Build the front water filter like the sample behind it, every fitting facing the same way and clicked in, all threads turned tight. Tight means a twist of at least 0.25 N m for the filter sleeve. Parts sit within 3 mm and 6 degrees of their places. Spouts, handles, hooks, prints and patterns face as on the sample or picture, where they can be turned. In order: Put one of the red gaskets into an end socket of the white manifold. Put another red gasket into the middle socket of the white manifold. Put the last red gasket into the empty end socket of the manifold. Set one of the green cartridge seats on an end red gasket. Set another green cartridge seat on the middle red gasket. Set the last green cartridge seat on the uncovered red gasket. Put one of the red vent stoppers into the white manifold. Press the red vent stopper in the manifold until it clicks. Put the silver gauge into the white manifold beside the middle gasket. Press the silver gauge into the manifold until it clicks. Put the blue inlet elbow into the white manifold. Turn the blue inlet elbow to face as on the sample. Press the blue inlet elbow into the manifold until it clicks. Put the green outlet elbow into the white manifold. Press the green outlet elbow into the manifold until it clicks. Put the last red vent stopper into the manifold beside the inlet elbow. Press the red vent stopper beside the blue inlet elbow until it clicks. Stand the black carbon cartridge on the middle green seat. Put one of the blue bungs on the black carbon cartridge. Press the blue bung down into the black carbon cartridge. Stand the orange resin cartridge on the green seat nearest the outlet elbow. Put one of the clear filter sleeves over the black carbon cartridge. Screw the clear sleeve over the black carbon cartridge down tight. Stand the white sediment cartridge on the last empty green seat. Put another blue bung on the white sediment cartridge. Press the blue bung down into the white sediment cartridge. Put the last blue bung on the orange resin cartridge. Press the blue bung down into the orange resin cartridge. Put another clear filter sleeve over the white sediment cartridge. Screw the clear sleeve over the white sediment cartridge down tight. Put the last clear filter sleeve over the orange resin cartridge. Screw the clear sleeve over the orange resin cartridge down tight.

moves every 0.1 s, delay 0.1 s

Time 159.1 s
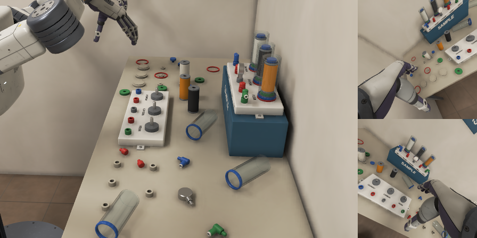C529 R452604558500600500600500498096t515488623i521606624m504606625r487607622l472604602e432569476 L431611670500600500400500502096t515512623i521394624m504394625r487393622l472396602e352623682

hold
B500503494
B500510479
B500519461
B500526448
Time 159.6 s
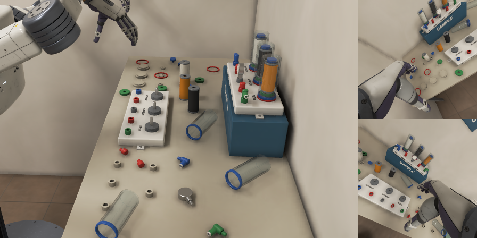C529 R453604555500600500600500492096t515488623i521606624m504606625r487607622l472604602e428569475 L438611668500600500400500508096t515512623i521394624m504394625r487393622l472396602e361623685

B499529444
B497527446
B497520458
B499510478
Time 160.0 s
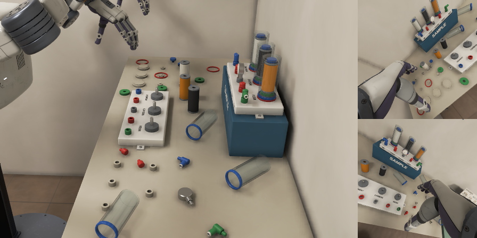C529 R453604549500600500597500476096t515488623i521606624m504606625r487607622l472604602e417569473 L457611663500600500403500524096t515512623i521394624m504394625r487393622l472396602e382623691

hold
hold
hold
hold
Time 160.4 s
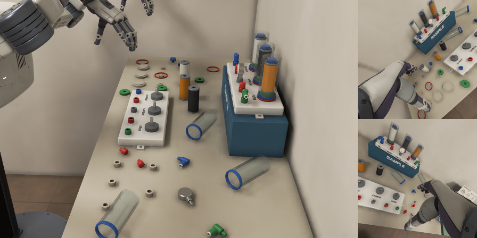C529 R453604548500600500597500476096t515488623i521606624m504606625r487607622l472604602e416569473 L457611662500600500403500524096t515512623i521394624m504394625r487393622l472396602e383623691

hold
hold
hold
hold
hold
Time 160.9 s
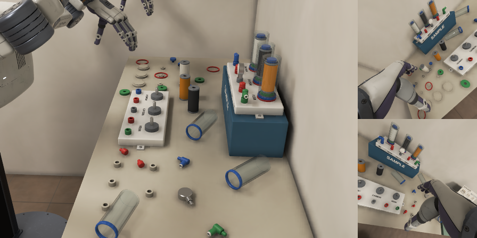C529 R453604549500600500597500476096t515488623i521606624m504606625r487607622l472604602e416569473 L457611662500600500403500524096t515512623i521394624m504394625r487393622l472396602e383623691

hold
Lm500502500
Li498500500m500519499r500511501l500502501
Li496500500m500544485r500542494l502524507
Li495500500m502555462r502563467l506554496
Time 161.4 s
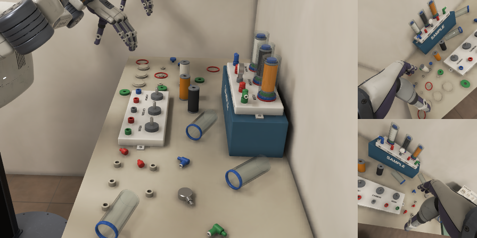C529 R453604549500600500597500476096t515488623i521606624m504606625r487607622l472604602e416569473 L457611662500600500403500524091t515512623i519394624m504416623r487410622l472402605e383623691

Lm502541456r503551448l507561468
Li498500500m502517469l505538455
Ll501511465
Lm500501494l500500486
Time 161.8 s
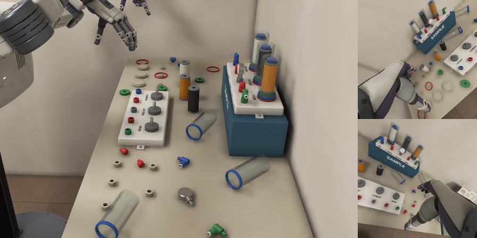C529 R453604549500600500597500476096t515488623i521606624m504606625r487607622l472604602e416569473 L457611662500600500403500524072t515512623i516395624m506456579r490461571l479462566e383623691

Lt500499500i500501500m500500496r500499495l500499494
R500501493500499500500e496498492 L506500506t500488501i500511501
R501503483500497500500e489495480 L516499516t500486501i500512501
R502509467500495500500e484500465 L528500530499499500500t500487499i500515495
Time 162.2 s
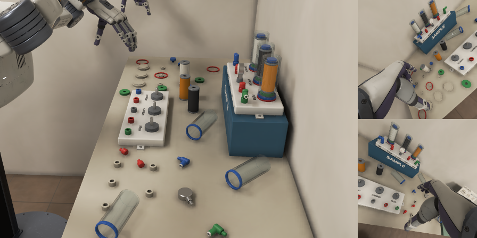C529 R453605546500600500598500478096t515488623i521606624m504606625r487607622l472604602e414568469 L460611665500600500403500524057t515502624i516405625m506456575r490460567l478461560e384622691

R503517453500494500500 L537502542498498500500t500492496i499507498
R503526443500493500500 L540507552498497500500t500494494i500505495
R503531441500493500500 L539512558498497500500t500489501i500509501m500500498r500500499l500500498
R503535443500493500500 L533518560497497500500t500501501i500501498m500500499l500500499
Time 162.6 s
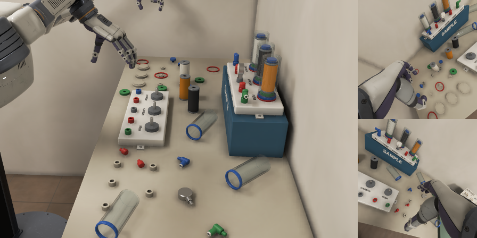C529 R454616521500600500599500489096t515488623i521606624m504606625r487607622l472604602e405577448 L478614688499600495402500520038t515490622i515417622m506456574r490460566l478461559e389615691

R503538445500494501500e470541451 L528524562497496500500t501501499
R502542448500494501500 L520532561497495500500t499503496
R502546452500494500500 L514539559497495500500r500500501
R502550458500495500500 L504547553496495500500t499501499
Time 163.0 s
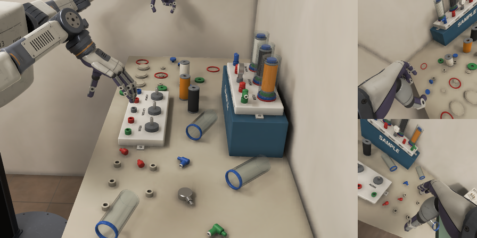C529 R455632502500600500600500497096t515488623i521606624m504606625r487607622l472604602e391593429 L485626710498599490401500515042t515492619i515414620m506456574r490460566l478461559e393608691

R502553466500496500500 L495553546495494500500
R501549477500497500500 L485558535496494500500
R500538489500498499500 L477558521497495500500e480523505
R500523496 L470557507497496500500e468536504
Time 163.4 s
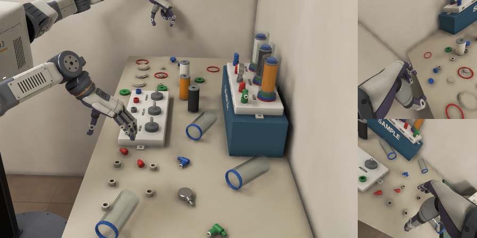C529 R456651492500600500600500502096t515488623i521606624m504606625r487607622l472604602e382604423 L480649724499599484400500507043t515493619i515414620m506456574r490460566l478461559e390612691

R500510499499499500500 L465555495497497500500e459543501
R499502500 L464551484497498499500e454544497
R500500500500500500500 L462548477498498500500e450539493
L468540477
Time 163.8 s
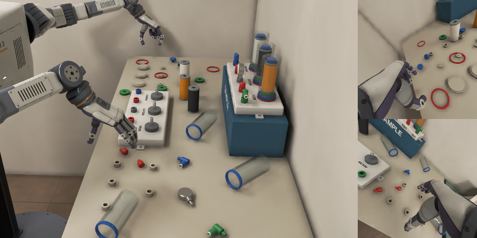C529 R456654491500600500600500502096t515488623i521606624m504606625r487607622l472604602e382605423 L463673718499598480400500503043t515493619i515414620m506456574r490460566l478461559e372630691

L478530482
R500500500 L489518490499500500500
hold
hold
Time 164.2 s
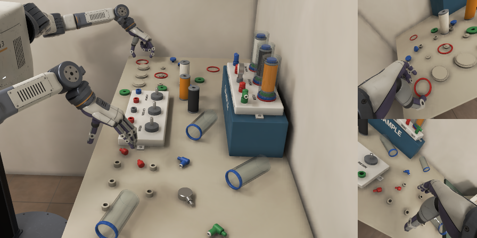C529 R456654491500600500600500502096t515488623i521606624m504606625r487607622l472604602e382605423 L459679714500598479400500503043t515493619i515414620m506456574r490460566l478461559e364636688

hold
L500501500
L500504499
L499508499
L499511500
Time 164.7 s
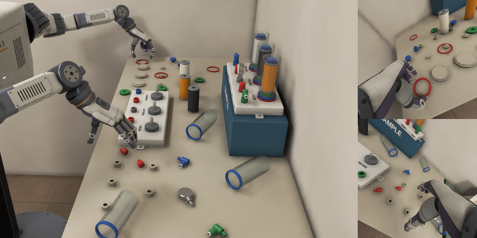C529 R456654491500600500600500502096t515488623i521606624m504606625r487607622l472604602e382605423 L459680714500598479400500503043t515493619i515414620m506456574r490460566l478461559e364636688

L499512500
L499510500
L499508500
L500504500
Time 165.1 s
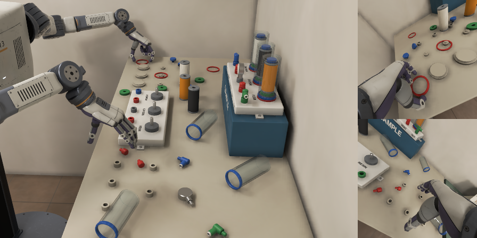C529 R456654491500600500600500502096t515488623i521606624m504606625r487607622l472604602e382605423 L459685714500598479400500503043t515493619i515414620m506456574r490460566l478461559e364638688

L500504500
hold
hold
L500506500t500495493i500505493
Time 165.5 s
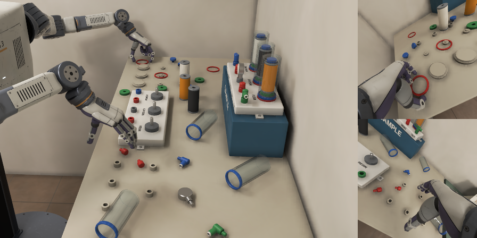C529 R455654491500600500600500502096t515488623i521606624m504606625r487607622l472604602e382605423 L459685714499598479400500503043t515493619i515414620m506456574r490460566l478461559e364637688

L500507500
L500508501t500495492i500504492
L500505501t501495493i501504493
L500503500t500498499i500501500
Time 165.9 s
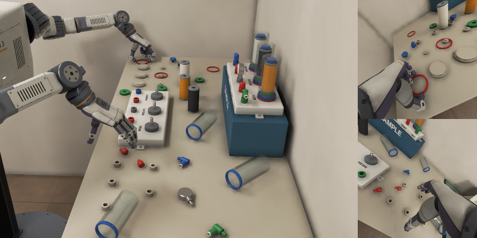C529 R456654491500600500600500502096t515488623i521606624m504606625r487607622l472604602e382605423 L459687714499598479400500503035t516488610i515419611m506456574r490460566l478461559e364638687

Lt499497502i500503502r500500499
L500498500t499497503i500505503m500500497r500500497l501500498
L500497500t500496500i501505499
L500497500m500500497r500500497l501500497
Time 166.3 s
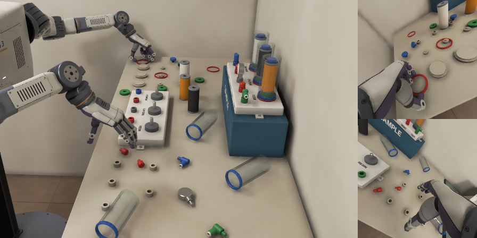C529 R456654491500600500600500502096t515488623i521606624m504606625r487607622l472604602e382605423 L459686714500598479400500503033t515487611i515420612m506456571r490460564l479461558e364638687

L500494500t500495498m500500497r500500497
L499487500i500505499l500499498e498493503
L497481499t500494499m500500497r500499498l500499498
L486479495500501500500t500493499i500507499m500500497r500499498
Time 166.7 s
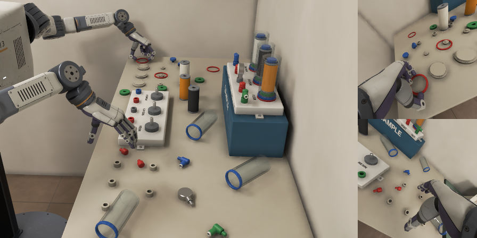C529 R456654491500600500600500502096t515488623i521606624m504606625r487607622l472604602e382605423 L458683714500598479400500503033t515486610i515420611m506456569r490460561l479460555e363636688

L475479488e478512492
L471478474500502500500t500492498i501509498m500500498r500499498l500499498e471517488
L474476459500504500500t501491499m500499498r499499497e474523484
L482477446500505501500e478519485
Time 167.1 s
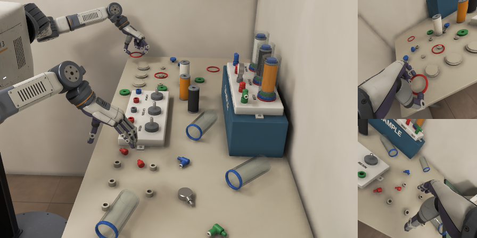C529 R456654492500600500600500502096t515488623i521606624m504606625r487607622l472604602e382605423 L449674706499598479400500505033t515486610i515420612m506456566r490459559l479459553e352642684

L490480439500504501500m500499498l500499498e483512489
L498484437499504501500t500491498r500499498e489505494
L503486435499505500500e496502498
L508487435499505500500e503499502
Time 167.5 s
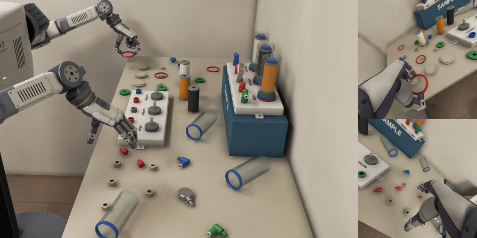C529 R456654491500600500600500502096t515488623i521606624m504606625r487607622l472604602e382605423 L445665681498598480401500511034t516486611i515420612m506455563r490458556l478458551e347646680

L511489435499504500500e510496505
L514491435499504500500e517493509
R500500500 L516492436499504500500
L520493437499504500500
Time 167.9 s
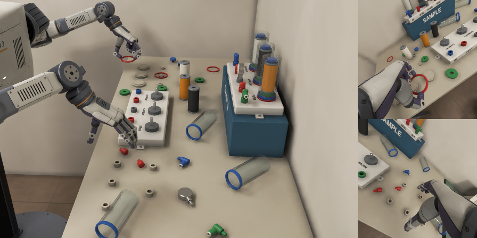C529 R456654491500600500600500502096t515488623i521606624m504606625r487607622l472604602e382606423 L450661651496598480402500518034t516486610i515420612m506455563r490458556l478458551e354643684

L523495438499504500500
L526497440499504500500
L529498441500504500500e560456515
L534501446500504500500e566440511
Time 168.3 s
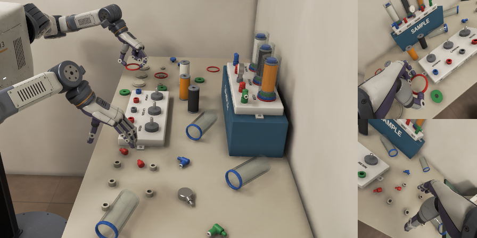C529 R456654491500600500600500502096t515488623i521606624m504606625r487607622l472604602e382605423 L459659628495598480403499523034t516486610i515420612m506455563r490458556l478458551e375630690

L538504449499504499500
L542507460499503499500
L542510472
L533514484500501499500e544450479
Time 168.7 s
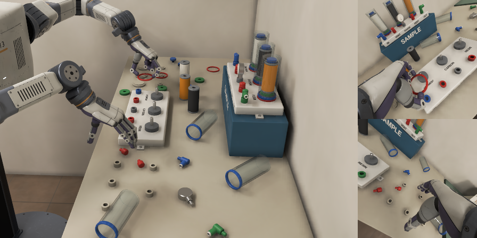C529 R456654491500600500600500502096t515488623i521606624m504606625r487607622l472604602e382605423 L474661609494598481404499528034t516486610i515420612m506455563r490458556l478458551e403599687

L520518493e527473484
L509521500e514493492
L503522502499500500500
L501515501
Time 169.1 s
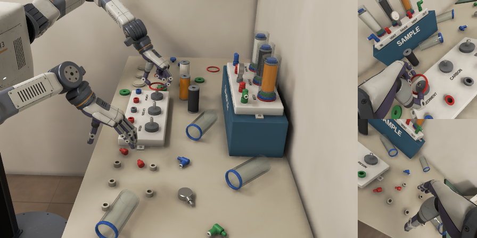C529 R456654491500600500600500502096t515488623i521606624m504606625r487607622l472604602e382605423 L481669606494598481404500529034t516486610i515420612m506455563r490458556l478458551e411593682

L501507501
hold
hold
hold
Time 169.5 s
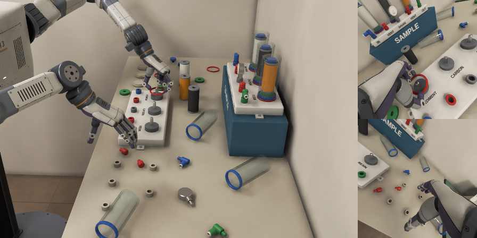C529 R456654491500600500600500502096t515488623i521606624m504606625r487607622l472604602e382605423 L482672606494598480404500529034t516486610i515420612m506455563r490458556l478458551e412593682

hold
L499507500499500500500
L498514501497500500500
L498517501
L499515501
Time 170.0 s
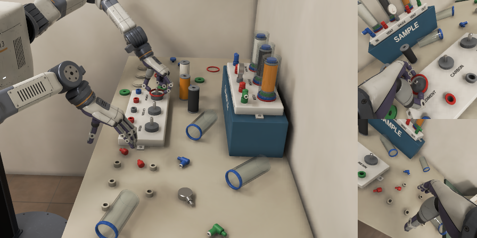C529 R456654491500600500600500502096t515488623i521606624m504606625r487607622l472604602e382605423 L481676606493597478404500529034t516486610i515420612m506455563r490458556l478458551e412595682

L500509500e505498497
Le503497498
L500500500
hold
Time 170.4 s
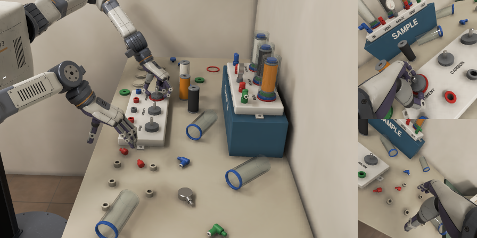C529 R456654491500600500600500502096t515488623i521606624m504606625r487607622l472604602e382605423 L481679606494597477404501529034t516486610i515420611m506455563r490458556l478458551e414594681

hold
L500499500t500495499i501505499
L500498500t500499500i500500501
L500496500t500501503i500498504
L500494500t500504507i500496507
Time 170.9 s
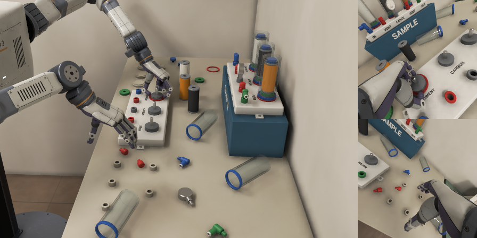C529 R456654491500600500600500502096t515488623i521606624m504606625r487607622l472604602e382605423 L481678606494597477404500529034t516486610i515420612m506455563r490458556l478458551e413594681

L500485500t500505507i500495506m500501502r500501502l500501501
L500474501m500501505r500501504l500502503
L501463505500502500500t500502502m500500506l501502506
L501458513500504500500t499502501m500500506r500501506l500501504
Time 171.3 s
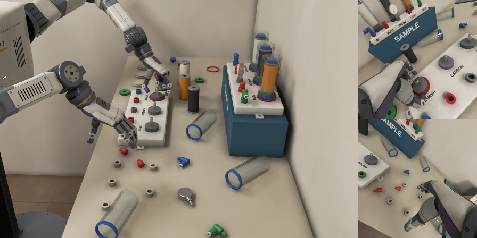C529 R456654491500600500600500502096t515488623i521606624m504606625r487607622l472604602e382605423 L481670607494597477404501529041t516491618i515414619m506456567r490459559l478460553e409592684

L501457527501507500500m500501505r500501505
L500461541501509500500m500501504r500501505l500500502
L500471552500511500500r500500502
L500482559500513500500m500500502r500500502
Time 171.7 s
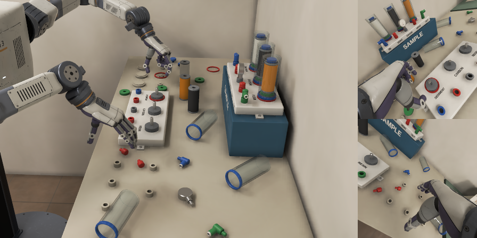C529 R455654491500600500600500502096t515488623i521606624m504606625r487607622l472604602e382605423 L481652623492597479409501541042t515493619i515414619m506456573r490460565l478460557e396607690

L501493563501513500500l501500501
L502501565502513500500e491523500
L502510565502512500500l500500501e495510500
L501518564502512500500e500502500
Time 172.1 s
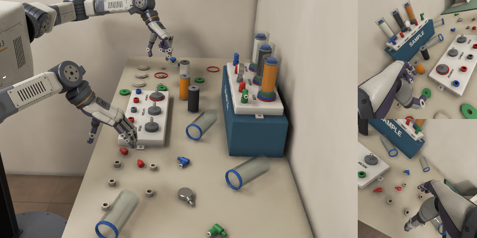C529 R456654491500600500600500502096t515488623i521606624m504606625r487607622l472604602e382605423 L482652649488598481418501557042t515493619i515414619m506456574r490460566l479460558e391620690

L501527559501511500500l500501501e504496500
L501534552501511500500e507487500
L501534537501509500500
L501531523501506500500
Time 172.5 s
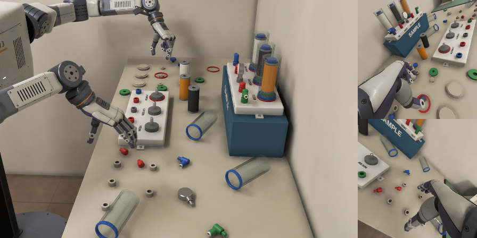C529 R456654492500600500600500502096t515488623i521606624m504606625r487607622l472604602e382605423 L482664670485598483427501569042t515493619i515414619m506456574r490460566l478461559e393615690

L500530516501504500500
Re500498500 L500528513502503499500e521459495
L501528508501502499500
L502524502501502500500
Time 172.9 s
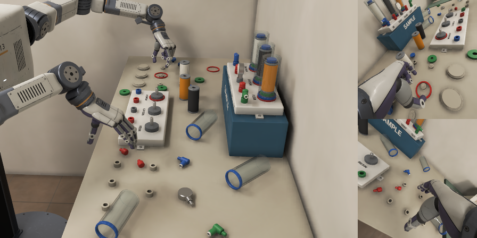C529 R456653491500600500600500502096t515488623i521606624m504606625r487607622l472604602e382604423 L482673675485598485430500572042t515493619i515414619m506456574r490460566l478461559e400601688

L500518500
hold
hold
hold
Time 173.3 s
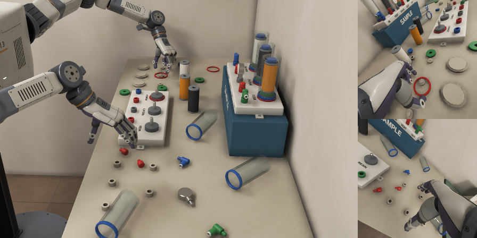C529 R456654491500600500600500502096t515488623i521606624m504606625r487607622l472604602e382605423 L483679676485598486431500573042t515493619i515414619m506456574r490460566l478461559e404600687

L499504499
L499508499
L499511500
L499511500
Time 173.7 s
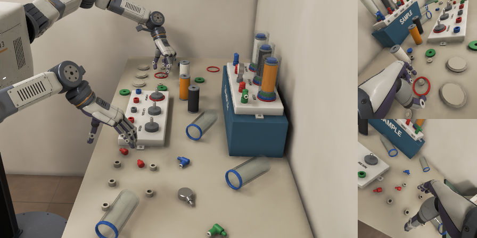C529 R456654491500600500600500502096t515488623i521606624m504606625r487607622l472604602e382605423 L482681675485598486431500573042t515493619i515414619m506456574r490460566l478461559e404600687

L499511500
L500508500
L500505500
hold
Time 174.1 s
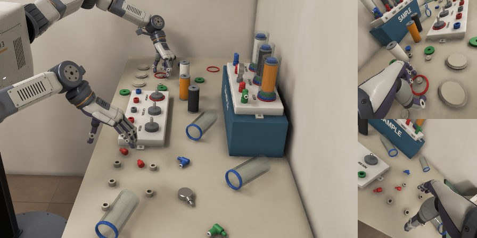C529 R455654491500600500600500502096t515488623i521606624m504606625r487607622l472604602e382605423 L482685675485598486431500573043t515493619i515414619m506456574r490460566l478461559e406600686

hold
L500505500t500497497i500504494
L500507500t500494492i500505492
L499508500i500504492
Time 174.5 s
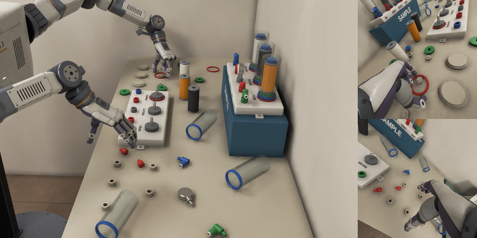C529 R455654491500600500600500502096t515488623i521606624m504606625r487607622l472604602e382605423 L482685675484598487431499573040t516492617i515417616m506456574r490460566l478461559e407600685

L499507500t500495493i501504494
L500503500499500499500t500497497i500501500
Lt499497501i500503501m500500499r500500499
L499499500t499497502i500505501m500500497r500500497l500499498
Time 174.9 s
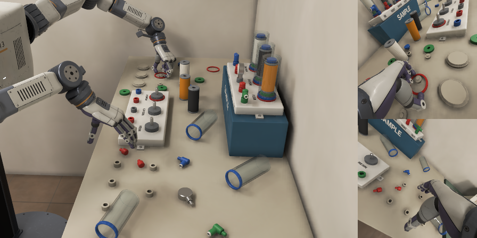C529 R455654491500600500600500502096t515488623i521606624m504606625r487607622l472604602e382605423 L482687675485598486431500573034t516487609i515419610m506456574r490460566l478461559e407601685

L499497500l501500497
L499496500t500496500i501505499m500500497r500500497l501500497
L500494500i501505498m500500497r500499498l500499498
L499488500t501494499m500500497r500499498l500499498
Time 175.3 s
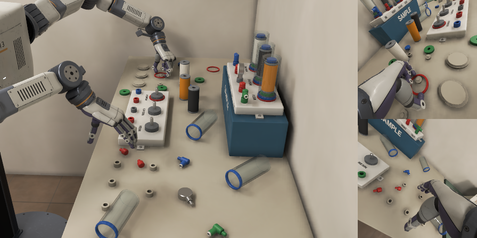C529 R456654491500600500600500502096t515488623i521606624m504606625r487607622l472604602e382605423 L482686675485598486431500573033t515487611i515421611m506456571r490460563l479461556e405601686

L497482500e481510508
L487482496t501492499i501506499m500500497r500500497l500499498e464533513
L478486493e454553513
L472487483t501491498i501508498m500500497r500499497l500499498e453561506
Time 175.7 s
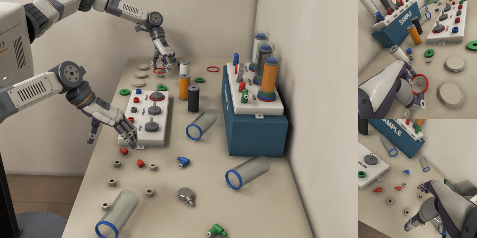C529 R456654491500600500600500502096t515488623i521606624m504606625r487607622l472604602e382605423 L479679674485598485431500573033t515487611i516420610m506456567r490459560l478459554e392613691

L466485471
L466482457t501490498i501509497m500499498r500499498l500499498
L470482446
L479484440e485507499
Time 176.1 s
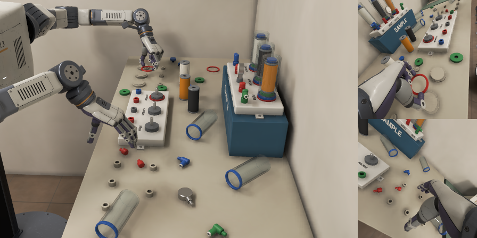C529 R456654491500600500600500502096t515488623i521606624m504606625r487607622l472604602e382605423 L465672660486598486431500572034t516487611i515420610m506456565r490458558l478458552e376630690

L485487436i501509498m500499498r499499499e496497501
L490489434e508490502
L494490433e518483503
L498491432e530473503
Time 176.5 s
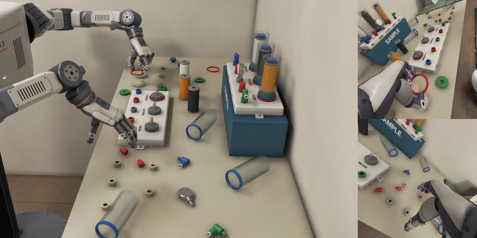C529 R456654491500600500600500502096t515488623i521606624m504606625r487607622l472604602e382605423 L459667630485598486431500573034t516487611i515420610m506454563r490457557l478458551e378626691

L502492433e540458502
L508493433
L513494434
L519495436
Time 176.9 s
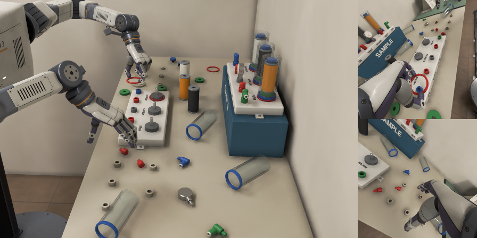C529 R456654492500600500600500502096t515488623i521606624m504606625r487607622l472604602e382605423 L461663603485598486431500573034t516487611i515420610m506454562r490457557l478458551e399604689

L526497438e571436456
L533499447e562457452
L539501459e550471454
L536505475e536482462
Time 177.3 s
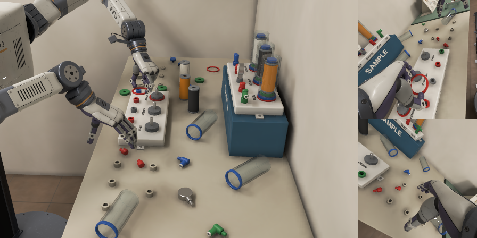C529 R456654491500600500600500502096t515488623i521606624m504606625r487607622l472604602e382605423 L473663580484598486432499573034t516487611i515420610m506454562r490457557l478458551e425583670

L526511490e522492476
L514517498e513499486
L506522501
L502519501
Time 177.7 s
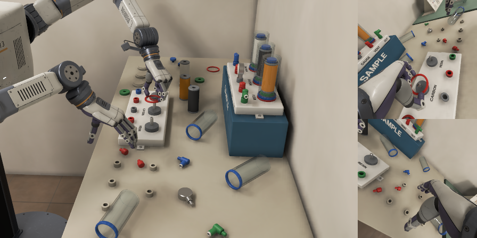C529 R455654491500600500600500502096t515488623i521606624m504606625r487607622l472604602e382605423 L480669577485598486432500573034t516487611i515420610m506454562r490457557l478458551e432582662

hold
hold
hold
L500500500
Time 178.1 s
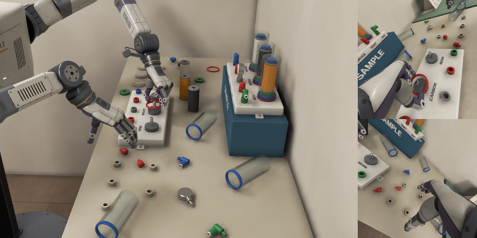C529 R456654491500600500600500502096t515488623i521606624m504606625r487607622l472604602e382605423 L480672578485598486431500573034t516487611i515420610m506454562r490457557l478458551e433583662

L500502500
L501507500502500500500
L501513500504500500500
L501516499
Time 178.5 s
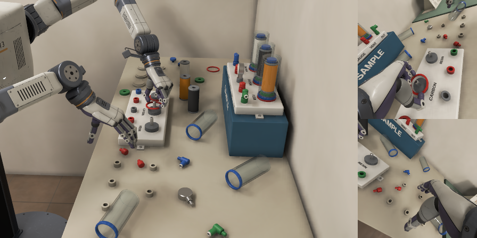C529 R456654491500600500600500502096t515488623i521606624m504606625r487607622l472604602e382605423 L480674578485598487431499573034t516487611i515420610m506454562r490457557l478458551e435582659

L500515500
L500509501501500500500
L500503501
hold
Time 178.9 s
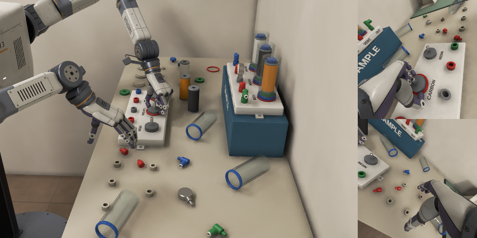C529 R456654491500600500600500502096t515488623i521606624m504606625r487607622l472604602e382605423 L480679578485598490431497573034t516487611i515420610m506454562r490457557l478458551e437582657

hold
L500499500t501493499i501507499
L500498500t500498500i500502500
L500496500t500501502i500499502
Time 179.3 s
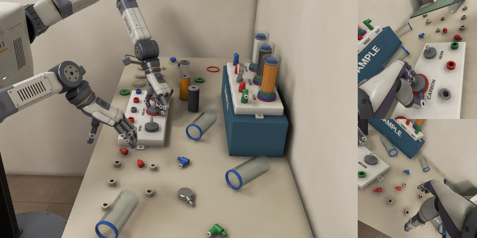C529 R456654491500600500600500502096t515488623i521606624m504606625r487607622l472604602e382605423 L480678578485598490431497573034t516487611i515420610m506454562r490457557l478458551e436582657

L500494500t500503505i500497505
L500487500t500504506i500496506
L500479500t500503503i500496505m500501505r500500502l500502503
L500477500m500501506r500502506l500501503
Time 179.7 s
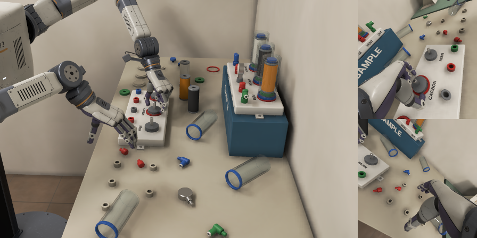C529 R456654491500600500600500502096t515488623i521606624m504606625r487607622l472604602e382605423 L481672578485598490431497573040t516491617i515415617m506455565r490458558l478459553e434580659

L500479500m500500506l501502505
L500488500t499501500m500500506r500500502l500500503
Lm500501505r500500502l500500502
L500500500m500501504r500500502l500500502
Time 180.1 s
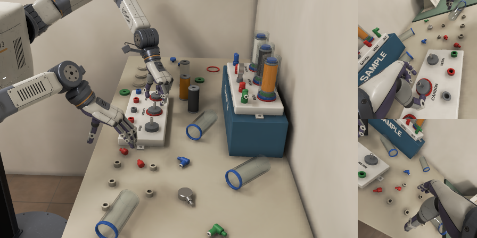C529 R456654491500600500600500502096t515488623i521606624m504606625r487607622l472604602e382605423 L480667578485598490431497573041t515491617i515415618m506456572r490459562l478460557e432579661

hold
Lm500500501r500500502
Lr500500502l501500501e500504502
Le499512507
Lr500501501l501501501e498519511
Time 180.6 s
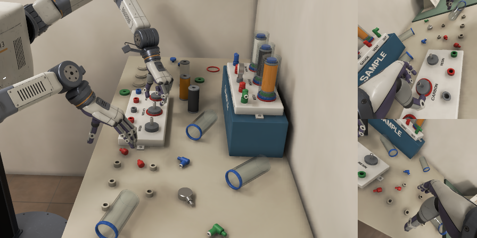C529 R456654491500600500600500502096t515488623i521606624m504606625r487607622l472604602e382605423 L480667578485598490431497573041t515492617i515415618m506456574r490459565l478460559e432581662

L500500500e497522513
Le498521510
Le498518508
hold
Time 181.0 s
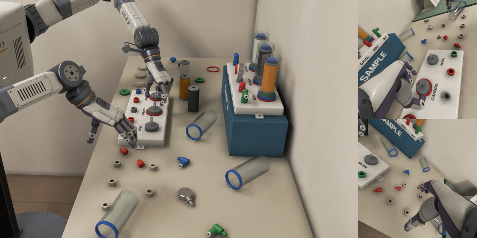C529 R456654491500600500600500502096t515488623i521606624m504606625r487607622l472604602e382605423 L480667578485598490431497573041t515492617i515415618m506456574r490460566l479461559e431589666

hold
hold
L500500500
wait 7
L500498500
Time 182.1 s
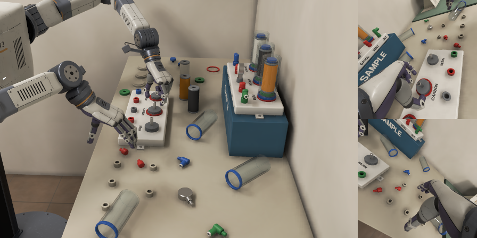C529 R456654491500600500600500502096t515488623i521606624m504606625r487607622l472604602e382605423 L480667578485598490431497573041t515492617i515415618m506456574r490460566l479461559e431590666

L500490500
L500478500e495486501
L500464500e492472498
L500453500e489465497
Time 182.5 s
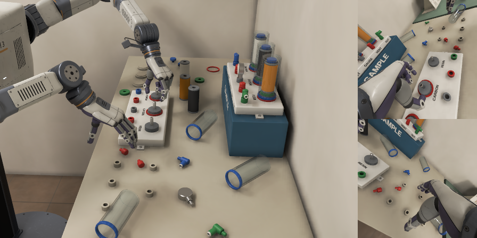C529 R456654492500600500600500502096t515488623i521606624m504606625r487607622l472604602e382605423 L481659578485598490431497573041t515492617i515415618m506456574r490460566l479461559e429584667

L500447500e487470499
L500445500e488480502
L500447500
L500450500
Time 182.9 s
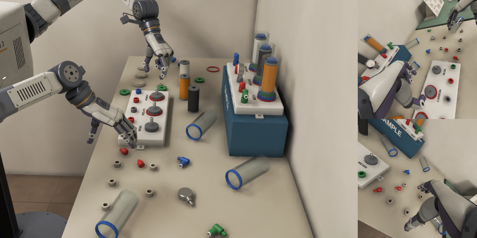C529 R456654491500600500600500502096t515488623i521606624m504606625r487607622l472604602e382605423 L481636578485598490431497573041t515492617i515415618m506456574r490460566l479461559e424575667

L500461500
L500472499
L500486499
L500495500
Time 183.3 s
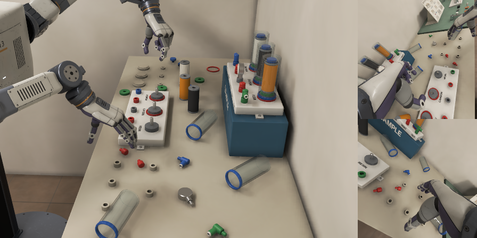C529 R455654491500600500600500502096t515488623i521606624m504606625r487607622l472604602e382605423 L480624578485598490431497573041t515492617i515415618m506456574r490460566l479461559e422571667

hold
hold
hold
L501500500
L502500503500498500500
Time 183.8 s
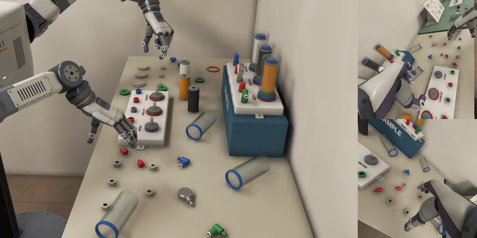C529 R456654491500600500600500502096t515488623i521606624m504606625r487607622l472604602e382605423 L480624578485598490431497573041t515492617i515415618m506456574r490460566l479461559e422571667

L504499508501496500500
L506498513502494499500
L508496519503492499500e491495504
L509495525503490499500e487493505
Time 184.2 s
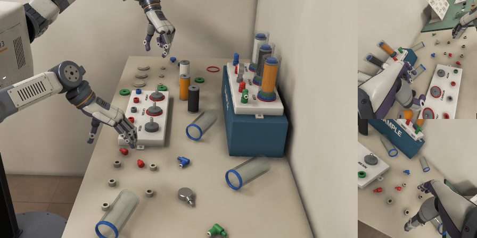C529 R456654491500600500600500502096t515488623i521606624m504606625r487607622l472604602e382605423 L483623584487599491424496565041t515492617i515415618m506456574r490460566l479461559e420570668

L511494530503488499500e485493507
L513493536503485498500e483493508
L513492541503483498500e481493509
L512491547503481498500e479493509
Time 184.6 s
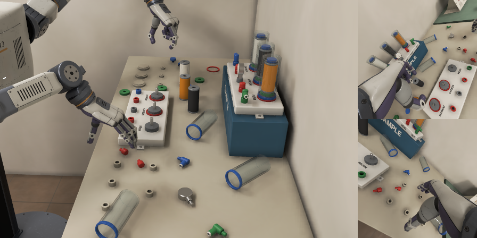C529 R456654491500600500600500502096t515488623i521606624m504606625r487607622l472604602e382605423 L488620598491599492413496550041t515492617i515415618m506456574r490460566l479461559e413568671

L512489551503479498500e477494510
L510488556503477497500e475496511
L508489559502476497500e474498512
L505490562501475497500e473500512
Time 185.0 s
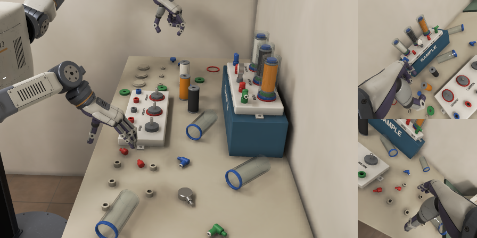C529 R456654491500600500600500502096t515488623i521606624m504606625r487607622l472604602e382605423 L493616620496600493402498519041t515492617i515415618m506456574r490460566l479461559e403566676

L502491563499475497500e473502512
L500493564498474497500e472504512
L497495562498474497500e474506511
L494498561497475497500e475509511
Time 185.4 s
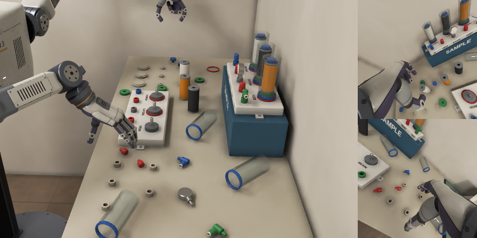C529 R456654491500600500600500502096t515488623i521606624m504606625r487607622l472604602e382605423 L493612650505599489402502478041t515492617i515415618m506456574r490460566l479461559e391568682

L492500559496475497500e476511511
L491503556496476497500e478512510
L490506552496477497500e481514509
L489508548496478497500e482515508
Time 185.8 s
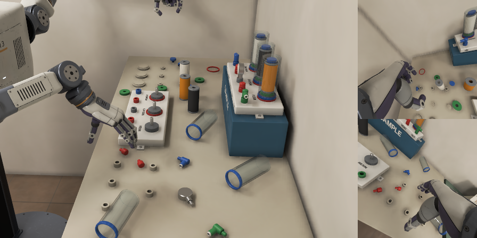C529 R456654491500600500600500502096t515488623i521606624m504606625r487607622l472604602e382605423 L490614670513598486413504450041t515492617i515415618m506456574r490460566l479461559e382574686

L489510543496480497500e485515507
L490511538496481497500e487515507
L491512533496483498500e490515506
L492512528496485498500e492514505
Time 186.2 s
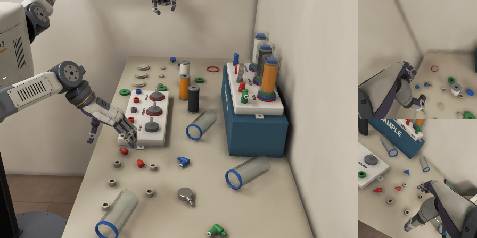C529 R456654491500600500600500502096t515488623i521606624m504606625r487607622l472604602e382605423 L487618686521596484430503428041t515492617i515415618m506456574r490460566l479461559e377580689

L493512523496487498500e494513504
L494510520497489498500e494512504
L495509516498491499500e497509503
L496507512498493499500e498507502
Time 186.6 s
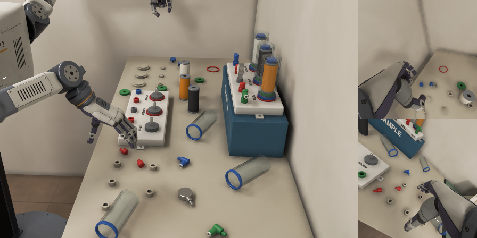C529 R456654491500600500600500502096t515488623i521606624m504606625r487607622l472604602e382605423 L484623695527595483444501417041t515492617i515415618m506456574r490460566l479461559e374585691

L497506508499495500500e499505501
L499503505499497500500e499504501
L500501502e500503501
Le500500500
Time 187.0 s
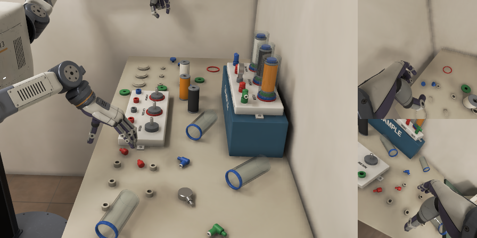C529 R456654491500600500600500502096t515488623i521606624m504606625r487607622l472604602e382605423 L484624697528594483447500415041t515492617i515415618m506456574r490460566l479461559e374587691

hold
L500500500
hold
L500497500t500501502i500499502
L501485500
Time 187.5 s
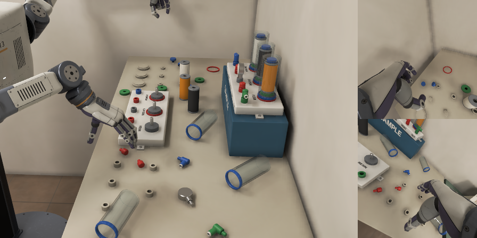C529 R456654491500600500600500502096t515488623i521606624m504606625r487607622l472604602e382605423 L484623697528595483447500415041t515492617i515415618m506456574r490460566l479461559e374587691

L504471500
L512459499
L521456499501500500500e545534501
L528471500e564557496
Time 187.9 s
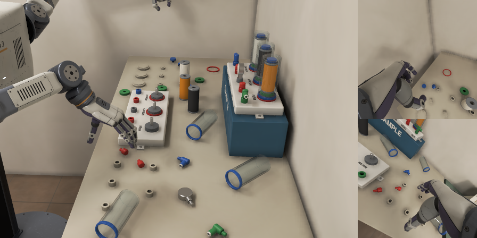C529 R455654491500600500600500502096t515488623i521606624m504606625r487607622l472604602e382605423 L487610697528595483447500415042t515492619i515414620m506456574r490460566l479461559e384593692

L531488502499499500500e573564487
L538501501e571549476
L548512497e561528472
L555525496e550519471
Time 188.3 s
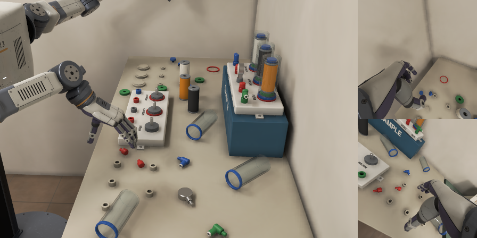C529 R456654492500600500600500502096t515488623i521606624m504606625r487607622l472604602e382605423 L501606698528594482448499415042t515492619i515414620m506456574r490460566l479461559e412613683

L555538497e540517473
L552548499
L546554500
L540557500
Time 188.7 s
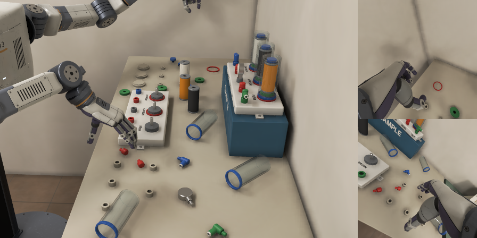C529 R456654491500600500600500502096t515488623i521606624m504606625r487607622l472604602e382605423 L525625696527595482447499415042t515492619i515414620m506456574r490460566l479461559e426620672

L535560499
L531563499
L526565500
L521566500
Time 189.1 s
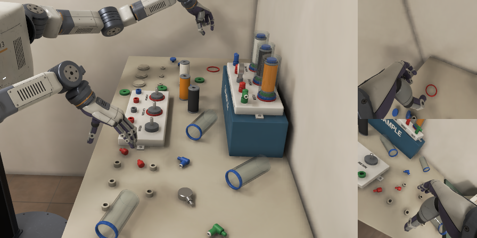C529 R456654491500600500600500502096t515488623i521606624m504606625r487607622l472604602e382605423 L536648696527595482447499415042t515492619i515414620m506456574r490460566l479461559e432626664

L515566500
L510560500
L505548500
L502531500
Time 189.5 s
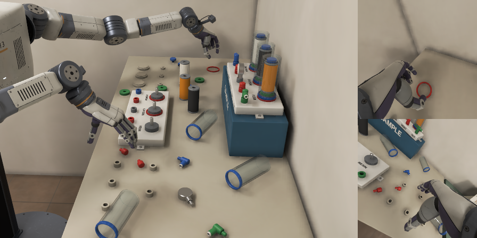C529 R456654491500600500600500502096t515488623i521606624m504606625r487607622l472604602e382605423 L542674695527595482448499415042t515492619i515414620m506456574r490460566l479461559e436632658

L500514501
hold
hold
L500500500
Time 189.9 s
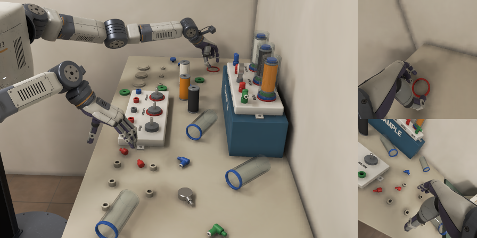C529 R456654491500600500600500502096t515488623i521606624m504606625r487607622l472604602e382605423 L542679696528594483448500415042t515492619i515414620m506456574r490460566l479461559e436633657

hold
L500504500
L500507499
L500510498
L500511499
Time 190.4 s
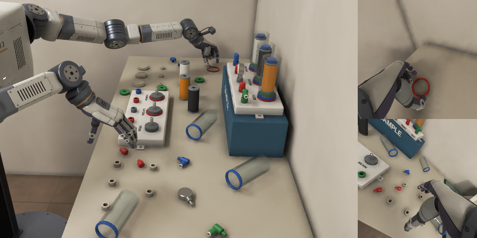C529 R456654491500600500600500502096t515488623i521606624m504606625r487607622l472604602e382605423 L542682695528594483448500415042t515492619i515414620m506456574r490460566l479461559e436634656

L500511500
L500509500
L500506500501500500500
hold
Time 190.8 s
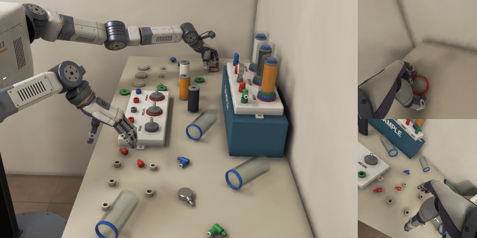C529 R455654491500600500600500502096t515488623i521606624m504606625r487607622l472604602e382605423 L542685695528594483448500415042t515493618i515414620m506456574r490460566l479461559e437635655

hold
hold
L501506500t499496495i500505493
L501507500t499495492
L501508500t499494492i500504492
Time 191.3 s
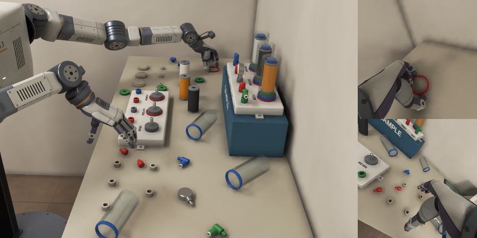C529 R455654491500600500600500502096t515488623i521606624m504606625r487607622l472604602e382605423 L542686695528595483448500415037t516489614i515419614m506456574r490460566l479461559e437635655

L501506500t500495493i501504493
Lt500498499i500500501
Lt500497502i500503502m500500499r500500499
L500499501i500505502m500500497r500500497l500500498
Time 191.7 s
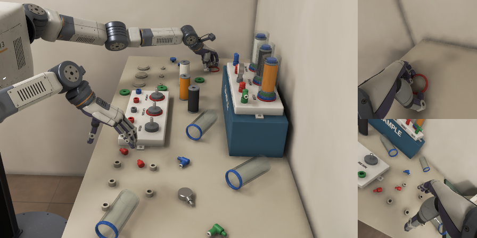C529 R455654491500600500600500502096t515488623i521606624m504606625r487607622l472604602e382605423 L542687695528595484448501415034t516487610i515419611m506456574r490460566l479461559e437635654

L500498500t500496500i501505499
L500497500m500500497r500500497l501500497
L500493500t500495499m500500497r500499498l501499498
L498484500i500505499m500500497r500499498l500499498
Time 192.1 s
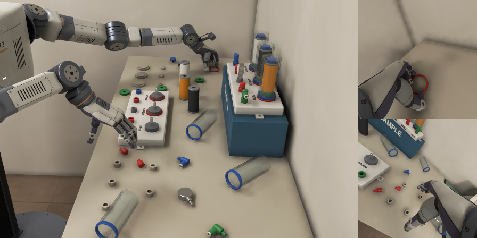C529 R456654491500600500600500502096t515488623i521606624m504606625r487607622l472604602e382605423 L542686695528595484448501415033t515487611i516420611m506456570r490460563l479461557e437635655

L495476499500501500500t500494499i500506499m500500497r500499498l500499498
L487468497499503500500e478501525
L477462493499505500500t501492499i501508498m500500497r500499497l500499498e467501535
L468458484500508500500e459498540
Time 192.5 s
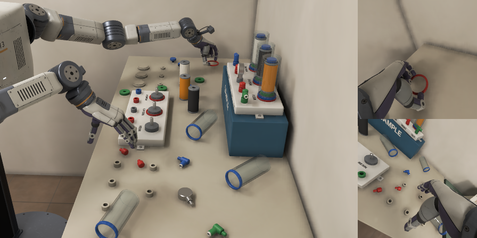C529 R456654491500600500600500502096t515488623i521606624m504606625r487607622l472604602e382605423 L537673694527595482445500417033t515486611i515420611m506456566r490459560l479459554e428635665

L463457473500510500500t500491499i501509498m500499498r500499497l500499498
L461459464499511501500
L462463458499512501500t500491498m500499498r500499498l500500498
L464467454499513500500
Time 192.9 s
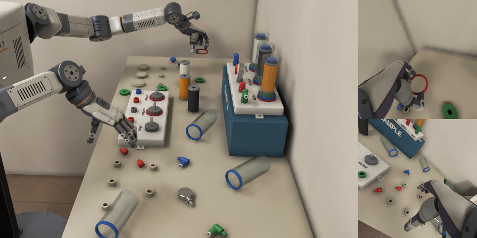C529 R456654491500600500600500502096t515488623i521606624m504606625r487607622l472604602e382605423 L523658683525595480435501424034t515486611i515420611m506455564r490458557l478458552e412631679

L466471451499513500500
L467474448499513501500
L467477446499513501500
L468480445499514501500e486477510
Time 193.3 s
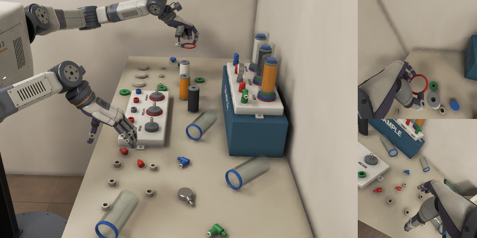C529 R455654491500600500600500502096t515488623i521606624m504606625r487607622l472604602e382605423 L508646662521595476422501437034t515486611i515420611m506455563r490458556l478459551e402622686

L470482444499514500500
L471484442499514500500
L472486441499513501500
L474489439499514501500
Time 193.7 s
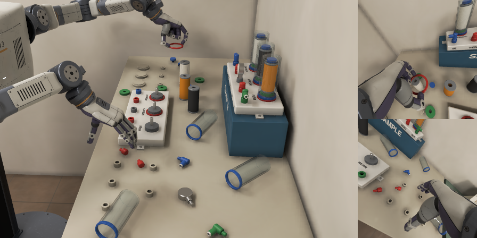C529 R455654491500600500600500502096t515488623i521606624m504606625r487607622l472604602e382605423 L495639639516595472412501453034t515486611i515420611m506455563r490458556l478459551e402620687

L475491438499514500500
L476493437499515500500
L477495438500514500500
L478498437500514501500
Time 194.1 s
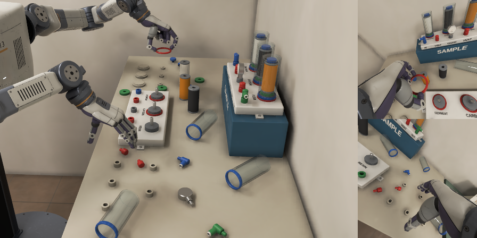C529 R456654491500600500600500502096t515488623i521606624m504606625r487607622l472604602e382605423 L484636613510595469404501471034t515486611i515420611m506455563r490458556l478459551e413630679

L480501437500515501500
L482504436499515500500
L484507435499515500500
L487512436500515500500
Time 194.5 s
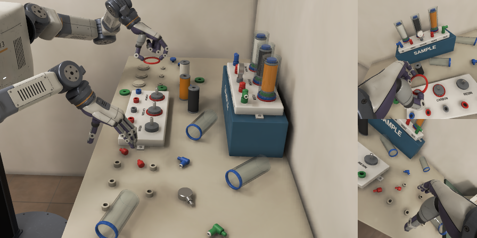C529 R456654491500600500600500502096t515488623i521606624m504606625r487607622l472604602e382605423 L476636587503595468400501491034t515486611i515420611m506455563r490458556l478459551e428638664

L491518437500516500500
L497526441500515500500
L502533445499515501500
L511540456499513500500
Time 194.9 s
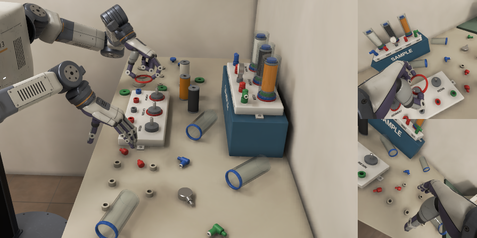C529 R456654491500600500600500502096t515488623i521606624m504606625r487607622l472604602e382605423 L472645561496595469401500514034t515486611i515420611m506455563r490458556l478459551e436646647

L518546468499511500500
L519545483500508500500
L515539494e491511502
L509532500499501499500
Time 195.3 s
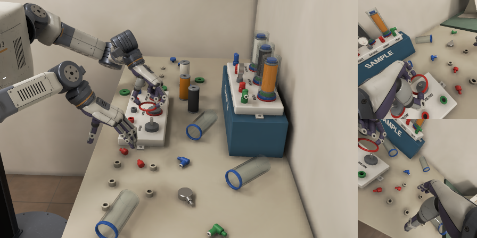C529 R456654491500600500600500502096t515488623i521606624m504606625r487607622l472604602e382605423 L478663549490595470404499528034t515486611i515420611m506455563r490458556l478459551e434653643

L503526501499500499500
L500517501
hold
L501501501
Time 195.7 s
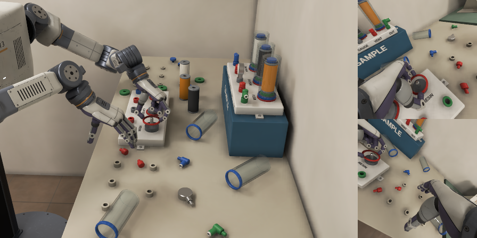C529 R456654491500600500600500502096t515488623i521606624m504606625r487607622l472604602e382605423 L479672549491595469404500529034t515486611i515420611m506455563r490458556l478459551e431656644

hold
hold
L500507500
L499514499
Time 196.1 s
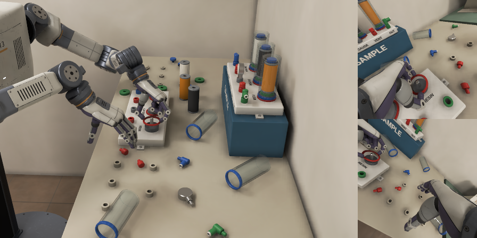C529 R456654491500600500600500502096t515488623i521606624m504606625r487607622l472604602e382605423 L480674549491595469404500528034t515486611i515420611m506455563r490458556l478459551e431656644

L499517499
L500514500
L500509500
hold
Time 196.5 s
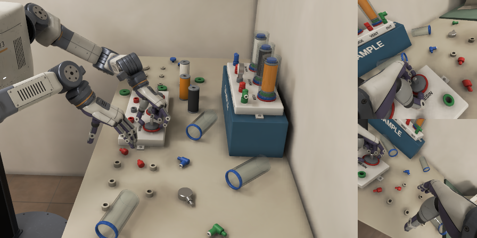C529 R456654491500600500600500502096t515488623i521606624m504606625r487607622l472604602e382605423 L479679549491595469404500528034t515486611i515420611m506455563r490458556l478459551e429658645

hold
hold
L500499500t501495499i501505499
L500498500t499500500i500501500
L500496500t500501503i500498504
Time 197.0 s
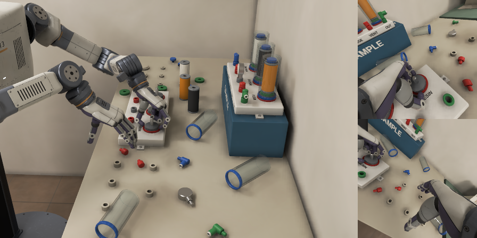C529 R456654491500600500600500502096t515488623i521606624m504606625r487607622l472604602e382605423 L479678549491595469404500528034t515487611i515420611m506455563r490458556l478459551e429658644

L500494500t500503505i500496506
L500487500m500501502r500501501l500501501
L500479500t500503503i500498502m500501505r500501504l501502503
L500476500m500502507l501502505
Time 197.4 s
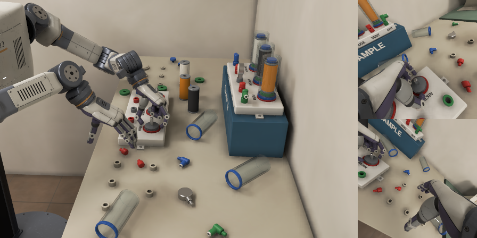C529 R456654491500600500600500502096t515488623i521606624m504606625r487607622l472604602e382605423 L479673549491595469404501528039t515490616i515416617m506456565r490458558l478460552e431657644

L500479500m500501507r500501507
L500488500m500500506
L500496500i500499500r500501505l500500502
Lr500500502
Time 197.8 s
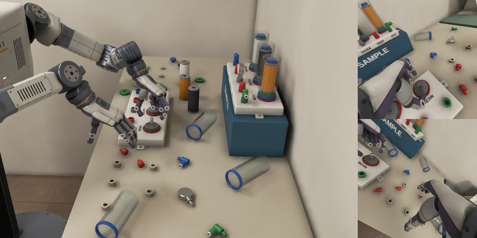C529 R456654491500600500600500502096t515488623i521606624m504606625r487607622l472604602e382605423 L479668549491595469404500528040t515491616i515415617m506456574r490460566l478461557e433655643

Lm500500501l500500502
hold
Ll501500502e504490505
Le509477512
Le512468516
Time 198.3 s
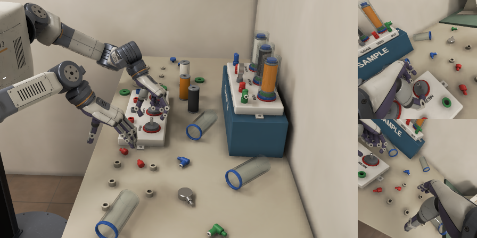C529 R456654491500600500600500502096t515488623i521606624m504606625r487607622l472604602e382605423 L479668549491595469404500528040t515491616i515415617m506457574r490460566l479461559e434650645

Le512466515
Le511465513
L500499500e510466510
Le509467507
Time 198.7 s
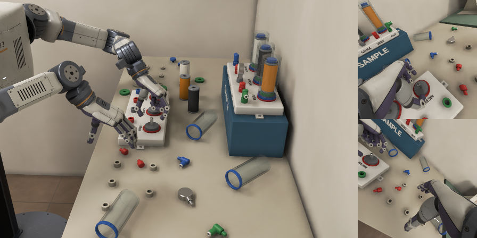C529 R456654491500600500600500502096t515488623i521606624m504606625r487607622l472604602e382605423 L479667549491595469404500528040t515491616i515415617m506457574r490460566l479461559e439636651

Le508467506
Le507466506
Le507467503
L500500500e506468502
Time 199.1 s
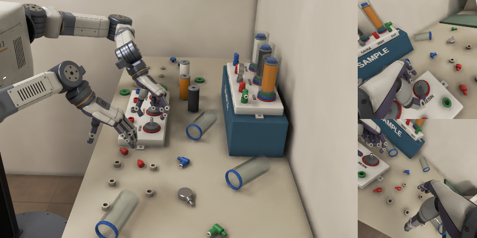C529 R456654491500600500600500502096t515488623i521606624m504606625r487607622l472604602e382605423 L479667549491595469404501528040t515491616i515415617m506457574r490460566l479461559e442623653

Le506468498
Le505467498
Le504473497
hold
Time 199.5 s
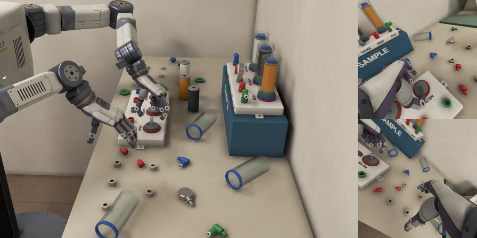C529 R456654491500600500600500502096t515488623i521606624m504606625r487607622l472604602e382605423 L479667549491595469404501528040t515491616i515415617m506457574r490460566l479461559e444610652

hold
hold
hold
L508489501t500498497i500505493
L518477502t500496493
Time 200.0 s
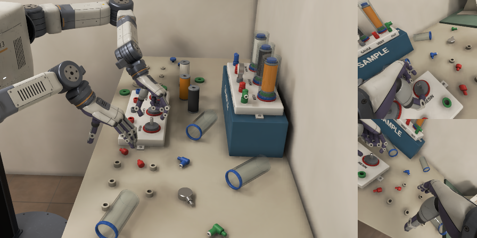C529 R456654491500600500600500502096t515488623i521606624m504606625r487607622l472604602e382605423 L479667549491595469404500528040t515491616i515415617m506457574r490460566l479461559e444609652

L530463505t500496493i500504493e500478499
L538456509501500500500t500498498i500501500
L543451515t500497501i500504499m500500499r500500499l500500499
L544453520501500500500t500500501i500501500m500499500r500500501l500499500
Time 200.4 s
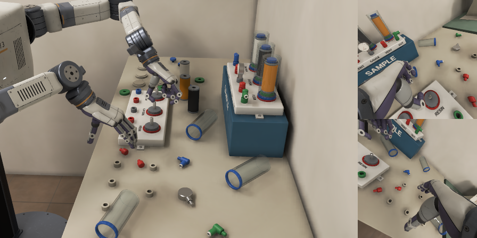C529 R456654491500600500600500502096t515488623i521606624m504606625r487607622l472604602e382605423 L493651551491595469404500528033t515486610i515421611m506457574r490460566l479461559e444600652

L545456528501500499500t501496499i501504498m500500499r500500499l500500499
L545460533501500499500t501493498i501506498m500500497r500500497l500500497
L544465540t501492499i501507498e498489501
L543469544501500499500t500503498i499496500m500500502r500500502l500500502
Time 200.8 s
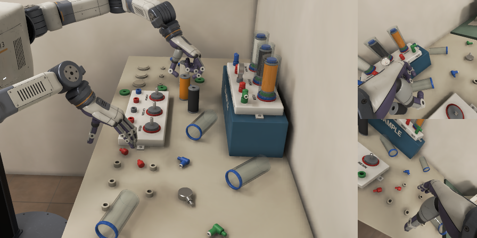C529 R456654491500600500600500502096t515488623i521606624m504606625r487607622l472604602e382605423 L514632565491595470404500528022t516480609i517428608m506456571r490460563l479461557e443595652

L541475550502500499500i499493500m500500503r500500502l500500502
L540481553
L537487556502500499500r500500501l500500501
L534492559502500499500e501499498
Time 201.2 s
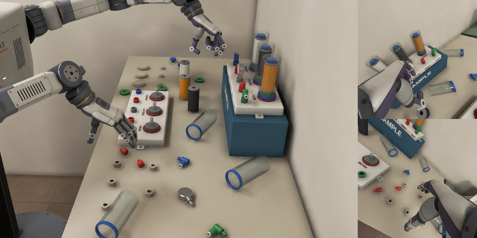C529 R456654491500600500600500502096t515488623i521606624m504606625r487607622l472604602e382605423 L529624584492596472404500528031t516485608i516421608m506456574r490460565l479461559e443595652

L530497562502500499500e501499498
L526503563502500499500
L523510564503500499500
L519516564
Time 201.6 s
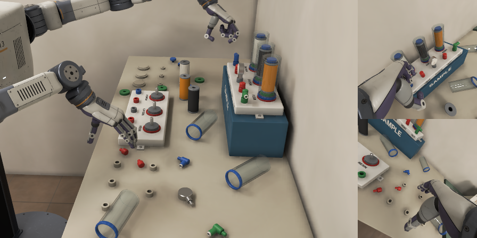C529 R455654491500600500600500502096t515488623i521606624m504606625r487607622l472604602e382605423 L541623610493596474404500529031t516485608i516421608m506456574r490460566l478461560e445596650

L513522563502499500500
L508528561502499499500
L501534559502500499500
L495540555502500499500
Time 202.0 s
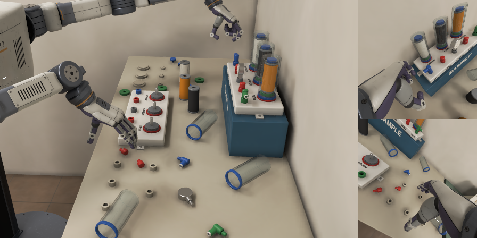C529 R456654491500600500600500502096t515488623i521606624m504606625r487607622l472604602e382605423 L546633636494597477404500528031t516485608i516421608m506456574r490460566l478461560e447600646

L488547548502500500500
L482551543502500500500
L476553535502500499500e472525544
L471555527e464523547
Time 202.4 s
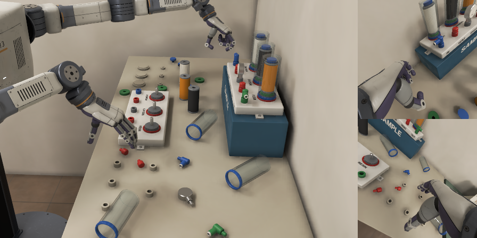C529 R456654491500600500600500502096t515488623i521606624m504606625r487607622l472604602e382604423 L541653655494598479404500529031t516485608i516421608m506456574r490460566l478461560e441610658

L467554518e462520542
L468549510e465518533
L476539505500500500500e474513521
L483530502
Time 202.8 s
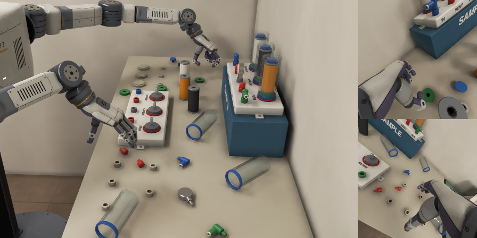C529 R456654492500600500600500502096t515488623i521606624m504606625r487607622l472604602e382605423 L528674663494598480404500529031t516485608i516421608m506456574r490460566l478461560e427617672

L492516500
hold
L500501500
L500500500
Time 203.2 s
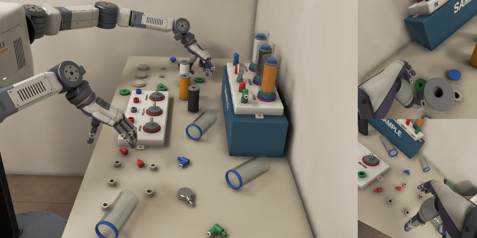C529 R456654491500600500600500502096t515488623i521606624m504606625r487607622l472604602e382605423 L525681663494598480404500529031t516485608i516421608m506456574r490460566l478461560e425619673

hold
L500502500
L500506499
L500510499
L500512499
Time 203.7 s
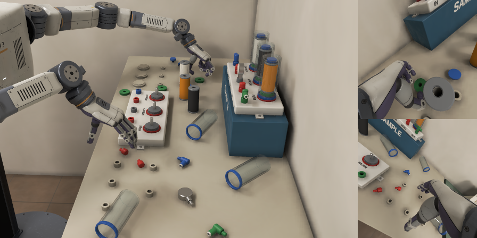C529 R456654491500600500600500502096t515488623i521606624m504606625r487607622l472604602e382605423 L525683663494598480404500529031t516485608i516421608m506456574r490460566l478461560e426620673

L500512500
L500509500
L500506500
L500503500
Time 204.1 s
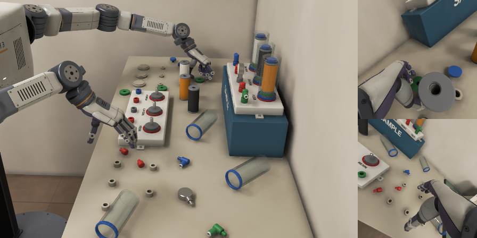C529 R456654491500600500600500502096t515488623i521606624m504606625r487607622l472604602e382605423 L525687663494598480404500529031t516485608i516421608m506456574r490460566l478461560e426622672

L500501500
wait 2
L500501500t501495499i501505500
hold
L500501500
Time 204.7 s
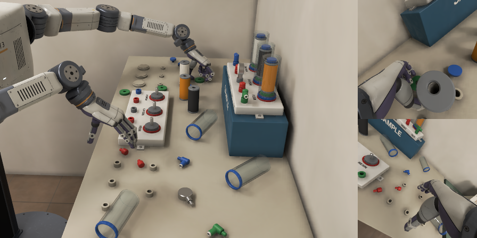C529 R456654491500600500600500502096t515488623i521606624m504606625r487607622l472604602e382605423 L525687663494598480404500529028t516483607i516423608m506456574r490460566l478461560e426622672

L500501500t500496499i500505499
Li500505499
Lt500501500i500501500
L500499500t500498499i500503499m500500499r500500499l501500499
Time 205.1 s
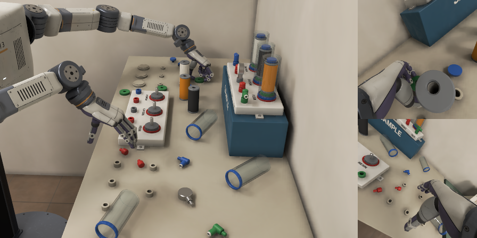C529 R456654491500600500600500502096t515488623i521606624m504606625r487607622l472604602e382605423 L525687662494598480404500529023t516480607i517427608m506456574r490460566l478461560e426622672

L500498500t500493498i501507497m500500497r500500497l501500497
L500496500t501491498i502509497
L500493500i501508497m500500497r500500497l501500497
L501485501t501490498i502510497m500500497r500500497l501500497
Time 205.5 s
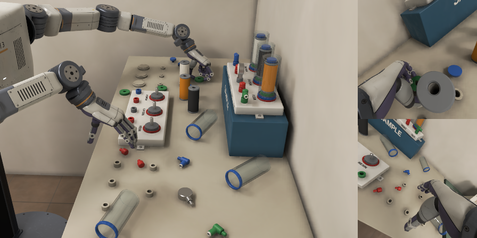C529 R456654491500600500600500502096t515488623i521606624m504606625r487607622l472604602e382605423 L525686663494598480404500529022t517480606i517428607m506456571r491460563l479461557e426621672

L503475503i501510497m500500497
L507462506500501500500m500500497r500500497l500500498
L509454506500502500500m500500497r499500497l500500498
L502451496500503500500
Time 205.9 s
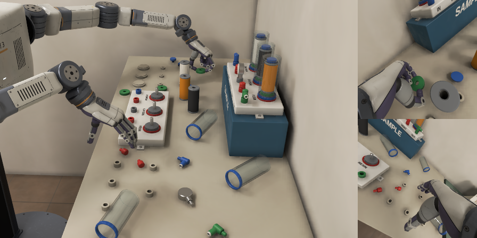C529 R456654491500600500600500502096t515488623i521606624m504606625r487607622l472604602e382605423 L527672665494598480405500530022t517480607i517428608m506456567r491460559l479461554e427617672

L491454483500505500500m500500497r500499498l500499498e489479511
L477459469500505500500
L467467457500506500500
L460477449500506501500m500499498r499499499l500499499
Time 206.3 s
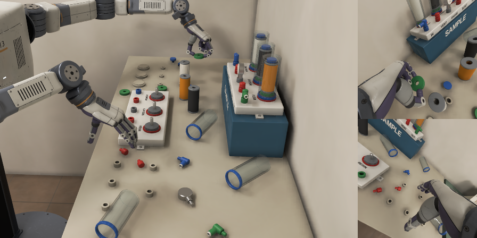C529 R456654491500600500600500502096t515488623i521606624m504606625r487607622l472604602e382605423 L519655653493598481407500536022t517480607i517428608m506456564r491459558l479460552e419610679

L458485445500506501500
L456494443500506501500
L456499443499506500500t500490497r500499499l500499499
L455506444499506500500
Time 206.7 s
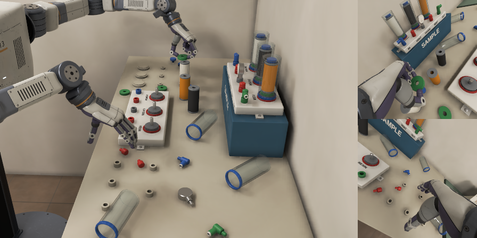C529 R456654491500600500600500502096t515488623i521606624m504606625r487607622l472604602e382605423 L501651630491598482410500544023t517480607i517428608m506455563r490458557l478459551e409608685

L457512447499505501500
L460521450499505501500
L466528457499505501500
L477531472499504500500
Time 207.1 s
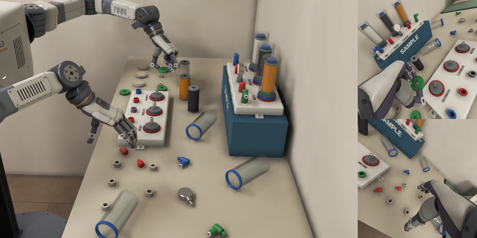C529 R456654491500600500600500502096t515488623i521606624m504606625r487607622l472604602e382605423 L484659610490598483414500550023t517479607i517428608m506455563r490458556l478458550e407609686

L489528486
L497517496500501500500
L499506499
hold
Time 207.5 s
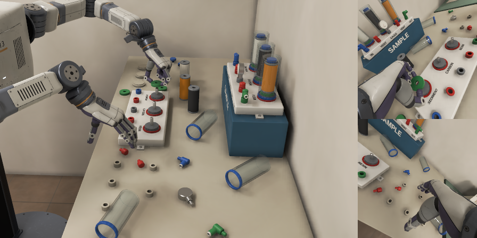C529 R456654491500600500600500502096t515488623i521606624m504606625r487607622l472604602e382605423 L481666606489598483415500552023t517479607i517428608m506455563r490458556l478458550e407610686

L500500500
hold
L501504500500500501500
L501510500500500503500
L501515499e507500497
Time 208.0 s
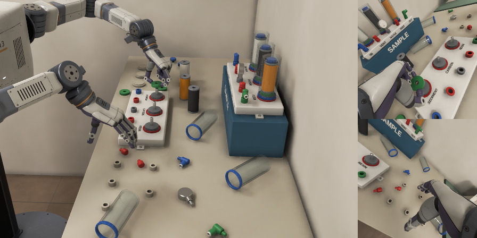C529 R456654491500600500600500502096t515488623i521606624m504606625r487607622l472604602e382605423 L481669606487598483415498552023t517479607i517428608m506455563r490458556l478458550e408611685

L501518499
L501517500
L500516501
L500511500
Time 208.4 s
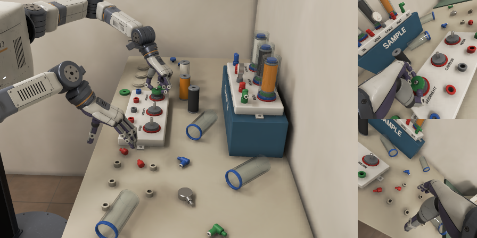C529 R456654491500600500600500502096t515488623i521606624m504606625r487607622l472604602e382605423 L481675606487598483415498552023t517479607i517428608m506455563r490458556l478458550e410612684

hold
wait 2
Lt500495499i501505499
L500499501t500501500i500501500
L500498500t500502500i500498500
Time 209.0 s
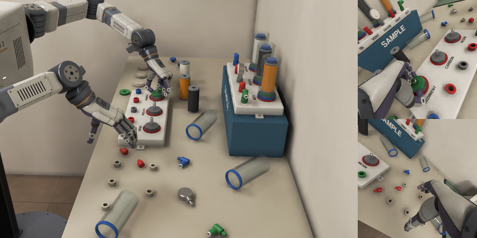C529 R456654491500600500600500502096t515488623i521606624m504606625r487607622l472604602e382605423 L481676606487598483415498552023t517480607i517428608m506455563r490458556l478458550e410612684

L500495500t499504500i499496500
L500483500t499504500i499496499
L501468501501500500500i500496500m500501502r500501502l500501501
L503455506506499497500t500501500i500498500m500501506r500501504l500501503
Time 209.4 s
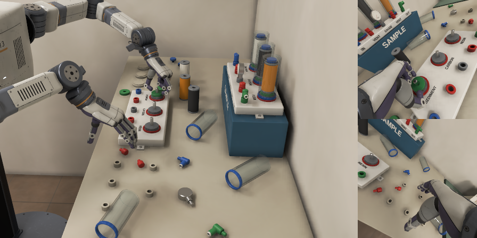C529 R456654491500600500600500502096t515488623i521606624m504606625r487607622l472604602e382605423 L481671606487598483415498552029t516484607i516424608m506455563r490458556l478458550e409611685

L507451512510497493500l501502506
L509462515512497491500t500499500m500500506r500501506l500501504
L508480513511497492500m500500506r500501505
L505493508507498495500r500501505l500500502
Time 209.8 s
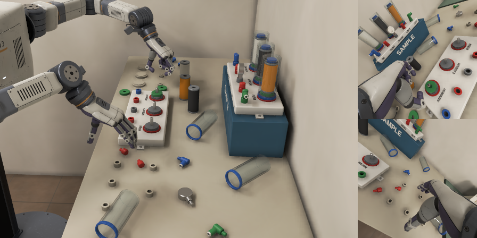C529 R455654491500600500600500502096t515488623i521606624m504606625r487607622l472604602e382605423 L484655611497600496413499549029t516484607i516423608m506456570r490460562l478460556e408608685

Lm500500503r500500502
Lr500500502
Ll501500502
hold
hold
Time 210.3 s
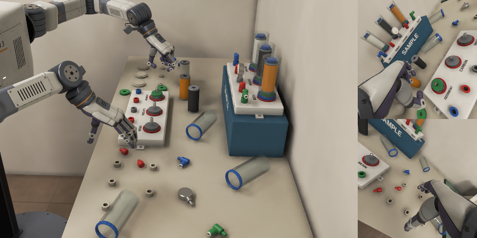C529 R456654491500600500600500502096t515488623i521606624m504606625r487607622l472604602e382605423 L485654613500600500412500548029t516484607i516423608m506456574r490460566l479460559e408608685

Ll500501501
L500501500
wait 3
B500498504
B501494515
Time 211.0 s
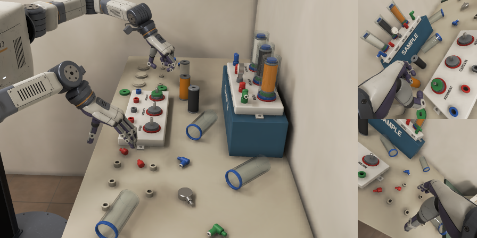C529 R456654491500600500600500502096t515488623i521606624m504606625r487607622l472604602e382605423 L485654613500600500412500548029t516484607i516423608m506456574r490460566l479461560e407608685

B503487531
B504480546
B504475558
B504471567
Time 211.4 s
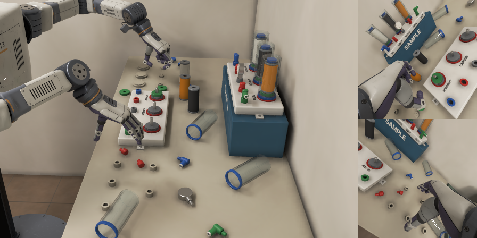C529 R463654499500600500599500515096t515488623i521606624m504606625r487607622l472604602e399605421 L477654623500600500407500536029t516484607i516423608m506456574r490460566l479461560e390608685

B502470570
B501470569
B500473563
B498476555
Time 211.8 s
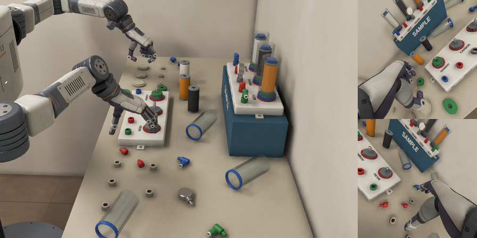C529 R470654510500600500594500533096t515488623i521606624m504606625r487607622l472604602e423605423 L461654635500600500402500519029t516484607i516423608m506456574r490460566l479461560e362608680

B497482543
B498489527
B500496512
hold
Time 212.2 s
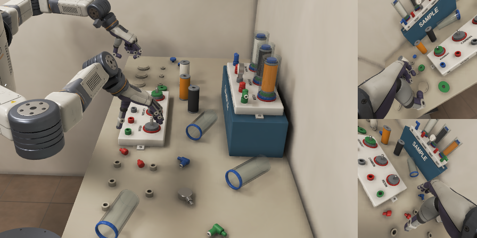C529 R472654518500600500590500543096t515488623i521606624m504606625r487607622l472604602e433605425 L449654641500600500400500507029t516484607i516423608m506456574r490460566l479461560e348608675

hold
hold
L499499499
hold
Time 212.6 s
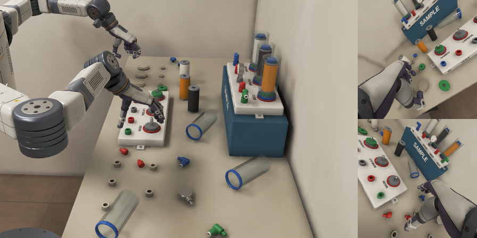C529 R472654519500600500590500543096t515488623i521606624m504606625r487607622l472604602e433605425 L449654642500600500400500507029t516484607i516423608m506456574r490460566l479461560e349608676

hold
hold
hold
hold
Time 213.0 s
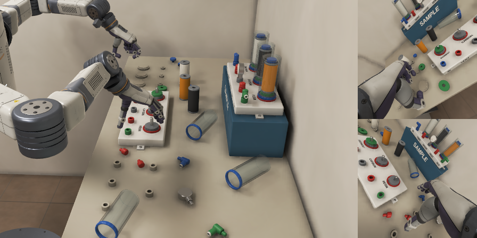C529 R472654519500600500590500543096t515488623i521606624m504606625r487607622l472604602e433605425 L449654641500600500400500507029t516484607i516423608m506456574r490460566l479461560e349608676

R502495489 L509499500498504500500t500501501i500498501
R505491476 L520501500496509500500
R509493457 L535508500494514501500
R511499446 L547517499493517502500t500501500
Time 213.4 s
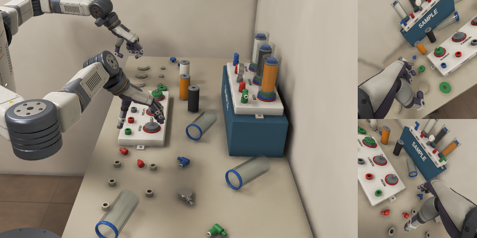C529 R473651512500600500590500543096t515488623i521606624m504606625r487607622l472604602e426604418 L455654641500600496401500516030t516484608i516421609m506456574r490460566l479461560e356609675

R511505452 L554525499492519502500
R508508466 L555532500492519502500
R504507484 L548539501494517502500
L539544501495515502500
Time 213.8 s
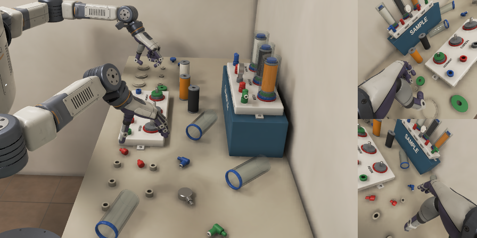C529 R477654494500600500590500543096t515488623i521606624m504606625r487607622l472604602e415606409 L478668640492598485410500544031t516485608i516421609m506456574r490460566l479461560e380617668

L523539501497510501500e534518480
L509529501
L501515502500501500500
L499505501
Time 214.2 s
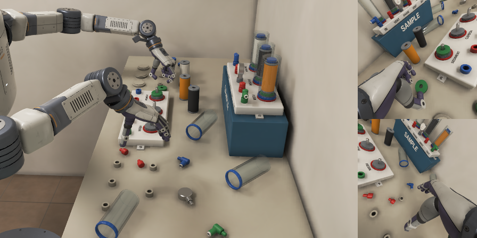C529 R477654494500600500590500543096t515488623i521606624m504606625r487607622l472604602e415606409 L484680640489598482415500552031t516485608i516421609m506456574r490460566l479461560e390623662

R500500500
hold
hold
hold
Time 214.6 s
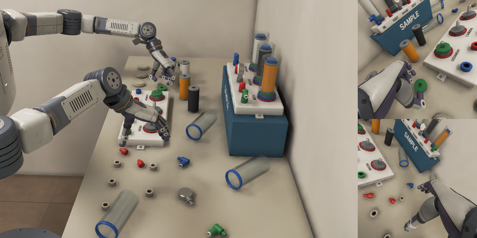C529 R477654494500600500590500543096t515488623i521606624m504606625r487607622l472604602e415606409 L484680640489598482415500552031t516485608i516421609m506456574r490460566l479461560e390623662

hold
L500499501
hold
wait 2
L500504500
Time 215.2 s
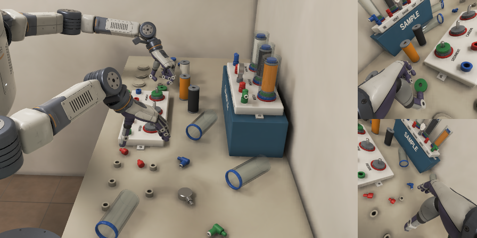C529 R477654494500600500590500543096t515488623i521606624m504606625r487607622l472604602e415606409 L484680640489598482415500552031t516485608i516421609m506456574r490460566l479461560e390623662

L500509500
L500512499
L500512499
L500511500
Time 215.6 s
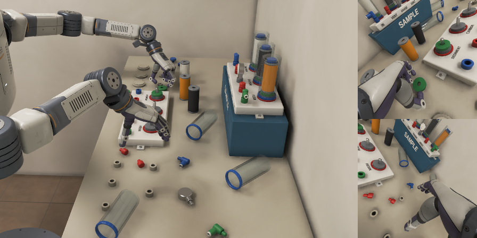C529 R477654494500600500590500543096t515488623i521606624m504606625r487607622l472604602e415606409 L484684640489598482415500552031t516485608i516421609m506456574r490460566l479461560e390625661

L500509500
hold
hold
hold
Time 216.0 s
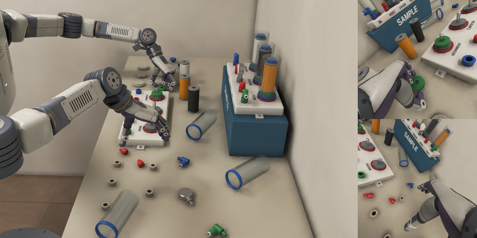C529 R477654494500600500590500543096t515488623i521606624m504606625r487607622l472604602e415606409 L484687640489598482415500552031t516485608i516421609m506456574r490460566l479461560e391626661

L500501500t500495499i500505499
hold
hold
L500501500t501496499i501505499
Li501505500
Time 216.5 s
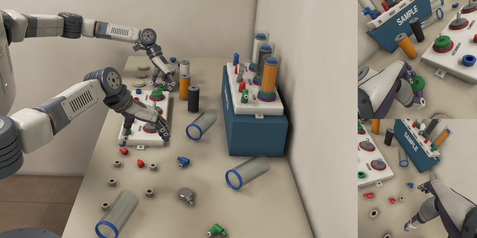C529 R477654494500600500590500543096t515488623i521606624m504606625r487607622l472604602e415606409 L484687640489598482415500552024t516480607i517426608m506456574r490460566l479461560e391626661

Lt500500499i500501499
L500499500t500497499i500504498m500500498r500499498l500499498
L500498500t500492498i501507497m500500497r500500497l501500497
L500496500t500491498i501508497m500500497r500500497l501499497
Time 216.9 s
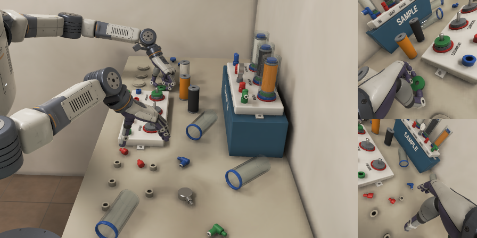C529 R477654494500600500590500543096t515488623i521606624m504606625r487607622l472604602e415606409 L484687640489598482415500552023t516480606i517428607m506456572r490460565l479461558e391626661

L500493500t501492498i501508498m500500497r500500497l501499497
L500484500t501490498i501509498m500500497r500500497
L500472498t502490498m500500497r500500497l500500498
L500460489500498500500i502510497m500500497r500500497l500500498e495481507
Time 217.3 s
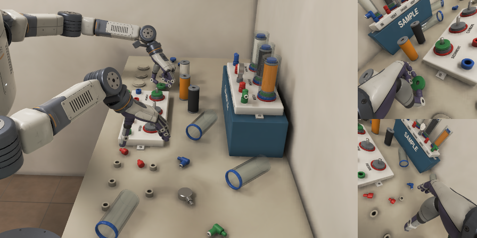C529 R477654494500600500590500543096t515488623i521606624m504606625r487607622l472604602e415606409 L484678640489598482415500552022t516480607i517428608m506456568r490460561l479460554e390624662

L499454476500496500500e494477508
L497456459500495500500m500500497r500499497l500499498e493478507
L496463445500494500500
L496474435500493500500t502489497i501509497m500500497l500499498
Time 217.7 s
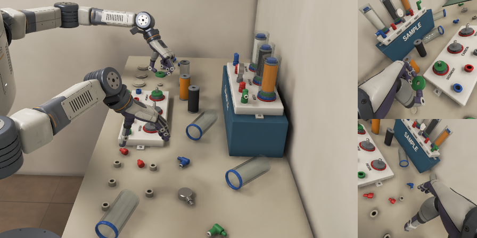C529 R477654494500600500590500543096t515488623i521606624m504606625r487607622l472604602e415606409 L483661621491598482411500545022t516480607i517428608m506456565r490459558l479459552e388615665

L496483431499493500500m500499498r499499498
L496491430499493500500e518491490
L496497430499492500500e522491487
L496506434499492500500r500498499
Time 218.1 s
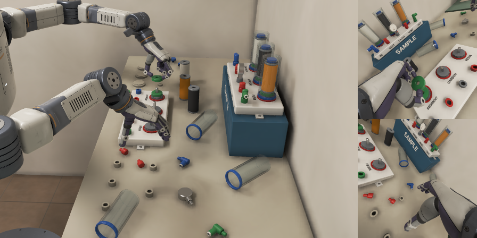C529 R477654494500600500590500543096t515488623i521606624m504606625r487607622l472604602e415606409 L481658596493598481407500537023t516480607i517428608m506455563r490458556l478459551e394611661

L496514441499493500500
L498518461499495500500
L498520480500497501500
L499514494500498500500
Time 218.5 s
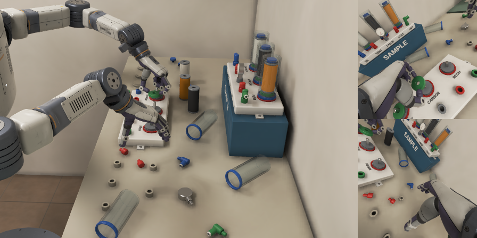C529 R477654494500600500590500543096t515488623i521606624m504606625r487607622l472604602e415606409 L480666578494598480404500530023t516480607i517428608m506455563r490457556l478459551e402614655

hold
hold
hold
L501506500502500500500
L502512501504500499500
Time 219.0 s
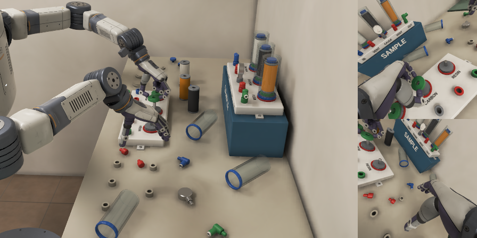C529 R477654494500600500590500543096t515488623i521606624m504606625r487607622l472604602e415606409 L480666578495598480404501529023t516480607i517428608m506455563r490457556l478459551e402615655

L502517501
L501518501
L500516500
L500512500
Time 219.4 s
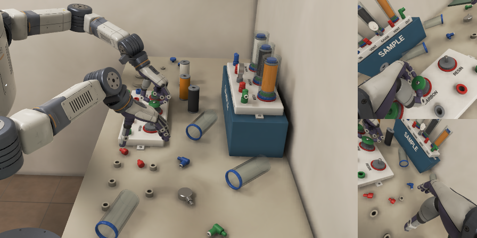C529 R477654494500600500590500543096t515488623i521606624m504606625r487607622l472604602e415606409 L481674578495599483404500529022t516479607i517428608m506455563r490457556l478459551e403618654

L500506500
L500502500
hold
hold
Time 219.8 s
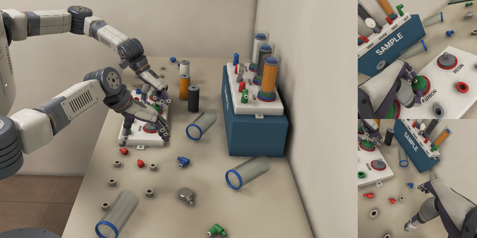C529 R477654494500600500590500543096t515488623i521606624m504606625r487607622l472604602e415606409 L481675578496599483404501529022t516479607i517428608m506455563r490457556l478459551e403619654

L500500500t501495499i501505499
L500499500t500499500i500501500
Lt500502500i500498500
L500496500t499504500i499495500
L500486500t499506501i499493500m500501503r500501502l500501502e501489501
L500475501m500500506r500504503l501503503
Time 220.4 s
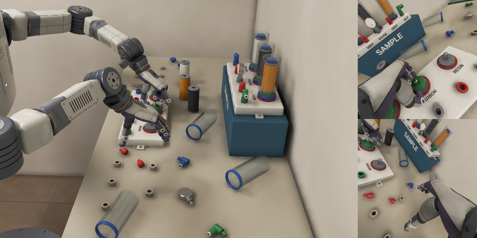C529 R477654494500600500590500543096t515488623i521606624m504606625r487607622l472604602e415606409 L481673578495599483404500529028t516483608i516424608m506456564r490457556l478459551e403617654

L497472504500498500500t500502500m500500506r500501505l500502505
L493477510500495500500m500500506r500501503
L484483523499491500500m500501505r500499505l500500502
L476490538499489501500m500501504l501500502
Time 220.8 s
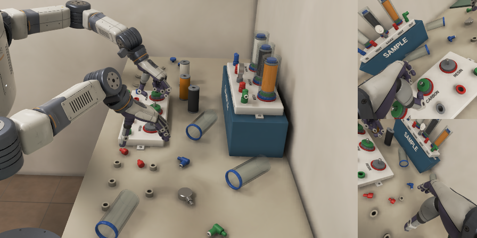C529 R477654494500600500590500543096t515488623i521606624m504606625r487607622l472604602e415606409 L479664581497599483403501524031t516485608i516421608m506456571r490459561l478461556e399612658

L469497548499487501500
L466503552499487501500r500500502l501500502e449497528
L465508552499487500500l500500502e445497525
L466511551499487500500
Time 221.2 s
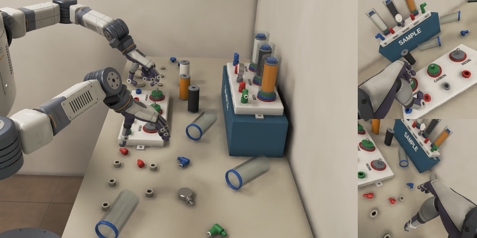C529 R477654494500600500590500543096t515488623i521606624m504606625r487607622l472604602e415606409 L466663601499598481400500506031t516485608i516421608m506457574r490459564l479461558e378611670

L466516551499487501500r500501501
L467520550499487501500
L470524544500487500500
L475527536500489500500
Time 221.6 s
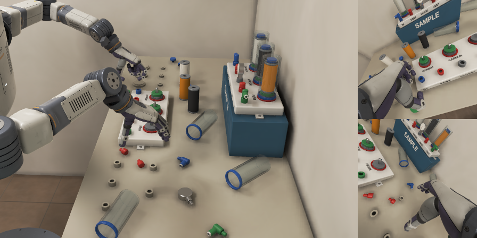C529 R477654494500600500590500543096t515488623i521606624m504606625r487607622l472604602e415606409 L451671624504598480401500485031t516485608i516421608m506457574r490460566l478461559e356612675

L485526522500492500500
L494522510
L499514503500498501500
hold
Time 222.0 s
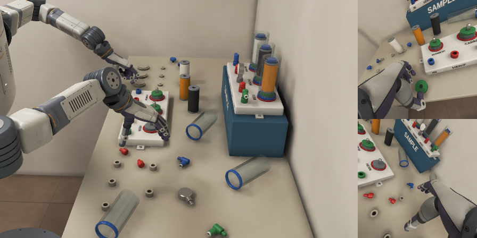C529 R477654494500600500590500543096t515488623i521606624m504606625r487607622l472604602e415606409 L447680630505598480403500477031t516485608i516421608m506457574r490460566l478461559e351613675

hold
hold
L500500499
L500501499
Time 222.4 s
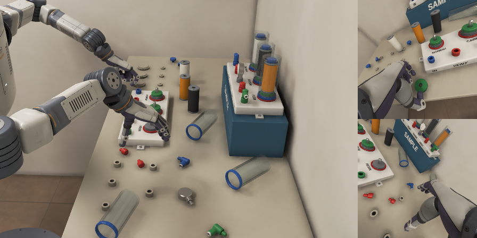C529 R477654494500600500590500543096t515488623i521606624m504606625r487607622l472604602e415606409 L447680630504598480403500477031t516485608i516421608m506457574r490460566l478461559e351613675

L500504500
L500508500
L500511500
L500512499
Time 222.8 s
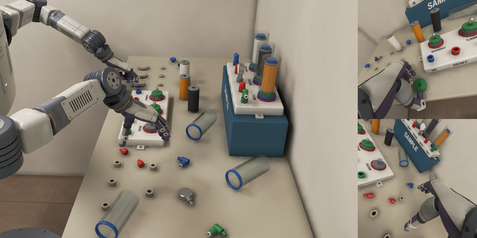C529 R477654494500600500590500543096t515488623i521606624m504606625r487607622l472604602e415606409 L447684630504598480403499477031t516485608i516421608m506457574r490460566l478461559e352614675

L501511500
L501509500
L500505500
hold
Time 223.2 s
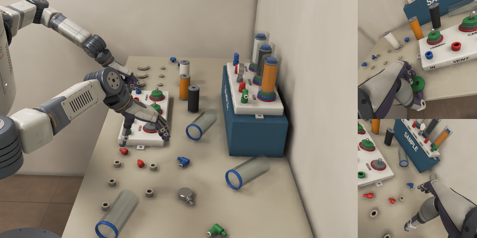C529 R477654494500600500590500543096t515488623i521606624m504606625r487607622l472604602e415606409 L447687630504598480403500477031t516485608i516421608m506457574r490460566l478461559e353615675

hold
L500500500t500496499i500505500
L500501500t501495499
Li501505500
L500501500t501495500i501505500
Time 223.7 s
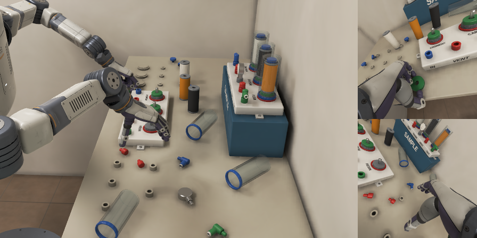C529 R477654494500600500590500543096t515488623i521606624m504606625r487607622l472604602e415606409 L447687630504598480403500477025t516481607i516426608m506457574r490460566l478461559e353615675

L500501500t500501500i500501500
Lt500497499i500504499m500500499r500500499
L500500500t500493498i501507497m500500497r500500497l501500497
L500498500t500490498i501509497
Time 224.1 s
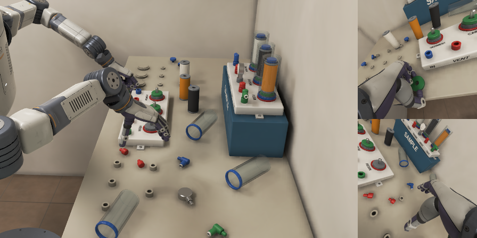C529 R477654494500600500590500543096t515488623i521606624m504606625r487607622l472604602e415606409 L447687630504598480403500477023t516480606i517428607m506457573r490460565l479461558e353615675

L500496500m500500497r500500497
L500493500t501490497i501509497m500500497r500500497l501499497
L500484500t502489497m500500497
L501474498500501499500m500500497r500500497
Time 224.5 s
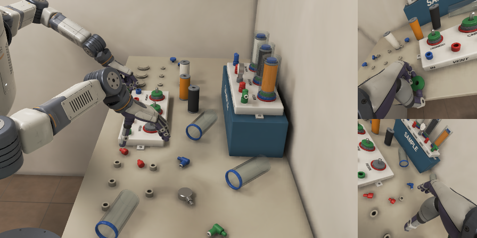C529 R477654494500600500590500543096t515488623i521606624m504606625r487607622l472604602e415606409 L447684630504598480403500477022t516480607i517428607m506457569r490460561l479460555e352614675

L505464489500502500500i501510497m500500497r500500497l500500498
L509458477500503500500e513493500
L516461462500504500500m500500497r500499498l500499498e530493498
L521467451500505500500
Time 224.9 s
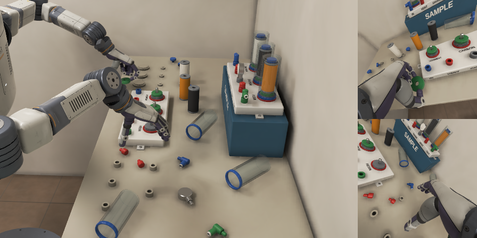C529 R477654494500600500590500543096t515488623i521606624m504606625r487607622l472604602e415606409 L452666618504598480402500482022t517480607i517428607m506457565r490459558l479460552e357611675

L524475443500505500500
L524481441500505500500m500499499r499499499l500499499
L525486439500505500500e562498478
L526490439500505500500
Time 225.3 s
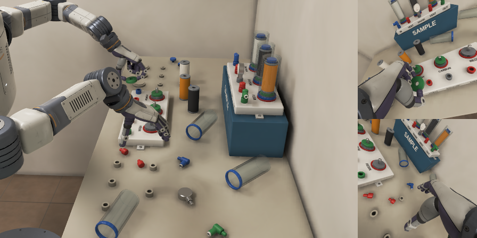C529 R477654494500600500590500543096t515488623i521606624m504606625r487607622l472604602e415606409 L460659596503598480401500488022t517480607i517428607m506456563r490458557l479459551e381611668

L526494438500505500500m500499499r500499499
L526497438499505500500
L525501438499505500500e551503459
L525504439500505499500e546502457
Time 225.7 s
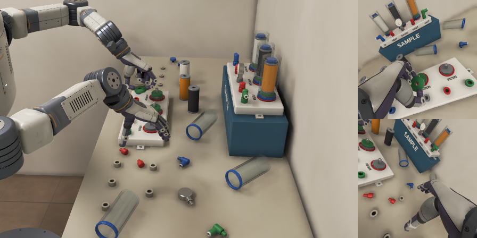C529 R477654494500600500590500543096t515488623i521606624m504606625r487607622l472604602e416606409 L471658570501598479400500495023t517480607i517428607m506455562r490458556l478458551e405612653

L523509443500505499500e540504456
L520514451500505500500
L513518468500504500500
L507518484
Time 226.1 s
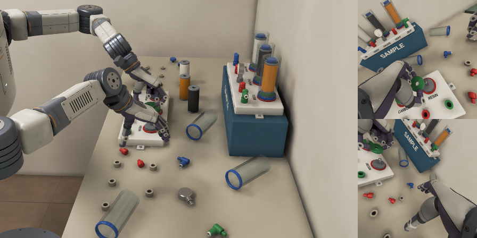C529 R477654494500600500590500543096t515488623i521606624m504606625r487607622l472604602e415606409 L479663550499598480400499502023t517480607i517428607m506455562r490458556l478458551e418614636

L502512496
hold
hold
L500500500
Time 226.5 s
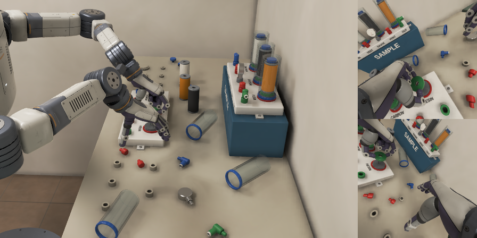C529 R477654494500600500590500543096t515488623i521606624m504606625r487607622l472604602e415606409 L479666549499598479400500503023t517480607i517428607m506455562r490458556l478458551e419616635

hold
hold
L501506500498500504500
L502512500497500508500
L502517500498500507500
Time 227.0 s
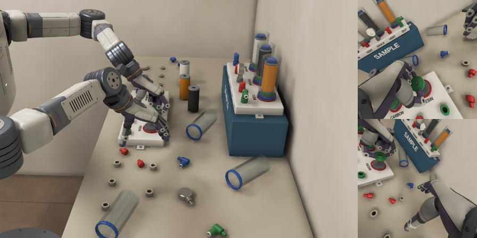C529 R477654494500600500590500543096t515488623i521606624m504606625r487607622l472604602e415606409 L480668549496597478400496503023t517480607i517428607m506455562r490458556l478458551e419618635

L501518500
L500517500
L500512500
L500507500e500500500
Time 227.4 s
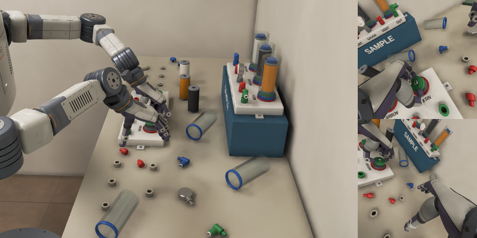C529 R477654494500600500590500543096t515488623i521606624m504606625r487607622l472604602e415606409 L480675548491597477400492503023t517480607i517429607m506455562r490458556l478458551e419621634

hold
hold
hold
R500498500
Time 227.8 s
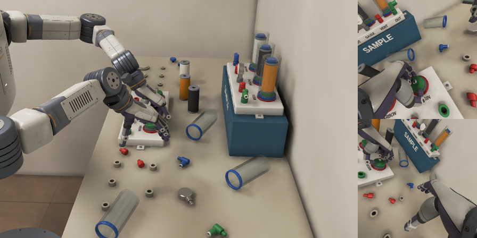C529 R477654494500600500590500543096t515488623i521606624m504606625r487607622l472604602e415606409 L480676548492597477400492503023t517480607i517429607m506455562r490458556l478458551e419621634

R500490500
R500480500 Lt499489496i501509498
R500467500
R500456500
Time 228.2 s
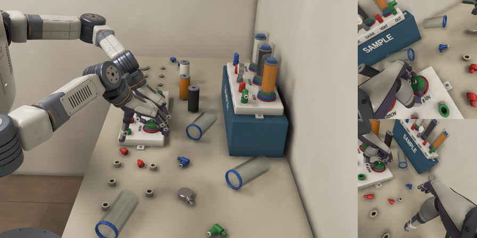C529 R477643494500600500590500543096t515488623i521606624m504606625r487607622l472604602e416604410 L480676548492597477400492503023t516479607i517428608m506455562r490458556l478458551e419621634

R500451500e504483505
R500453501e504483504
R501462501e504486504
R501474500
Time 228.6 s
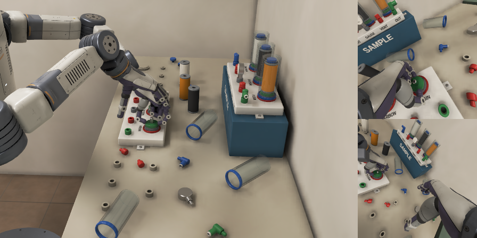C529 R477627494500600500590500543096t515488623i521606624m504606625r487607622l472604602e417598411 L480676548492597477400492503023t516479607i517428608m506455562r490458556l478458551e419621634

R501487499
R500495500
hold
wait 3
R501501501
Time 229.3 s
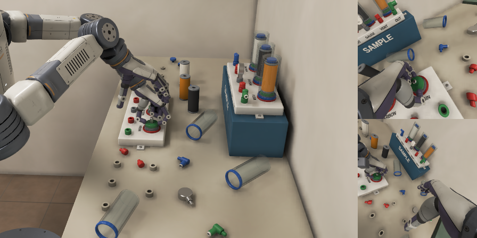C529 R477624494500600500590500543096t515488623i521606624m504606625r487607622l472604602e417596412 L480676548492597477400492503023t516479607i517428608m506455562r490458556l478458551e419621634

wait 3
Lt500495498i501505498
L500499501t500501500i500501500
L500498501t500502500i500498500
L500495500t499504500i499495500
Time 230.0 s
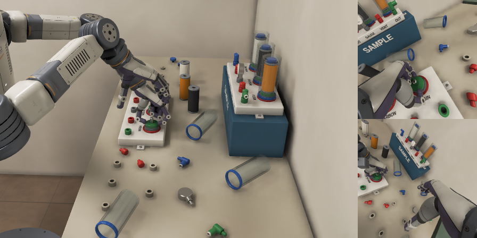C529 R477624494500600500590500543096t515488623i521606624m504606625r487607622l472604602e418596412 L480676548492597477400492503023t517480607i517428608m506455562r490458556l478458551e419620634

L500483500t498505501i499495500
L500467499t499503500i499496500m500501504r500502502l500502502
L500449499t500501500m500501506r500502506l500502505
L500441500t501499499m500500506l500501504e503468500
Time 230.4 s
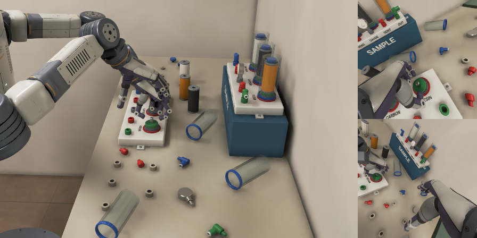C529 R477624494500600500590500543096t515488623i521606624m504606625r487607622l472604602e418596412 L480666548492597477400492503030t515485607i516423608m506456565r490459557l478460552e419615634

L500447500i500500499m500500506l500500503e502470500
Re500500500 L500460500m500500505r500500502e501478499
L499480500m500501505r500500502l500500502
L500492500r500500502
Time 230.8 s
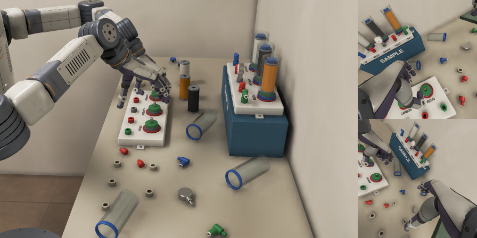C529 R477624494500600500590500543096t515488623i521606624m504606625r487607622l472604602e418596412 L480646548492597477400492503029t516484607i516423607m506456572r490460562l478460556e420605634

Lr500500502
Lr500500502l501500502
Lr500500502
hold
L500501500l500501501
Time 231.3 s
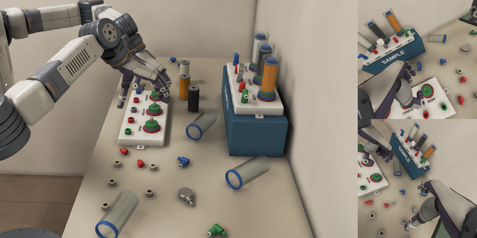C529 R477624494500600500590500543096t515488623i521606624m504606625r487607622l472604602e418596412 L480646548492597477400492503029t516484607i516423607m506457574r490460566l479460559e420605634

L500502499
hold
hold
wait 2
R499501501501501501500
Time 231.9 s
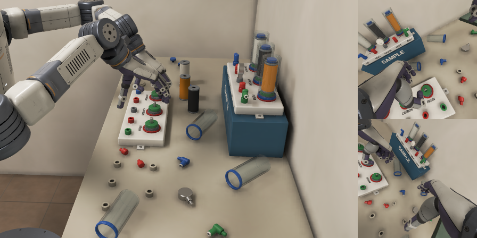C529 R477624494500600500590500543096t515488623i521606624m504606625r487607622l472604602e418596412 L480646548492597477400492503029t516484607i516423607m506457574r490460566l478461560e420605634

R497501503504502503500
R494501505507503505500
R491501508509505508500
R489500510512507510500e497497499
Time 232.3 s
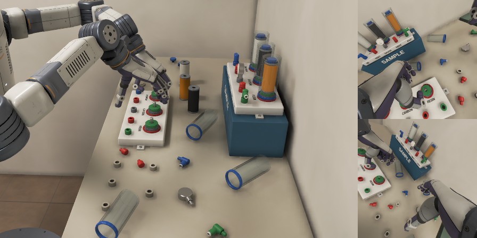C529 R474624496493599509592503539096t515488623i521606624m504606625r487607622l472604602e417597411 L480646548492597477400492503029t516484607i516423607m506457574r490460566l478461560e420605634

R487499513515509513500e495497497
R485498514517510515500e494499496
R484496515519512518500e495500497
R483493517521514521500e494500496
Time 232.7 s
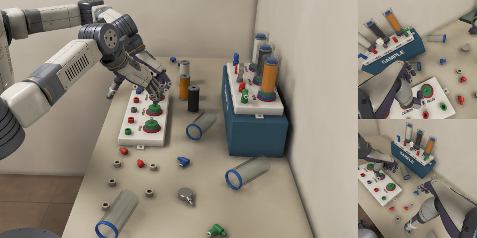C529 R468623503476591534595515527096t515488623i521606624m504606625r487607622l472604602e415596410 L480646548492597477400492503029t516484607i516423607m506457574r490460566l478461560e420605634

R483489518522516524500e494500496
R483486518523517528500e493500495
R484481518525519531500e492502494
R486477516526521535500e491502494
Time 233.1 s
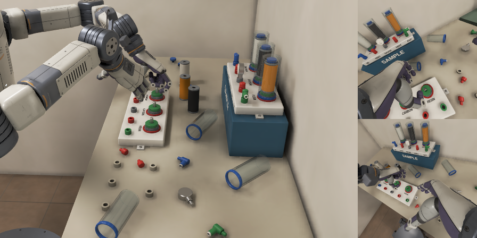C529 R460616513459560569589544514096t515488623i521606624m504606625r487607622l472604602e412597408 L480646548492597477400492503029t516484607i516423607m506457574r490460566l478461560e420605634

R489474514526522538500e490500494 L500500500
R493470512526522542500e491502494
R498467508526523546500e491504494
R503466504527523550500e490504494
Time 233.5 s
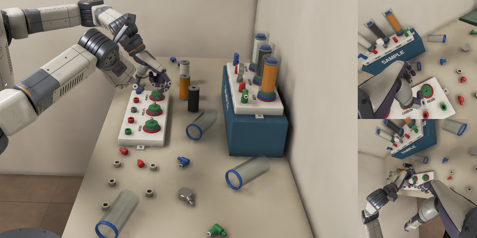C529 R458600519472497596546587516096t515488623i521606624m504606625r487607622l472604602e408597406 L480646548492597477400492503029t516484607i516423607m506457574r490460566l478461560e420605634

R508465500527522552500e489502494
R513465497528520554500e490501495
R517466494529518556500e491502495
R520468492530517556500e492502496
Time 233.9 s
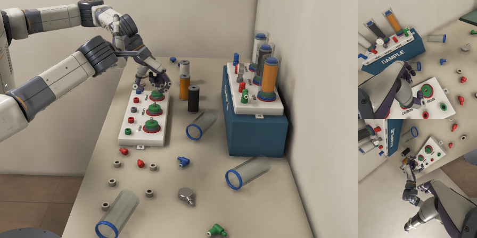C529 R464585518514457589491589545096t515488623i521606624m504606625r487607622l472604602e404598404 L480646548492597477400492503029t516484607i516423607m506457574r490460566l478461560e420605634

R523473491530515555500e494502497
R526479489530514555500e496503498
R528487487529513555500e496501498
R528496487528513554500e497498499
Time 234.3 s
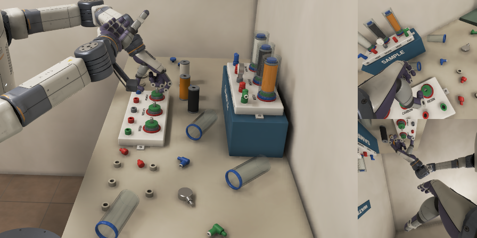C529 R477576512568457560452535580096t515488623i521606624m504606625r487607622l472604602e402599403 L480646548492597477400492503029t516484607i516423607m506457574r490460566l478461560e420605634

R529504488527513553500
R529513489525513552500
R528521490522513550500
R525526490521513549500
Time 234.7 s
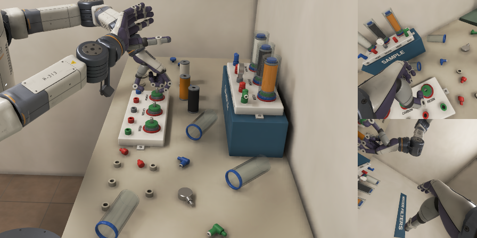C529 R491584505594511533472463589096t515488623i521606624m504606625r487607622l472604602e403597403 L480646548492597477400492503029t516484607i516423607m506457574r490460566l478461560e420605634

R520530491520513549500e506496503
R514534493519513548500e507496504 L500500500
R507536495517512546500
R501535496516512544500
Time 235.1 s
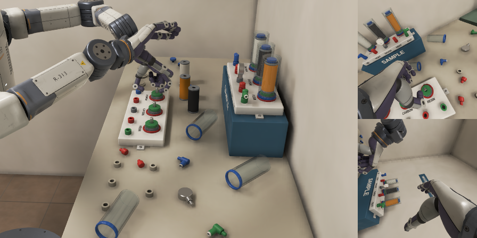C529 R496601502573562528524438575096t515488623i521606624m504606625r487607622l472604602e406595405 L480646548492597477400492503029t516484607i516423607m506457574r490460566l478461560e420605634

R495533498514511543500
R490531499512511541500
R486528501510510538500e504493503
R484524502509509534500e503492503
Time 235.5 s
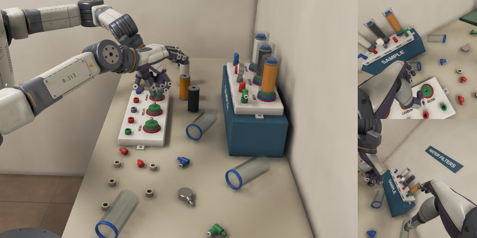C529 R491613502538587532563450560096t515488623i521606624m504606625r487607622l472604602e408594406 L480646548492597477400492503029t516484607i516423607m506457574r490460566l478461560e420605634

R483520502507509531500
R482518502506508529500
R482515503505507526500
R483511502504506522500
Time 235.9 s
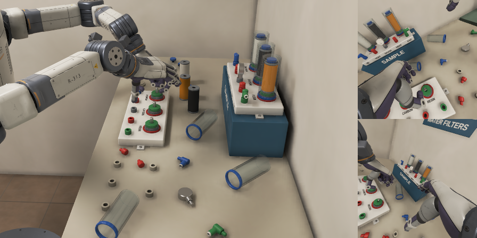C529 R482621504504592539585477547096t515488623i521606624m504606625r487607622l472604602e410592407 L480646548492597477400492503029t516484607i516423607m506457574r490460566l478461560e420605634

R485508502503505519500
R487506502502503516500e502495502
R490504501501502512500
R493503501501502508500
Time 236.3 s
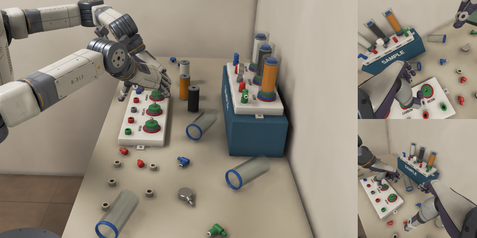C529 R476624504485589542591496541096t515488623i521606624m504606625r487607622l472604602e410591408 L480646548492597477400492503029t516484607i516423607m506457574r490460566l478461560e420605634

R496502501500501505500
hold
R500500500
R500500500500500500500
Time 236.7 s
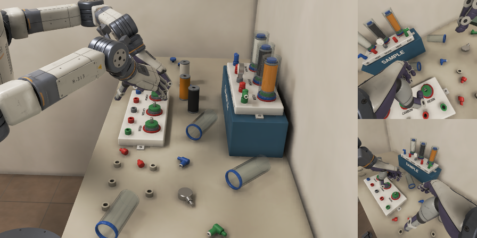C529 R474624505481588543591500541096t515488623i521606624m504606625r487607622l472604602e411591408 L480646548492597477400492503029t516484607i516423607m506457574r490460566l478461560e420605634

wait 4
Ri499500500m500495500r500499500
Ri497500500m500471496r500482501l500495503
Ri496500500m501447477r501452490l503467506
Ri495500500m502448460r502438461l507440489
Rm502469456r502457449l507443460
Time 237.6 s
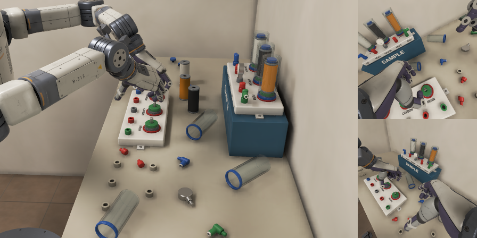C529 R474624505481588543591500541076t515488623i517605624m505554603r488557609l476568608e411591408 L480646548492597477400492503029t516484607i516423607m506457574r490460566l478461560e420605634

Rm501489472r501483462l502471455
Rr501498481l500495470
Rm500499496l500501489
Rr500500495l501500496
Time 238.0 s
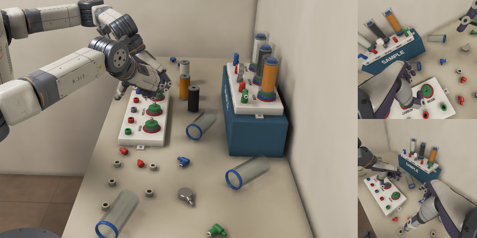C529 R474624505481588543591500541071t515488623i515605624m506543575r490540568l478539562e411591408 L480646548492597477400492503029t516484607i516423607m506457574r490460566l478461560e420605634

Rm500500499
R500502500t500505502i500490502r500500499 L500498500
R500512500t500512502i500483502 L499487502
R499526499t500511501i500484501 L497474506502501500500
R499542499t500512500i500489500 L492460515503501499500
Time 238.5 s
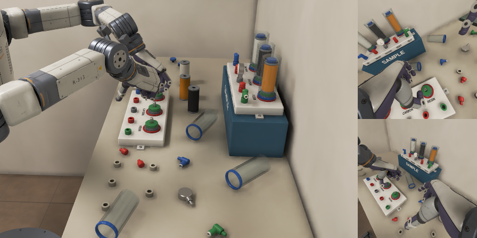C529 R474627505481588543591500541057t515496625i515592626m506543574r490540566l479539560e411592408 L479643549491597477400492503029t516484607i516423607m506457574r490460566l478461560e420603635

R500555499t500510500i500489500e501512499 L487451526505501498500e486472517
R500562500t500511500i500488500e503512500 L482450537506501498500e479471524
R499563501t500511500i500489500e506513502 L478455543506502498500e474475528
R499563500t500510500e509514504 L476460548506502498500
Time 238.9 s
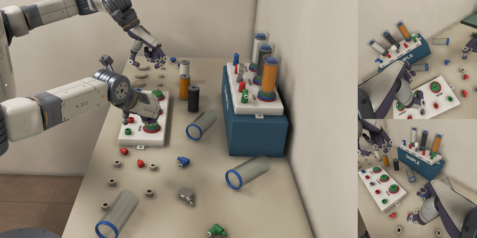C529 R474654504481588543591500541034t515511625i515576626m506543574r490540566l479539560e412598408 L472621563495599485400495504029t516484607i516423607m506457574r490460566l478461560e412592644

R500560500t500510500i500494500e512513507 L474464550507502498500
R500547500t500509500i500495500 L474469551507502498500
R500532499t500503499i500493499r500500499l500500499 L476475548507502497500
R499517499t502519495i503477493m500500498r500500497l500500498 L480485539507502498500
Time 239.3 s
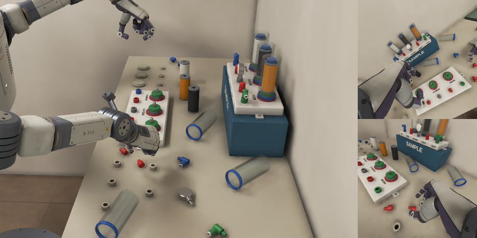C529 R474674504481588543591500541020t515521625i515570625m506543574r490540566l479539560e416602410 L462608585499600495400499507029t516484607i516423607m506457574r490460566l478461560e397588656

R500506500t500505499i500494499m500501500r500500499l500500499 L486494527506501499500
Rt501517496i502488496m500500498r500500498l500501499 L493499513
Rt499493502i498513503m500500501r500500502l500500501 L499500504501500500500
Rm500500501 L501500500
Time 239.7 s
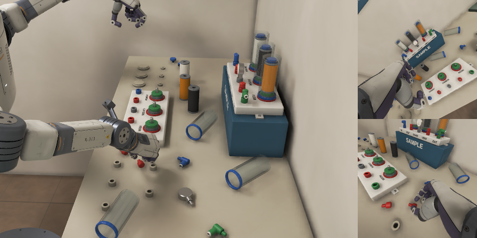C529 R474675504481588543591500541001t516534622i517557622m506543573r490540565l478539558e417603411 L458607592500600500400500508029t516484607i516423607m506457574r490460566l478461560e392588660

hold
hold
hold
hold
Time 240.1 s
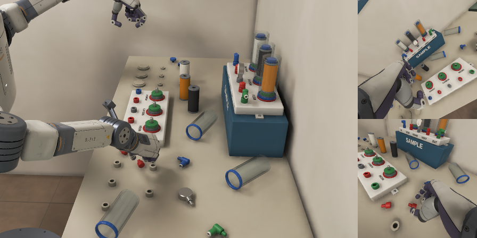C529 R474675504481588543591500541017t515524624i515569625m506544574r490540566l478539559e417603411 L459606592500600500400500508029t516484607i516423607m506457574r490460566l478461560e392588660

R500499500
hold
hold
hold
R500506500
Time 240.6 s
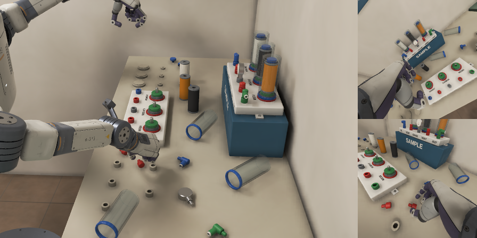C529 R474675504481588543591500541017t515524624i515569625m506544574r490540566l478539559e417603410 L459606592500600500400500508029t516484607i516423607m506457574r490460566l478461560e392588660

R500511500
R500514500
R500514500
R499514500
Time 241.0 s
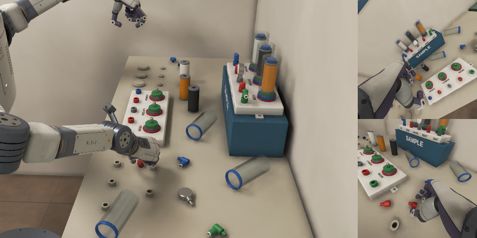C529 R474680504481588543591500541017t515524624i515569625m506544574r490540566l478539559e418605411 L459607592500600500400500508029t516484607i516423607m506457574r490460566l478461560e392588660

R500511500
R500506500500499500500
hold
hold
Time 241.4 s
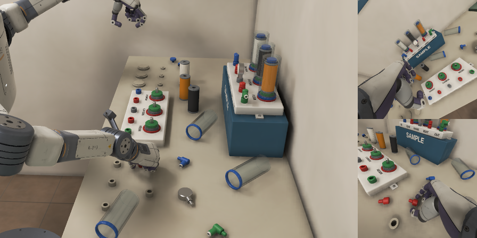C529 R474683504480588543591500541017t515524624i515569625m506544574r490540566l478539559e419605412 L459607592500600500400500508029t516484607i516423607m506457574r490460566l478461560e392588660

hold
Rt500505500i500497500
hold
Ri500497500
Rt500504500i500497500
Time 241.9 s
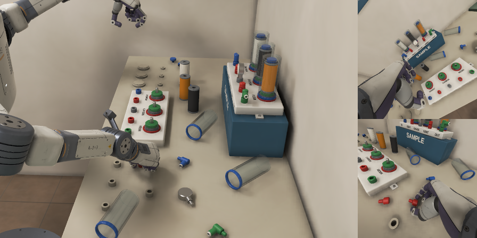C529 R474683504480588543591500541011t515529624i516566625m506544574r490540566l478539559e419605412 L459607592500600500400500508029t516484607i516423607m506457574r490460566l478461560e392588660

Ri500497500
Rt500503500i500496500
Rt500503500i500496500
Rt500501500i500501500
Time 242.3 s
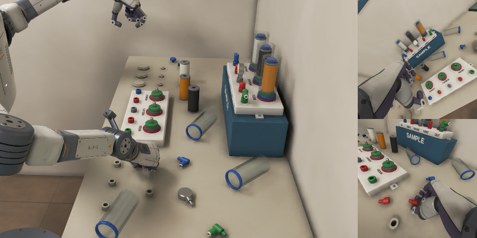C529 R474683504480588543591500541007t515531624i516564626m506544574r490540566l478539559e419605412 L459607592500600500400500508029t516484607i516423607m506457574r490460566l478461560e392588660

Rt501514496i502487496m500500499r500500498l501500499
Rt503528488i505473488m500500497r500500497l501500497
Rt505538480i507463480
Rm500500497r500500497l501500497
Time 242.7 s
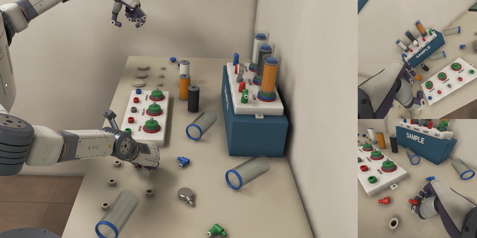C529 R474683504480588543591500541003t516534623i515562625m506544571r490540563l479539557e419605412 L459607592500600500400500508029t516484607i516423607m506457574r490460566l478461560e392588660

R500494500i508463480m500500497r500500497l501501497
R500483501498499499500m500500497r500500497
R498474508492495496500m500500497r500500497l500500498e503486503
R495470520484490491500m500500497r500500497l500500498e515479514
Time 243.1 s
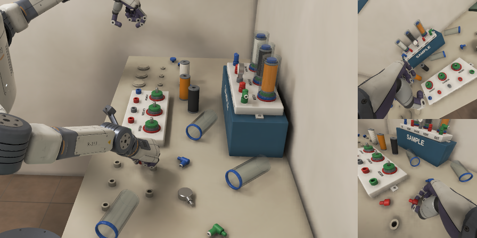C529 R474677505481591538590500544003t516535623i515563625m506544568r490540560l479540554e419603412 L459606592500600500400500508029t516484607i516423607m506457574r490460566l478461560e392588660

R491471533477486486500
R488474543473483482500i508462479m500500497r500501498l500501498 L500501501
R486478550472481479500
R484483553473481477500e543468566
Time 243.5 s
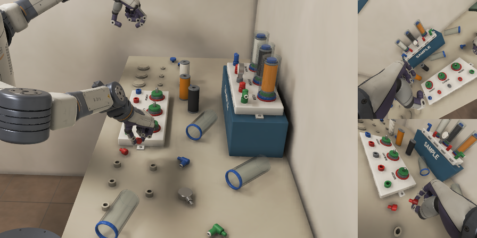C529 R470667520500600501577499564003t516535623i515562625m506544565r490540558l479540552e433592427 L459607592500600500400500508029t516484607i516423607m506457574r490460566l478461560e392588660

R483487553475481475500m500501498r499501499l500501499e539471577
R483491552476481473500e532477582
R482494551478481472500e524483587
R482498550481481470500t504535482r500502499e515489589
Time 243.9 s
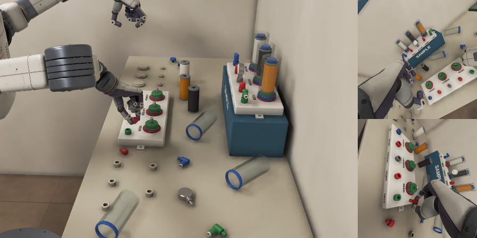C529 R465662541541587472556500583004t516535623i515563625m506545563r490541557l478541551e447582461 L459607592500600500400500508029t516484607i516423607m506457574r490460566l478461560e392588660

R484504546483481470500e510505581
R485510541485482470500e509529567
R488515530489485474500e508542546
R493519517494489481500e505543526
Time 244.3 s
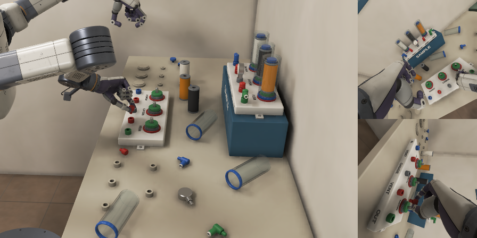C529 R460664558578555472534500594004t516535623i515562625m506545563r490543556l478541551e451591489 L458606592500600500400500508029t516484607i516423607m506457574r490460566l478461560e392588660

R497516506497494490500e503530509
R499508501499497496500e501513502
hold
hold
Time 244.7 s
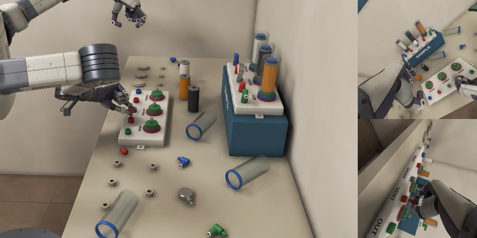C529 R460667560585547475528500596004t516535623i515562625m506545563r490543556l478541551e452598491 L458606592500600500400500508029t516484607i516423607m506457574r490460566l478461560e392588660

hold
R500506499e501508498
R500511498501500501500e502514495
R500513498e502518494
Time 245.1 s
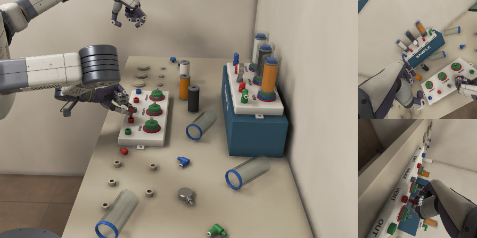C529 R460670560585548476528499596004t516535623i515562625m506545563r490543556l478541551e452601490 L459606592500600500400500508029t516484607i516423607m506457574r490460566l478461560e392588660

R500511499e501517496
Re500512498
hold
R500501500
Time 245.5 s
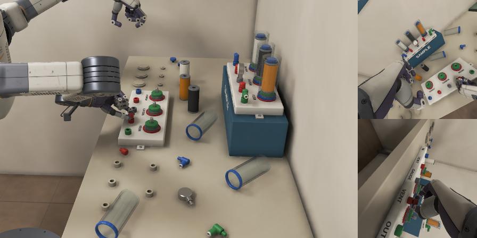C529 R459672559584548476528499596004t515535623i515562625m506545563r490543556l478541551e452606489 L458607592500600500400500508029t516484607i516423607m506457574r490460566l478461560e392588660

hold
hold
Rt502519493i504479492e500504499
Rt501500500i500499500e500508496
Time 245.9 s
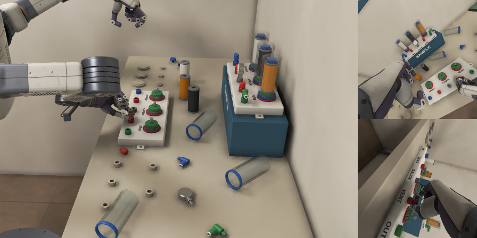C529 R459672560584548476528499596005t515534624i516563625m506545563r490543556l478541551e452606489 L458606592500600500400500508029t516484607i516423607m506457574r490460566l478461560e392588660

Rt500498500i499502500e500512494
Rt500497500i499504500
R501500500t500488500i500510500m500500502r500499502l500499501e500510494
R501497500500501501500t500482500i500516500m500500504r500497503l500498505e500511492
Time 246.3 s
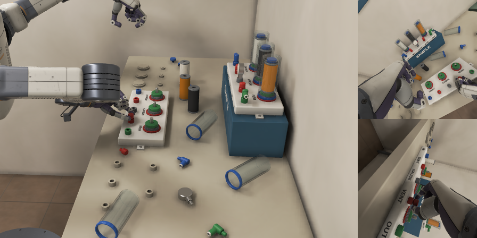C529 R460672560584548476528499596012t515529624i515568625m506545563r490543556l478541551e452610486 L459607592500600500400500508029t516484607i516423607m506457574r490460566l478461560e392588660

R501489500501502504500t500487500i500510500m500500506r500498506e501507486
R502481501503502509500t500494500i500503500m500500506r500499504
R505480504507505521500m500500506r500500503l501500502
R509483507511508531500m500499505r500500502l501500502
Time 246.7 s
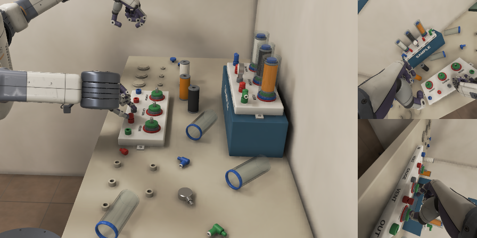C529 R460667560575561475532499595029t515516624i515577625m506545571r490540562l478539556e453610479 L458606592500600500400500508029t516484607i516423607m506457574r490460566l478461560e392588660

R512487508514509536500r500500502
R513491508516509537500m500499502r500500502l500500502e497502472
R512496508517509537500r500500502l500500502
R511500507517509535500r500500502
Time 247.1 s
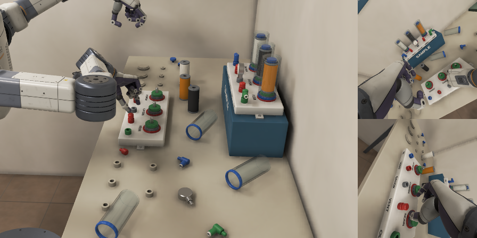C529 R464664564530594485545500589029t515516624i515577625m506543574r490540564l478539558e452611467 L459606592500600500400500508029t516484607i516423607m506457574r490460566l478461560e392587660

R509507504515508528500
R506511502511505519500r500500501
R503512500506502509500
R501510499502501503500
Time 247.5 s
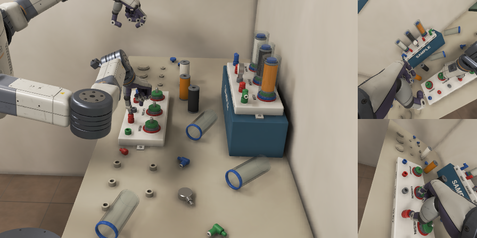C529 R465668566500600500552500585029t515516624i515577625m506543574r490540566l478539559e450618461 L459607592500600500400500508029t516484607i516423607m506457574r490460566l478461560e392587660

R499512499
R500516499t500501501
R501518498t501502501
R501519498
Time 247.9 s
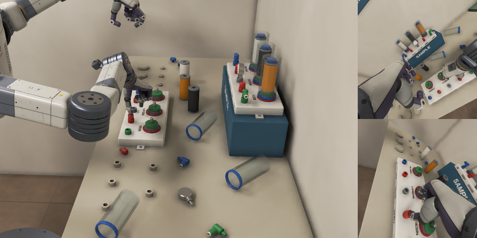C529 R465668566499600500553500585029t514516624i515577625m506543574r490540566l478539559e450618462 L458606592500600500400500508029t516484607i516423607m506457574r490460566l478461560e392587660

R500520498t502502501
Rt502502501
Rt502503501
Rt503503501
hold
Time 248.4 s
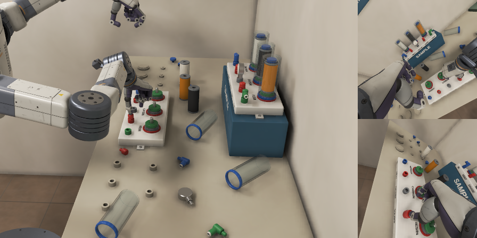C529 R465668566499600499553501585029t514516624i515577625m506543574r490540566l478539559e450618462 L458606592500600500400500508029t516484607i516423607m506457574r490460566l478461560e392587660

hold
R501512498t503501502i500502500
R501505498
R501494498501501498500t503500501e500495495
R501485495500502496500t503499500e501487495
R505478484497504492500t500498499
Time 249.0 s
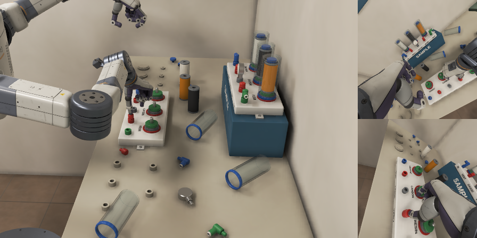C529 R466664564502600498554500584029t517517625i515579625m506543574r490540566l478539559e450616461 L459607592500600500400500508029t516484607i516423607m506457574r490460566l478461560e392588660

R511480471494507490500t498498499
R518485457492509488500
R524490446490511487500
R526494442489511487500
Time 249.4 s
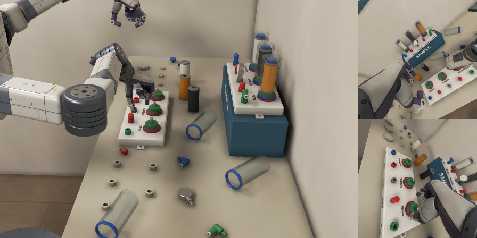C529 R473659548516598487564500577031t515515624i515579625m506543574r490540566l478539559e448609451 L458606592500600500400500508029t516484607i516423607m506457574r490460566l478461560e392588660

R526497441489510488500e487489468
R525500442489510489500e487492470
R526501442488510489500e486495471
R527504441488510489500e486498475
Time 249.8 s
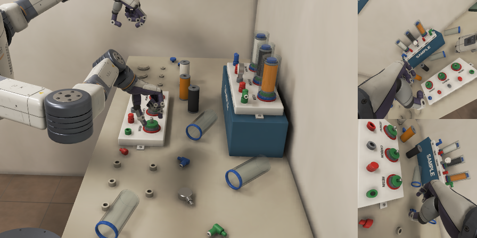C529 R485658519530589466576500566031t515515624i515579625m506543574r490540566l478539559e442606438 L458606592500600500400500508029t516484607i516423607m506457574r490460566l478461560e392588660

R528506441488510490500e486500477
R527508442487510491500e487501479
R527510442487510491500e489503483
R526513444487510491500e491504486
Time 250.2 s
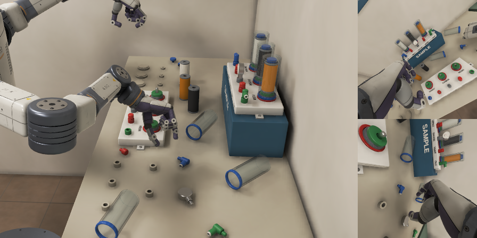C529 R497661494534577447584500554031t515515624i515579625m506543574r490540566l478539559e436607429 L458607592500600500400500508029t516484607i516423607m506457574r490460566l478461560e392588660

R526518445486511491500e492508491
R523524451486510492500e496511495
R520529459487509493500e501512502
R512530474490506495500
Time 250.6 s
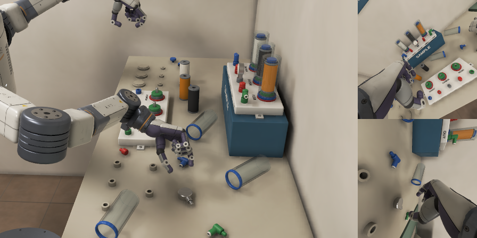C529 R506670474533562429591500541031t515515624i515579625m506543574r490540566l478539559e434610427 L459606592500600500400500508029t516484607i516423607m506457574r490460566l478461560e392588660

R506526489494504497500
R502516498
hold
hold
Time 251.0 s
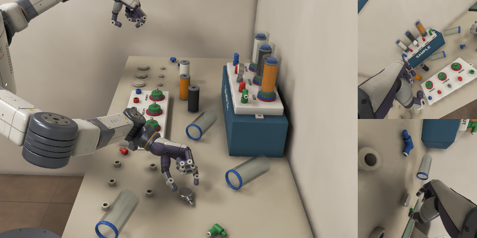C529 R507676472532559426592500539031t515515624i515579625m506543574r490540566l478539559e436614429 L459607592500600500400500508029t516484607i516423607m506457574r490460566l478461560e392588660

hold
hold
R499505501
R499511501
R499515501
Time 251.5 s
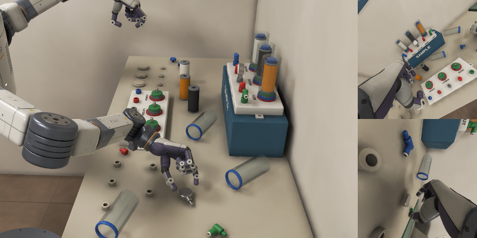C529 R506677472532559426592500540031t515515624i515579625m506543574r490540566l478539559e436615429 L459607592500600500400500508029t516484607i516423607m506457574r490460566l478461560e392588660

R500515501
R500513501
R500510500
R499506500
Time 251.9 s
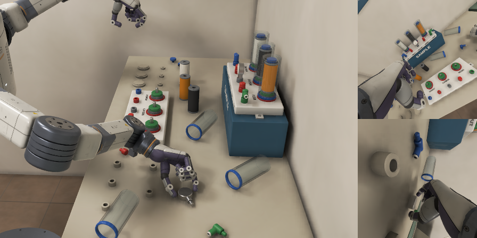C529 R506683473532559426592500539031t515515624i515579625m506543574r490540566l478539559e436618431 L459607592500600500400500508029t516484607i516423607m506457574r490460566l478461560e392588660

hold
R500500500
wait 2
Rt500505500i500495500
R500500500
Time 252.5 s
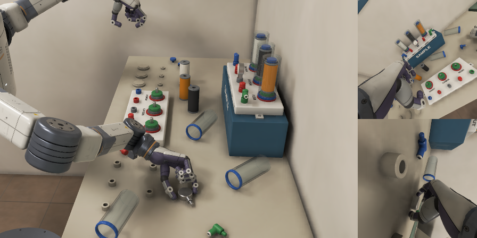C529 R506684473532559426592500540029t515516624i515578625m506543574r490540566l478539559e436618431 L459607592500600500400500508029t516484607i516423607m506457574r490460566l478461560e392588660

Rt500505500i500495500
Rt500504500i500495500
Rt500504500i500495500
Rt500501500i500499500
Rt501516496i502485496m500500498r500500499l501500499
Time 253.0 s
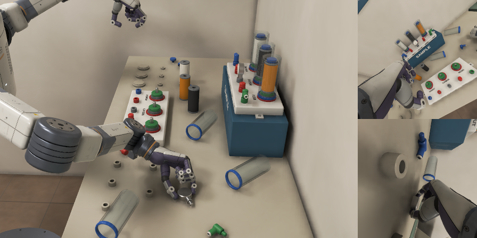C529 R506684473532559426592500540023t515520625i515573626m506543574r490540566l478539559e436618431 L459607592500600500400500508029t516484607i516423607m506457574r490460566l478461560e392588660

Rt503531490i504470490m500500497r500500497l501500497
Rt504541484i506461483m500500497
Rt504539484m500500497r500500497
R500494500t504540483i507460482m500500497r500500497l500500498
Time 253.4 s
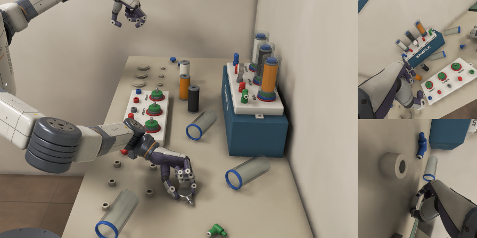C529 R506684473532559426592500540019t515523624i515571625m506543571r490540563l479539556e436618431 L459607592500600500400500508029t516484607i516423607m506457574r490460566l478461560e392588660

R500482501501499501500m500500497l501501498
R497470507505495503500m500500497r500500497l501501498e493482487
R491462517511491506500m500500497r500500497l500501498e489476482
R485460531516487509500
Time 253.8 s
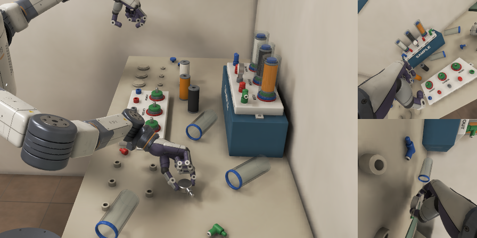C529 R505673476534566433589500546019t516524624i514571625m507543567r490540559l479540554e434612426 L459607592500600500400500508029t516484607i516423607m506457574r490460566l478461560e392588660

R480463543519484512500m500500497r500501498l500500498
R477468551520483514500
R476472555519483515500e500486500 Le500500500
R476476557518483516500m500501498r499501499l500501499e505487506
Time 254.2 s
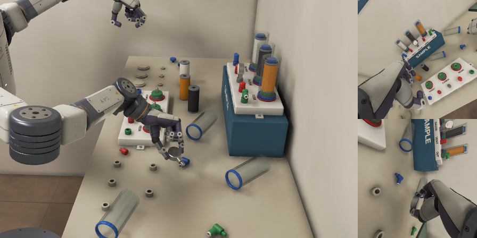C529 R496660497533586462576500565019t516524624i514571625m507544564r490541558l479540552e431606423 L459607592500600500400500508029t516484607i516423607m506457574r490460566l478461560e392588660

R476480558517484516500e510490513
R476483558515484518500e513493516
R476486559514484519500t503539483m500501500r500501499e517497523
R478488560514483519500e519500528
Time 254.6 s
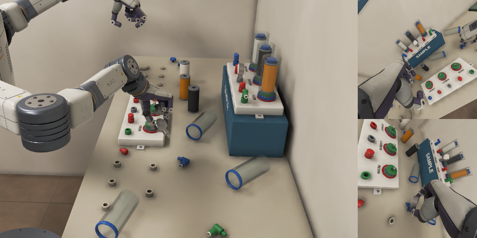C529 R484652526512599491556501583019t515524624i514571625m507545563r490542556l478541551e437602430 L458606592500600500400500508029t516484607i516423607m506457574r490460566l478461560e392588660

R477491561513483520500e521503534
R478493560511484521500
R478496560510484522500
R478500559508483522500
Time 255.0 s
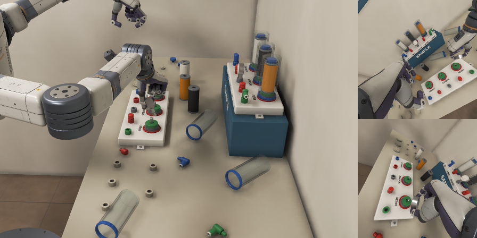C529 R475650548487599505537500593019t515524624i514571625m506545563r490542556l478541551e446605446 L458607592500600500400500508029t516484607i516423607m506457574r490460566l478461560e392588660

R477504561507482524500
R478510558506483524500
R481518553505483524500e508529567
R486523540503486520500
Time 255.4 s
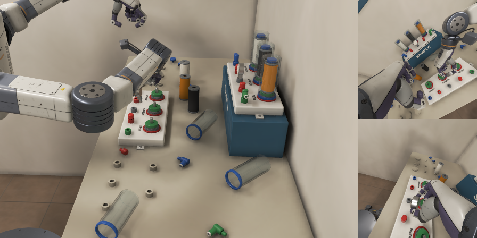C529 R465654572453588505512501599019t515524624i514571625m506545563r490542556l478541551e452617472 L459606592500600500400500508029t516484607i516423607m506457574r490460566l478461560e392588660

R492524522502491514500
R497519508501496507500
R500510501
hold
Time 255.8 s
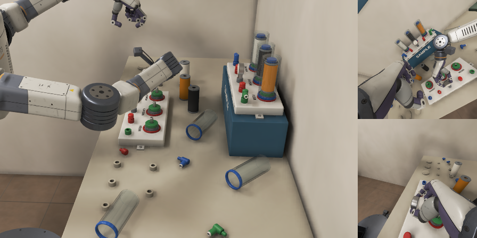C529 R462661578441581502503500600019t515524624i514571625m506545563r490542556l478541551e451624483 L459607592500600500400500508029t516484607i516423607m506457574r490460566l478461560e392588660

R501500499500500500500
hold
hold
R500505500499499502500
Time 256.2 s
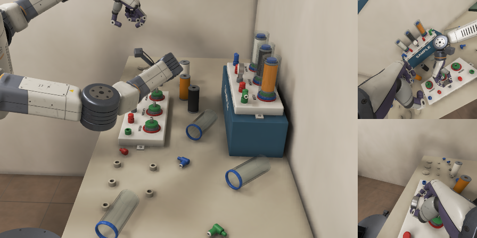C529 R463661578441581502503500600019t515524624i514571625m506545563r490542556l478541551e451624483 L459607592500600500400500508029t516484607i516423607m506457574r490460566l478461560e392588660

R500509500498498503500
R500511500498499503500
R500510500
R500507500
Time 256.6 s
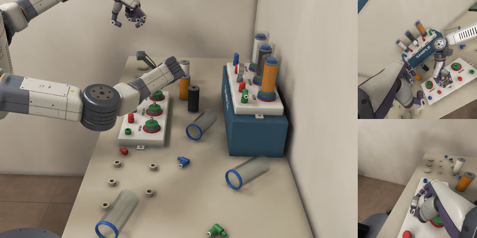C529 R462665578438578499502502600019t515524624i514571625m506545563r490542556l478541551e450626485 L459607592500600500400500508029t516484607i516423607m506457574r490460566l478461560e392588660

R500502500
hold
hold
Rt502531490i505468489
Rt501511498i502489498
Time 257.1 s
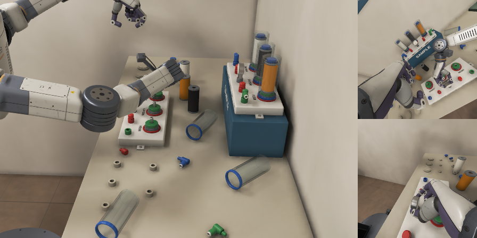C529 R462666578438579499502502600019t515524624i514571625m506545563r490542556l478541551e450626486 L459607592500600500400500508029t516484607i516423607m506457574r490460566l478461560e392588660

Rt500499500i500501500
Rt500497500i500503500
Rt500496499i500505500
Rt501493500i501506500m500499505r500500503l500499502
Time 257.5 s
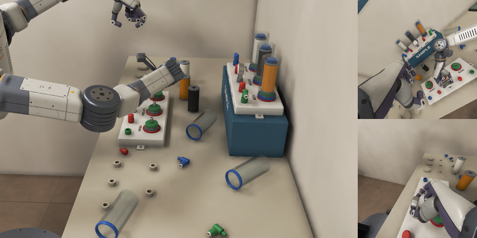C529 R462665578438579500502502600024t514520624i514574625m506545563r490542556l478541551e450626486 L459607592500600500400500508029t516484607i516423607m506457574r490460566l478461560e392588660

Rt501495500i501504500m500498507r500499504l500498505
Rt501498500i501500500m500498507r500498507l500499504
R500498500t500501500m500500506
R500489500m500500504r500499505l501500502
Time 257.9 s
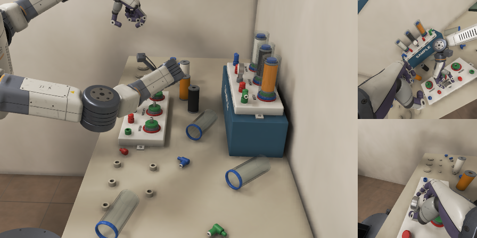C529 R462665578438579500502502600030t515516624i515578625m506543570r490541562l478540555e450626486 L459607592500600500400500508029t516484607i516423607m506457574r490460566l478461560e392588660

R500480501500500498500m500500503r500500502
R500479503500503491500r500500502l500500502
R499483505500507483500l500500502e505477480
R498488509499510475500e505469479
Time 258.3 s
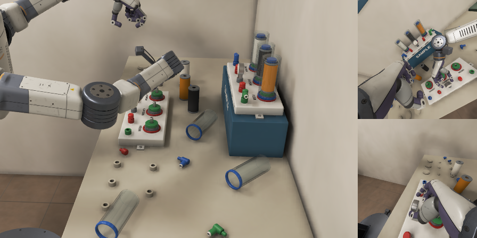C529 R463658579448586502506502600028t515516624i515577625m506543574r490540566l478540558e452620481 L459607592500600500400500508029t516484607i516423607m506457574r490460566l478461560e392588660

R498491512497511470500
R497494514496512468500l500500501
R497497513496511471500
R498502509497508479500
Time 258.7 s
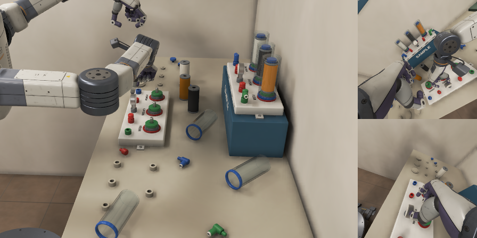C529 R463656584489599502523501597028t515516624i515577625m506543574r490540566l478540559e453604478 L458606592500600500400500508029t516484607i516423607m506457574r490460566l478461560e392588660

R500506504498505488500l501499500
R500506501
hold
hold
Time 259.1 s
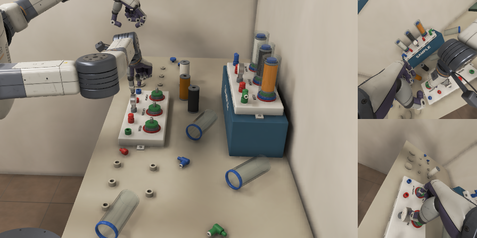C529 R464658585500600500528500596028t515516624i515577625m506543574r490540566l479539559e452600480 L459607592500600500400500508029t516484607i516423607m506457574r490460566l478461560e392588660

hold
R500504500
R501508499
R501511499
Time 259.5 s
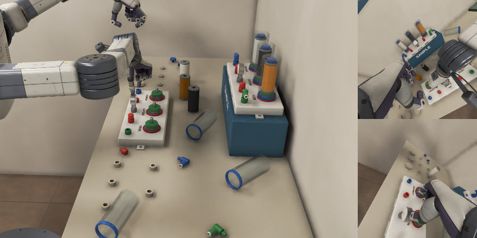C529 R464659586500600500527500596029t515516624i515577625m506543574r490540566l479539559e453601480 L458606592500600500400500508029t516484607i516423607m506457574r490460566l478461560e392588660

R501514498e500503499
R501517499
R502519499t499501501
hold
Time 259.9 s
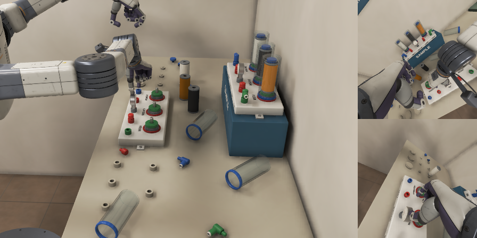C529 R463659585500600500527500596029t515516623i515577625m506543574r490540566l479539559e452601481 L458606592500600500400500508029t516484607i516423607m506457574r490460566l478461560e392588660

hold
hold
R503512498t499499501i500502500
R503504498
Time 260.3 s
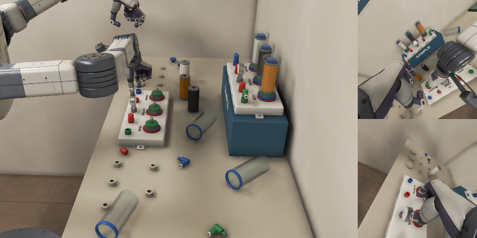C529 R463659585499600498527502596028t515517624i515577625m506543574r490540566l479539559e452600481 L458606592500600500400500508029t516484607i516423607m506457574r490460566l478461560e392588660

R503495498t499498501
R504488496502501500500t499496501
R509486485503502503500
R515492472504504505500t500499500
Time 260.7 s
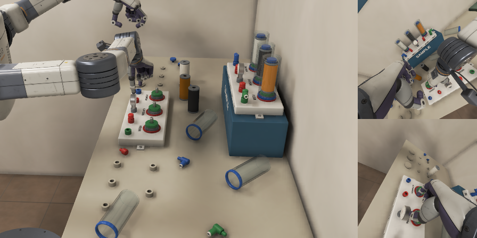C529 R465655583498600500529501596032t515514625i515579625m506543574r490540566l479539559e452600477 L459607592500600500400500508029t516484607i516423607m506457574r490460566l478461560e392588660

R524500458504505507500t501501499e497509457
R532504448505506509500e494513451
R535507442505506509500e491517450
R534508440504506509500e488519453
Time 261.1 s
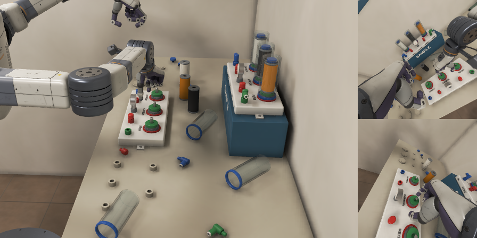C529 R477656563487599508537498593031t515515624i515579625m506543574r490540566l479539559e450605458 L459606592500600500400500508029t516484607i516423607m506457574r490460566l478461560e392588660

R533509441504506508500e486517458
R534510442505506508500e485517463
R534512442505506508500e487517471
R534513442505506508500e487517475
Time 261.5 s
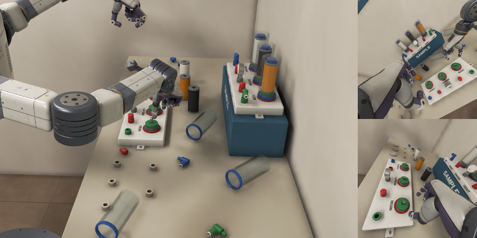C529 R490660538476596516545496589031t515515624i515579625m506543574r490540566l479539559e444612442 L458606592500600500400500508029t516484607i516423607m506457574r490460566l478461560e392588660

R533515443505506508500e489518482
R533517444505506508500e491517488
R529521449505505507500e494515494
R525524456505505506500
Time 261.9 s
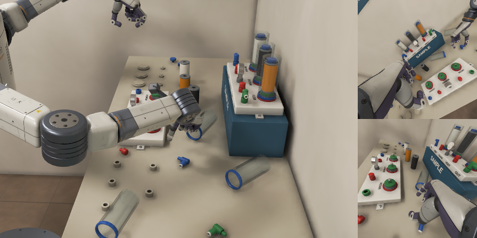C529 R503667515468591526553495585031t515515624i515579625m506543574r490540566l479539559e440619437 L458606592500600500400500508029t516484607i516423607m506457574r490460566l478461560e392588660

R516524471504504505500
R508522486502503503500
R502513497
R501504500
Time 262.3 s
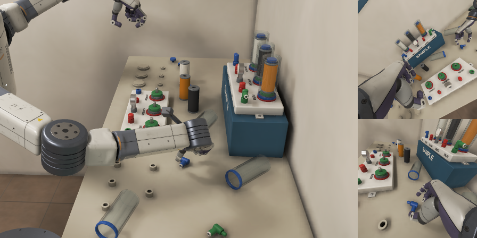C529 R507675507464588531557494582031t515515624i515579625m506543574r490540566l479539559e439625438 L459607592500600500400500508029t516484607i516423607m506457574r490460566l478461560e392588660

hold
hold
hold
R499505500
R499510500
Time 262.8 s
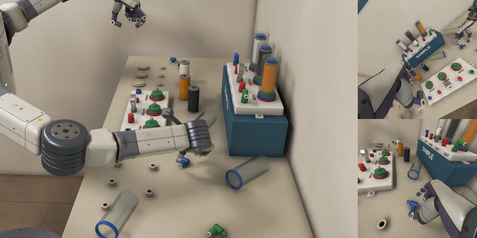C529 R507676508465588531557494582031t515515624i515579625m506543574r490540566l479539559e439625438 L459607592500600500400500508029t516484607i516423607m506457574r490460566l478461560e392588660

R500514500
R500514501
R500513500
R500510500
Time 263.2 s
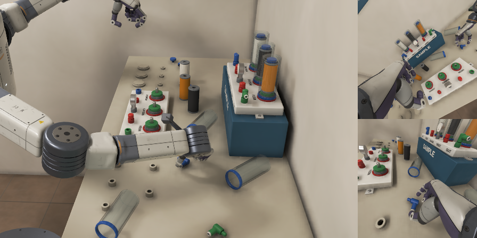C529 R507681508465588531557494582031t515515624i515579625m506543574r490540566l479539559e439628439 L459607592500600500400500508029t516484607i516423607m506457574r490460566l478461560e392588660

R500506500
hold
Rt499500500
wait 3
Rt499504500i500495500
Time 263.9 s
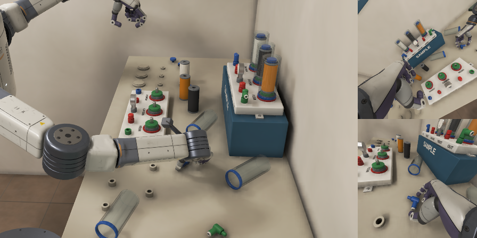C529 R507683508465588531557494582031t516515624i515579625m506543574r490540566l479539559e439628440 L458607592500600500400500508029t516484607i516423607m506457574r490460566l478461560e392588660

hold
R500501500t500505500i500495500
Ri500496500
Rt500504500i500496500
Rt499503500i500496500
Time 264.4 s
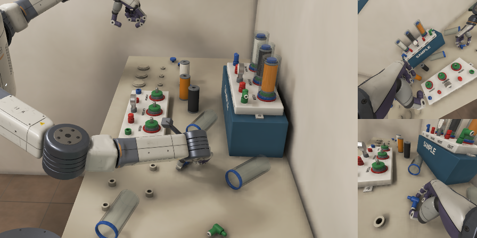C529 R507683508465588531557494582023t516519624i515573625m507543574r490540566l479539559e439628439 L458606592500600500400500508029t516484607i516423607m506457574r490460566l478461560e392588660

Rt499504500i500499500
Rt500507499i501493499
Rt501523494i503478493m500500498r500500498l500501498
Rt503536487i506464485m500500497r500500497l500500497
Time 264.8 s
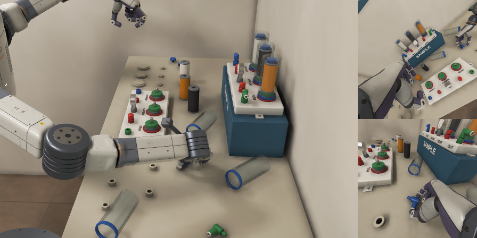C529 R507683508465588531557494582020t516522624i515571625m507543574r490540566l479539559e439628439 L458606592500600500400500508029t516484607i516423607m506457574r490460566l478461560e392588660

R500499500t502530490i504470489m500500497r500500497l501500497
R500489500t501521494i504479493m500500497r500500497l501501497
R499477503499498498500t500515497i503483496m500500497r500500497l501501498e501485495
R494467514495494492500t500516496m500500497r500500497l500500498
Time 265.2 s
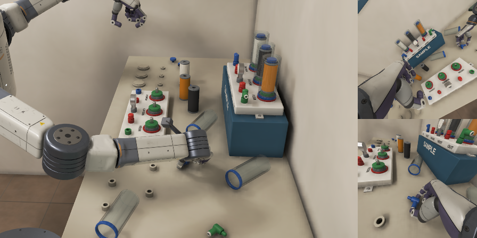C529 R507679508465589530556494583018t516523624i516570625m507543569r490540561l479540555e439626438 L459607592500600500400500508029t516484607i516423607m506457574r490460566l478461560e392588660

R487463528491489486500m500500497r500500497l500500498
R480464543490486482500t501519495i502481494m500500497l500500498
R476469553490485480500t501516496i502482495m500500497r500501497l500501498
R473475560491484479500m500500497e511476516
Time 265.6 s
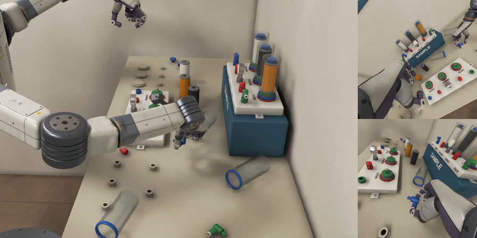C529 R502666520481597515541495591018t516523624i515570625m507543566r490540559l479540553e442616439 L458606592500600500400500508029t516484607i516423607m506457574r490460566l478461560e392588660

R472479561492484478500i503483495m500501498l500501499e513475522
R471483560493485478500r499501499l500501499
R471486559495485478500
R471488560497485478500
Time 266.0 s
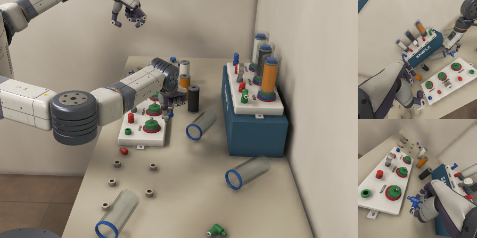C529 R491658545510599501518497598019t515523624i515570625m507544563r490541557l478541551e447607449 L458607592500600500400500508029t516484607i516423607m506457574r490460566l478461560e392588660

R472490559498485478500t501518496i503481495m500501499r500502499e511486536
R471494559499485478500t501517496i503482495e510488540
R471495560500485477500t502518496i503481495e508492542
R470498561501484476500t501517496i502482495 Le498498501
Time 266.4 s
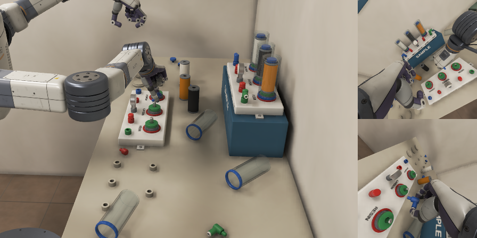C529 R479654573545589505493498600019t515523624i516569625m507545563r490543556l478542551e451603466 L459607592500600500400500508029t516484607i516423607m506457574r490460566l478461560e392588660

R471501560503484476500t502519495i502481494
R471504559505484476500t502523494i503477493
R472511557506483476500t503527492i504473491
R476517551508483477500t503531489i504470488
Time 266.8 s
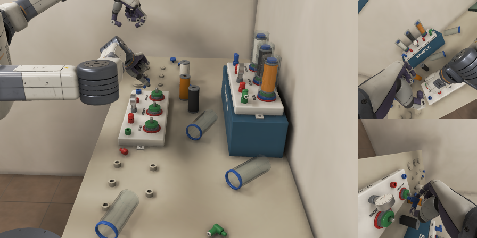C529 R469654596567572520472499596019t516523624i516569625m507545562r490543556l478542551e453608485 L458607592500600500400500508029t516484607i516423607m506457574r490460566l478461560e392587660

R480524542509485479500t503534487i504466485
R487527526507489484500t504538485i505463483
R495525512505493490500i507463483
R500516503503497495500
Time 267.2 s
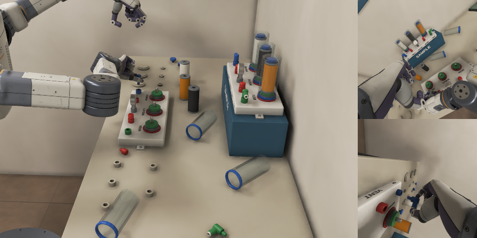C529 R462664612577549541453500588018t516524624i517569625m507545562r490543556l478542551e450625492 L459607592500600500400500508029t516484607i516423607m506457574r490460566l478461560e392587660

R501506500501499498500t503530489i503469487
Rt502523493i503477492m500501499r500501498l500501499
Rt502515496i498483495r500501499
Rt506515497
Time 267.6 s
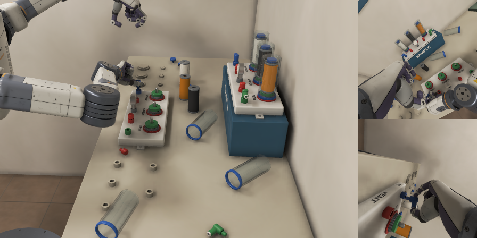C529 R462665613578547542452500588019t514523624i518569625m507546562r490544555l478542550e449627491 L458607592500600500400500508029t516484607i516423607m506457574r490460566l478461560e392587660

R500502500502500501500m500499500
R500506500507500504500
R500510499508500504500
R501511498505500502500t500519495i503482495m500500501r500500501l500499501
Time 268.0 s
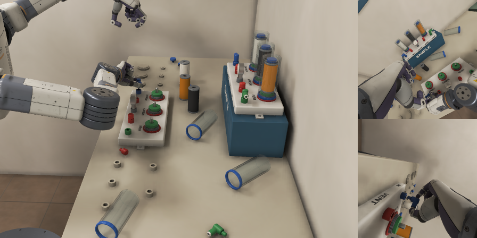C529 R462667613576547545453493588019t518522624i514569625m507545562r490544555l478543550e448634489 L458607592500600500400500508029t516484607i516423607m506457574r490460566l478461560e392587660

R500508500t500517496i503484496
Rt500521494i503480494
R500504501t502525492i504476492
Rt501518495i503483495r500500499
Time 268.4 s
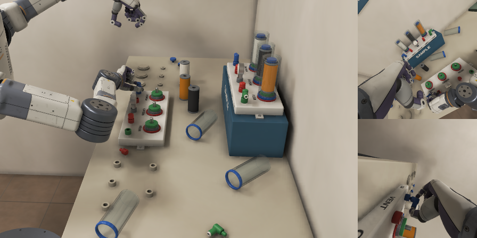C529 R462670613576546546452491587019t516523624i515569625m507545563r490544556l478542551e447637488 L459607592500600500400500508029t516484607i516423607m506457574r490460566l478461560e392587660

Rt502521494i503480494
Rt503525493i503475492 Li500500501
Lt500502504i499497506
Lt503509512i498488514
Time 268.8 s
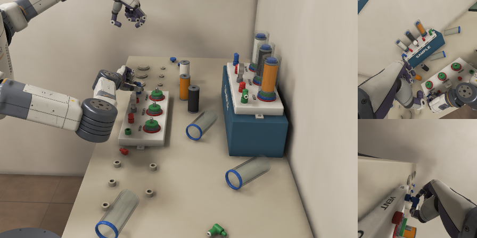C529 R463670612576546546453491588019t516523624i514569625m507545563r490543555l478542551e447637488 L458607592500600500400500508029t516484607i516422608m506457574r490460566l478461560e392587660

Ri504476492 Lt501518516i499479515
Lt498524512i501477509
Lt498518505
Lt498510500
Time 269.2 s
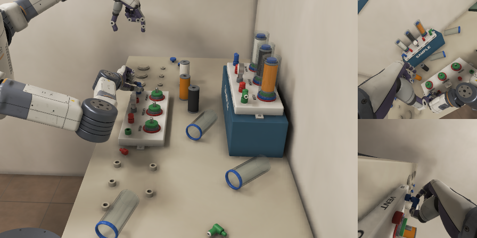C529 R463670612576546546453491588019t516523624i515569625m507545563r490543555l478542551e447637488 L458606592500600500400500508064t516506624i515396624m506457574r490460566l478461560e392587660

Lt499504499
hold
Rt501519495i503482495 Lt499495501i499505501
Rt500507499i501494499 Lt500489501i500512501
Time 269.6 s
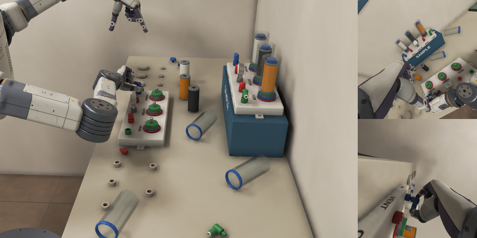C529 R463670612576546546453491588019t516523624i515569625m507545563r490543555l478542551e447637488 L459607592500600500400500508069t515511623i515397625m506457574r490460566l478461560e392587660

Rt500499500i500501500 Lt500488501i500512501
Rt500497500i500503500 Lt500488500i500509499
Rt500495500i500505500 Lt500489500i500509500
Rt500495500i500506500m500499505r500498504l501498502 Lt500488500i500511500
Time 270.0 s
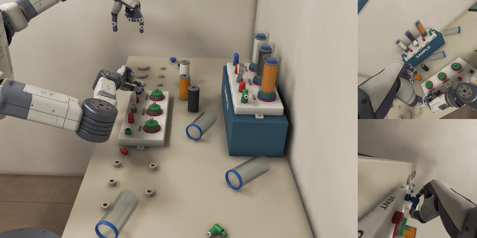C529 R462670612576546546452491587026t516518624i515574625m507545563r490543555l478542551e447637488 L459607592500600500400500508043t515493624i515413626m506457574r490460566l478461560e392587660

Rt499497500m500498507r500499503l501497503 Lt500499500i500501500
Ri500502500m500498507r500498507l500499504 Lt500495500i500505500m500500499r500500499l501500499
Rm500500506r500499503l500500503 Li500504500m500499500r499500500l501500500
Rm500500505r500497504l501500502 Lt500497500i500504500r500500501
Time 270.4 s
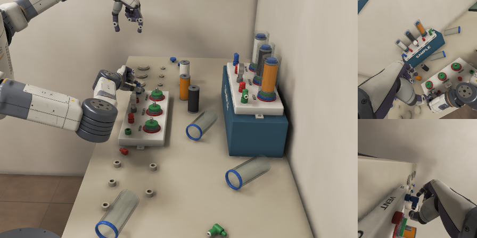C529 R462670612576546546453491588028t515516624i514577625m507543571r490541561l478540555e447637488 L459607592500600500400500508035t515488625i515419626m506457574r490460566l479461559e392587660

Rr500499503l501500502 Lt500497500i500503500m500500501r500500501
Rr500499503 Lt500499500i500503500
Rl500500502 Lt500492499i500509499m500500498r500500498l500499499
Rr500500502l500500502 Lt500498500i500503500m500500499r500500499l500499500
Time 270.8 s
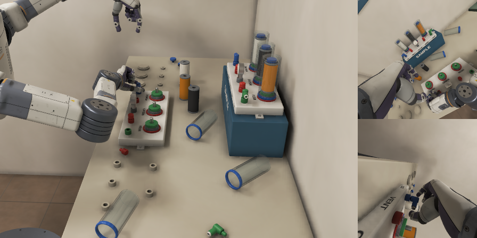C529 R462670612576546546453491588029t515516624i514577625m507543574r490539565l479539557e447637488 L459607592500600500400500508030t515485624i515424626m506456574r490460566l479461559e392587660

R500497500r500501501 Li500498500
R500486500r500501501l500500502 Lm500500501r500500501l500500501
R500474499500501501500
R501468492498504504500
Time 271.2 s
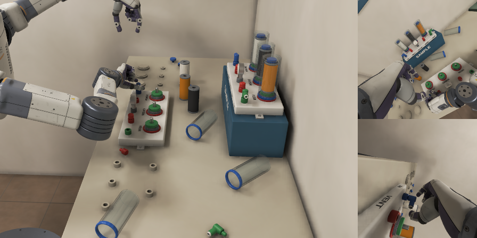C529 R462664612576547546453490588029t515516624i514577625m507543574r490540566l478539560e448633488 L459607592500600500400500508030t515484625i515422626m506456574r490460566l479461560e392587660

R503469481496507507500e511462491 L500500501500501500500
R506472464494510510500 L501501503500507500500
R508477450494511512500 L502505507500515500500
R509481441494512513500 L504518516500525500500
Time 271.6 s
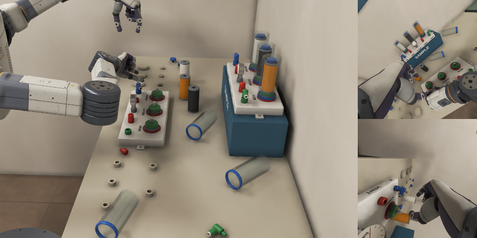C529 R465652595573561531468491594029t515516624i514577625m507543574r490540566l478539560e452618479 L459608594500600500403500523030t515484625i515422626m506456574r490460566l479461560e390589662

R510485438494512513500 L506533524500533500500
R510489438495512512500e495476450 L507546528499536500500
R511491437496512512500 L507554529499536500500
R510493436496511513500 L506558526500533499500
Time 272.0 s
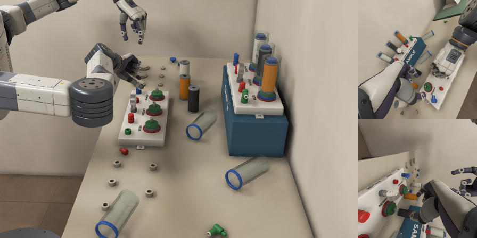C529 R468648572566573516483493598029t515516624i514577625m507543574r490540566l478539560e450608458 L462625604499600499422500562030t515484625i515422626m506456574r490460566l479461560e383603668

R511494435497511513500 L506561522501529499500e494525503
R511495435498511513500 L505563518501525499500
R511496436498511513500e473487448 L503562514500521500500
R511497435498511513500 L502558509500515500500
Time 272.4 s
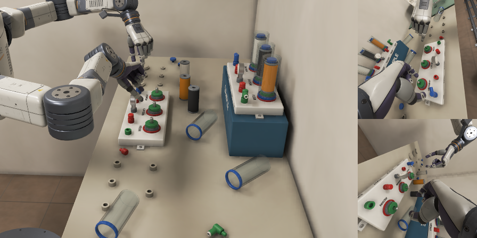C529 R471647544553584505500495600029t515516624i514577625m507543574r490540566l478539560e441603436 L464651612500600500449500586030t515484625i515422626m506456574r490460566l479461560e381614668

R512498435499512513500 L501551504500510500500e502517497
R511499436500511513500 L500539501
R511500435500511512500 L500528500501502499500
R511501435500511512500 L500515500
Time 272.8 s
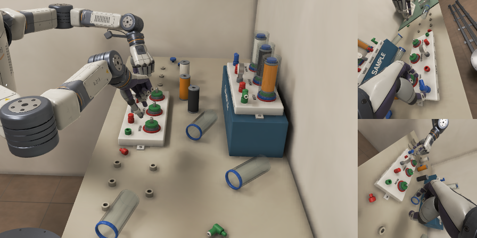C529 R475646517537593497517496599029t515516624i514577625m507543574r490540566l478539560e426602418 L464668613500600500458500591030t515484625i515422626m506456574r490460566l479461560e381620667

R512502435501512513500 L500505500500500500500
R512504435502512514500
R511506435502512514500
R511508437503512513500e472502484
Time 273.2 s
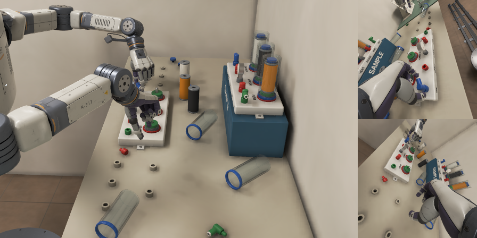C529 R479648490518598495534498594029t515516624i514577625m507543574r490540566l478539560e411605407 L464669613500600500458500591030t515484625i515422626m506456574r490460566l479461560e381620667

R510510442504512513500 L500500500
R508512455504511512500
R506514471503508509500
R503510486501505505500
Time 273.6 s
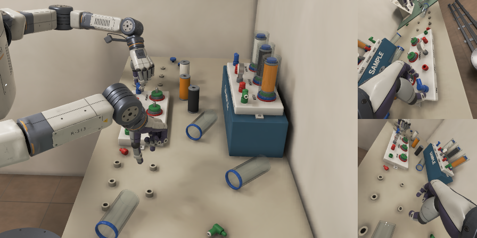C529 R482654470501600500548499588029t515516624i514577625m507543574r490540566l478539560e404606403 L464669613500600500458500591030t515484625i515422626m506456574r490460566l479461560e381620667

R501504496500502502500
hold
hold
hold
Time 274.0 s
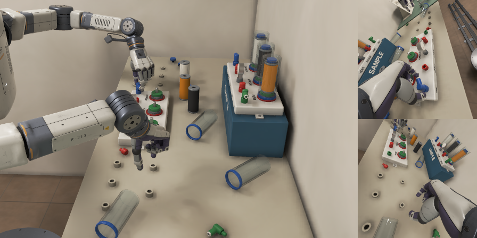C529 R481654469500600500549500587029t515516624i514577625m507543574r490540566l478539560e404606403 L464669613500600500458500591030t515484625i515422626m506456574r490460566l479461560e381620667

Lt500494500i500505500
hold
Lt500494500i500505500
Lt500495500i500505500
Lt500495500i500505500
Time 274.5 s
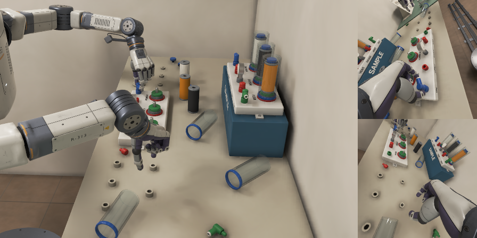C529 R482654469500600500549500587029t515516624i514577625m507543574r490540566l478539560e404606403 L464669613500600500458500591022t515479625i515427626m506456574r490460566l479461560e381620667

Lt500497499i500504499
Lt501489497i501511497m500500498r500500498l500500498
Lt501481495i502519495m500500497r500500497l501500497
L500500500500499500500t502478494i503520494m500500497
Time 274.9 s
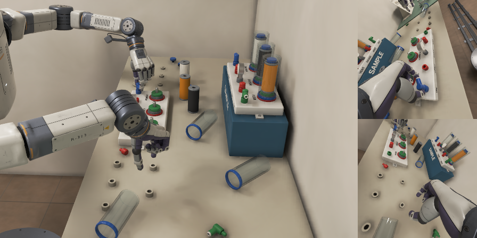C529 R482654469500600500549500587029t515516624i514577625m507543574r490540566l478539560e404606403 L464669613500600500458500591020t515477624i515429625m506456573r490460565l478461559e381620667

L501500500500492500500t501481496i502517496m500500497r500500497l501499497
L501500501500483500500t501488498i501510498m500500497r500500497
L501500501500473500500t501490498i500508498m500500497l500500498
L502500502500464500500m500500497r500500497l500500498
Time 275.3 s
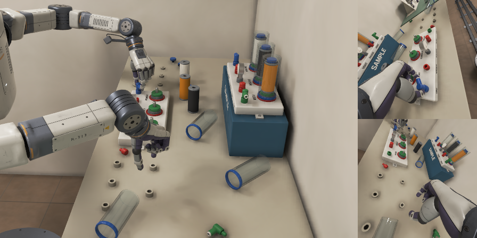C529 R482654469500600500549500587029t515516624i514577625m507543574r490540566l478539560e404606403 L464670614500600500443500582019t515477624i516429625m506456569r490460561l479460555e378619669

L502500503500460500500t501489498i501510498m500500497l500500498
L502500503500458500500t501487497i502513497m500500497r500499497l500499498
L502499503500458500500t501485497i502515497m500500497l500499498
L502500503500458500500t501483496i502517496r500499498l500499498
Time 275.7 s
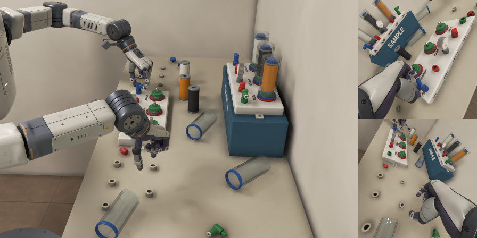C529 R481654469500600500549500587029t515516624i514577625m507543574r490540566l478539560e404606403 L465670615499600500408499539019t515477624i515429625m506456565r490460558l478459553e375618670

L501500503500458499500t501481495i502519495m500499498r500499498
L501500504500458499500t502479494i503520494e517503493
L500500504500457500500r499499499
L499500503500458501500r499498499
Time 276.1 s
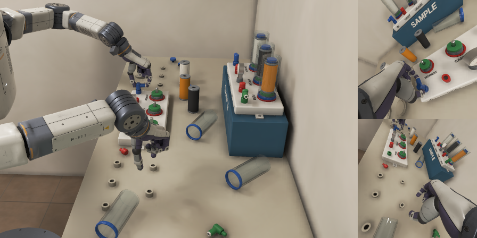C529 R481654469500600500549500587029t515516624i514577625m507543574r490540566l478539560e404606403 L465669616500600499404500472019t515477624i516430625m506455563r490458556l478458551e380620668

L499500503501458501500
L499500503501457501500
L498500502500457500500e531508480
L497500502500458501500e530505479
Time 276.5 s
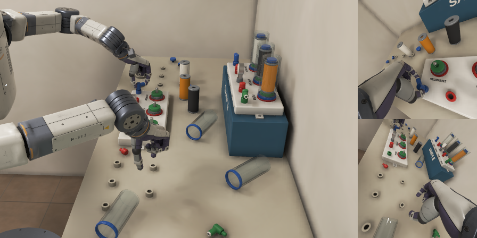C529 R481654469500600500549500587029t515516624i514577625m507543574r490540566l478539560e404606403 L465669617501600500431500428019t515477624i516430625m506455563r490457556l478458551e392624661

L497501502500459501500e530493480
L497501501500460501500e529484481
L497500501501468501500e523482485
L498499500501477502500e516485489
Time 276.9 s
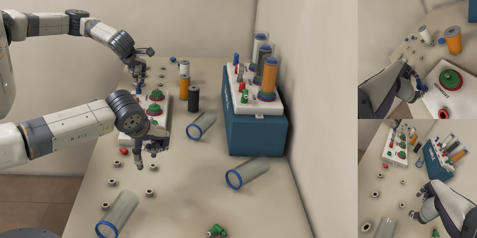C529 R482654469500600500549500587029t515516624i514577625m507543574r490540566l478539560e404606403 L463670618501600500481500402019t514477624i516430625m506455563r490457556l478458551e403619654

L499500500500487501500
Lt503485496i500513497
Lt503491498i500508499l500500499
Li500508499
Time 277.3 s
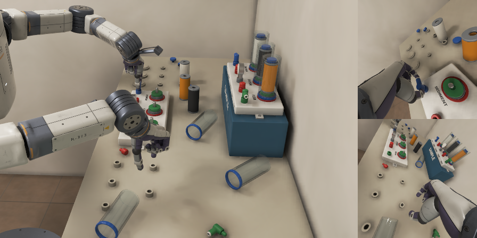C529 R482654469500600500549500587029t515516624i514577625m507543574r490540566l478539560e404606403 L463670618501600500497500400019t515477624i515430625m506455563r490457556l478458551e405617652

hold
Lt500495499i500505499e501495500
Lt499500500i500501500l500500501
Lt500502500i500498500e501494500
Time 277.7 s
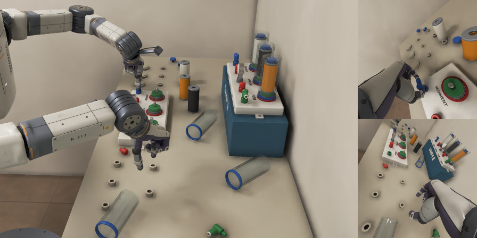C529 R481654469500600500549500587029t515516624i514577625m507543574r490540566l478539560e404606403 L463669618500600500497500400020t515477624i515429625m506455563r490457555l478458550e405616652

Lt500504500i500496500
L500499500t500504500i500496500
Lt500504500i500498500m500500501r500501501
Li500499500m500501505r500502503l501501503
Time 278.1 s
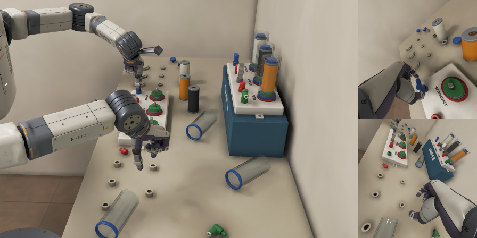C529 R482654469500600500549500587029t515516624i514577625m507543574r490540566l478539560e404606403 L463669618500600500497500400027t515481624i515424625m506455563r490457556l477458551e405615652

Lm500500506r500502507l501501504
L500496500500501500500i500499500m500500506r500500505e500493501
L500489500500503500500m500500506r500500503l501503504e500483502
L502484501500510500500m500501505r500500502l501502503e497474505
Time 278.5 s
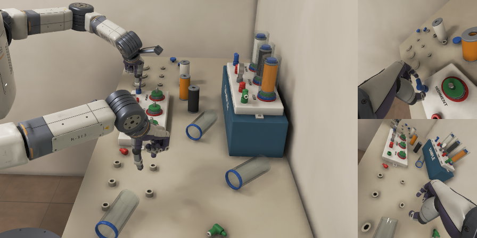C529 R482654469500600500549500587029t515516624i514577625m507543574r490540566l478539560e404606403 L463667618500600500495500400028t515483624i515424625m506456571r490458562l478460556e405612652

Re500501499 L505486502500520500500r500500502l501501503e491469508
R500499500 L507490504500529500500r500500502e486475511
Re500496500 L508494505500533501500m500500501r500500502e480486516
L508497505500534501500l500500501
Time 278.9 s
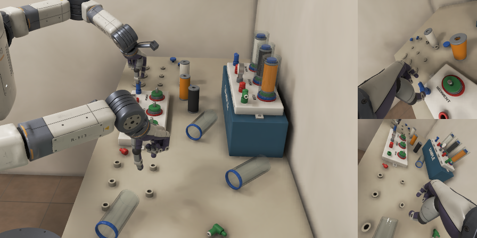C529 R481654469500600500549500587029t515516624i514577625m507543574r490540566l478539560e404606403 L465663619500600500465500406028t515483624i515423625m506457574r490459564l479461558e400602657

L508498504500533500500r500501501
L506502503500527499500r500501501
L504504502499516499500
L501506501499507500500
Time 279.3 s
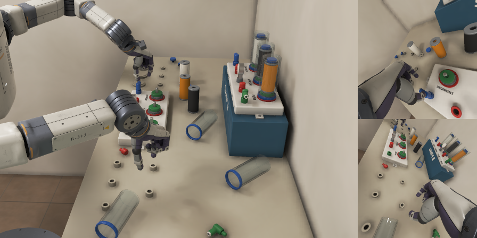C529 R481654469500600500549500587029t515516624i514577625m507543574r490540566l478539560e404605403 L468663621500600500430500429028t515483624i515423625m506457574r490460566l478461559e392603662

L501504500500502500500
hold
hold
hold
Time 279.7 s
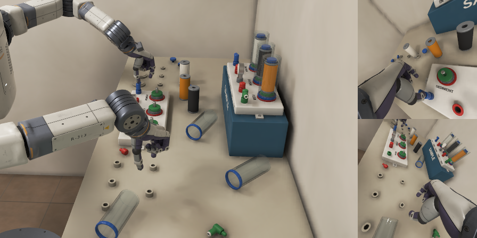C529 R482654469500600500549500587029t515516624i514577625m507543574r490540566l478539560e404605403 L468664621500600500427500431028t515483624i515423625m506457574r490460566l478461559e392603663

L499504500
L499508500
L499511500
L499515500
L499518501
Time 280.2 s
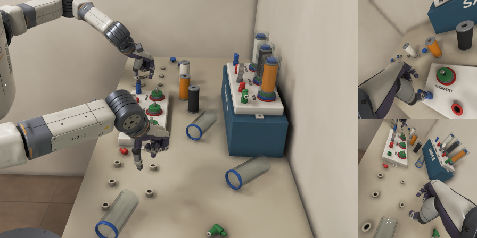C529 R481654469500600500549500587029t515516624i514577625m507543574r490540566l478539560e404605403 L468665620500600500427500431028t515483624i515423625m506457574r490460566l478461559e392604663

L499520502
L499520503t501500502
Lt502501502
hold
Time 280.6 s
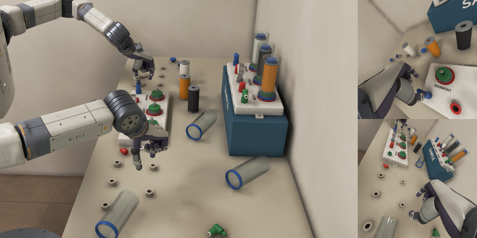C529 R481654469500600500549500587029t515516624i514577625m507543574r490540566l478539560e404605403 L468666620500600498427499432027t514482623i515423625m506457574r490460566l478461559e392604663

Lt502502502
hold
Lt503502502
hold
R507500499499502498500t500498500i501502500 L498516502t503503501
R514499494497504494500 L498510502
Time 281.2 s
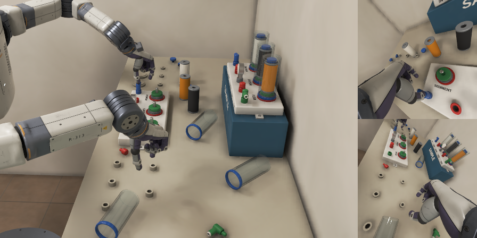C529 R482653468502600499551499586030t515516624i515578625m507543574r490540566l478539560e404606403 L468665620499600498427498432027t515482625i515423625m506457574r490460566l478461559e392604663

R524501486495507490500t500499500 L499501502502501500500
R535505477493509487500 L499490502502502499500
R543510469491511484500 L495481505502507498500t501504500
R547514465490511483500 L488476511502516499500t499500499
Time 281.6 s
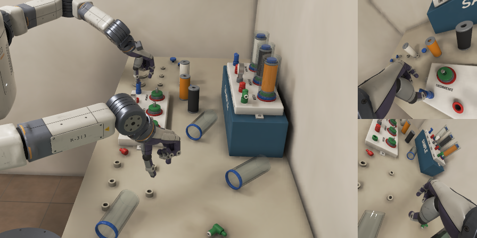C529 R498656457521597487561498579031t515515624i515579625m507543574r490540566l478539560e404606403 L467660622500600500422500437030t517485625i515423625m506457574r490460566l478461559e389603664

R547518465489511484500 L479478520501525500500t498499499
R548522467488511485500 L472482530500532500500t498498499
R545527470488511485500 L468487534499535500500
R540532472488510486500 L467491534499536500500
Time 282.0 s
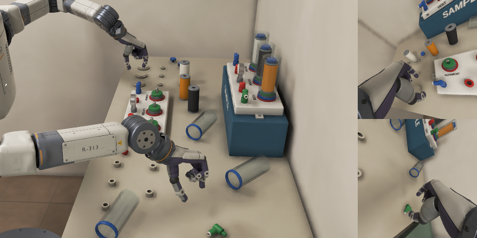C529 R516664445534589470571496570031t515515624i515579625m507543574r490540566l478539560e410608406 L457654632499600500404499472028t515483624i515423625m506457574r490460566l478461559e365603674

R529533479491508489500e515510510 L473496527500531499500
R516530489494505493500e512507508 L483501518500523499500
R506522496497503496500 L491504509500515500500
R502511499
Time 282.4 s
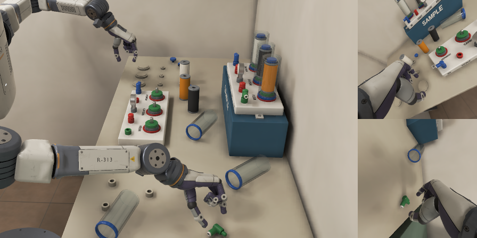C529 R524675438541581459576494564031t515515624i515579625m507543574r490540566l478539560e415612409 L449653640500600500400500506028t515483624i515423625m506457574r490460566l478461559e348605676

L499501501
hold
hold
R499506501
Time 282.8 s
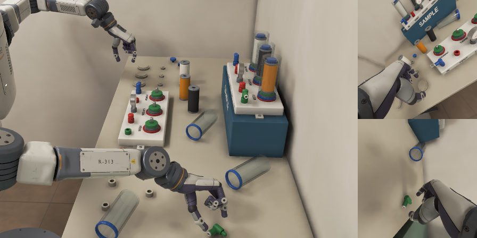C529 R524675438541581458577494564031t515515624i515579625m507543574r490540566l478539560e415612409 L448654641500600500400500508028t515483624i515423625m506457574r490460566l478461559e348605676

R499511501499499500500
R499514501
R499514500
R499513500
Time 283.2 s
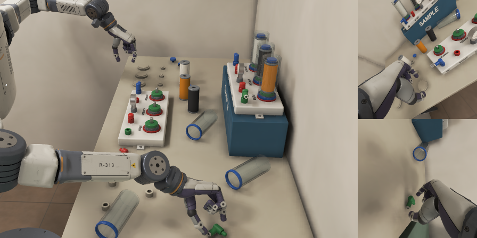C529 R523680439541581458576495565031t515515624i515579625m507543574r490540566l478539560e416614410 L448654641500600500400500508028t515483624i515423625m506457574r490460566l478461559e348605676

R500510500
R500507500
hold
hold
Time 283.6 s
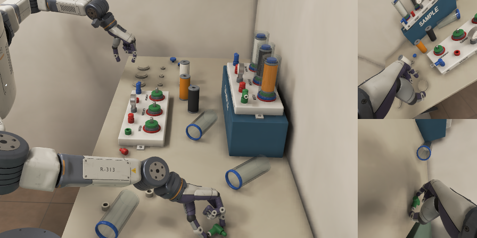C529 R523683439541581458576495565031t514515624i515579625m507543574r490540566l478539560e416615410 L448654641500600500400500508028t515483624i515423625m506457574r490460566l478461559e348605676

hold
hold
Rt501505500i500495500
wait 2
Rt501504500i500496500
Rt501504500i500496500
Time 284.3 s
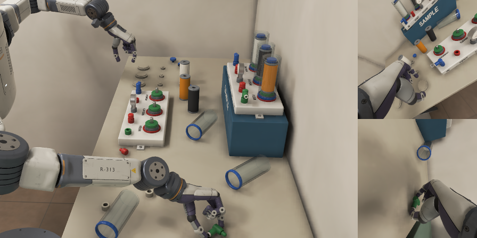C529 R523683439541581458576495565024t514519624i515574625m507543574r490540566l478539560e416615410 L448654641500600500400500508028t515483624i515423625m506457574r490460566l478461559e348605676

Ri500496500
Rt501500500i500501500
Rt501514497i501486497m500500499r500500499l501500499
Rt503530491i504471490m500500497r500500497l501500497
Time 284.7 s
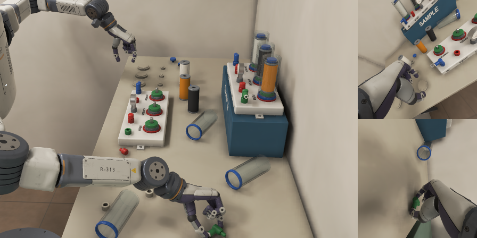C529 R523683439541581458576495565022t514520624i515572625m507543574r490540566l478539560e416615410 L448654641500600500400500508028t515483624i515423625m506457574r490460566l478461559e348605676

Rt505540484i506461483
R500494500501500500500t504532489i505469488m500500497r500500497l501500497
R500484501501499501500t503523494i503477493m500500497r500500497l501500497
R496475506504499504500t502515497i503483496m500500497
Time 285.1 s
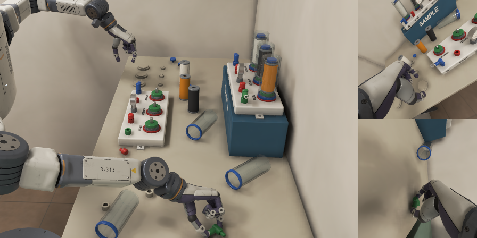C529 R523682439541581459576494565017t515524624i514569625m507543570r490540563l479539556e416614410 L448654641500600500400500508028t515483624i515423625m506457574r490460566l478461559e348605676

R489472517509497509500m500500497r500500497l500500498
R481473530514496513500m500500497r499500497l500500498
R474475542517495516500t502519495i503482494m500500497l500500498
R469479550517494517500t502524493i503478493m500500497r500501498l500501498
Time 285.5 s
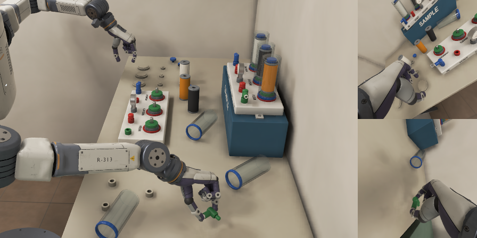C529 R516670451529593476573495568019t515522624i515569625m507543566r490540559l479540553e414609408 L448654641500600500400500508028t515483624i515423625m506457574r490460566l478461559e348605676

R466483553516494518500t503528492i504474491r500501498e503493501
R466486554516495518500t503531489i504470488m500501498l500501499e506495504
R466488554516495518500t504535487i505467486r500501499l500501499e508496504
R466490554515495518500t505538484i505464483m500501499
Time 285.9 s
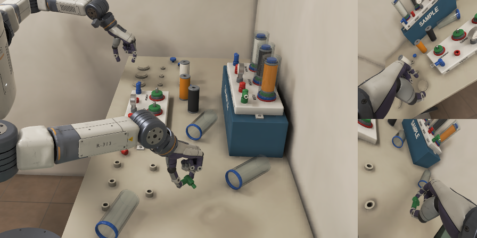C529 R503664471509600497569496572018t514523624i516569625m507544564r490541557l479541552e416607410 L448654641500600500400500508028t515483624i515423625m506457574r490460566l478461559e348605676

R466491555515495518500t505538485m500501499r500502499l500501499
R466493555514495518500
R466495554514495518500i506463483
R467496554514495518500e517503514
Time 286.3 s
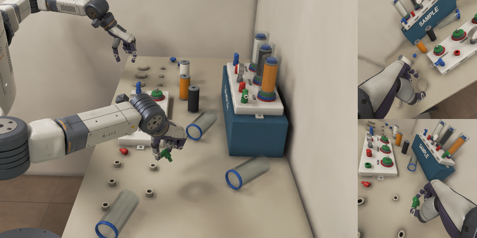C529 R488661494484597517564498577018t515524624i515569625m507545563r490543556l478542551e421608414 L448654641500600500400500508028t515483624i515423625m506457574r490460566l478461559e348605676

R467498555514495519500
R467498555513495520500t504534486i504466485
R466502555513495521500t504531489i503470488
R468505552514495520500t504532488i503468487
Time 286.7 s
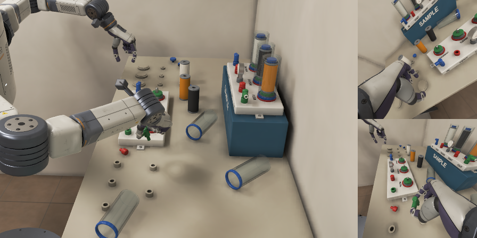C529 R473659518456584532559500581018t514524624i517569625m507545563r490543556l478542551e429612421 L448654641500600500400500508028t515483624i515423625m506457574r490460566l478461559e348605676

R470509548514495520500t506535486i505465484e517522523
R477513537511496518500t505537485i505463483e514523522
R487517522508497513500t506537485
R495515510505498507500t505530489i504469488r499501499
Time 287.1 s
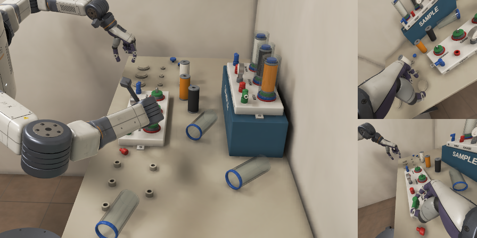C529 R461663536434563541553500585018t514524624i516569625m507545563r490543556l478542551e435622430 L448654641500600500400500508028t515483624i515423625m506457574r490460566l478461559e348605676

Rt504522493i502477492m500501499l500501499
Rt504515496i501484495
Rt503516496
Ri502484496m500499500l500499501
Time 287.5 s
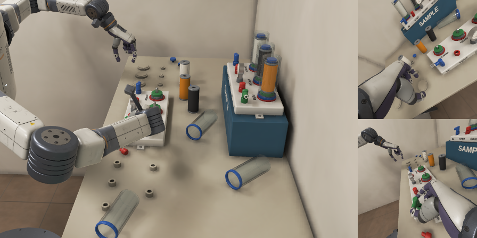C529 R460665538431559543552500585020t516523624i515570625m507546562r490544555l478543550e435624431 L448654641500600500400500508028t515483624i515423625m506457574r490460566l478461559e348605676

R500501500
R501505500500500499500
R501509500500500497500
R501511500
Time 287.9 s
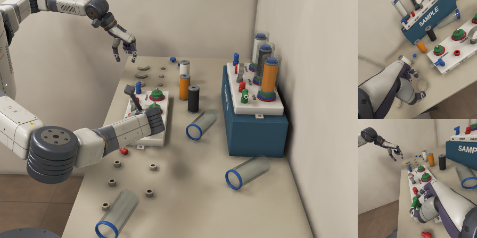C529 R461667538432560543552499585019t516523624i515570625m507545562r490544555l477542551e435625431 L448654641500600500400500508028t515483624i515423625m506457574r490460566l478461559e348605676

R500510500
R500507500
Rt500516497m500500501l501500500
Rt500518496i503481495
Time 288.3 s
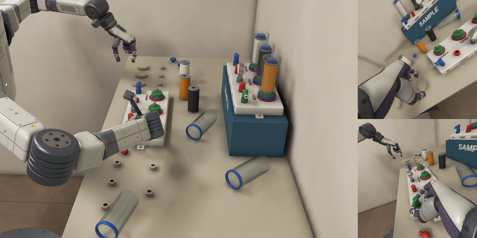C529 R461670538433561543552498585019t516523624i515570625m507545562r490544555l477542551e435626431 L448654641500600500400500508028t515483624i515423625m506457574r490460566l478461559e348605676

Rt501523494i503477493
Rt501517496i502484495
Rt501508498i501492498
Rt501500500i501500500
Rt500498500i500502500
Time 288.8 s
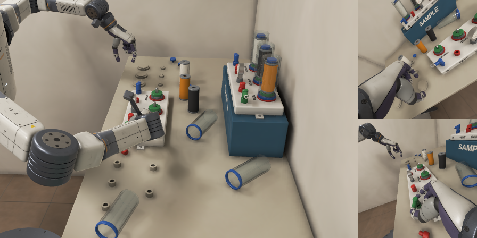C529 R461670538433561543552498585022t515521624i516571625m507545563r490544555l478542551e435626431 L448654641500600500400500508028t515483624i515423625m506457574r490460566l478461559e348605676

R500500500t500496500i500504500
Rt500495500i500506500m500499503r500499502l500499501
Rt500495500i500506500m500499507r500498506l501497503
Rt500497500i499503500m500498507r500498504l500499504
Rm500499507r500498506l501499503
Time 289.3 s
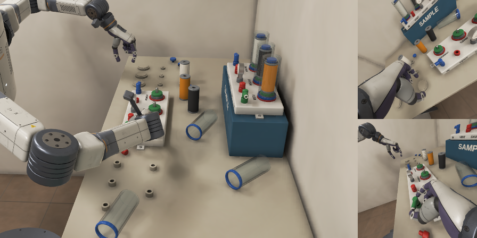C529 R461670538433561543552498585029t515516624i516577625m507544568r490542559l478540553e435626431 L448654641500600500400500508028t515483624i515423625m506457574r490460566l478461559e348605676

R500495500499500497500m500500505r500499505l501499506
R499486501496500493500r500499505
R498480501491499486500r500500502
R496481502486498478500r500500501e505460497
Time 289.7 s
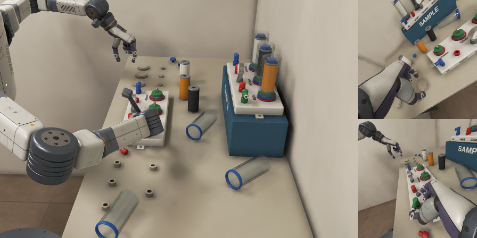C529 R461667538437567540552498585030t515515624i515577625m507543574r490540565l479539559e435621430 L449654641500600500400500508028t515483624i515423625m506457574r490460566l478461559e348605676

R495486503483498472500r500500501e506454501
R494492504482498470500e506453506
R494499504482497469500 Le500499499
R494507503483497470500
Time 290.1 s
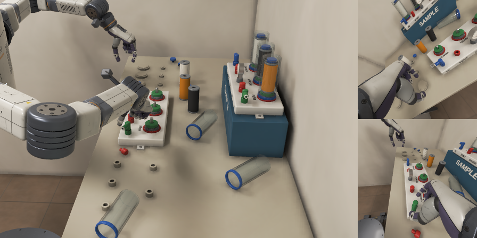C529 R460663538473595515548500588030t515515624i515577625m507544574r490540566l479539559e438602432 L448654641500600500400500508028t515483624i515423625m506457574r490460566l478461559e348605676

R496511503487498475500
R497516501491499483500
R500514500495500491500
R500508500498500496500
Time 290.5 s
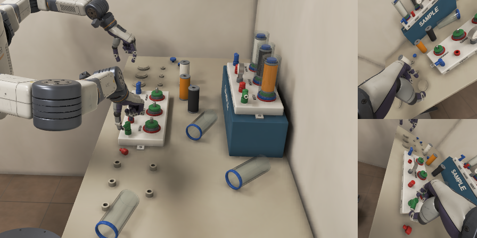C529 R459668538498600501546500589030t515515624i515577625m507544574r490540566l479539559e441598437 L448654641500600500400500508028t515483624i515423625m506457574r490460566l478461559e348605676

hold
R500500500
hold
Rt500505500i500496500
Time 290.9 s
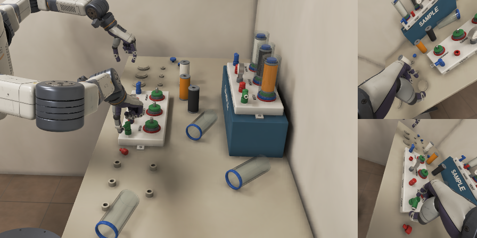C529 R459669538500600500547500589030t515515624i515577625m507544574r490540566l479539559e441598437 L448654641500600500400500508028t515483624i515423625m506457574r490460566l478461559e348605676

hold
Ri500496500
Rt500504500i500496500
Ri500496500
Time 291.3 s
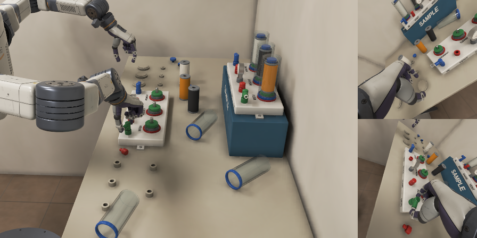C529 R459669538500600500547500589022t515521624i515572625m507544574r490540566l479539559e441598437 L448654641500600500400500508028t515483624i515423625m506457574r490460566l478461559e348605676

Rt500503500i500496500
hold
Rt501511498i502489498m500500498r500500498l500501498
Rt502519496i503481495m500500497r500500497l501500497
Rt502520495i503480494m500500497l501500497
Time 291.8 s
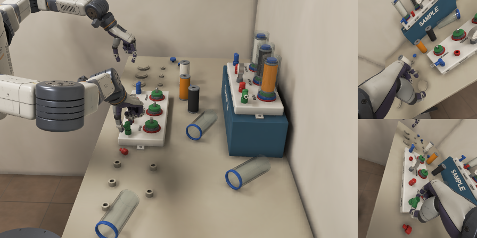C529 R459669538500600500547500589019t515523624i515570625m507544571r490540564l479539557e441598437 L448654641500600500400500508028t515483624i515423625m506457574r490460566l478461559e348605676

R500500500500499500500t502521495i503479494m500500497r500500497l501501497
R500500500500493500500m500500497r500500497l501501497
R501500499500486500500m500500497
R501500499500478500500i502479494m500500497r500500497l500500498
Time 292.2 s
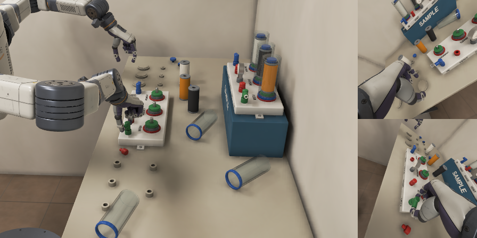C529 R460669538500600500538500593018t515523624i516570625m507544568r490540561l479540554e441597437 L448654641500600500400500508028t515483624i515423625m506457574r490460566l478461559e348605676

R502500499500474500500
R502500500500476500500m500500497r500501497l500500498
R501499500500482500500
R500500500500490500500
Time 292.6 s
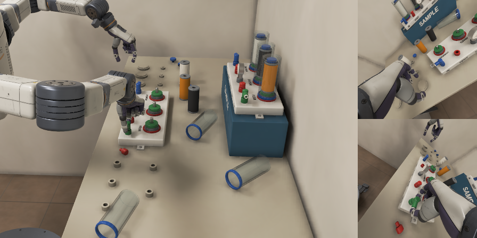C529 R460669538500600500507500600018t515523624i515570625m507544565r490541558l479540552e441599438 L448654641500600500400500508028t515483624i515423625m506457574r490460566l478461559e348605676

R500500500500496500500m500501498r500501499l500501499
hold
L500500500
Rr500501499l500501499
Rt501510498i502489498l500501500
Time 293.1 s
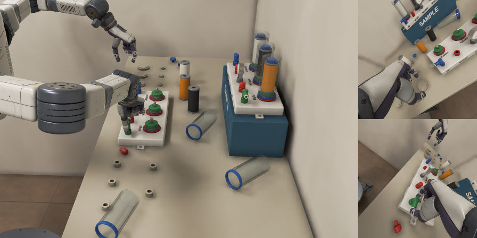C529 R460669538500600500503500600019t515523624i515570625m507545563r490542557l478541551e441600438 L448654641500600500400500508028t515483624i515423625m506457574r490460566l478461559e348605676

Rt500499500i500499500r500499500l500499500
Rt500498500i500502500r500499501l500499501
Rt500496500i500504500
Rt500496500i500504500
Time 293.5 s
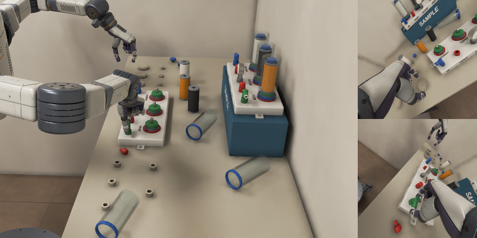C529 R460669538500600500503500600022t515521624i515573625m507545563r490541557l478540551e441600438 L448654641500600500400500508028t515483624i515423625m506457574r490460566l478461559e348605676

hold
Rm500499505r500500503l501500502
Rt500499500i500501500m500499506r500499504l501499505
R501494501500501500500m499500507
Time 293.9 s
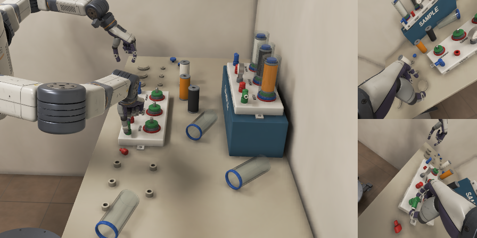C529 R460669538500600500503500600027t515518624i515576625m507544565r490541559l478540553e441600438 L448654641500600500400500508028t515483624i515423625m506457574r490460566l478461559e348605676

R501484502500502500500m499500506
R502480510500508500500m500500505r500500502l500500502
R505484523500517500500
R505494527500519500500m500500502r500500502l500500502e510480527
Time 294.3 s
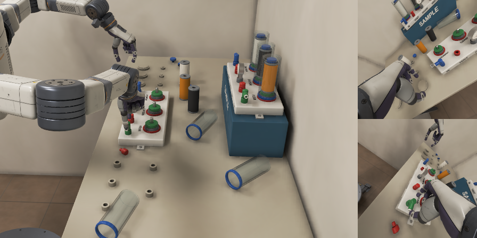C529 R461663541500600500512500599027t515517624i515576625m506543573r490540562l479539557e442595441 L448654641500600500400500508028t515483624i515423625m506457574r490460566l478461559e348605676

R504503520500514500500r500500502l500500502e508488522
R502506509500507500500r500500502e504495511
R501504502500503500500r500500502
hold
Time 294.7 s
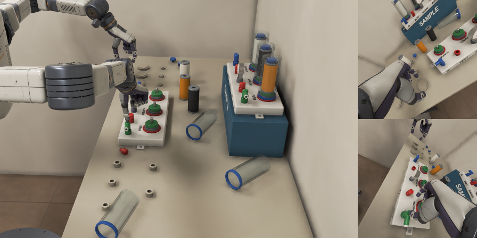C529 R463664548500600500529500596027t515517624i515576625m506543574r490540565l478539559e445591447 L448654641500600500400500508028t515483624i515423625m506457574r490460566l478461559e348605676

hold
hold
R500505500
R500509499
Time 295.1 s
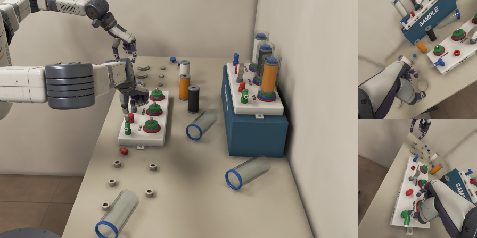C529 R463664548500600500529500596027t515517624i515576625m506543574r490540566l478539559e445592447 L448654641500600500400500508028t515483624i515423625m506457574r490460566l478461559e348605676

R500511499
R500515498
R501518498
R501520498
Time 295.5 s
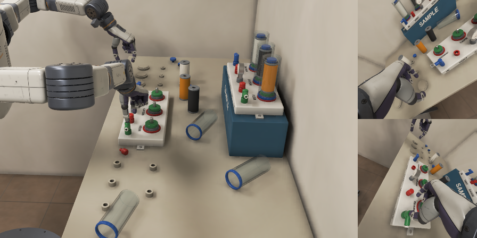C529 R463665548500600500529500596028t515517624i515576625m506543574r490540566l478539559e445592447 L448653641500600500400500508028t515483624i515423625m506457574r490460566l478461559e348604676

hold
R501520497t501501501
Rt502501502
hold
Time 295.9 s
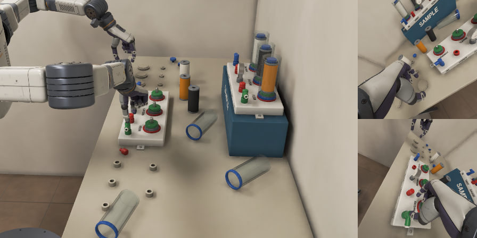C529 R462666548500600498529502596029t514516623i515576625m506543574r490540566l478539559e445592448 L448654641500600500400500508028t515483624i515423625m506457574r490460566l478461559e348605676

R502520497502500500500
hold
Rt503502501
R502516496
R502509496
R502501497
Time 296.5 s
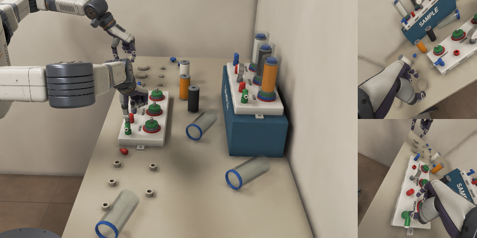C529 R463665548500600498529502596027t515518624i515576625m506543574r490540566l478539559e445592448 L448654641500600500400500508028t515483624i515423625m506457574r490460566l478461559e348605676

R503492499
R512483504503501501500
R525478509503503504500t499499500
R533480506504507507500e503501507
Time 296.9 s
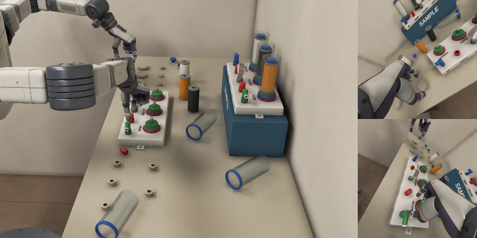C529 R466661549498600500530501595027t517518625i515576625m506543574r490540566l478539559e445592448 L448654641500600500400500508028t515483624i515423625m506457574r490460566l478461559e348605676

R534485497505510511500e501506500
R526492482506512514500e496511486
R511501466508514517500e488517468
R495512455509514517500e479520454
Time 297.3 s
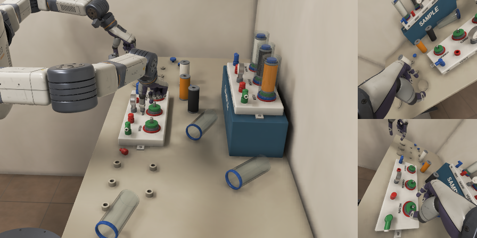C529 R477656544479597511546500589027t516517625i515576625m506543574r490540566l478539559e443596442 L449654641500600500400500508028t515483624i515423625m506457574r490460566l478461559e348605676

R480525449509514515500e471524447
R470533453508511512500e467524449
R466536461506508509500e468521458
R470533473504505506500e476516473
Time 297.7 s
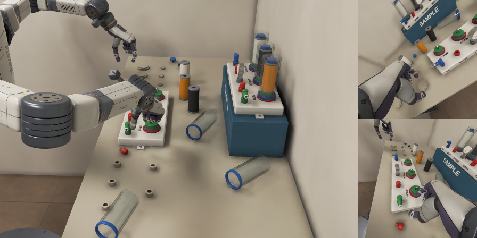C529 R468666527466591526559499581027t515517625i515576625m506543574r490540566l478539559e431605422 L449653641500600500400500508028t515483624i515423625m506457574r490460566l478461559e348605676

R480526485e486509485
R490517494e494506494
R497508499500500501500e499504499
R500502500
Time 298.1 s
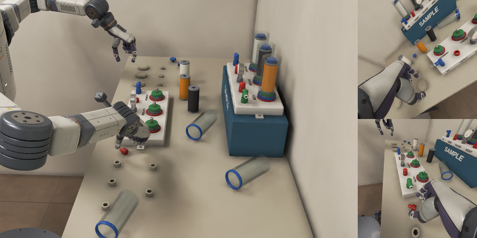C529 R460675521463588529562500579027t515517625i515576625m506543574r490540566l478539559e427608418 L448654641500600500400500508028t515483624i515423625m506457574r490460566l478461559e348605676

hold
hold
R500505500t499506499i500495500
R500511500
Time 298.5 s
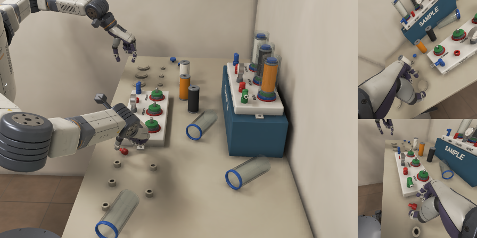C529 R460676521463588529562500579026t515518625i515576625m506543574r490540566l478539559e427608419 L448654641500600500400500508028t515483624i515423625m506457574r490460566l478461559e348605676

R500515500i500495500
R501514500t500502500
R501513499t501508498i501491498m500500498r500500499l501500499
R500510500t501502500i501496500m500501500r499500500l501500500
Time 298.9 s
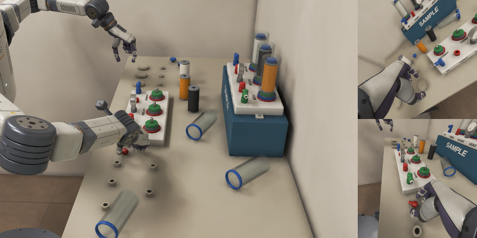C529 R460682521463588529562500579017t515524624i515570625m506543574r490540565l479539559e427611419 L448654641500600500400500508028t515483624i515423625m506457574r490460566l478461559e348605676

R500507500t501509498i501489498m500500498r500500498l500500499
Rt499497501i499503501m500500501r500500501l500500501
Rt499496501
hold
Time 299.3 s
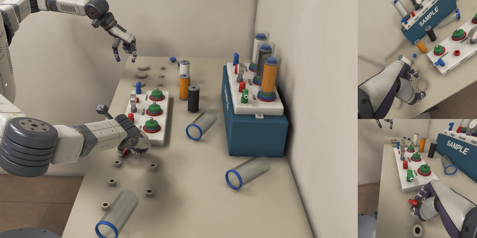C529 R460683521463588529562500579014t515526624i515567625m506543574r490540566l479539559e428612420 L448654641500600500400500508028t515483624i515423625m506457574r490460566l478461559e348605676

hold
hold
hold
R500500500500499500500t500498500
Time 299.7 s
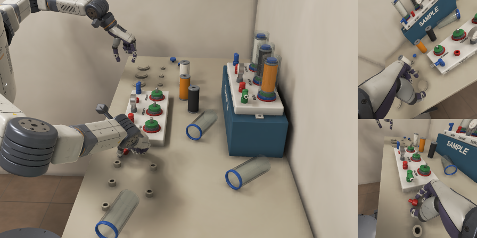C529 R460683521463588529562500579017t515524624i515569625m506544574r490540566l479539560e428612420 L448654641500600500400500508028t515483624i515423625m506457574r490460566l478461559e348605676

hold
Rt500505500i500495500
Rt500505500
Ri500495500
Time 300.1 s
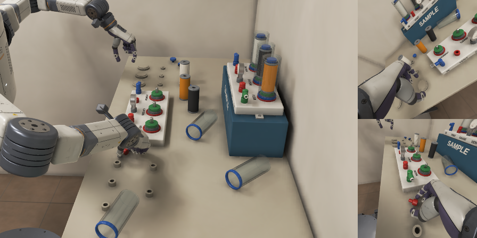C529 R460683521463588529561500579012t515527624i515565626m506543574r490540566l479539560e428612420 L448654641500600500400500508028t515483624i515423625m506457574r490460566l478461559e348605676

Rt500504500i500494500
Rt500504500i500494500
Rt500504500i501494500
Rt500502499i501496498
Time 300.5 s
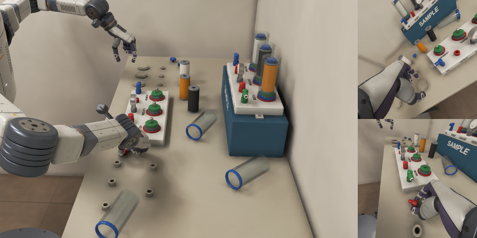C529 R460683521463588529561500579008t515530625i515561626m506544574r490540566l479539560e428612420 L448654641500600500400500508028t515483624i515423625m506457574r490460566l478461559e348605676

Rt502518494i504481492m500500498r500500498l500500498
Rt504533486i506468484m500500497r500500497
Rt505540480i507464479m500500497l501500497
R500497500m500500497r500500497
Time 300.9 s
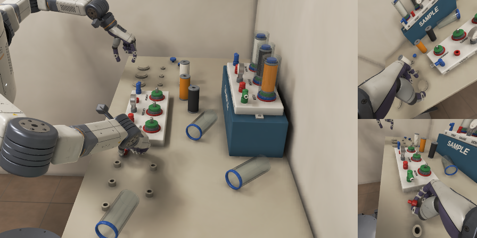C529 R460683521463588529561500579005t514531624i516559625m506544571r490540563l479539557e428612420 L448654641500600500400500508028t515483624i515423625m506457574r490460566l478461559e348605676

R500486500499500499500i507464479m500500497r500500497l501501498
R500473501499500498500t507538481m500500497r500500497l500500498e499483498
R499462505497498496500m500500497r500500497l500500498
R498454511494496492500
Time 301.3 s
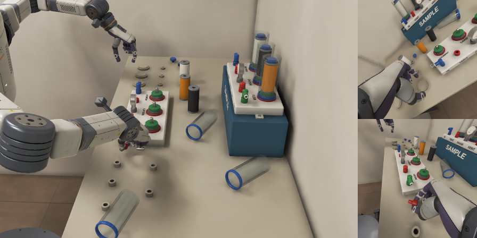C529 R461673521465590527561500580005t514532624i516559625m506544568r490540560l479540555e427606419 L448654641500600500400500508028t515483624i515423625m506457574r490460566l478461559e348605676

R498451521491494488500m500500497r500501497l500501498
R498451531489492485500
R497454542487490480500m500500497l500501498e524456539
R497460551486489476500e527453553
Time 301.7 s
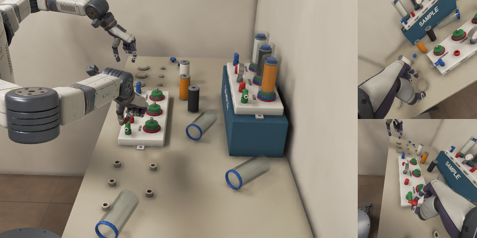C529 R461654533484598509551500586005t514532624i516559625m506544565r491541558l479541553e434591429 L448654641500600500400500508028t515483624i515423625m506457574r490460566l478461559e348605676

R496469558486488473500m500501498r499501499l500501498e526455565
R495478563487487472500e522461573
R495487564488487470500e517468579
R496495565489487469500r500501499e511477583
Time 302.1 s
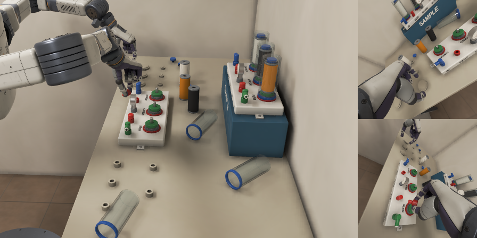C529 R461644557524597490535501594005t514532624i516559625m506545563r490542557l478542551e444575458 L448654641500600500400500508028t515483624i515423625m506457574r490460566l478461559e348605676

R495504565491487468500e506488583
R496514563492486467500e502500583
R497524559494487468500e499514579
R497534553496487469500e502537568
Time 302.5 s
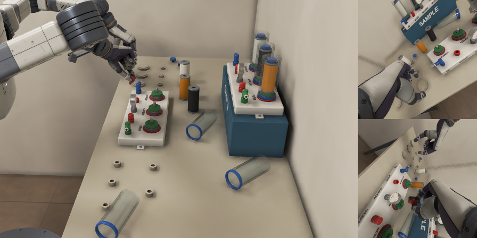C529 R461649586571570489515500599005t514532624i516559625m506545563r490542556l478542551e445573493 L448654641500600500400500508028t515483624i515423625m506457574r490460566l478461559e348605676

R497544542497488473500e508562549
R498548528499491478500e509571530
R499542513500494486500e507563512
R499531504500497492500e504546503
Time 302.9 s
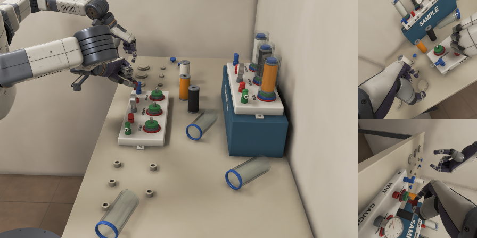C529 R461664597587549497504500600005t514532624i516559625m506545563r490542556l478542551e448598508 L449654641500600500400500508028t515483624i515423625m506457574r490460566l478461559e348605676

R500516500e502523499
Rt508538480r500501500e501508498
hold
hold
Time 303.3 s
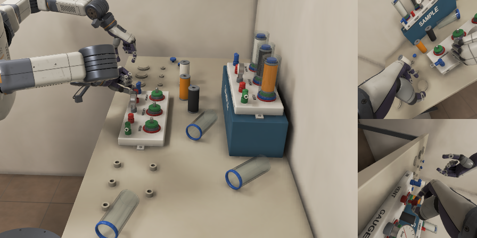C529 R461668597588547497503500600005t516532624i516559625m506545563r490543556l478542551e448604508 L448654641500600500400500508028t515483624i515423625m506457574r490460566l478461559e348606676

R501505500502500500500
R501510500504500499500e502519495 Le500500501
R501513499e502524493
R501512499t504537481e501518495
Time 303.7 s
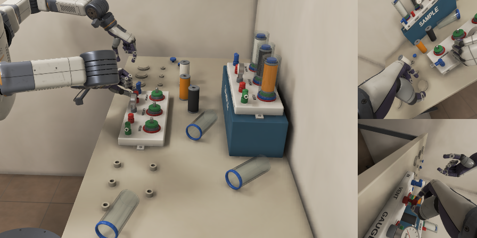C529 R461671597589546499503496600005t518532624i516560625m506545563r490543556l478542551e449610506 L448653641500600500400500508028t515483624i515423625m506457574r490460566l478461559e348605676

R500510501e500512498
hold
R500501500
hold
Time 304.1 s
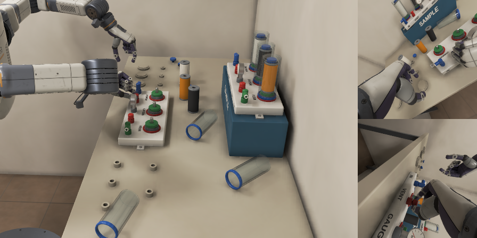C529 R461672597589546499503496600005t515532623i516560625m506545563r490543556l478542551e449613506 L448654641500600500400500508028t515483624i515423625m506457574r490460566l478461559e348605676

hold
R500502500t503520493i504479492
Rt499500500i500499500e501508495
Rt500498500i499502500e501513493
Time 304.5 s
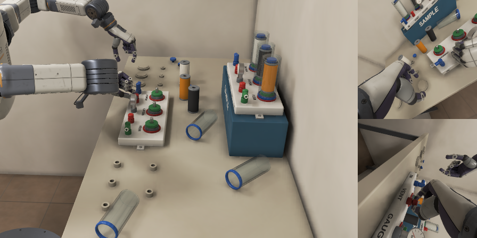C529 R461672597589546499503496600006t515532624i518561626m506545563r490543556l478542551e449614505 L448654641500600500400500508028t515483624i515423625m506457574r490460566l478461559e348605676

R501502500500500501500t500496500i497504500
R501500500t501491500i499510499m500500502r500499502l500499501e501508494
R500497500t501484500i499516499m500497504r500500504l501497503e501509493
R500490500500501503500t501488501i500512500m500500505r500499504l501498505e501507493
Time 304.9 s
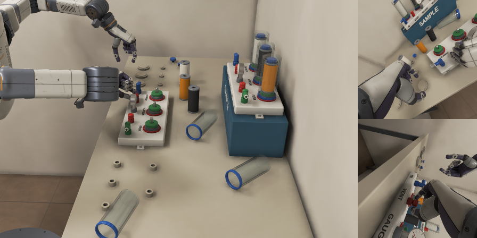C529 R461672597588547499503496600020t515522624i515571625m506544565r490542558l478540552e449618503 L448654641500600500400500508028t515483624i515423625m506457574r490460566l478461559e348605676

R501483501500503507500t500494500i500506500m500500506r500497504e501500496
R504482504501508517500m500500506r500498504l500500502e501495499
R507484507502512526500t500501500m500500505r500499505l500500503e501493500
R509488508504514531500m500500504e500497501
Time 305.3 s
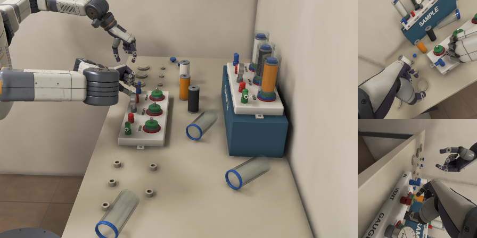C529 R462666598575565491514496599029t515516624i515577625m506543572r490540563l479539556e449617502 L448654641500600500400500508028t515483624i515423625m506457574r490460566l478461559e348605676

R509491508505515533500l500500503e499502502
R510494507507515533500e499506501
R510496507510515532500e499510499
R510499506512515531500e500509496
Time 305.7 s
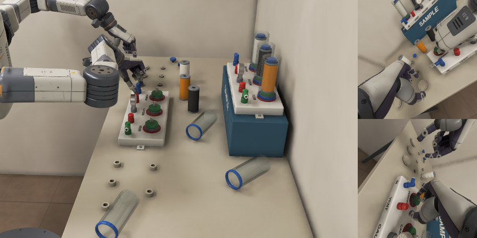C529 R465664601535593488537499593028t515517624i515577625m506544574r490540566l478539559e449619502 L448654641500600500400500508028t515483624i515423625m506457574r490460566l478461559e348605676

R509503505512514529500e500510494
R508507502510511522500
R505510501507507514500
R501511500504504506500
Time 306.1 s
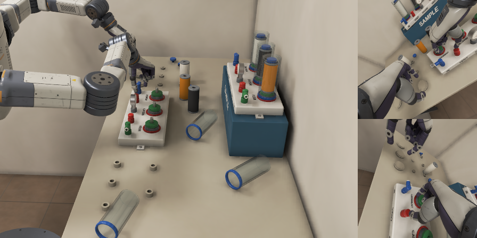C529 R466667603502600499551500586028t515517624i515577625m506544574r490540566l478539559e449624500 L449654641500600500400500508028t515483624i515423625m506457574r490460566l478461559e348605676

R500510500
R499512499500500500500
R500516499
R501518499
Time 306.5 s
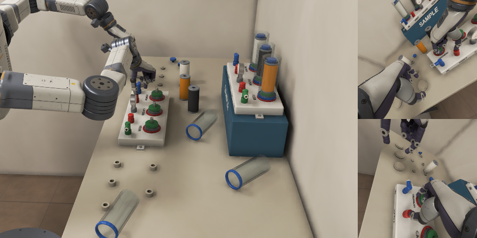C529 R466668603499600500553500585028t514517624i515577625m506544574r490540566l478539559e448626499 L448653640500600500400500508028t515483624i515423625m506457574r490460566l478461559e348605676

R501520499t501500501
hold
R502520499t502500502
hold
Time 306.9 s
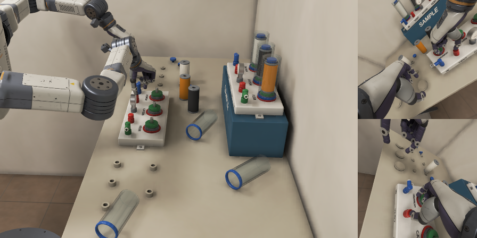C529 R466668603499600500552501585028t513517623i515577625m506544574r490540566l478539559e448626500 L448653640500600500400500508028t515483624i515423625m506457574r490460566l478461559e348605676

hold
Rt503500502
hold
Rt503499501
Rt503499501 Lt500501500i500498500
Lt500507501i501491501m499499511
Lt500517501i505481501m498488532
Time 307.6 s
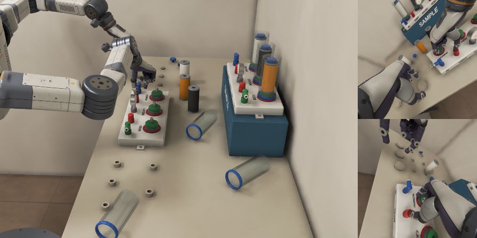C529 R466668603498600499552501585028t514517625i515577625m506544574r490540566l478539559e448625500 L448653640500600500400500508029t515484624i515422626m506457575r490460566l478461559e348605676

Rt504499501 Lt500524500i506479500m499461547
Lt500522498i506481498m500441537
Li505489497m502454517
Lm502472502
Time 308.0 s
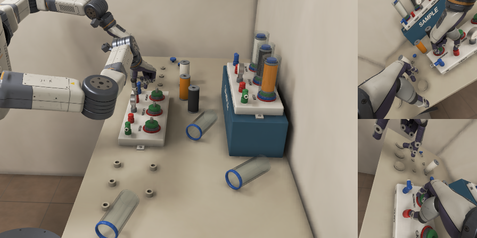C529 R466668603499600499552501585028t515517625i515577625m506544574r490540566l478539559e448625500 L448653640500600500400500508095t515510624i522397625m505404626r490460566l478461559e348605676

Rt504498501 Li502497499
hold
R501517499 Lt500489501i500510500m500512500
R501510499
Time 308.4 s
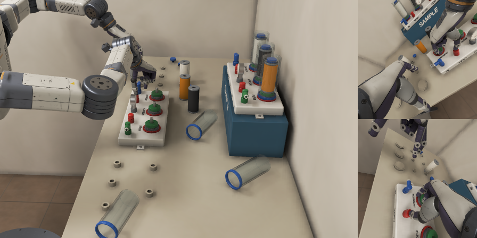C529 R466668603499600499552502585028t515517625i515577625m506544574r490540566l478539559e448625500 L448653640500600500400500508096t515510624i524398626m506397625r490460566l478461559e348605676

R501499499 L506498499500501500500t500486501i500511500m500512500
R500487499t503498500 L512490494500502500500t500488500i500510499m500512500
R500472492 L523483485500503500500t500488500i500511500m500512500
R500462481t498501499e507480482 L536482475500504500500t500497500i500501500m500504500e545486494
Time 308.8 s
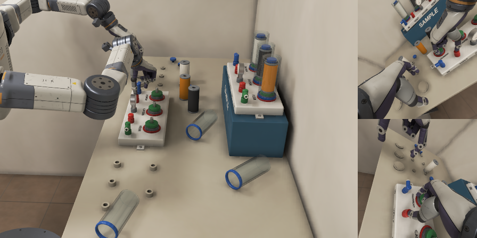C529 R466665603499600499553501585029t518516625i515577625m506544574r490540566l478539559e449623498 L451651639500600500400500510067t515494624i523413625m506412625r490460566l478461559e353604675

R501462467500499499500t497501499e509479469 L547486467500504500500t500493500i500503500m500502500r500500499
R502469453 L553491464500504500500t500496500i500505500m500504500r500500501
R502477443500499500500 L554496463500504500500i500505500
R502484438 L554497463500504500500t500498500i500501500m500502500r500500501
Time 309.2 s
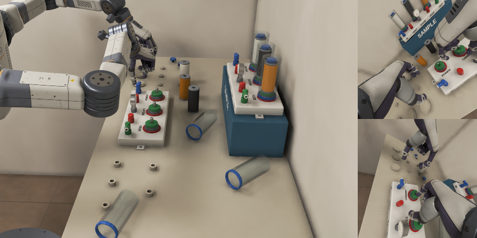C529 R467650587501600500552500585028t516517624i515577625m506544574r490540566l478539559e452617481 L471646626500600500401500515054t515487624i523419625m506418625r490460566l478461559e378599669

R501491437500498501500 L553499464500504500500t501489499i500505500m500505499r500500498l501499499e557493471
R501497436 L553501464500504499500t500496500i500503500m500502500r500500499l501500500e554494467
R501503437 L554504464500505499500t501489498i500507499m500507499r500500497l500499498
R501510440499499500500e482504442 L554507464500505499500t500505500i500498500m500498500r500500501l500500501
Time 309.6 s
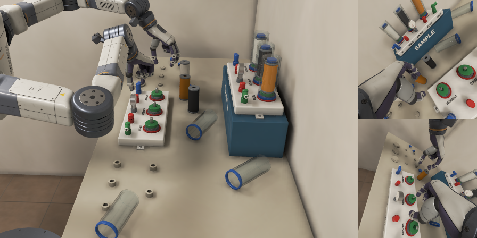C529 R467647561500600501550499586028t515517624i515577625m506544574r490540566l478539559e448618456 L493645610499600500402499521043t515481624i523423625m506422625r490460565l479461559e401597656

R501515451 L551510467500504499500
R501518468 L545514471501504499500m500496501
R500516484500499501500 L532518479501503499500
R500508495 L518520490500502499500
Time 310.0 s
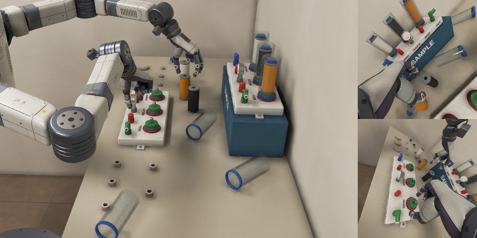C529 R467653543500600500549500587028t515517624i515577625m506544574r490540566l478539559e442621441 L514651595499600500404499528050t515485624i523421625m506420625r490460566l479461560e417601639

L507516498
L501508501
hold
hold
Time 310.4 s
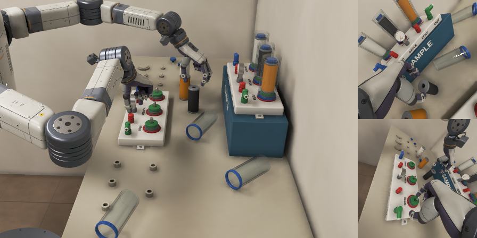C529 R467654543500600500549500587028t515517624i515577625m506544574r490540566l478539559e442621441 L516655595500600500404500529050t515485624i523421625m506420626r490460566l479461560e418604637

L500501500
R500501500 L500502501
L499506501
L499511500
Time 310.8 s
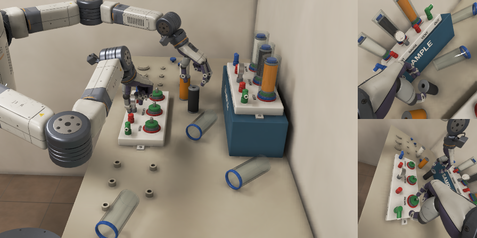C529 R467654543500600500549500587028t515517624i515577625m506544574r490540566l478539559e442621441 L516655595500600500404500529050t515485624i523421625m506420626r490460566l479461560e418604637

L499515500
L500516500
L500515500e500505500
L499512500e502502499
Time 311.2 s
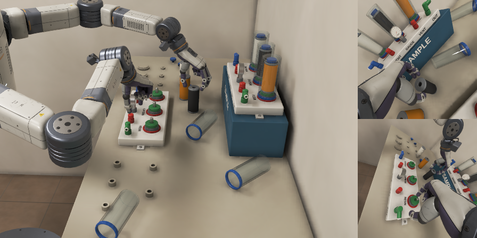C529 R467654543500600500549500587028t515517624i515577625m506544574r490540566l478539559e442621441 L516661595500600500404500529050t515485624i523421625m506420626r490460566l479461560e418607637

L500507500
hold
hold
hold
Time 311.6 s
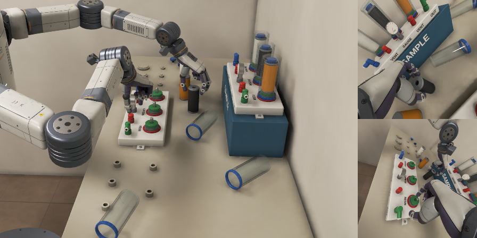C529 R467654543500600500549500587028t515517624i515577625m506544574r490540566l478539559e442621441 L516664595500600500404500529050t515485624i523421625m506420626r490460566l479461560e418607637

hold
Lt500495500i500505500m500505500
hold
Lt500495500i500505500m500505500
Lt500496500i500505500m500505500
Li500505500m500505500
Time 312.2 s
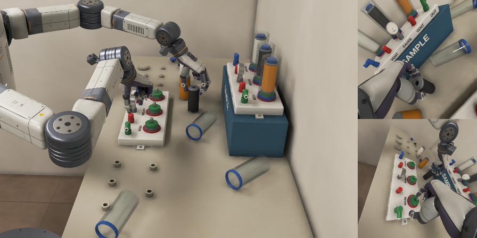C529 R467654543500600500549500587028t515517624i515577625m506544574r490540566l478539559e442621441 L516664595500600500404500529038t515480624i523427625m506427626r490460566l479461560e418607637

Lt500497500i500505500m500505500
Lt499500500i500501500m500501500
Lt500492499i500504499m500503499r500500499l500500499
Lt501483496i499507498m500507497r500500497l501500497
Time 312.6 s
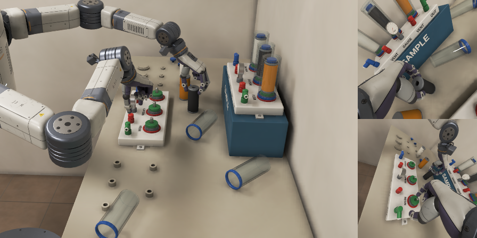C529 R467654543500600500549500587028t515517624i515577625m506544574r490540566l478539559e442621441 L516664595500600500404500529036t515480624i524429626m506429626r490460566l479461560e418607637

Lt502478494i499510497m500510496
L499498500t502479495r500500497l501499497
L499488499t502479495i499512498m500511497r500500497l501500498
L498477499l500500498
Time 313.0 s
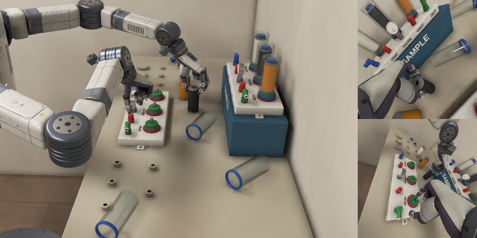C529 R467654543500600500549500587028t515517624i515577625m506544574r490540566l478539559e442621441 L515664595500600500404500529033t515478624i524430625m506430625r490460563l479460556e418607637

L490465495r500500497l500500498
L480458490
L467458483i498511497r500499497l500499498e486474516
L457463479e481473519
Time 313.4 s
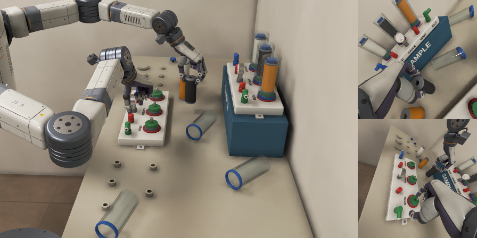C529 R467654543500600500549500587028t515517624i515577625m506544574r490540566l478539559e442621441 L510649592500600500404500529033t515478624i524430626m507430625r490460560l479460554e414598642

L449471475e480477519
L447480474r500499498l500499498e482483516
L452492476e486489512
L462502481e490495509
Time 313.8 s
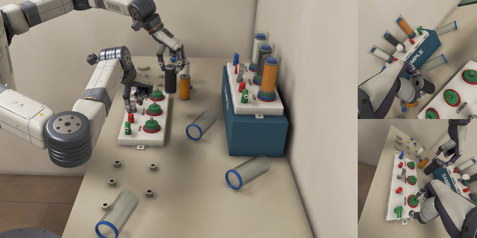C529 R467654543500600500549500587028t515517624i515577625m506544574r490540566l478539559e442621441 L489638582501600500404501529033t515478624i524430626m507430625r490459557l478459552e407591649

L476512488r500499499
L489517494
L497513498
hold
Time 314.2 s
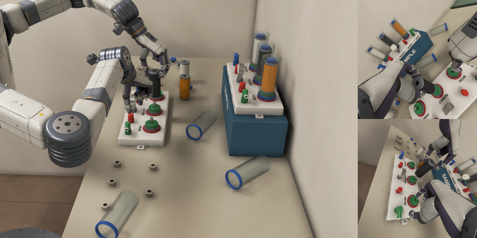C529 R467654543500600500549500587028t515517624i515577625m506544574r490540566l478539559e442621441 L480643578500600500404500529033t515478624i524430626m507430625r490458556l478459551e406592651

hold
hold
hold
L500506500499500501500
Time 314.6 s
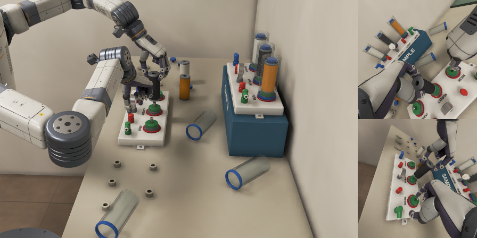C529 R467654543500600500549500587028t515517624i515577625m506544574r490540566l478539559e442621441 L480643577500600500404500529033t515478624i524430626m507430625r490458556l478459551e406592651

L500512501t503478494m499510496r499499500
L500515501499500501500
L500514500
L500512500
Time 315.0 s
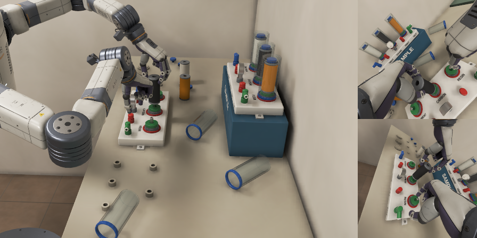C529 R467654543500600500549500587028t515517624i515577625m506544574r490540566l478539559e442621441 L480648578499600499404499529033t516478624i524430626m506431625r490457556l478459551e406595651

L500509500
L500506500t501485497i499508498m500506498r500500499
Lt501483496i499509498m500507498
Lt501480495i499510497m500508497
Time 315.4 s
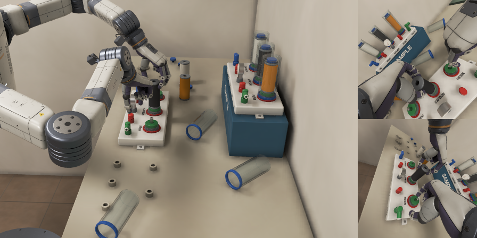C529 R467654543500600500549500587028t515517624i515577625m506544574r490540566l478539559e442621441 L480651578499600499404500529033t516478624i524430625m506430625r490457556l478459551e406596651

Lt501478494i499511497m500510497
hold
Lt501489498i499506499m500505499
L500501500t501500500i500500501m499500500
L500500500t500502500i500498500m500498500
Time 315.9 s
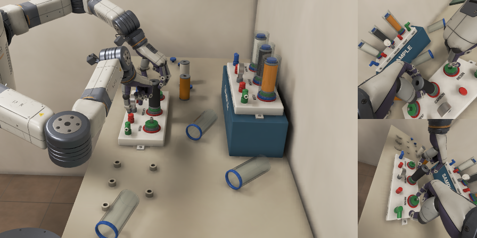C529 R467654543500600500549500587028t515517624i515577625m506544574r490540566l478539559e442621441 L480651578499600499404500529034t516479624i524430626m506430625r490457556l478459551e406596651

Lt500504500i500496500m500496500
L500499500t500505500i500493499m500493500r500501502l500501501
L500497500t499504500m500494500r501503503l501502505
L500490500t499501500i500497500r500502506l500501504
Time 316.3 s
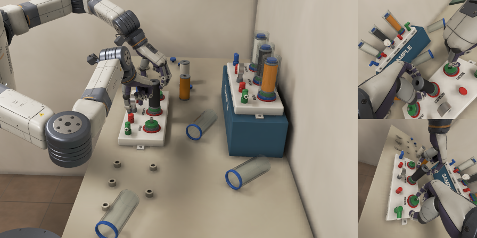C529 R467654543500600500549500587028t515517624i515577625m506544574r490540566l478539559e442621441 L480650578499600499404499529046t516484624i524423625m506423625r490459557l478460552e406596651

L500480500r500501504l500501503e498487499
L498475504l501501504
L494477512500498500500r500500502l501501504
L487483525500497500500r500500502
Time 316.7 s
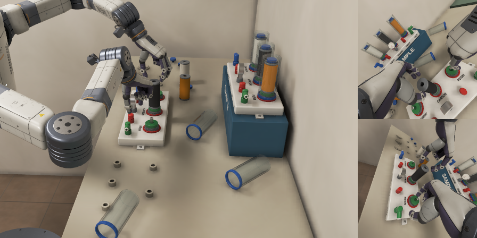C529 R467654542500600500549500587028t515517624i515577625m506544574r490540566l478539559e442621441 L479641580499600499404499528046t515484624i524422625m506422625r490460562l479461558e404592652

L480490541500496500500r500500502
L474496552500495500500r500500502l500500501
L472500555500495500500r500500502e452506531
L472504556501495500500r500500502e449506528
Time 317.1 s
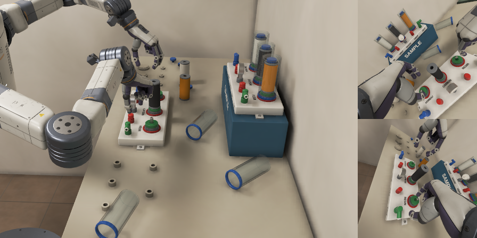C529 R467654543500600500549500587028t515517624i515577625m506544574r490540566l478539559e442621441 L470639599500600499402500522046t515484624i524422625m506422625r490460565l478461559e387593664

L472507556501495500500
L472511556500495501500
L472513556500495501500
L473517554501496500500
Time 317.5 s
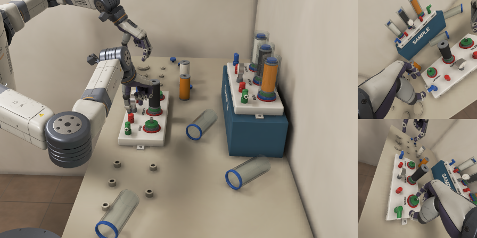C529 R467654543500600500549500587028t515517624i515577625m506544574r490540566l478539559e442621441 L458643623500600499401500514046t515484624i524422625m506422625r490460566l478461559e365599673

L474521550501496500500
L479522541501496500500
L486522527500496500500
L494517514
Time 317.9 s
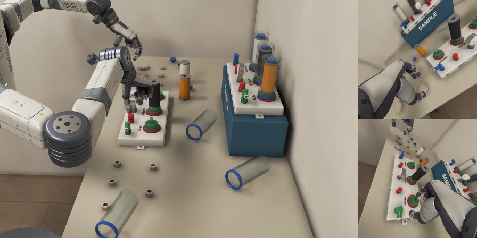C529 R467654543500600500549500587028t515517624i515577625m506544574r490540566l478539559e442621441 L450652640500600500400500509046t515484624i524422625m506422625r490460566l478461559e349604676

L498509505
hold
hold
hold
hold
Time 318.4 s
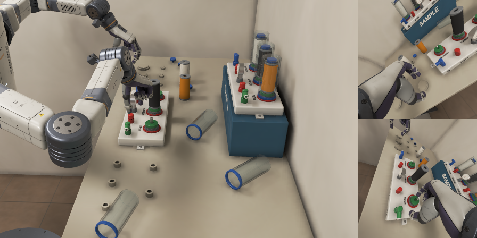C529 R467654543500600500549500587028t515517624i515577625m506544574r490540566l478539559e442621441 L449654641500600500400500508046t515484624i524422625m506422625r490460566l478461559e348605676

B500501499
B500504491
B502510477
B504517461
B504523447
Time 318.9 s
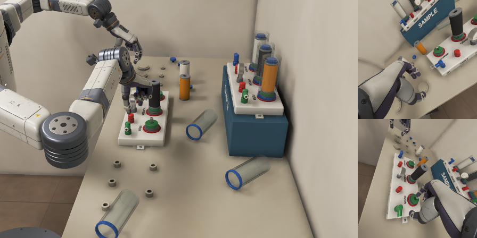C529 R467654539500600500553500585028t515517624i515577625m506544574r490540566l478539559e436621439 L454654639500600500401500513046t515484624i524422625m506422625r490460566l478461559e357605679

B504528437
B504531431
B502531431
B500529433
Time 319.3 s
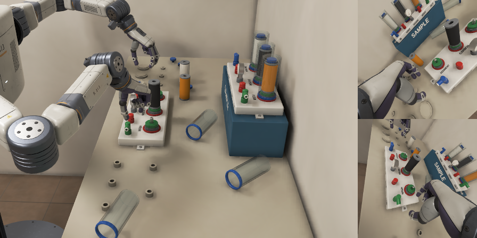C529 R466654526500600500570500571028t515517624i515577625m506544574r490540566l478539559e415621434 L474654626500600500406500534046t515484624i524422625m506422625r490460566l478461559e386605685

B499526441
B498521452
B497514466
B498507482
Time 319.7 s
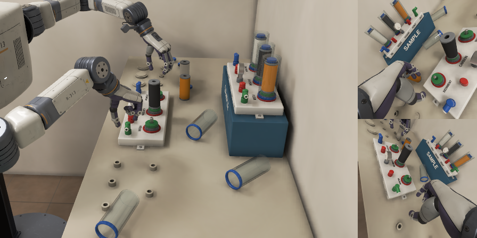C529 R461654517500600500580500560028t515517624i515577625m506544574r490540566l478539559e397621434 L484654615500600500412500547046t515484624i524422625m506422625r490460566l478461559e406605686

hold
hold
hold
hold
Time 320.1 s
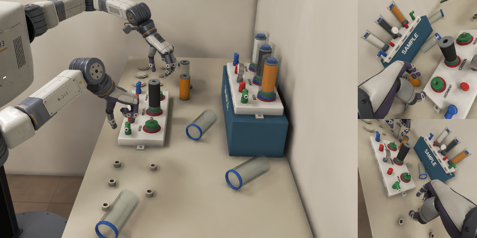C529 R461654516500600500580500560028t515517624i515577625m506544574r490540566l478539559e396621434 L485654614500600500412500548046t515484624i524422625m506422625r490460566l478461559e407605686

hold
R500485500500501500500 L501497512500499500500t500499500i500501500
R500469500500503500500 L503495526500498500500t500494500i500503500m500503500r500500499l501499499
R500449500500505500500 L504495545500497500500t500499500i500501500m501500500r500500501l501500500
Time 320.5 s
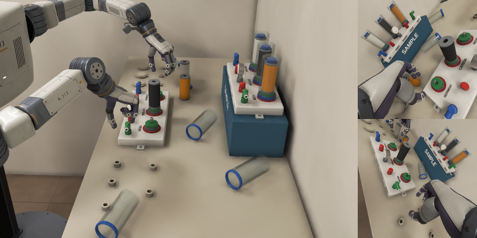C529 R461650516500600500581500559028t515517624i515577625m506544574r490540566l478539559e397618434 L485653617500600500412500547045t515483624i524423625m506422625r490460566l478461559e404605688

R500438501500507500500 L505497558500496500500m500501500
R500430501500510500500 L506499567500496500500r500500501l500500501
R501428501500513500500e513456512 L507501570500496500500
R501427500500516500500e512451515 L507502570500496500500
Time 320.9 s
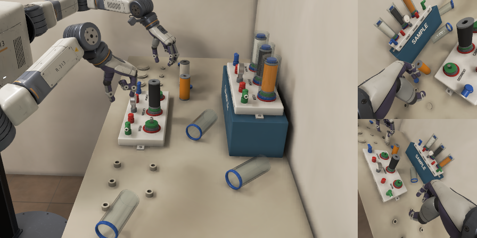C529 R461624517500600501587499548028t515517624i515577625m506544574r490540566l478539559e402604437 L488652641500600500410500543043t515482624i524424625m506424625r490460566l479461560e393607692

R501428500499518500500e511452518 L506504569500496500500
R501430501499520501500e510452522 L506506568501497500500
R501433501500522501500e507451525 L506508569501497500500
R501448501500521500500e503458522 L507509568500497500500
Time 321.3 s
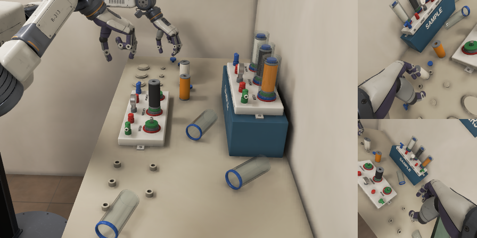C529 R461594517500600500597500523028t515517624i515577625m506544574r490540566l478539559e406583446 L490654670500600500408500538044t515482624i524424625m506424625r490460566l479461560e388608693

R501465500500518500500 L507512568500496500500
R501483500499510500500 L507515567501496499500
R501494499 L507519565501496499500
R501500499500500500500 L506526558501496500500
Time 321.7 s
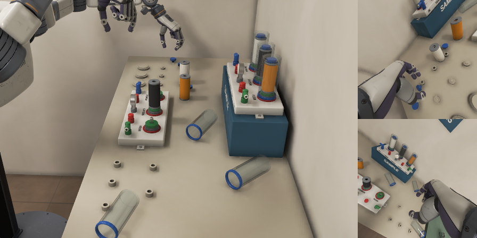C529 R461581517500600500600500503028t515517624i515577625m506544574r490540566l478539559e407575451 L493659698500600499406500533044t515482624i524424625m506424625r490460566l479461560e394607691

L505531549501497500500
L503532532501498500500
L501528516
L500517505501499500500
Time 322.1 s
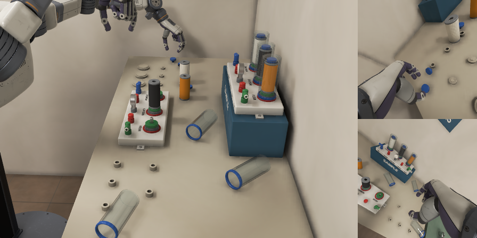C529 R462581517500600500600500503028t515517624i515577625m506544574r490540566l478539559e407575451 L495672716500600499404500530044t515482624i524424625m506424625r490460566l479461560e404609688

hold
hold
hold
hold
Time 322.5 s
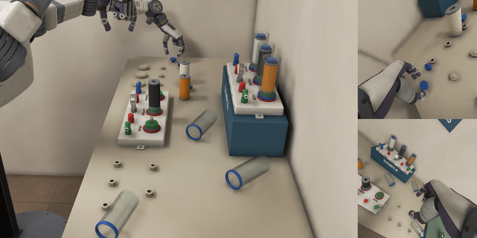C529 R462581517500600500600500503028t515517624i515577625m506544574r490540566l478539559e407575451 L495675716500600500404500529044t515482624i524424625m506424625r490460566l479461560e404609688

L500504500
L500508499
L500512499
L500512500
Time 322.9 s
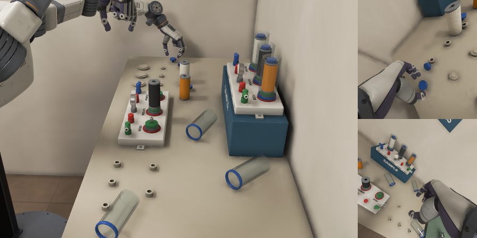C529 R462581517500600500600500503028t515517624i515577625m506544574r490540566l478539559e407575451 L495677716500600500404500529044t515482624i524424625m506424625r490460566l479461560e405610687

L500511500
L500509499
L500505499
hold
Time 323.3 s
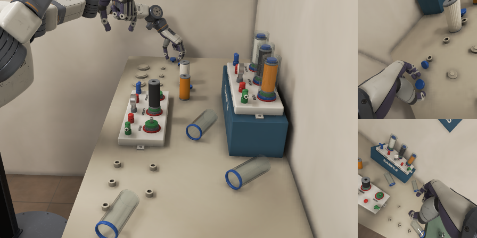C529 R462581517500600500600500503028t515517624i515577625m506544574r490540566l478539559e407575451 L495681716500600500404500529044t515482624i524424625m506424625r490460566l479461560e406611687

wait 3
Lt500495500i500505500m500505500
hold
Li500505500m500505500
Lt500496500i500505500m500505500
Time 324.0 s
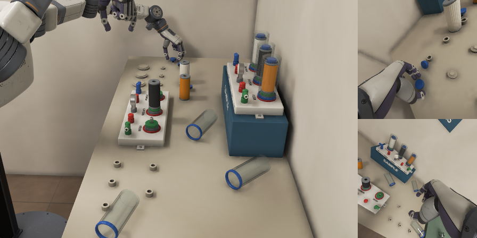C529 R462581517500600500600500503028t515517624i515577625m506544574r490540566l478539559e407575451 L495681716500600500404500529034t515478624i524429625m506428625r490460566l479461560e405611687

Li500505500m500505500
Lt500496500i500505500m501505500
Lt500496500i500505500m501505500
Lt500496500i500505500m500505500
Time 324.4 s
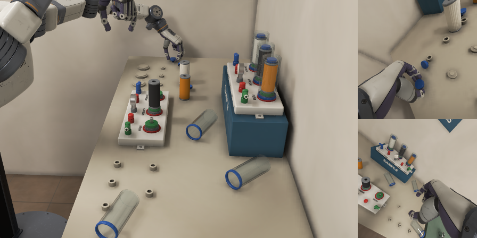C529 R462581517500600500600500503028t515517624i515577625m506544574r490540566l478539559e407575451 L495681716500600500404500529026t515475624i524434626m506434625r490460566l479461560e405611687

Lt500495499i499503499m500503499
Lt501480494i498509497m499508496r500500497l500500498
Lt503467487i498514494m499514493
Lt504464485i498517494m499516492r500500497l501500497
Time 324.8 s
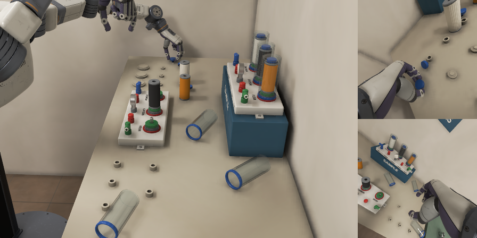C529 R462581517500600500600500503028t515517624i515577625m506544574r490540566l478539559e407575451 L495681716500600500404500529022t515473624i524436625m506435625r490460564l479461558e405611687

L500494500i497518493m499517492r500500497l501499497
L500483500r500500497
L499471493r500500497l500500498
L498463480500502500500r500500497l500500498
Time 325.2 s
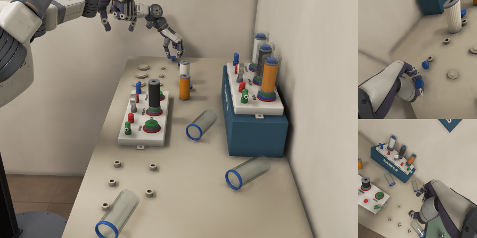C529 R462581517500600500600500503028t515517624i515577625m506544574r490540566l478539559e407575451 L495677716500600500404500529021t515472624i523436625m505436625r490460561l479460556e403609688

L496460466500503500500
L495462453500503500500r500499497l500499498
L495466445500503500500
L495472441499503500500
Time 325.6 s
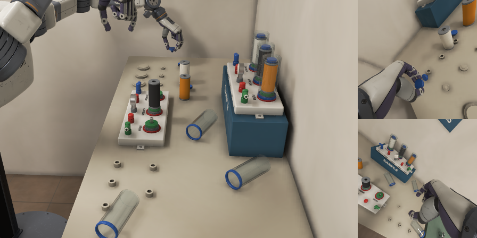C529 R462581517500600500600500503028t515517624i515577625m506544574r490540566l478539559e407575451 L493659697500600501406500533021t515472624i523436625m504436625r490459558l479459553e392607692

L495476438499504500500t503466486r499499499l500499498
L494478437
L494480437499503500500
L493482436499503500500r500499499
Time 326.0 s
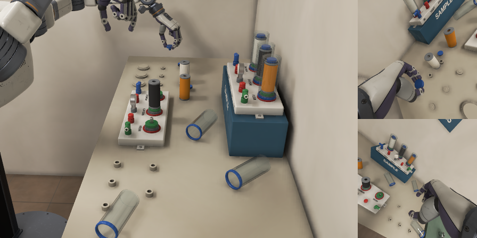C529 R462581517500600500600500503028t515517624i515577625m506544574r490540566l478539559e407575451 L491651675501600500407500536021t515472624i523436625m504436625r490458557l478459551e388606693

L494483436500504501500
L494485436500503501500
L494486435499503500500
L494487435499503500500
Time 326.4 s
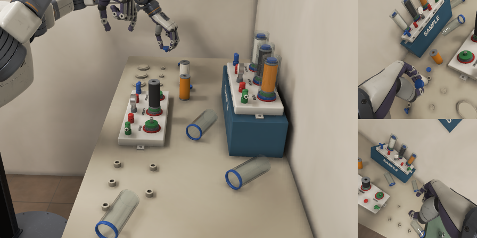C529 R462581517500600500600500503028t515517624i515577625m506544574r490540566l478539559e407575451 L488643645500600500409500541021t515472624i523436625m504436625r490458556l478458551e393606691

L494488436500503500500
Re500500500 L494489435500504501500e532495489
L494490435499504501500e535492486
L494491435499503500500t502466486e537492483
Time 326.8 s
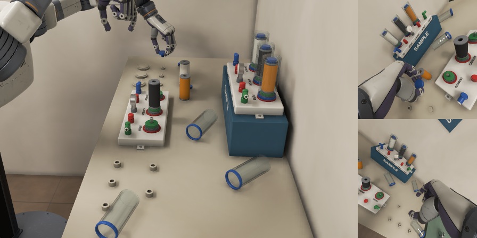C529 R462581517500600500600500503028t515517624i515577625m506544574r490540566l478539559e407575451 L485639621500600500411500545021t515472624i523436625m504436625r490458556l478458551e406604687

L493494435500503500500e540493479
L493495435500503500500e543491473
L494497437499504500500e541491471
L495502443499504500500e537493470
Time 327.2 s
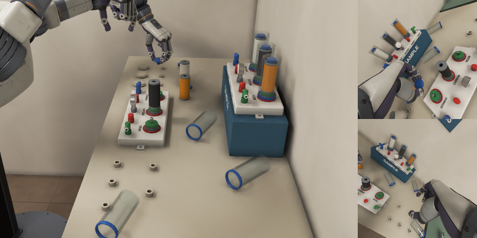C529 R462581517500600500600500503028t515517624i515577625m506544574r490540566l478539559e407575451 L482636591500600500413500550021t514472624i523436625m504435625r490458556l478458551e423601676

L496507456500503500500
L497512474500502500500
L498512489
hold
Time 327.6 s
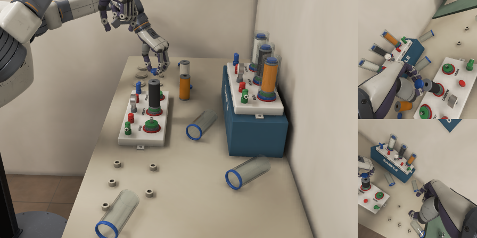C529 R462581516500600500600500503028t515517624i515577625m506544574r490540566l478539559e407575451 L480640578500600500415500552021t514472624i523436625m504435625r490458556l478458551e431600669

L500502500
hold
hold
L500505499499500502500
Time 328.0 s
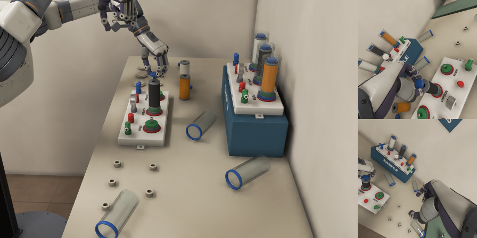C529 R462581517500600500600500503028t515517624i515577625m506544574r490540566l478539559e407575451 L480641578500600500415500552021t514472624i523436625m504435625r490458556l478458551e431601669

L500510499498500503500
L501512499
L501512500
L500512500
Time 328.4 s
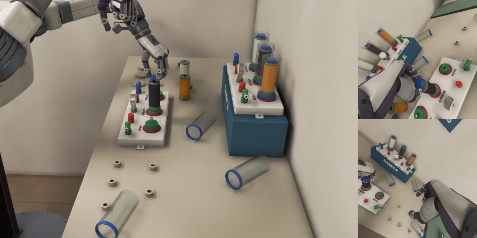C529 R462581517500600500600500503028t515517624i515577625m506544574r490540566l478539559e407575451 L481644577498600498415499552021t514472624i523436625m504436625r490458556l478458551e431602669

L500515501
L501513500
hold
L500511501t506465485
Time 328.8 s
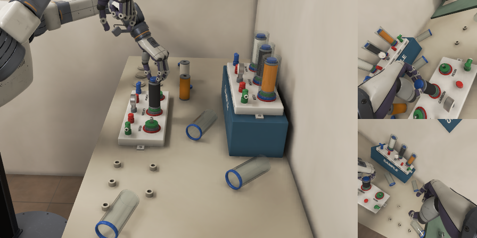C529 R461581517500600500600500503028t515517624i515577625m506544574r490540566l478539559e407575451 L480645577499600497415500552021t513472624i523437625m504436624r490458556l478458551e431603669

hold
hold
L500506501t502481495i499509498m501508497
L500502501t499500500i500500501m500501500
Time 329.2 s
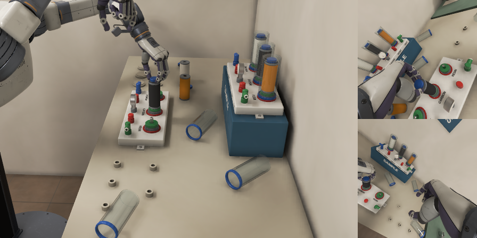C529 R461581517500600500600500503028t515517624i515577625m506544574r490540566l478539559e407575451 L480645577498600498415500552022t513473624i523436625m505436624r490458556l478458551e431603669

L501501501t500502500i500498500m500498500
L500500500t500504500i500496500m499496500
L499498500t501509500i500489500m500489501r500501502l500501501
L500496500t501510500i500487500m501486501r500503503l501503503
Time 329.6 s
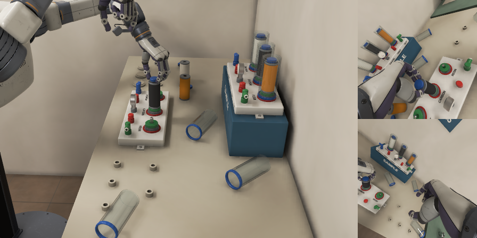C529 R462581517500600500600500503028t515517624i515577625m506544574r490540566l478539559e407575451 L480645577497600498415499552032t513478624i523431625m504431625r490458556l478459551e431603669

L502490499t501506500i501492500m502492501r500501506l501502505
L505486497501500500500r500501504
L512488493501500498500t501499500m501501500r500500503l500500502
L518495490501500498500r500500502l500500502e511495488
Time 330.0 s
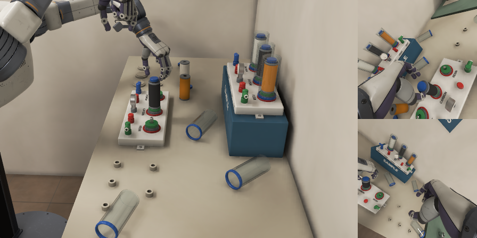C529 R462581517500600500600500503028t515517624i515577625m506544574r490540566l478539559e407575451 L483640576498600499415499552046t514484624i524423625m506423625r490460562l479461556e433601667

L515502491501500498500r500500502e509497490
L508507496r500500502e505501494
L502510499r500500502l501500502e501503499
L500509501r500500502
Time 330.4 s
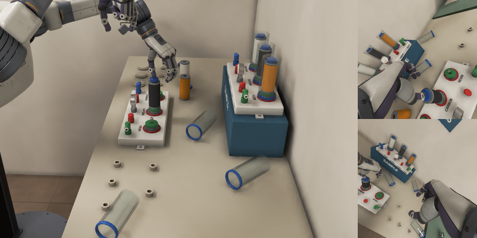C529 R461581517500600500600500503028t515517624i515577625m506544574r490540566l478539559e407575451 L487642573500600500415500552046t515484624i524423625m506423625r490460565l479461558e436601664

L499511501
L500513501r500500501l500500501
L501515501
L501516502t501499501
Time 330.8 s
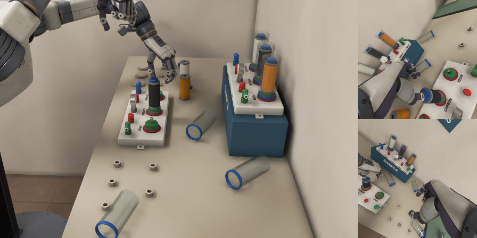C529 R461581517500600500600500503028t515517624i515577625m506544574r490540566l478539559e407575451 L487643573500600500415500552045t514483624i524423625m506423625r490460566l479461559e436601664

L500516502
hold
L501516502
Lt502501501
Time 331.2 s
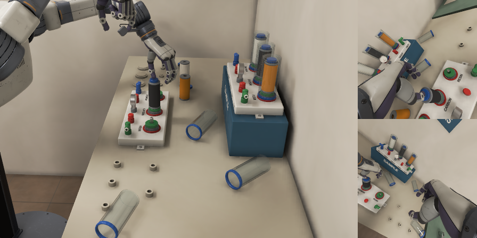C529 R461581517500600500600500503028t515517624i515577625m506544574r490540566l478539559e407575451 L486643573500600500415500553044t514482624i524423625m506423625r490460566l479461559e436601664

hold
Lt502501501
hold
L501513502t502505501i500498500m500498500
L501507502t502506501
L502499502m500498500
L501491503t502506501
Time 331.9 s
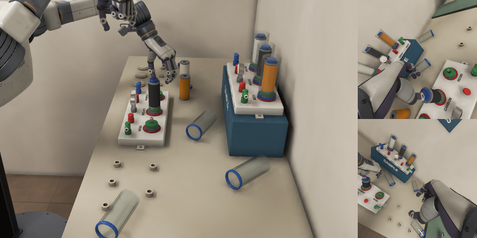C529 R462581517500600500600500503028t515517624i515577625m506544574r490540566l478539559e407575451 L487643574499600501415499553049t516486625i524421625m506421625r490460566l479461559e436601664

L504487512499498499500t501504501
L510490525500495499500t499499500
L518499541500493499500t498497499
L525506554500492500500e477503523
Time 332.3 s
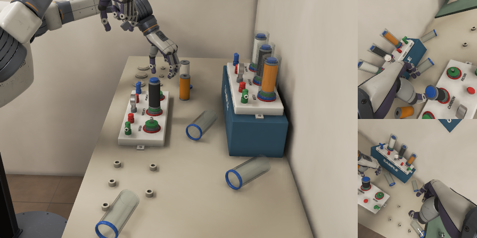C529 R461581516500600500600500503028t515517624i515577625m506544574r490540566l478539559e407575451 L491639583500600500412500547051t516487625i524421625m506421625r490460566l479461559e432601669

L528512562500491500500
L529514564500491500500
L526519560500491500500
L524522555500492499500
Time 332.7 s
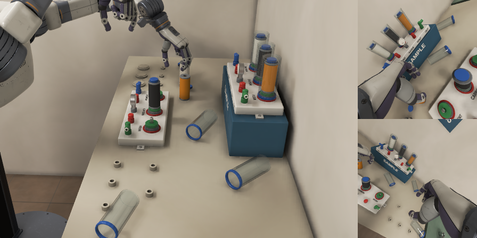C529 R462581517500600500600500503028t515517624i515577625m506544574r490540566l478539559e407575451 L503645609499600500407500536050t515486624i524421625m506421625r490460566l479461559e422604677

L518525541500493499500
L511525524
L505519509501498500500
L501509502
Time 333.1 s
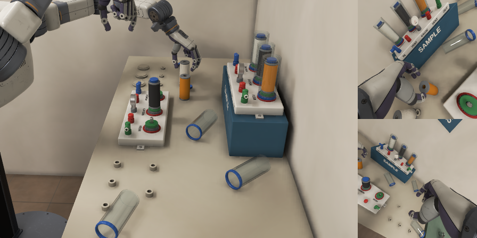C529 R462581517500600500600500503028t515517624i515577625m506544574r490540566l478539559e407575451 L508654621500600500405500530050t515486624i524421625m506421625r490460566l479461559e419607679

L500502499
hold
hold
L500506500
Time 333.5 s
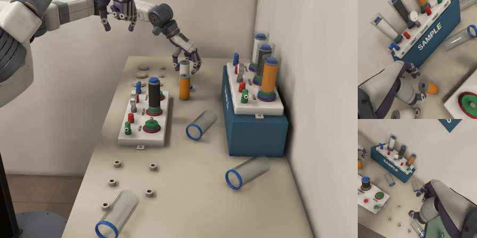C529 R462581517500600500600500503028t515517624i515577625m506544574r490540566l478539559e407575451 L508655621500600500404500529050t515486624i524421625m506421625r490460566l479461559e420607679

L499512499
L499515499e500500501
L500515500
L500514500
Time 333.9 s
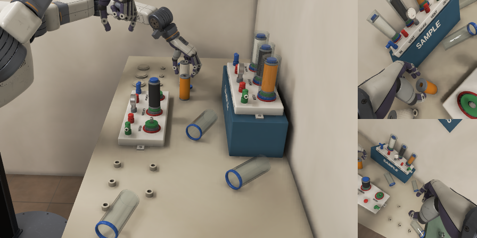C529 R462581517500600500600500503028t515517624i515577625m506544574r490540566l478539559e407575451 L508660620500600501404500529050t515486624i524421625m506421625r490460566l479461559e420607679

L500513500
L500507500
hold
L500500500
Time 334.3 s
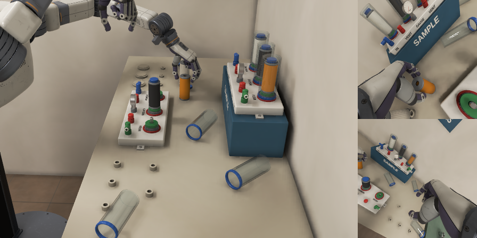C529 R462581517500600500600500503028t515517624i515577625m506544574r490540566l478539559e407575451 L508664620500600500404500529050t515486624i524421625m506421625r490460566l479461559e420608679

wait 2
Lt500495500i500505500m500505500
hold
Lm500505500
Lt500496500i500504500m500505500
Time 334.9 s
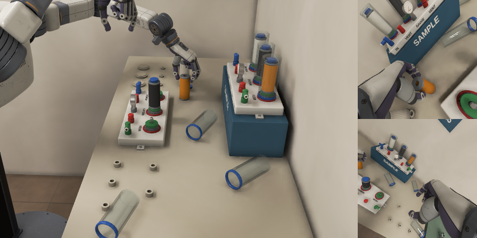C529 R462581517500600500600500503028t515517624i515577625m506544574r490540566l478539559e407575451 L508664620500600500404500529041t515482624i524426625m506426625r490460566l479461559e420608679

Lt500496500i500504500m500505500
Lt500496500i500504500m500505500
Lt500501500i500504500m500501500
Lt500496499i500501500m500502499
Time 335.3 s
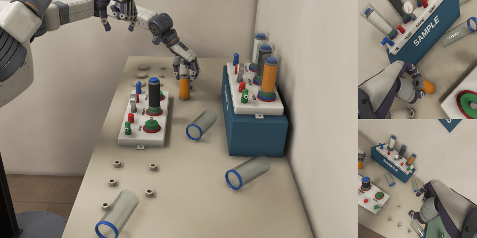C529 R462581517500600500600500503028t515517624i515577625m506544574r490540566l478539559e407575451 L508664620500600500404500529036t515480625i524429625m506429626r490460566l479461559e420608679

Lt501487497i499504499m500506498r500500498l500499498
Lt502478495i499507498m500509497r500500497l501500497
L500493500t502478495i499509498m500510497l501500497
L500481500t501479495i499511497m500511496r500500497l501499498
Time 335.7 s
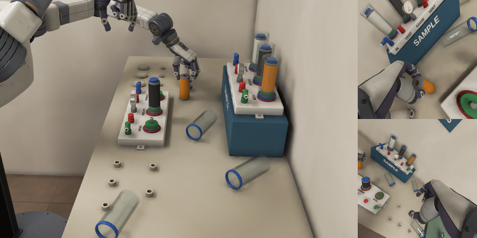C529 R462581517500600500600500503028t515517624i515577625m506544574r490540566l478539559e407575451 L508663621500600500404500529033t516477624i524429625m506430625r490460563l479461557e420608679

L499464497r500500497l501500498
L497450492l500500498
L494441484r500500497l500500498
L490440475e511482491
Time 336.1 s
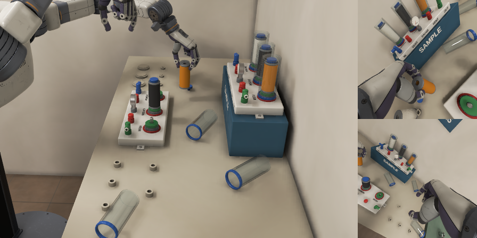C529 R462581517500600500600500503028t515517624i515577625m506544574r490540566l478539559e407575451 L507644617500600500404500529032t515478624i524430625m507430625r490460560l479460554e421604678

L487443466i498510498r500499497l500499498e514480488
L484450459e518481484
L482457452e521482480
L480464447r500499498l500499498e523481476
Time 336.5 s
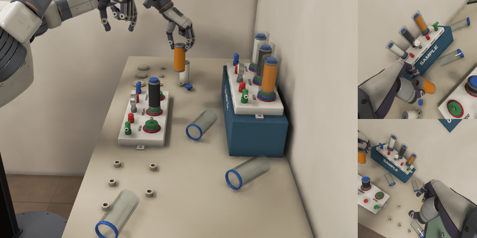C529 R462581517500600500600500503028t515517624i515577625m506544574r490540566l478539559e407575451 L499621598500600500404500529033t515478624i524430625m507430625r490459558l479459552e428596672

L478472442e524480472
L477480440e524479468
L476491438r499498499
L476501438499500500500
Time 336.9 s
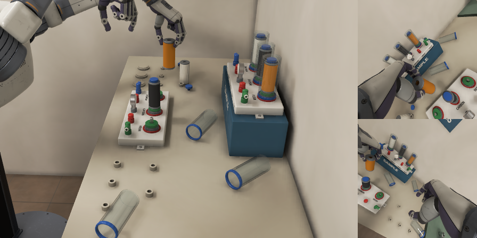C529 R462581517500600500600500503028t515517624i515577625m506544574r490540566l478539559e407575451 L491614576500600501404500529033t515478624i524430625m507430625r490458556l478459551e438588659

L477515440
L479529446e521500463
L483542456e518508468
L488552468e514515477
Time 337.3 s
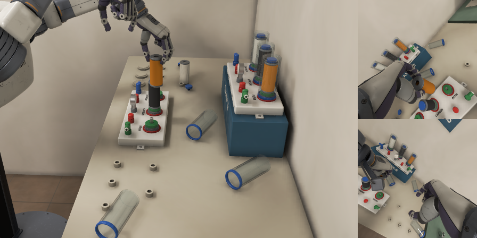C529 R462581516500600500600500503028t515517624i515577625m506544574r490540566l478539559e407575451 L481628552500600500404500529033t515478624i524430625m507430625r490457556l478459551e447588643

L493552482
L497542493
L498527498
L500511500
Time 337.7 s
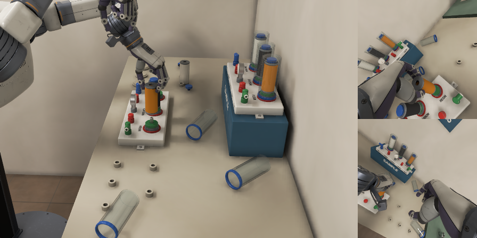C529 R462581517500600500600500503028t515517624i515577625m506544574r490540566l478539559e407575451 L480642549500600500404500529033t515478624i524430625m507430625r490457556l478459551e449596640

hold
hold
hold
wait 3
L500499500
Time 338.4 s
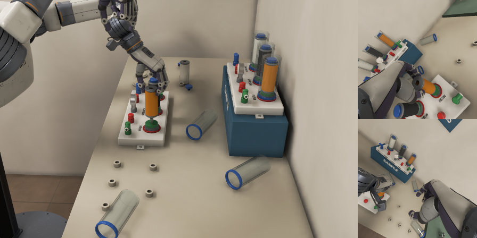C529 R462581517500600500600500503028t515517624i515577625m506544574r490540566l478539559e407575451 L480643549500600500404500529033t515478624i524430625m507430625r490457556l478459551e449596640

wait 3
L500505501500500501500
L499511501499500501500
L499515501
L500515501
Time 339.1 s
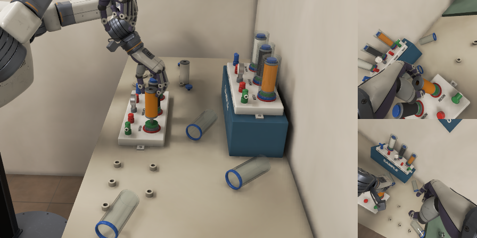C529 R462581517500600500600500503028t515517624i515577625m506544574r490540566l478539559e407575451 L479646549499600499404500529033t515478624i524430625m507430625r490457556l478459551e449598641

L500513501
L500509500
L500505500
L500502500
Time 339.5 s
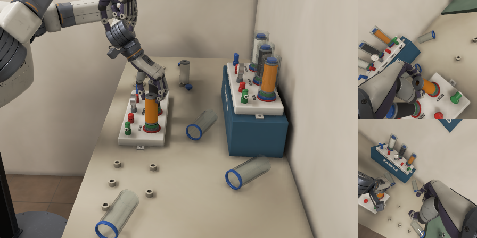C529 R462581517500600500600500503028t515517624i515577625m506544574r490540566l478539559e407575451 L480650549499600499404500529033t515478624i524430625m507430625r490457556l478459551e450600641

hold
hold
Lt501484497i499508498m499508498
L500500500t500495499i500503499m500503499
Lt500501500i500499500m500499500
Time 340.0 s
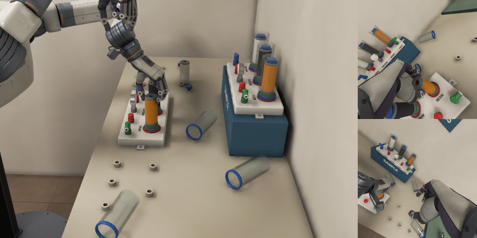C529 R462581517500600500600500503028t515517624i515577625m506544574r490540566l478539559e407575451 L479650549499600499404500529033t515478624i524430625m506430625r490457556l478459551e449600641

L500499500t500503500i500497500m501497500
L500497500t500504500i500495500m500495500
L500494500t500516500i500483500m500482500r500502504l500501504
L500484500t500514500i500486500m500485500l500501503
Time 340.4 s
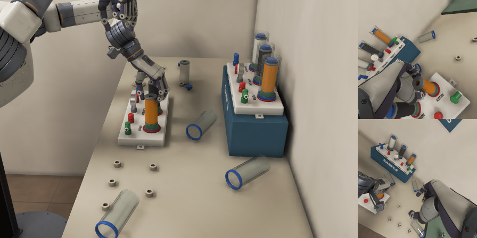C529 R462581517500600500600500503028t515517624i515577625m506544574r490540566l478539559e407575451 L479649549499600499404500529047t515485624i524422625m507422625r490457556l478459551e449600641

L502474501498501499500t500509500m500490500r500502507l501502506e497487503
L509470508493504496500r500500504l500500503e490491520
L518474517486507494500r500500504l500500503e481503539
L533486528479511492500l500500502e471520554
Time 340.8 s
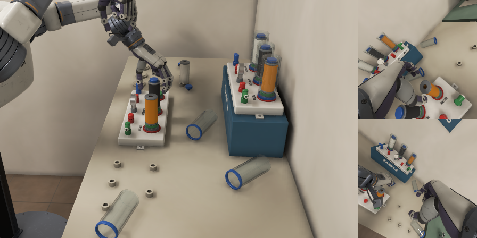C529 R462581516500600500600500503028t515517624i515577625m506544574r490540566l478539559e407575451 L483638552504599489406507534066t515494624i524413625m507413625r490459563l478460557e446597649

L546500536474513490500r500500502e464529557
L554514537474513490500r500500502
L554524532477511491500l501500501
L548528523482508493500r500501501
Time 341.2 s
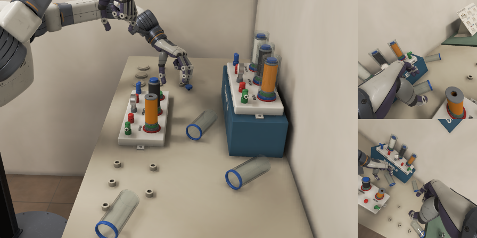C529 R462581517500600500600500503028t515517624i515577625m506544574r490540566l478539559e407575451 L504642564510588455416532543066t515494624i524413625m507413625r490459565l478460558e434609666

L539528515487505495500
L535528511490504497500l500501501e505528491
L536533510492503497500e507543484
L538538508493503497500
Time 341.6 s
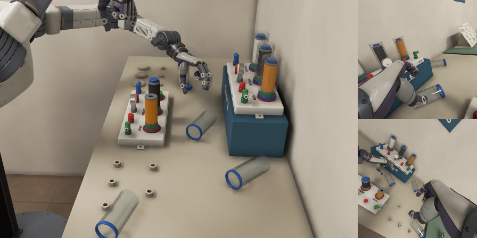C529 R461581517500600500600500503028t515517624i515577625m506544574r490540566l478539559e407575451 L520653569511580441421543543066t515494624i524413625m507413625r490460566l478461560e435621663

L529536504495502498500
L516527501497501499500
L506514500
hold
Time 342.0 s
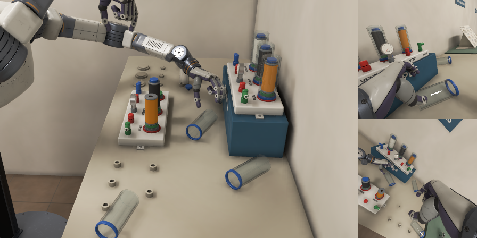C529 R462581517500600500600500503028t515517624i515577625m506544574r490540566l478539559e407575451 L528665570511576436422546542066t515494624i524413625m507413625r490460566l478461560e436635656

L500500500
hold
hold
hold
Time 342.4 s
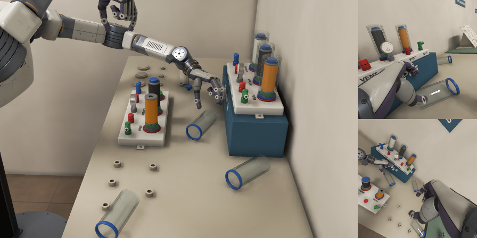C529 R462581517500600500600500503028t515517624i515577625m506544574r490540566l478539559e407575451 L528665570511576436422547542066t515494624i524413625m507413625r490460566l478461560e436635656

hold
hold
L500499499
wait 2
L500500500
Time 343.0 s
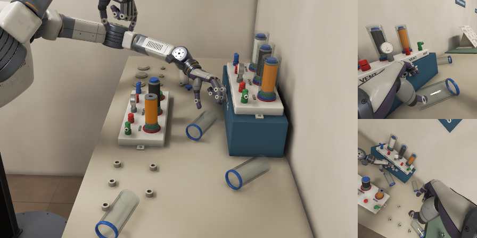C529 R462581517500600500600500503028t515517624i515577625m506544574r490540566l478539559e407575451 L528665570511576436422547542066t515494624i524413625m507413625r490460566l478461560e437634656

hold
L500504501
L500513501
L499522501
L499525501
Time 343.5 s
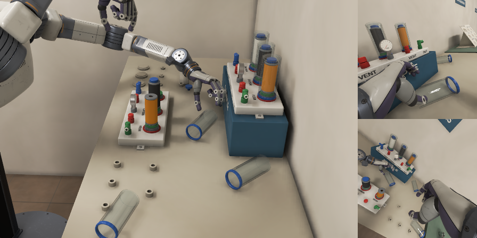C529 R462581517500600500600500503028t515517624i515577625m506544574r490540566l478539559e407575451 L528669570511576436422547542066t515494624i524413625m507413625r490460566l478461560e436638655

L500523501
L500520500
L500516500e499508495
Le500503497
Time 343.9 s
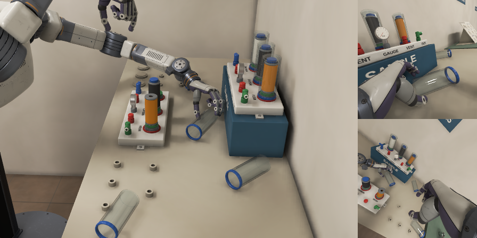C529 R462581517500600500600500503028t515517624i515577625m506544574r490540566l478539559e407575451 L528678570511576436422547542066t515494624i524413625m507413625r490460566l478461560e435643652

L500502500
hold
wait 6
Lt500495500i500506500m500505500
hold
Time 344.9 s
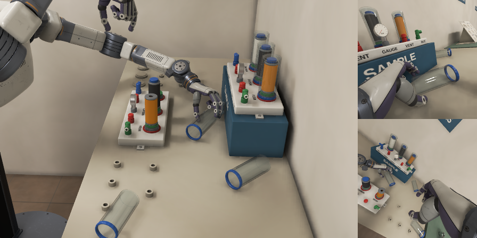C529 R462581517500600500600500503028t515517624i515577625m506544574r490540566l478539559e407575451 L528678570511576436422547542066t515494624i524413625m507413625r490460566l478461560e435643652

Lt500495500i500506500m500505500
Lt500496500i500505500m500505500
Lt500496500i500505500m500505500
Lt500501500i500500501m500505500
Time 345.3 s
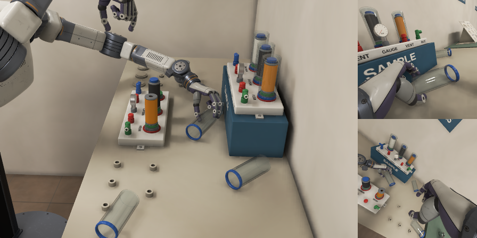C529 R462581517500600500600500503028t515517624i515577625m506544574r490540566l478539559e407575451 L528678570511576436422547542054t515489624i524420625m507420626r490460566l478461560e435643652

L500501500t500490499i499504500m500504499r500500499l501499499
Lt501475496i499511498m499510497r500500497l501499498
Lt503463491i498518496m499515495l501500497
Lm499516496r500500497l501500497
L500496500t503463490i499519496m500518495r500500497
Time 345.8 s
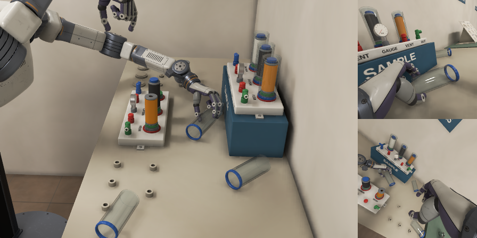C529 R462581517500600500600500503028t515517624i515577625m506544574r490540566l478539559e407575451 L528679570511576436422546542050t515486624i523421625m506421625r490460562l479461556e435643652

L499486500r500500497l501500498
L497475500501501500500r500500497l500500498
L493468500502502499500e502476514
L489462500503503499500r500499497l500500498e502470517
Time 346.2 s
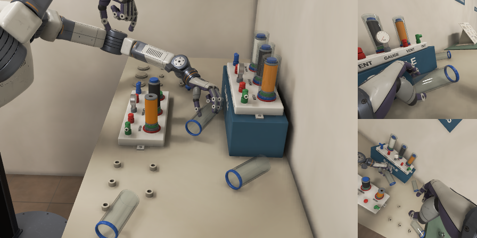C529 R462581517500600500600500503028t515517624i515577625m506544574r490540566l478539559e407575451 L526668570511577438423546544050t515486624i524422625m507421625r490460559l479461554e435637656

L484454500505505499500e501463519
L480446500508507498500r500499498l500499498
L476439500511509496500
L472435501513511495500
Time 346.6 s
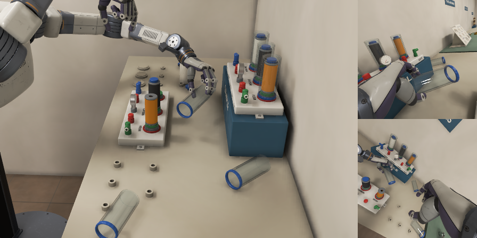C529 R462581517500600500600500503028t515517624i515577625m506544574r490540566l478539559e407575451 L519649570508583445429544555050t515486624i524422625m507421625r490459557l478460552e435621663

L470436501516513493500r500499499l500499499
L468438501519516490500e500466504
Re500499500 L465440501522520485500e500466501
L463446503523523481500r499499499e500470500
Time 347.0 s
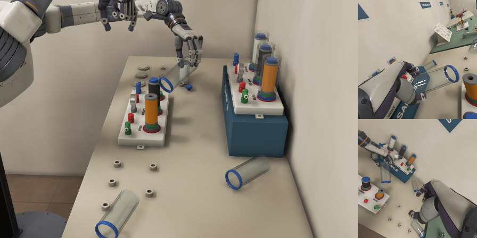C529 R462581517500600500600500503028t515517624i515577625m506544574r490540566l478539559e407575451 L503620572515594470455533583050t515486624i524422625m507421625r490458556l478459551e434607666

L463454503522525477500e497475502
L465465504519525475500e494483505
L467475505516525472500
L469484507513525470500
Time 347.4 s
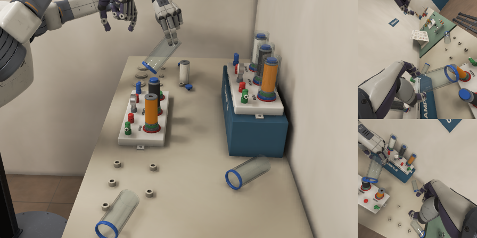C529 R462581517500600500600500503028t515517624i515577625m506544574r490540566l478539559e407575451 L491607575539591485493520598050t515486624i524422625m507421625r490458556l478459551e432600668

L472491507509525469500
L475500507505525469500
L478509508500525468500
L483515507497523472500
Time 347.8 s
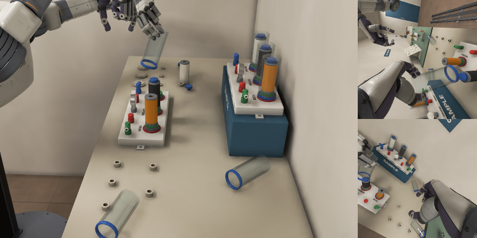C529 R462581517500600500600500503028t515517624i515577625m506544574r490540566l478539559e407575451 L481606578571563468537504593050t515486624i524422625m507421625r490458556l478459551e421604678

L490519506497516479500
L496518503498510487500
hold
L500503499
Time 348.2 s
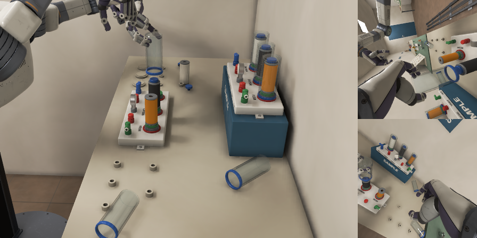C529 R462581517500600500600500503028t515517624i515577625m506544574r490540566l478539559e407575451 L479611578575550458549500587050t515486624i524422625m507421625r490458556l478459551e413608683

hold
hold
L500508500500500502500
L501518499501500503500
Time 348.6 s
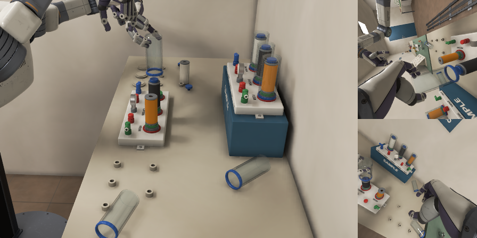C529 R462581517500600500600500503028t515517624i515577625m506544574r490540566l478539559e407575451 L479612578575551458549500587050t515486624i524422625m507421625r490458556l478459551e413608683

L501530499
L500538499
L499544500e492503505
L500544500e494504503
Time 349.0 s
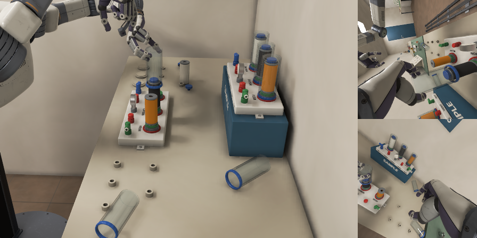C529 R462581517500600500600500503028t515517624i515577625m506544574r490540566l478539559e407575451 L479628578574553458549500587050t515486624i524422625m507421625r490458556l478459551e411610684

L500541500
L500539500
L500528500
L500519500
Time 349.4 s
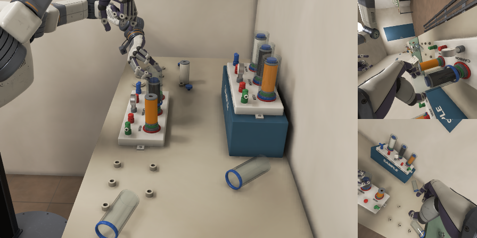C529 R462581517500600500600500503028t515517624i515577625m506544574r490540566l478539559e407575451 L479643578574553458549501587050t515486624i524422625m507421625r490458556l478459551e410613684

L499514500
L500512501500501500500
L501508502500507500500t505463490i497519497r500499500l500499500
L502506502501516501500
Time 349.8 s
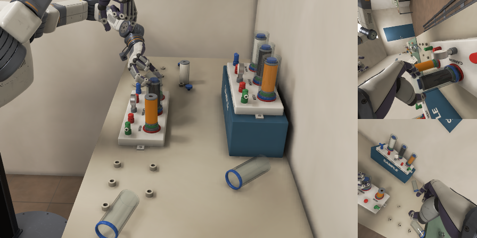C529 R461581517500600500600500503028t515517624i515577625m506544574r490540566l478539559e407575451 L479647578573552455552500585050t514486624i524422625m506421625r490458556l478459551e410614684

L504505503501526501500
L505505503501533501500
L505504503500537501500e534514476
L505503502500537501500
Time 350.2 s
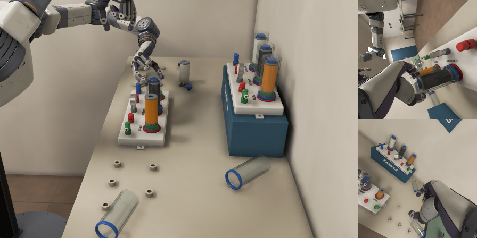C529 R461581517500600500600500503028t515517624i515577625m506544574r490540566l478539559e407575451 L479647579548552430583500556050t514486624i522422625m506421625r490457556l478458551e419620678

L504500501500525501500
L502498499
L500498499
hold
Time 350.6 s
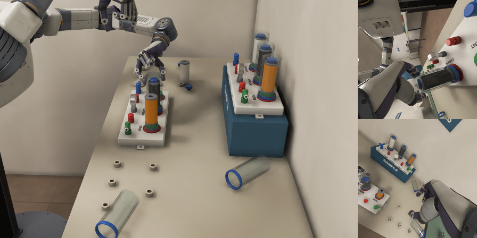C529 R462581517500600500600500503028t515517624i515577625m506544574r490540566l478539559e407575451 L480646579531553421593501537050t515486624i523422625m506421625r490457556l478458551e425622673

hold
hold
L500498499t502481497i499510499m500509498
Lt499500500i500501500m500501500
L500497499t500502500i500498500m500498500
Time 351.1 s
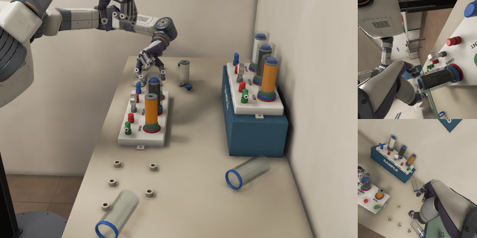C529 R462581517500600500600500503028t515517624i515577625m506544574r490540566l478539559e407575451 L480646579531553421593501537051t516487624i524421626m507421625r490457556l478458551e425621673

Lt500504500i500496500m500496500
L500496499t499509500i499490500m500490500r500501502l500501501
L500495500m500492500r500500504l501502504
L500484500502498501500t500503500i500496500m499497500r500501504l501501503
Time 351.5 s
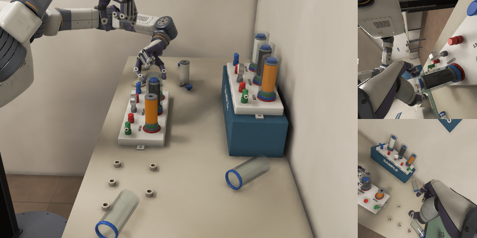C529 R462581517500600500600500503028t515517624i515577625m506544574r490540566l478539559e407575451 L480645578531553421593501537065t515494625i523414626m507413625r490458557l478458552e426621673

L500472500504495502500t500499500r500502506l501502505
L500466499509488506500t500498500r500502505l500500503
L500467497514481511500i500501500r500501504l500500503
L501473495517476516500t500499500r500500502l500500502e506475498
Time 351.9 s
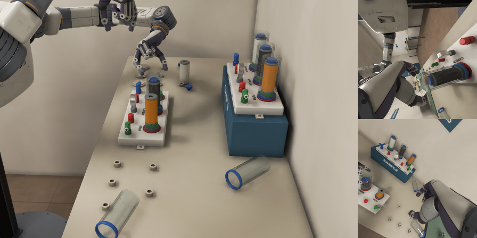C529 R462581517500600500600500503028t515517624i515577625m506544574r490540566l478539559e407575451 L480633578538565434586503552067t515495624i523412626m506413625r490460564l478460557e426615673

L503479495517473520500r500500502
L505486496515471522500
L506492496513471524500l501500501
L506498496510471526500
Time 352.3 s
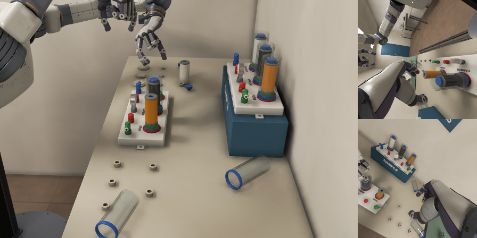C529 R462581517500600500600500503028t515517624i515577625m506544574r490540566l478539559e407575451 L482627578534588466557510582066t515494624i523412626m506413625r490460566l478460559e430607670

L506504497508471527500l501501501
L507511498505472526500
L507516499502474525500
L505521500500480519500e499502501
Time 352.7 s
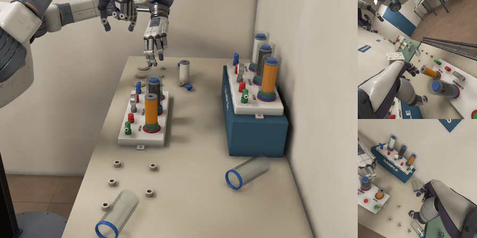C529 R462581517500600500600500503028t515517624i515577625m506544574r490540566l478539559e407575451 L484631577509598483515516598066t515494624i523412626m506413625r490460566l479461560e433605667

L502523500499487512500
L500521499499494505500
L499518496
L501510488
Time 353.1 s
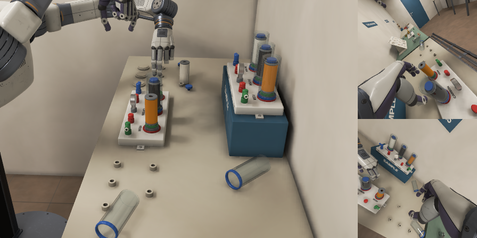C529 R462581517500600500600500503028t515517624i515577625m506544574r490540566l478539559e407575451 L484639577499598483501517598066t515494624i523412626m506413625r490460566l479461560e433608668

L504503480
L506500475
L504500474t501493501
L495500474t505490501
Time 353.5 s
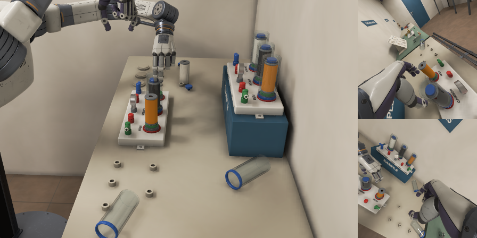C529 R462581517500600500600500503028t515517624i515577625m506544574r490540566l478539559e407575451 L486641569500599483502517598073t508501623i523412626m506413625r490460566l479461560e438608662

L485500477t509489501e504495496
L476500486t514489501e498495503
L472500497t518493501
L475500510t517503501
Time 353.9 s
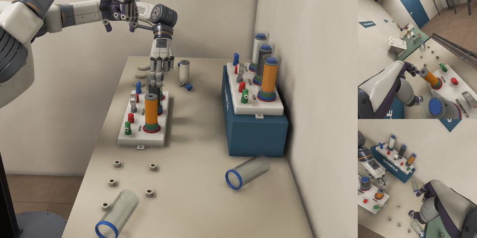C529 R462582516500600500600500503028t515517624i515577625m506544574r490540566l478539559e407575451 L481641562500598483503517598055t509483623i523412626m506413625r490460566l479461560e438607662

L482501519t511509501
L494503524t505511501
L504503524t500513501
L514502520t496513500
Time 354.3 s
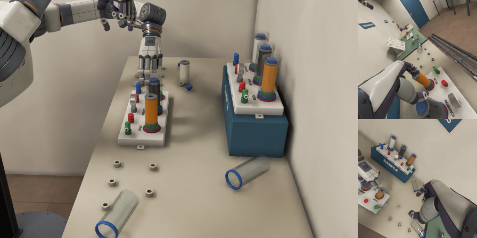C529 R461581517500600500600500503028t515517624i515577625m506544574r490540566l478539559e407575451 L475641570500598482502518598060t528487624i523412626m506413625r490460566l479461560e432607668

L520502514t491512500
L524502504t488508500
L524502493t487502500
L518502483t489496500
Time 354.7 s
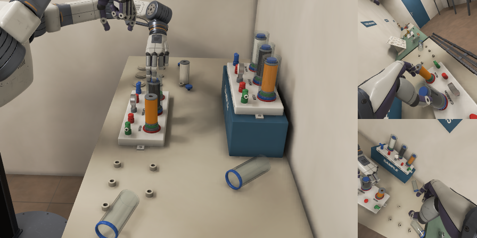C529 R461581517500600500600500503028t515517624i515577625m506544574r490540566l478539559e407575451 L482641573499599483501517598077t524504624i523412626m506413625r490460566l479461560e435608666

L509502476t488490500e514497484
L496501473t495488500
L486501476t502488501
L477500486t509490501
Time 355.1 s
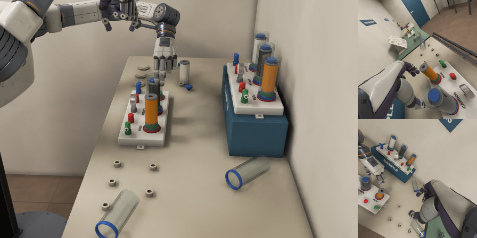C529 R462581517500600500600500503028t515517624i515577625m506544574r490540566l478539559e407575451 L485642565500599483502517599070t502498622i523412626m506413625r490460566l479461560e439607660

L474500497t515493502
L476501510t516501502
L482501519t514508502
L492502525t509513501
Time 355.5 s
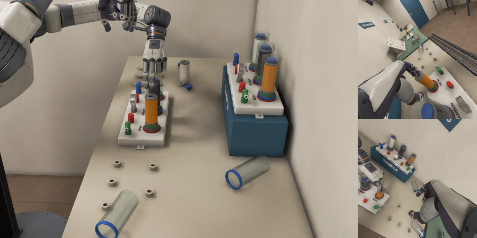C529 R461581516500600500600500503028t515517624i515577625m506544574r490540566l478539559e407575451 L476641563500598482502518598052t515480624i523412626m506413625r490460566l479461560e435608665

L503503526t503516500
L514503522t498517500
L522503515t494516500
L525503503t493511500e509498491
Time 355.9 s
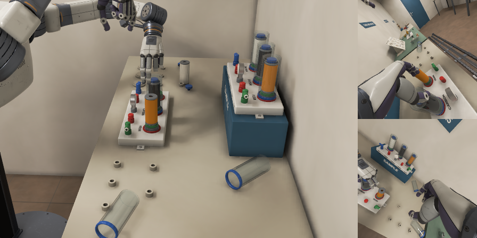C529 R461581517500600500600500503028t515517624i515577625m506544574r490540566l478539559e407575451 L478642573500598483501517598071t528498624i523412626m506413625r490460566l479461560e432608668

L524503492t491504500
L517501483t489498500
L509502476t488492501
L497502473t490487500
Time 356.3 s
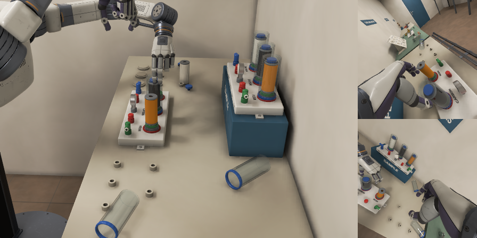C529 R462581518500600500600500503028t515517624i515577625m506544574r490540566l478539559e407575451 L486642569500599483501517599080t511507623i523412626m506413625r490460566l479461560e437608662

L486501476t498485501
L477501485t506486501
L473500496t513491502
L474500509t516498502
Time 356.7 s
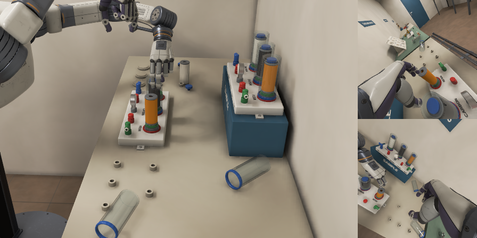C529 R462581516500600500600500503028t515517624i515577625m506544574r490540566l478539559e406575451 L479643562500599483503517598056t503483622i523412626m506413625r490460566l479461560e438608661

L479500519t516506502
L490501526t511512501e483498519
L501501530t506516501e484497517
L515502528t500517500
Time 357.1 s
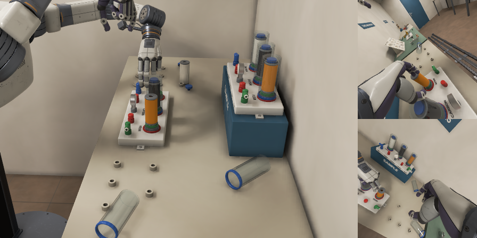C529 R461581517500600500600500503028t515517624i515577625m506544574r490540566l478539559e407575451 L474642570500598482502518598057t524485624i523412626m506413625r490460566l479461560e431607669

L523501522t495515499
L522499518t493510499
L514499514501500500500t493503500
L503505506505500500500t495496501
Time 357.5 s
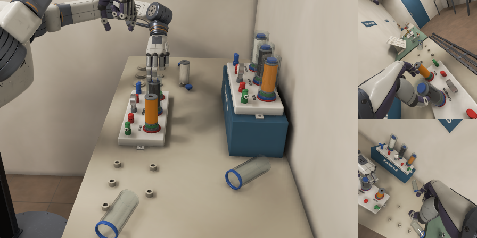C529 R462581517500600500600500503028t515517624i515577625m506544574r490540566l478539559e407575451 L482643578500598483501517598072t518500624i523412626m506413625r490460566l479461560e431608670

L495512498509500500500t497494501
L494510496507500500500
hold
hold
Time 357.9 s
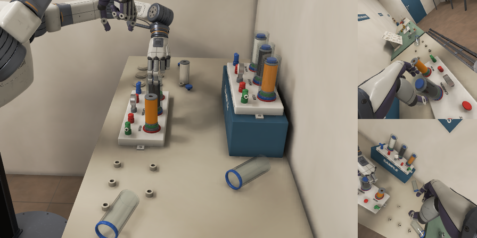C529 R462581517500600500600500503028t515517624i515577625m506544574r490540566l478539559e407575451 L480646578499600491501509600067t515495625i523412626m506413625r490460566l479461560e432607668

hold
hold
Lt500496500i500504500m500505500
hold
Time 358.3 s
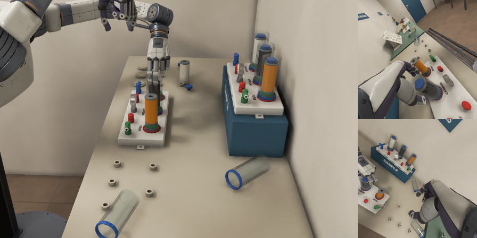C529 R462581517500600500600500503028t515517624i515577625m506544574r490540566l478539559e407575451 L480646578500600491501509600066t515494625i523413626m506413625r490460566l479461560e432607668

Lt500496500i500504500m500505500
Lt500496500i500504500m500505500
Lt500496500i500504500m500505500
Lt499496500i500504500m500501500
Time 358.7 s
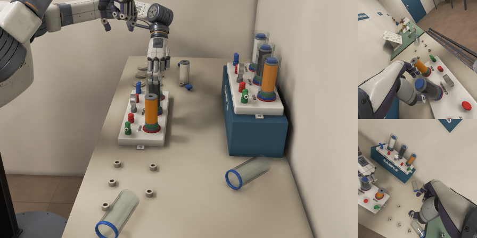C529 R462581517500600500600500503028t515517624i515577625m506544574r490540566l478539559e407575451 L480646578500600491501509600055t516489625i523418626m506419625r490460566l479461560e432607668

Lt499496500i500505500m500499500
Lt500495499i500502499m500503499
Lt501482498i499508499m500510498r500500497l500499498
Lt502470493i499515497m500516496l501500497
L500500500500504500500t503467492i499517497m500517496r500500497l501500497
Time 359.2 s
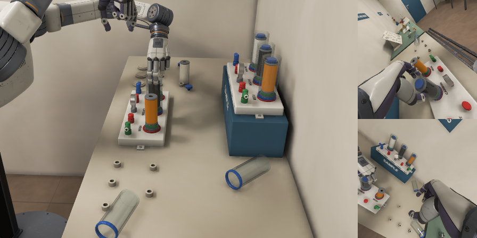C529 R462581517500600500600500503028t515517624i515577625m506544574r490540566l478539559e407575451 L480646578500600491501509600050t515485624i524421625m506421625r490460564l479461558e432607668

L500500500500510500500t503465491i498519497m500519495r500500497l501500497
L500500499500515500500r500500497
L500500499500516500500t501466491r500500497l500500498
L499500500500516500500r500500497l500500498
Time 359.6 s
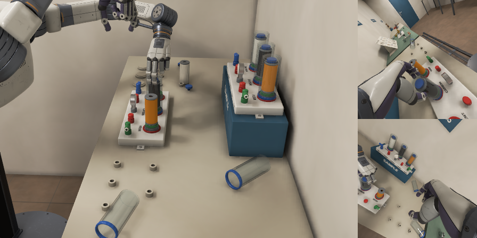C529 R462581517500600500600500503028t515517624i515577625m506544574r490540566l478539559e407575451 L481646578498600492521509597049t519485625i523421625m505422625r490460560l479461555e435608665

L499501500500517500500t498465490m501517495l500500498e510500488
L499501500500514500500t497465490r500499497l500499498
hold
Lt493466490i500519496l500499499
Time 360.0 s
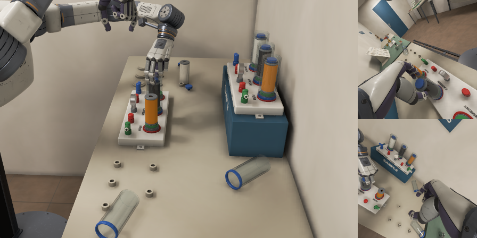C529 R462581517500600500600500503028t515517624i515577625m506544574r490540566l478539559e407575451 L481646577497600492534509594048t522485624i522421625m505423625r490459558l479460552e438608661

hold
Lt491466490r500499499l500499499
L498500501500502500500t495474494i500514498m501512497
Lt497491499i500505500m500504499
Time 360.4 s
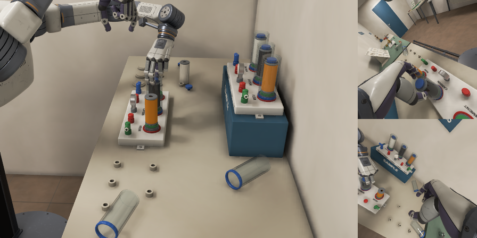C529 R462581517500600500600500503028t515517624i515577625m506544574r490540566l478539559e407575451 L481646577497600492534509593049t521486624i523421625m505422625r490458557l478459551e438608661

L498499501t500501500i500499500m500499500r500501501l500501501
Lt500503500i500497500m500497500
L498498501t500504500i500495500m501495500
L499497500t497510500i500490500m501490500r500500502l500500502
L500495500t495507500i500494500m501492500r500499504l501502503
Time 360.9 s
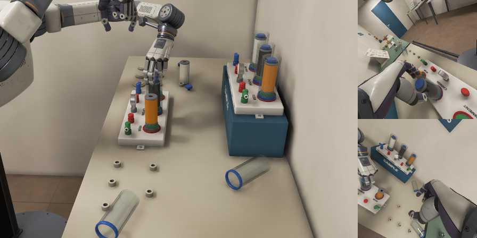C529 R462581517500600500600500503028t515517624i515577625m506544574r490540566l478539559e407575451 L480645578497600492536509593061t521491624i523415626m505416625r490460558l478460553e438608661

L501487500500499500500t495503500i500498500m501496500r500500505l501501505
L502480504500497500500m501500500
L505479515501493500500t498499500l500500503
L509484528501489500500r500500502
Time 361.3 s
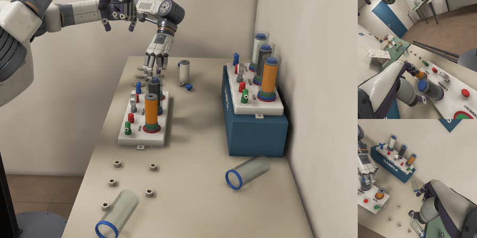C529 R462581517500600500600500503028t515517624i515577625m506544574r490540566l478539559e407575451 L481640579497600492533509594067t516494624i523412626m506412625r490460563l479461557e437606662

L514490542501486500500l500500502e481494521
L518496551502484499500r500500502e478496523
L520501557502484499500r500500502e476498523
L520503558502484500500e479500519
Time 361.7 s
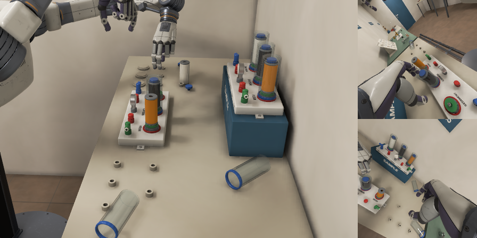C529 R462581517500600500600500503028t515517624i515577625m506544574r490540566l478539559e407575451 L487636597499600494513506599067t515494624i523412626m506412625r491460565l478461559e429605671

L521505560502483500500e480501517
L520508560502483500500e482501514
L521510561502484500500
L521512560502484500500
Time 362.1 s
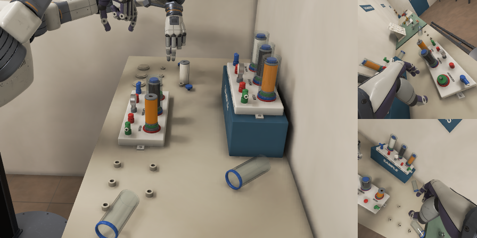C529 R462581517500600500600500503028t515517624i515577625m506544574r490540566l478539559e407575451 L497639625500600496486504599067t515494624i523412626m506412625r491460566l478461559e422605677

L521515560502483500500
L520518558502483500500
L518522552502484501500
L515524543502485501500
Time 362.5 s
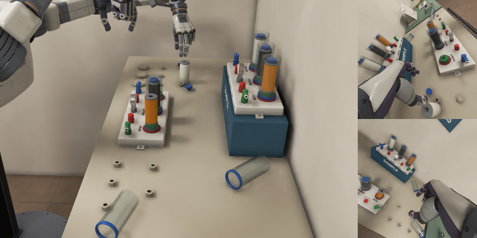C529 R462581517500600500600500503028t515517624i515577625m506544574r490540566l478539559e407575451 L505646649500600498463502593067t515494624i523412626m506412625r491460566l478461559e420607679

L510525528502489500500e498502502
L505522513501494500500
L501513503501497500500
L500505500
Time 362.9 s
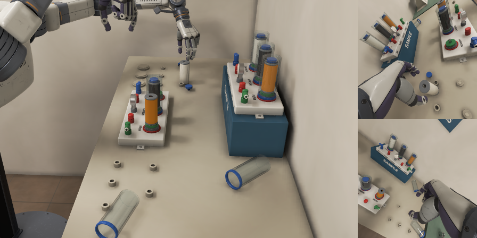C529 R462581517500600500600500503028t515517624i515577625m506544574r490540566l478539559e407575451 L508655657499600500452500588067t515494624i523413626m506412625r491460566l478461559e419608679

hold
hold
hold
L500504499t500495500i500504500m500505500
L500508499
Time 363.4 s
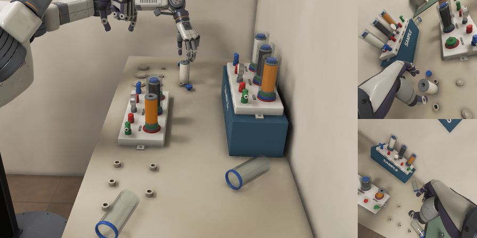C529 R462581517500600500600500503028t515517624i515577625m506544574r490540566l478539559e407575451 L508655657500600500452500588067t515494624i523413626m506412625r491460566l478461559e419608679

L500511500t500495500i500504500m500505500
L500512500t500496500i500504500m500505500
L500512500t500496500i500504500
L500511500t500496500i500502500
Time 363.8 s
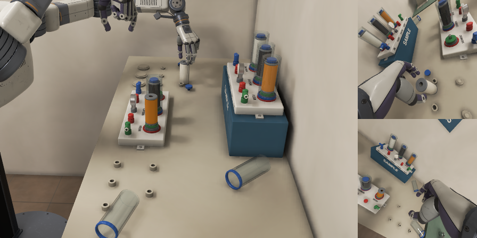C529 R462581517500600500600500503028t515517624i515577625m506544574r490540566l478539559e407575451 L508660657500600500452500588054t515488624i523418626m506419625r491460566l478461559e419610679

L500510500t500485498i500507499m500507498r499500498l500500498
L500508500t500495500i500503500m500503500r499500500l501500500
L501505500t500503500i501500500m500499500
Lm500496501r500500501l500500501
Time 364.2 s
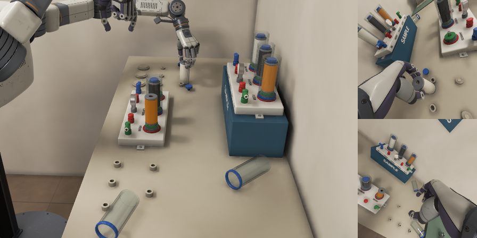C529 R462581517500600500600500503028t515517624i515577625m506544574r490540566l478539559e407575451 L508664657500600500452500588040t515479624i523423625m506424625r490460565l479461559e419611679

Li500498500
hold
hold
Lt500494500i500505500m500505500
hold
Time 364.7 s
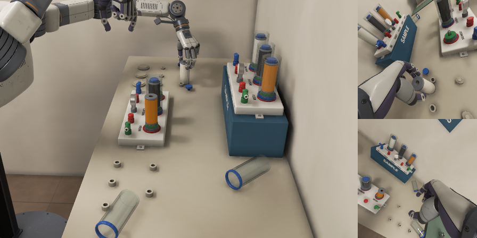C529 R462581517500600500600500503028t515517624i515577625m506544574r490540566l478539559e407575451 L508664657500600500452500588045t515483624i524423626m506423625r490460566l478461559e419611679

Li500505500m500505500
Lt500496500i500505500m500505500
Lt500496500i500505500m500505500
Li500505500m500505500
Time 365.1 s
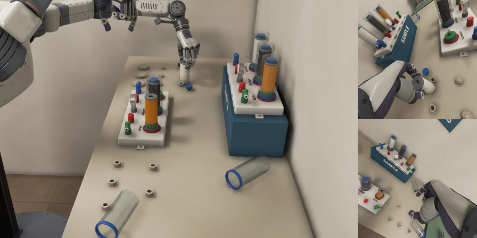C529 R462581517500600500600500503028t515517624i515577625m506544574r490540566l478539559e407575451 L508664657500600500452500588036t515480625i524429626m506429626r490460566l478461559e419611679

Lt500499500i500501500m500501500
Lt500491498i500504499m500503499r500500499l501500499
Lt501482496i499508498m500507497r500500497l501500497
Lt502478494i499510497m500509496
L500494500m500510497r500500497l501500497
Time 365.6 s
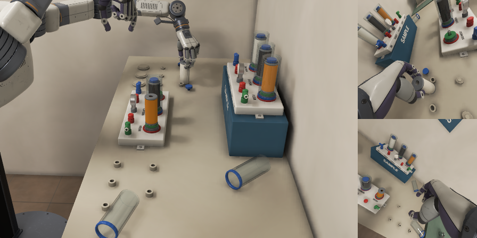C529 R462581517500600500600500503028t515517624i515577625m506544574r490540566l478539559e407575451 L508664657500600500452500588033t515478624i524430625m506430625r490460563l479461557e419611679

L499484499t502478495i499511498m500511497r500500497l501499497
L497474494t502479495
L493467486r500500497l500500498
L486464473i498511497r500499497l500500498
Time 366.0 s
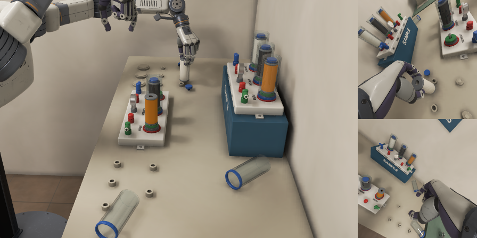C529 R462581517500600500600500503028t515517624i515577625m506544574r490540566l478539559e407575451 L508657655500600500452500588033t515478624i524430626m507430625r490460561l479460554e418609680

L478464460
L473468449
L470474444r500499498l500499499e487493506
L470480443e492493503
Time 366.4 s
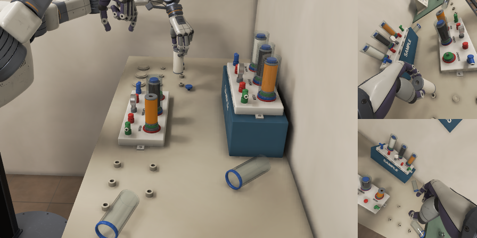C529 R462581517500600500600500503028t515517624i515577625m506544574r490540566l478539559e407575451 L498643638500600501452499588033t515478624i524430625m507430625r490459558l479460553e412606684

L469486442499501500500
L471493444r500499499l500499499
L473500449
L480509462
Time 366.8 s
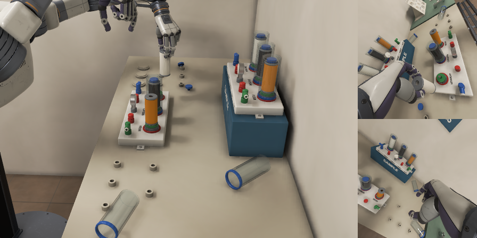C529 R462581517500600500600500503028t515517624i515577625m506544574r490540566l478539559e407575451 L486638615500600500453500588033t515478624i524430625m507430625r490458556l478459551e412605684

L488515478
L495514491
L499508498
hold
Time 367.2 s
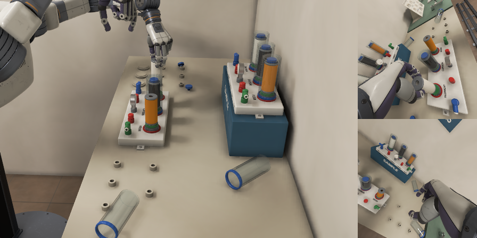C529 R462581517500600500600500503028t515517624i515577625m506544574r490540566l478539559e407575451 L481643606500600500453500588033t515478624i524430625m507430625r490458556l478458551e412606683

hold
hold
L500505500
L500511501
L500515501
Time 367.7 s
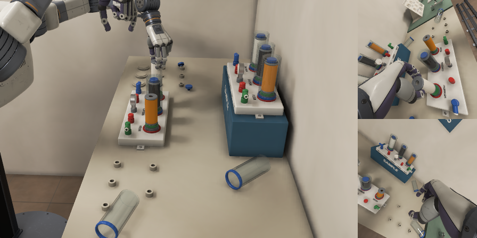C529 R462581517500600500600500503028t515517624i515577625m506544574r490540566l478539559e407575451 L481644606500600500453500588033t515478624i524430625m507430625r490458556l478458551e412606684

L500514500
L500512500
L500510500t503478494m499511496r499499499
hold
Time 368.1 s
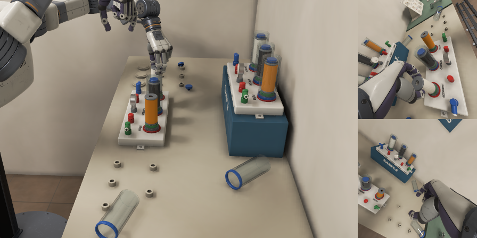C529 R462581517500600500600500503028t515517624i515577625m506544574r490540566l478539559e407575451 L481651606500600500453500588033t515478624i524430625m507430625r490457556l478458551e412607684

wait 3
Lt501489498i499506499m500505499
L500500500t499500500i500501500m500501500
Lt500502500i500498500m500498500
L500499500t500504500i500496500m500496500
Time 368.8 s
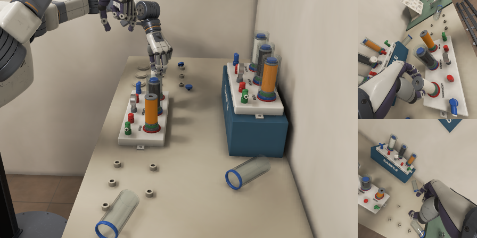C529 R462581517500600500600500503028t515517624i515577625m506544574r490540566l478539559e407575451 L481650606500600500453500588036t515480624i524429626m506429625r490457556l478458551e412607684

L500498500t500505500i500493500m500493500r500501502l500501501
L500494500r501503503l501503503
L500484500t500502500i500497500m500497500r500501505l500501504
L502474502r500501503l501501503
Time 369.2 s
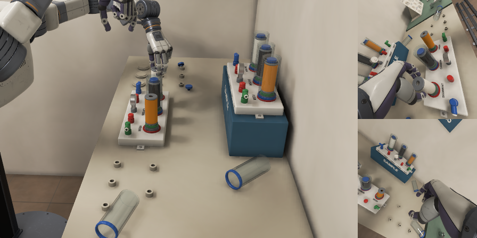C529 R462581517500600500600500503028t515517624i515577625m506544574r490540566l478539559e407575451 L481646606500600500453500588047t515484624i524423626m506422625r490459560l478460554e412607684

L509472509501502500500r500499505
L518475519501505500500r500501505l500500503e507493495
L531486533500508500500r500501505l500500503e510495494
L540498543500509500500r500500502e514497491
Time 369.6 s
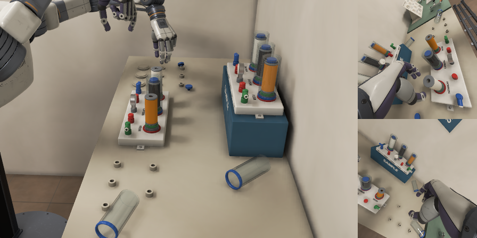C529 R461581517500600500600500503028t515517624i515577625m506544574r490540566l478539559e407575451 L488638614500600500459500591047t515484624i524423626m506422625r490460565l478460557e415604682

L544513547500509500500r500500501l501500502
L543525545500509500500
L537539540500508500500
L531549534501507500500
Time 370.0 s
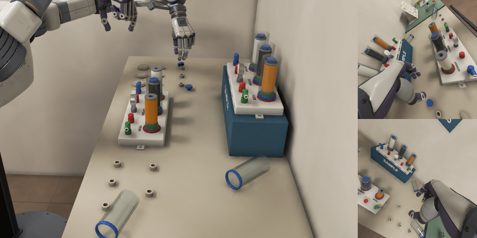C529 R462581517500600500600500503028t515517624i515577625m506544574r490540566l478539559e407575451 L506647632500600499471500596047t515484624i524423626m506422625r490460566l479461559e424607676

L522557525501505499500
L515559516501504499500
L508550508e509514490
L503536503
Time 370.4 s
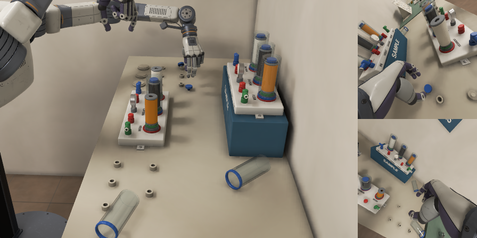C529 R462581517500600500600500503028t515517624i515577625m506544574r490540566l478539559e407575451 L513670639500600500477500597047t515484624i524423626m506422625r490460566l479461559e431614669

L500518501
L499506500500501500500
L500500500
L500500500500500500500
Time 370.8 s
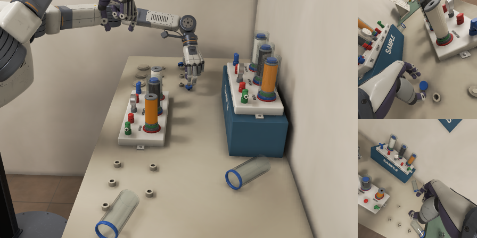C529 R462581517500600500600500503028t515517624i515577625m506544574r490540566l478539559e407575451 L513675640500600500477500597047t515484624i524423626m506422625r490460566l479461559e431616669

hold
hold
L500504500
L500508500
L500511500
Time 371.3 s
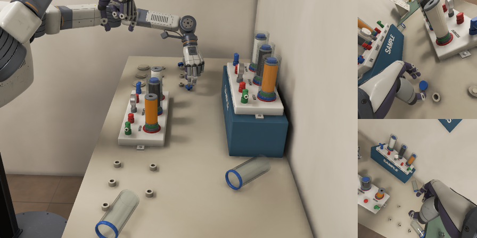C529 R462581517500600500600500503028t515517624i515577625m506544574r490540566l478539559e407575451 L513676640500600500477500597047t515484624i524423626m506422625r490460566l479461559e431616669

L500512500
L500511500
L500509500
hold
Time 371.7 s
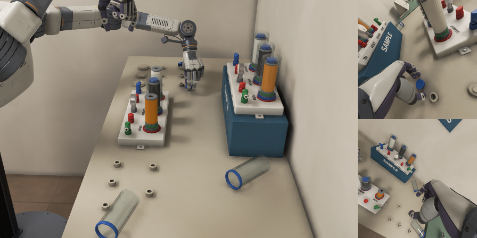C529 R462581517500600500600500503028t515517624i515577625m506544574r490540566l478539559e407575451 L513681640500600500477500597047t515484624i524423626m506422625r490460566l479461559e431618668

hold
L500500500
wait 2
Lt500495500i500505500m500505500
hold
Lt500495500i500506500m500505500
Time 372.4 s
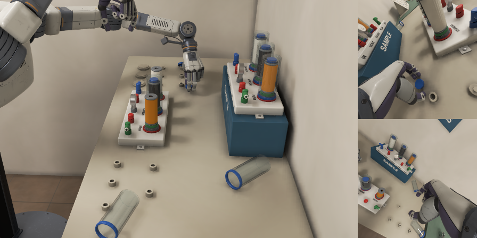C529 R462581517500600500600500503028t515517624i515577625m506544574r490540566l478539559e407575451 L513681640500600500477500597038t515480624i524427626m506427625r490460566l479461559e431618668

Lt500496500i500506500m500505500
Lt500496500i500506500m500505500
Lt499496500i500506500m500505500
Lt499496500i500506500m500505500
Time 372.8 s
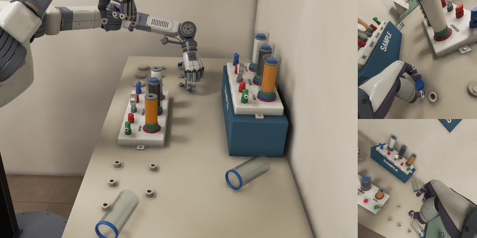C529 R462581517500600500600500503028t515517624i515577625m506544574r490540566l478539559e407575451 L513681640500600500477500597029t515476624i524433626m506432625r490460566l479461559e431618668

Lt500496500i500506500m500505500
Lt501500500i500501500m500505500
Lt500498500i499502500m500501500
Lt501484496i498508497m500505497r500500499l500500499
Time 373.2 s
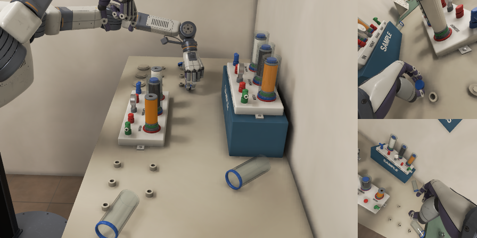C529 R462581517500600500600500503028t515517624i515577625m506544574r490540566l478539559e407575451 L513681640500600500477500597025t515476625i524436626m506436626r490460566l479461559e431618668

Lt502471491i498515495m500511495r500500497l500500497
hold
Lt503472490i498515495m499512495r500500497
L500494500r500500497l501499498
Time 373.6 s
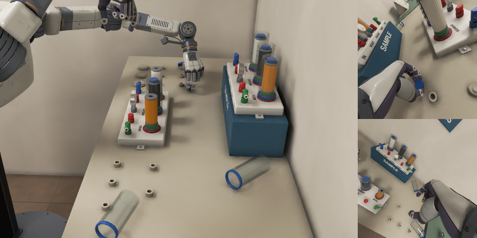C529 R462581517500600500600500503028t515517624i515577625m506544574r490540566l478539559e407575451 L513681640500600500477500597021t514473624i525437626m506436625r490460563l479460556e431618668

L500482500m499513495l501499498
L497466497r500500497l501499498
L492453491r500500497l500500498
L485446484
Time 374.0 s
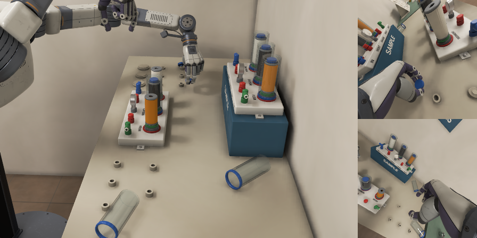C529 R462581517500600500600500503028t515517624i515577625m506544574r490540566l478539559e407575451 L511669638500600500477500597021t514473624i525437626m505436625r490460560l479459554e429614671

L478445476m500513494r500499497l500500498e484480516
L472449470e482481516
L467454465t504470489i496517494m500515494l500499499e482486514
L464461461t504466487i496519493m500516493r499499499l500499499e484490511
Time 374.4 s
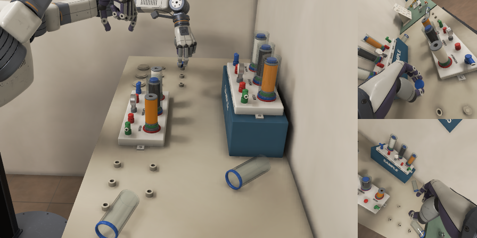C529 R462581517500600500600500503028t515517624i515577625m506544574r490540566l478539559e407575451 L500647627501600501477500597021t514473624i524437626m506436625r490459557l479459552e422607677

L461467458t505465485i496520492m500517492e487492509
L462476459r500498499e490495507
L467487464t505464485e492497505
L476500474
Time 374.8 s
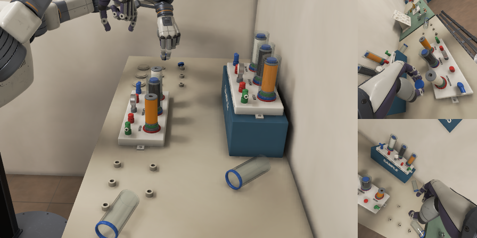C529 R461581517500600500600500503028t515517624i515577625m506544574r490540566l478539559e407575451 L483637609501600501477499597021t515473624i523437626m507436625r490457556l478458551e417604680

L487511486
L495513494
L499508498
hold
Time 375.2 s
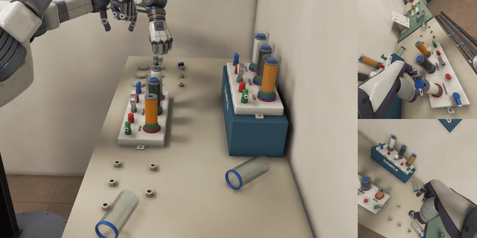C529 R462581517500600500600500503028t515517624i515577625m506544574r490540566l478539559e407575451 L481641606500600500477500597021t515473624i523437626m507436625r490457556l478458551e416605681

L500500500
hold
L500501500
L501505500499500502500
L501509500498500504500
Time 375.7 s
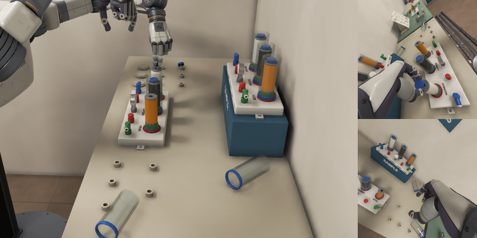C529 R462581517500600500600500503028t515517624i515577625m506544574r490540566l478539559e407575451 L481641606499600500477500597021t515473624i523437626m507436625r490457556l478458551e417605681

L500512500
L500512499
L500511500
L500514500
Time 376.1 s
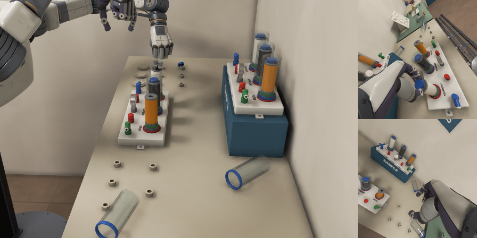C529 R461581517500600500600500503028t515517624i515577625m506544574r490540566l478539559e407575451 L481645606497600498477501597021t515473624i523437626m507437625r490457556l478458551e417606681

hold
hold
hold
hold
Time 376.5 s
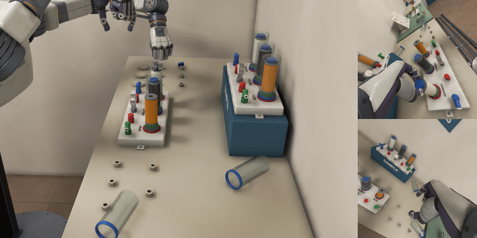C529 R461581517500600500600500503028t515517624i515577625m506544574r490540566l478539559e407575451 L481645606497600498477502597021t515474624i523437626m507437624r490457556l478458551e417606681

L500506501t501480494i499510497m499508497
L500502501t500501500i500501500m500501500
L501501501t500502500i500498500m500498500
L500500501t500504500i499495500m501496500
L500498501t500508499i500488499m500489500r500501502l500501501
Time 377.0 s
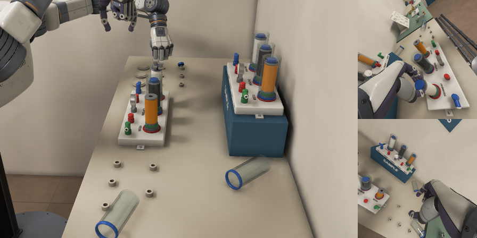C529 R462581517500600500600500503028t515517624i515577625m506544574r490540566l478539559e407575451 L481645606496600498477501597029t515478625i523434626m507434624r490457556l478458551e417606681

L500496500t500510500i500487500m500485501r500503503l501503503
L501490497t500505500i500491500m499490501r500502506l500502505
L501486494500500499500t500501500i500497500m499497501r500501504
L503488486501500498500l500500502
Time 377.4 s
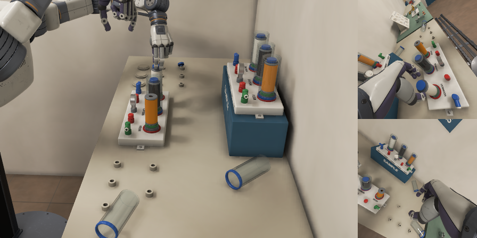C529 R462581517500600500600500503028t515517624i515577625m506544574r490540566l478539559e407575451 L481642605497600498477501597047t515485624i523423625m506422625r490460561l478461555e418606680

L504494481502500497500t500499500m500501500r500500502l501500502
L504502484
L502507492r500500502
L501509498r500500502l500500502
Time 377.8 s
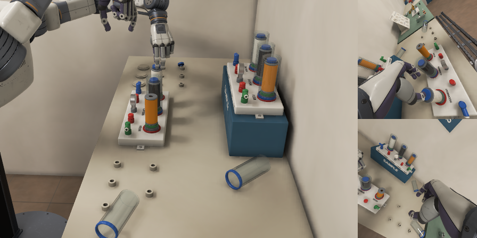C529 R462581516500600500600500503028t515517624i515577625m506544574r490540566l478539559e407575451 L483641599500600500477500597045t515484624i523423625m506423625r490460563l479461557e421606678

L500509500
L500510501t500499500r500500502l500500502
L500513501
Re500501500 L501515501e497500502
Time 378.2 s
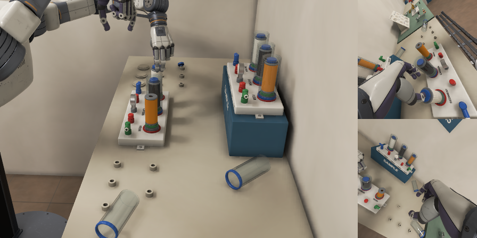C529 R461581517500600500600500503028t515517624i515577625m506544574r490540566l478539559e407575451 L483643599500600501477500597045t514484624i523423625m506423625r490460565l479461559e421606678

L502515502t501499501
L501515502t501498501
L501515502t501498501
hold
Lt502499501
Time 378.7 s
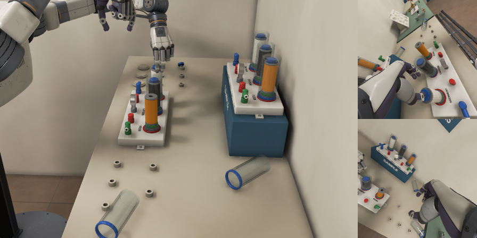C529 R461581516500600500600500503028t515517624i515577625m506544574r490540566l478539559e407575451 L483643599500600502477498597045t514483624i523423625m506423625r490460566l479461560e422605677

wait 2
L501509502
L502502502
L504493503t502499501
L508484505498498500500
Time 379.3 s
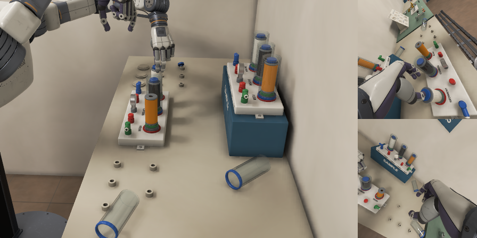C529 R462581517500600500600500503028t515517624i515577625m506544574r490540566l478539559e407575451 L484642600499600501477498597044t516482625i523423625m506423625r490460566l479461560e422605677

L518477515498492502500t500501500
L529476528497487504500t499501499
L536482545496482506500
L537490557496478508500e498494501
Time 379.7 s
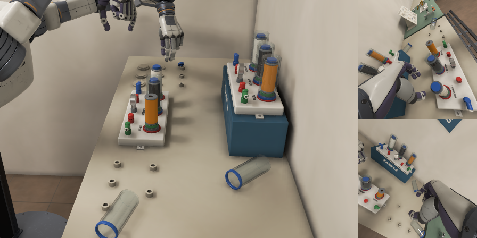C529 R461581516500600500600500503028t515517624i515577625m506544574r490540566l478539559e407575451 L494633610494600497461501592044t515483624i523423625m506423625r490460566l479461560e423604677

L533497564496476508500
L528501566495476507500
L523507568494475507500
L520511567494475507500
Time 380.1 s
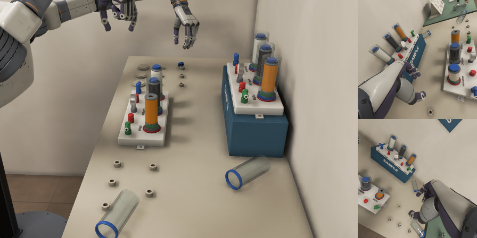C529 R461581517500600500600500503028t515517624i515577625m506544574r490540566l478539559e407575451 L507634640485597483428501569045t515483624i523423625m506423625r490460566l479461560e421603678

L518515569494475506500
L516518568493475505500
L512521568492475505500e499504500
L509524567491475504500e502505500
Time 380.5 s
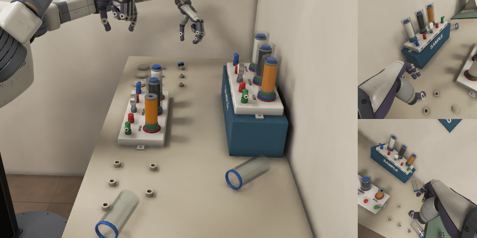C529 R462581517500600500600500503028t515517624i515577625m506544574r490540566l478539559e407575451 L513640665485594469410500543045t515483624i523423625m506423625r490460566l479461560e420606678

L505528566491474503500e502508498
L501533564491474502500e503513497
L496538559491474501500e499516500
L490544554491474500500e491519505
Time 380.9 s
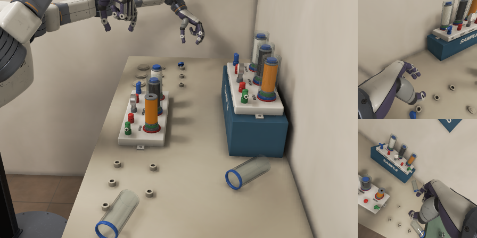C529 R462581517500600500600500503028t515517624i515577625m506544574r490540566l478539559e407575451 L514655693499587451400500503045t515483624i523423625m506423625r490460566l479461560e422610677

L481549543492476500500e473518516
L476548527493480499500e461512523
L478540512495487499500
L484529503498493499500
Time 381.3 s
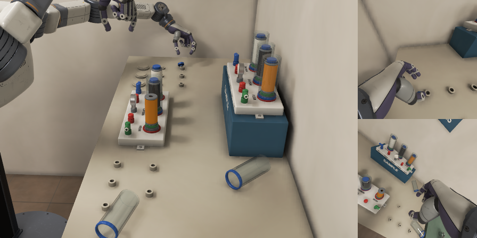C529 R462581517500600500600500503028t515517624i515577625m506544574r490540566l478539559e407575451 L506672703512582444402500479045t515483624i523423625m506423625r490460566l479461560e410616684

L492516498499497500500
L498506499
hold
hold
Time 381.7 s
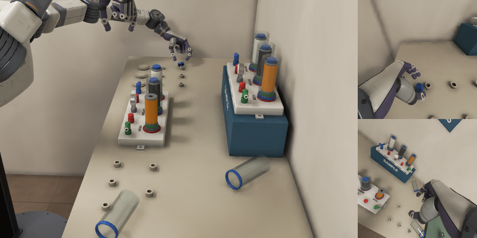C529 R462581517500600500600500503028t515517624i515577625m506544574r490540566l478539559e407575451 L505676703514582444403500476045t515483624i523423625m506423625r490460566l479461560e407616686

hold
L500504499
L500508499
L500511500
L499512501
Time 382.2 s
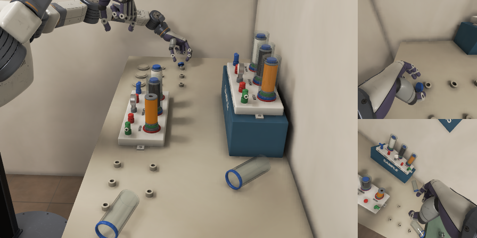C529 R462581517500600500600500503028t515517624i515577625m506544574r490540566l478539559e407575451 L505679703513582444403500476045t515483624i523423625m506423625r490460566l479461560e408617685

L499511500
L500508500
L500505500
hold
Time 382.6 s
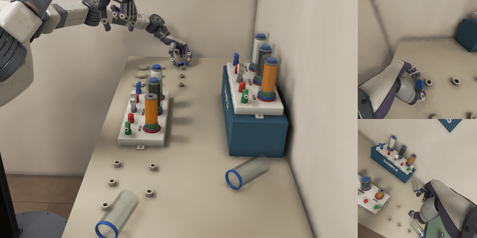C529 R462581517500600500600500503028t515517624i515577625m506544574r490540566l478539559e407575451 L504682703513582444403500476045t515483624i523423625m506423625r490460566l479461560e409619684

hold
Lt500495500i500505500m500505500
hold
Li500505500m500505500
Lt500496500i500505500m500505500
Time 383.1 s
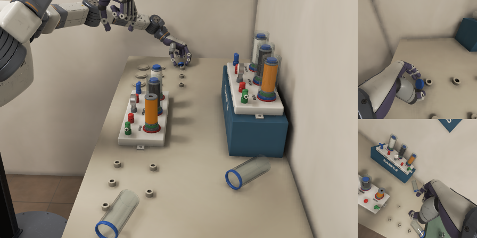C529 R462581517500600500600500503028t515517624i515577625m506544574r490540566l478539559e407575451 L504682703513582444403500476036t515479624i523428625m506428625r490460566l479461560e409619684

Li500505500m500505500
Lt500496500i500505500m500505500
Lt500496500i500505500m500505500
Lt500496500i500505500m500505500
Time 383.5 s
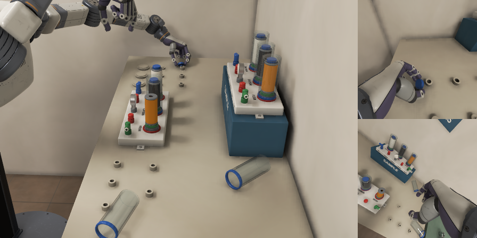C529 R462581517500600500600500503028t515517624i515577625m506544574r490540566l478539559e407575451 L504682703513582444403500476026t515475624i524434625m506434625r490460566l479461560e409619684

Lt499500500i500501500m500501500
Lt501486496i499505498m499505497r500500499l500500499
Lt502473491i498512496m499511495r500500497l500500497
Lt504464485i498517494m499516493l501500497
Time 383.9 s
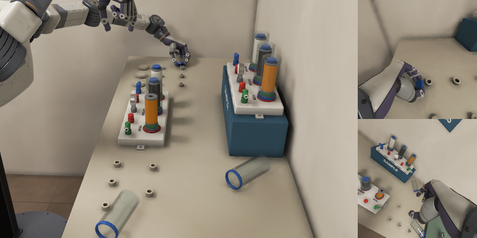C529 R462581517500600500600500503028t515517624i515577625m506544574r490540566l478539559e407575451 L504682703513582444403500476023t515473624i523435625m506435625r491460565l479461558e409619684

L500498500t502473491i498514496m500513495r500500497
L500489499501500500500t502477492i498512496m500511495r499500497l501499497e495498505
L500476497502501500500e489492508
L498463488504503501500t502477492r500500497
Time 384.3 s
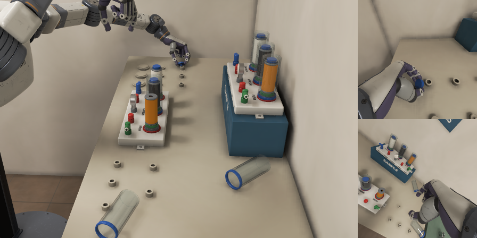C529 R462581517500600500600500503028t515517624i515577625m506544574r490540566l478539559e407575451 L504678702513583445403500477022t515473624i523436625m506435625r490460561l479460555e406618686

L496455475506506501500m500511496r500499497l500500498
L494454459508508501500t502475492i498513496m500512496l500500498
L493458448509509502500t503472489i498514495m500513494r500499498l500500498
L493463440509509501500t503469487i498516494m499515493r500499498l500499498
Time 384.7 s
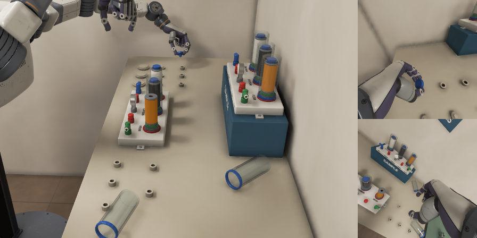C529 R462581517500600500600500503028t515517624i515577625m506544574r490540566l478539559e407575451 L502662691507587452401500485022t515472624i523436625m506435625r490459558l479460553e396608691

L492469437509509501500t503467487i498517494m499516493
L491473435509509501500t503467486r499499499l500499499
L491475433509509501500r499499499
L490478434509509500500
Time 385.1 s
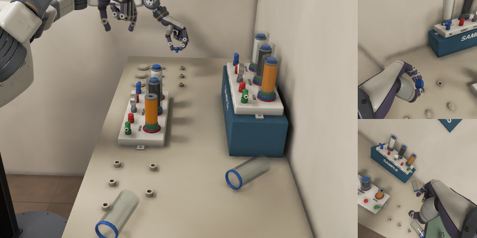C529 R462581517500600500600500503028t515517624i515577625m506544574r490540566l478539559e407575451 L498649665501593464400500498021t515472624i524436625m506435625r490458556l478459551e392605692

L490480433509509500500
L491481432509509500500
L491483433509509500500
L490485432509509499500
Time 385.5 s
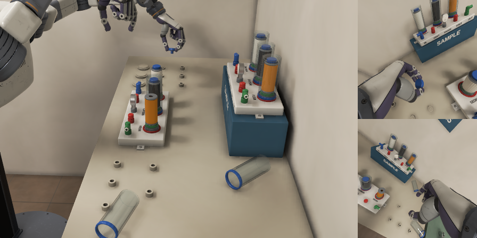C529 R462581517500600500600500503028t515517624i515577625m506544574r490540566l478539559e407575451 L494641638498597477401500510021t515472624i524436625m506435625r490457556l478459551e400608689

L490486432509509499500e540511483
L490487432509508498500
L490488432509509498500
L490491432509509498500
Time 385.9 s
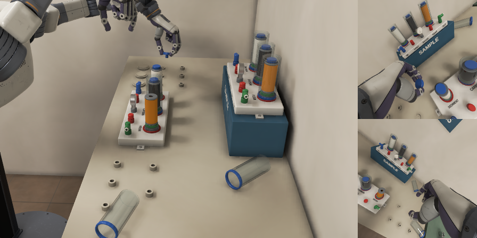C529 R462581517500600500600500503028t515517624i515577625m506544574r490540566l478539559e407575451 L489635606499600493403500524021t515472624i524436625m506435625r490457556l478459551e418613679

L490492432509509498500
L489494432509509498500t503471489i497516495m499515494l500499500e549498453
L489496432509509497500t502474490i497514495m500513494e545490449
L489499432509509496500t502478493i498512496m500511496e541488444
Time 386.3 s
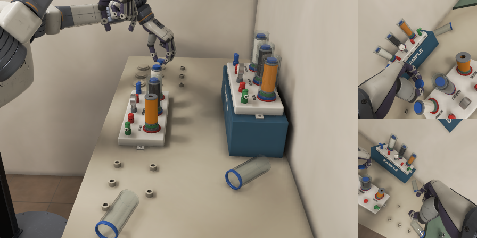C529 R462581517500600500600500503028t515517624i515577625m506544574r490540566l478539559e407575451 L484632578502600506407500537021t515472624i524435625m506435625r489457556l478458551e439612660

L489502432509510496500
L489509437509510496500
L490515445509509495500
L494520465507507496500
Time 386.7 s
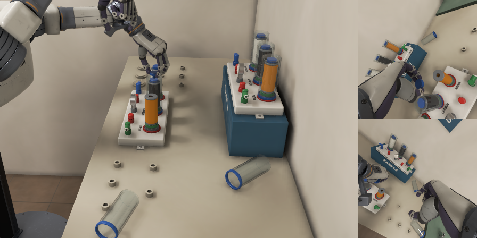C529 R462581517500600500600500503028t515517624i515577625m506544574r490540566l478539559e407575451 L480634555509598517412500548022t515473624i524436625m506435625r489457556l478458551e451611636

L496521482504505497500
L499514495t502475491i498513496m500512495
Lt502477492i498512496m500511495
hold
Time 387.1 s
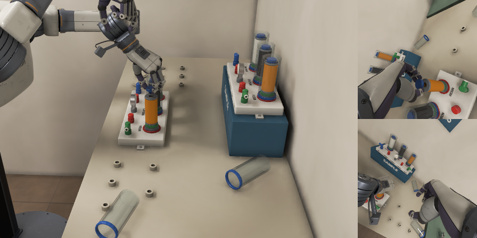C529 R462581517500600500600500503028t515517624i515577625m506544574r490540566l478539559e407575451 L479641548514597522415500552022t515473624i524436625m507435625r489457556l478458551e453613632

L500500500
hold
L500503501499500501500
L501507502497500503500
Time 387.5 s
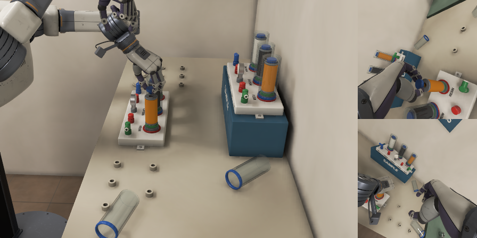C529 R462581517500600500600500503028t515517624i515577625m506544574r490540566l478539559e407575451 L479641548513597521415500552022t515473624i524436625m507435625r489457556l478458551e452613632

L501511502496500504500
L501512502
L500512501
L500514500t503474491m499511496
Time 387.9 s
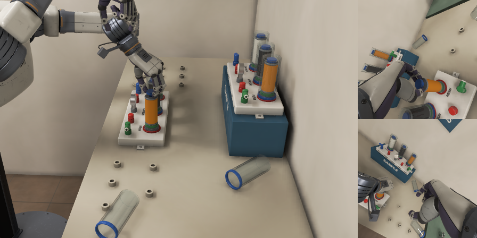C529 R461581517500600500600500503028t515517624i515577625m506544574r490540566l478539559e407575451 L479644549511598517415500553022t515473624i524436625m507435624r489457556l478458551e451616634

L500515501t504471489i497514495m499513495
Lt505468487i497515494m499514494
Lt504466486m499515494
Li498516495
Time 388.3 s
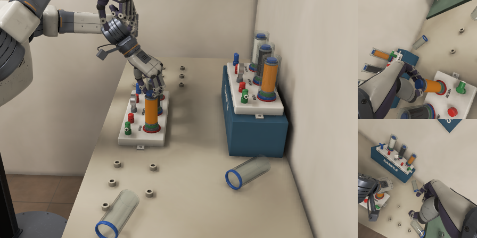C529 R461581517500600500600500503028t515517624i515577625m506544574r490540566l478539559e407575451 L479645548512598517415501552021t514472624i523436624m505436624r489457556l478458551e451617635

hold
L501511502t503474491i499512497m501512496
L501507502t501491498i499504499m500504499e500498501
L501502501t500501500i500499500m500499500e501495500
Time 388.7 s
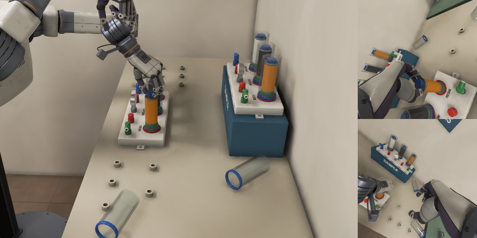C529 R461581517500600500600500503028t515517624i515577625m506544574r490540566l478539559e407575451 L479645548511598517415501552022t514473624i524436625m505435624r489457556l478458551e451616635

L501501501t500503500i499497500m499497500
L501500501t500505500i500495500m500495500
L500498501t501511500i500488500m501489500r500500503l501502503
L500495500t501509500i500487500m501491500r500501504l501503504
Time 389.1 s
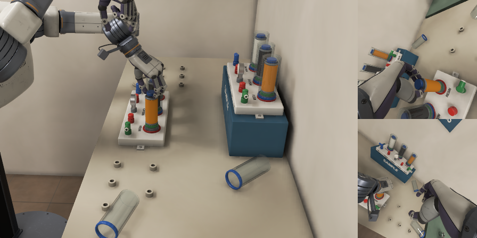C529 R462581517500600500600500503028t515517624i515577625m506544574r490540566l478539559e407575451 L479645549510598518415499552031t514477624i523431625m505431624r489457556l478458551e452615635

L502490499498500501500t501505500i500494500r501502507l500501503
L506486497495500503500m501499501r500501504l501502503
L514489494490500505500r500499503l501502503
L518495492487500507500r500500502
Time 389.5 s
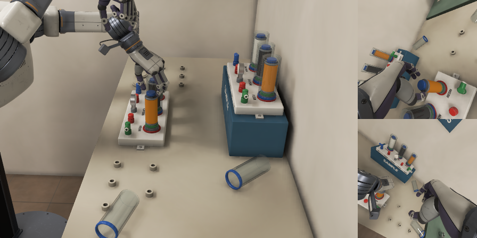C529 R462581517500600500600500503028t515517624i515577625m506544574r490540566l478539559e407575451 L481641548507599513415499553046t515484624i523423625m506423625r490459562l478461556e451615635

L515503494489500506500r500500502l500500502
L508508497494500503500
L502509500498500501500r500500502
L500509501t500499501i501500501r500501501l500499501
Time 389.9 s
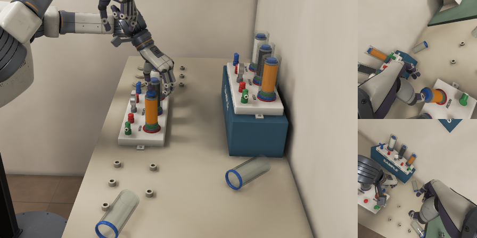C529 R462581517500600500600500503028t515517624i515577625m506544574r490540566l478539559e407575451 L486641545500600500415500553046t515485624i523423625m506424625r490459565l478462558e451618636

L500512501500500500500r500501501
L501514501t500496501
L501516501t501495500l501500501
L501518501
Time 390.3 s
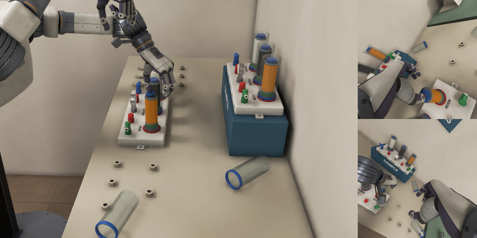C529 R461581517500600500600500503028t515517624i515577625m506544574r490540566l478539559e407575451 L485643545500600500415500553046t514485624i524423626m506424625r490460566l478461559e450619637

Lt501496500
hold
Lt502498501
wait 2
R501498489 L501510501t502510501i500490500m500489500
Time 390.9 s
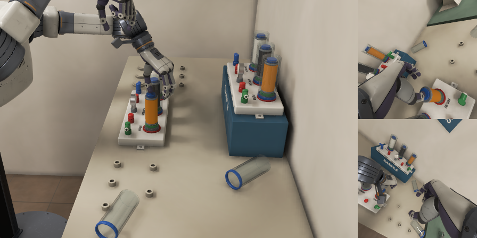C529 R461581517500600500600500503028t515517624i515577625m506544574r490540566l478539559e407575451 L485643545499600500415499553044t514482624i524423626m506424625r490460566l479461560e450619637

R498494477 L501502501t503513501
R493494460e474496473 L496491500t502515501
R488495447e465500464 L488477500499500499500t501511500
R483496438e463508462 L474462498498500499500t499503500
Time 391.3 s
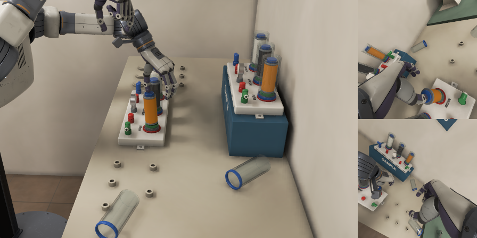C529 R459579502500600500600500503028t515517624i515577625m506544574r490540566l478539559e397575441 L484639545499600500415499553068t517497625i524413626m507413625r490460566l479461560e451617637

R482499437e465516465 L462455496497499500500t498498499
R484502438e465517469 L455453492496499500500
R486505443e467517474 L453454488495499501500
R489506455e473515480 L452455481494499502500t500499500e506472478
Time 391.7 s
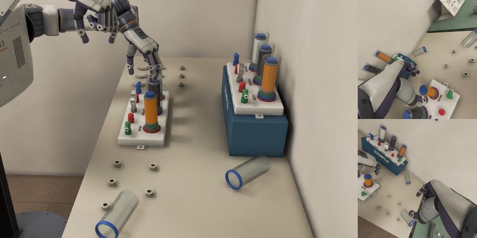C529 R451579477500600500600500503028t515517624i515577625m506544574r490540566l478539559e383582428 L466620542499600494414502552066t515495624i524413626m506413625r490460566l479461560e452608633

R492507469e481511487 L451457475493499503500
R496505485 L451462468491499503500e505468467
R499503496499501500500 L454469462490499503500e502465466
R501501501 L459477454488498503500e501471460
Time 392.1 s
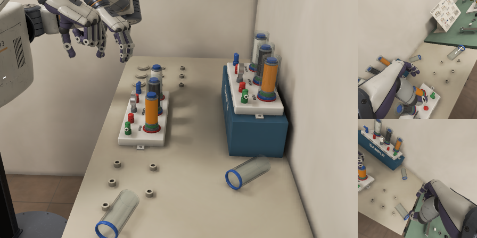C529 R449581468500600500600500503028t515517624i515577625m506544574r490540566l478539559e377585424 L448605531496599483413505550066t515494624i524413626m506413625r490460566l479461560e454594620

L464485448487498503500
L470496441486498503500e499491453
L478507437485498503500e497493459
L488517437485498502500e498505463
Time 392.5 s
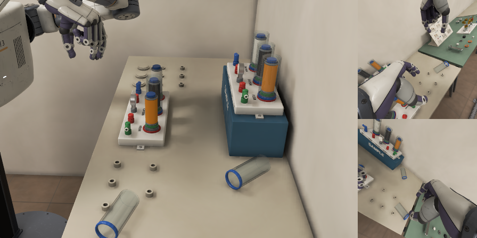C529 R449581468500600500600500502028t515517624i515577625m506544574r490540566l478539559e377585424 L434600508493594466412510546066t515494625i524413626m507413625r490460566l479461560e454589602

L497526439484498502500e499521464
L506536443485498502500e499534467
L514542447486498501500e499539474
L522547453488498501500e499544481
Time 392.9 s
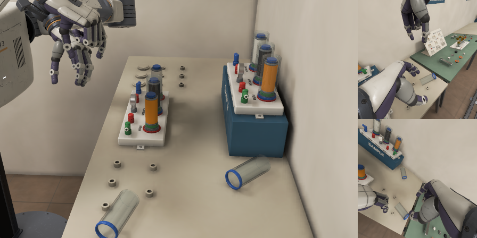C529 R449581468500600500600500502028t515517624i515577625m506544574r490540566l478539559e378585424 L433614480492583445410517540066t515494625i524413626m506413625r490460566l479461560e453599588

L528551459489498501500e497547487
R500500500 L533555466490498500500e496546492
L536556472491498500500e495544497
L540557479492498500500e494542500
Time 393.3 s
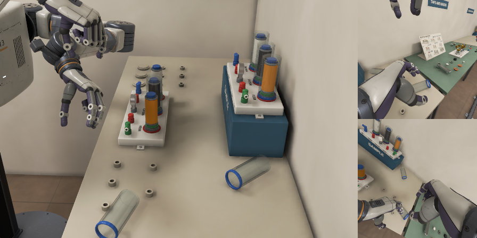C529 R449582468500600500600500502028t515517624i515577625m506544574r490540566l478539559e377585424 L445635464492574434409521535066t515494625i524413626m506413625r490460566l479461560e451617583

L543556484493499500500e491546501
L544555490495499499500e490542502
L542553494497499499500e490534501
L533543497498499499500e492524501
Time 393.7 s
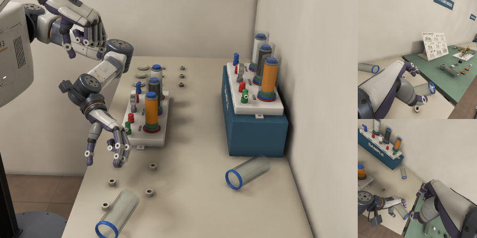C529 R449581468500600500600500502028t515517624i515577625m506544574r490540566l478539559e377585424 L460654458492569428408523532066t515494625i524413626m506413625r490460566l479461560e448633584

L523534500498499500500e494518500
L512519501e496511501
L505507502
L501501501
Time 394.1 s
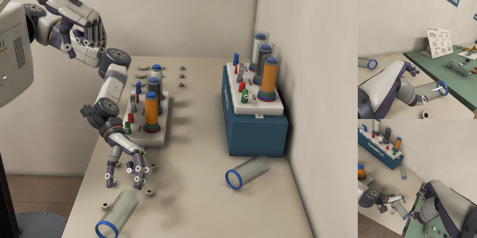C529 R449581468500600500600500502028t515517624i515577625m506544574r490540566l478539559e377585424 L468665457493568427408524531066t515494625i524413626m506413625r490460566l479461560e446638584

hold
hold
L501511501
L501520502
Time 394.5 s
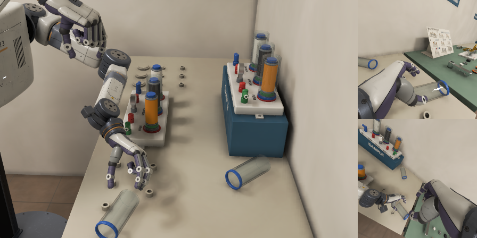C529 R449581468500600500600500502028t515517624i515577625m506544574r490540566l478539559e377585424 L468666458493568427408524531066t515494625i524413626m506413625r490460566l479461560e445639584

L501525502
L501524501
L500521500
L500518500e496507499
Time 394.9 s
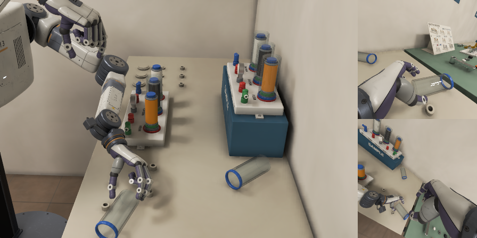C529 R449581468500600500600500502028t515517624i515577625m506544574r490540566l478539559e377585424 L469676458493568427408524531066t515494625i524413626m506413625r490460566l479461560e442645584

L500511500e498503499
hold
hold
hold
Le503494500
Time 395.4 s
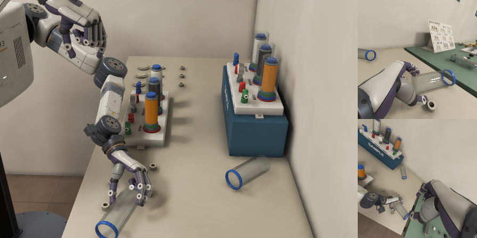C529 R449581468500600500600500502028t515517624i515577625m506544574r490540566l478539559e377585424 L469679458493568427408524531066t515494625i524413626m506413625r490460566l479461560e442646583

Le508484499
Le511476497
Le510473496
Le509472494
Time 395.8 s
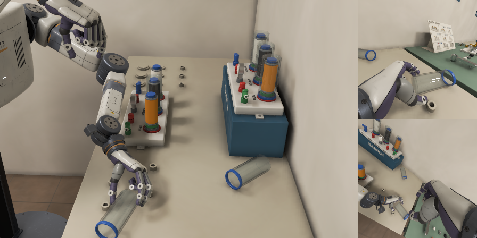C529 R449581468500600500600500502028t515517624i515577625m506544574r490540566l478539559e377585424 L469679458493568427408524531066t515494625i524413626m506413625r490460566l479461560e445637582

Le507474494
hold
hold
hold
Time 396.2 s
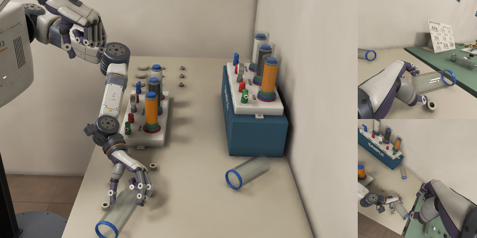C529 R449581468500600500600500502028t515517624i515577625m506544574r490540566l478539559e377585424 L469679458493568427408524531066t515494625i524413626m506413625r490460566l479461560e447631581

Lt500499500m500501500
Lt500496500i500504500m500505500
hold
Lt500496500m500505500
Lt500496500i500504500m500505500
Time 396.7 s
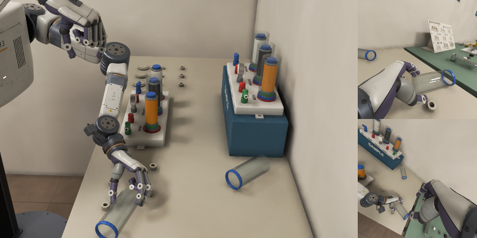C529 R449581468500600500600500502028t515517624i515577625m506544574r490540566l478539559e377585424 L469679458493568427408524531058t515490625i524417626m506418626r490460566l479461560e447631581

Lt500496500i500505500m500505500
Lt500496500m500505500
Lt500501500i500505500m500500499
Lt500491499i499504499m500504499l500500499
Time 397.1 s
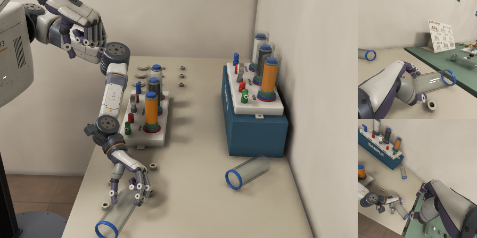C529 R449581468500600500600500502028t515517624i515577625m506544574r490540566l478539559e377585424 L469679458493568427408524531053t515489625i524420626m506421626r490460566l479461560e447631581

Lt501477496i499510498m500510497r500500497l500500498
Lt502464492i498516497m499516496l501500497
L500492501501500500500t503464491i498517497m499517495r500500497
L500479501t503463491i498520497m499520495r500500497l501499497e504493505
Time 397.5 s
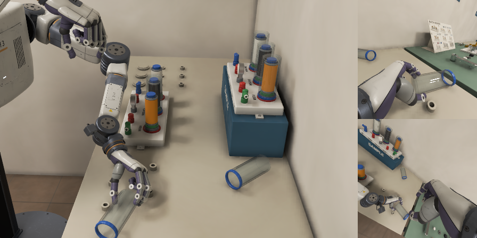C529 R449581468500600500600500502028t515517624i515577625m506544574r490540566l478539559e377585424 L469678458493568427408524531050t515486624i524421625m506422625r490460563l479461557e447630581

L501462506504503499500i498520496r500500497e509481511
L502448514508506498500r500500497l500500498
L503440525512508497500t503462490m500518495r500500497l500500498
Re500500500 L503443536514510496500e511418527
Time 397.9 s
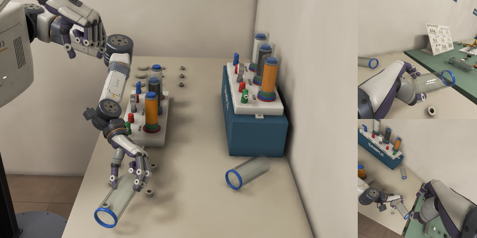C529 R449581468500600500600500502028t515517624i515577625m506544574r490540566l478539559e377585424 L469659464490575435411523540049t515487625i523422625m506423625r490460560l479460554e453614587

L503447545515511495500i499518497r500499497l500499498e503414533
L504452550516512494500e495420536
L504457554516512494500e488429538
L505460557516512493500i498518496r500499499l500499499e484439541
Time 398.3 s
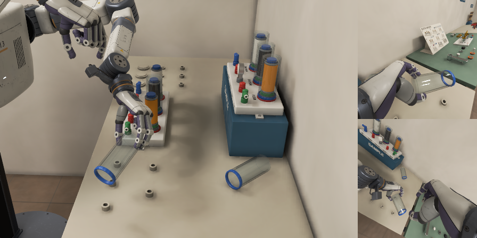C529 R449581468500600500600500502028t515517624i515577625m506544574r490540566l478539559e377585424 L471639485489588455421520558049t515487624i524422626m506423625r490459557l479460552e452581602

L504464559515511492500e483454544
L504466560515512491500e483467547
L504469561514512490500r499499499e484480549
L504471562514512490500e484488550
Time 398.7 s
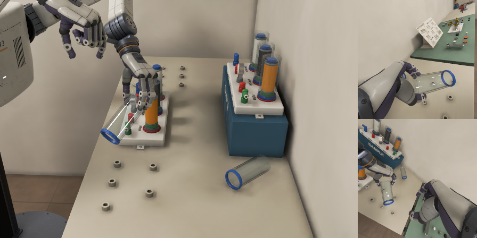C529 R449581468500600500600500502028t515517624i515577625m506544574r490540566l478539559e377585424 L472626507494596473432516572049t515487625i524422626m506423625r490458556l478459551e445567621

L504474563514512489500e484493550
L504475564514512488500e482497550
L503478565513512487500e479501550
L503480566512512487500e477505550
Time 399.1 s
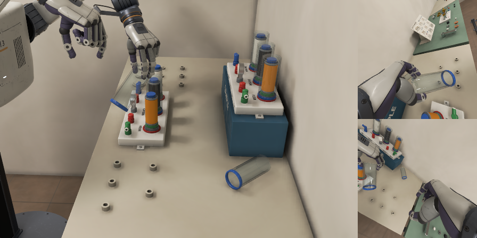C529 R449581468500600500600500502028t515517624i515577625m506544574r490540566l478539559e377585424 L474615534508599491448512585049t515487625i524422625m506423625r490458556l478459551e437565642

L504481566511512486500e475510550
L504483567511512485500e473515550
L504486569510512484500e470521550
L504488569509512484500e467526549
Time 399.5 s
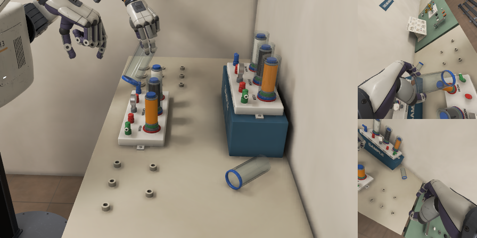C529 R449581468500600500600500502028t515517624i515577625m506544574r490540566l478539559e377585424 L477607565531595503468507595049t515487625i524422625m506423625r490458556l478459551e426571663

L503491570509513482500e464533547
L503495570508514481500e461541545
L503501566507514481500e460546540
L502509560506513481500e459550534
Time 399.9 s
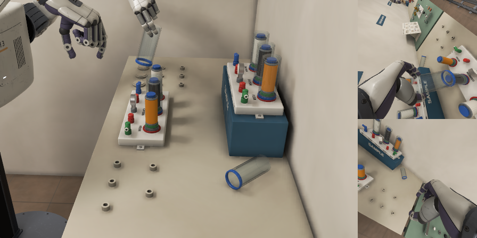C529 R449581468500600500600500502028t515517624i515577625m506544574r490540566l478539559e377585424 L479604594556582504489503599049t515487625i524422625m506423625r490458556l478459551e410587682

L501516543504511484500e465543524
L501521524503508488500e475530514
L501517509502504494500
L501509502501502498500
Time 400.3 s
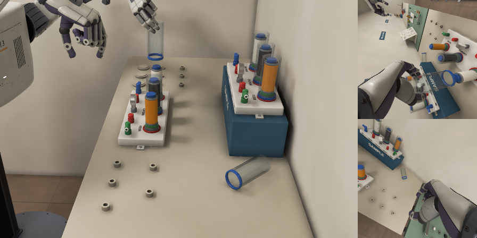C529 R449581469500600500600500502028t515517624i515577625m506544574r490540566l478539559e377585424 L480611606571571499501500600049t515487625i524422625m506423625r490458556l478459551e399601689

L500502499
hold
hold
L501508499501499501500
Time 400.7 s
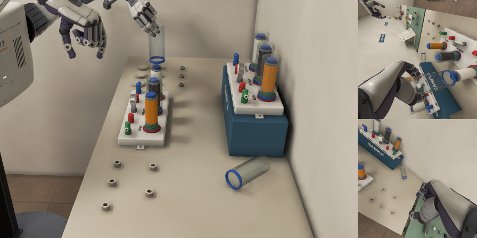C529 R449581468500600500600500502028t515517624i515577625m506544574r490540566l478539559e377585424 L480611606571571499502500600049t515487625i524422625m506423625r490458556l478459551e399601689

L501518498501500503500
L501530498
L501539499500500501500
L500544500
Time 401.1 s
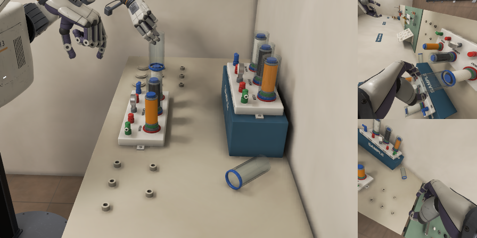C529 R449581468500600500600500502028t515517624i515577625m506544574r490540566l478539559e377585424 L480623606569573500502499600049t515487625i524422625m506423625r490458556l478459551e398603690

L499544501
L499541501
L500537500
L500527499
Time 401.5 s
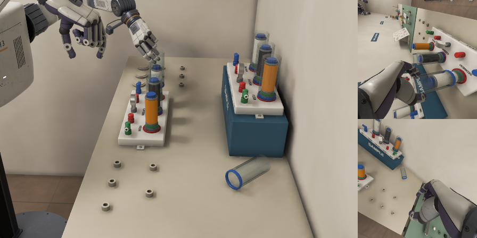C529 R449581468500600500600500502028t515517624i515577625m506544574r490540566l478539559e377585424 L480640606569573500501499600049t515487625i524422625m506423625r490458556l478459551e396606691

L500518500
L500513500
L500512500500501500500
L500508501501508500500
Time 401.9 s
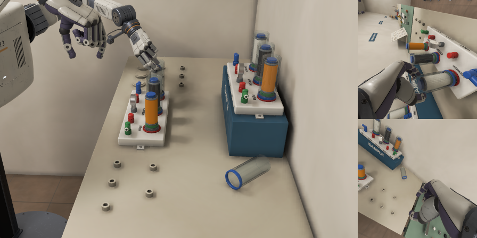C529 R449581468500600500600500502028t515517624i515577625m506544574r490540566l478539559e377585424 L480646606569572499502499600049t515487625i524423625m506423625r490458556l478459551e395607691

L500505502501515501500
L501505503500522501500
L501505504500527501500
L502505504501532501500
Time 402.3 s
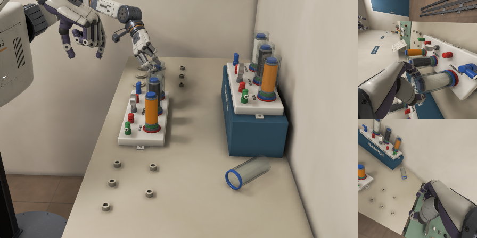C529 R449581468500600500600500502028t515517624i515577625m506544574r490540566l478539559e377585424 L480646606565572477535499594049t514487624i524423625m506423625r490458556l478459551e396606691

Re500501500 L503504504501536501500e527486490
L503502503500531501500t505462490r500499500e526485490
L502498501
L501497499500505500500
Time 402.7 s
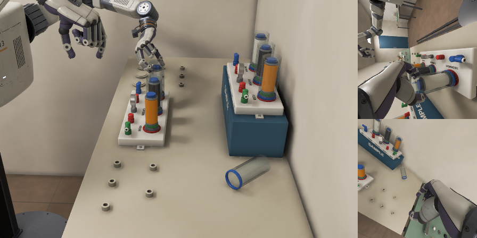C529 R449581468500600500600500502028t515517624i515577625m506544574r490540566l478539559e377585424 L480646607554573457563499577049t515487625i524423625m506423625r490457556l478459551e404602688

hold
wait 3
Lt501480497i499509499m500509498
L500497500t499500500i499500500m500501500
Lt500502500i500498500m500498500
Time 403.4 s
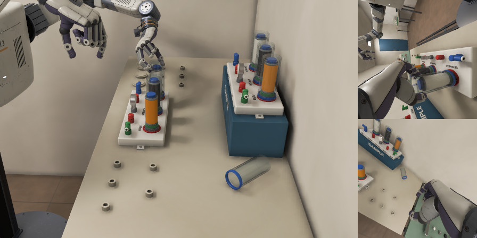C529 R449581468500600500600500502028t515517624i515577625m506544574r490540566l478539559e377585424 L480646606554572457564498577050t517488625i524422626m507423626r490457556l478459551e404602687

L500497499t500504500i500496500m500496500
L500496499t499509499i500490499m500490499r500501502l500501501
L500494500i500491500r500502504l500501504
L500484500501497502500t499503500i499495500m500495500r500501503l500501503
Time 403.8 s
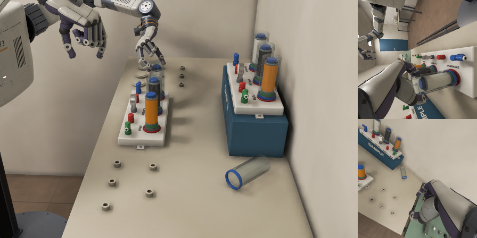C529 R449581468500600500600500502028t515517624i515577625m506544574r490540566l478539559e377585424 L480644606554572456564499577065t516495624i524415625m507415625r490458557l478459552e404602687

L500474500502492503500t499498500i499500500r500501506l501501505
L500470499503484507500l501501504
L501473498504475510500i500501500r500501505l501501504
L502478498505468514500r500500502
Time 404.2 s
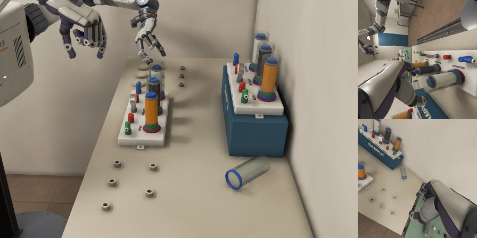C529 R449581468500600500600500502028t515517624i515577625m506544574r490540566l478539559e377585424 L481633607555579472546500589067t515495624i523413625m507412626r490460564l479461558e403600688

L503483498503465516500r500500502
L504488499501463517500l500500501e504488497
L505492500499463517500
L505495501496462516500
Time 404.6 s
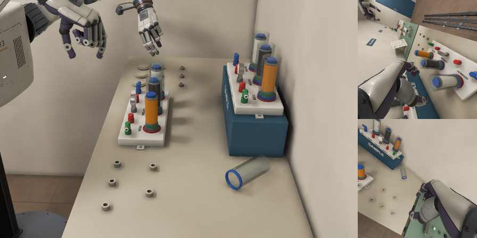C529 R449581468500600500600500502028t515517624i515577625m506544574r490540566l478539559e377585424 L482628607544590497502502600067t515494624i524413625m507412626r490460566l479461559e405596686

L504499501494462516500
L504503502492462515500
L505506502490462514500
L505512503488463513500e499497500
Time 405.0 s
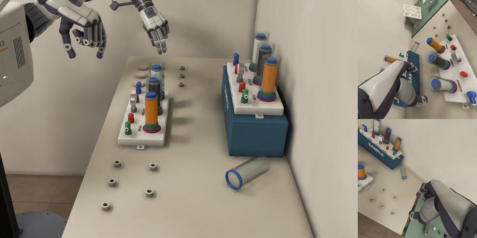C529 R449581468500600500600500502028t515517624i515577625m506544574r490540566l478539559e377585424 L483628608521597507450505586067t515494624i524413625m507412626r490460566l478461560e407594685

L504516503488466510500e499504501
L502520502490473507500
L501522501493482504500
L501520500497491502500
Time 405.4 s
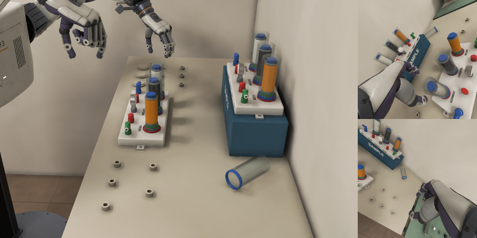C529 R449581468500600500600500502028t515517624i515577625m506544574r490540566l478539559e377585424 L483636609507600498417507556067t515494624i524413625m507412626r490460566l478461560e406596686

L503517498
L511510495
L519504493
L524501492
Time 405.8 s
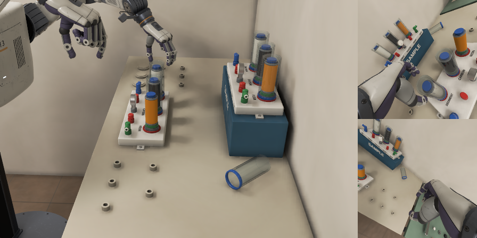C529 R449581469500600500600500502028t515517624i515577625m506544574r490540566l478539559e378585424 L487641608506600497414506551072t514500624i524413625m507412626r490460566l478461560e410595684

L524500490t501493501
L520500483t506491501
L512501476t510490501e518487486
L500500474t514490502e513489489
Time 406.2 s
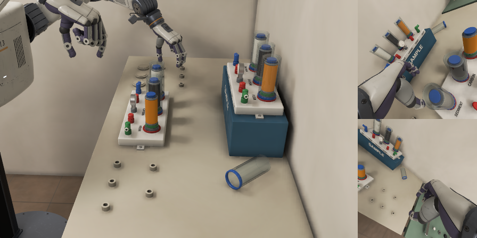C529 R450581469500600499600500502028t515517624i515577625m506544574r490540566l478539559e378585424 L496642603506600497415506552066t504494623i524413625m507412626r490460566l478461560e417590679

L488500475t517495502e508494493
L478501483t517503501e499497500
L475501494t512510500
L477502507t506512500
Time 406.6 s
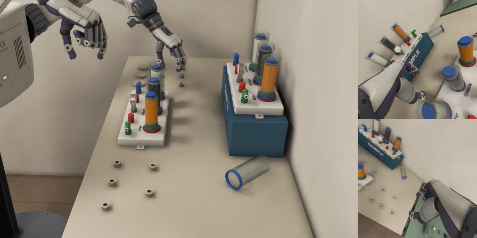C529 R449582468500600500600500502028t515517624i515577625m506544574r490540566l478539559e377585424 L489642595506600497415507552055t523483624i524413625m507412626r490460566l478461560e418589678

L481502515t500513500
L489502521t497513500
L498501524t492510500
L510501522t489506500
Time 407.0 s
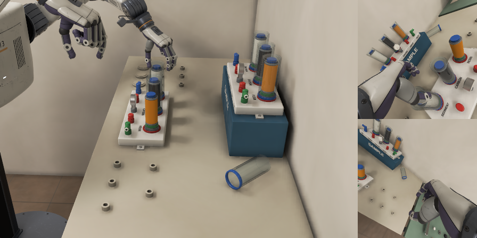C529 R449581468500600500600500502028t515517624i515577625m506544574r490540566l478539559e378585424 L484642601506600497414507551068t529496624i524413625m507412626r490460566l478461560e411593683

L518501517t487501500
L524501507t487495500
L526502497t488489501
L522501485t495486501
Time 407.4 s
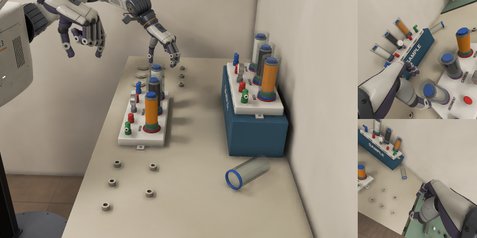C529 R449581469500600499600500502028t515517624i515577625m506544574r490540566l478539559e378585424 L492642607506600497414506551076t508504623i524413625m507412626r490460566l478461560e413593682

L513501476t503487501
L500500474t509487501e513488489
L489500476t514492501
L479501484t516500501
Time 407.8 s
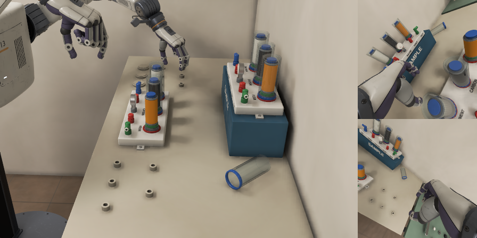C529 R450582468500600500600500502028t515517624i515577625m506544574r490540566l478539559e377585424 L495643599506600497415507552056t503484623i524413625m507412626r490460566l478461560e419588677

L475502494t514508502
L476502506t510513501
L480502515t504517501
L489503522t498518501
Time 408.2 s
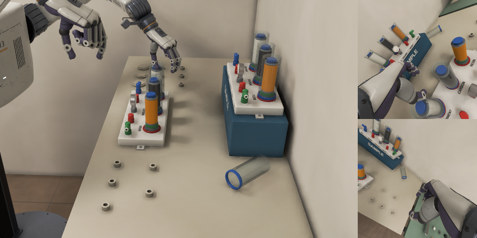C529 R449581468500600500600500502028t515517624i515577625m506544574r490540566l478539559e377585424 L486642596506600497415507551055t525483624i524413625m507412626r490460566l478461560e415591680

L499502525t494516500
L510502523t492510500
L518502518t491502500
L523501507t490496501
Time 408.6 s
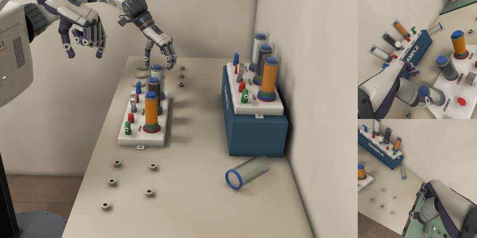C529 R449581469500600500600500502028t515517624i515577625m506544574r490540566l478539559e378585424 L486643605506600497414507551078t526506623i524413625m507412626r490460566l478461560e411595684

L525501496t488490501
L522501484t491485501
L514501477t499484501
L501500474t507485501
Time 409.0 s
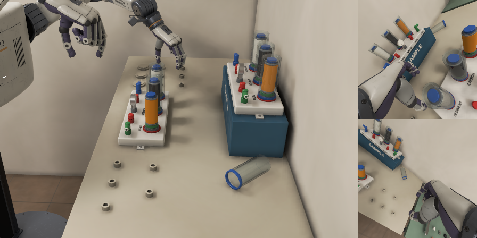C529 R449581469500600499600500502028t515517624i515577625m506544574r490540566l478539559e378585424 L495644604506600497415506552073t502501622i524413625m507412626r490460566l478461560e417591679

L489500475t514490501
L479500482t516498501
L474500491t516507502
L473501504t511512502
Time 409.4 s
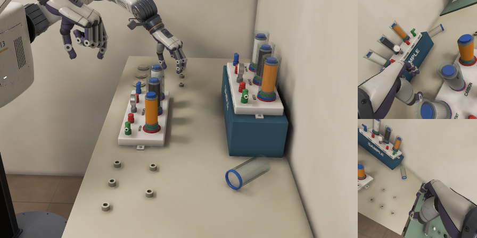C529 R449582468500600500600500502028t515517624i515577625m506544574r490540566l478539559e377585424 L491643595506600497415507552050t513478622i524413625m507412626r490460566l478461560e419590678

L475501515t507517502
L484501526t500517501
L492501531t495514500
L495499528t493510499
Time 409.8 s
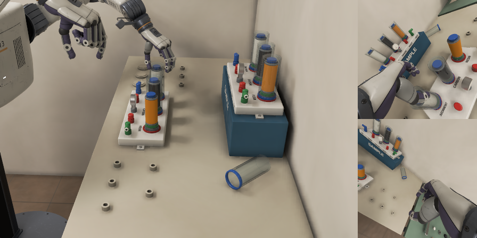C529 R449581468500600500600500502028t515517624i515577625m506544574r490540566l478539559e378585424 L483643601506600497414507551066t526494625i524413625m507412626r490460566l478461560e410596684

L495498519t492504499
L496503505501501502500t495497500
L498509495502500503500t496494501
L500508493
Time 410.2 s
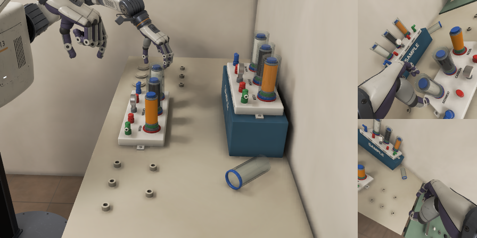C529 R449581468500600500600500502028t515517624i515577625m506544574r490540566l478539559e378585424 L481645607504600498414505551069t516497624i524413625m507412626r490460566l478461560e407598686

L500504497501500501500t499497500
hold
hold
hold
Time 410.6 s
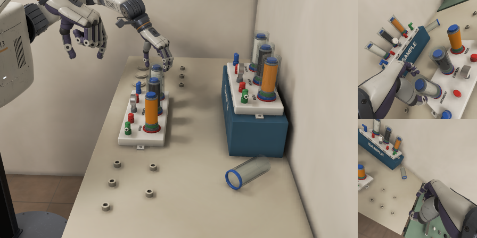C529 R449581468500600500600500502028t515517624i515577625m506544574r490540566l478539559e378585424 L481646606503600499414503552066t515494624i524413625m507412626r490460566l478461560e408598685

Lt500495500i500505500m500505500
hold
Lt500495500i500505500m500505500
Lt500495500i500505500m500505500
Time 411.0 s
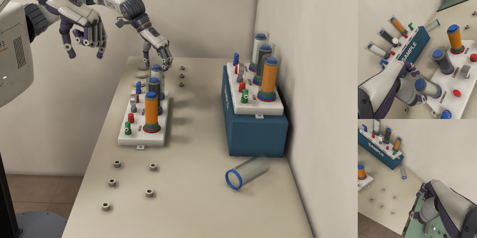C529 R449581468500600500600500502028t515517624i515577625m506544574r490540566l478539559e378585424 L481646606503600499414503552057t515489624i524418625m507417626r490460566l478461560e408598685

Lt500496500i500505500m500506500
Lt500496500i500505500m500506500
Lt500494500i500503500m499503499
Lt501480497i499508499m499509497r500500497l501499498
Lt502468493i499514498m499514496
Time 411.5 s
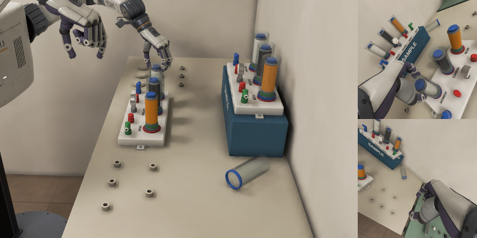C529 R449581468500600500600500502028t515517624i515577625m506544574r490540566l478539559e378585424 L481646606503600499414503552052t515487625i524421625m506420626r490460566l478461560e408598685

Lt503466491i498516497m500516495r500500497l501500497
L501500500500504500500t503465491i498519497m500519495r500500497l501500497
L501499500500510500500
L500499500500514500500r500500497l500500498
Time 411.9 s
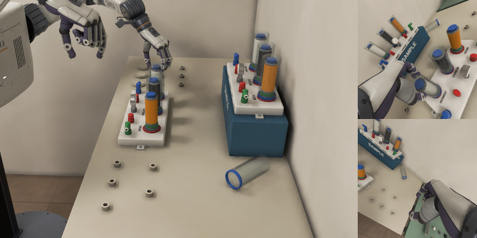C529 R449581468500600500600500502028t515517624i515577625m506544574r490540566l478539559e378585424 L481646606503600499416503555049t516485624i524422625m506421625r490460562l479460556e408598685

L500500500499516500500m500517495r500500497l500500498
L500500499499517500500t499464490l500500498
L499500499500517500500i499518496r500499497l500499498
L499500499500513499500
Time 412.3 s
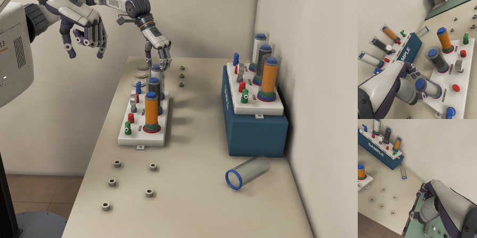C529 R449581469500600500600500502028t515517624i515577625m506544574r490540566l478539559e378585424 L481646607502600497430503572048t519485625i523421626m505422625r490460559l479460553e408598685

Lt495465490i499519496l500499498
L499500499500503500500
Lt492465490r500499499l500499499
hold
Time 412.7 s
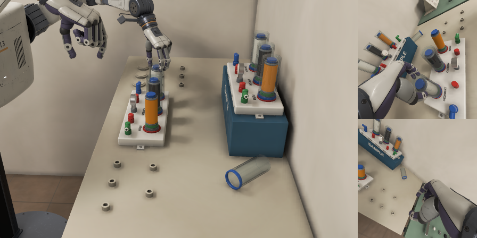C529 R449581468500600500600500502028t515517624i515577625m506544574r490540566l478539559e378585424 L481646607502600498436503577048t521485624i523421625m505422625r490458557l478459551e408598685

hold
Rt500497501i500504501m499500504 Lt491465490r499499499
Rt499488502i503514502m499504522
Rt500479501i505521501m498527543 Lt490465490m502516496
Rt500476498i507520499m500552544
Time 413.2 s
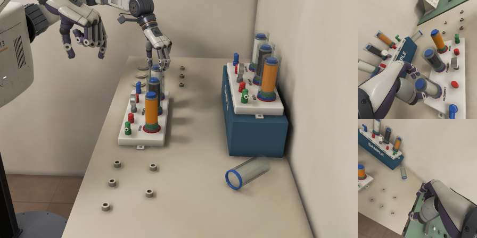C529 R449581468500600500600500502050t515505626i518591627m505548599r490540566l478539559e378585424 L481646606502600498436503577048t519485625i523422625m505422625r490457556l478458551e408598685

Rt500483497i506514497m499555527 Lt489465489m502516495
Rm502537507
Rm502517500
hold
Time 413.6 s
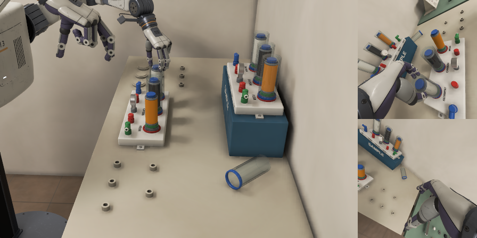C529 R449581468500600500600500502096t515489623i523602626m505603626r490540566l478539559e378585424 L481646606502600498436503577049t518486624i523422625m506422625r490457556l478458551e408598685

R501500500501500500500t500505501i500497500m501494500 Lt495474494i500514498m501513497
R509501501504504500500t500511501i500490500m500488500 L499499499t497491499i500505500m500504499
R520504502508508500500t500515501 Lt500501500i500499500m500499500
R536512504512512499500t500512500m500489499 L499498500t499503500i500497500m500497500
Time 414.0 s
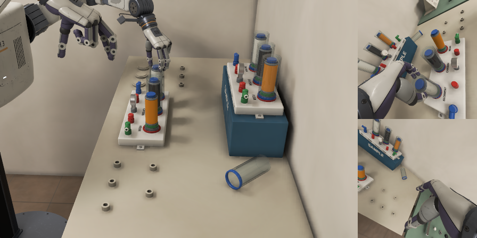C529 R452582469500600503600500498084t515496624i523594627m507597626r490540566l478539559e379586425 L481646606502600498436503577050t518486624i523421626m506421626r490457556l478458551e408598685

R549519506514515498500t500505500m500495500 L500498500t500505500i500495500m500495500
R557525508515515498500t500503500i500497500m500495500 L501497500t498510500i500490500m501490500r500500503l501502502
R559528509515515497500i500496500e525512512 L500495500t498507500i501493500m501493500r500501504l501503503
R558531509514514496500t500508500i500498500m500497500e523513512 L500489500t498503500i501498500m500497500r500502507l500502505
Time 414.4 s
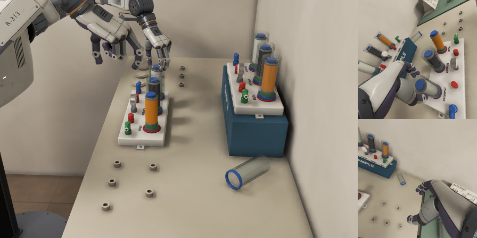C529 R475591473506597525597501476069t515505624i523589626m506589625r490540566l478539559e389590429 L481644606502600498437503578068t517495624i523412626m506412626r490458558l479460553e408598685

R557532509513514495500t500501500i500498500m500499500 L500481500t498499500r500501504l500501504e500493499
R556534508512514495500 L500473500m500501500r500500504e500490499
R555536508512514494500 L500468500t499499500r500500502l501500502
R554538509511513494500 L500472500r500500502l501500502
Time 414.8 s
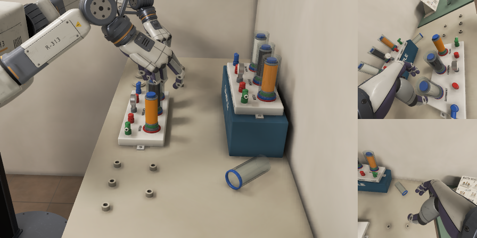C529 R496603476516591538591501459065t515507624i523588626m506588625r490540566l478539559e399597435 L481636606503600497437504578067t515495624i524413626m506412626r490459563l478461557e408595685

R552540509511513493500 L500479500r500500502
R551543509510513493500 L500488500l500500502
R549545508510513492500 L500496500r500501501
R547547508509512492500 Lr500501501
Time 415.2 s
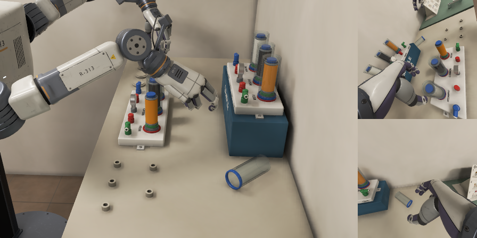C529 R518620480532582547583501444066t515506624i523587626m506588625r490540566l478539559e409608444 L481628606502600497437503578067t515494624i524413626m506412626r490459565l478461559e409594684

R544550508509512492500e518527526
R540554508508512492500e516526527
R535557507507511492500
R527559505506509493500
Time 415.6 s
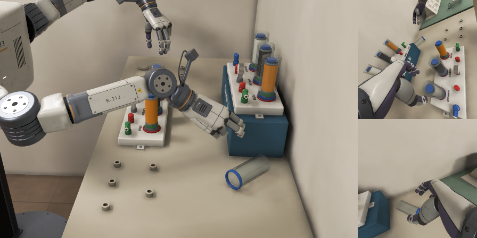C529 R537640483548572550572500431066t515506624i523587626m506588625r490540566l478539559e416619456 L481628606502600497437503578067t515494624i524413626m506412626r490460566l478461560e409594684

R519559503506508494500
R510549502504506496500
R504534501
R501518500500502499500
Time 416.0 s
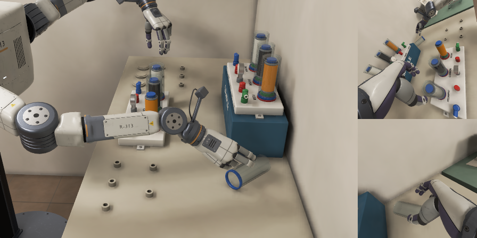C529 R544662484557565550566500424066t515506624i523587626m506588625r490540566l478539559e418630464 L481628606502600497437503578067t515494624i524413626m506412626r490460566l478461560e409594684

R500506500500501499500
hold
hold
hold
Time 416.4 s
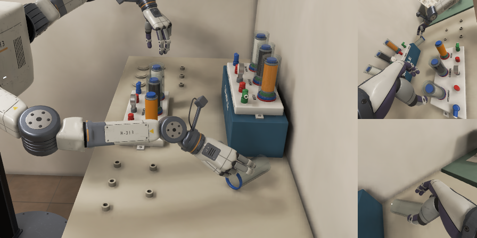C529 R544665484558564550565500424066t515506624i523587626m506588625r490540566l478539559e418631464 L481628606502600497437503578067t515494624i524413626m506412626r490460566l478461560e409594684

R499510500
R499520500
R500526501e502507508
R501523501
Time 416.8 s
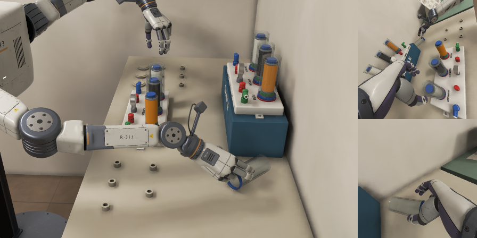C529 R544673484558564550565500424066t515506624i523587626m506588625r490540566l478539559e418633466 L481628606502600497437503578067t515494624i524413626m506412626r490460566l478461560e409594684

R500521501
R499518500
R500510500
hold
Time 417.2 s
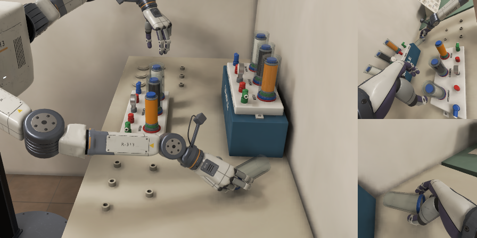C529 R544679484558564550565500424066t515506624i523587626m506588625r490540566l478539559e418636469 L481628606502600497437503578067t515494624i524413626m506412626r490460566l478461560e409594684

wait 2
Rt500504500i500496500m500495500
hold
Rt500504500i500496500m500495500
Rt500504500i500496500m500495500
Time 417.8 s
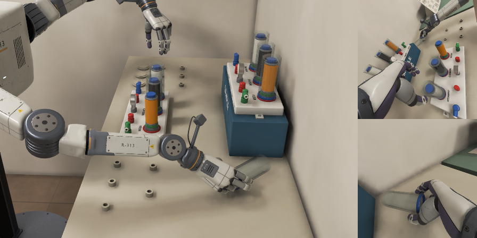C529 R544679484558564550565500424059t515510624i523584626m506583625r490540566l478539559e418636469 L481628606502600497437503578067t515494624i524413626m506412626r490460566l478461560e409594684

Rt500504500i500496500m500495500
Rt500504500i500496500m500495500
Rt500499500i500495500m500500499
Ri501500500m500499500
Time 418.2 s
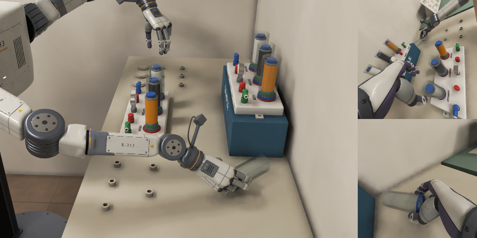C529 R544679484558564550565500424053t515511625i523580626m506579625r490540566l478539559e418636469 L481628606502600497437503578067t515494624i524413626m506412626r490460566l478461560e409594684

Rt501510499i500497499m500495499r500500499l501500499
Rt502522497i499493499m500490498r500500497l501500497
Rt502528495i499488498m500487497
Rr500500497
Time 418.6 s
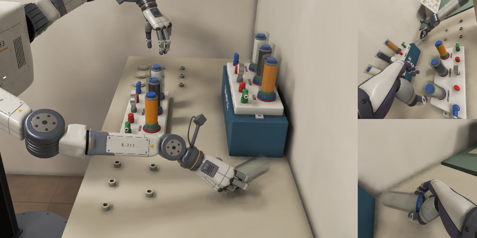C529 R544679484558564550565500424050t515514624i523579625m506579625r490540563l479539557e418636469 L481628606502600497437503578067t515494624i524413626m506412626r490460566l478461560e409594684

R500494500t501527495i499486498m499485496r500500497l500500498
R499484500500499500500l501501498
R494476495500496500500r500500497l501501498
R484474488500490500500r500500497l500501498
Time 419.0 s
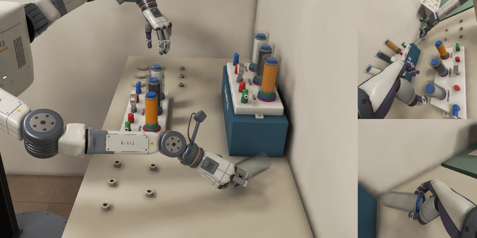C529 R542672483557564552568500426050t515513624i524579625m506578625r490540560l479540554e417634465 L481628606502600497437504578067t515494624i524413626m506412626r490460566l478461560e409594684

R471479478500485500500
R458486470500480500500r500501498l500500498
R451497466500477501500
R450506465500477501500
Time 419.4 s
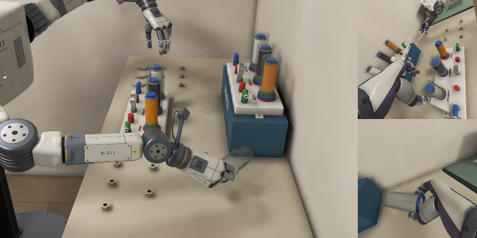C529 R527667473542565563583500444050t515513624i524579625m506578625r491541558l479540552e404631445 L481628606502600497437504578067t515494624i524413626m506412626r490460566l478461560e409594684

R458514472501480500500r499501499l500501499
R471521481501484499500
R484524490501489499500
R493522495500494500500r500501499
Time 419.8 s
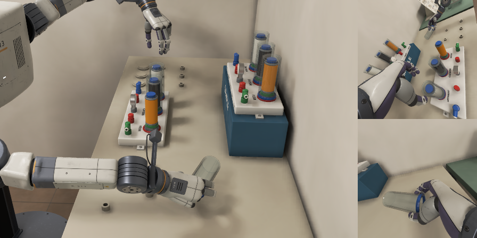C529 R513676465526564572594500466050t515513624i524579625m506578625r490542557l478541551e395638439 L481628606502600497437503578067t515494624i524413626m506412626r490460566l478461560e409594684

R498515499
R500507500
hold
hold
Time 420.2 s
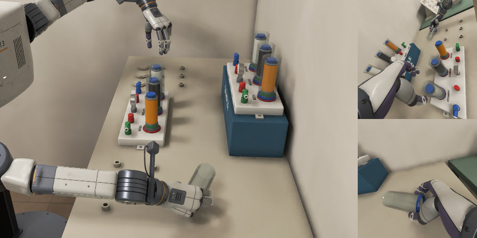C529 R513679465525564572594500467050t515513624i524579625m506578625r490542556l478541551e396641441 L481628606502600497437503578067t515494624i524413626m506412626r490460566l478461560e409594684

Rt501522496i499489498m500489497
Rt500508499i500496499m500496499
Rt500499500i500501500m500501500
Rt500497500i500503500m500503500
Rt500496500i500505500m500505500
Rt500493500i500508500m500509500r500498503l500498502
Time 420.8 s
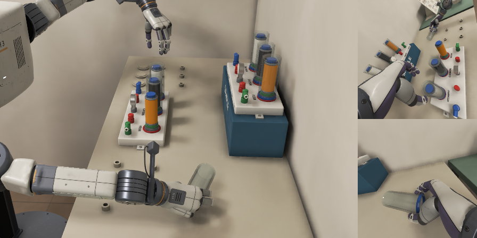C529 R513679465525564572594500467056t515510624i524582625m506581625r490542556l478541551e396641441 L481628606502600497437503578067t515494624i524413626m506412626r490460566l478461560e409594684

Rt500495500i500506500m500507500r500498506l500498505
Rt500498500m500503500r500498506l501498505
R500498500r500500503l500500502
R500488501499500500500r500500502l500500502
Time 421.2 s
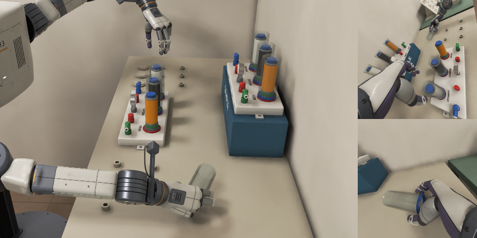C529 R513678465525564572594500467067t515506624i524587625m506587625r490540562l479539556e396640441 L481628606502600497437503578067t515494624i524413626m506412626r490460566l478461560e409594684

R500477501497501501500r500500502l500500502
R502470506489501502500e502468487
R503469513480502504500r500500502l501500502e508458489
R506471521471503506500r500500502
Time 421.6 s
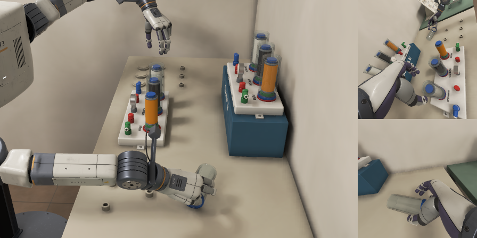C529 R513668467524575561594498465066t515506624i524587625m506587625r490540564l478539558e397629436 L481628606502600497437503578067t515494624i524413626m506412626r490460566l478461560e409594684

R508474526464504508500
R510478529461505508500l500500501
R510483531460505507500
R510489532460505507500
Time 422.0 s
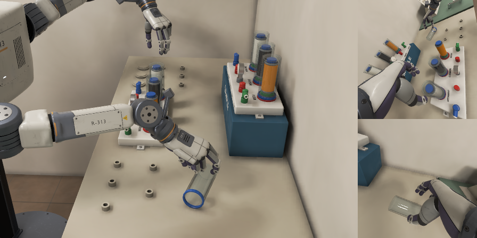C529 R517660476517598513592489463066t515506624i524587625m506587625r490540566l479539560e409613445 L481628606502600498437503578067t515494624i524413626m506412626r490460566l478461560e409594684

R510494531460505508500e541478559
R510502529461505508500e537485567
R508510527464505507500
R505517519473503505500
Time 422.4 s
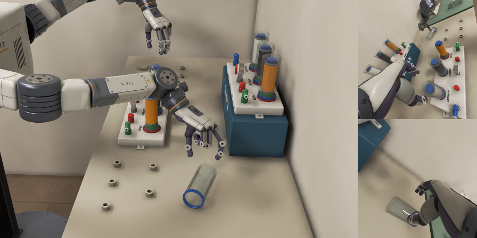C529 R520659486506591459591478465066t515506624i524587625m506587625r490540566l479539560e424608470 L481628606502600497437503578067t515494624i524413626m506412626r490460566l478461560e409594684

R502521510484502503500
R500515502492501501500
hold
hold
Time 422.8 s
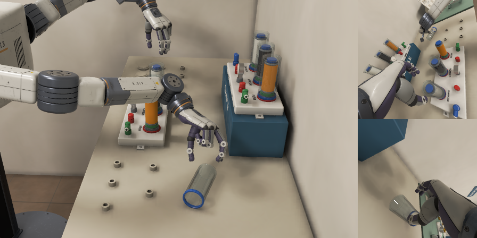C529 R521665488503583445591475467066t515506624i524587625m506587625r490540566l479539560e427611479 L481628606502600497437503578067t515494624i524413626m506412626r490460566l478461560e409594684

hold
R500501501
hold
R500501500
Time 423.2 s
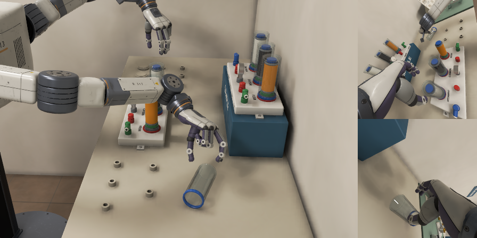C529 R521665488503583445591475468066t515506624i524587625m506587625r490540566l479539560e427611480 L481628606502600497437503578067t515494624i524413626m506412626r490460566l478461560e409594684

R500502500
hold
hold
hold
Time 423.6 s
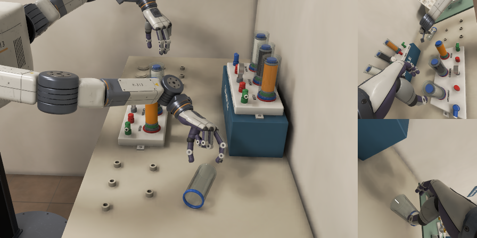C529 R521665488503583445591475468066t515506624i524587625m506587625r490540566l479539560e427612480 L481628606502600497437503578067t515494624i524413626m506412626r490460566l478461560e409594684

R501509501
R502519501500499501500
R502525501
R501524500500499500500
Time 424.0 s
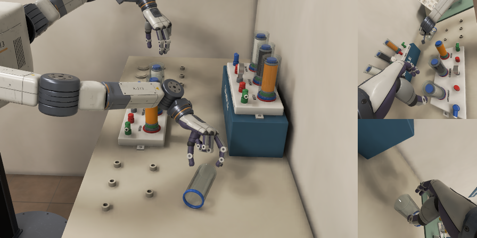C529 R521672488503583445592476468066t515506624i524587625m506587625r490540566l479539560e427616482 L481628606502600497437503578067t515494624i524413626m506412626r490460566l478461560e409594684

R500521500
R500517500
R500511500
hold
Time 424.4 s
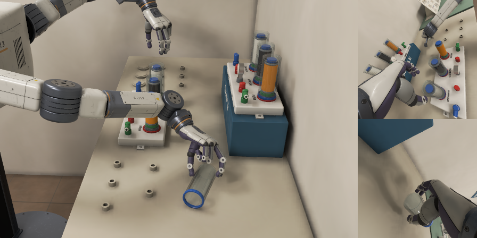C529 R521679488503583445592476469066t515506624i524587625m506587625r490540566l479539560e427620483 L481628606502600497437503578067t515494624i524413626m506412626r490460566l478461560e409594684

hold
hold
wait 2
R500498499
hold
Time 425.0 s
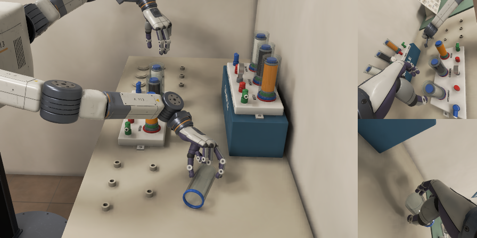C529 R521679488503583445592476469066t515506624i524587625m506587625r490540566l479539560e427620483 L481628606502600497437503578067t515494624i524413626m506412626r490460566l478461560e409594684

hold
hold
Rt500506500i500494500m500495500
hold
Ri500494500m500495500
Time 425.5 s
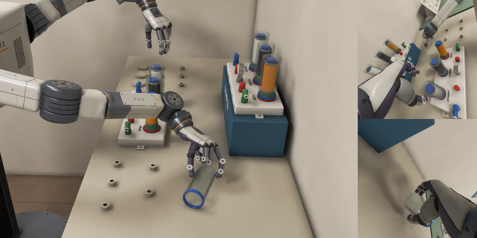C529 R521679488503583445592476469058t515510624i524583625m506584625r490540566l479539560e427620483 L481628606502600497437503578067t515494624i524413626m506412626r490460566l478461560e409594684

Rt500504500i500495500m500495500
Rt500504500i500495500m500495500
Rt500499500i500500501m500495500
Rt501507500i500497500m500497499
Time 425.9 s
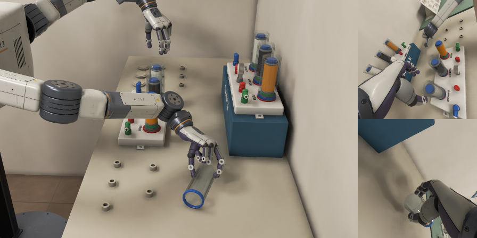C529 R521678488503583445592476469053t515511624i524580625m506580626r490540566l479539560e427620483 L481628606502600497437503578067t515494624i524413626m506412626r490460566l478461560e409594684

Rt502522497i499490499m500492498r500500498l500500498
Rt503535492i499484497m500486496r500500497l501500497
Rt503536491i498483497m500484496
R500498500t503537490i498480496m500481495r500500497l501501497
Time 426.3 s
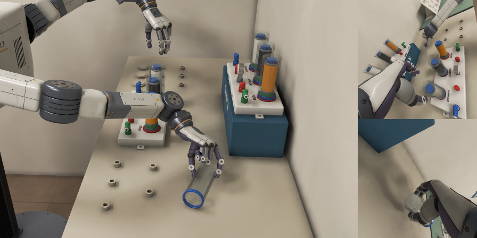C529 R521679488503583445592476469050t515514624i524579625m506579625r490540563l479539557e427620483 L481628606502600497437503578067t515494624i524413626m506412626r490460566l478461560e409594684

R500488500501500500500r500500497e500488496
R500475501502500500500l500500498
R497459503506498499500r500500497l500500498
R493448507511496498500
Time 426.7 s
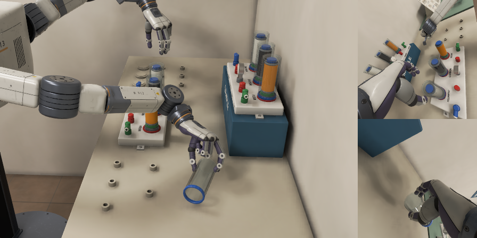C529 R521666489505586450592477469049t515514624i524579625m506579625r490540560l479540554e427613479 L481629606502600497437503578067t515494624i524413626m506412626r490460566l478461560e409594684

R488440512516495497500t502537490r500501497l500501498
R483441519519494498500e487469465
R479444524522493498500e485472467
R476447529524493498500r499501499l500501498
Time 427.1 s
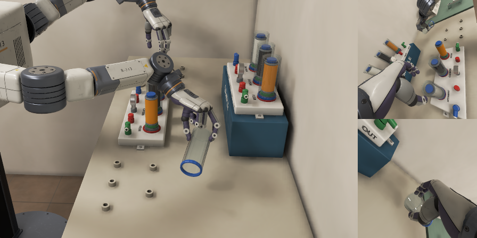C529 R515645497512595472594480471049t515514624i524579625m506579625r490541557l479541552e421601464 L481628606502600497437503578067t515494624i524413626m506412626r490460566l478461560e409594684

R474452532525492498500
R473455534527492498500
R471458536528491498500r500501499
R470462538529491499500e487503479
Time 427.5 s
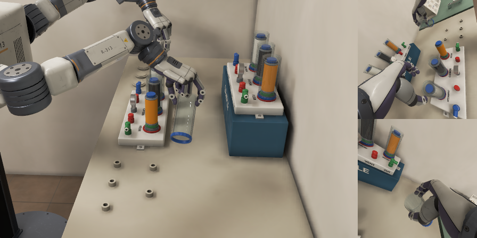C529 R502624515517597516597487477049t515514624i524579625m506579625r490542556l478541551e415598453 L481628606502600497437504578067t515494624i524413626m506412626r490460566l478461560e409594684

R469466540530491499500e489506482
R468470542531490500500e491511486
R467474544533489501500
R468479543534489502500
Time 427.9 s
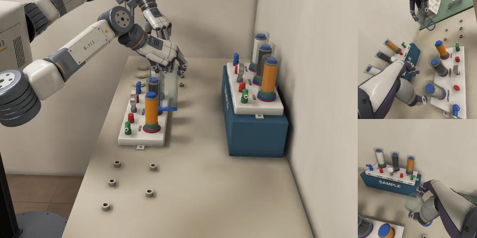C529 R489611534512580558599495488049t515514624i524579625m506579625r490542556l478541551e411603447 L481628606502600497437504578067t515494624i524413626m506412626r490460566l478461560e409594684

R471487539534490502500
R476497533531491502500
R485506521523493502500
R493512510514496501500
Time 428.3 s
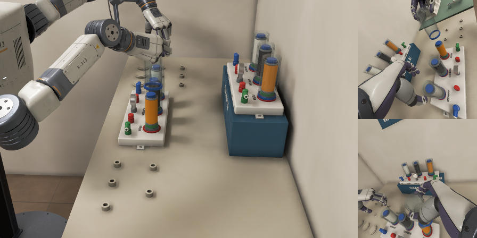C529 R480609547502553585600500498049t515514624i524579625m506579625r490542556l478541551e409617445 L481628606502600497437504578067t515494624i524413626m506412626r490460566l478461560e409594684

R498510503507498501500
R499505501
hold
hold
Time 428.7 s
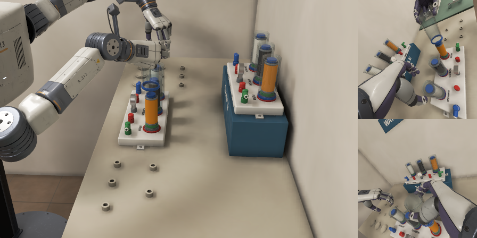C529 R479611547501550587600500499049t515514624i524579625m506579625r490542556l478541551e408621444 L481628606502600497437503578067t515494624i524413626m506412626r490460566l478461560e409594684

hold
hold
hold
R501501501
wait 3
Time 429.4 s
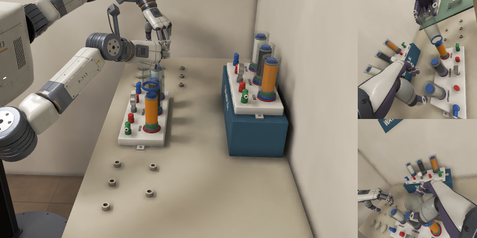C529 R479612548501550587600500499049t515514624i524579625m506579625r490542556l478541551e408621445 L481628606502600497437503578067t515494624i524413626m506412626r490460566l478461560e409594684

R500508499498500500500
R500518498497500499500
R500530499e494511497
R500538500
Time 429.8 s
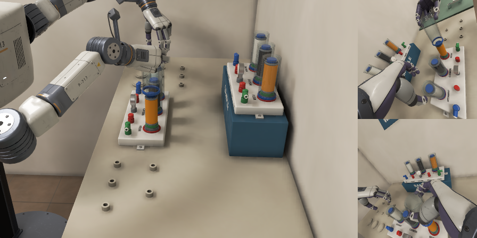C529 R480619547501552585600499499049t515514624i524579625m506579625r490542556l478541551e407623444 L481628606502600497437503578067t515494624i524413626m506412626r490460566l478461560e409594684

R500543500
R500545500
R500542500
R500538500
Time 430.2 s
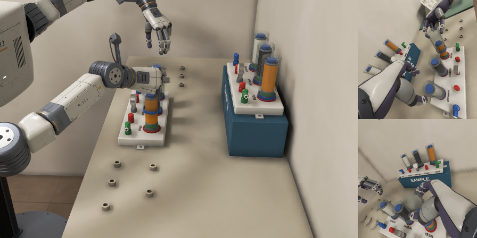C529 R480636547501552586600499499049t515514624i524579625m506579625r490542556l478541551e403633444 L481628606502600497437503578067t515494624i524413626m506412626r490460566l478461560e409594684

R500527499e495510500
R500518500
R500513500
R500513500499501501500
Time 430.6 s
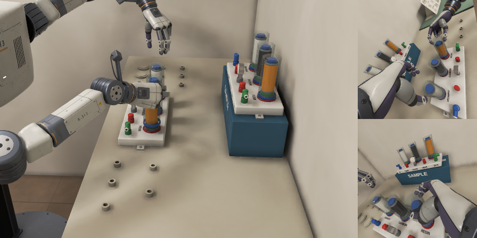C529 R479646547501552586600499499049t515514624i524579625m506579625r490542556l478541551e401637444 L481628606502600497437503578067t515494624i524413626m506412626r490460566l478461560e409594684

R499509500499508501500
R497506500499516500500
R495506501499525501500
R495505501500532501500
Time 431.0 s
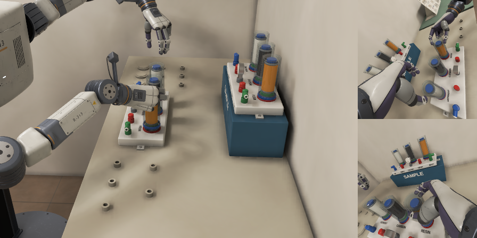C529 R479647547523553582596499473049t516514625i524579625m507579625r490542556l478541551e399645447 L481628606502600497437503578067t515494624i524413626m506412626r490460566l478461560e409594684

R495505502500537501500e503538538
R495504503500537501500e509531544
R497501502500526501500e510518534
R499498500
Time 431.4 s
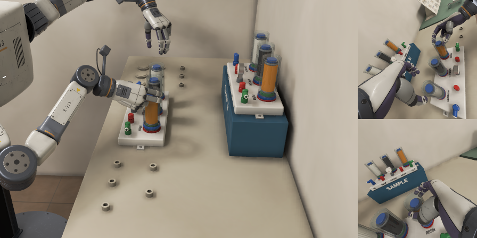C529 R479647548553552567578499438049t516514625i524579625m507579625r490542556l478541551e402657462 L481628606502600497437504578067t515494624i524413626m506412626r490460566l478461560e409594684

R500498499
hold
hold
hold
R500498499t502530493i499485498m499485496r500501500
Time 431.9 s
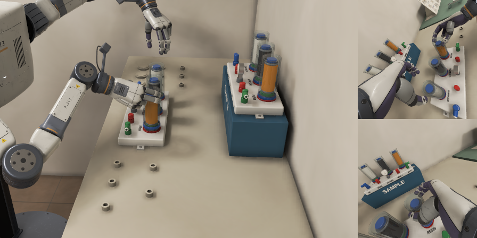C529 R479646548554553565577500436049t515514624i524578625m506579625r490542556l478541551e403657463 L481628606502600497437503578067t515494624i524413626m506412626r490460566l478461560e409594684

Rt500512499i500494500m500494499
R500497499t500499500i500501500m500501500r500499500
R500497499t500497500i500503500m501503500r500499500
R500496500t501496500i500505500m500505500
R500494500t501491500i500510500m500510500r500498502l501498502
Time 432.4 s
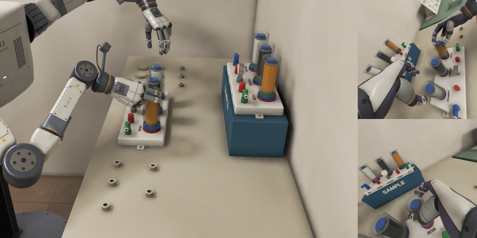C529 R479645547554553565577500436057t514510625i524581626m506581625r490542556l478541551e403656463 L481628606502600497437503578067t515494624i524413626m506412626r490460566l478461560e409594684

R500487500499499500500t501493500i500506500m500506500r500499506l500498505
R501481500497495502500t500498500r500499506
R502481501489486506500
R503486502482477510500t500502500r500500502l501500502e519457485
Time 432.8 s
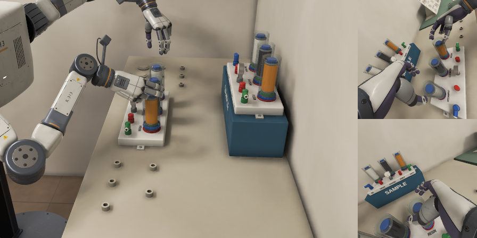C529 R479639548542562566585498447068t515505625i524588626m506588625r490540562l478539556e407650462 L481628606502600497437503578067t515494624i524413626m506412626r490460566l478461560e409594684

R503488504477472510500t500502500r500500502
R503491505475470508500r500500502l501500502
R502493507473469505500r500500502l500500502
R502495508473469502500r500500502
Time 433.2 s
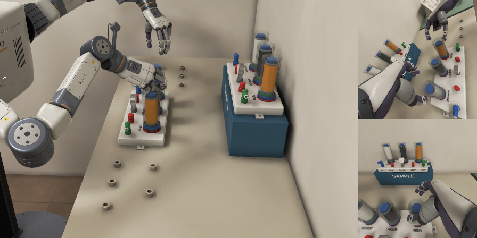C529 R479636549513584553598496483066t515506625i524587626m506588625r490540565l479539558e415631459 L481628606502600497437503578067t515494624i524413626m506412626r490460566l478461560e409594684

R501497508473469499500l500500502
R500499508473470496500
R499500508474470493500
R498502507477472491500
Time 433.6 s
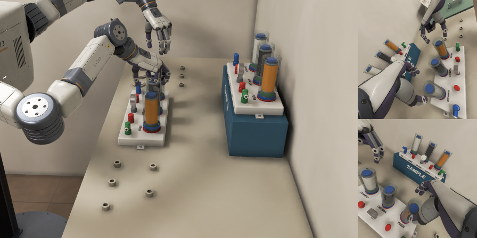C529 R478636552501599515594494533066t515506625i524587626m506588625r490540566l479539560e421619464 L481628606502600497437503578067t515494624i524413626m506412626r490460566l478461560e409594684

R498505504484480493500
R499508502491488495500
R501512500
R503514501
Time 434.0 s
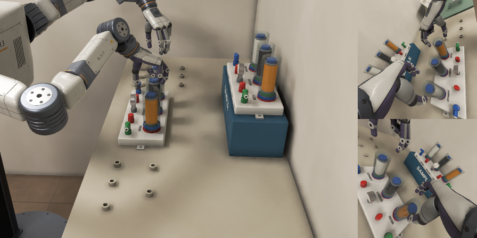C529 R478639552506600503587493548066t515506625i524587626m506588625r490540566l479539560e422617465 L481628606502600497437503578067t515494624i524413626m506412626r490460566l478461560e409594684

R509510507500500500500
R515504514
R518501517e508494519
R520501516t499507500
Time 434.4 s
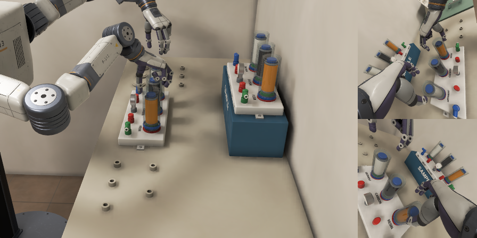C529 R483642558505600503587494548075t520497624i524587626m506588625r490540566l479539560e424617471 L481628606503600497437504578067t515494624i524413626m506412626r490460566l478461560e409594684

R525501508t496512501
R527501497t492513500
R524501485t489512500
R517502476
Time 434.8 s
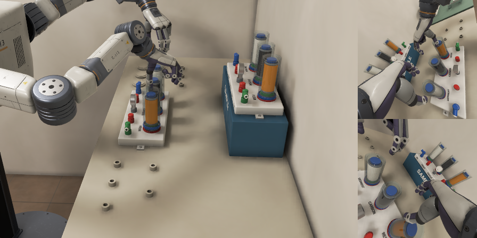C529 R492642559505600504588494548058t526514624i524587626m506588625r490540566l479539560e426616476 L481629607502600497437504578067t515494624i524413626m506412626r490460566l478461560e409594684

R506502471t484498500
R494502473t486489500
R483502481t490484500
R478502491t497482500
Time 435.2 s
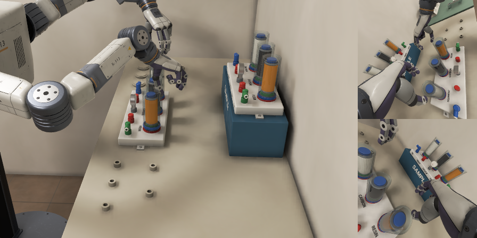C529 R491642548506600503587493548056t506516623i524587626m506588625r490540566l479539560e423617468 L481628606502600497437503578067t515494624i524413626m506412626r490460566l478461560e409594684

R477501502t502485500
R479501511t507489501
R485500519t510494501
R494500524t512499501e507495515
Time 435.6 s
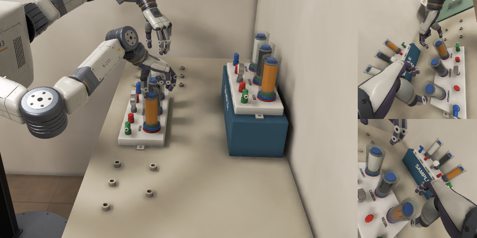C529 R483642551506600503587493548075t505497623i524587626m506588625r490540566l479539560e422619467 L481628606502600497437503578067t515494624i524413626m506412626r490460566l478461560e409594684

R505501524t512505501
R516501520t510510501
R524502510t503512501
R526502498t496512501
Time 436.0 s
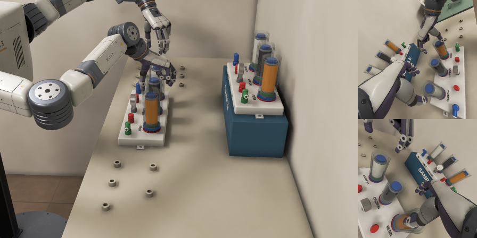C529 R487643560505600503587494548073t526499624i524588626m506588625r490540566l479539560e425617475 L481628607502600497437504578067t515494624i524413626m506412626r490460566l478461560e409594684

R522501486t493511501
R516501477t491507500
R507502472t488499500
R496502472t486490500
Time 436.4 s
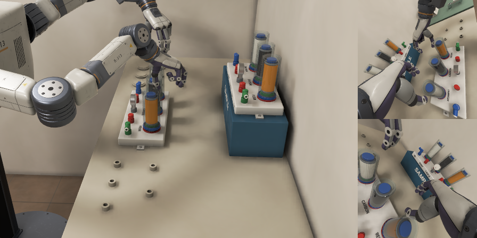C529 R494643554506600504588493548049t525523623i524587626m506588625r490540566l479539560e425617473 L481629607502600497437504578067t515494624i524413626m506412626r490460566l478461560e409594684

R484502478t483483501
R475503488t488477501
R473503502t495476500
R477502512t503482499
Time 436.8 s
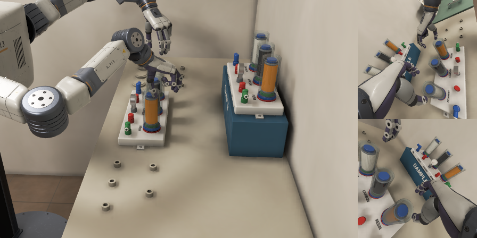C529 R486643548506600503587493548066t504506623i524587626m506588625r490540566l479539560e421619466 L481628606502600498437503578067t515494624i524413626m506412626r490460566l478461560e409594684

R487501520t507490500
R496501523t509496501e506496514
R505500522t510502501
R514501519t509509501
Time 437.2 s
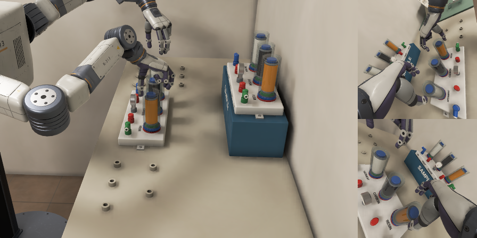C529 R484643557506600503587493548081t517491623i524587626m506588625r490540566l479539560e424618470 L480628606503600498437503578067t515494624i524413626m506412626r490460566l478461560e409594684

R523502511t504513501
R527502499t497514501
R524502486t492513501
R517502476t490509500
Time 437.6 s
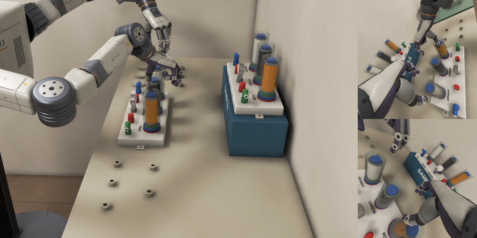C529 R492643558505600504588494548059t530513624i524588626m506588625r490540566l479539560e425617476 L481629607502600497437504578067t515494624i524413626m506412626r490460566l478461560e409594684

R508502469t486502500
R498502468t485492500
R484502474t484483501
R474502485t489479501
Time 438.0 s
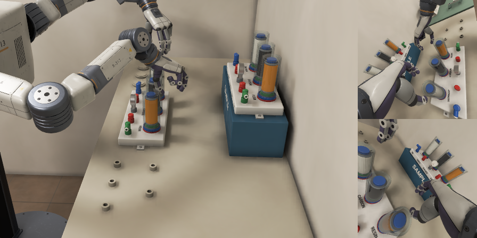C529 R492643548506600503588493548051t511522623i524587626m506588625r490540566l479539560e422618468 L482629606502600497437503578067t515494624i524413626m506412626r490460566l478461560e409594684

R469502499t495478500
R471500510t501485500e497500493
R476499510t506497501e499496496
R482498504t508504501e498498495
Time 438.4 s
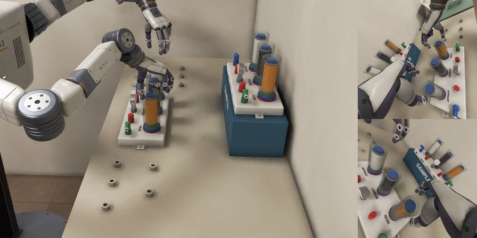C529 R479644550506600503587493548072t510500624i524587626m506588625r490540566l479539560e421619464 L481629606502600497437504578067t515494624i524413626m506412626r490460566l478461560e409594684

R493503497499500502500t506507501
R503509495498500503500t504505500
R505509497
R503504499t501501500
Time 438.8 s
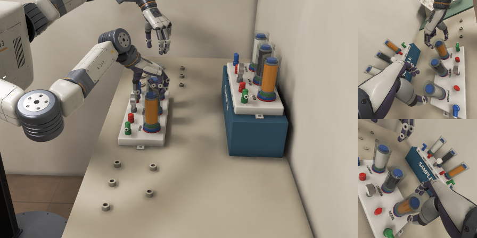C529 R479646548504600502587496548066t515506624i524587626m506588625r490540566l479539560e420619463 L481628606502600497437503578067t515494624i524413626m506412626r490460566l478461560e409594684

R501500500500500501500
hold
hold
Rt500505500i500496500m500495500
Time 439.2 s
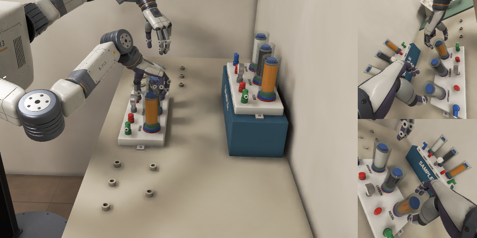C529 R479646548503600502587497548066t515506624i524587626m506588625r490540566l479539560e420619464 L481628606502600497437503578067t515494624i524413626m506412626r490460566l478461560e409594684

hold
Rt500505500i500496500m500495500
Rt500505500i500496500m500495500
Ri500495500m500495500
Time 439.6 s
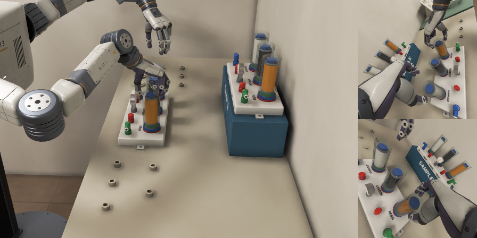C529 R479646549503600502587497548053t515513624i524581626m506581626r490540566l479539560e420619464 L481628606502600497437503578067t515494624i524413626m506412626r490460566l478461560e409594684

Rt500504500i500495500m500498500
Rt500505500i499497500m500497500
Rt501518498i499492499m500491498r500500498l500500498
Rt502531493i498486498m500485496r500500497
Rt503534491i499483497m500483495l501500497
R500500500500503500500t503535491i498481497m499481495r500500497
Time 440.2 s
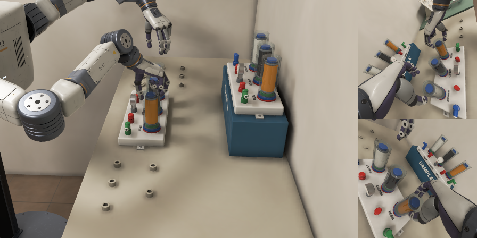C529 R479646548503600502587497548049t515516624i524580626m506580625r490540563l479539557e420619464 L481628606502600497437503578067t515494624i524413626m506412626r490460566l478461560e409594684

R500500500500510500500r500500497l501501498
R500500500500515499500r500500497l501500498
R500500500500516499500t506535491r500500497l500500498
R501500499500517500500
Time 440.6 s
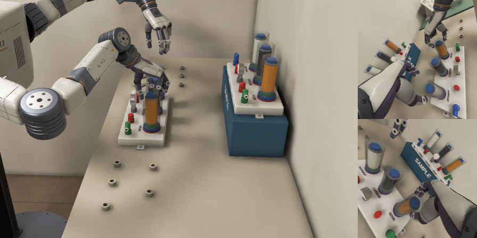C529 R479646549503600501594496533049t511516624i524579626m506580626r490540560l479540555e421619466 L481628606502600497437504578067t515494624i524413626m506412626r490460566l478461560e409594684

R501501498500517500500t510535490r500501497l500500498
R501501498500514500500
hold
Rt513535490m499480494r499501499l500501499
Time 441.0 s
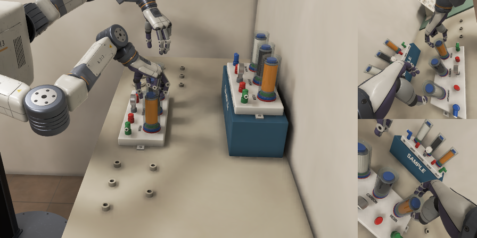C529 R479646549503600501598497517048t509516624i525578626m506580626r491541557l479540553e423619469 L481628606502600497437504578067t515494624i524413626m506412626r490460566l478461560e409594684

hold
Rt515535490r499501499l500501499
Rt512527494i497487498m499485496r500501499
R501500498t504509499i499496499m500495499r501500500
R501499498t499499500i500501500m500501500r500499501l500499501
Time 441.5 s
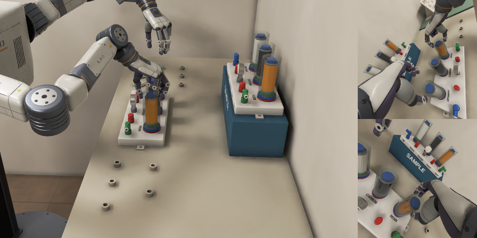C529 R479646549503600501598497517050t509515624i526579625m506581626r490542557l478541552e423619469 L481628606502600497437504578067t515494624i524413626m506412626r490460566l478461560e409594684

Rt499497500i500503500m500503500
R500498498t500496500i499505500m500505500
R500497499t503487500i498513500m500512500r500500502l501499503
R500494500t505489500i498511500m500507500r500499506l501499504
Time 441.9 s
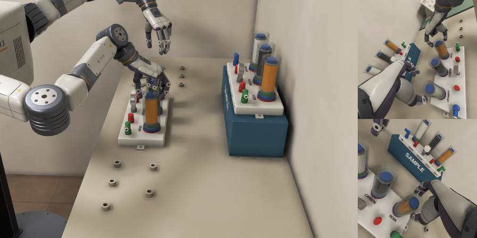C529 R479645548503600501599496516068t510506624i525589626m506589626r490541559l478539554e423618468 L481628606502600497437503578067t515494624i524413626m506412626r490460566l478461560e409594684

R499486501t505494500i499504500m500503500l501500503
R497476500t503500500l500500502
R487468496r500500502l500500502e500481495
R474464491r500500502e497477488
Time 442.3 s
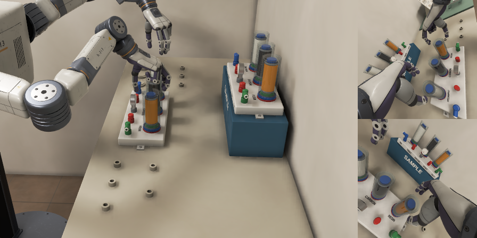C529 R477636548503600501599497516072t514503624i524590626m506590626r490540563l478539557e423613468 L481628606502600497437503578067t515494624i524413626m506412626r490460566l478461560e409594684

R463467487r500500502l500500502e494482483
R459475486
R465487488t501501500
R476497491r500500501l501500501
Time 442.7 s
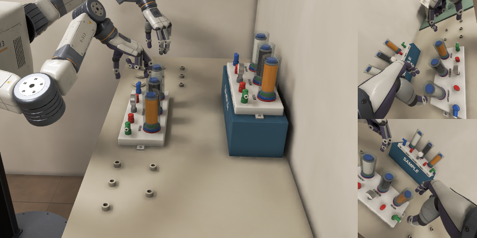C529 R462626543504600501599496516071t515504624i524590626m506590626r490540565l478539559e420608461 L481628606502600497437504578067t515494624i524413626m506412626r490460566l478461560e409594684

R489502496
hold
hold
hold
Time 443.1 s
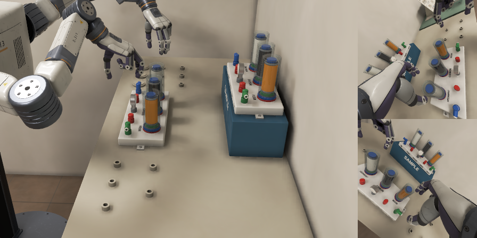C529 R459626542503600501599497516071t515504624i524590626m506590626r490540566l479539560e420609460 L481628606502600497437503578067t515494624i524413626m506412626r490460566l478461560e409594684

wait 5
R499500500
hold
hold
hold
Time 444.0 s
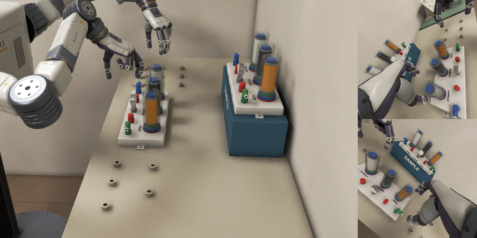C529 R459626542503600501599497516071t515504624i524590626m506590626r490540566l479539560e420609460 L481628606502600497437503578067t515494624i524413626m506412626r490460566l478461560e409594684

hold
hold
hold
hold
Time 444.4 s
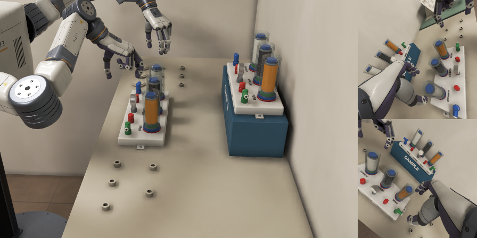C529 R459626542503600501599497516071t515504624i524590626m506590626r490540566l479539560e420609460 L481628606502600497437503578067t515494624i524413626m506412626r490460566l478461560e409594684

done
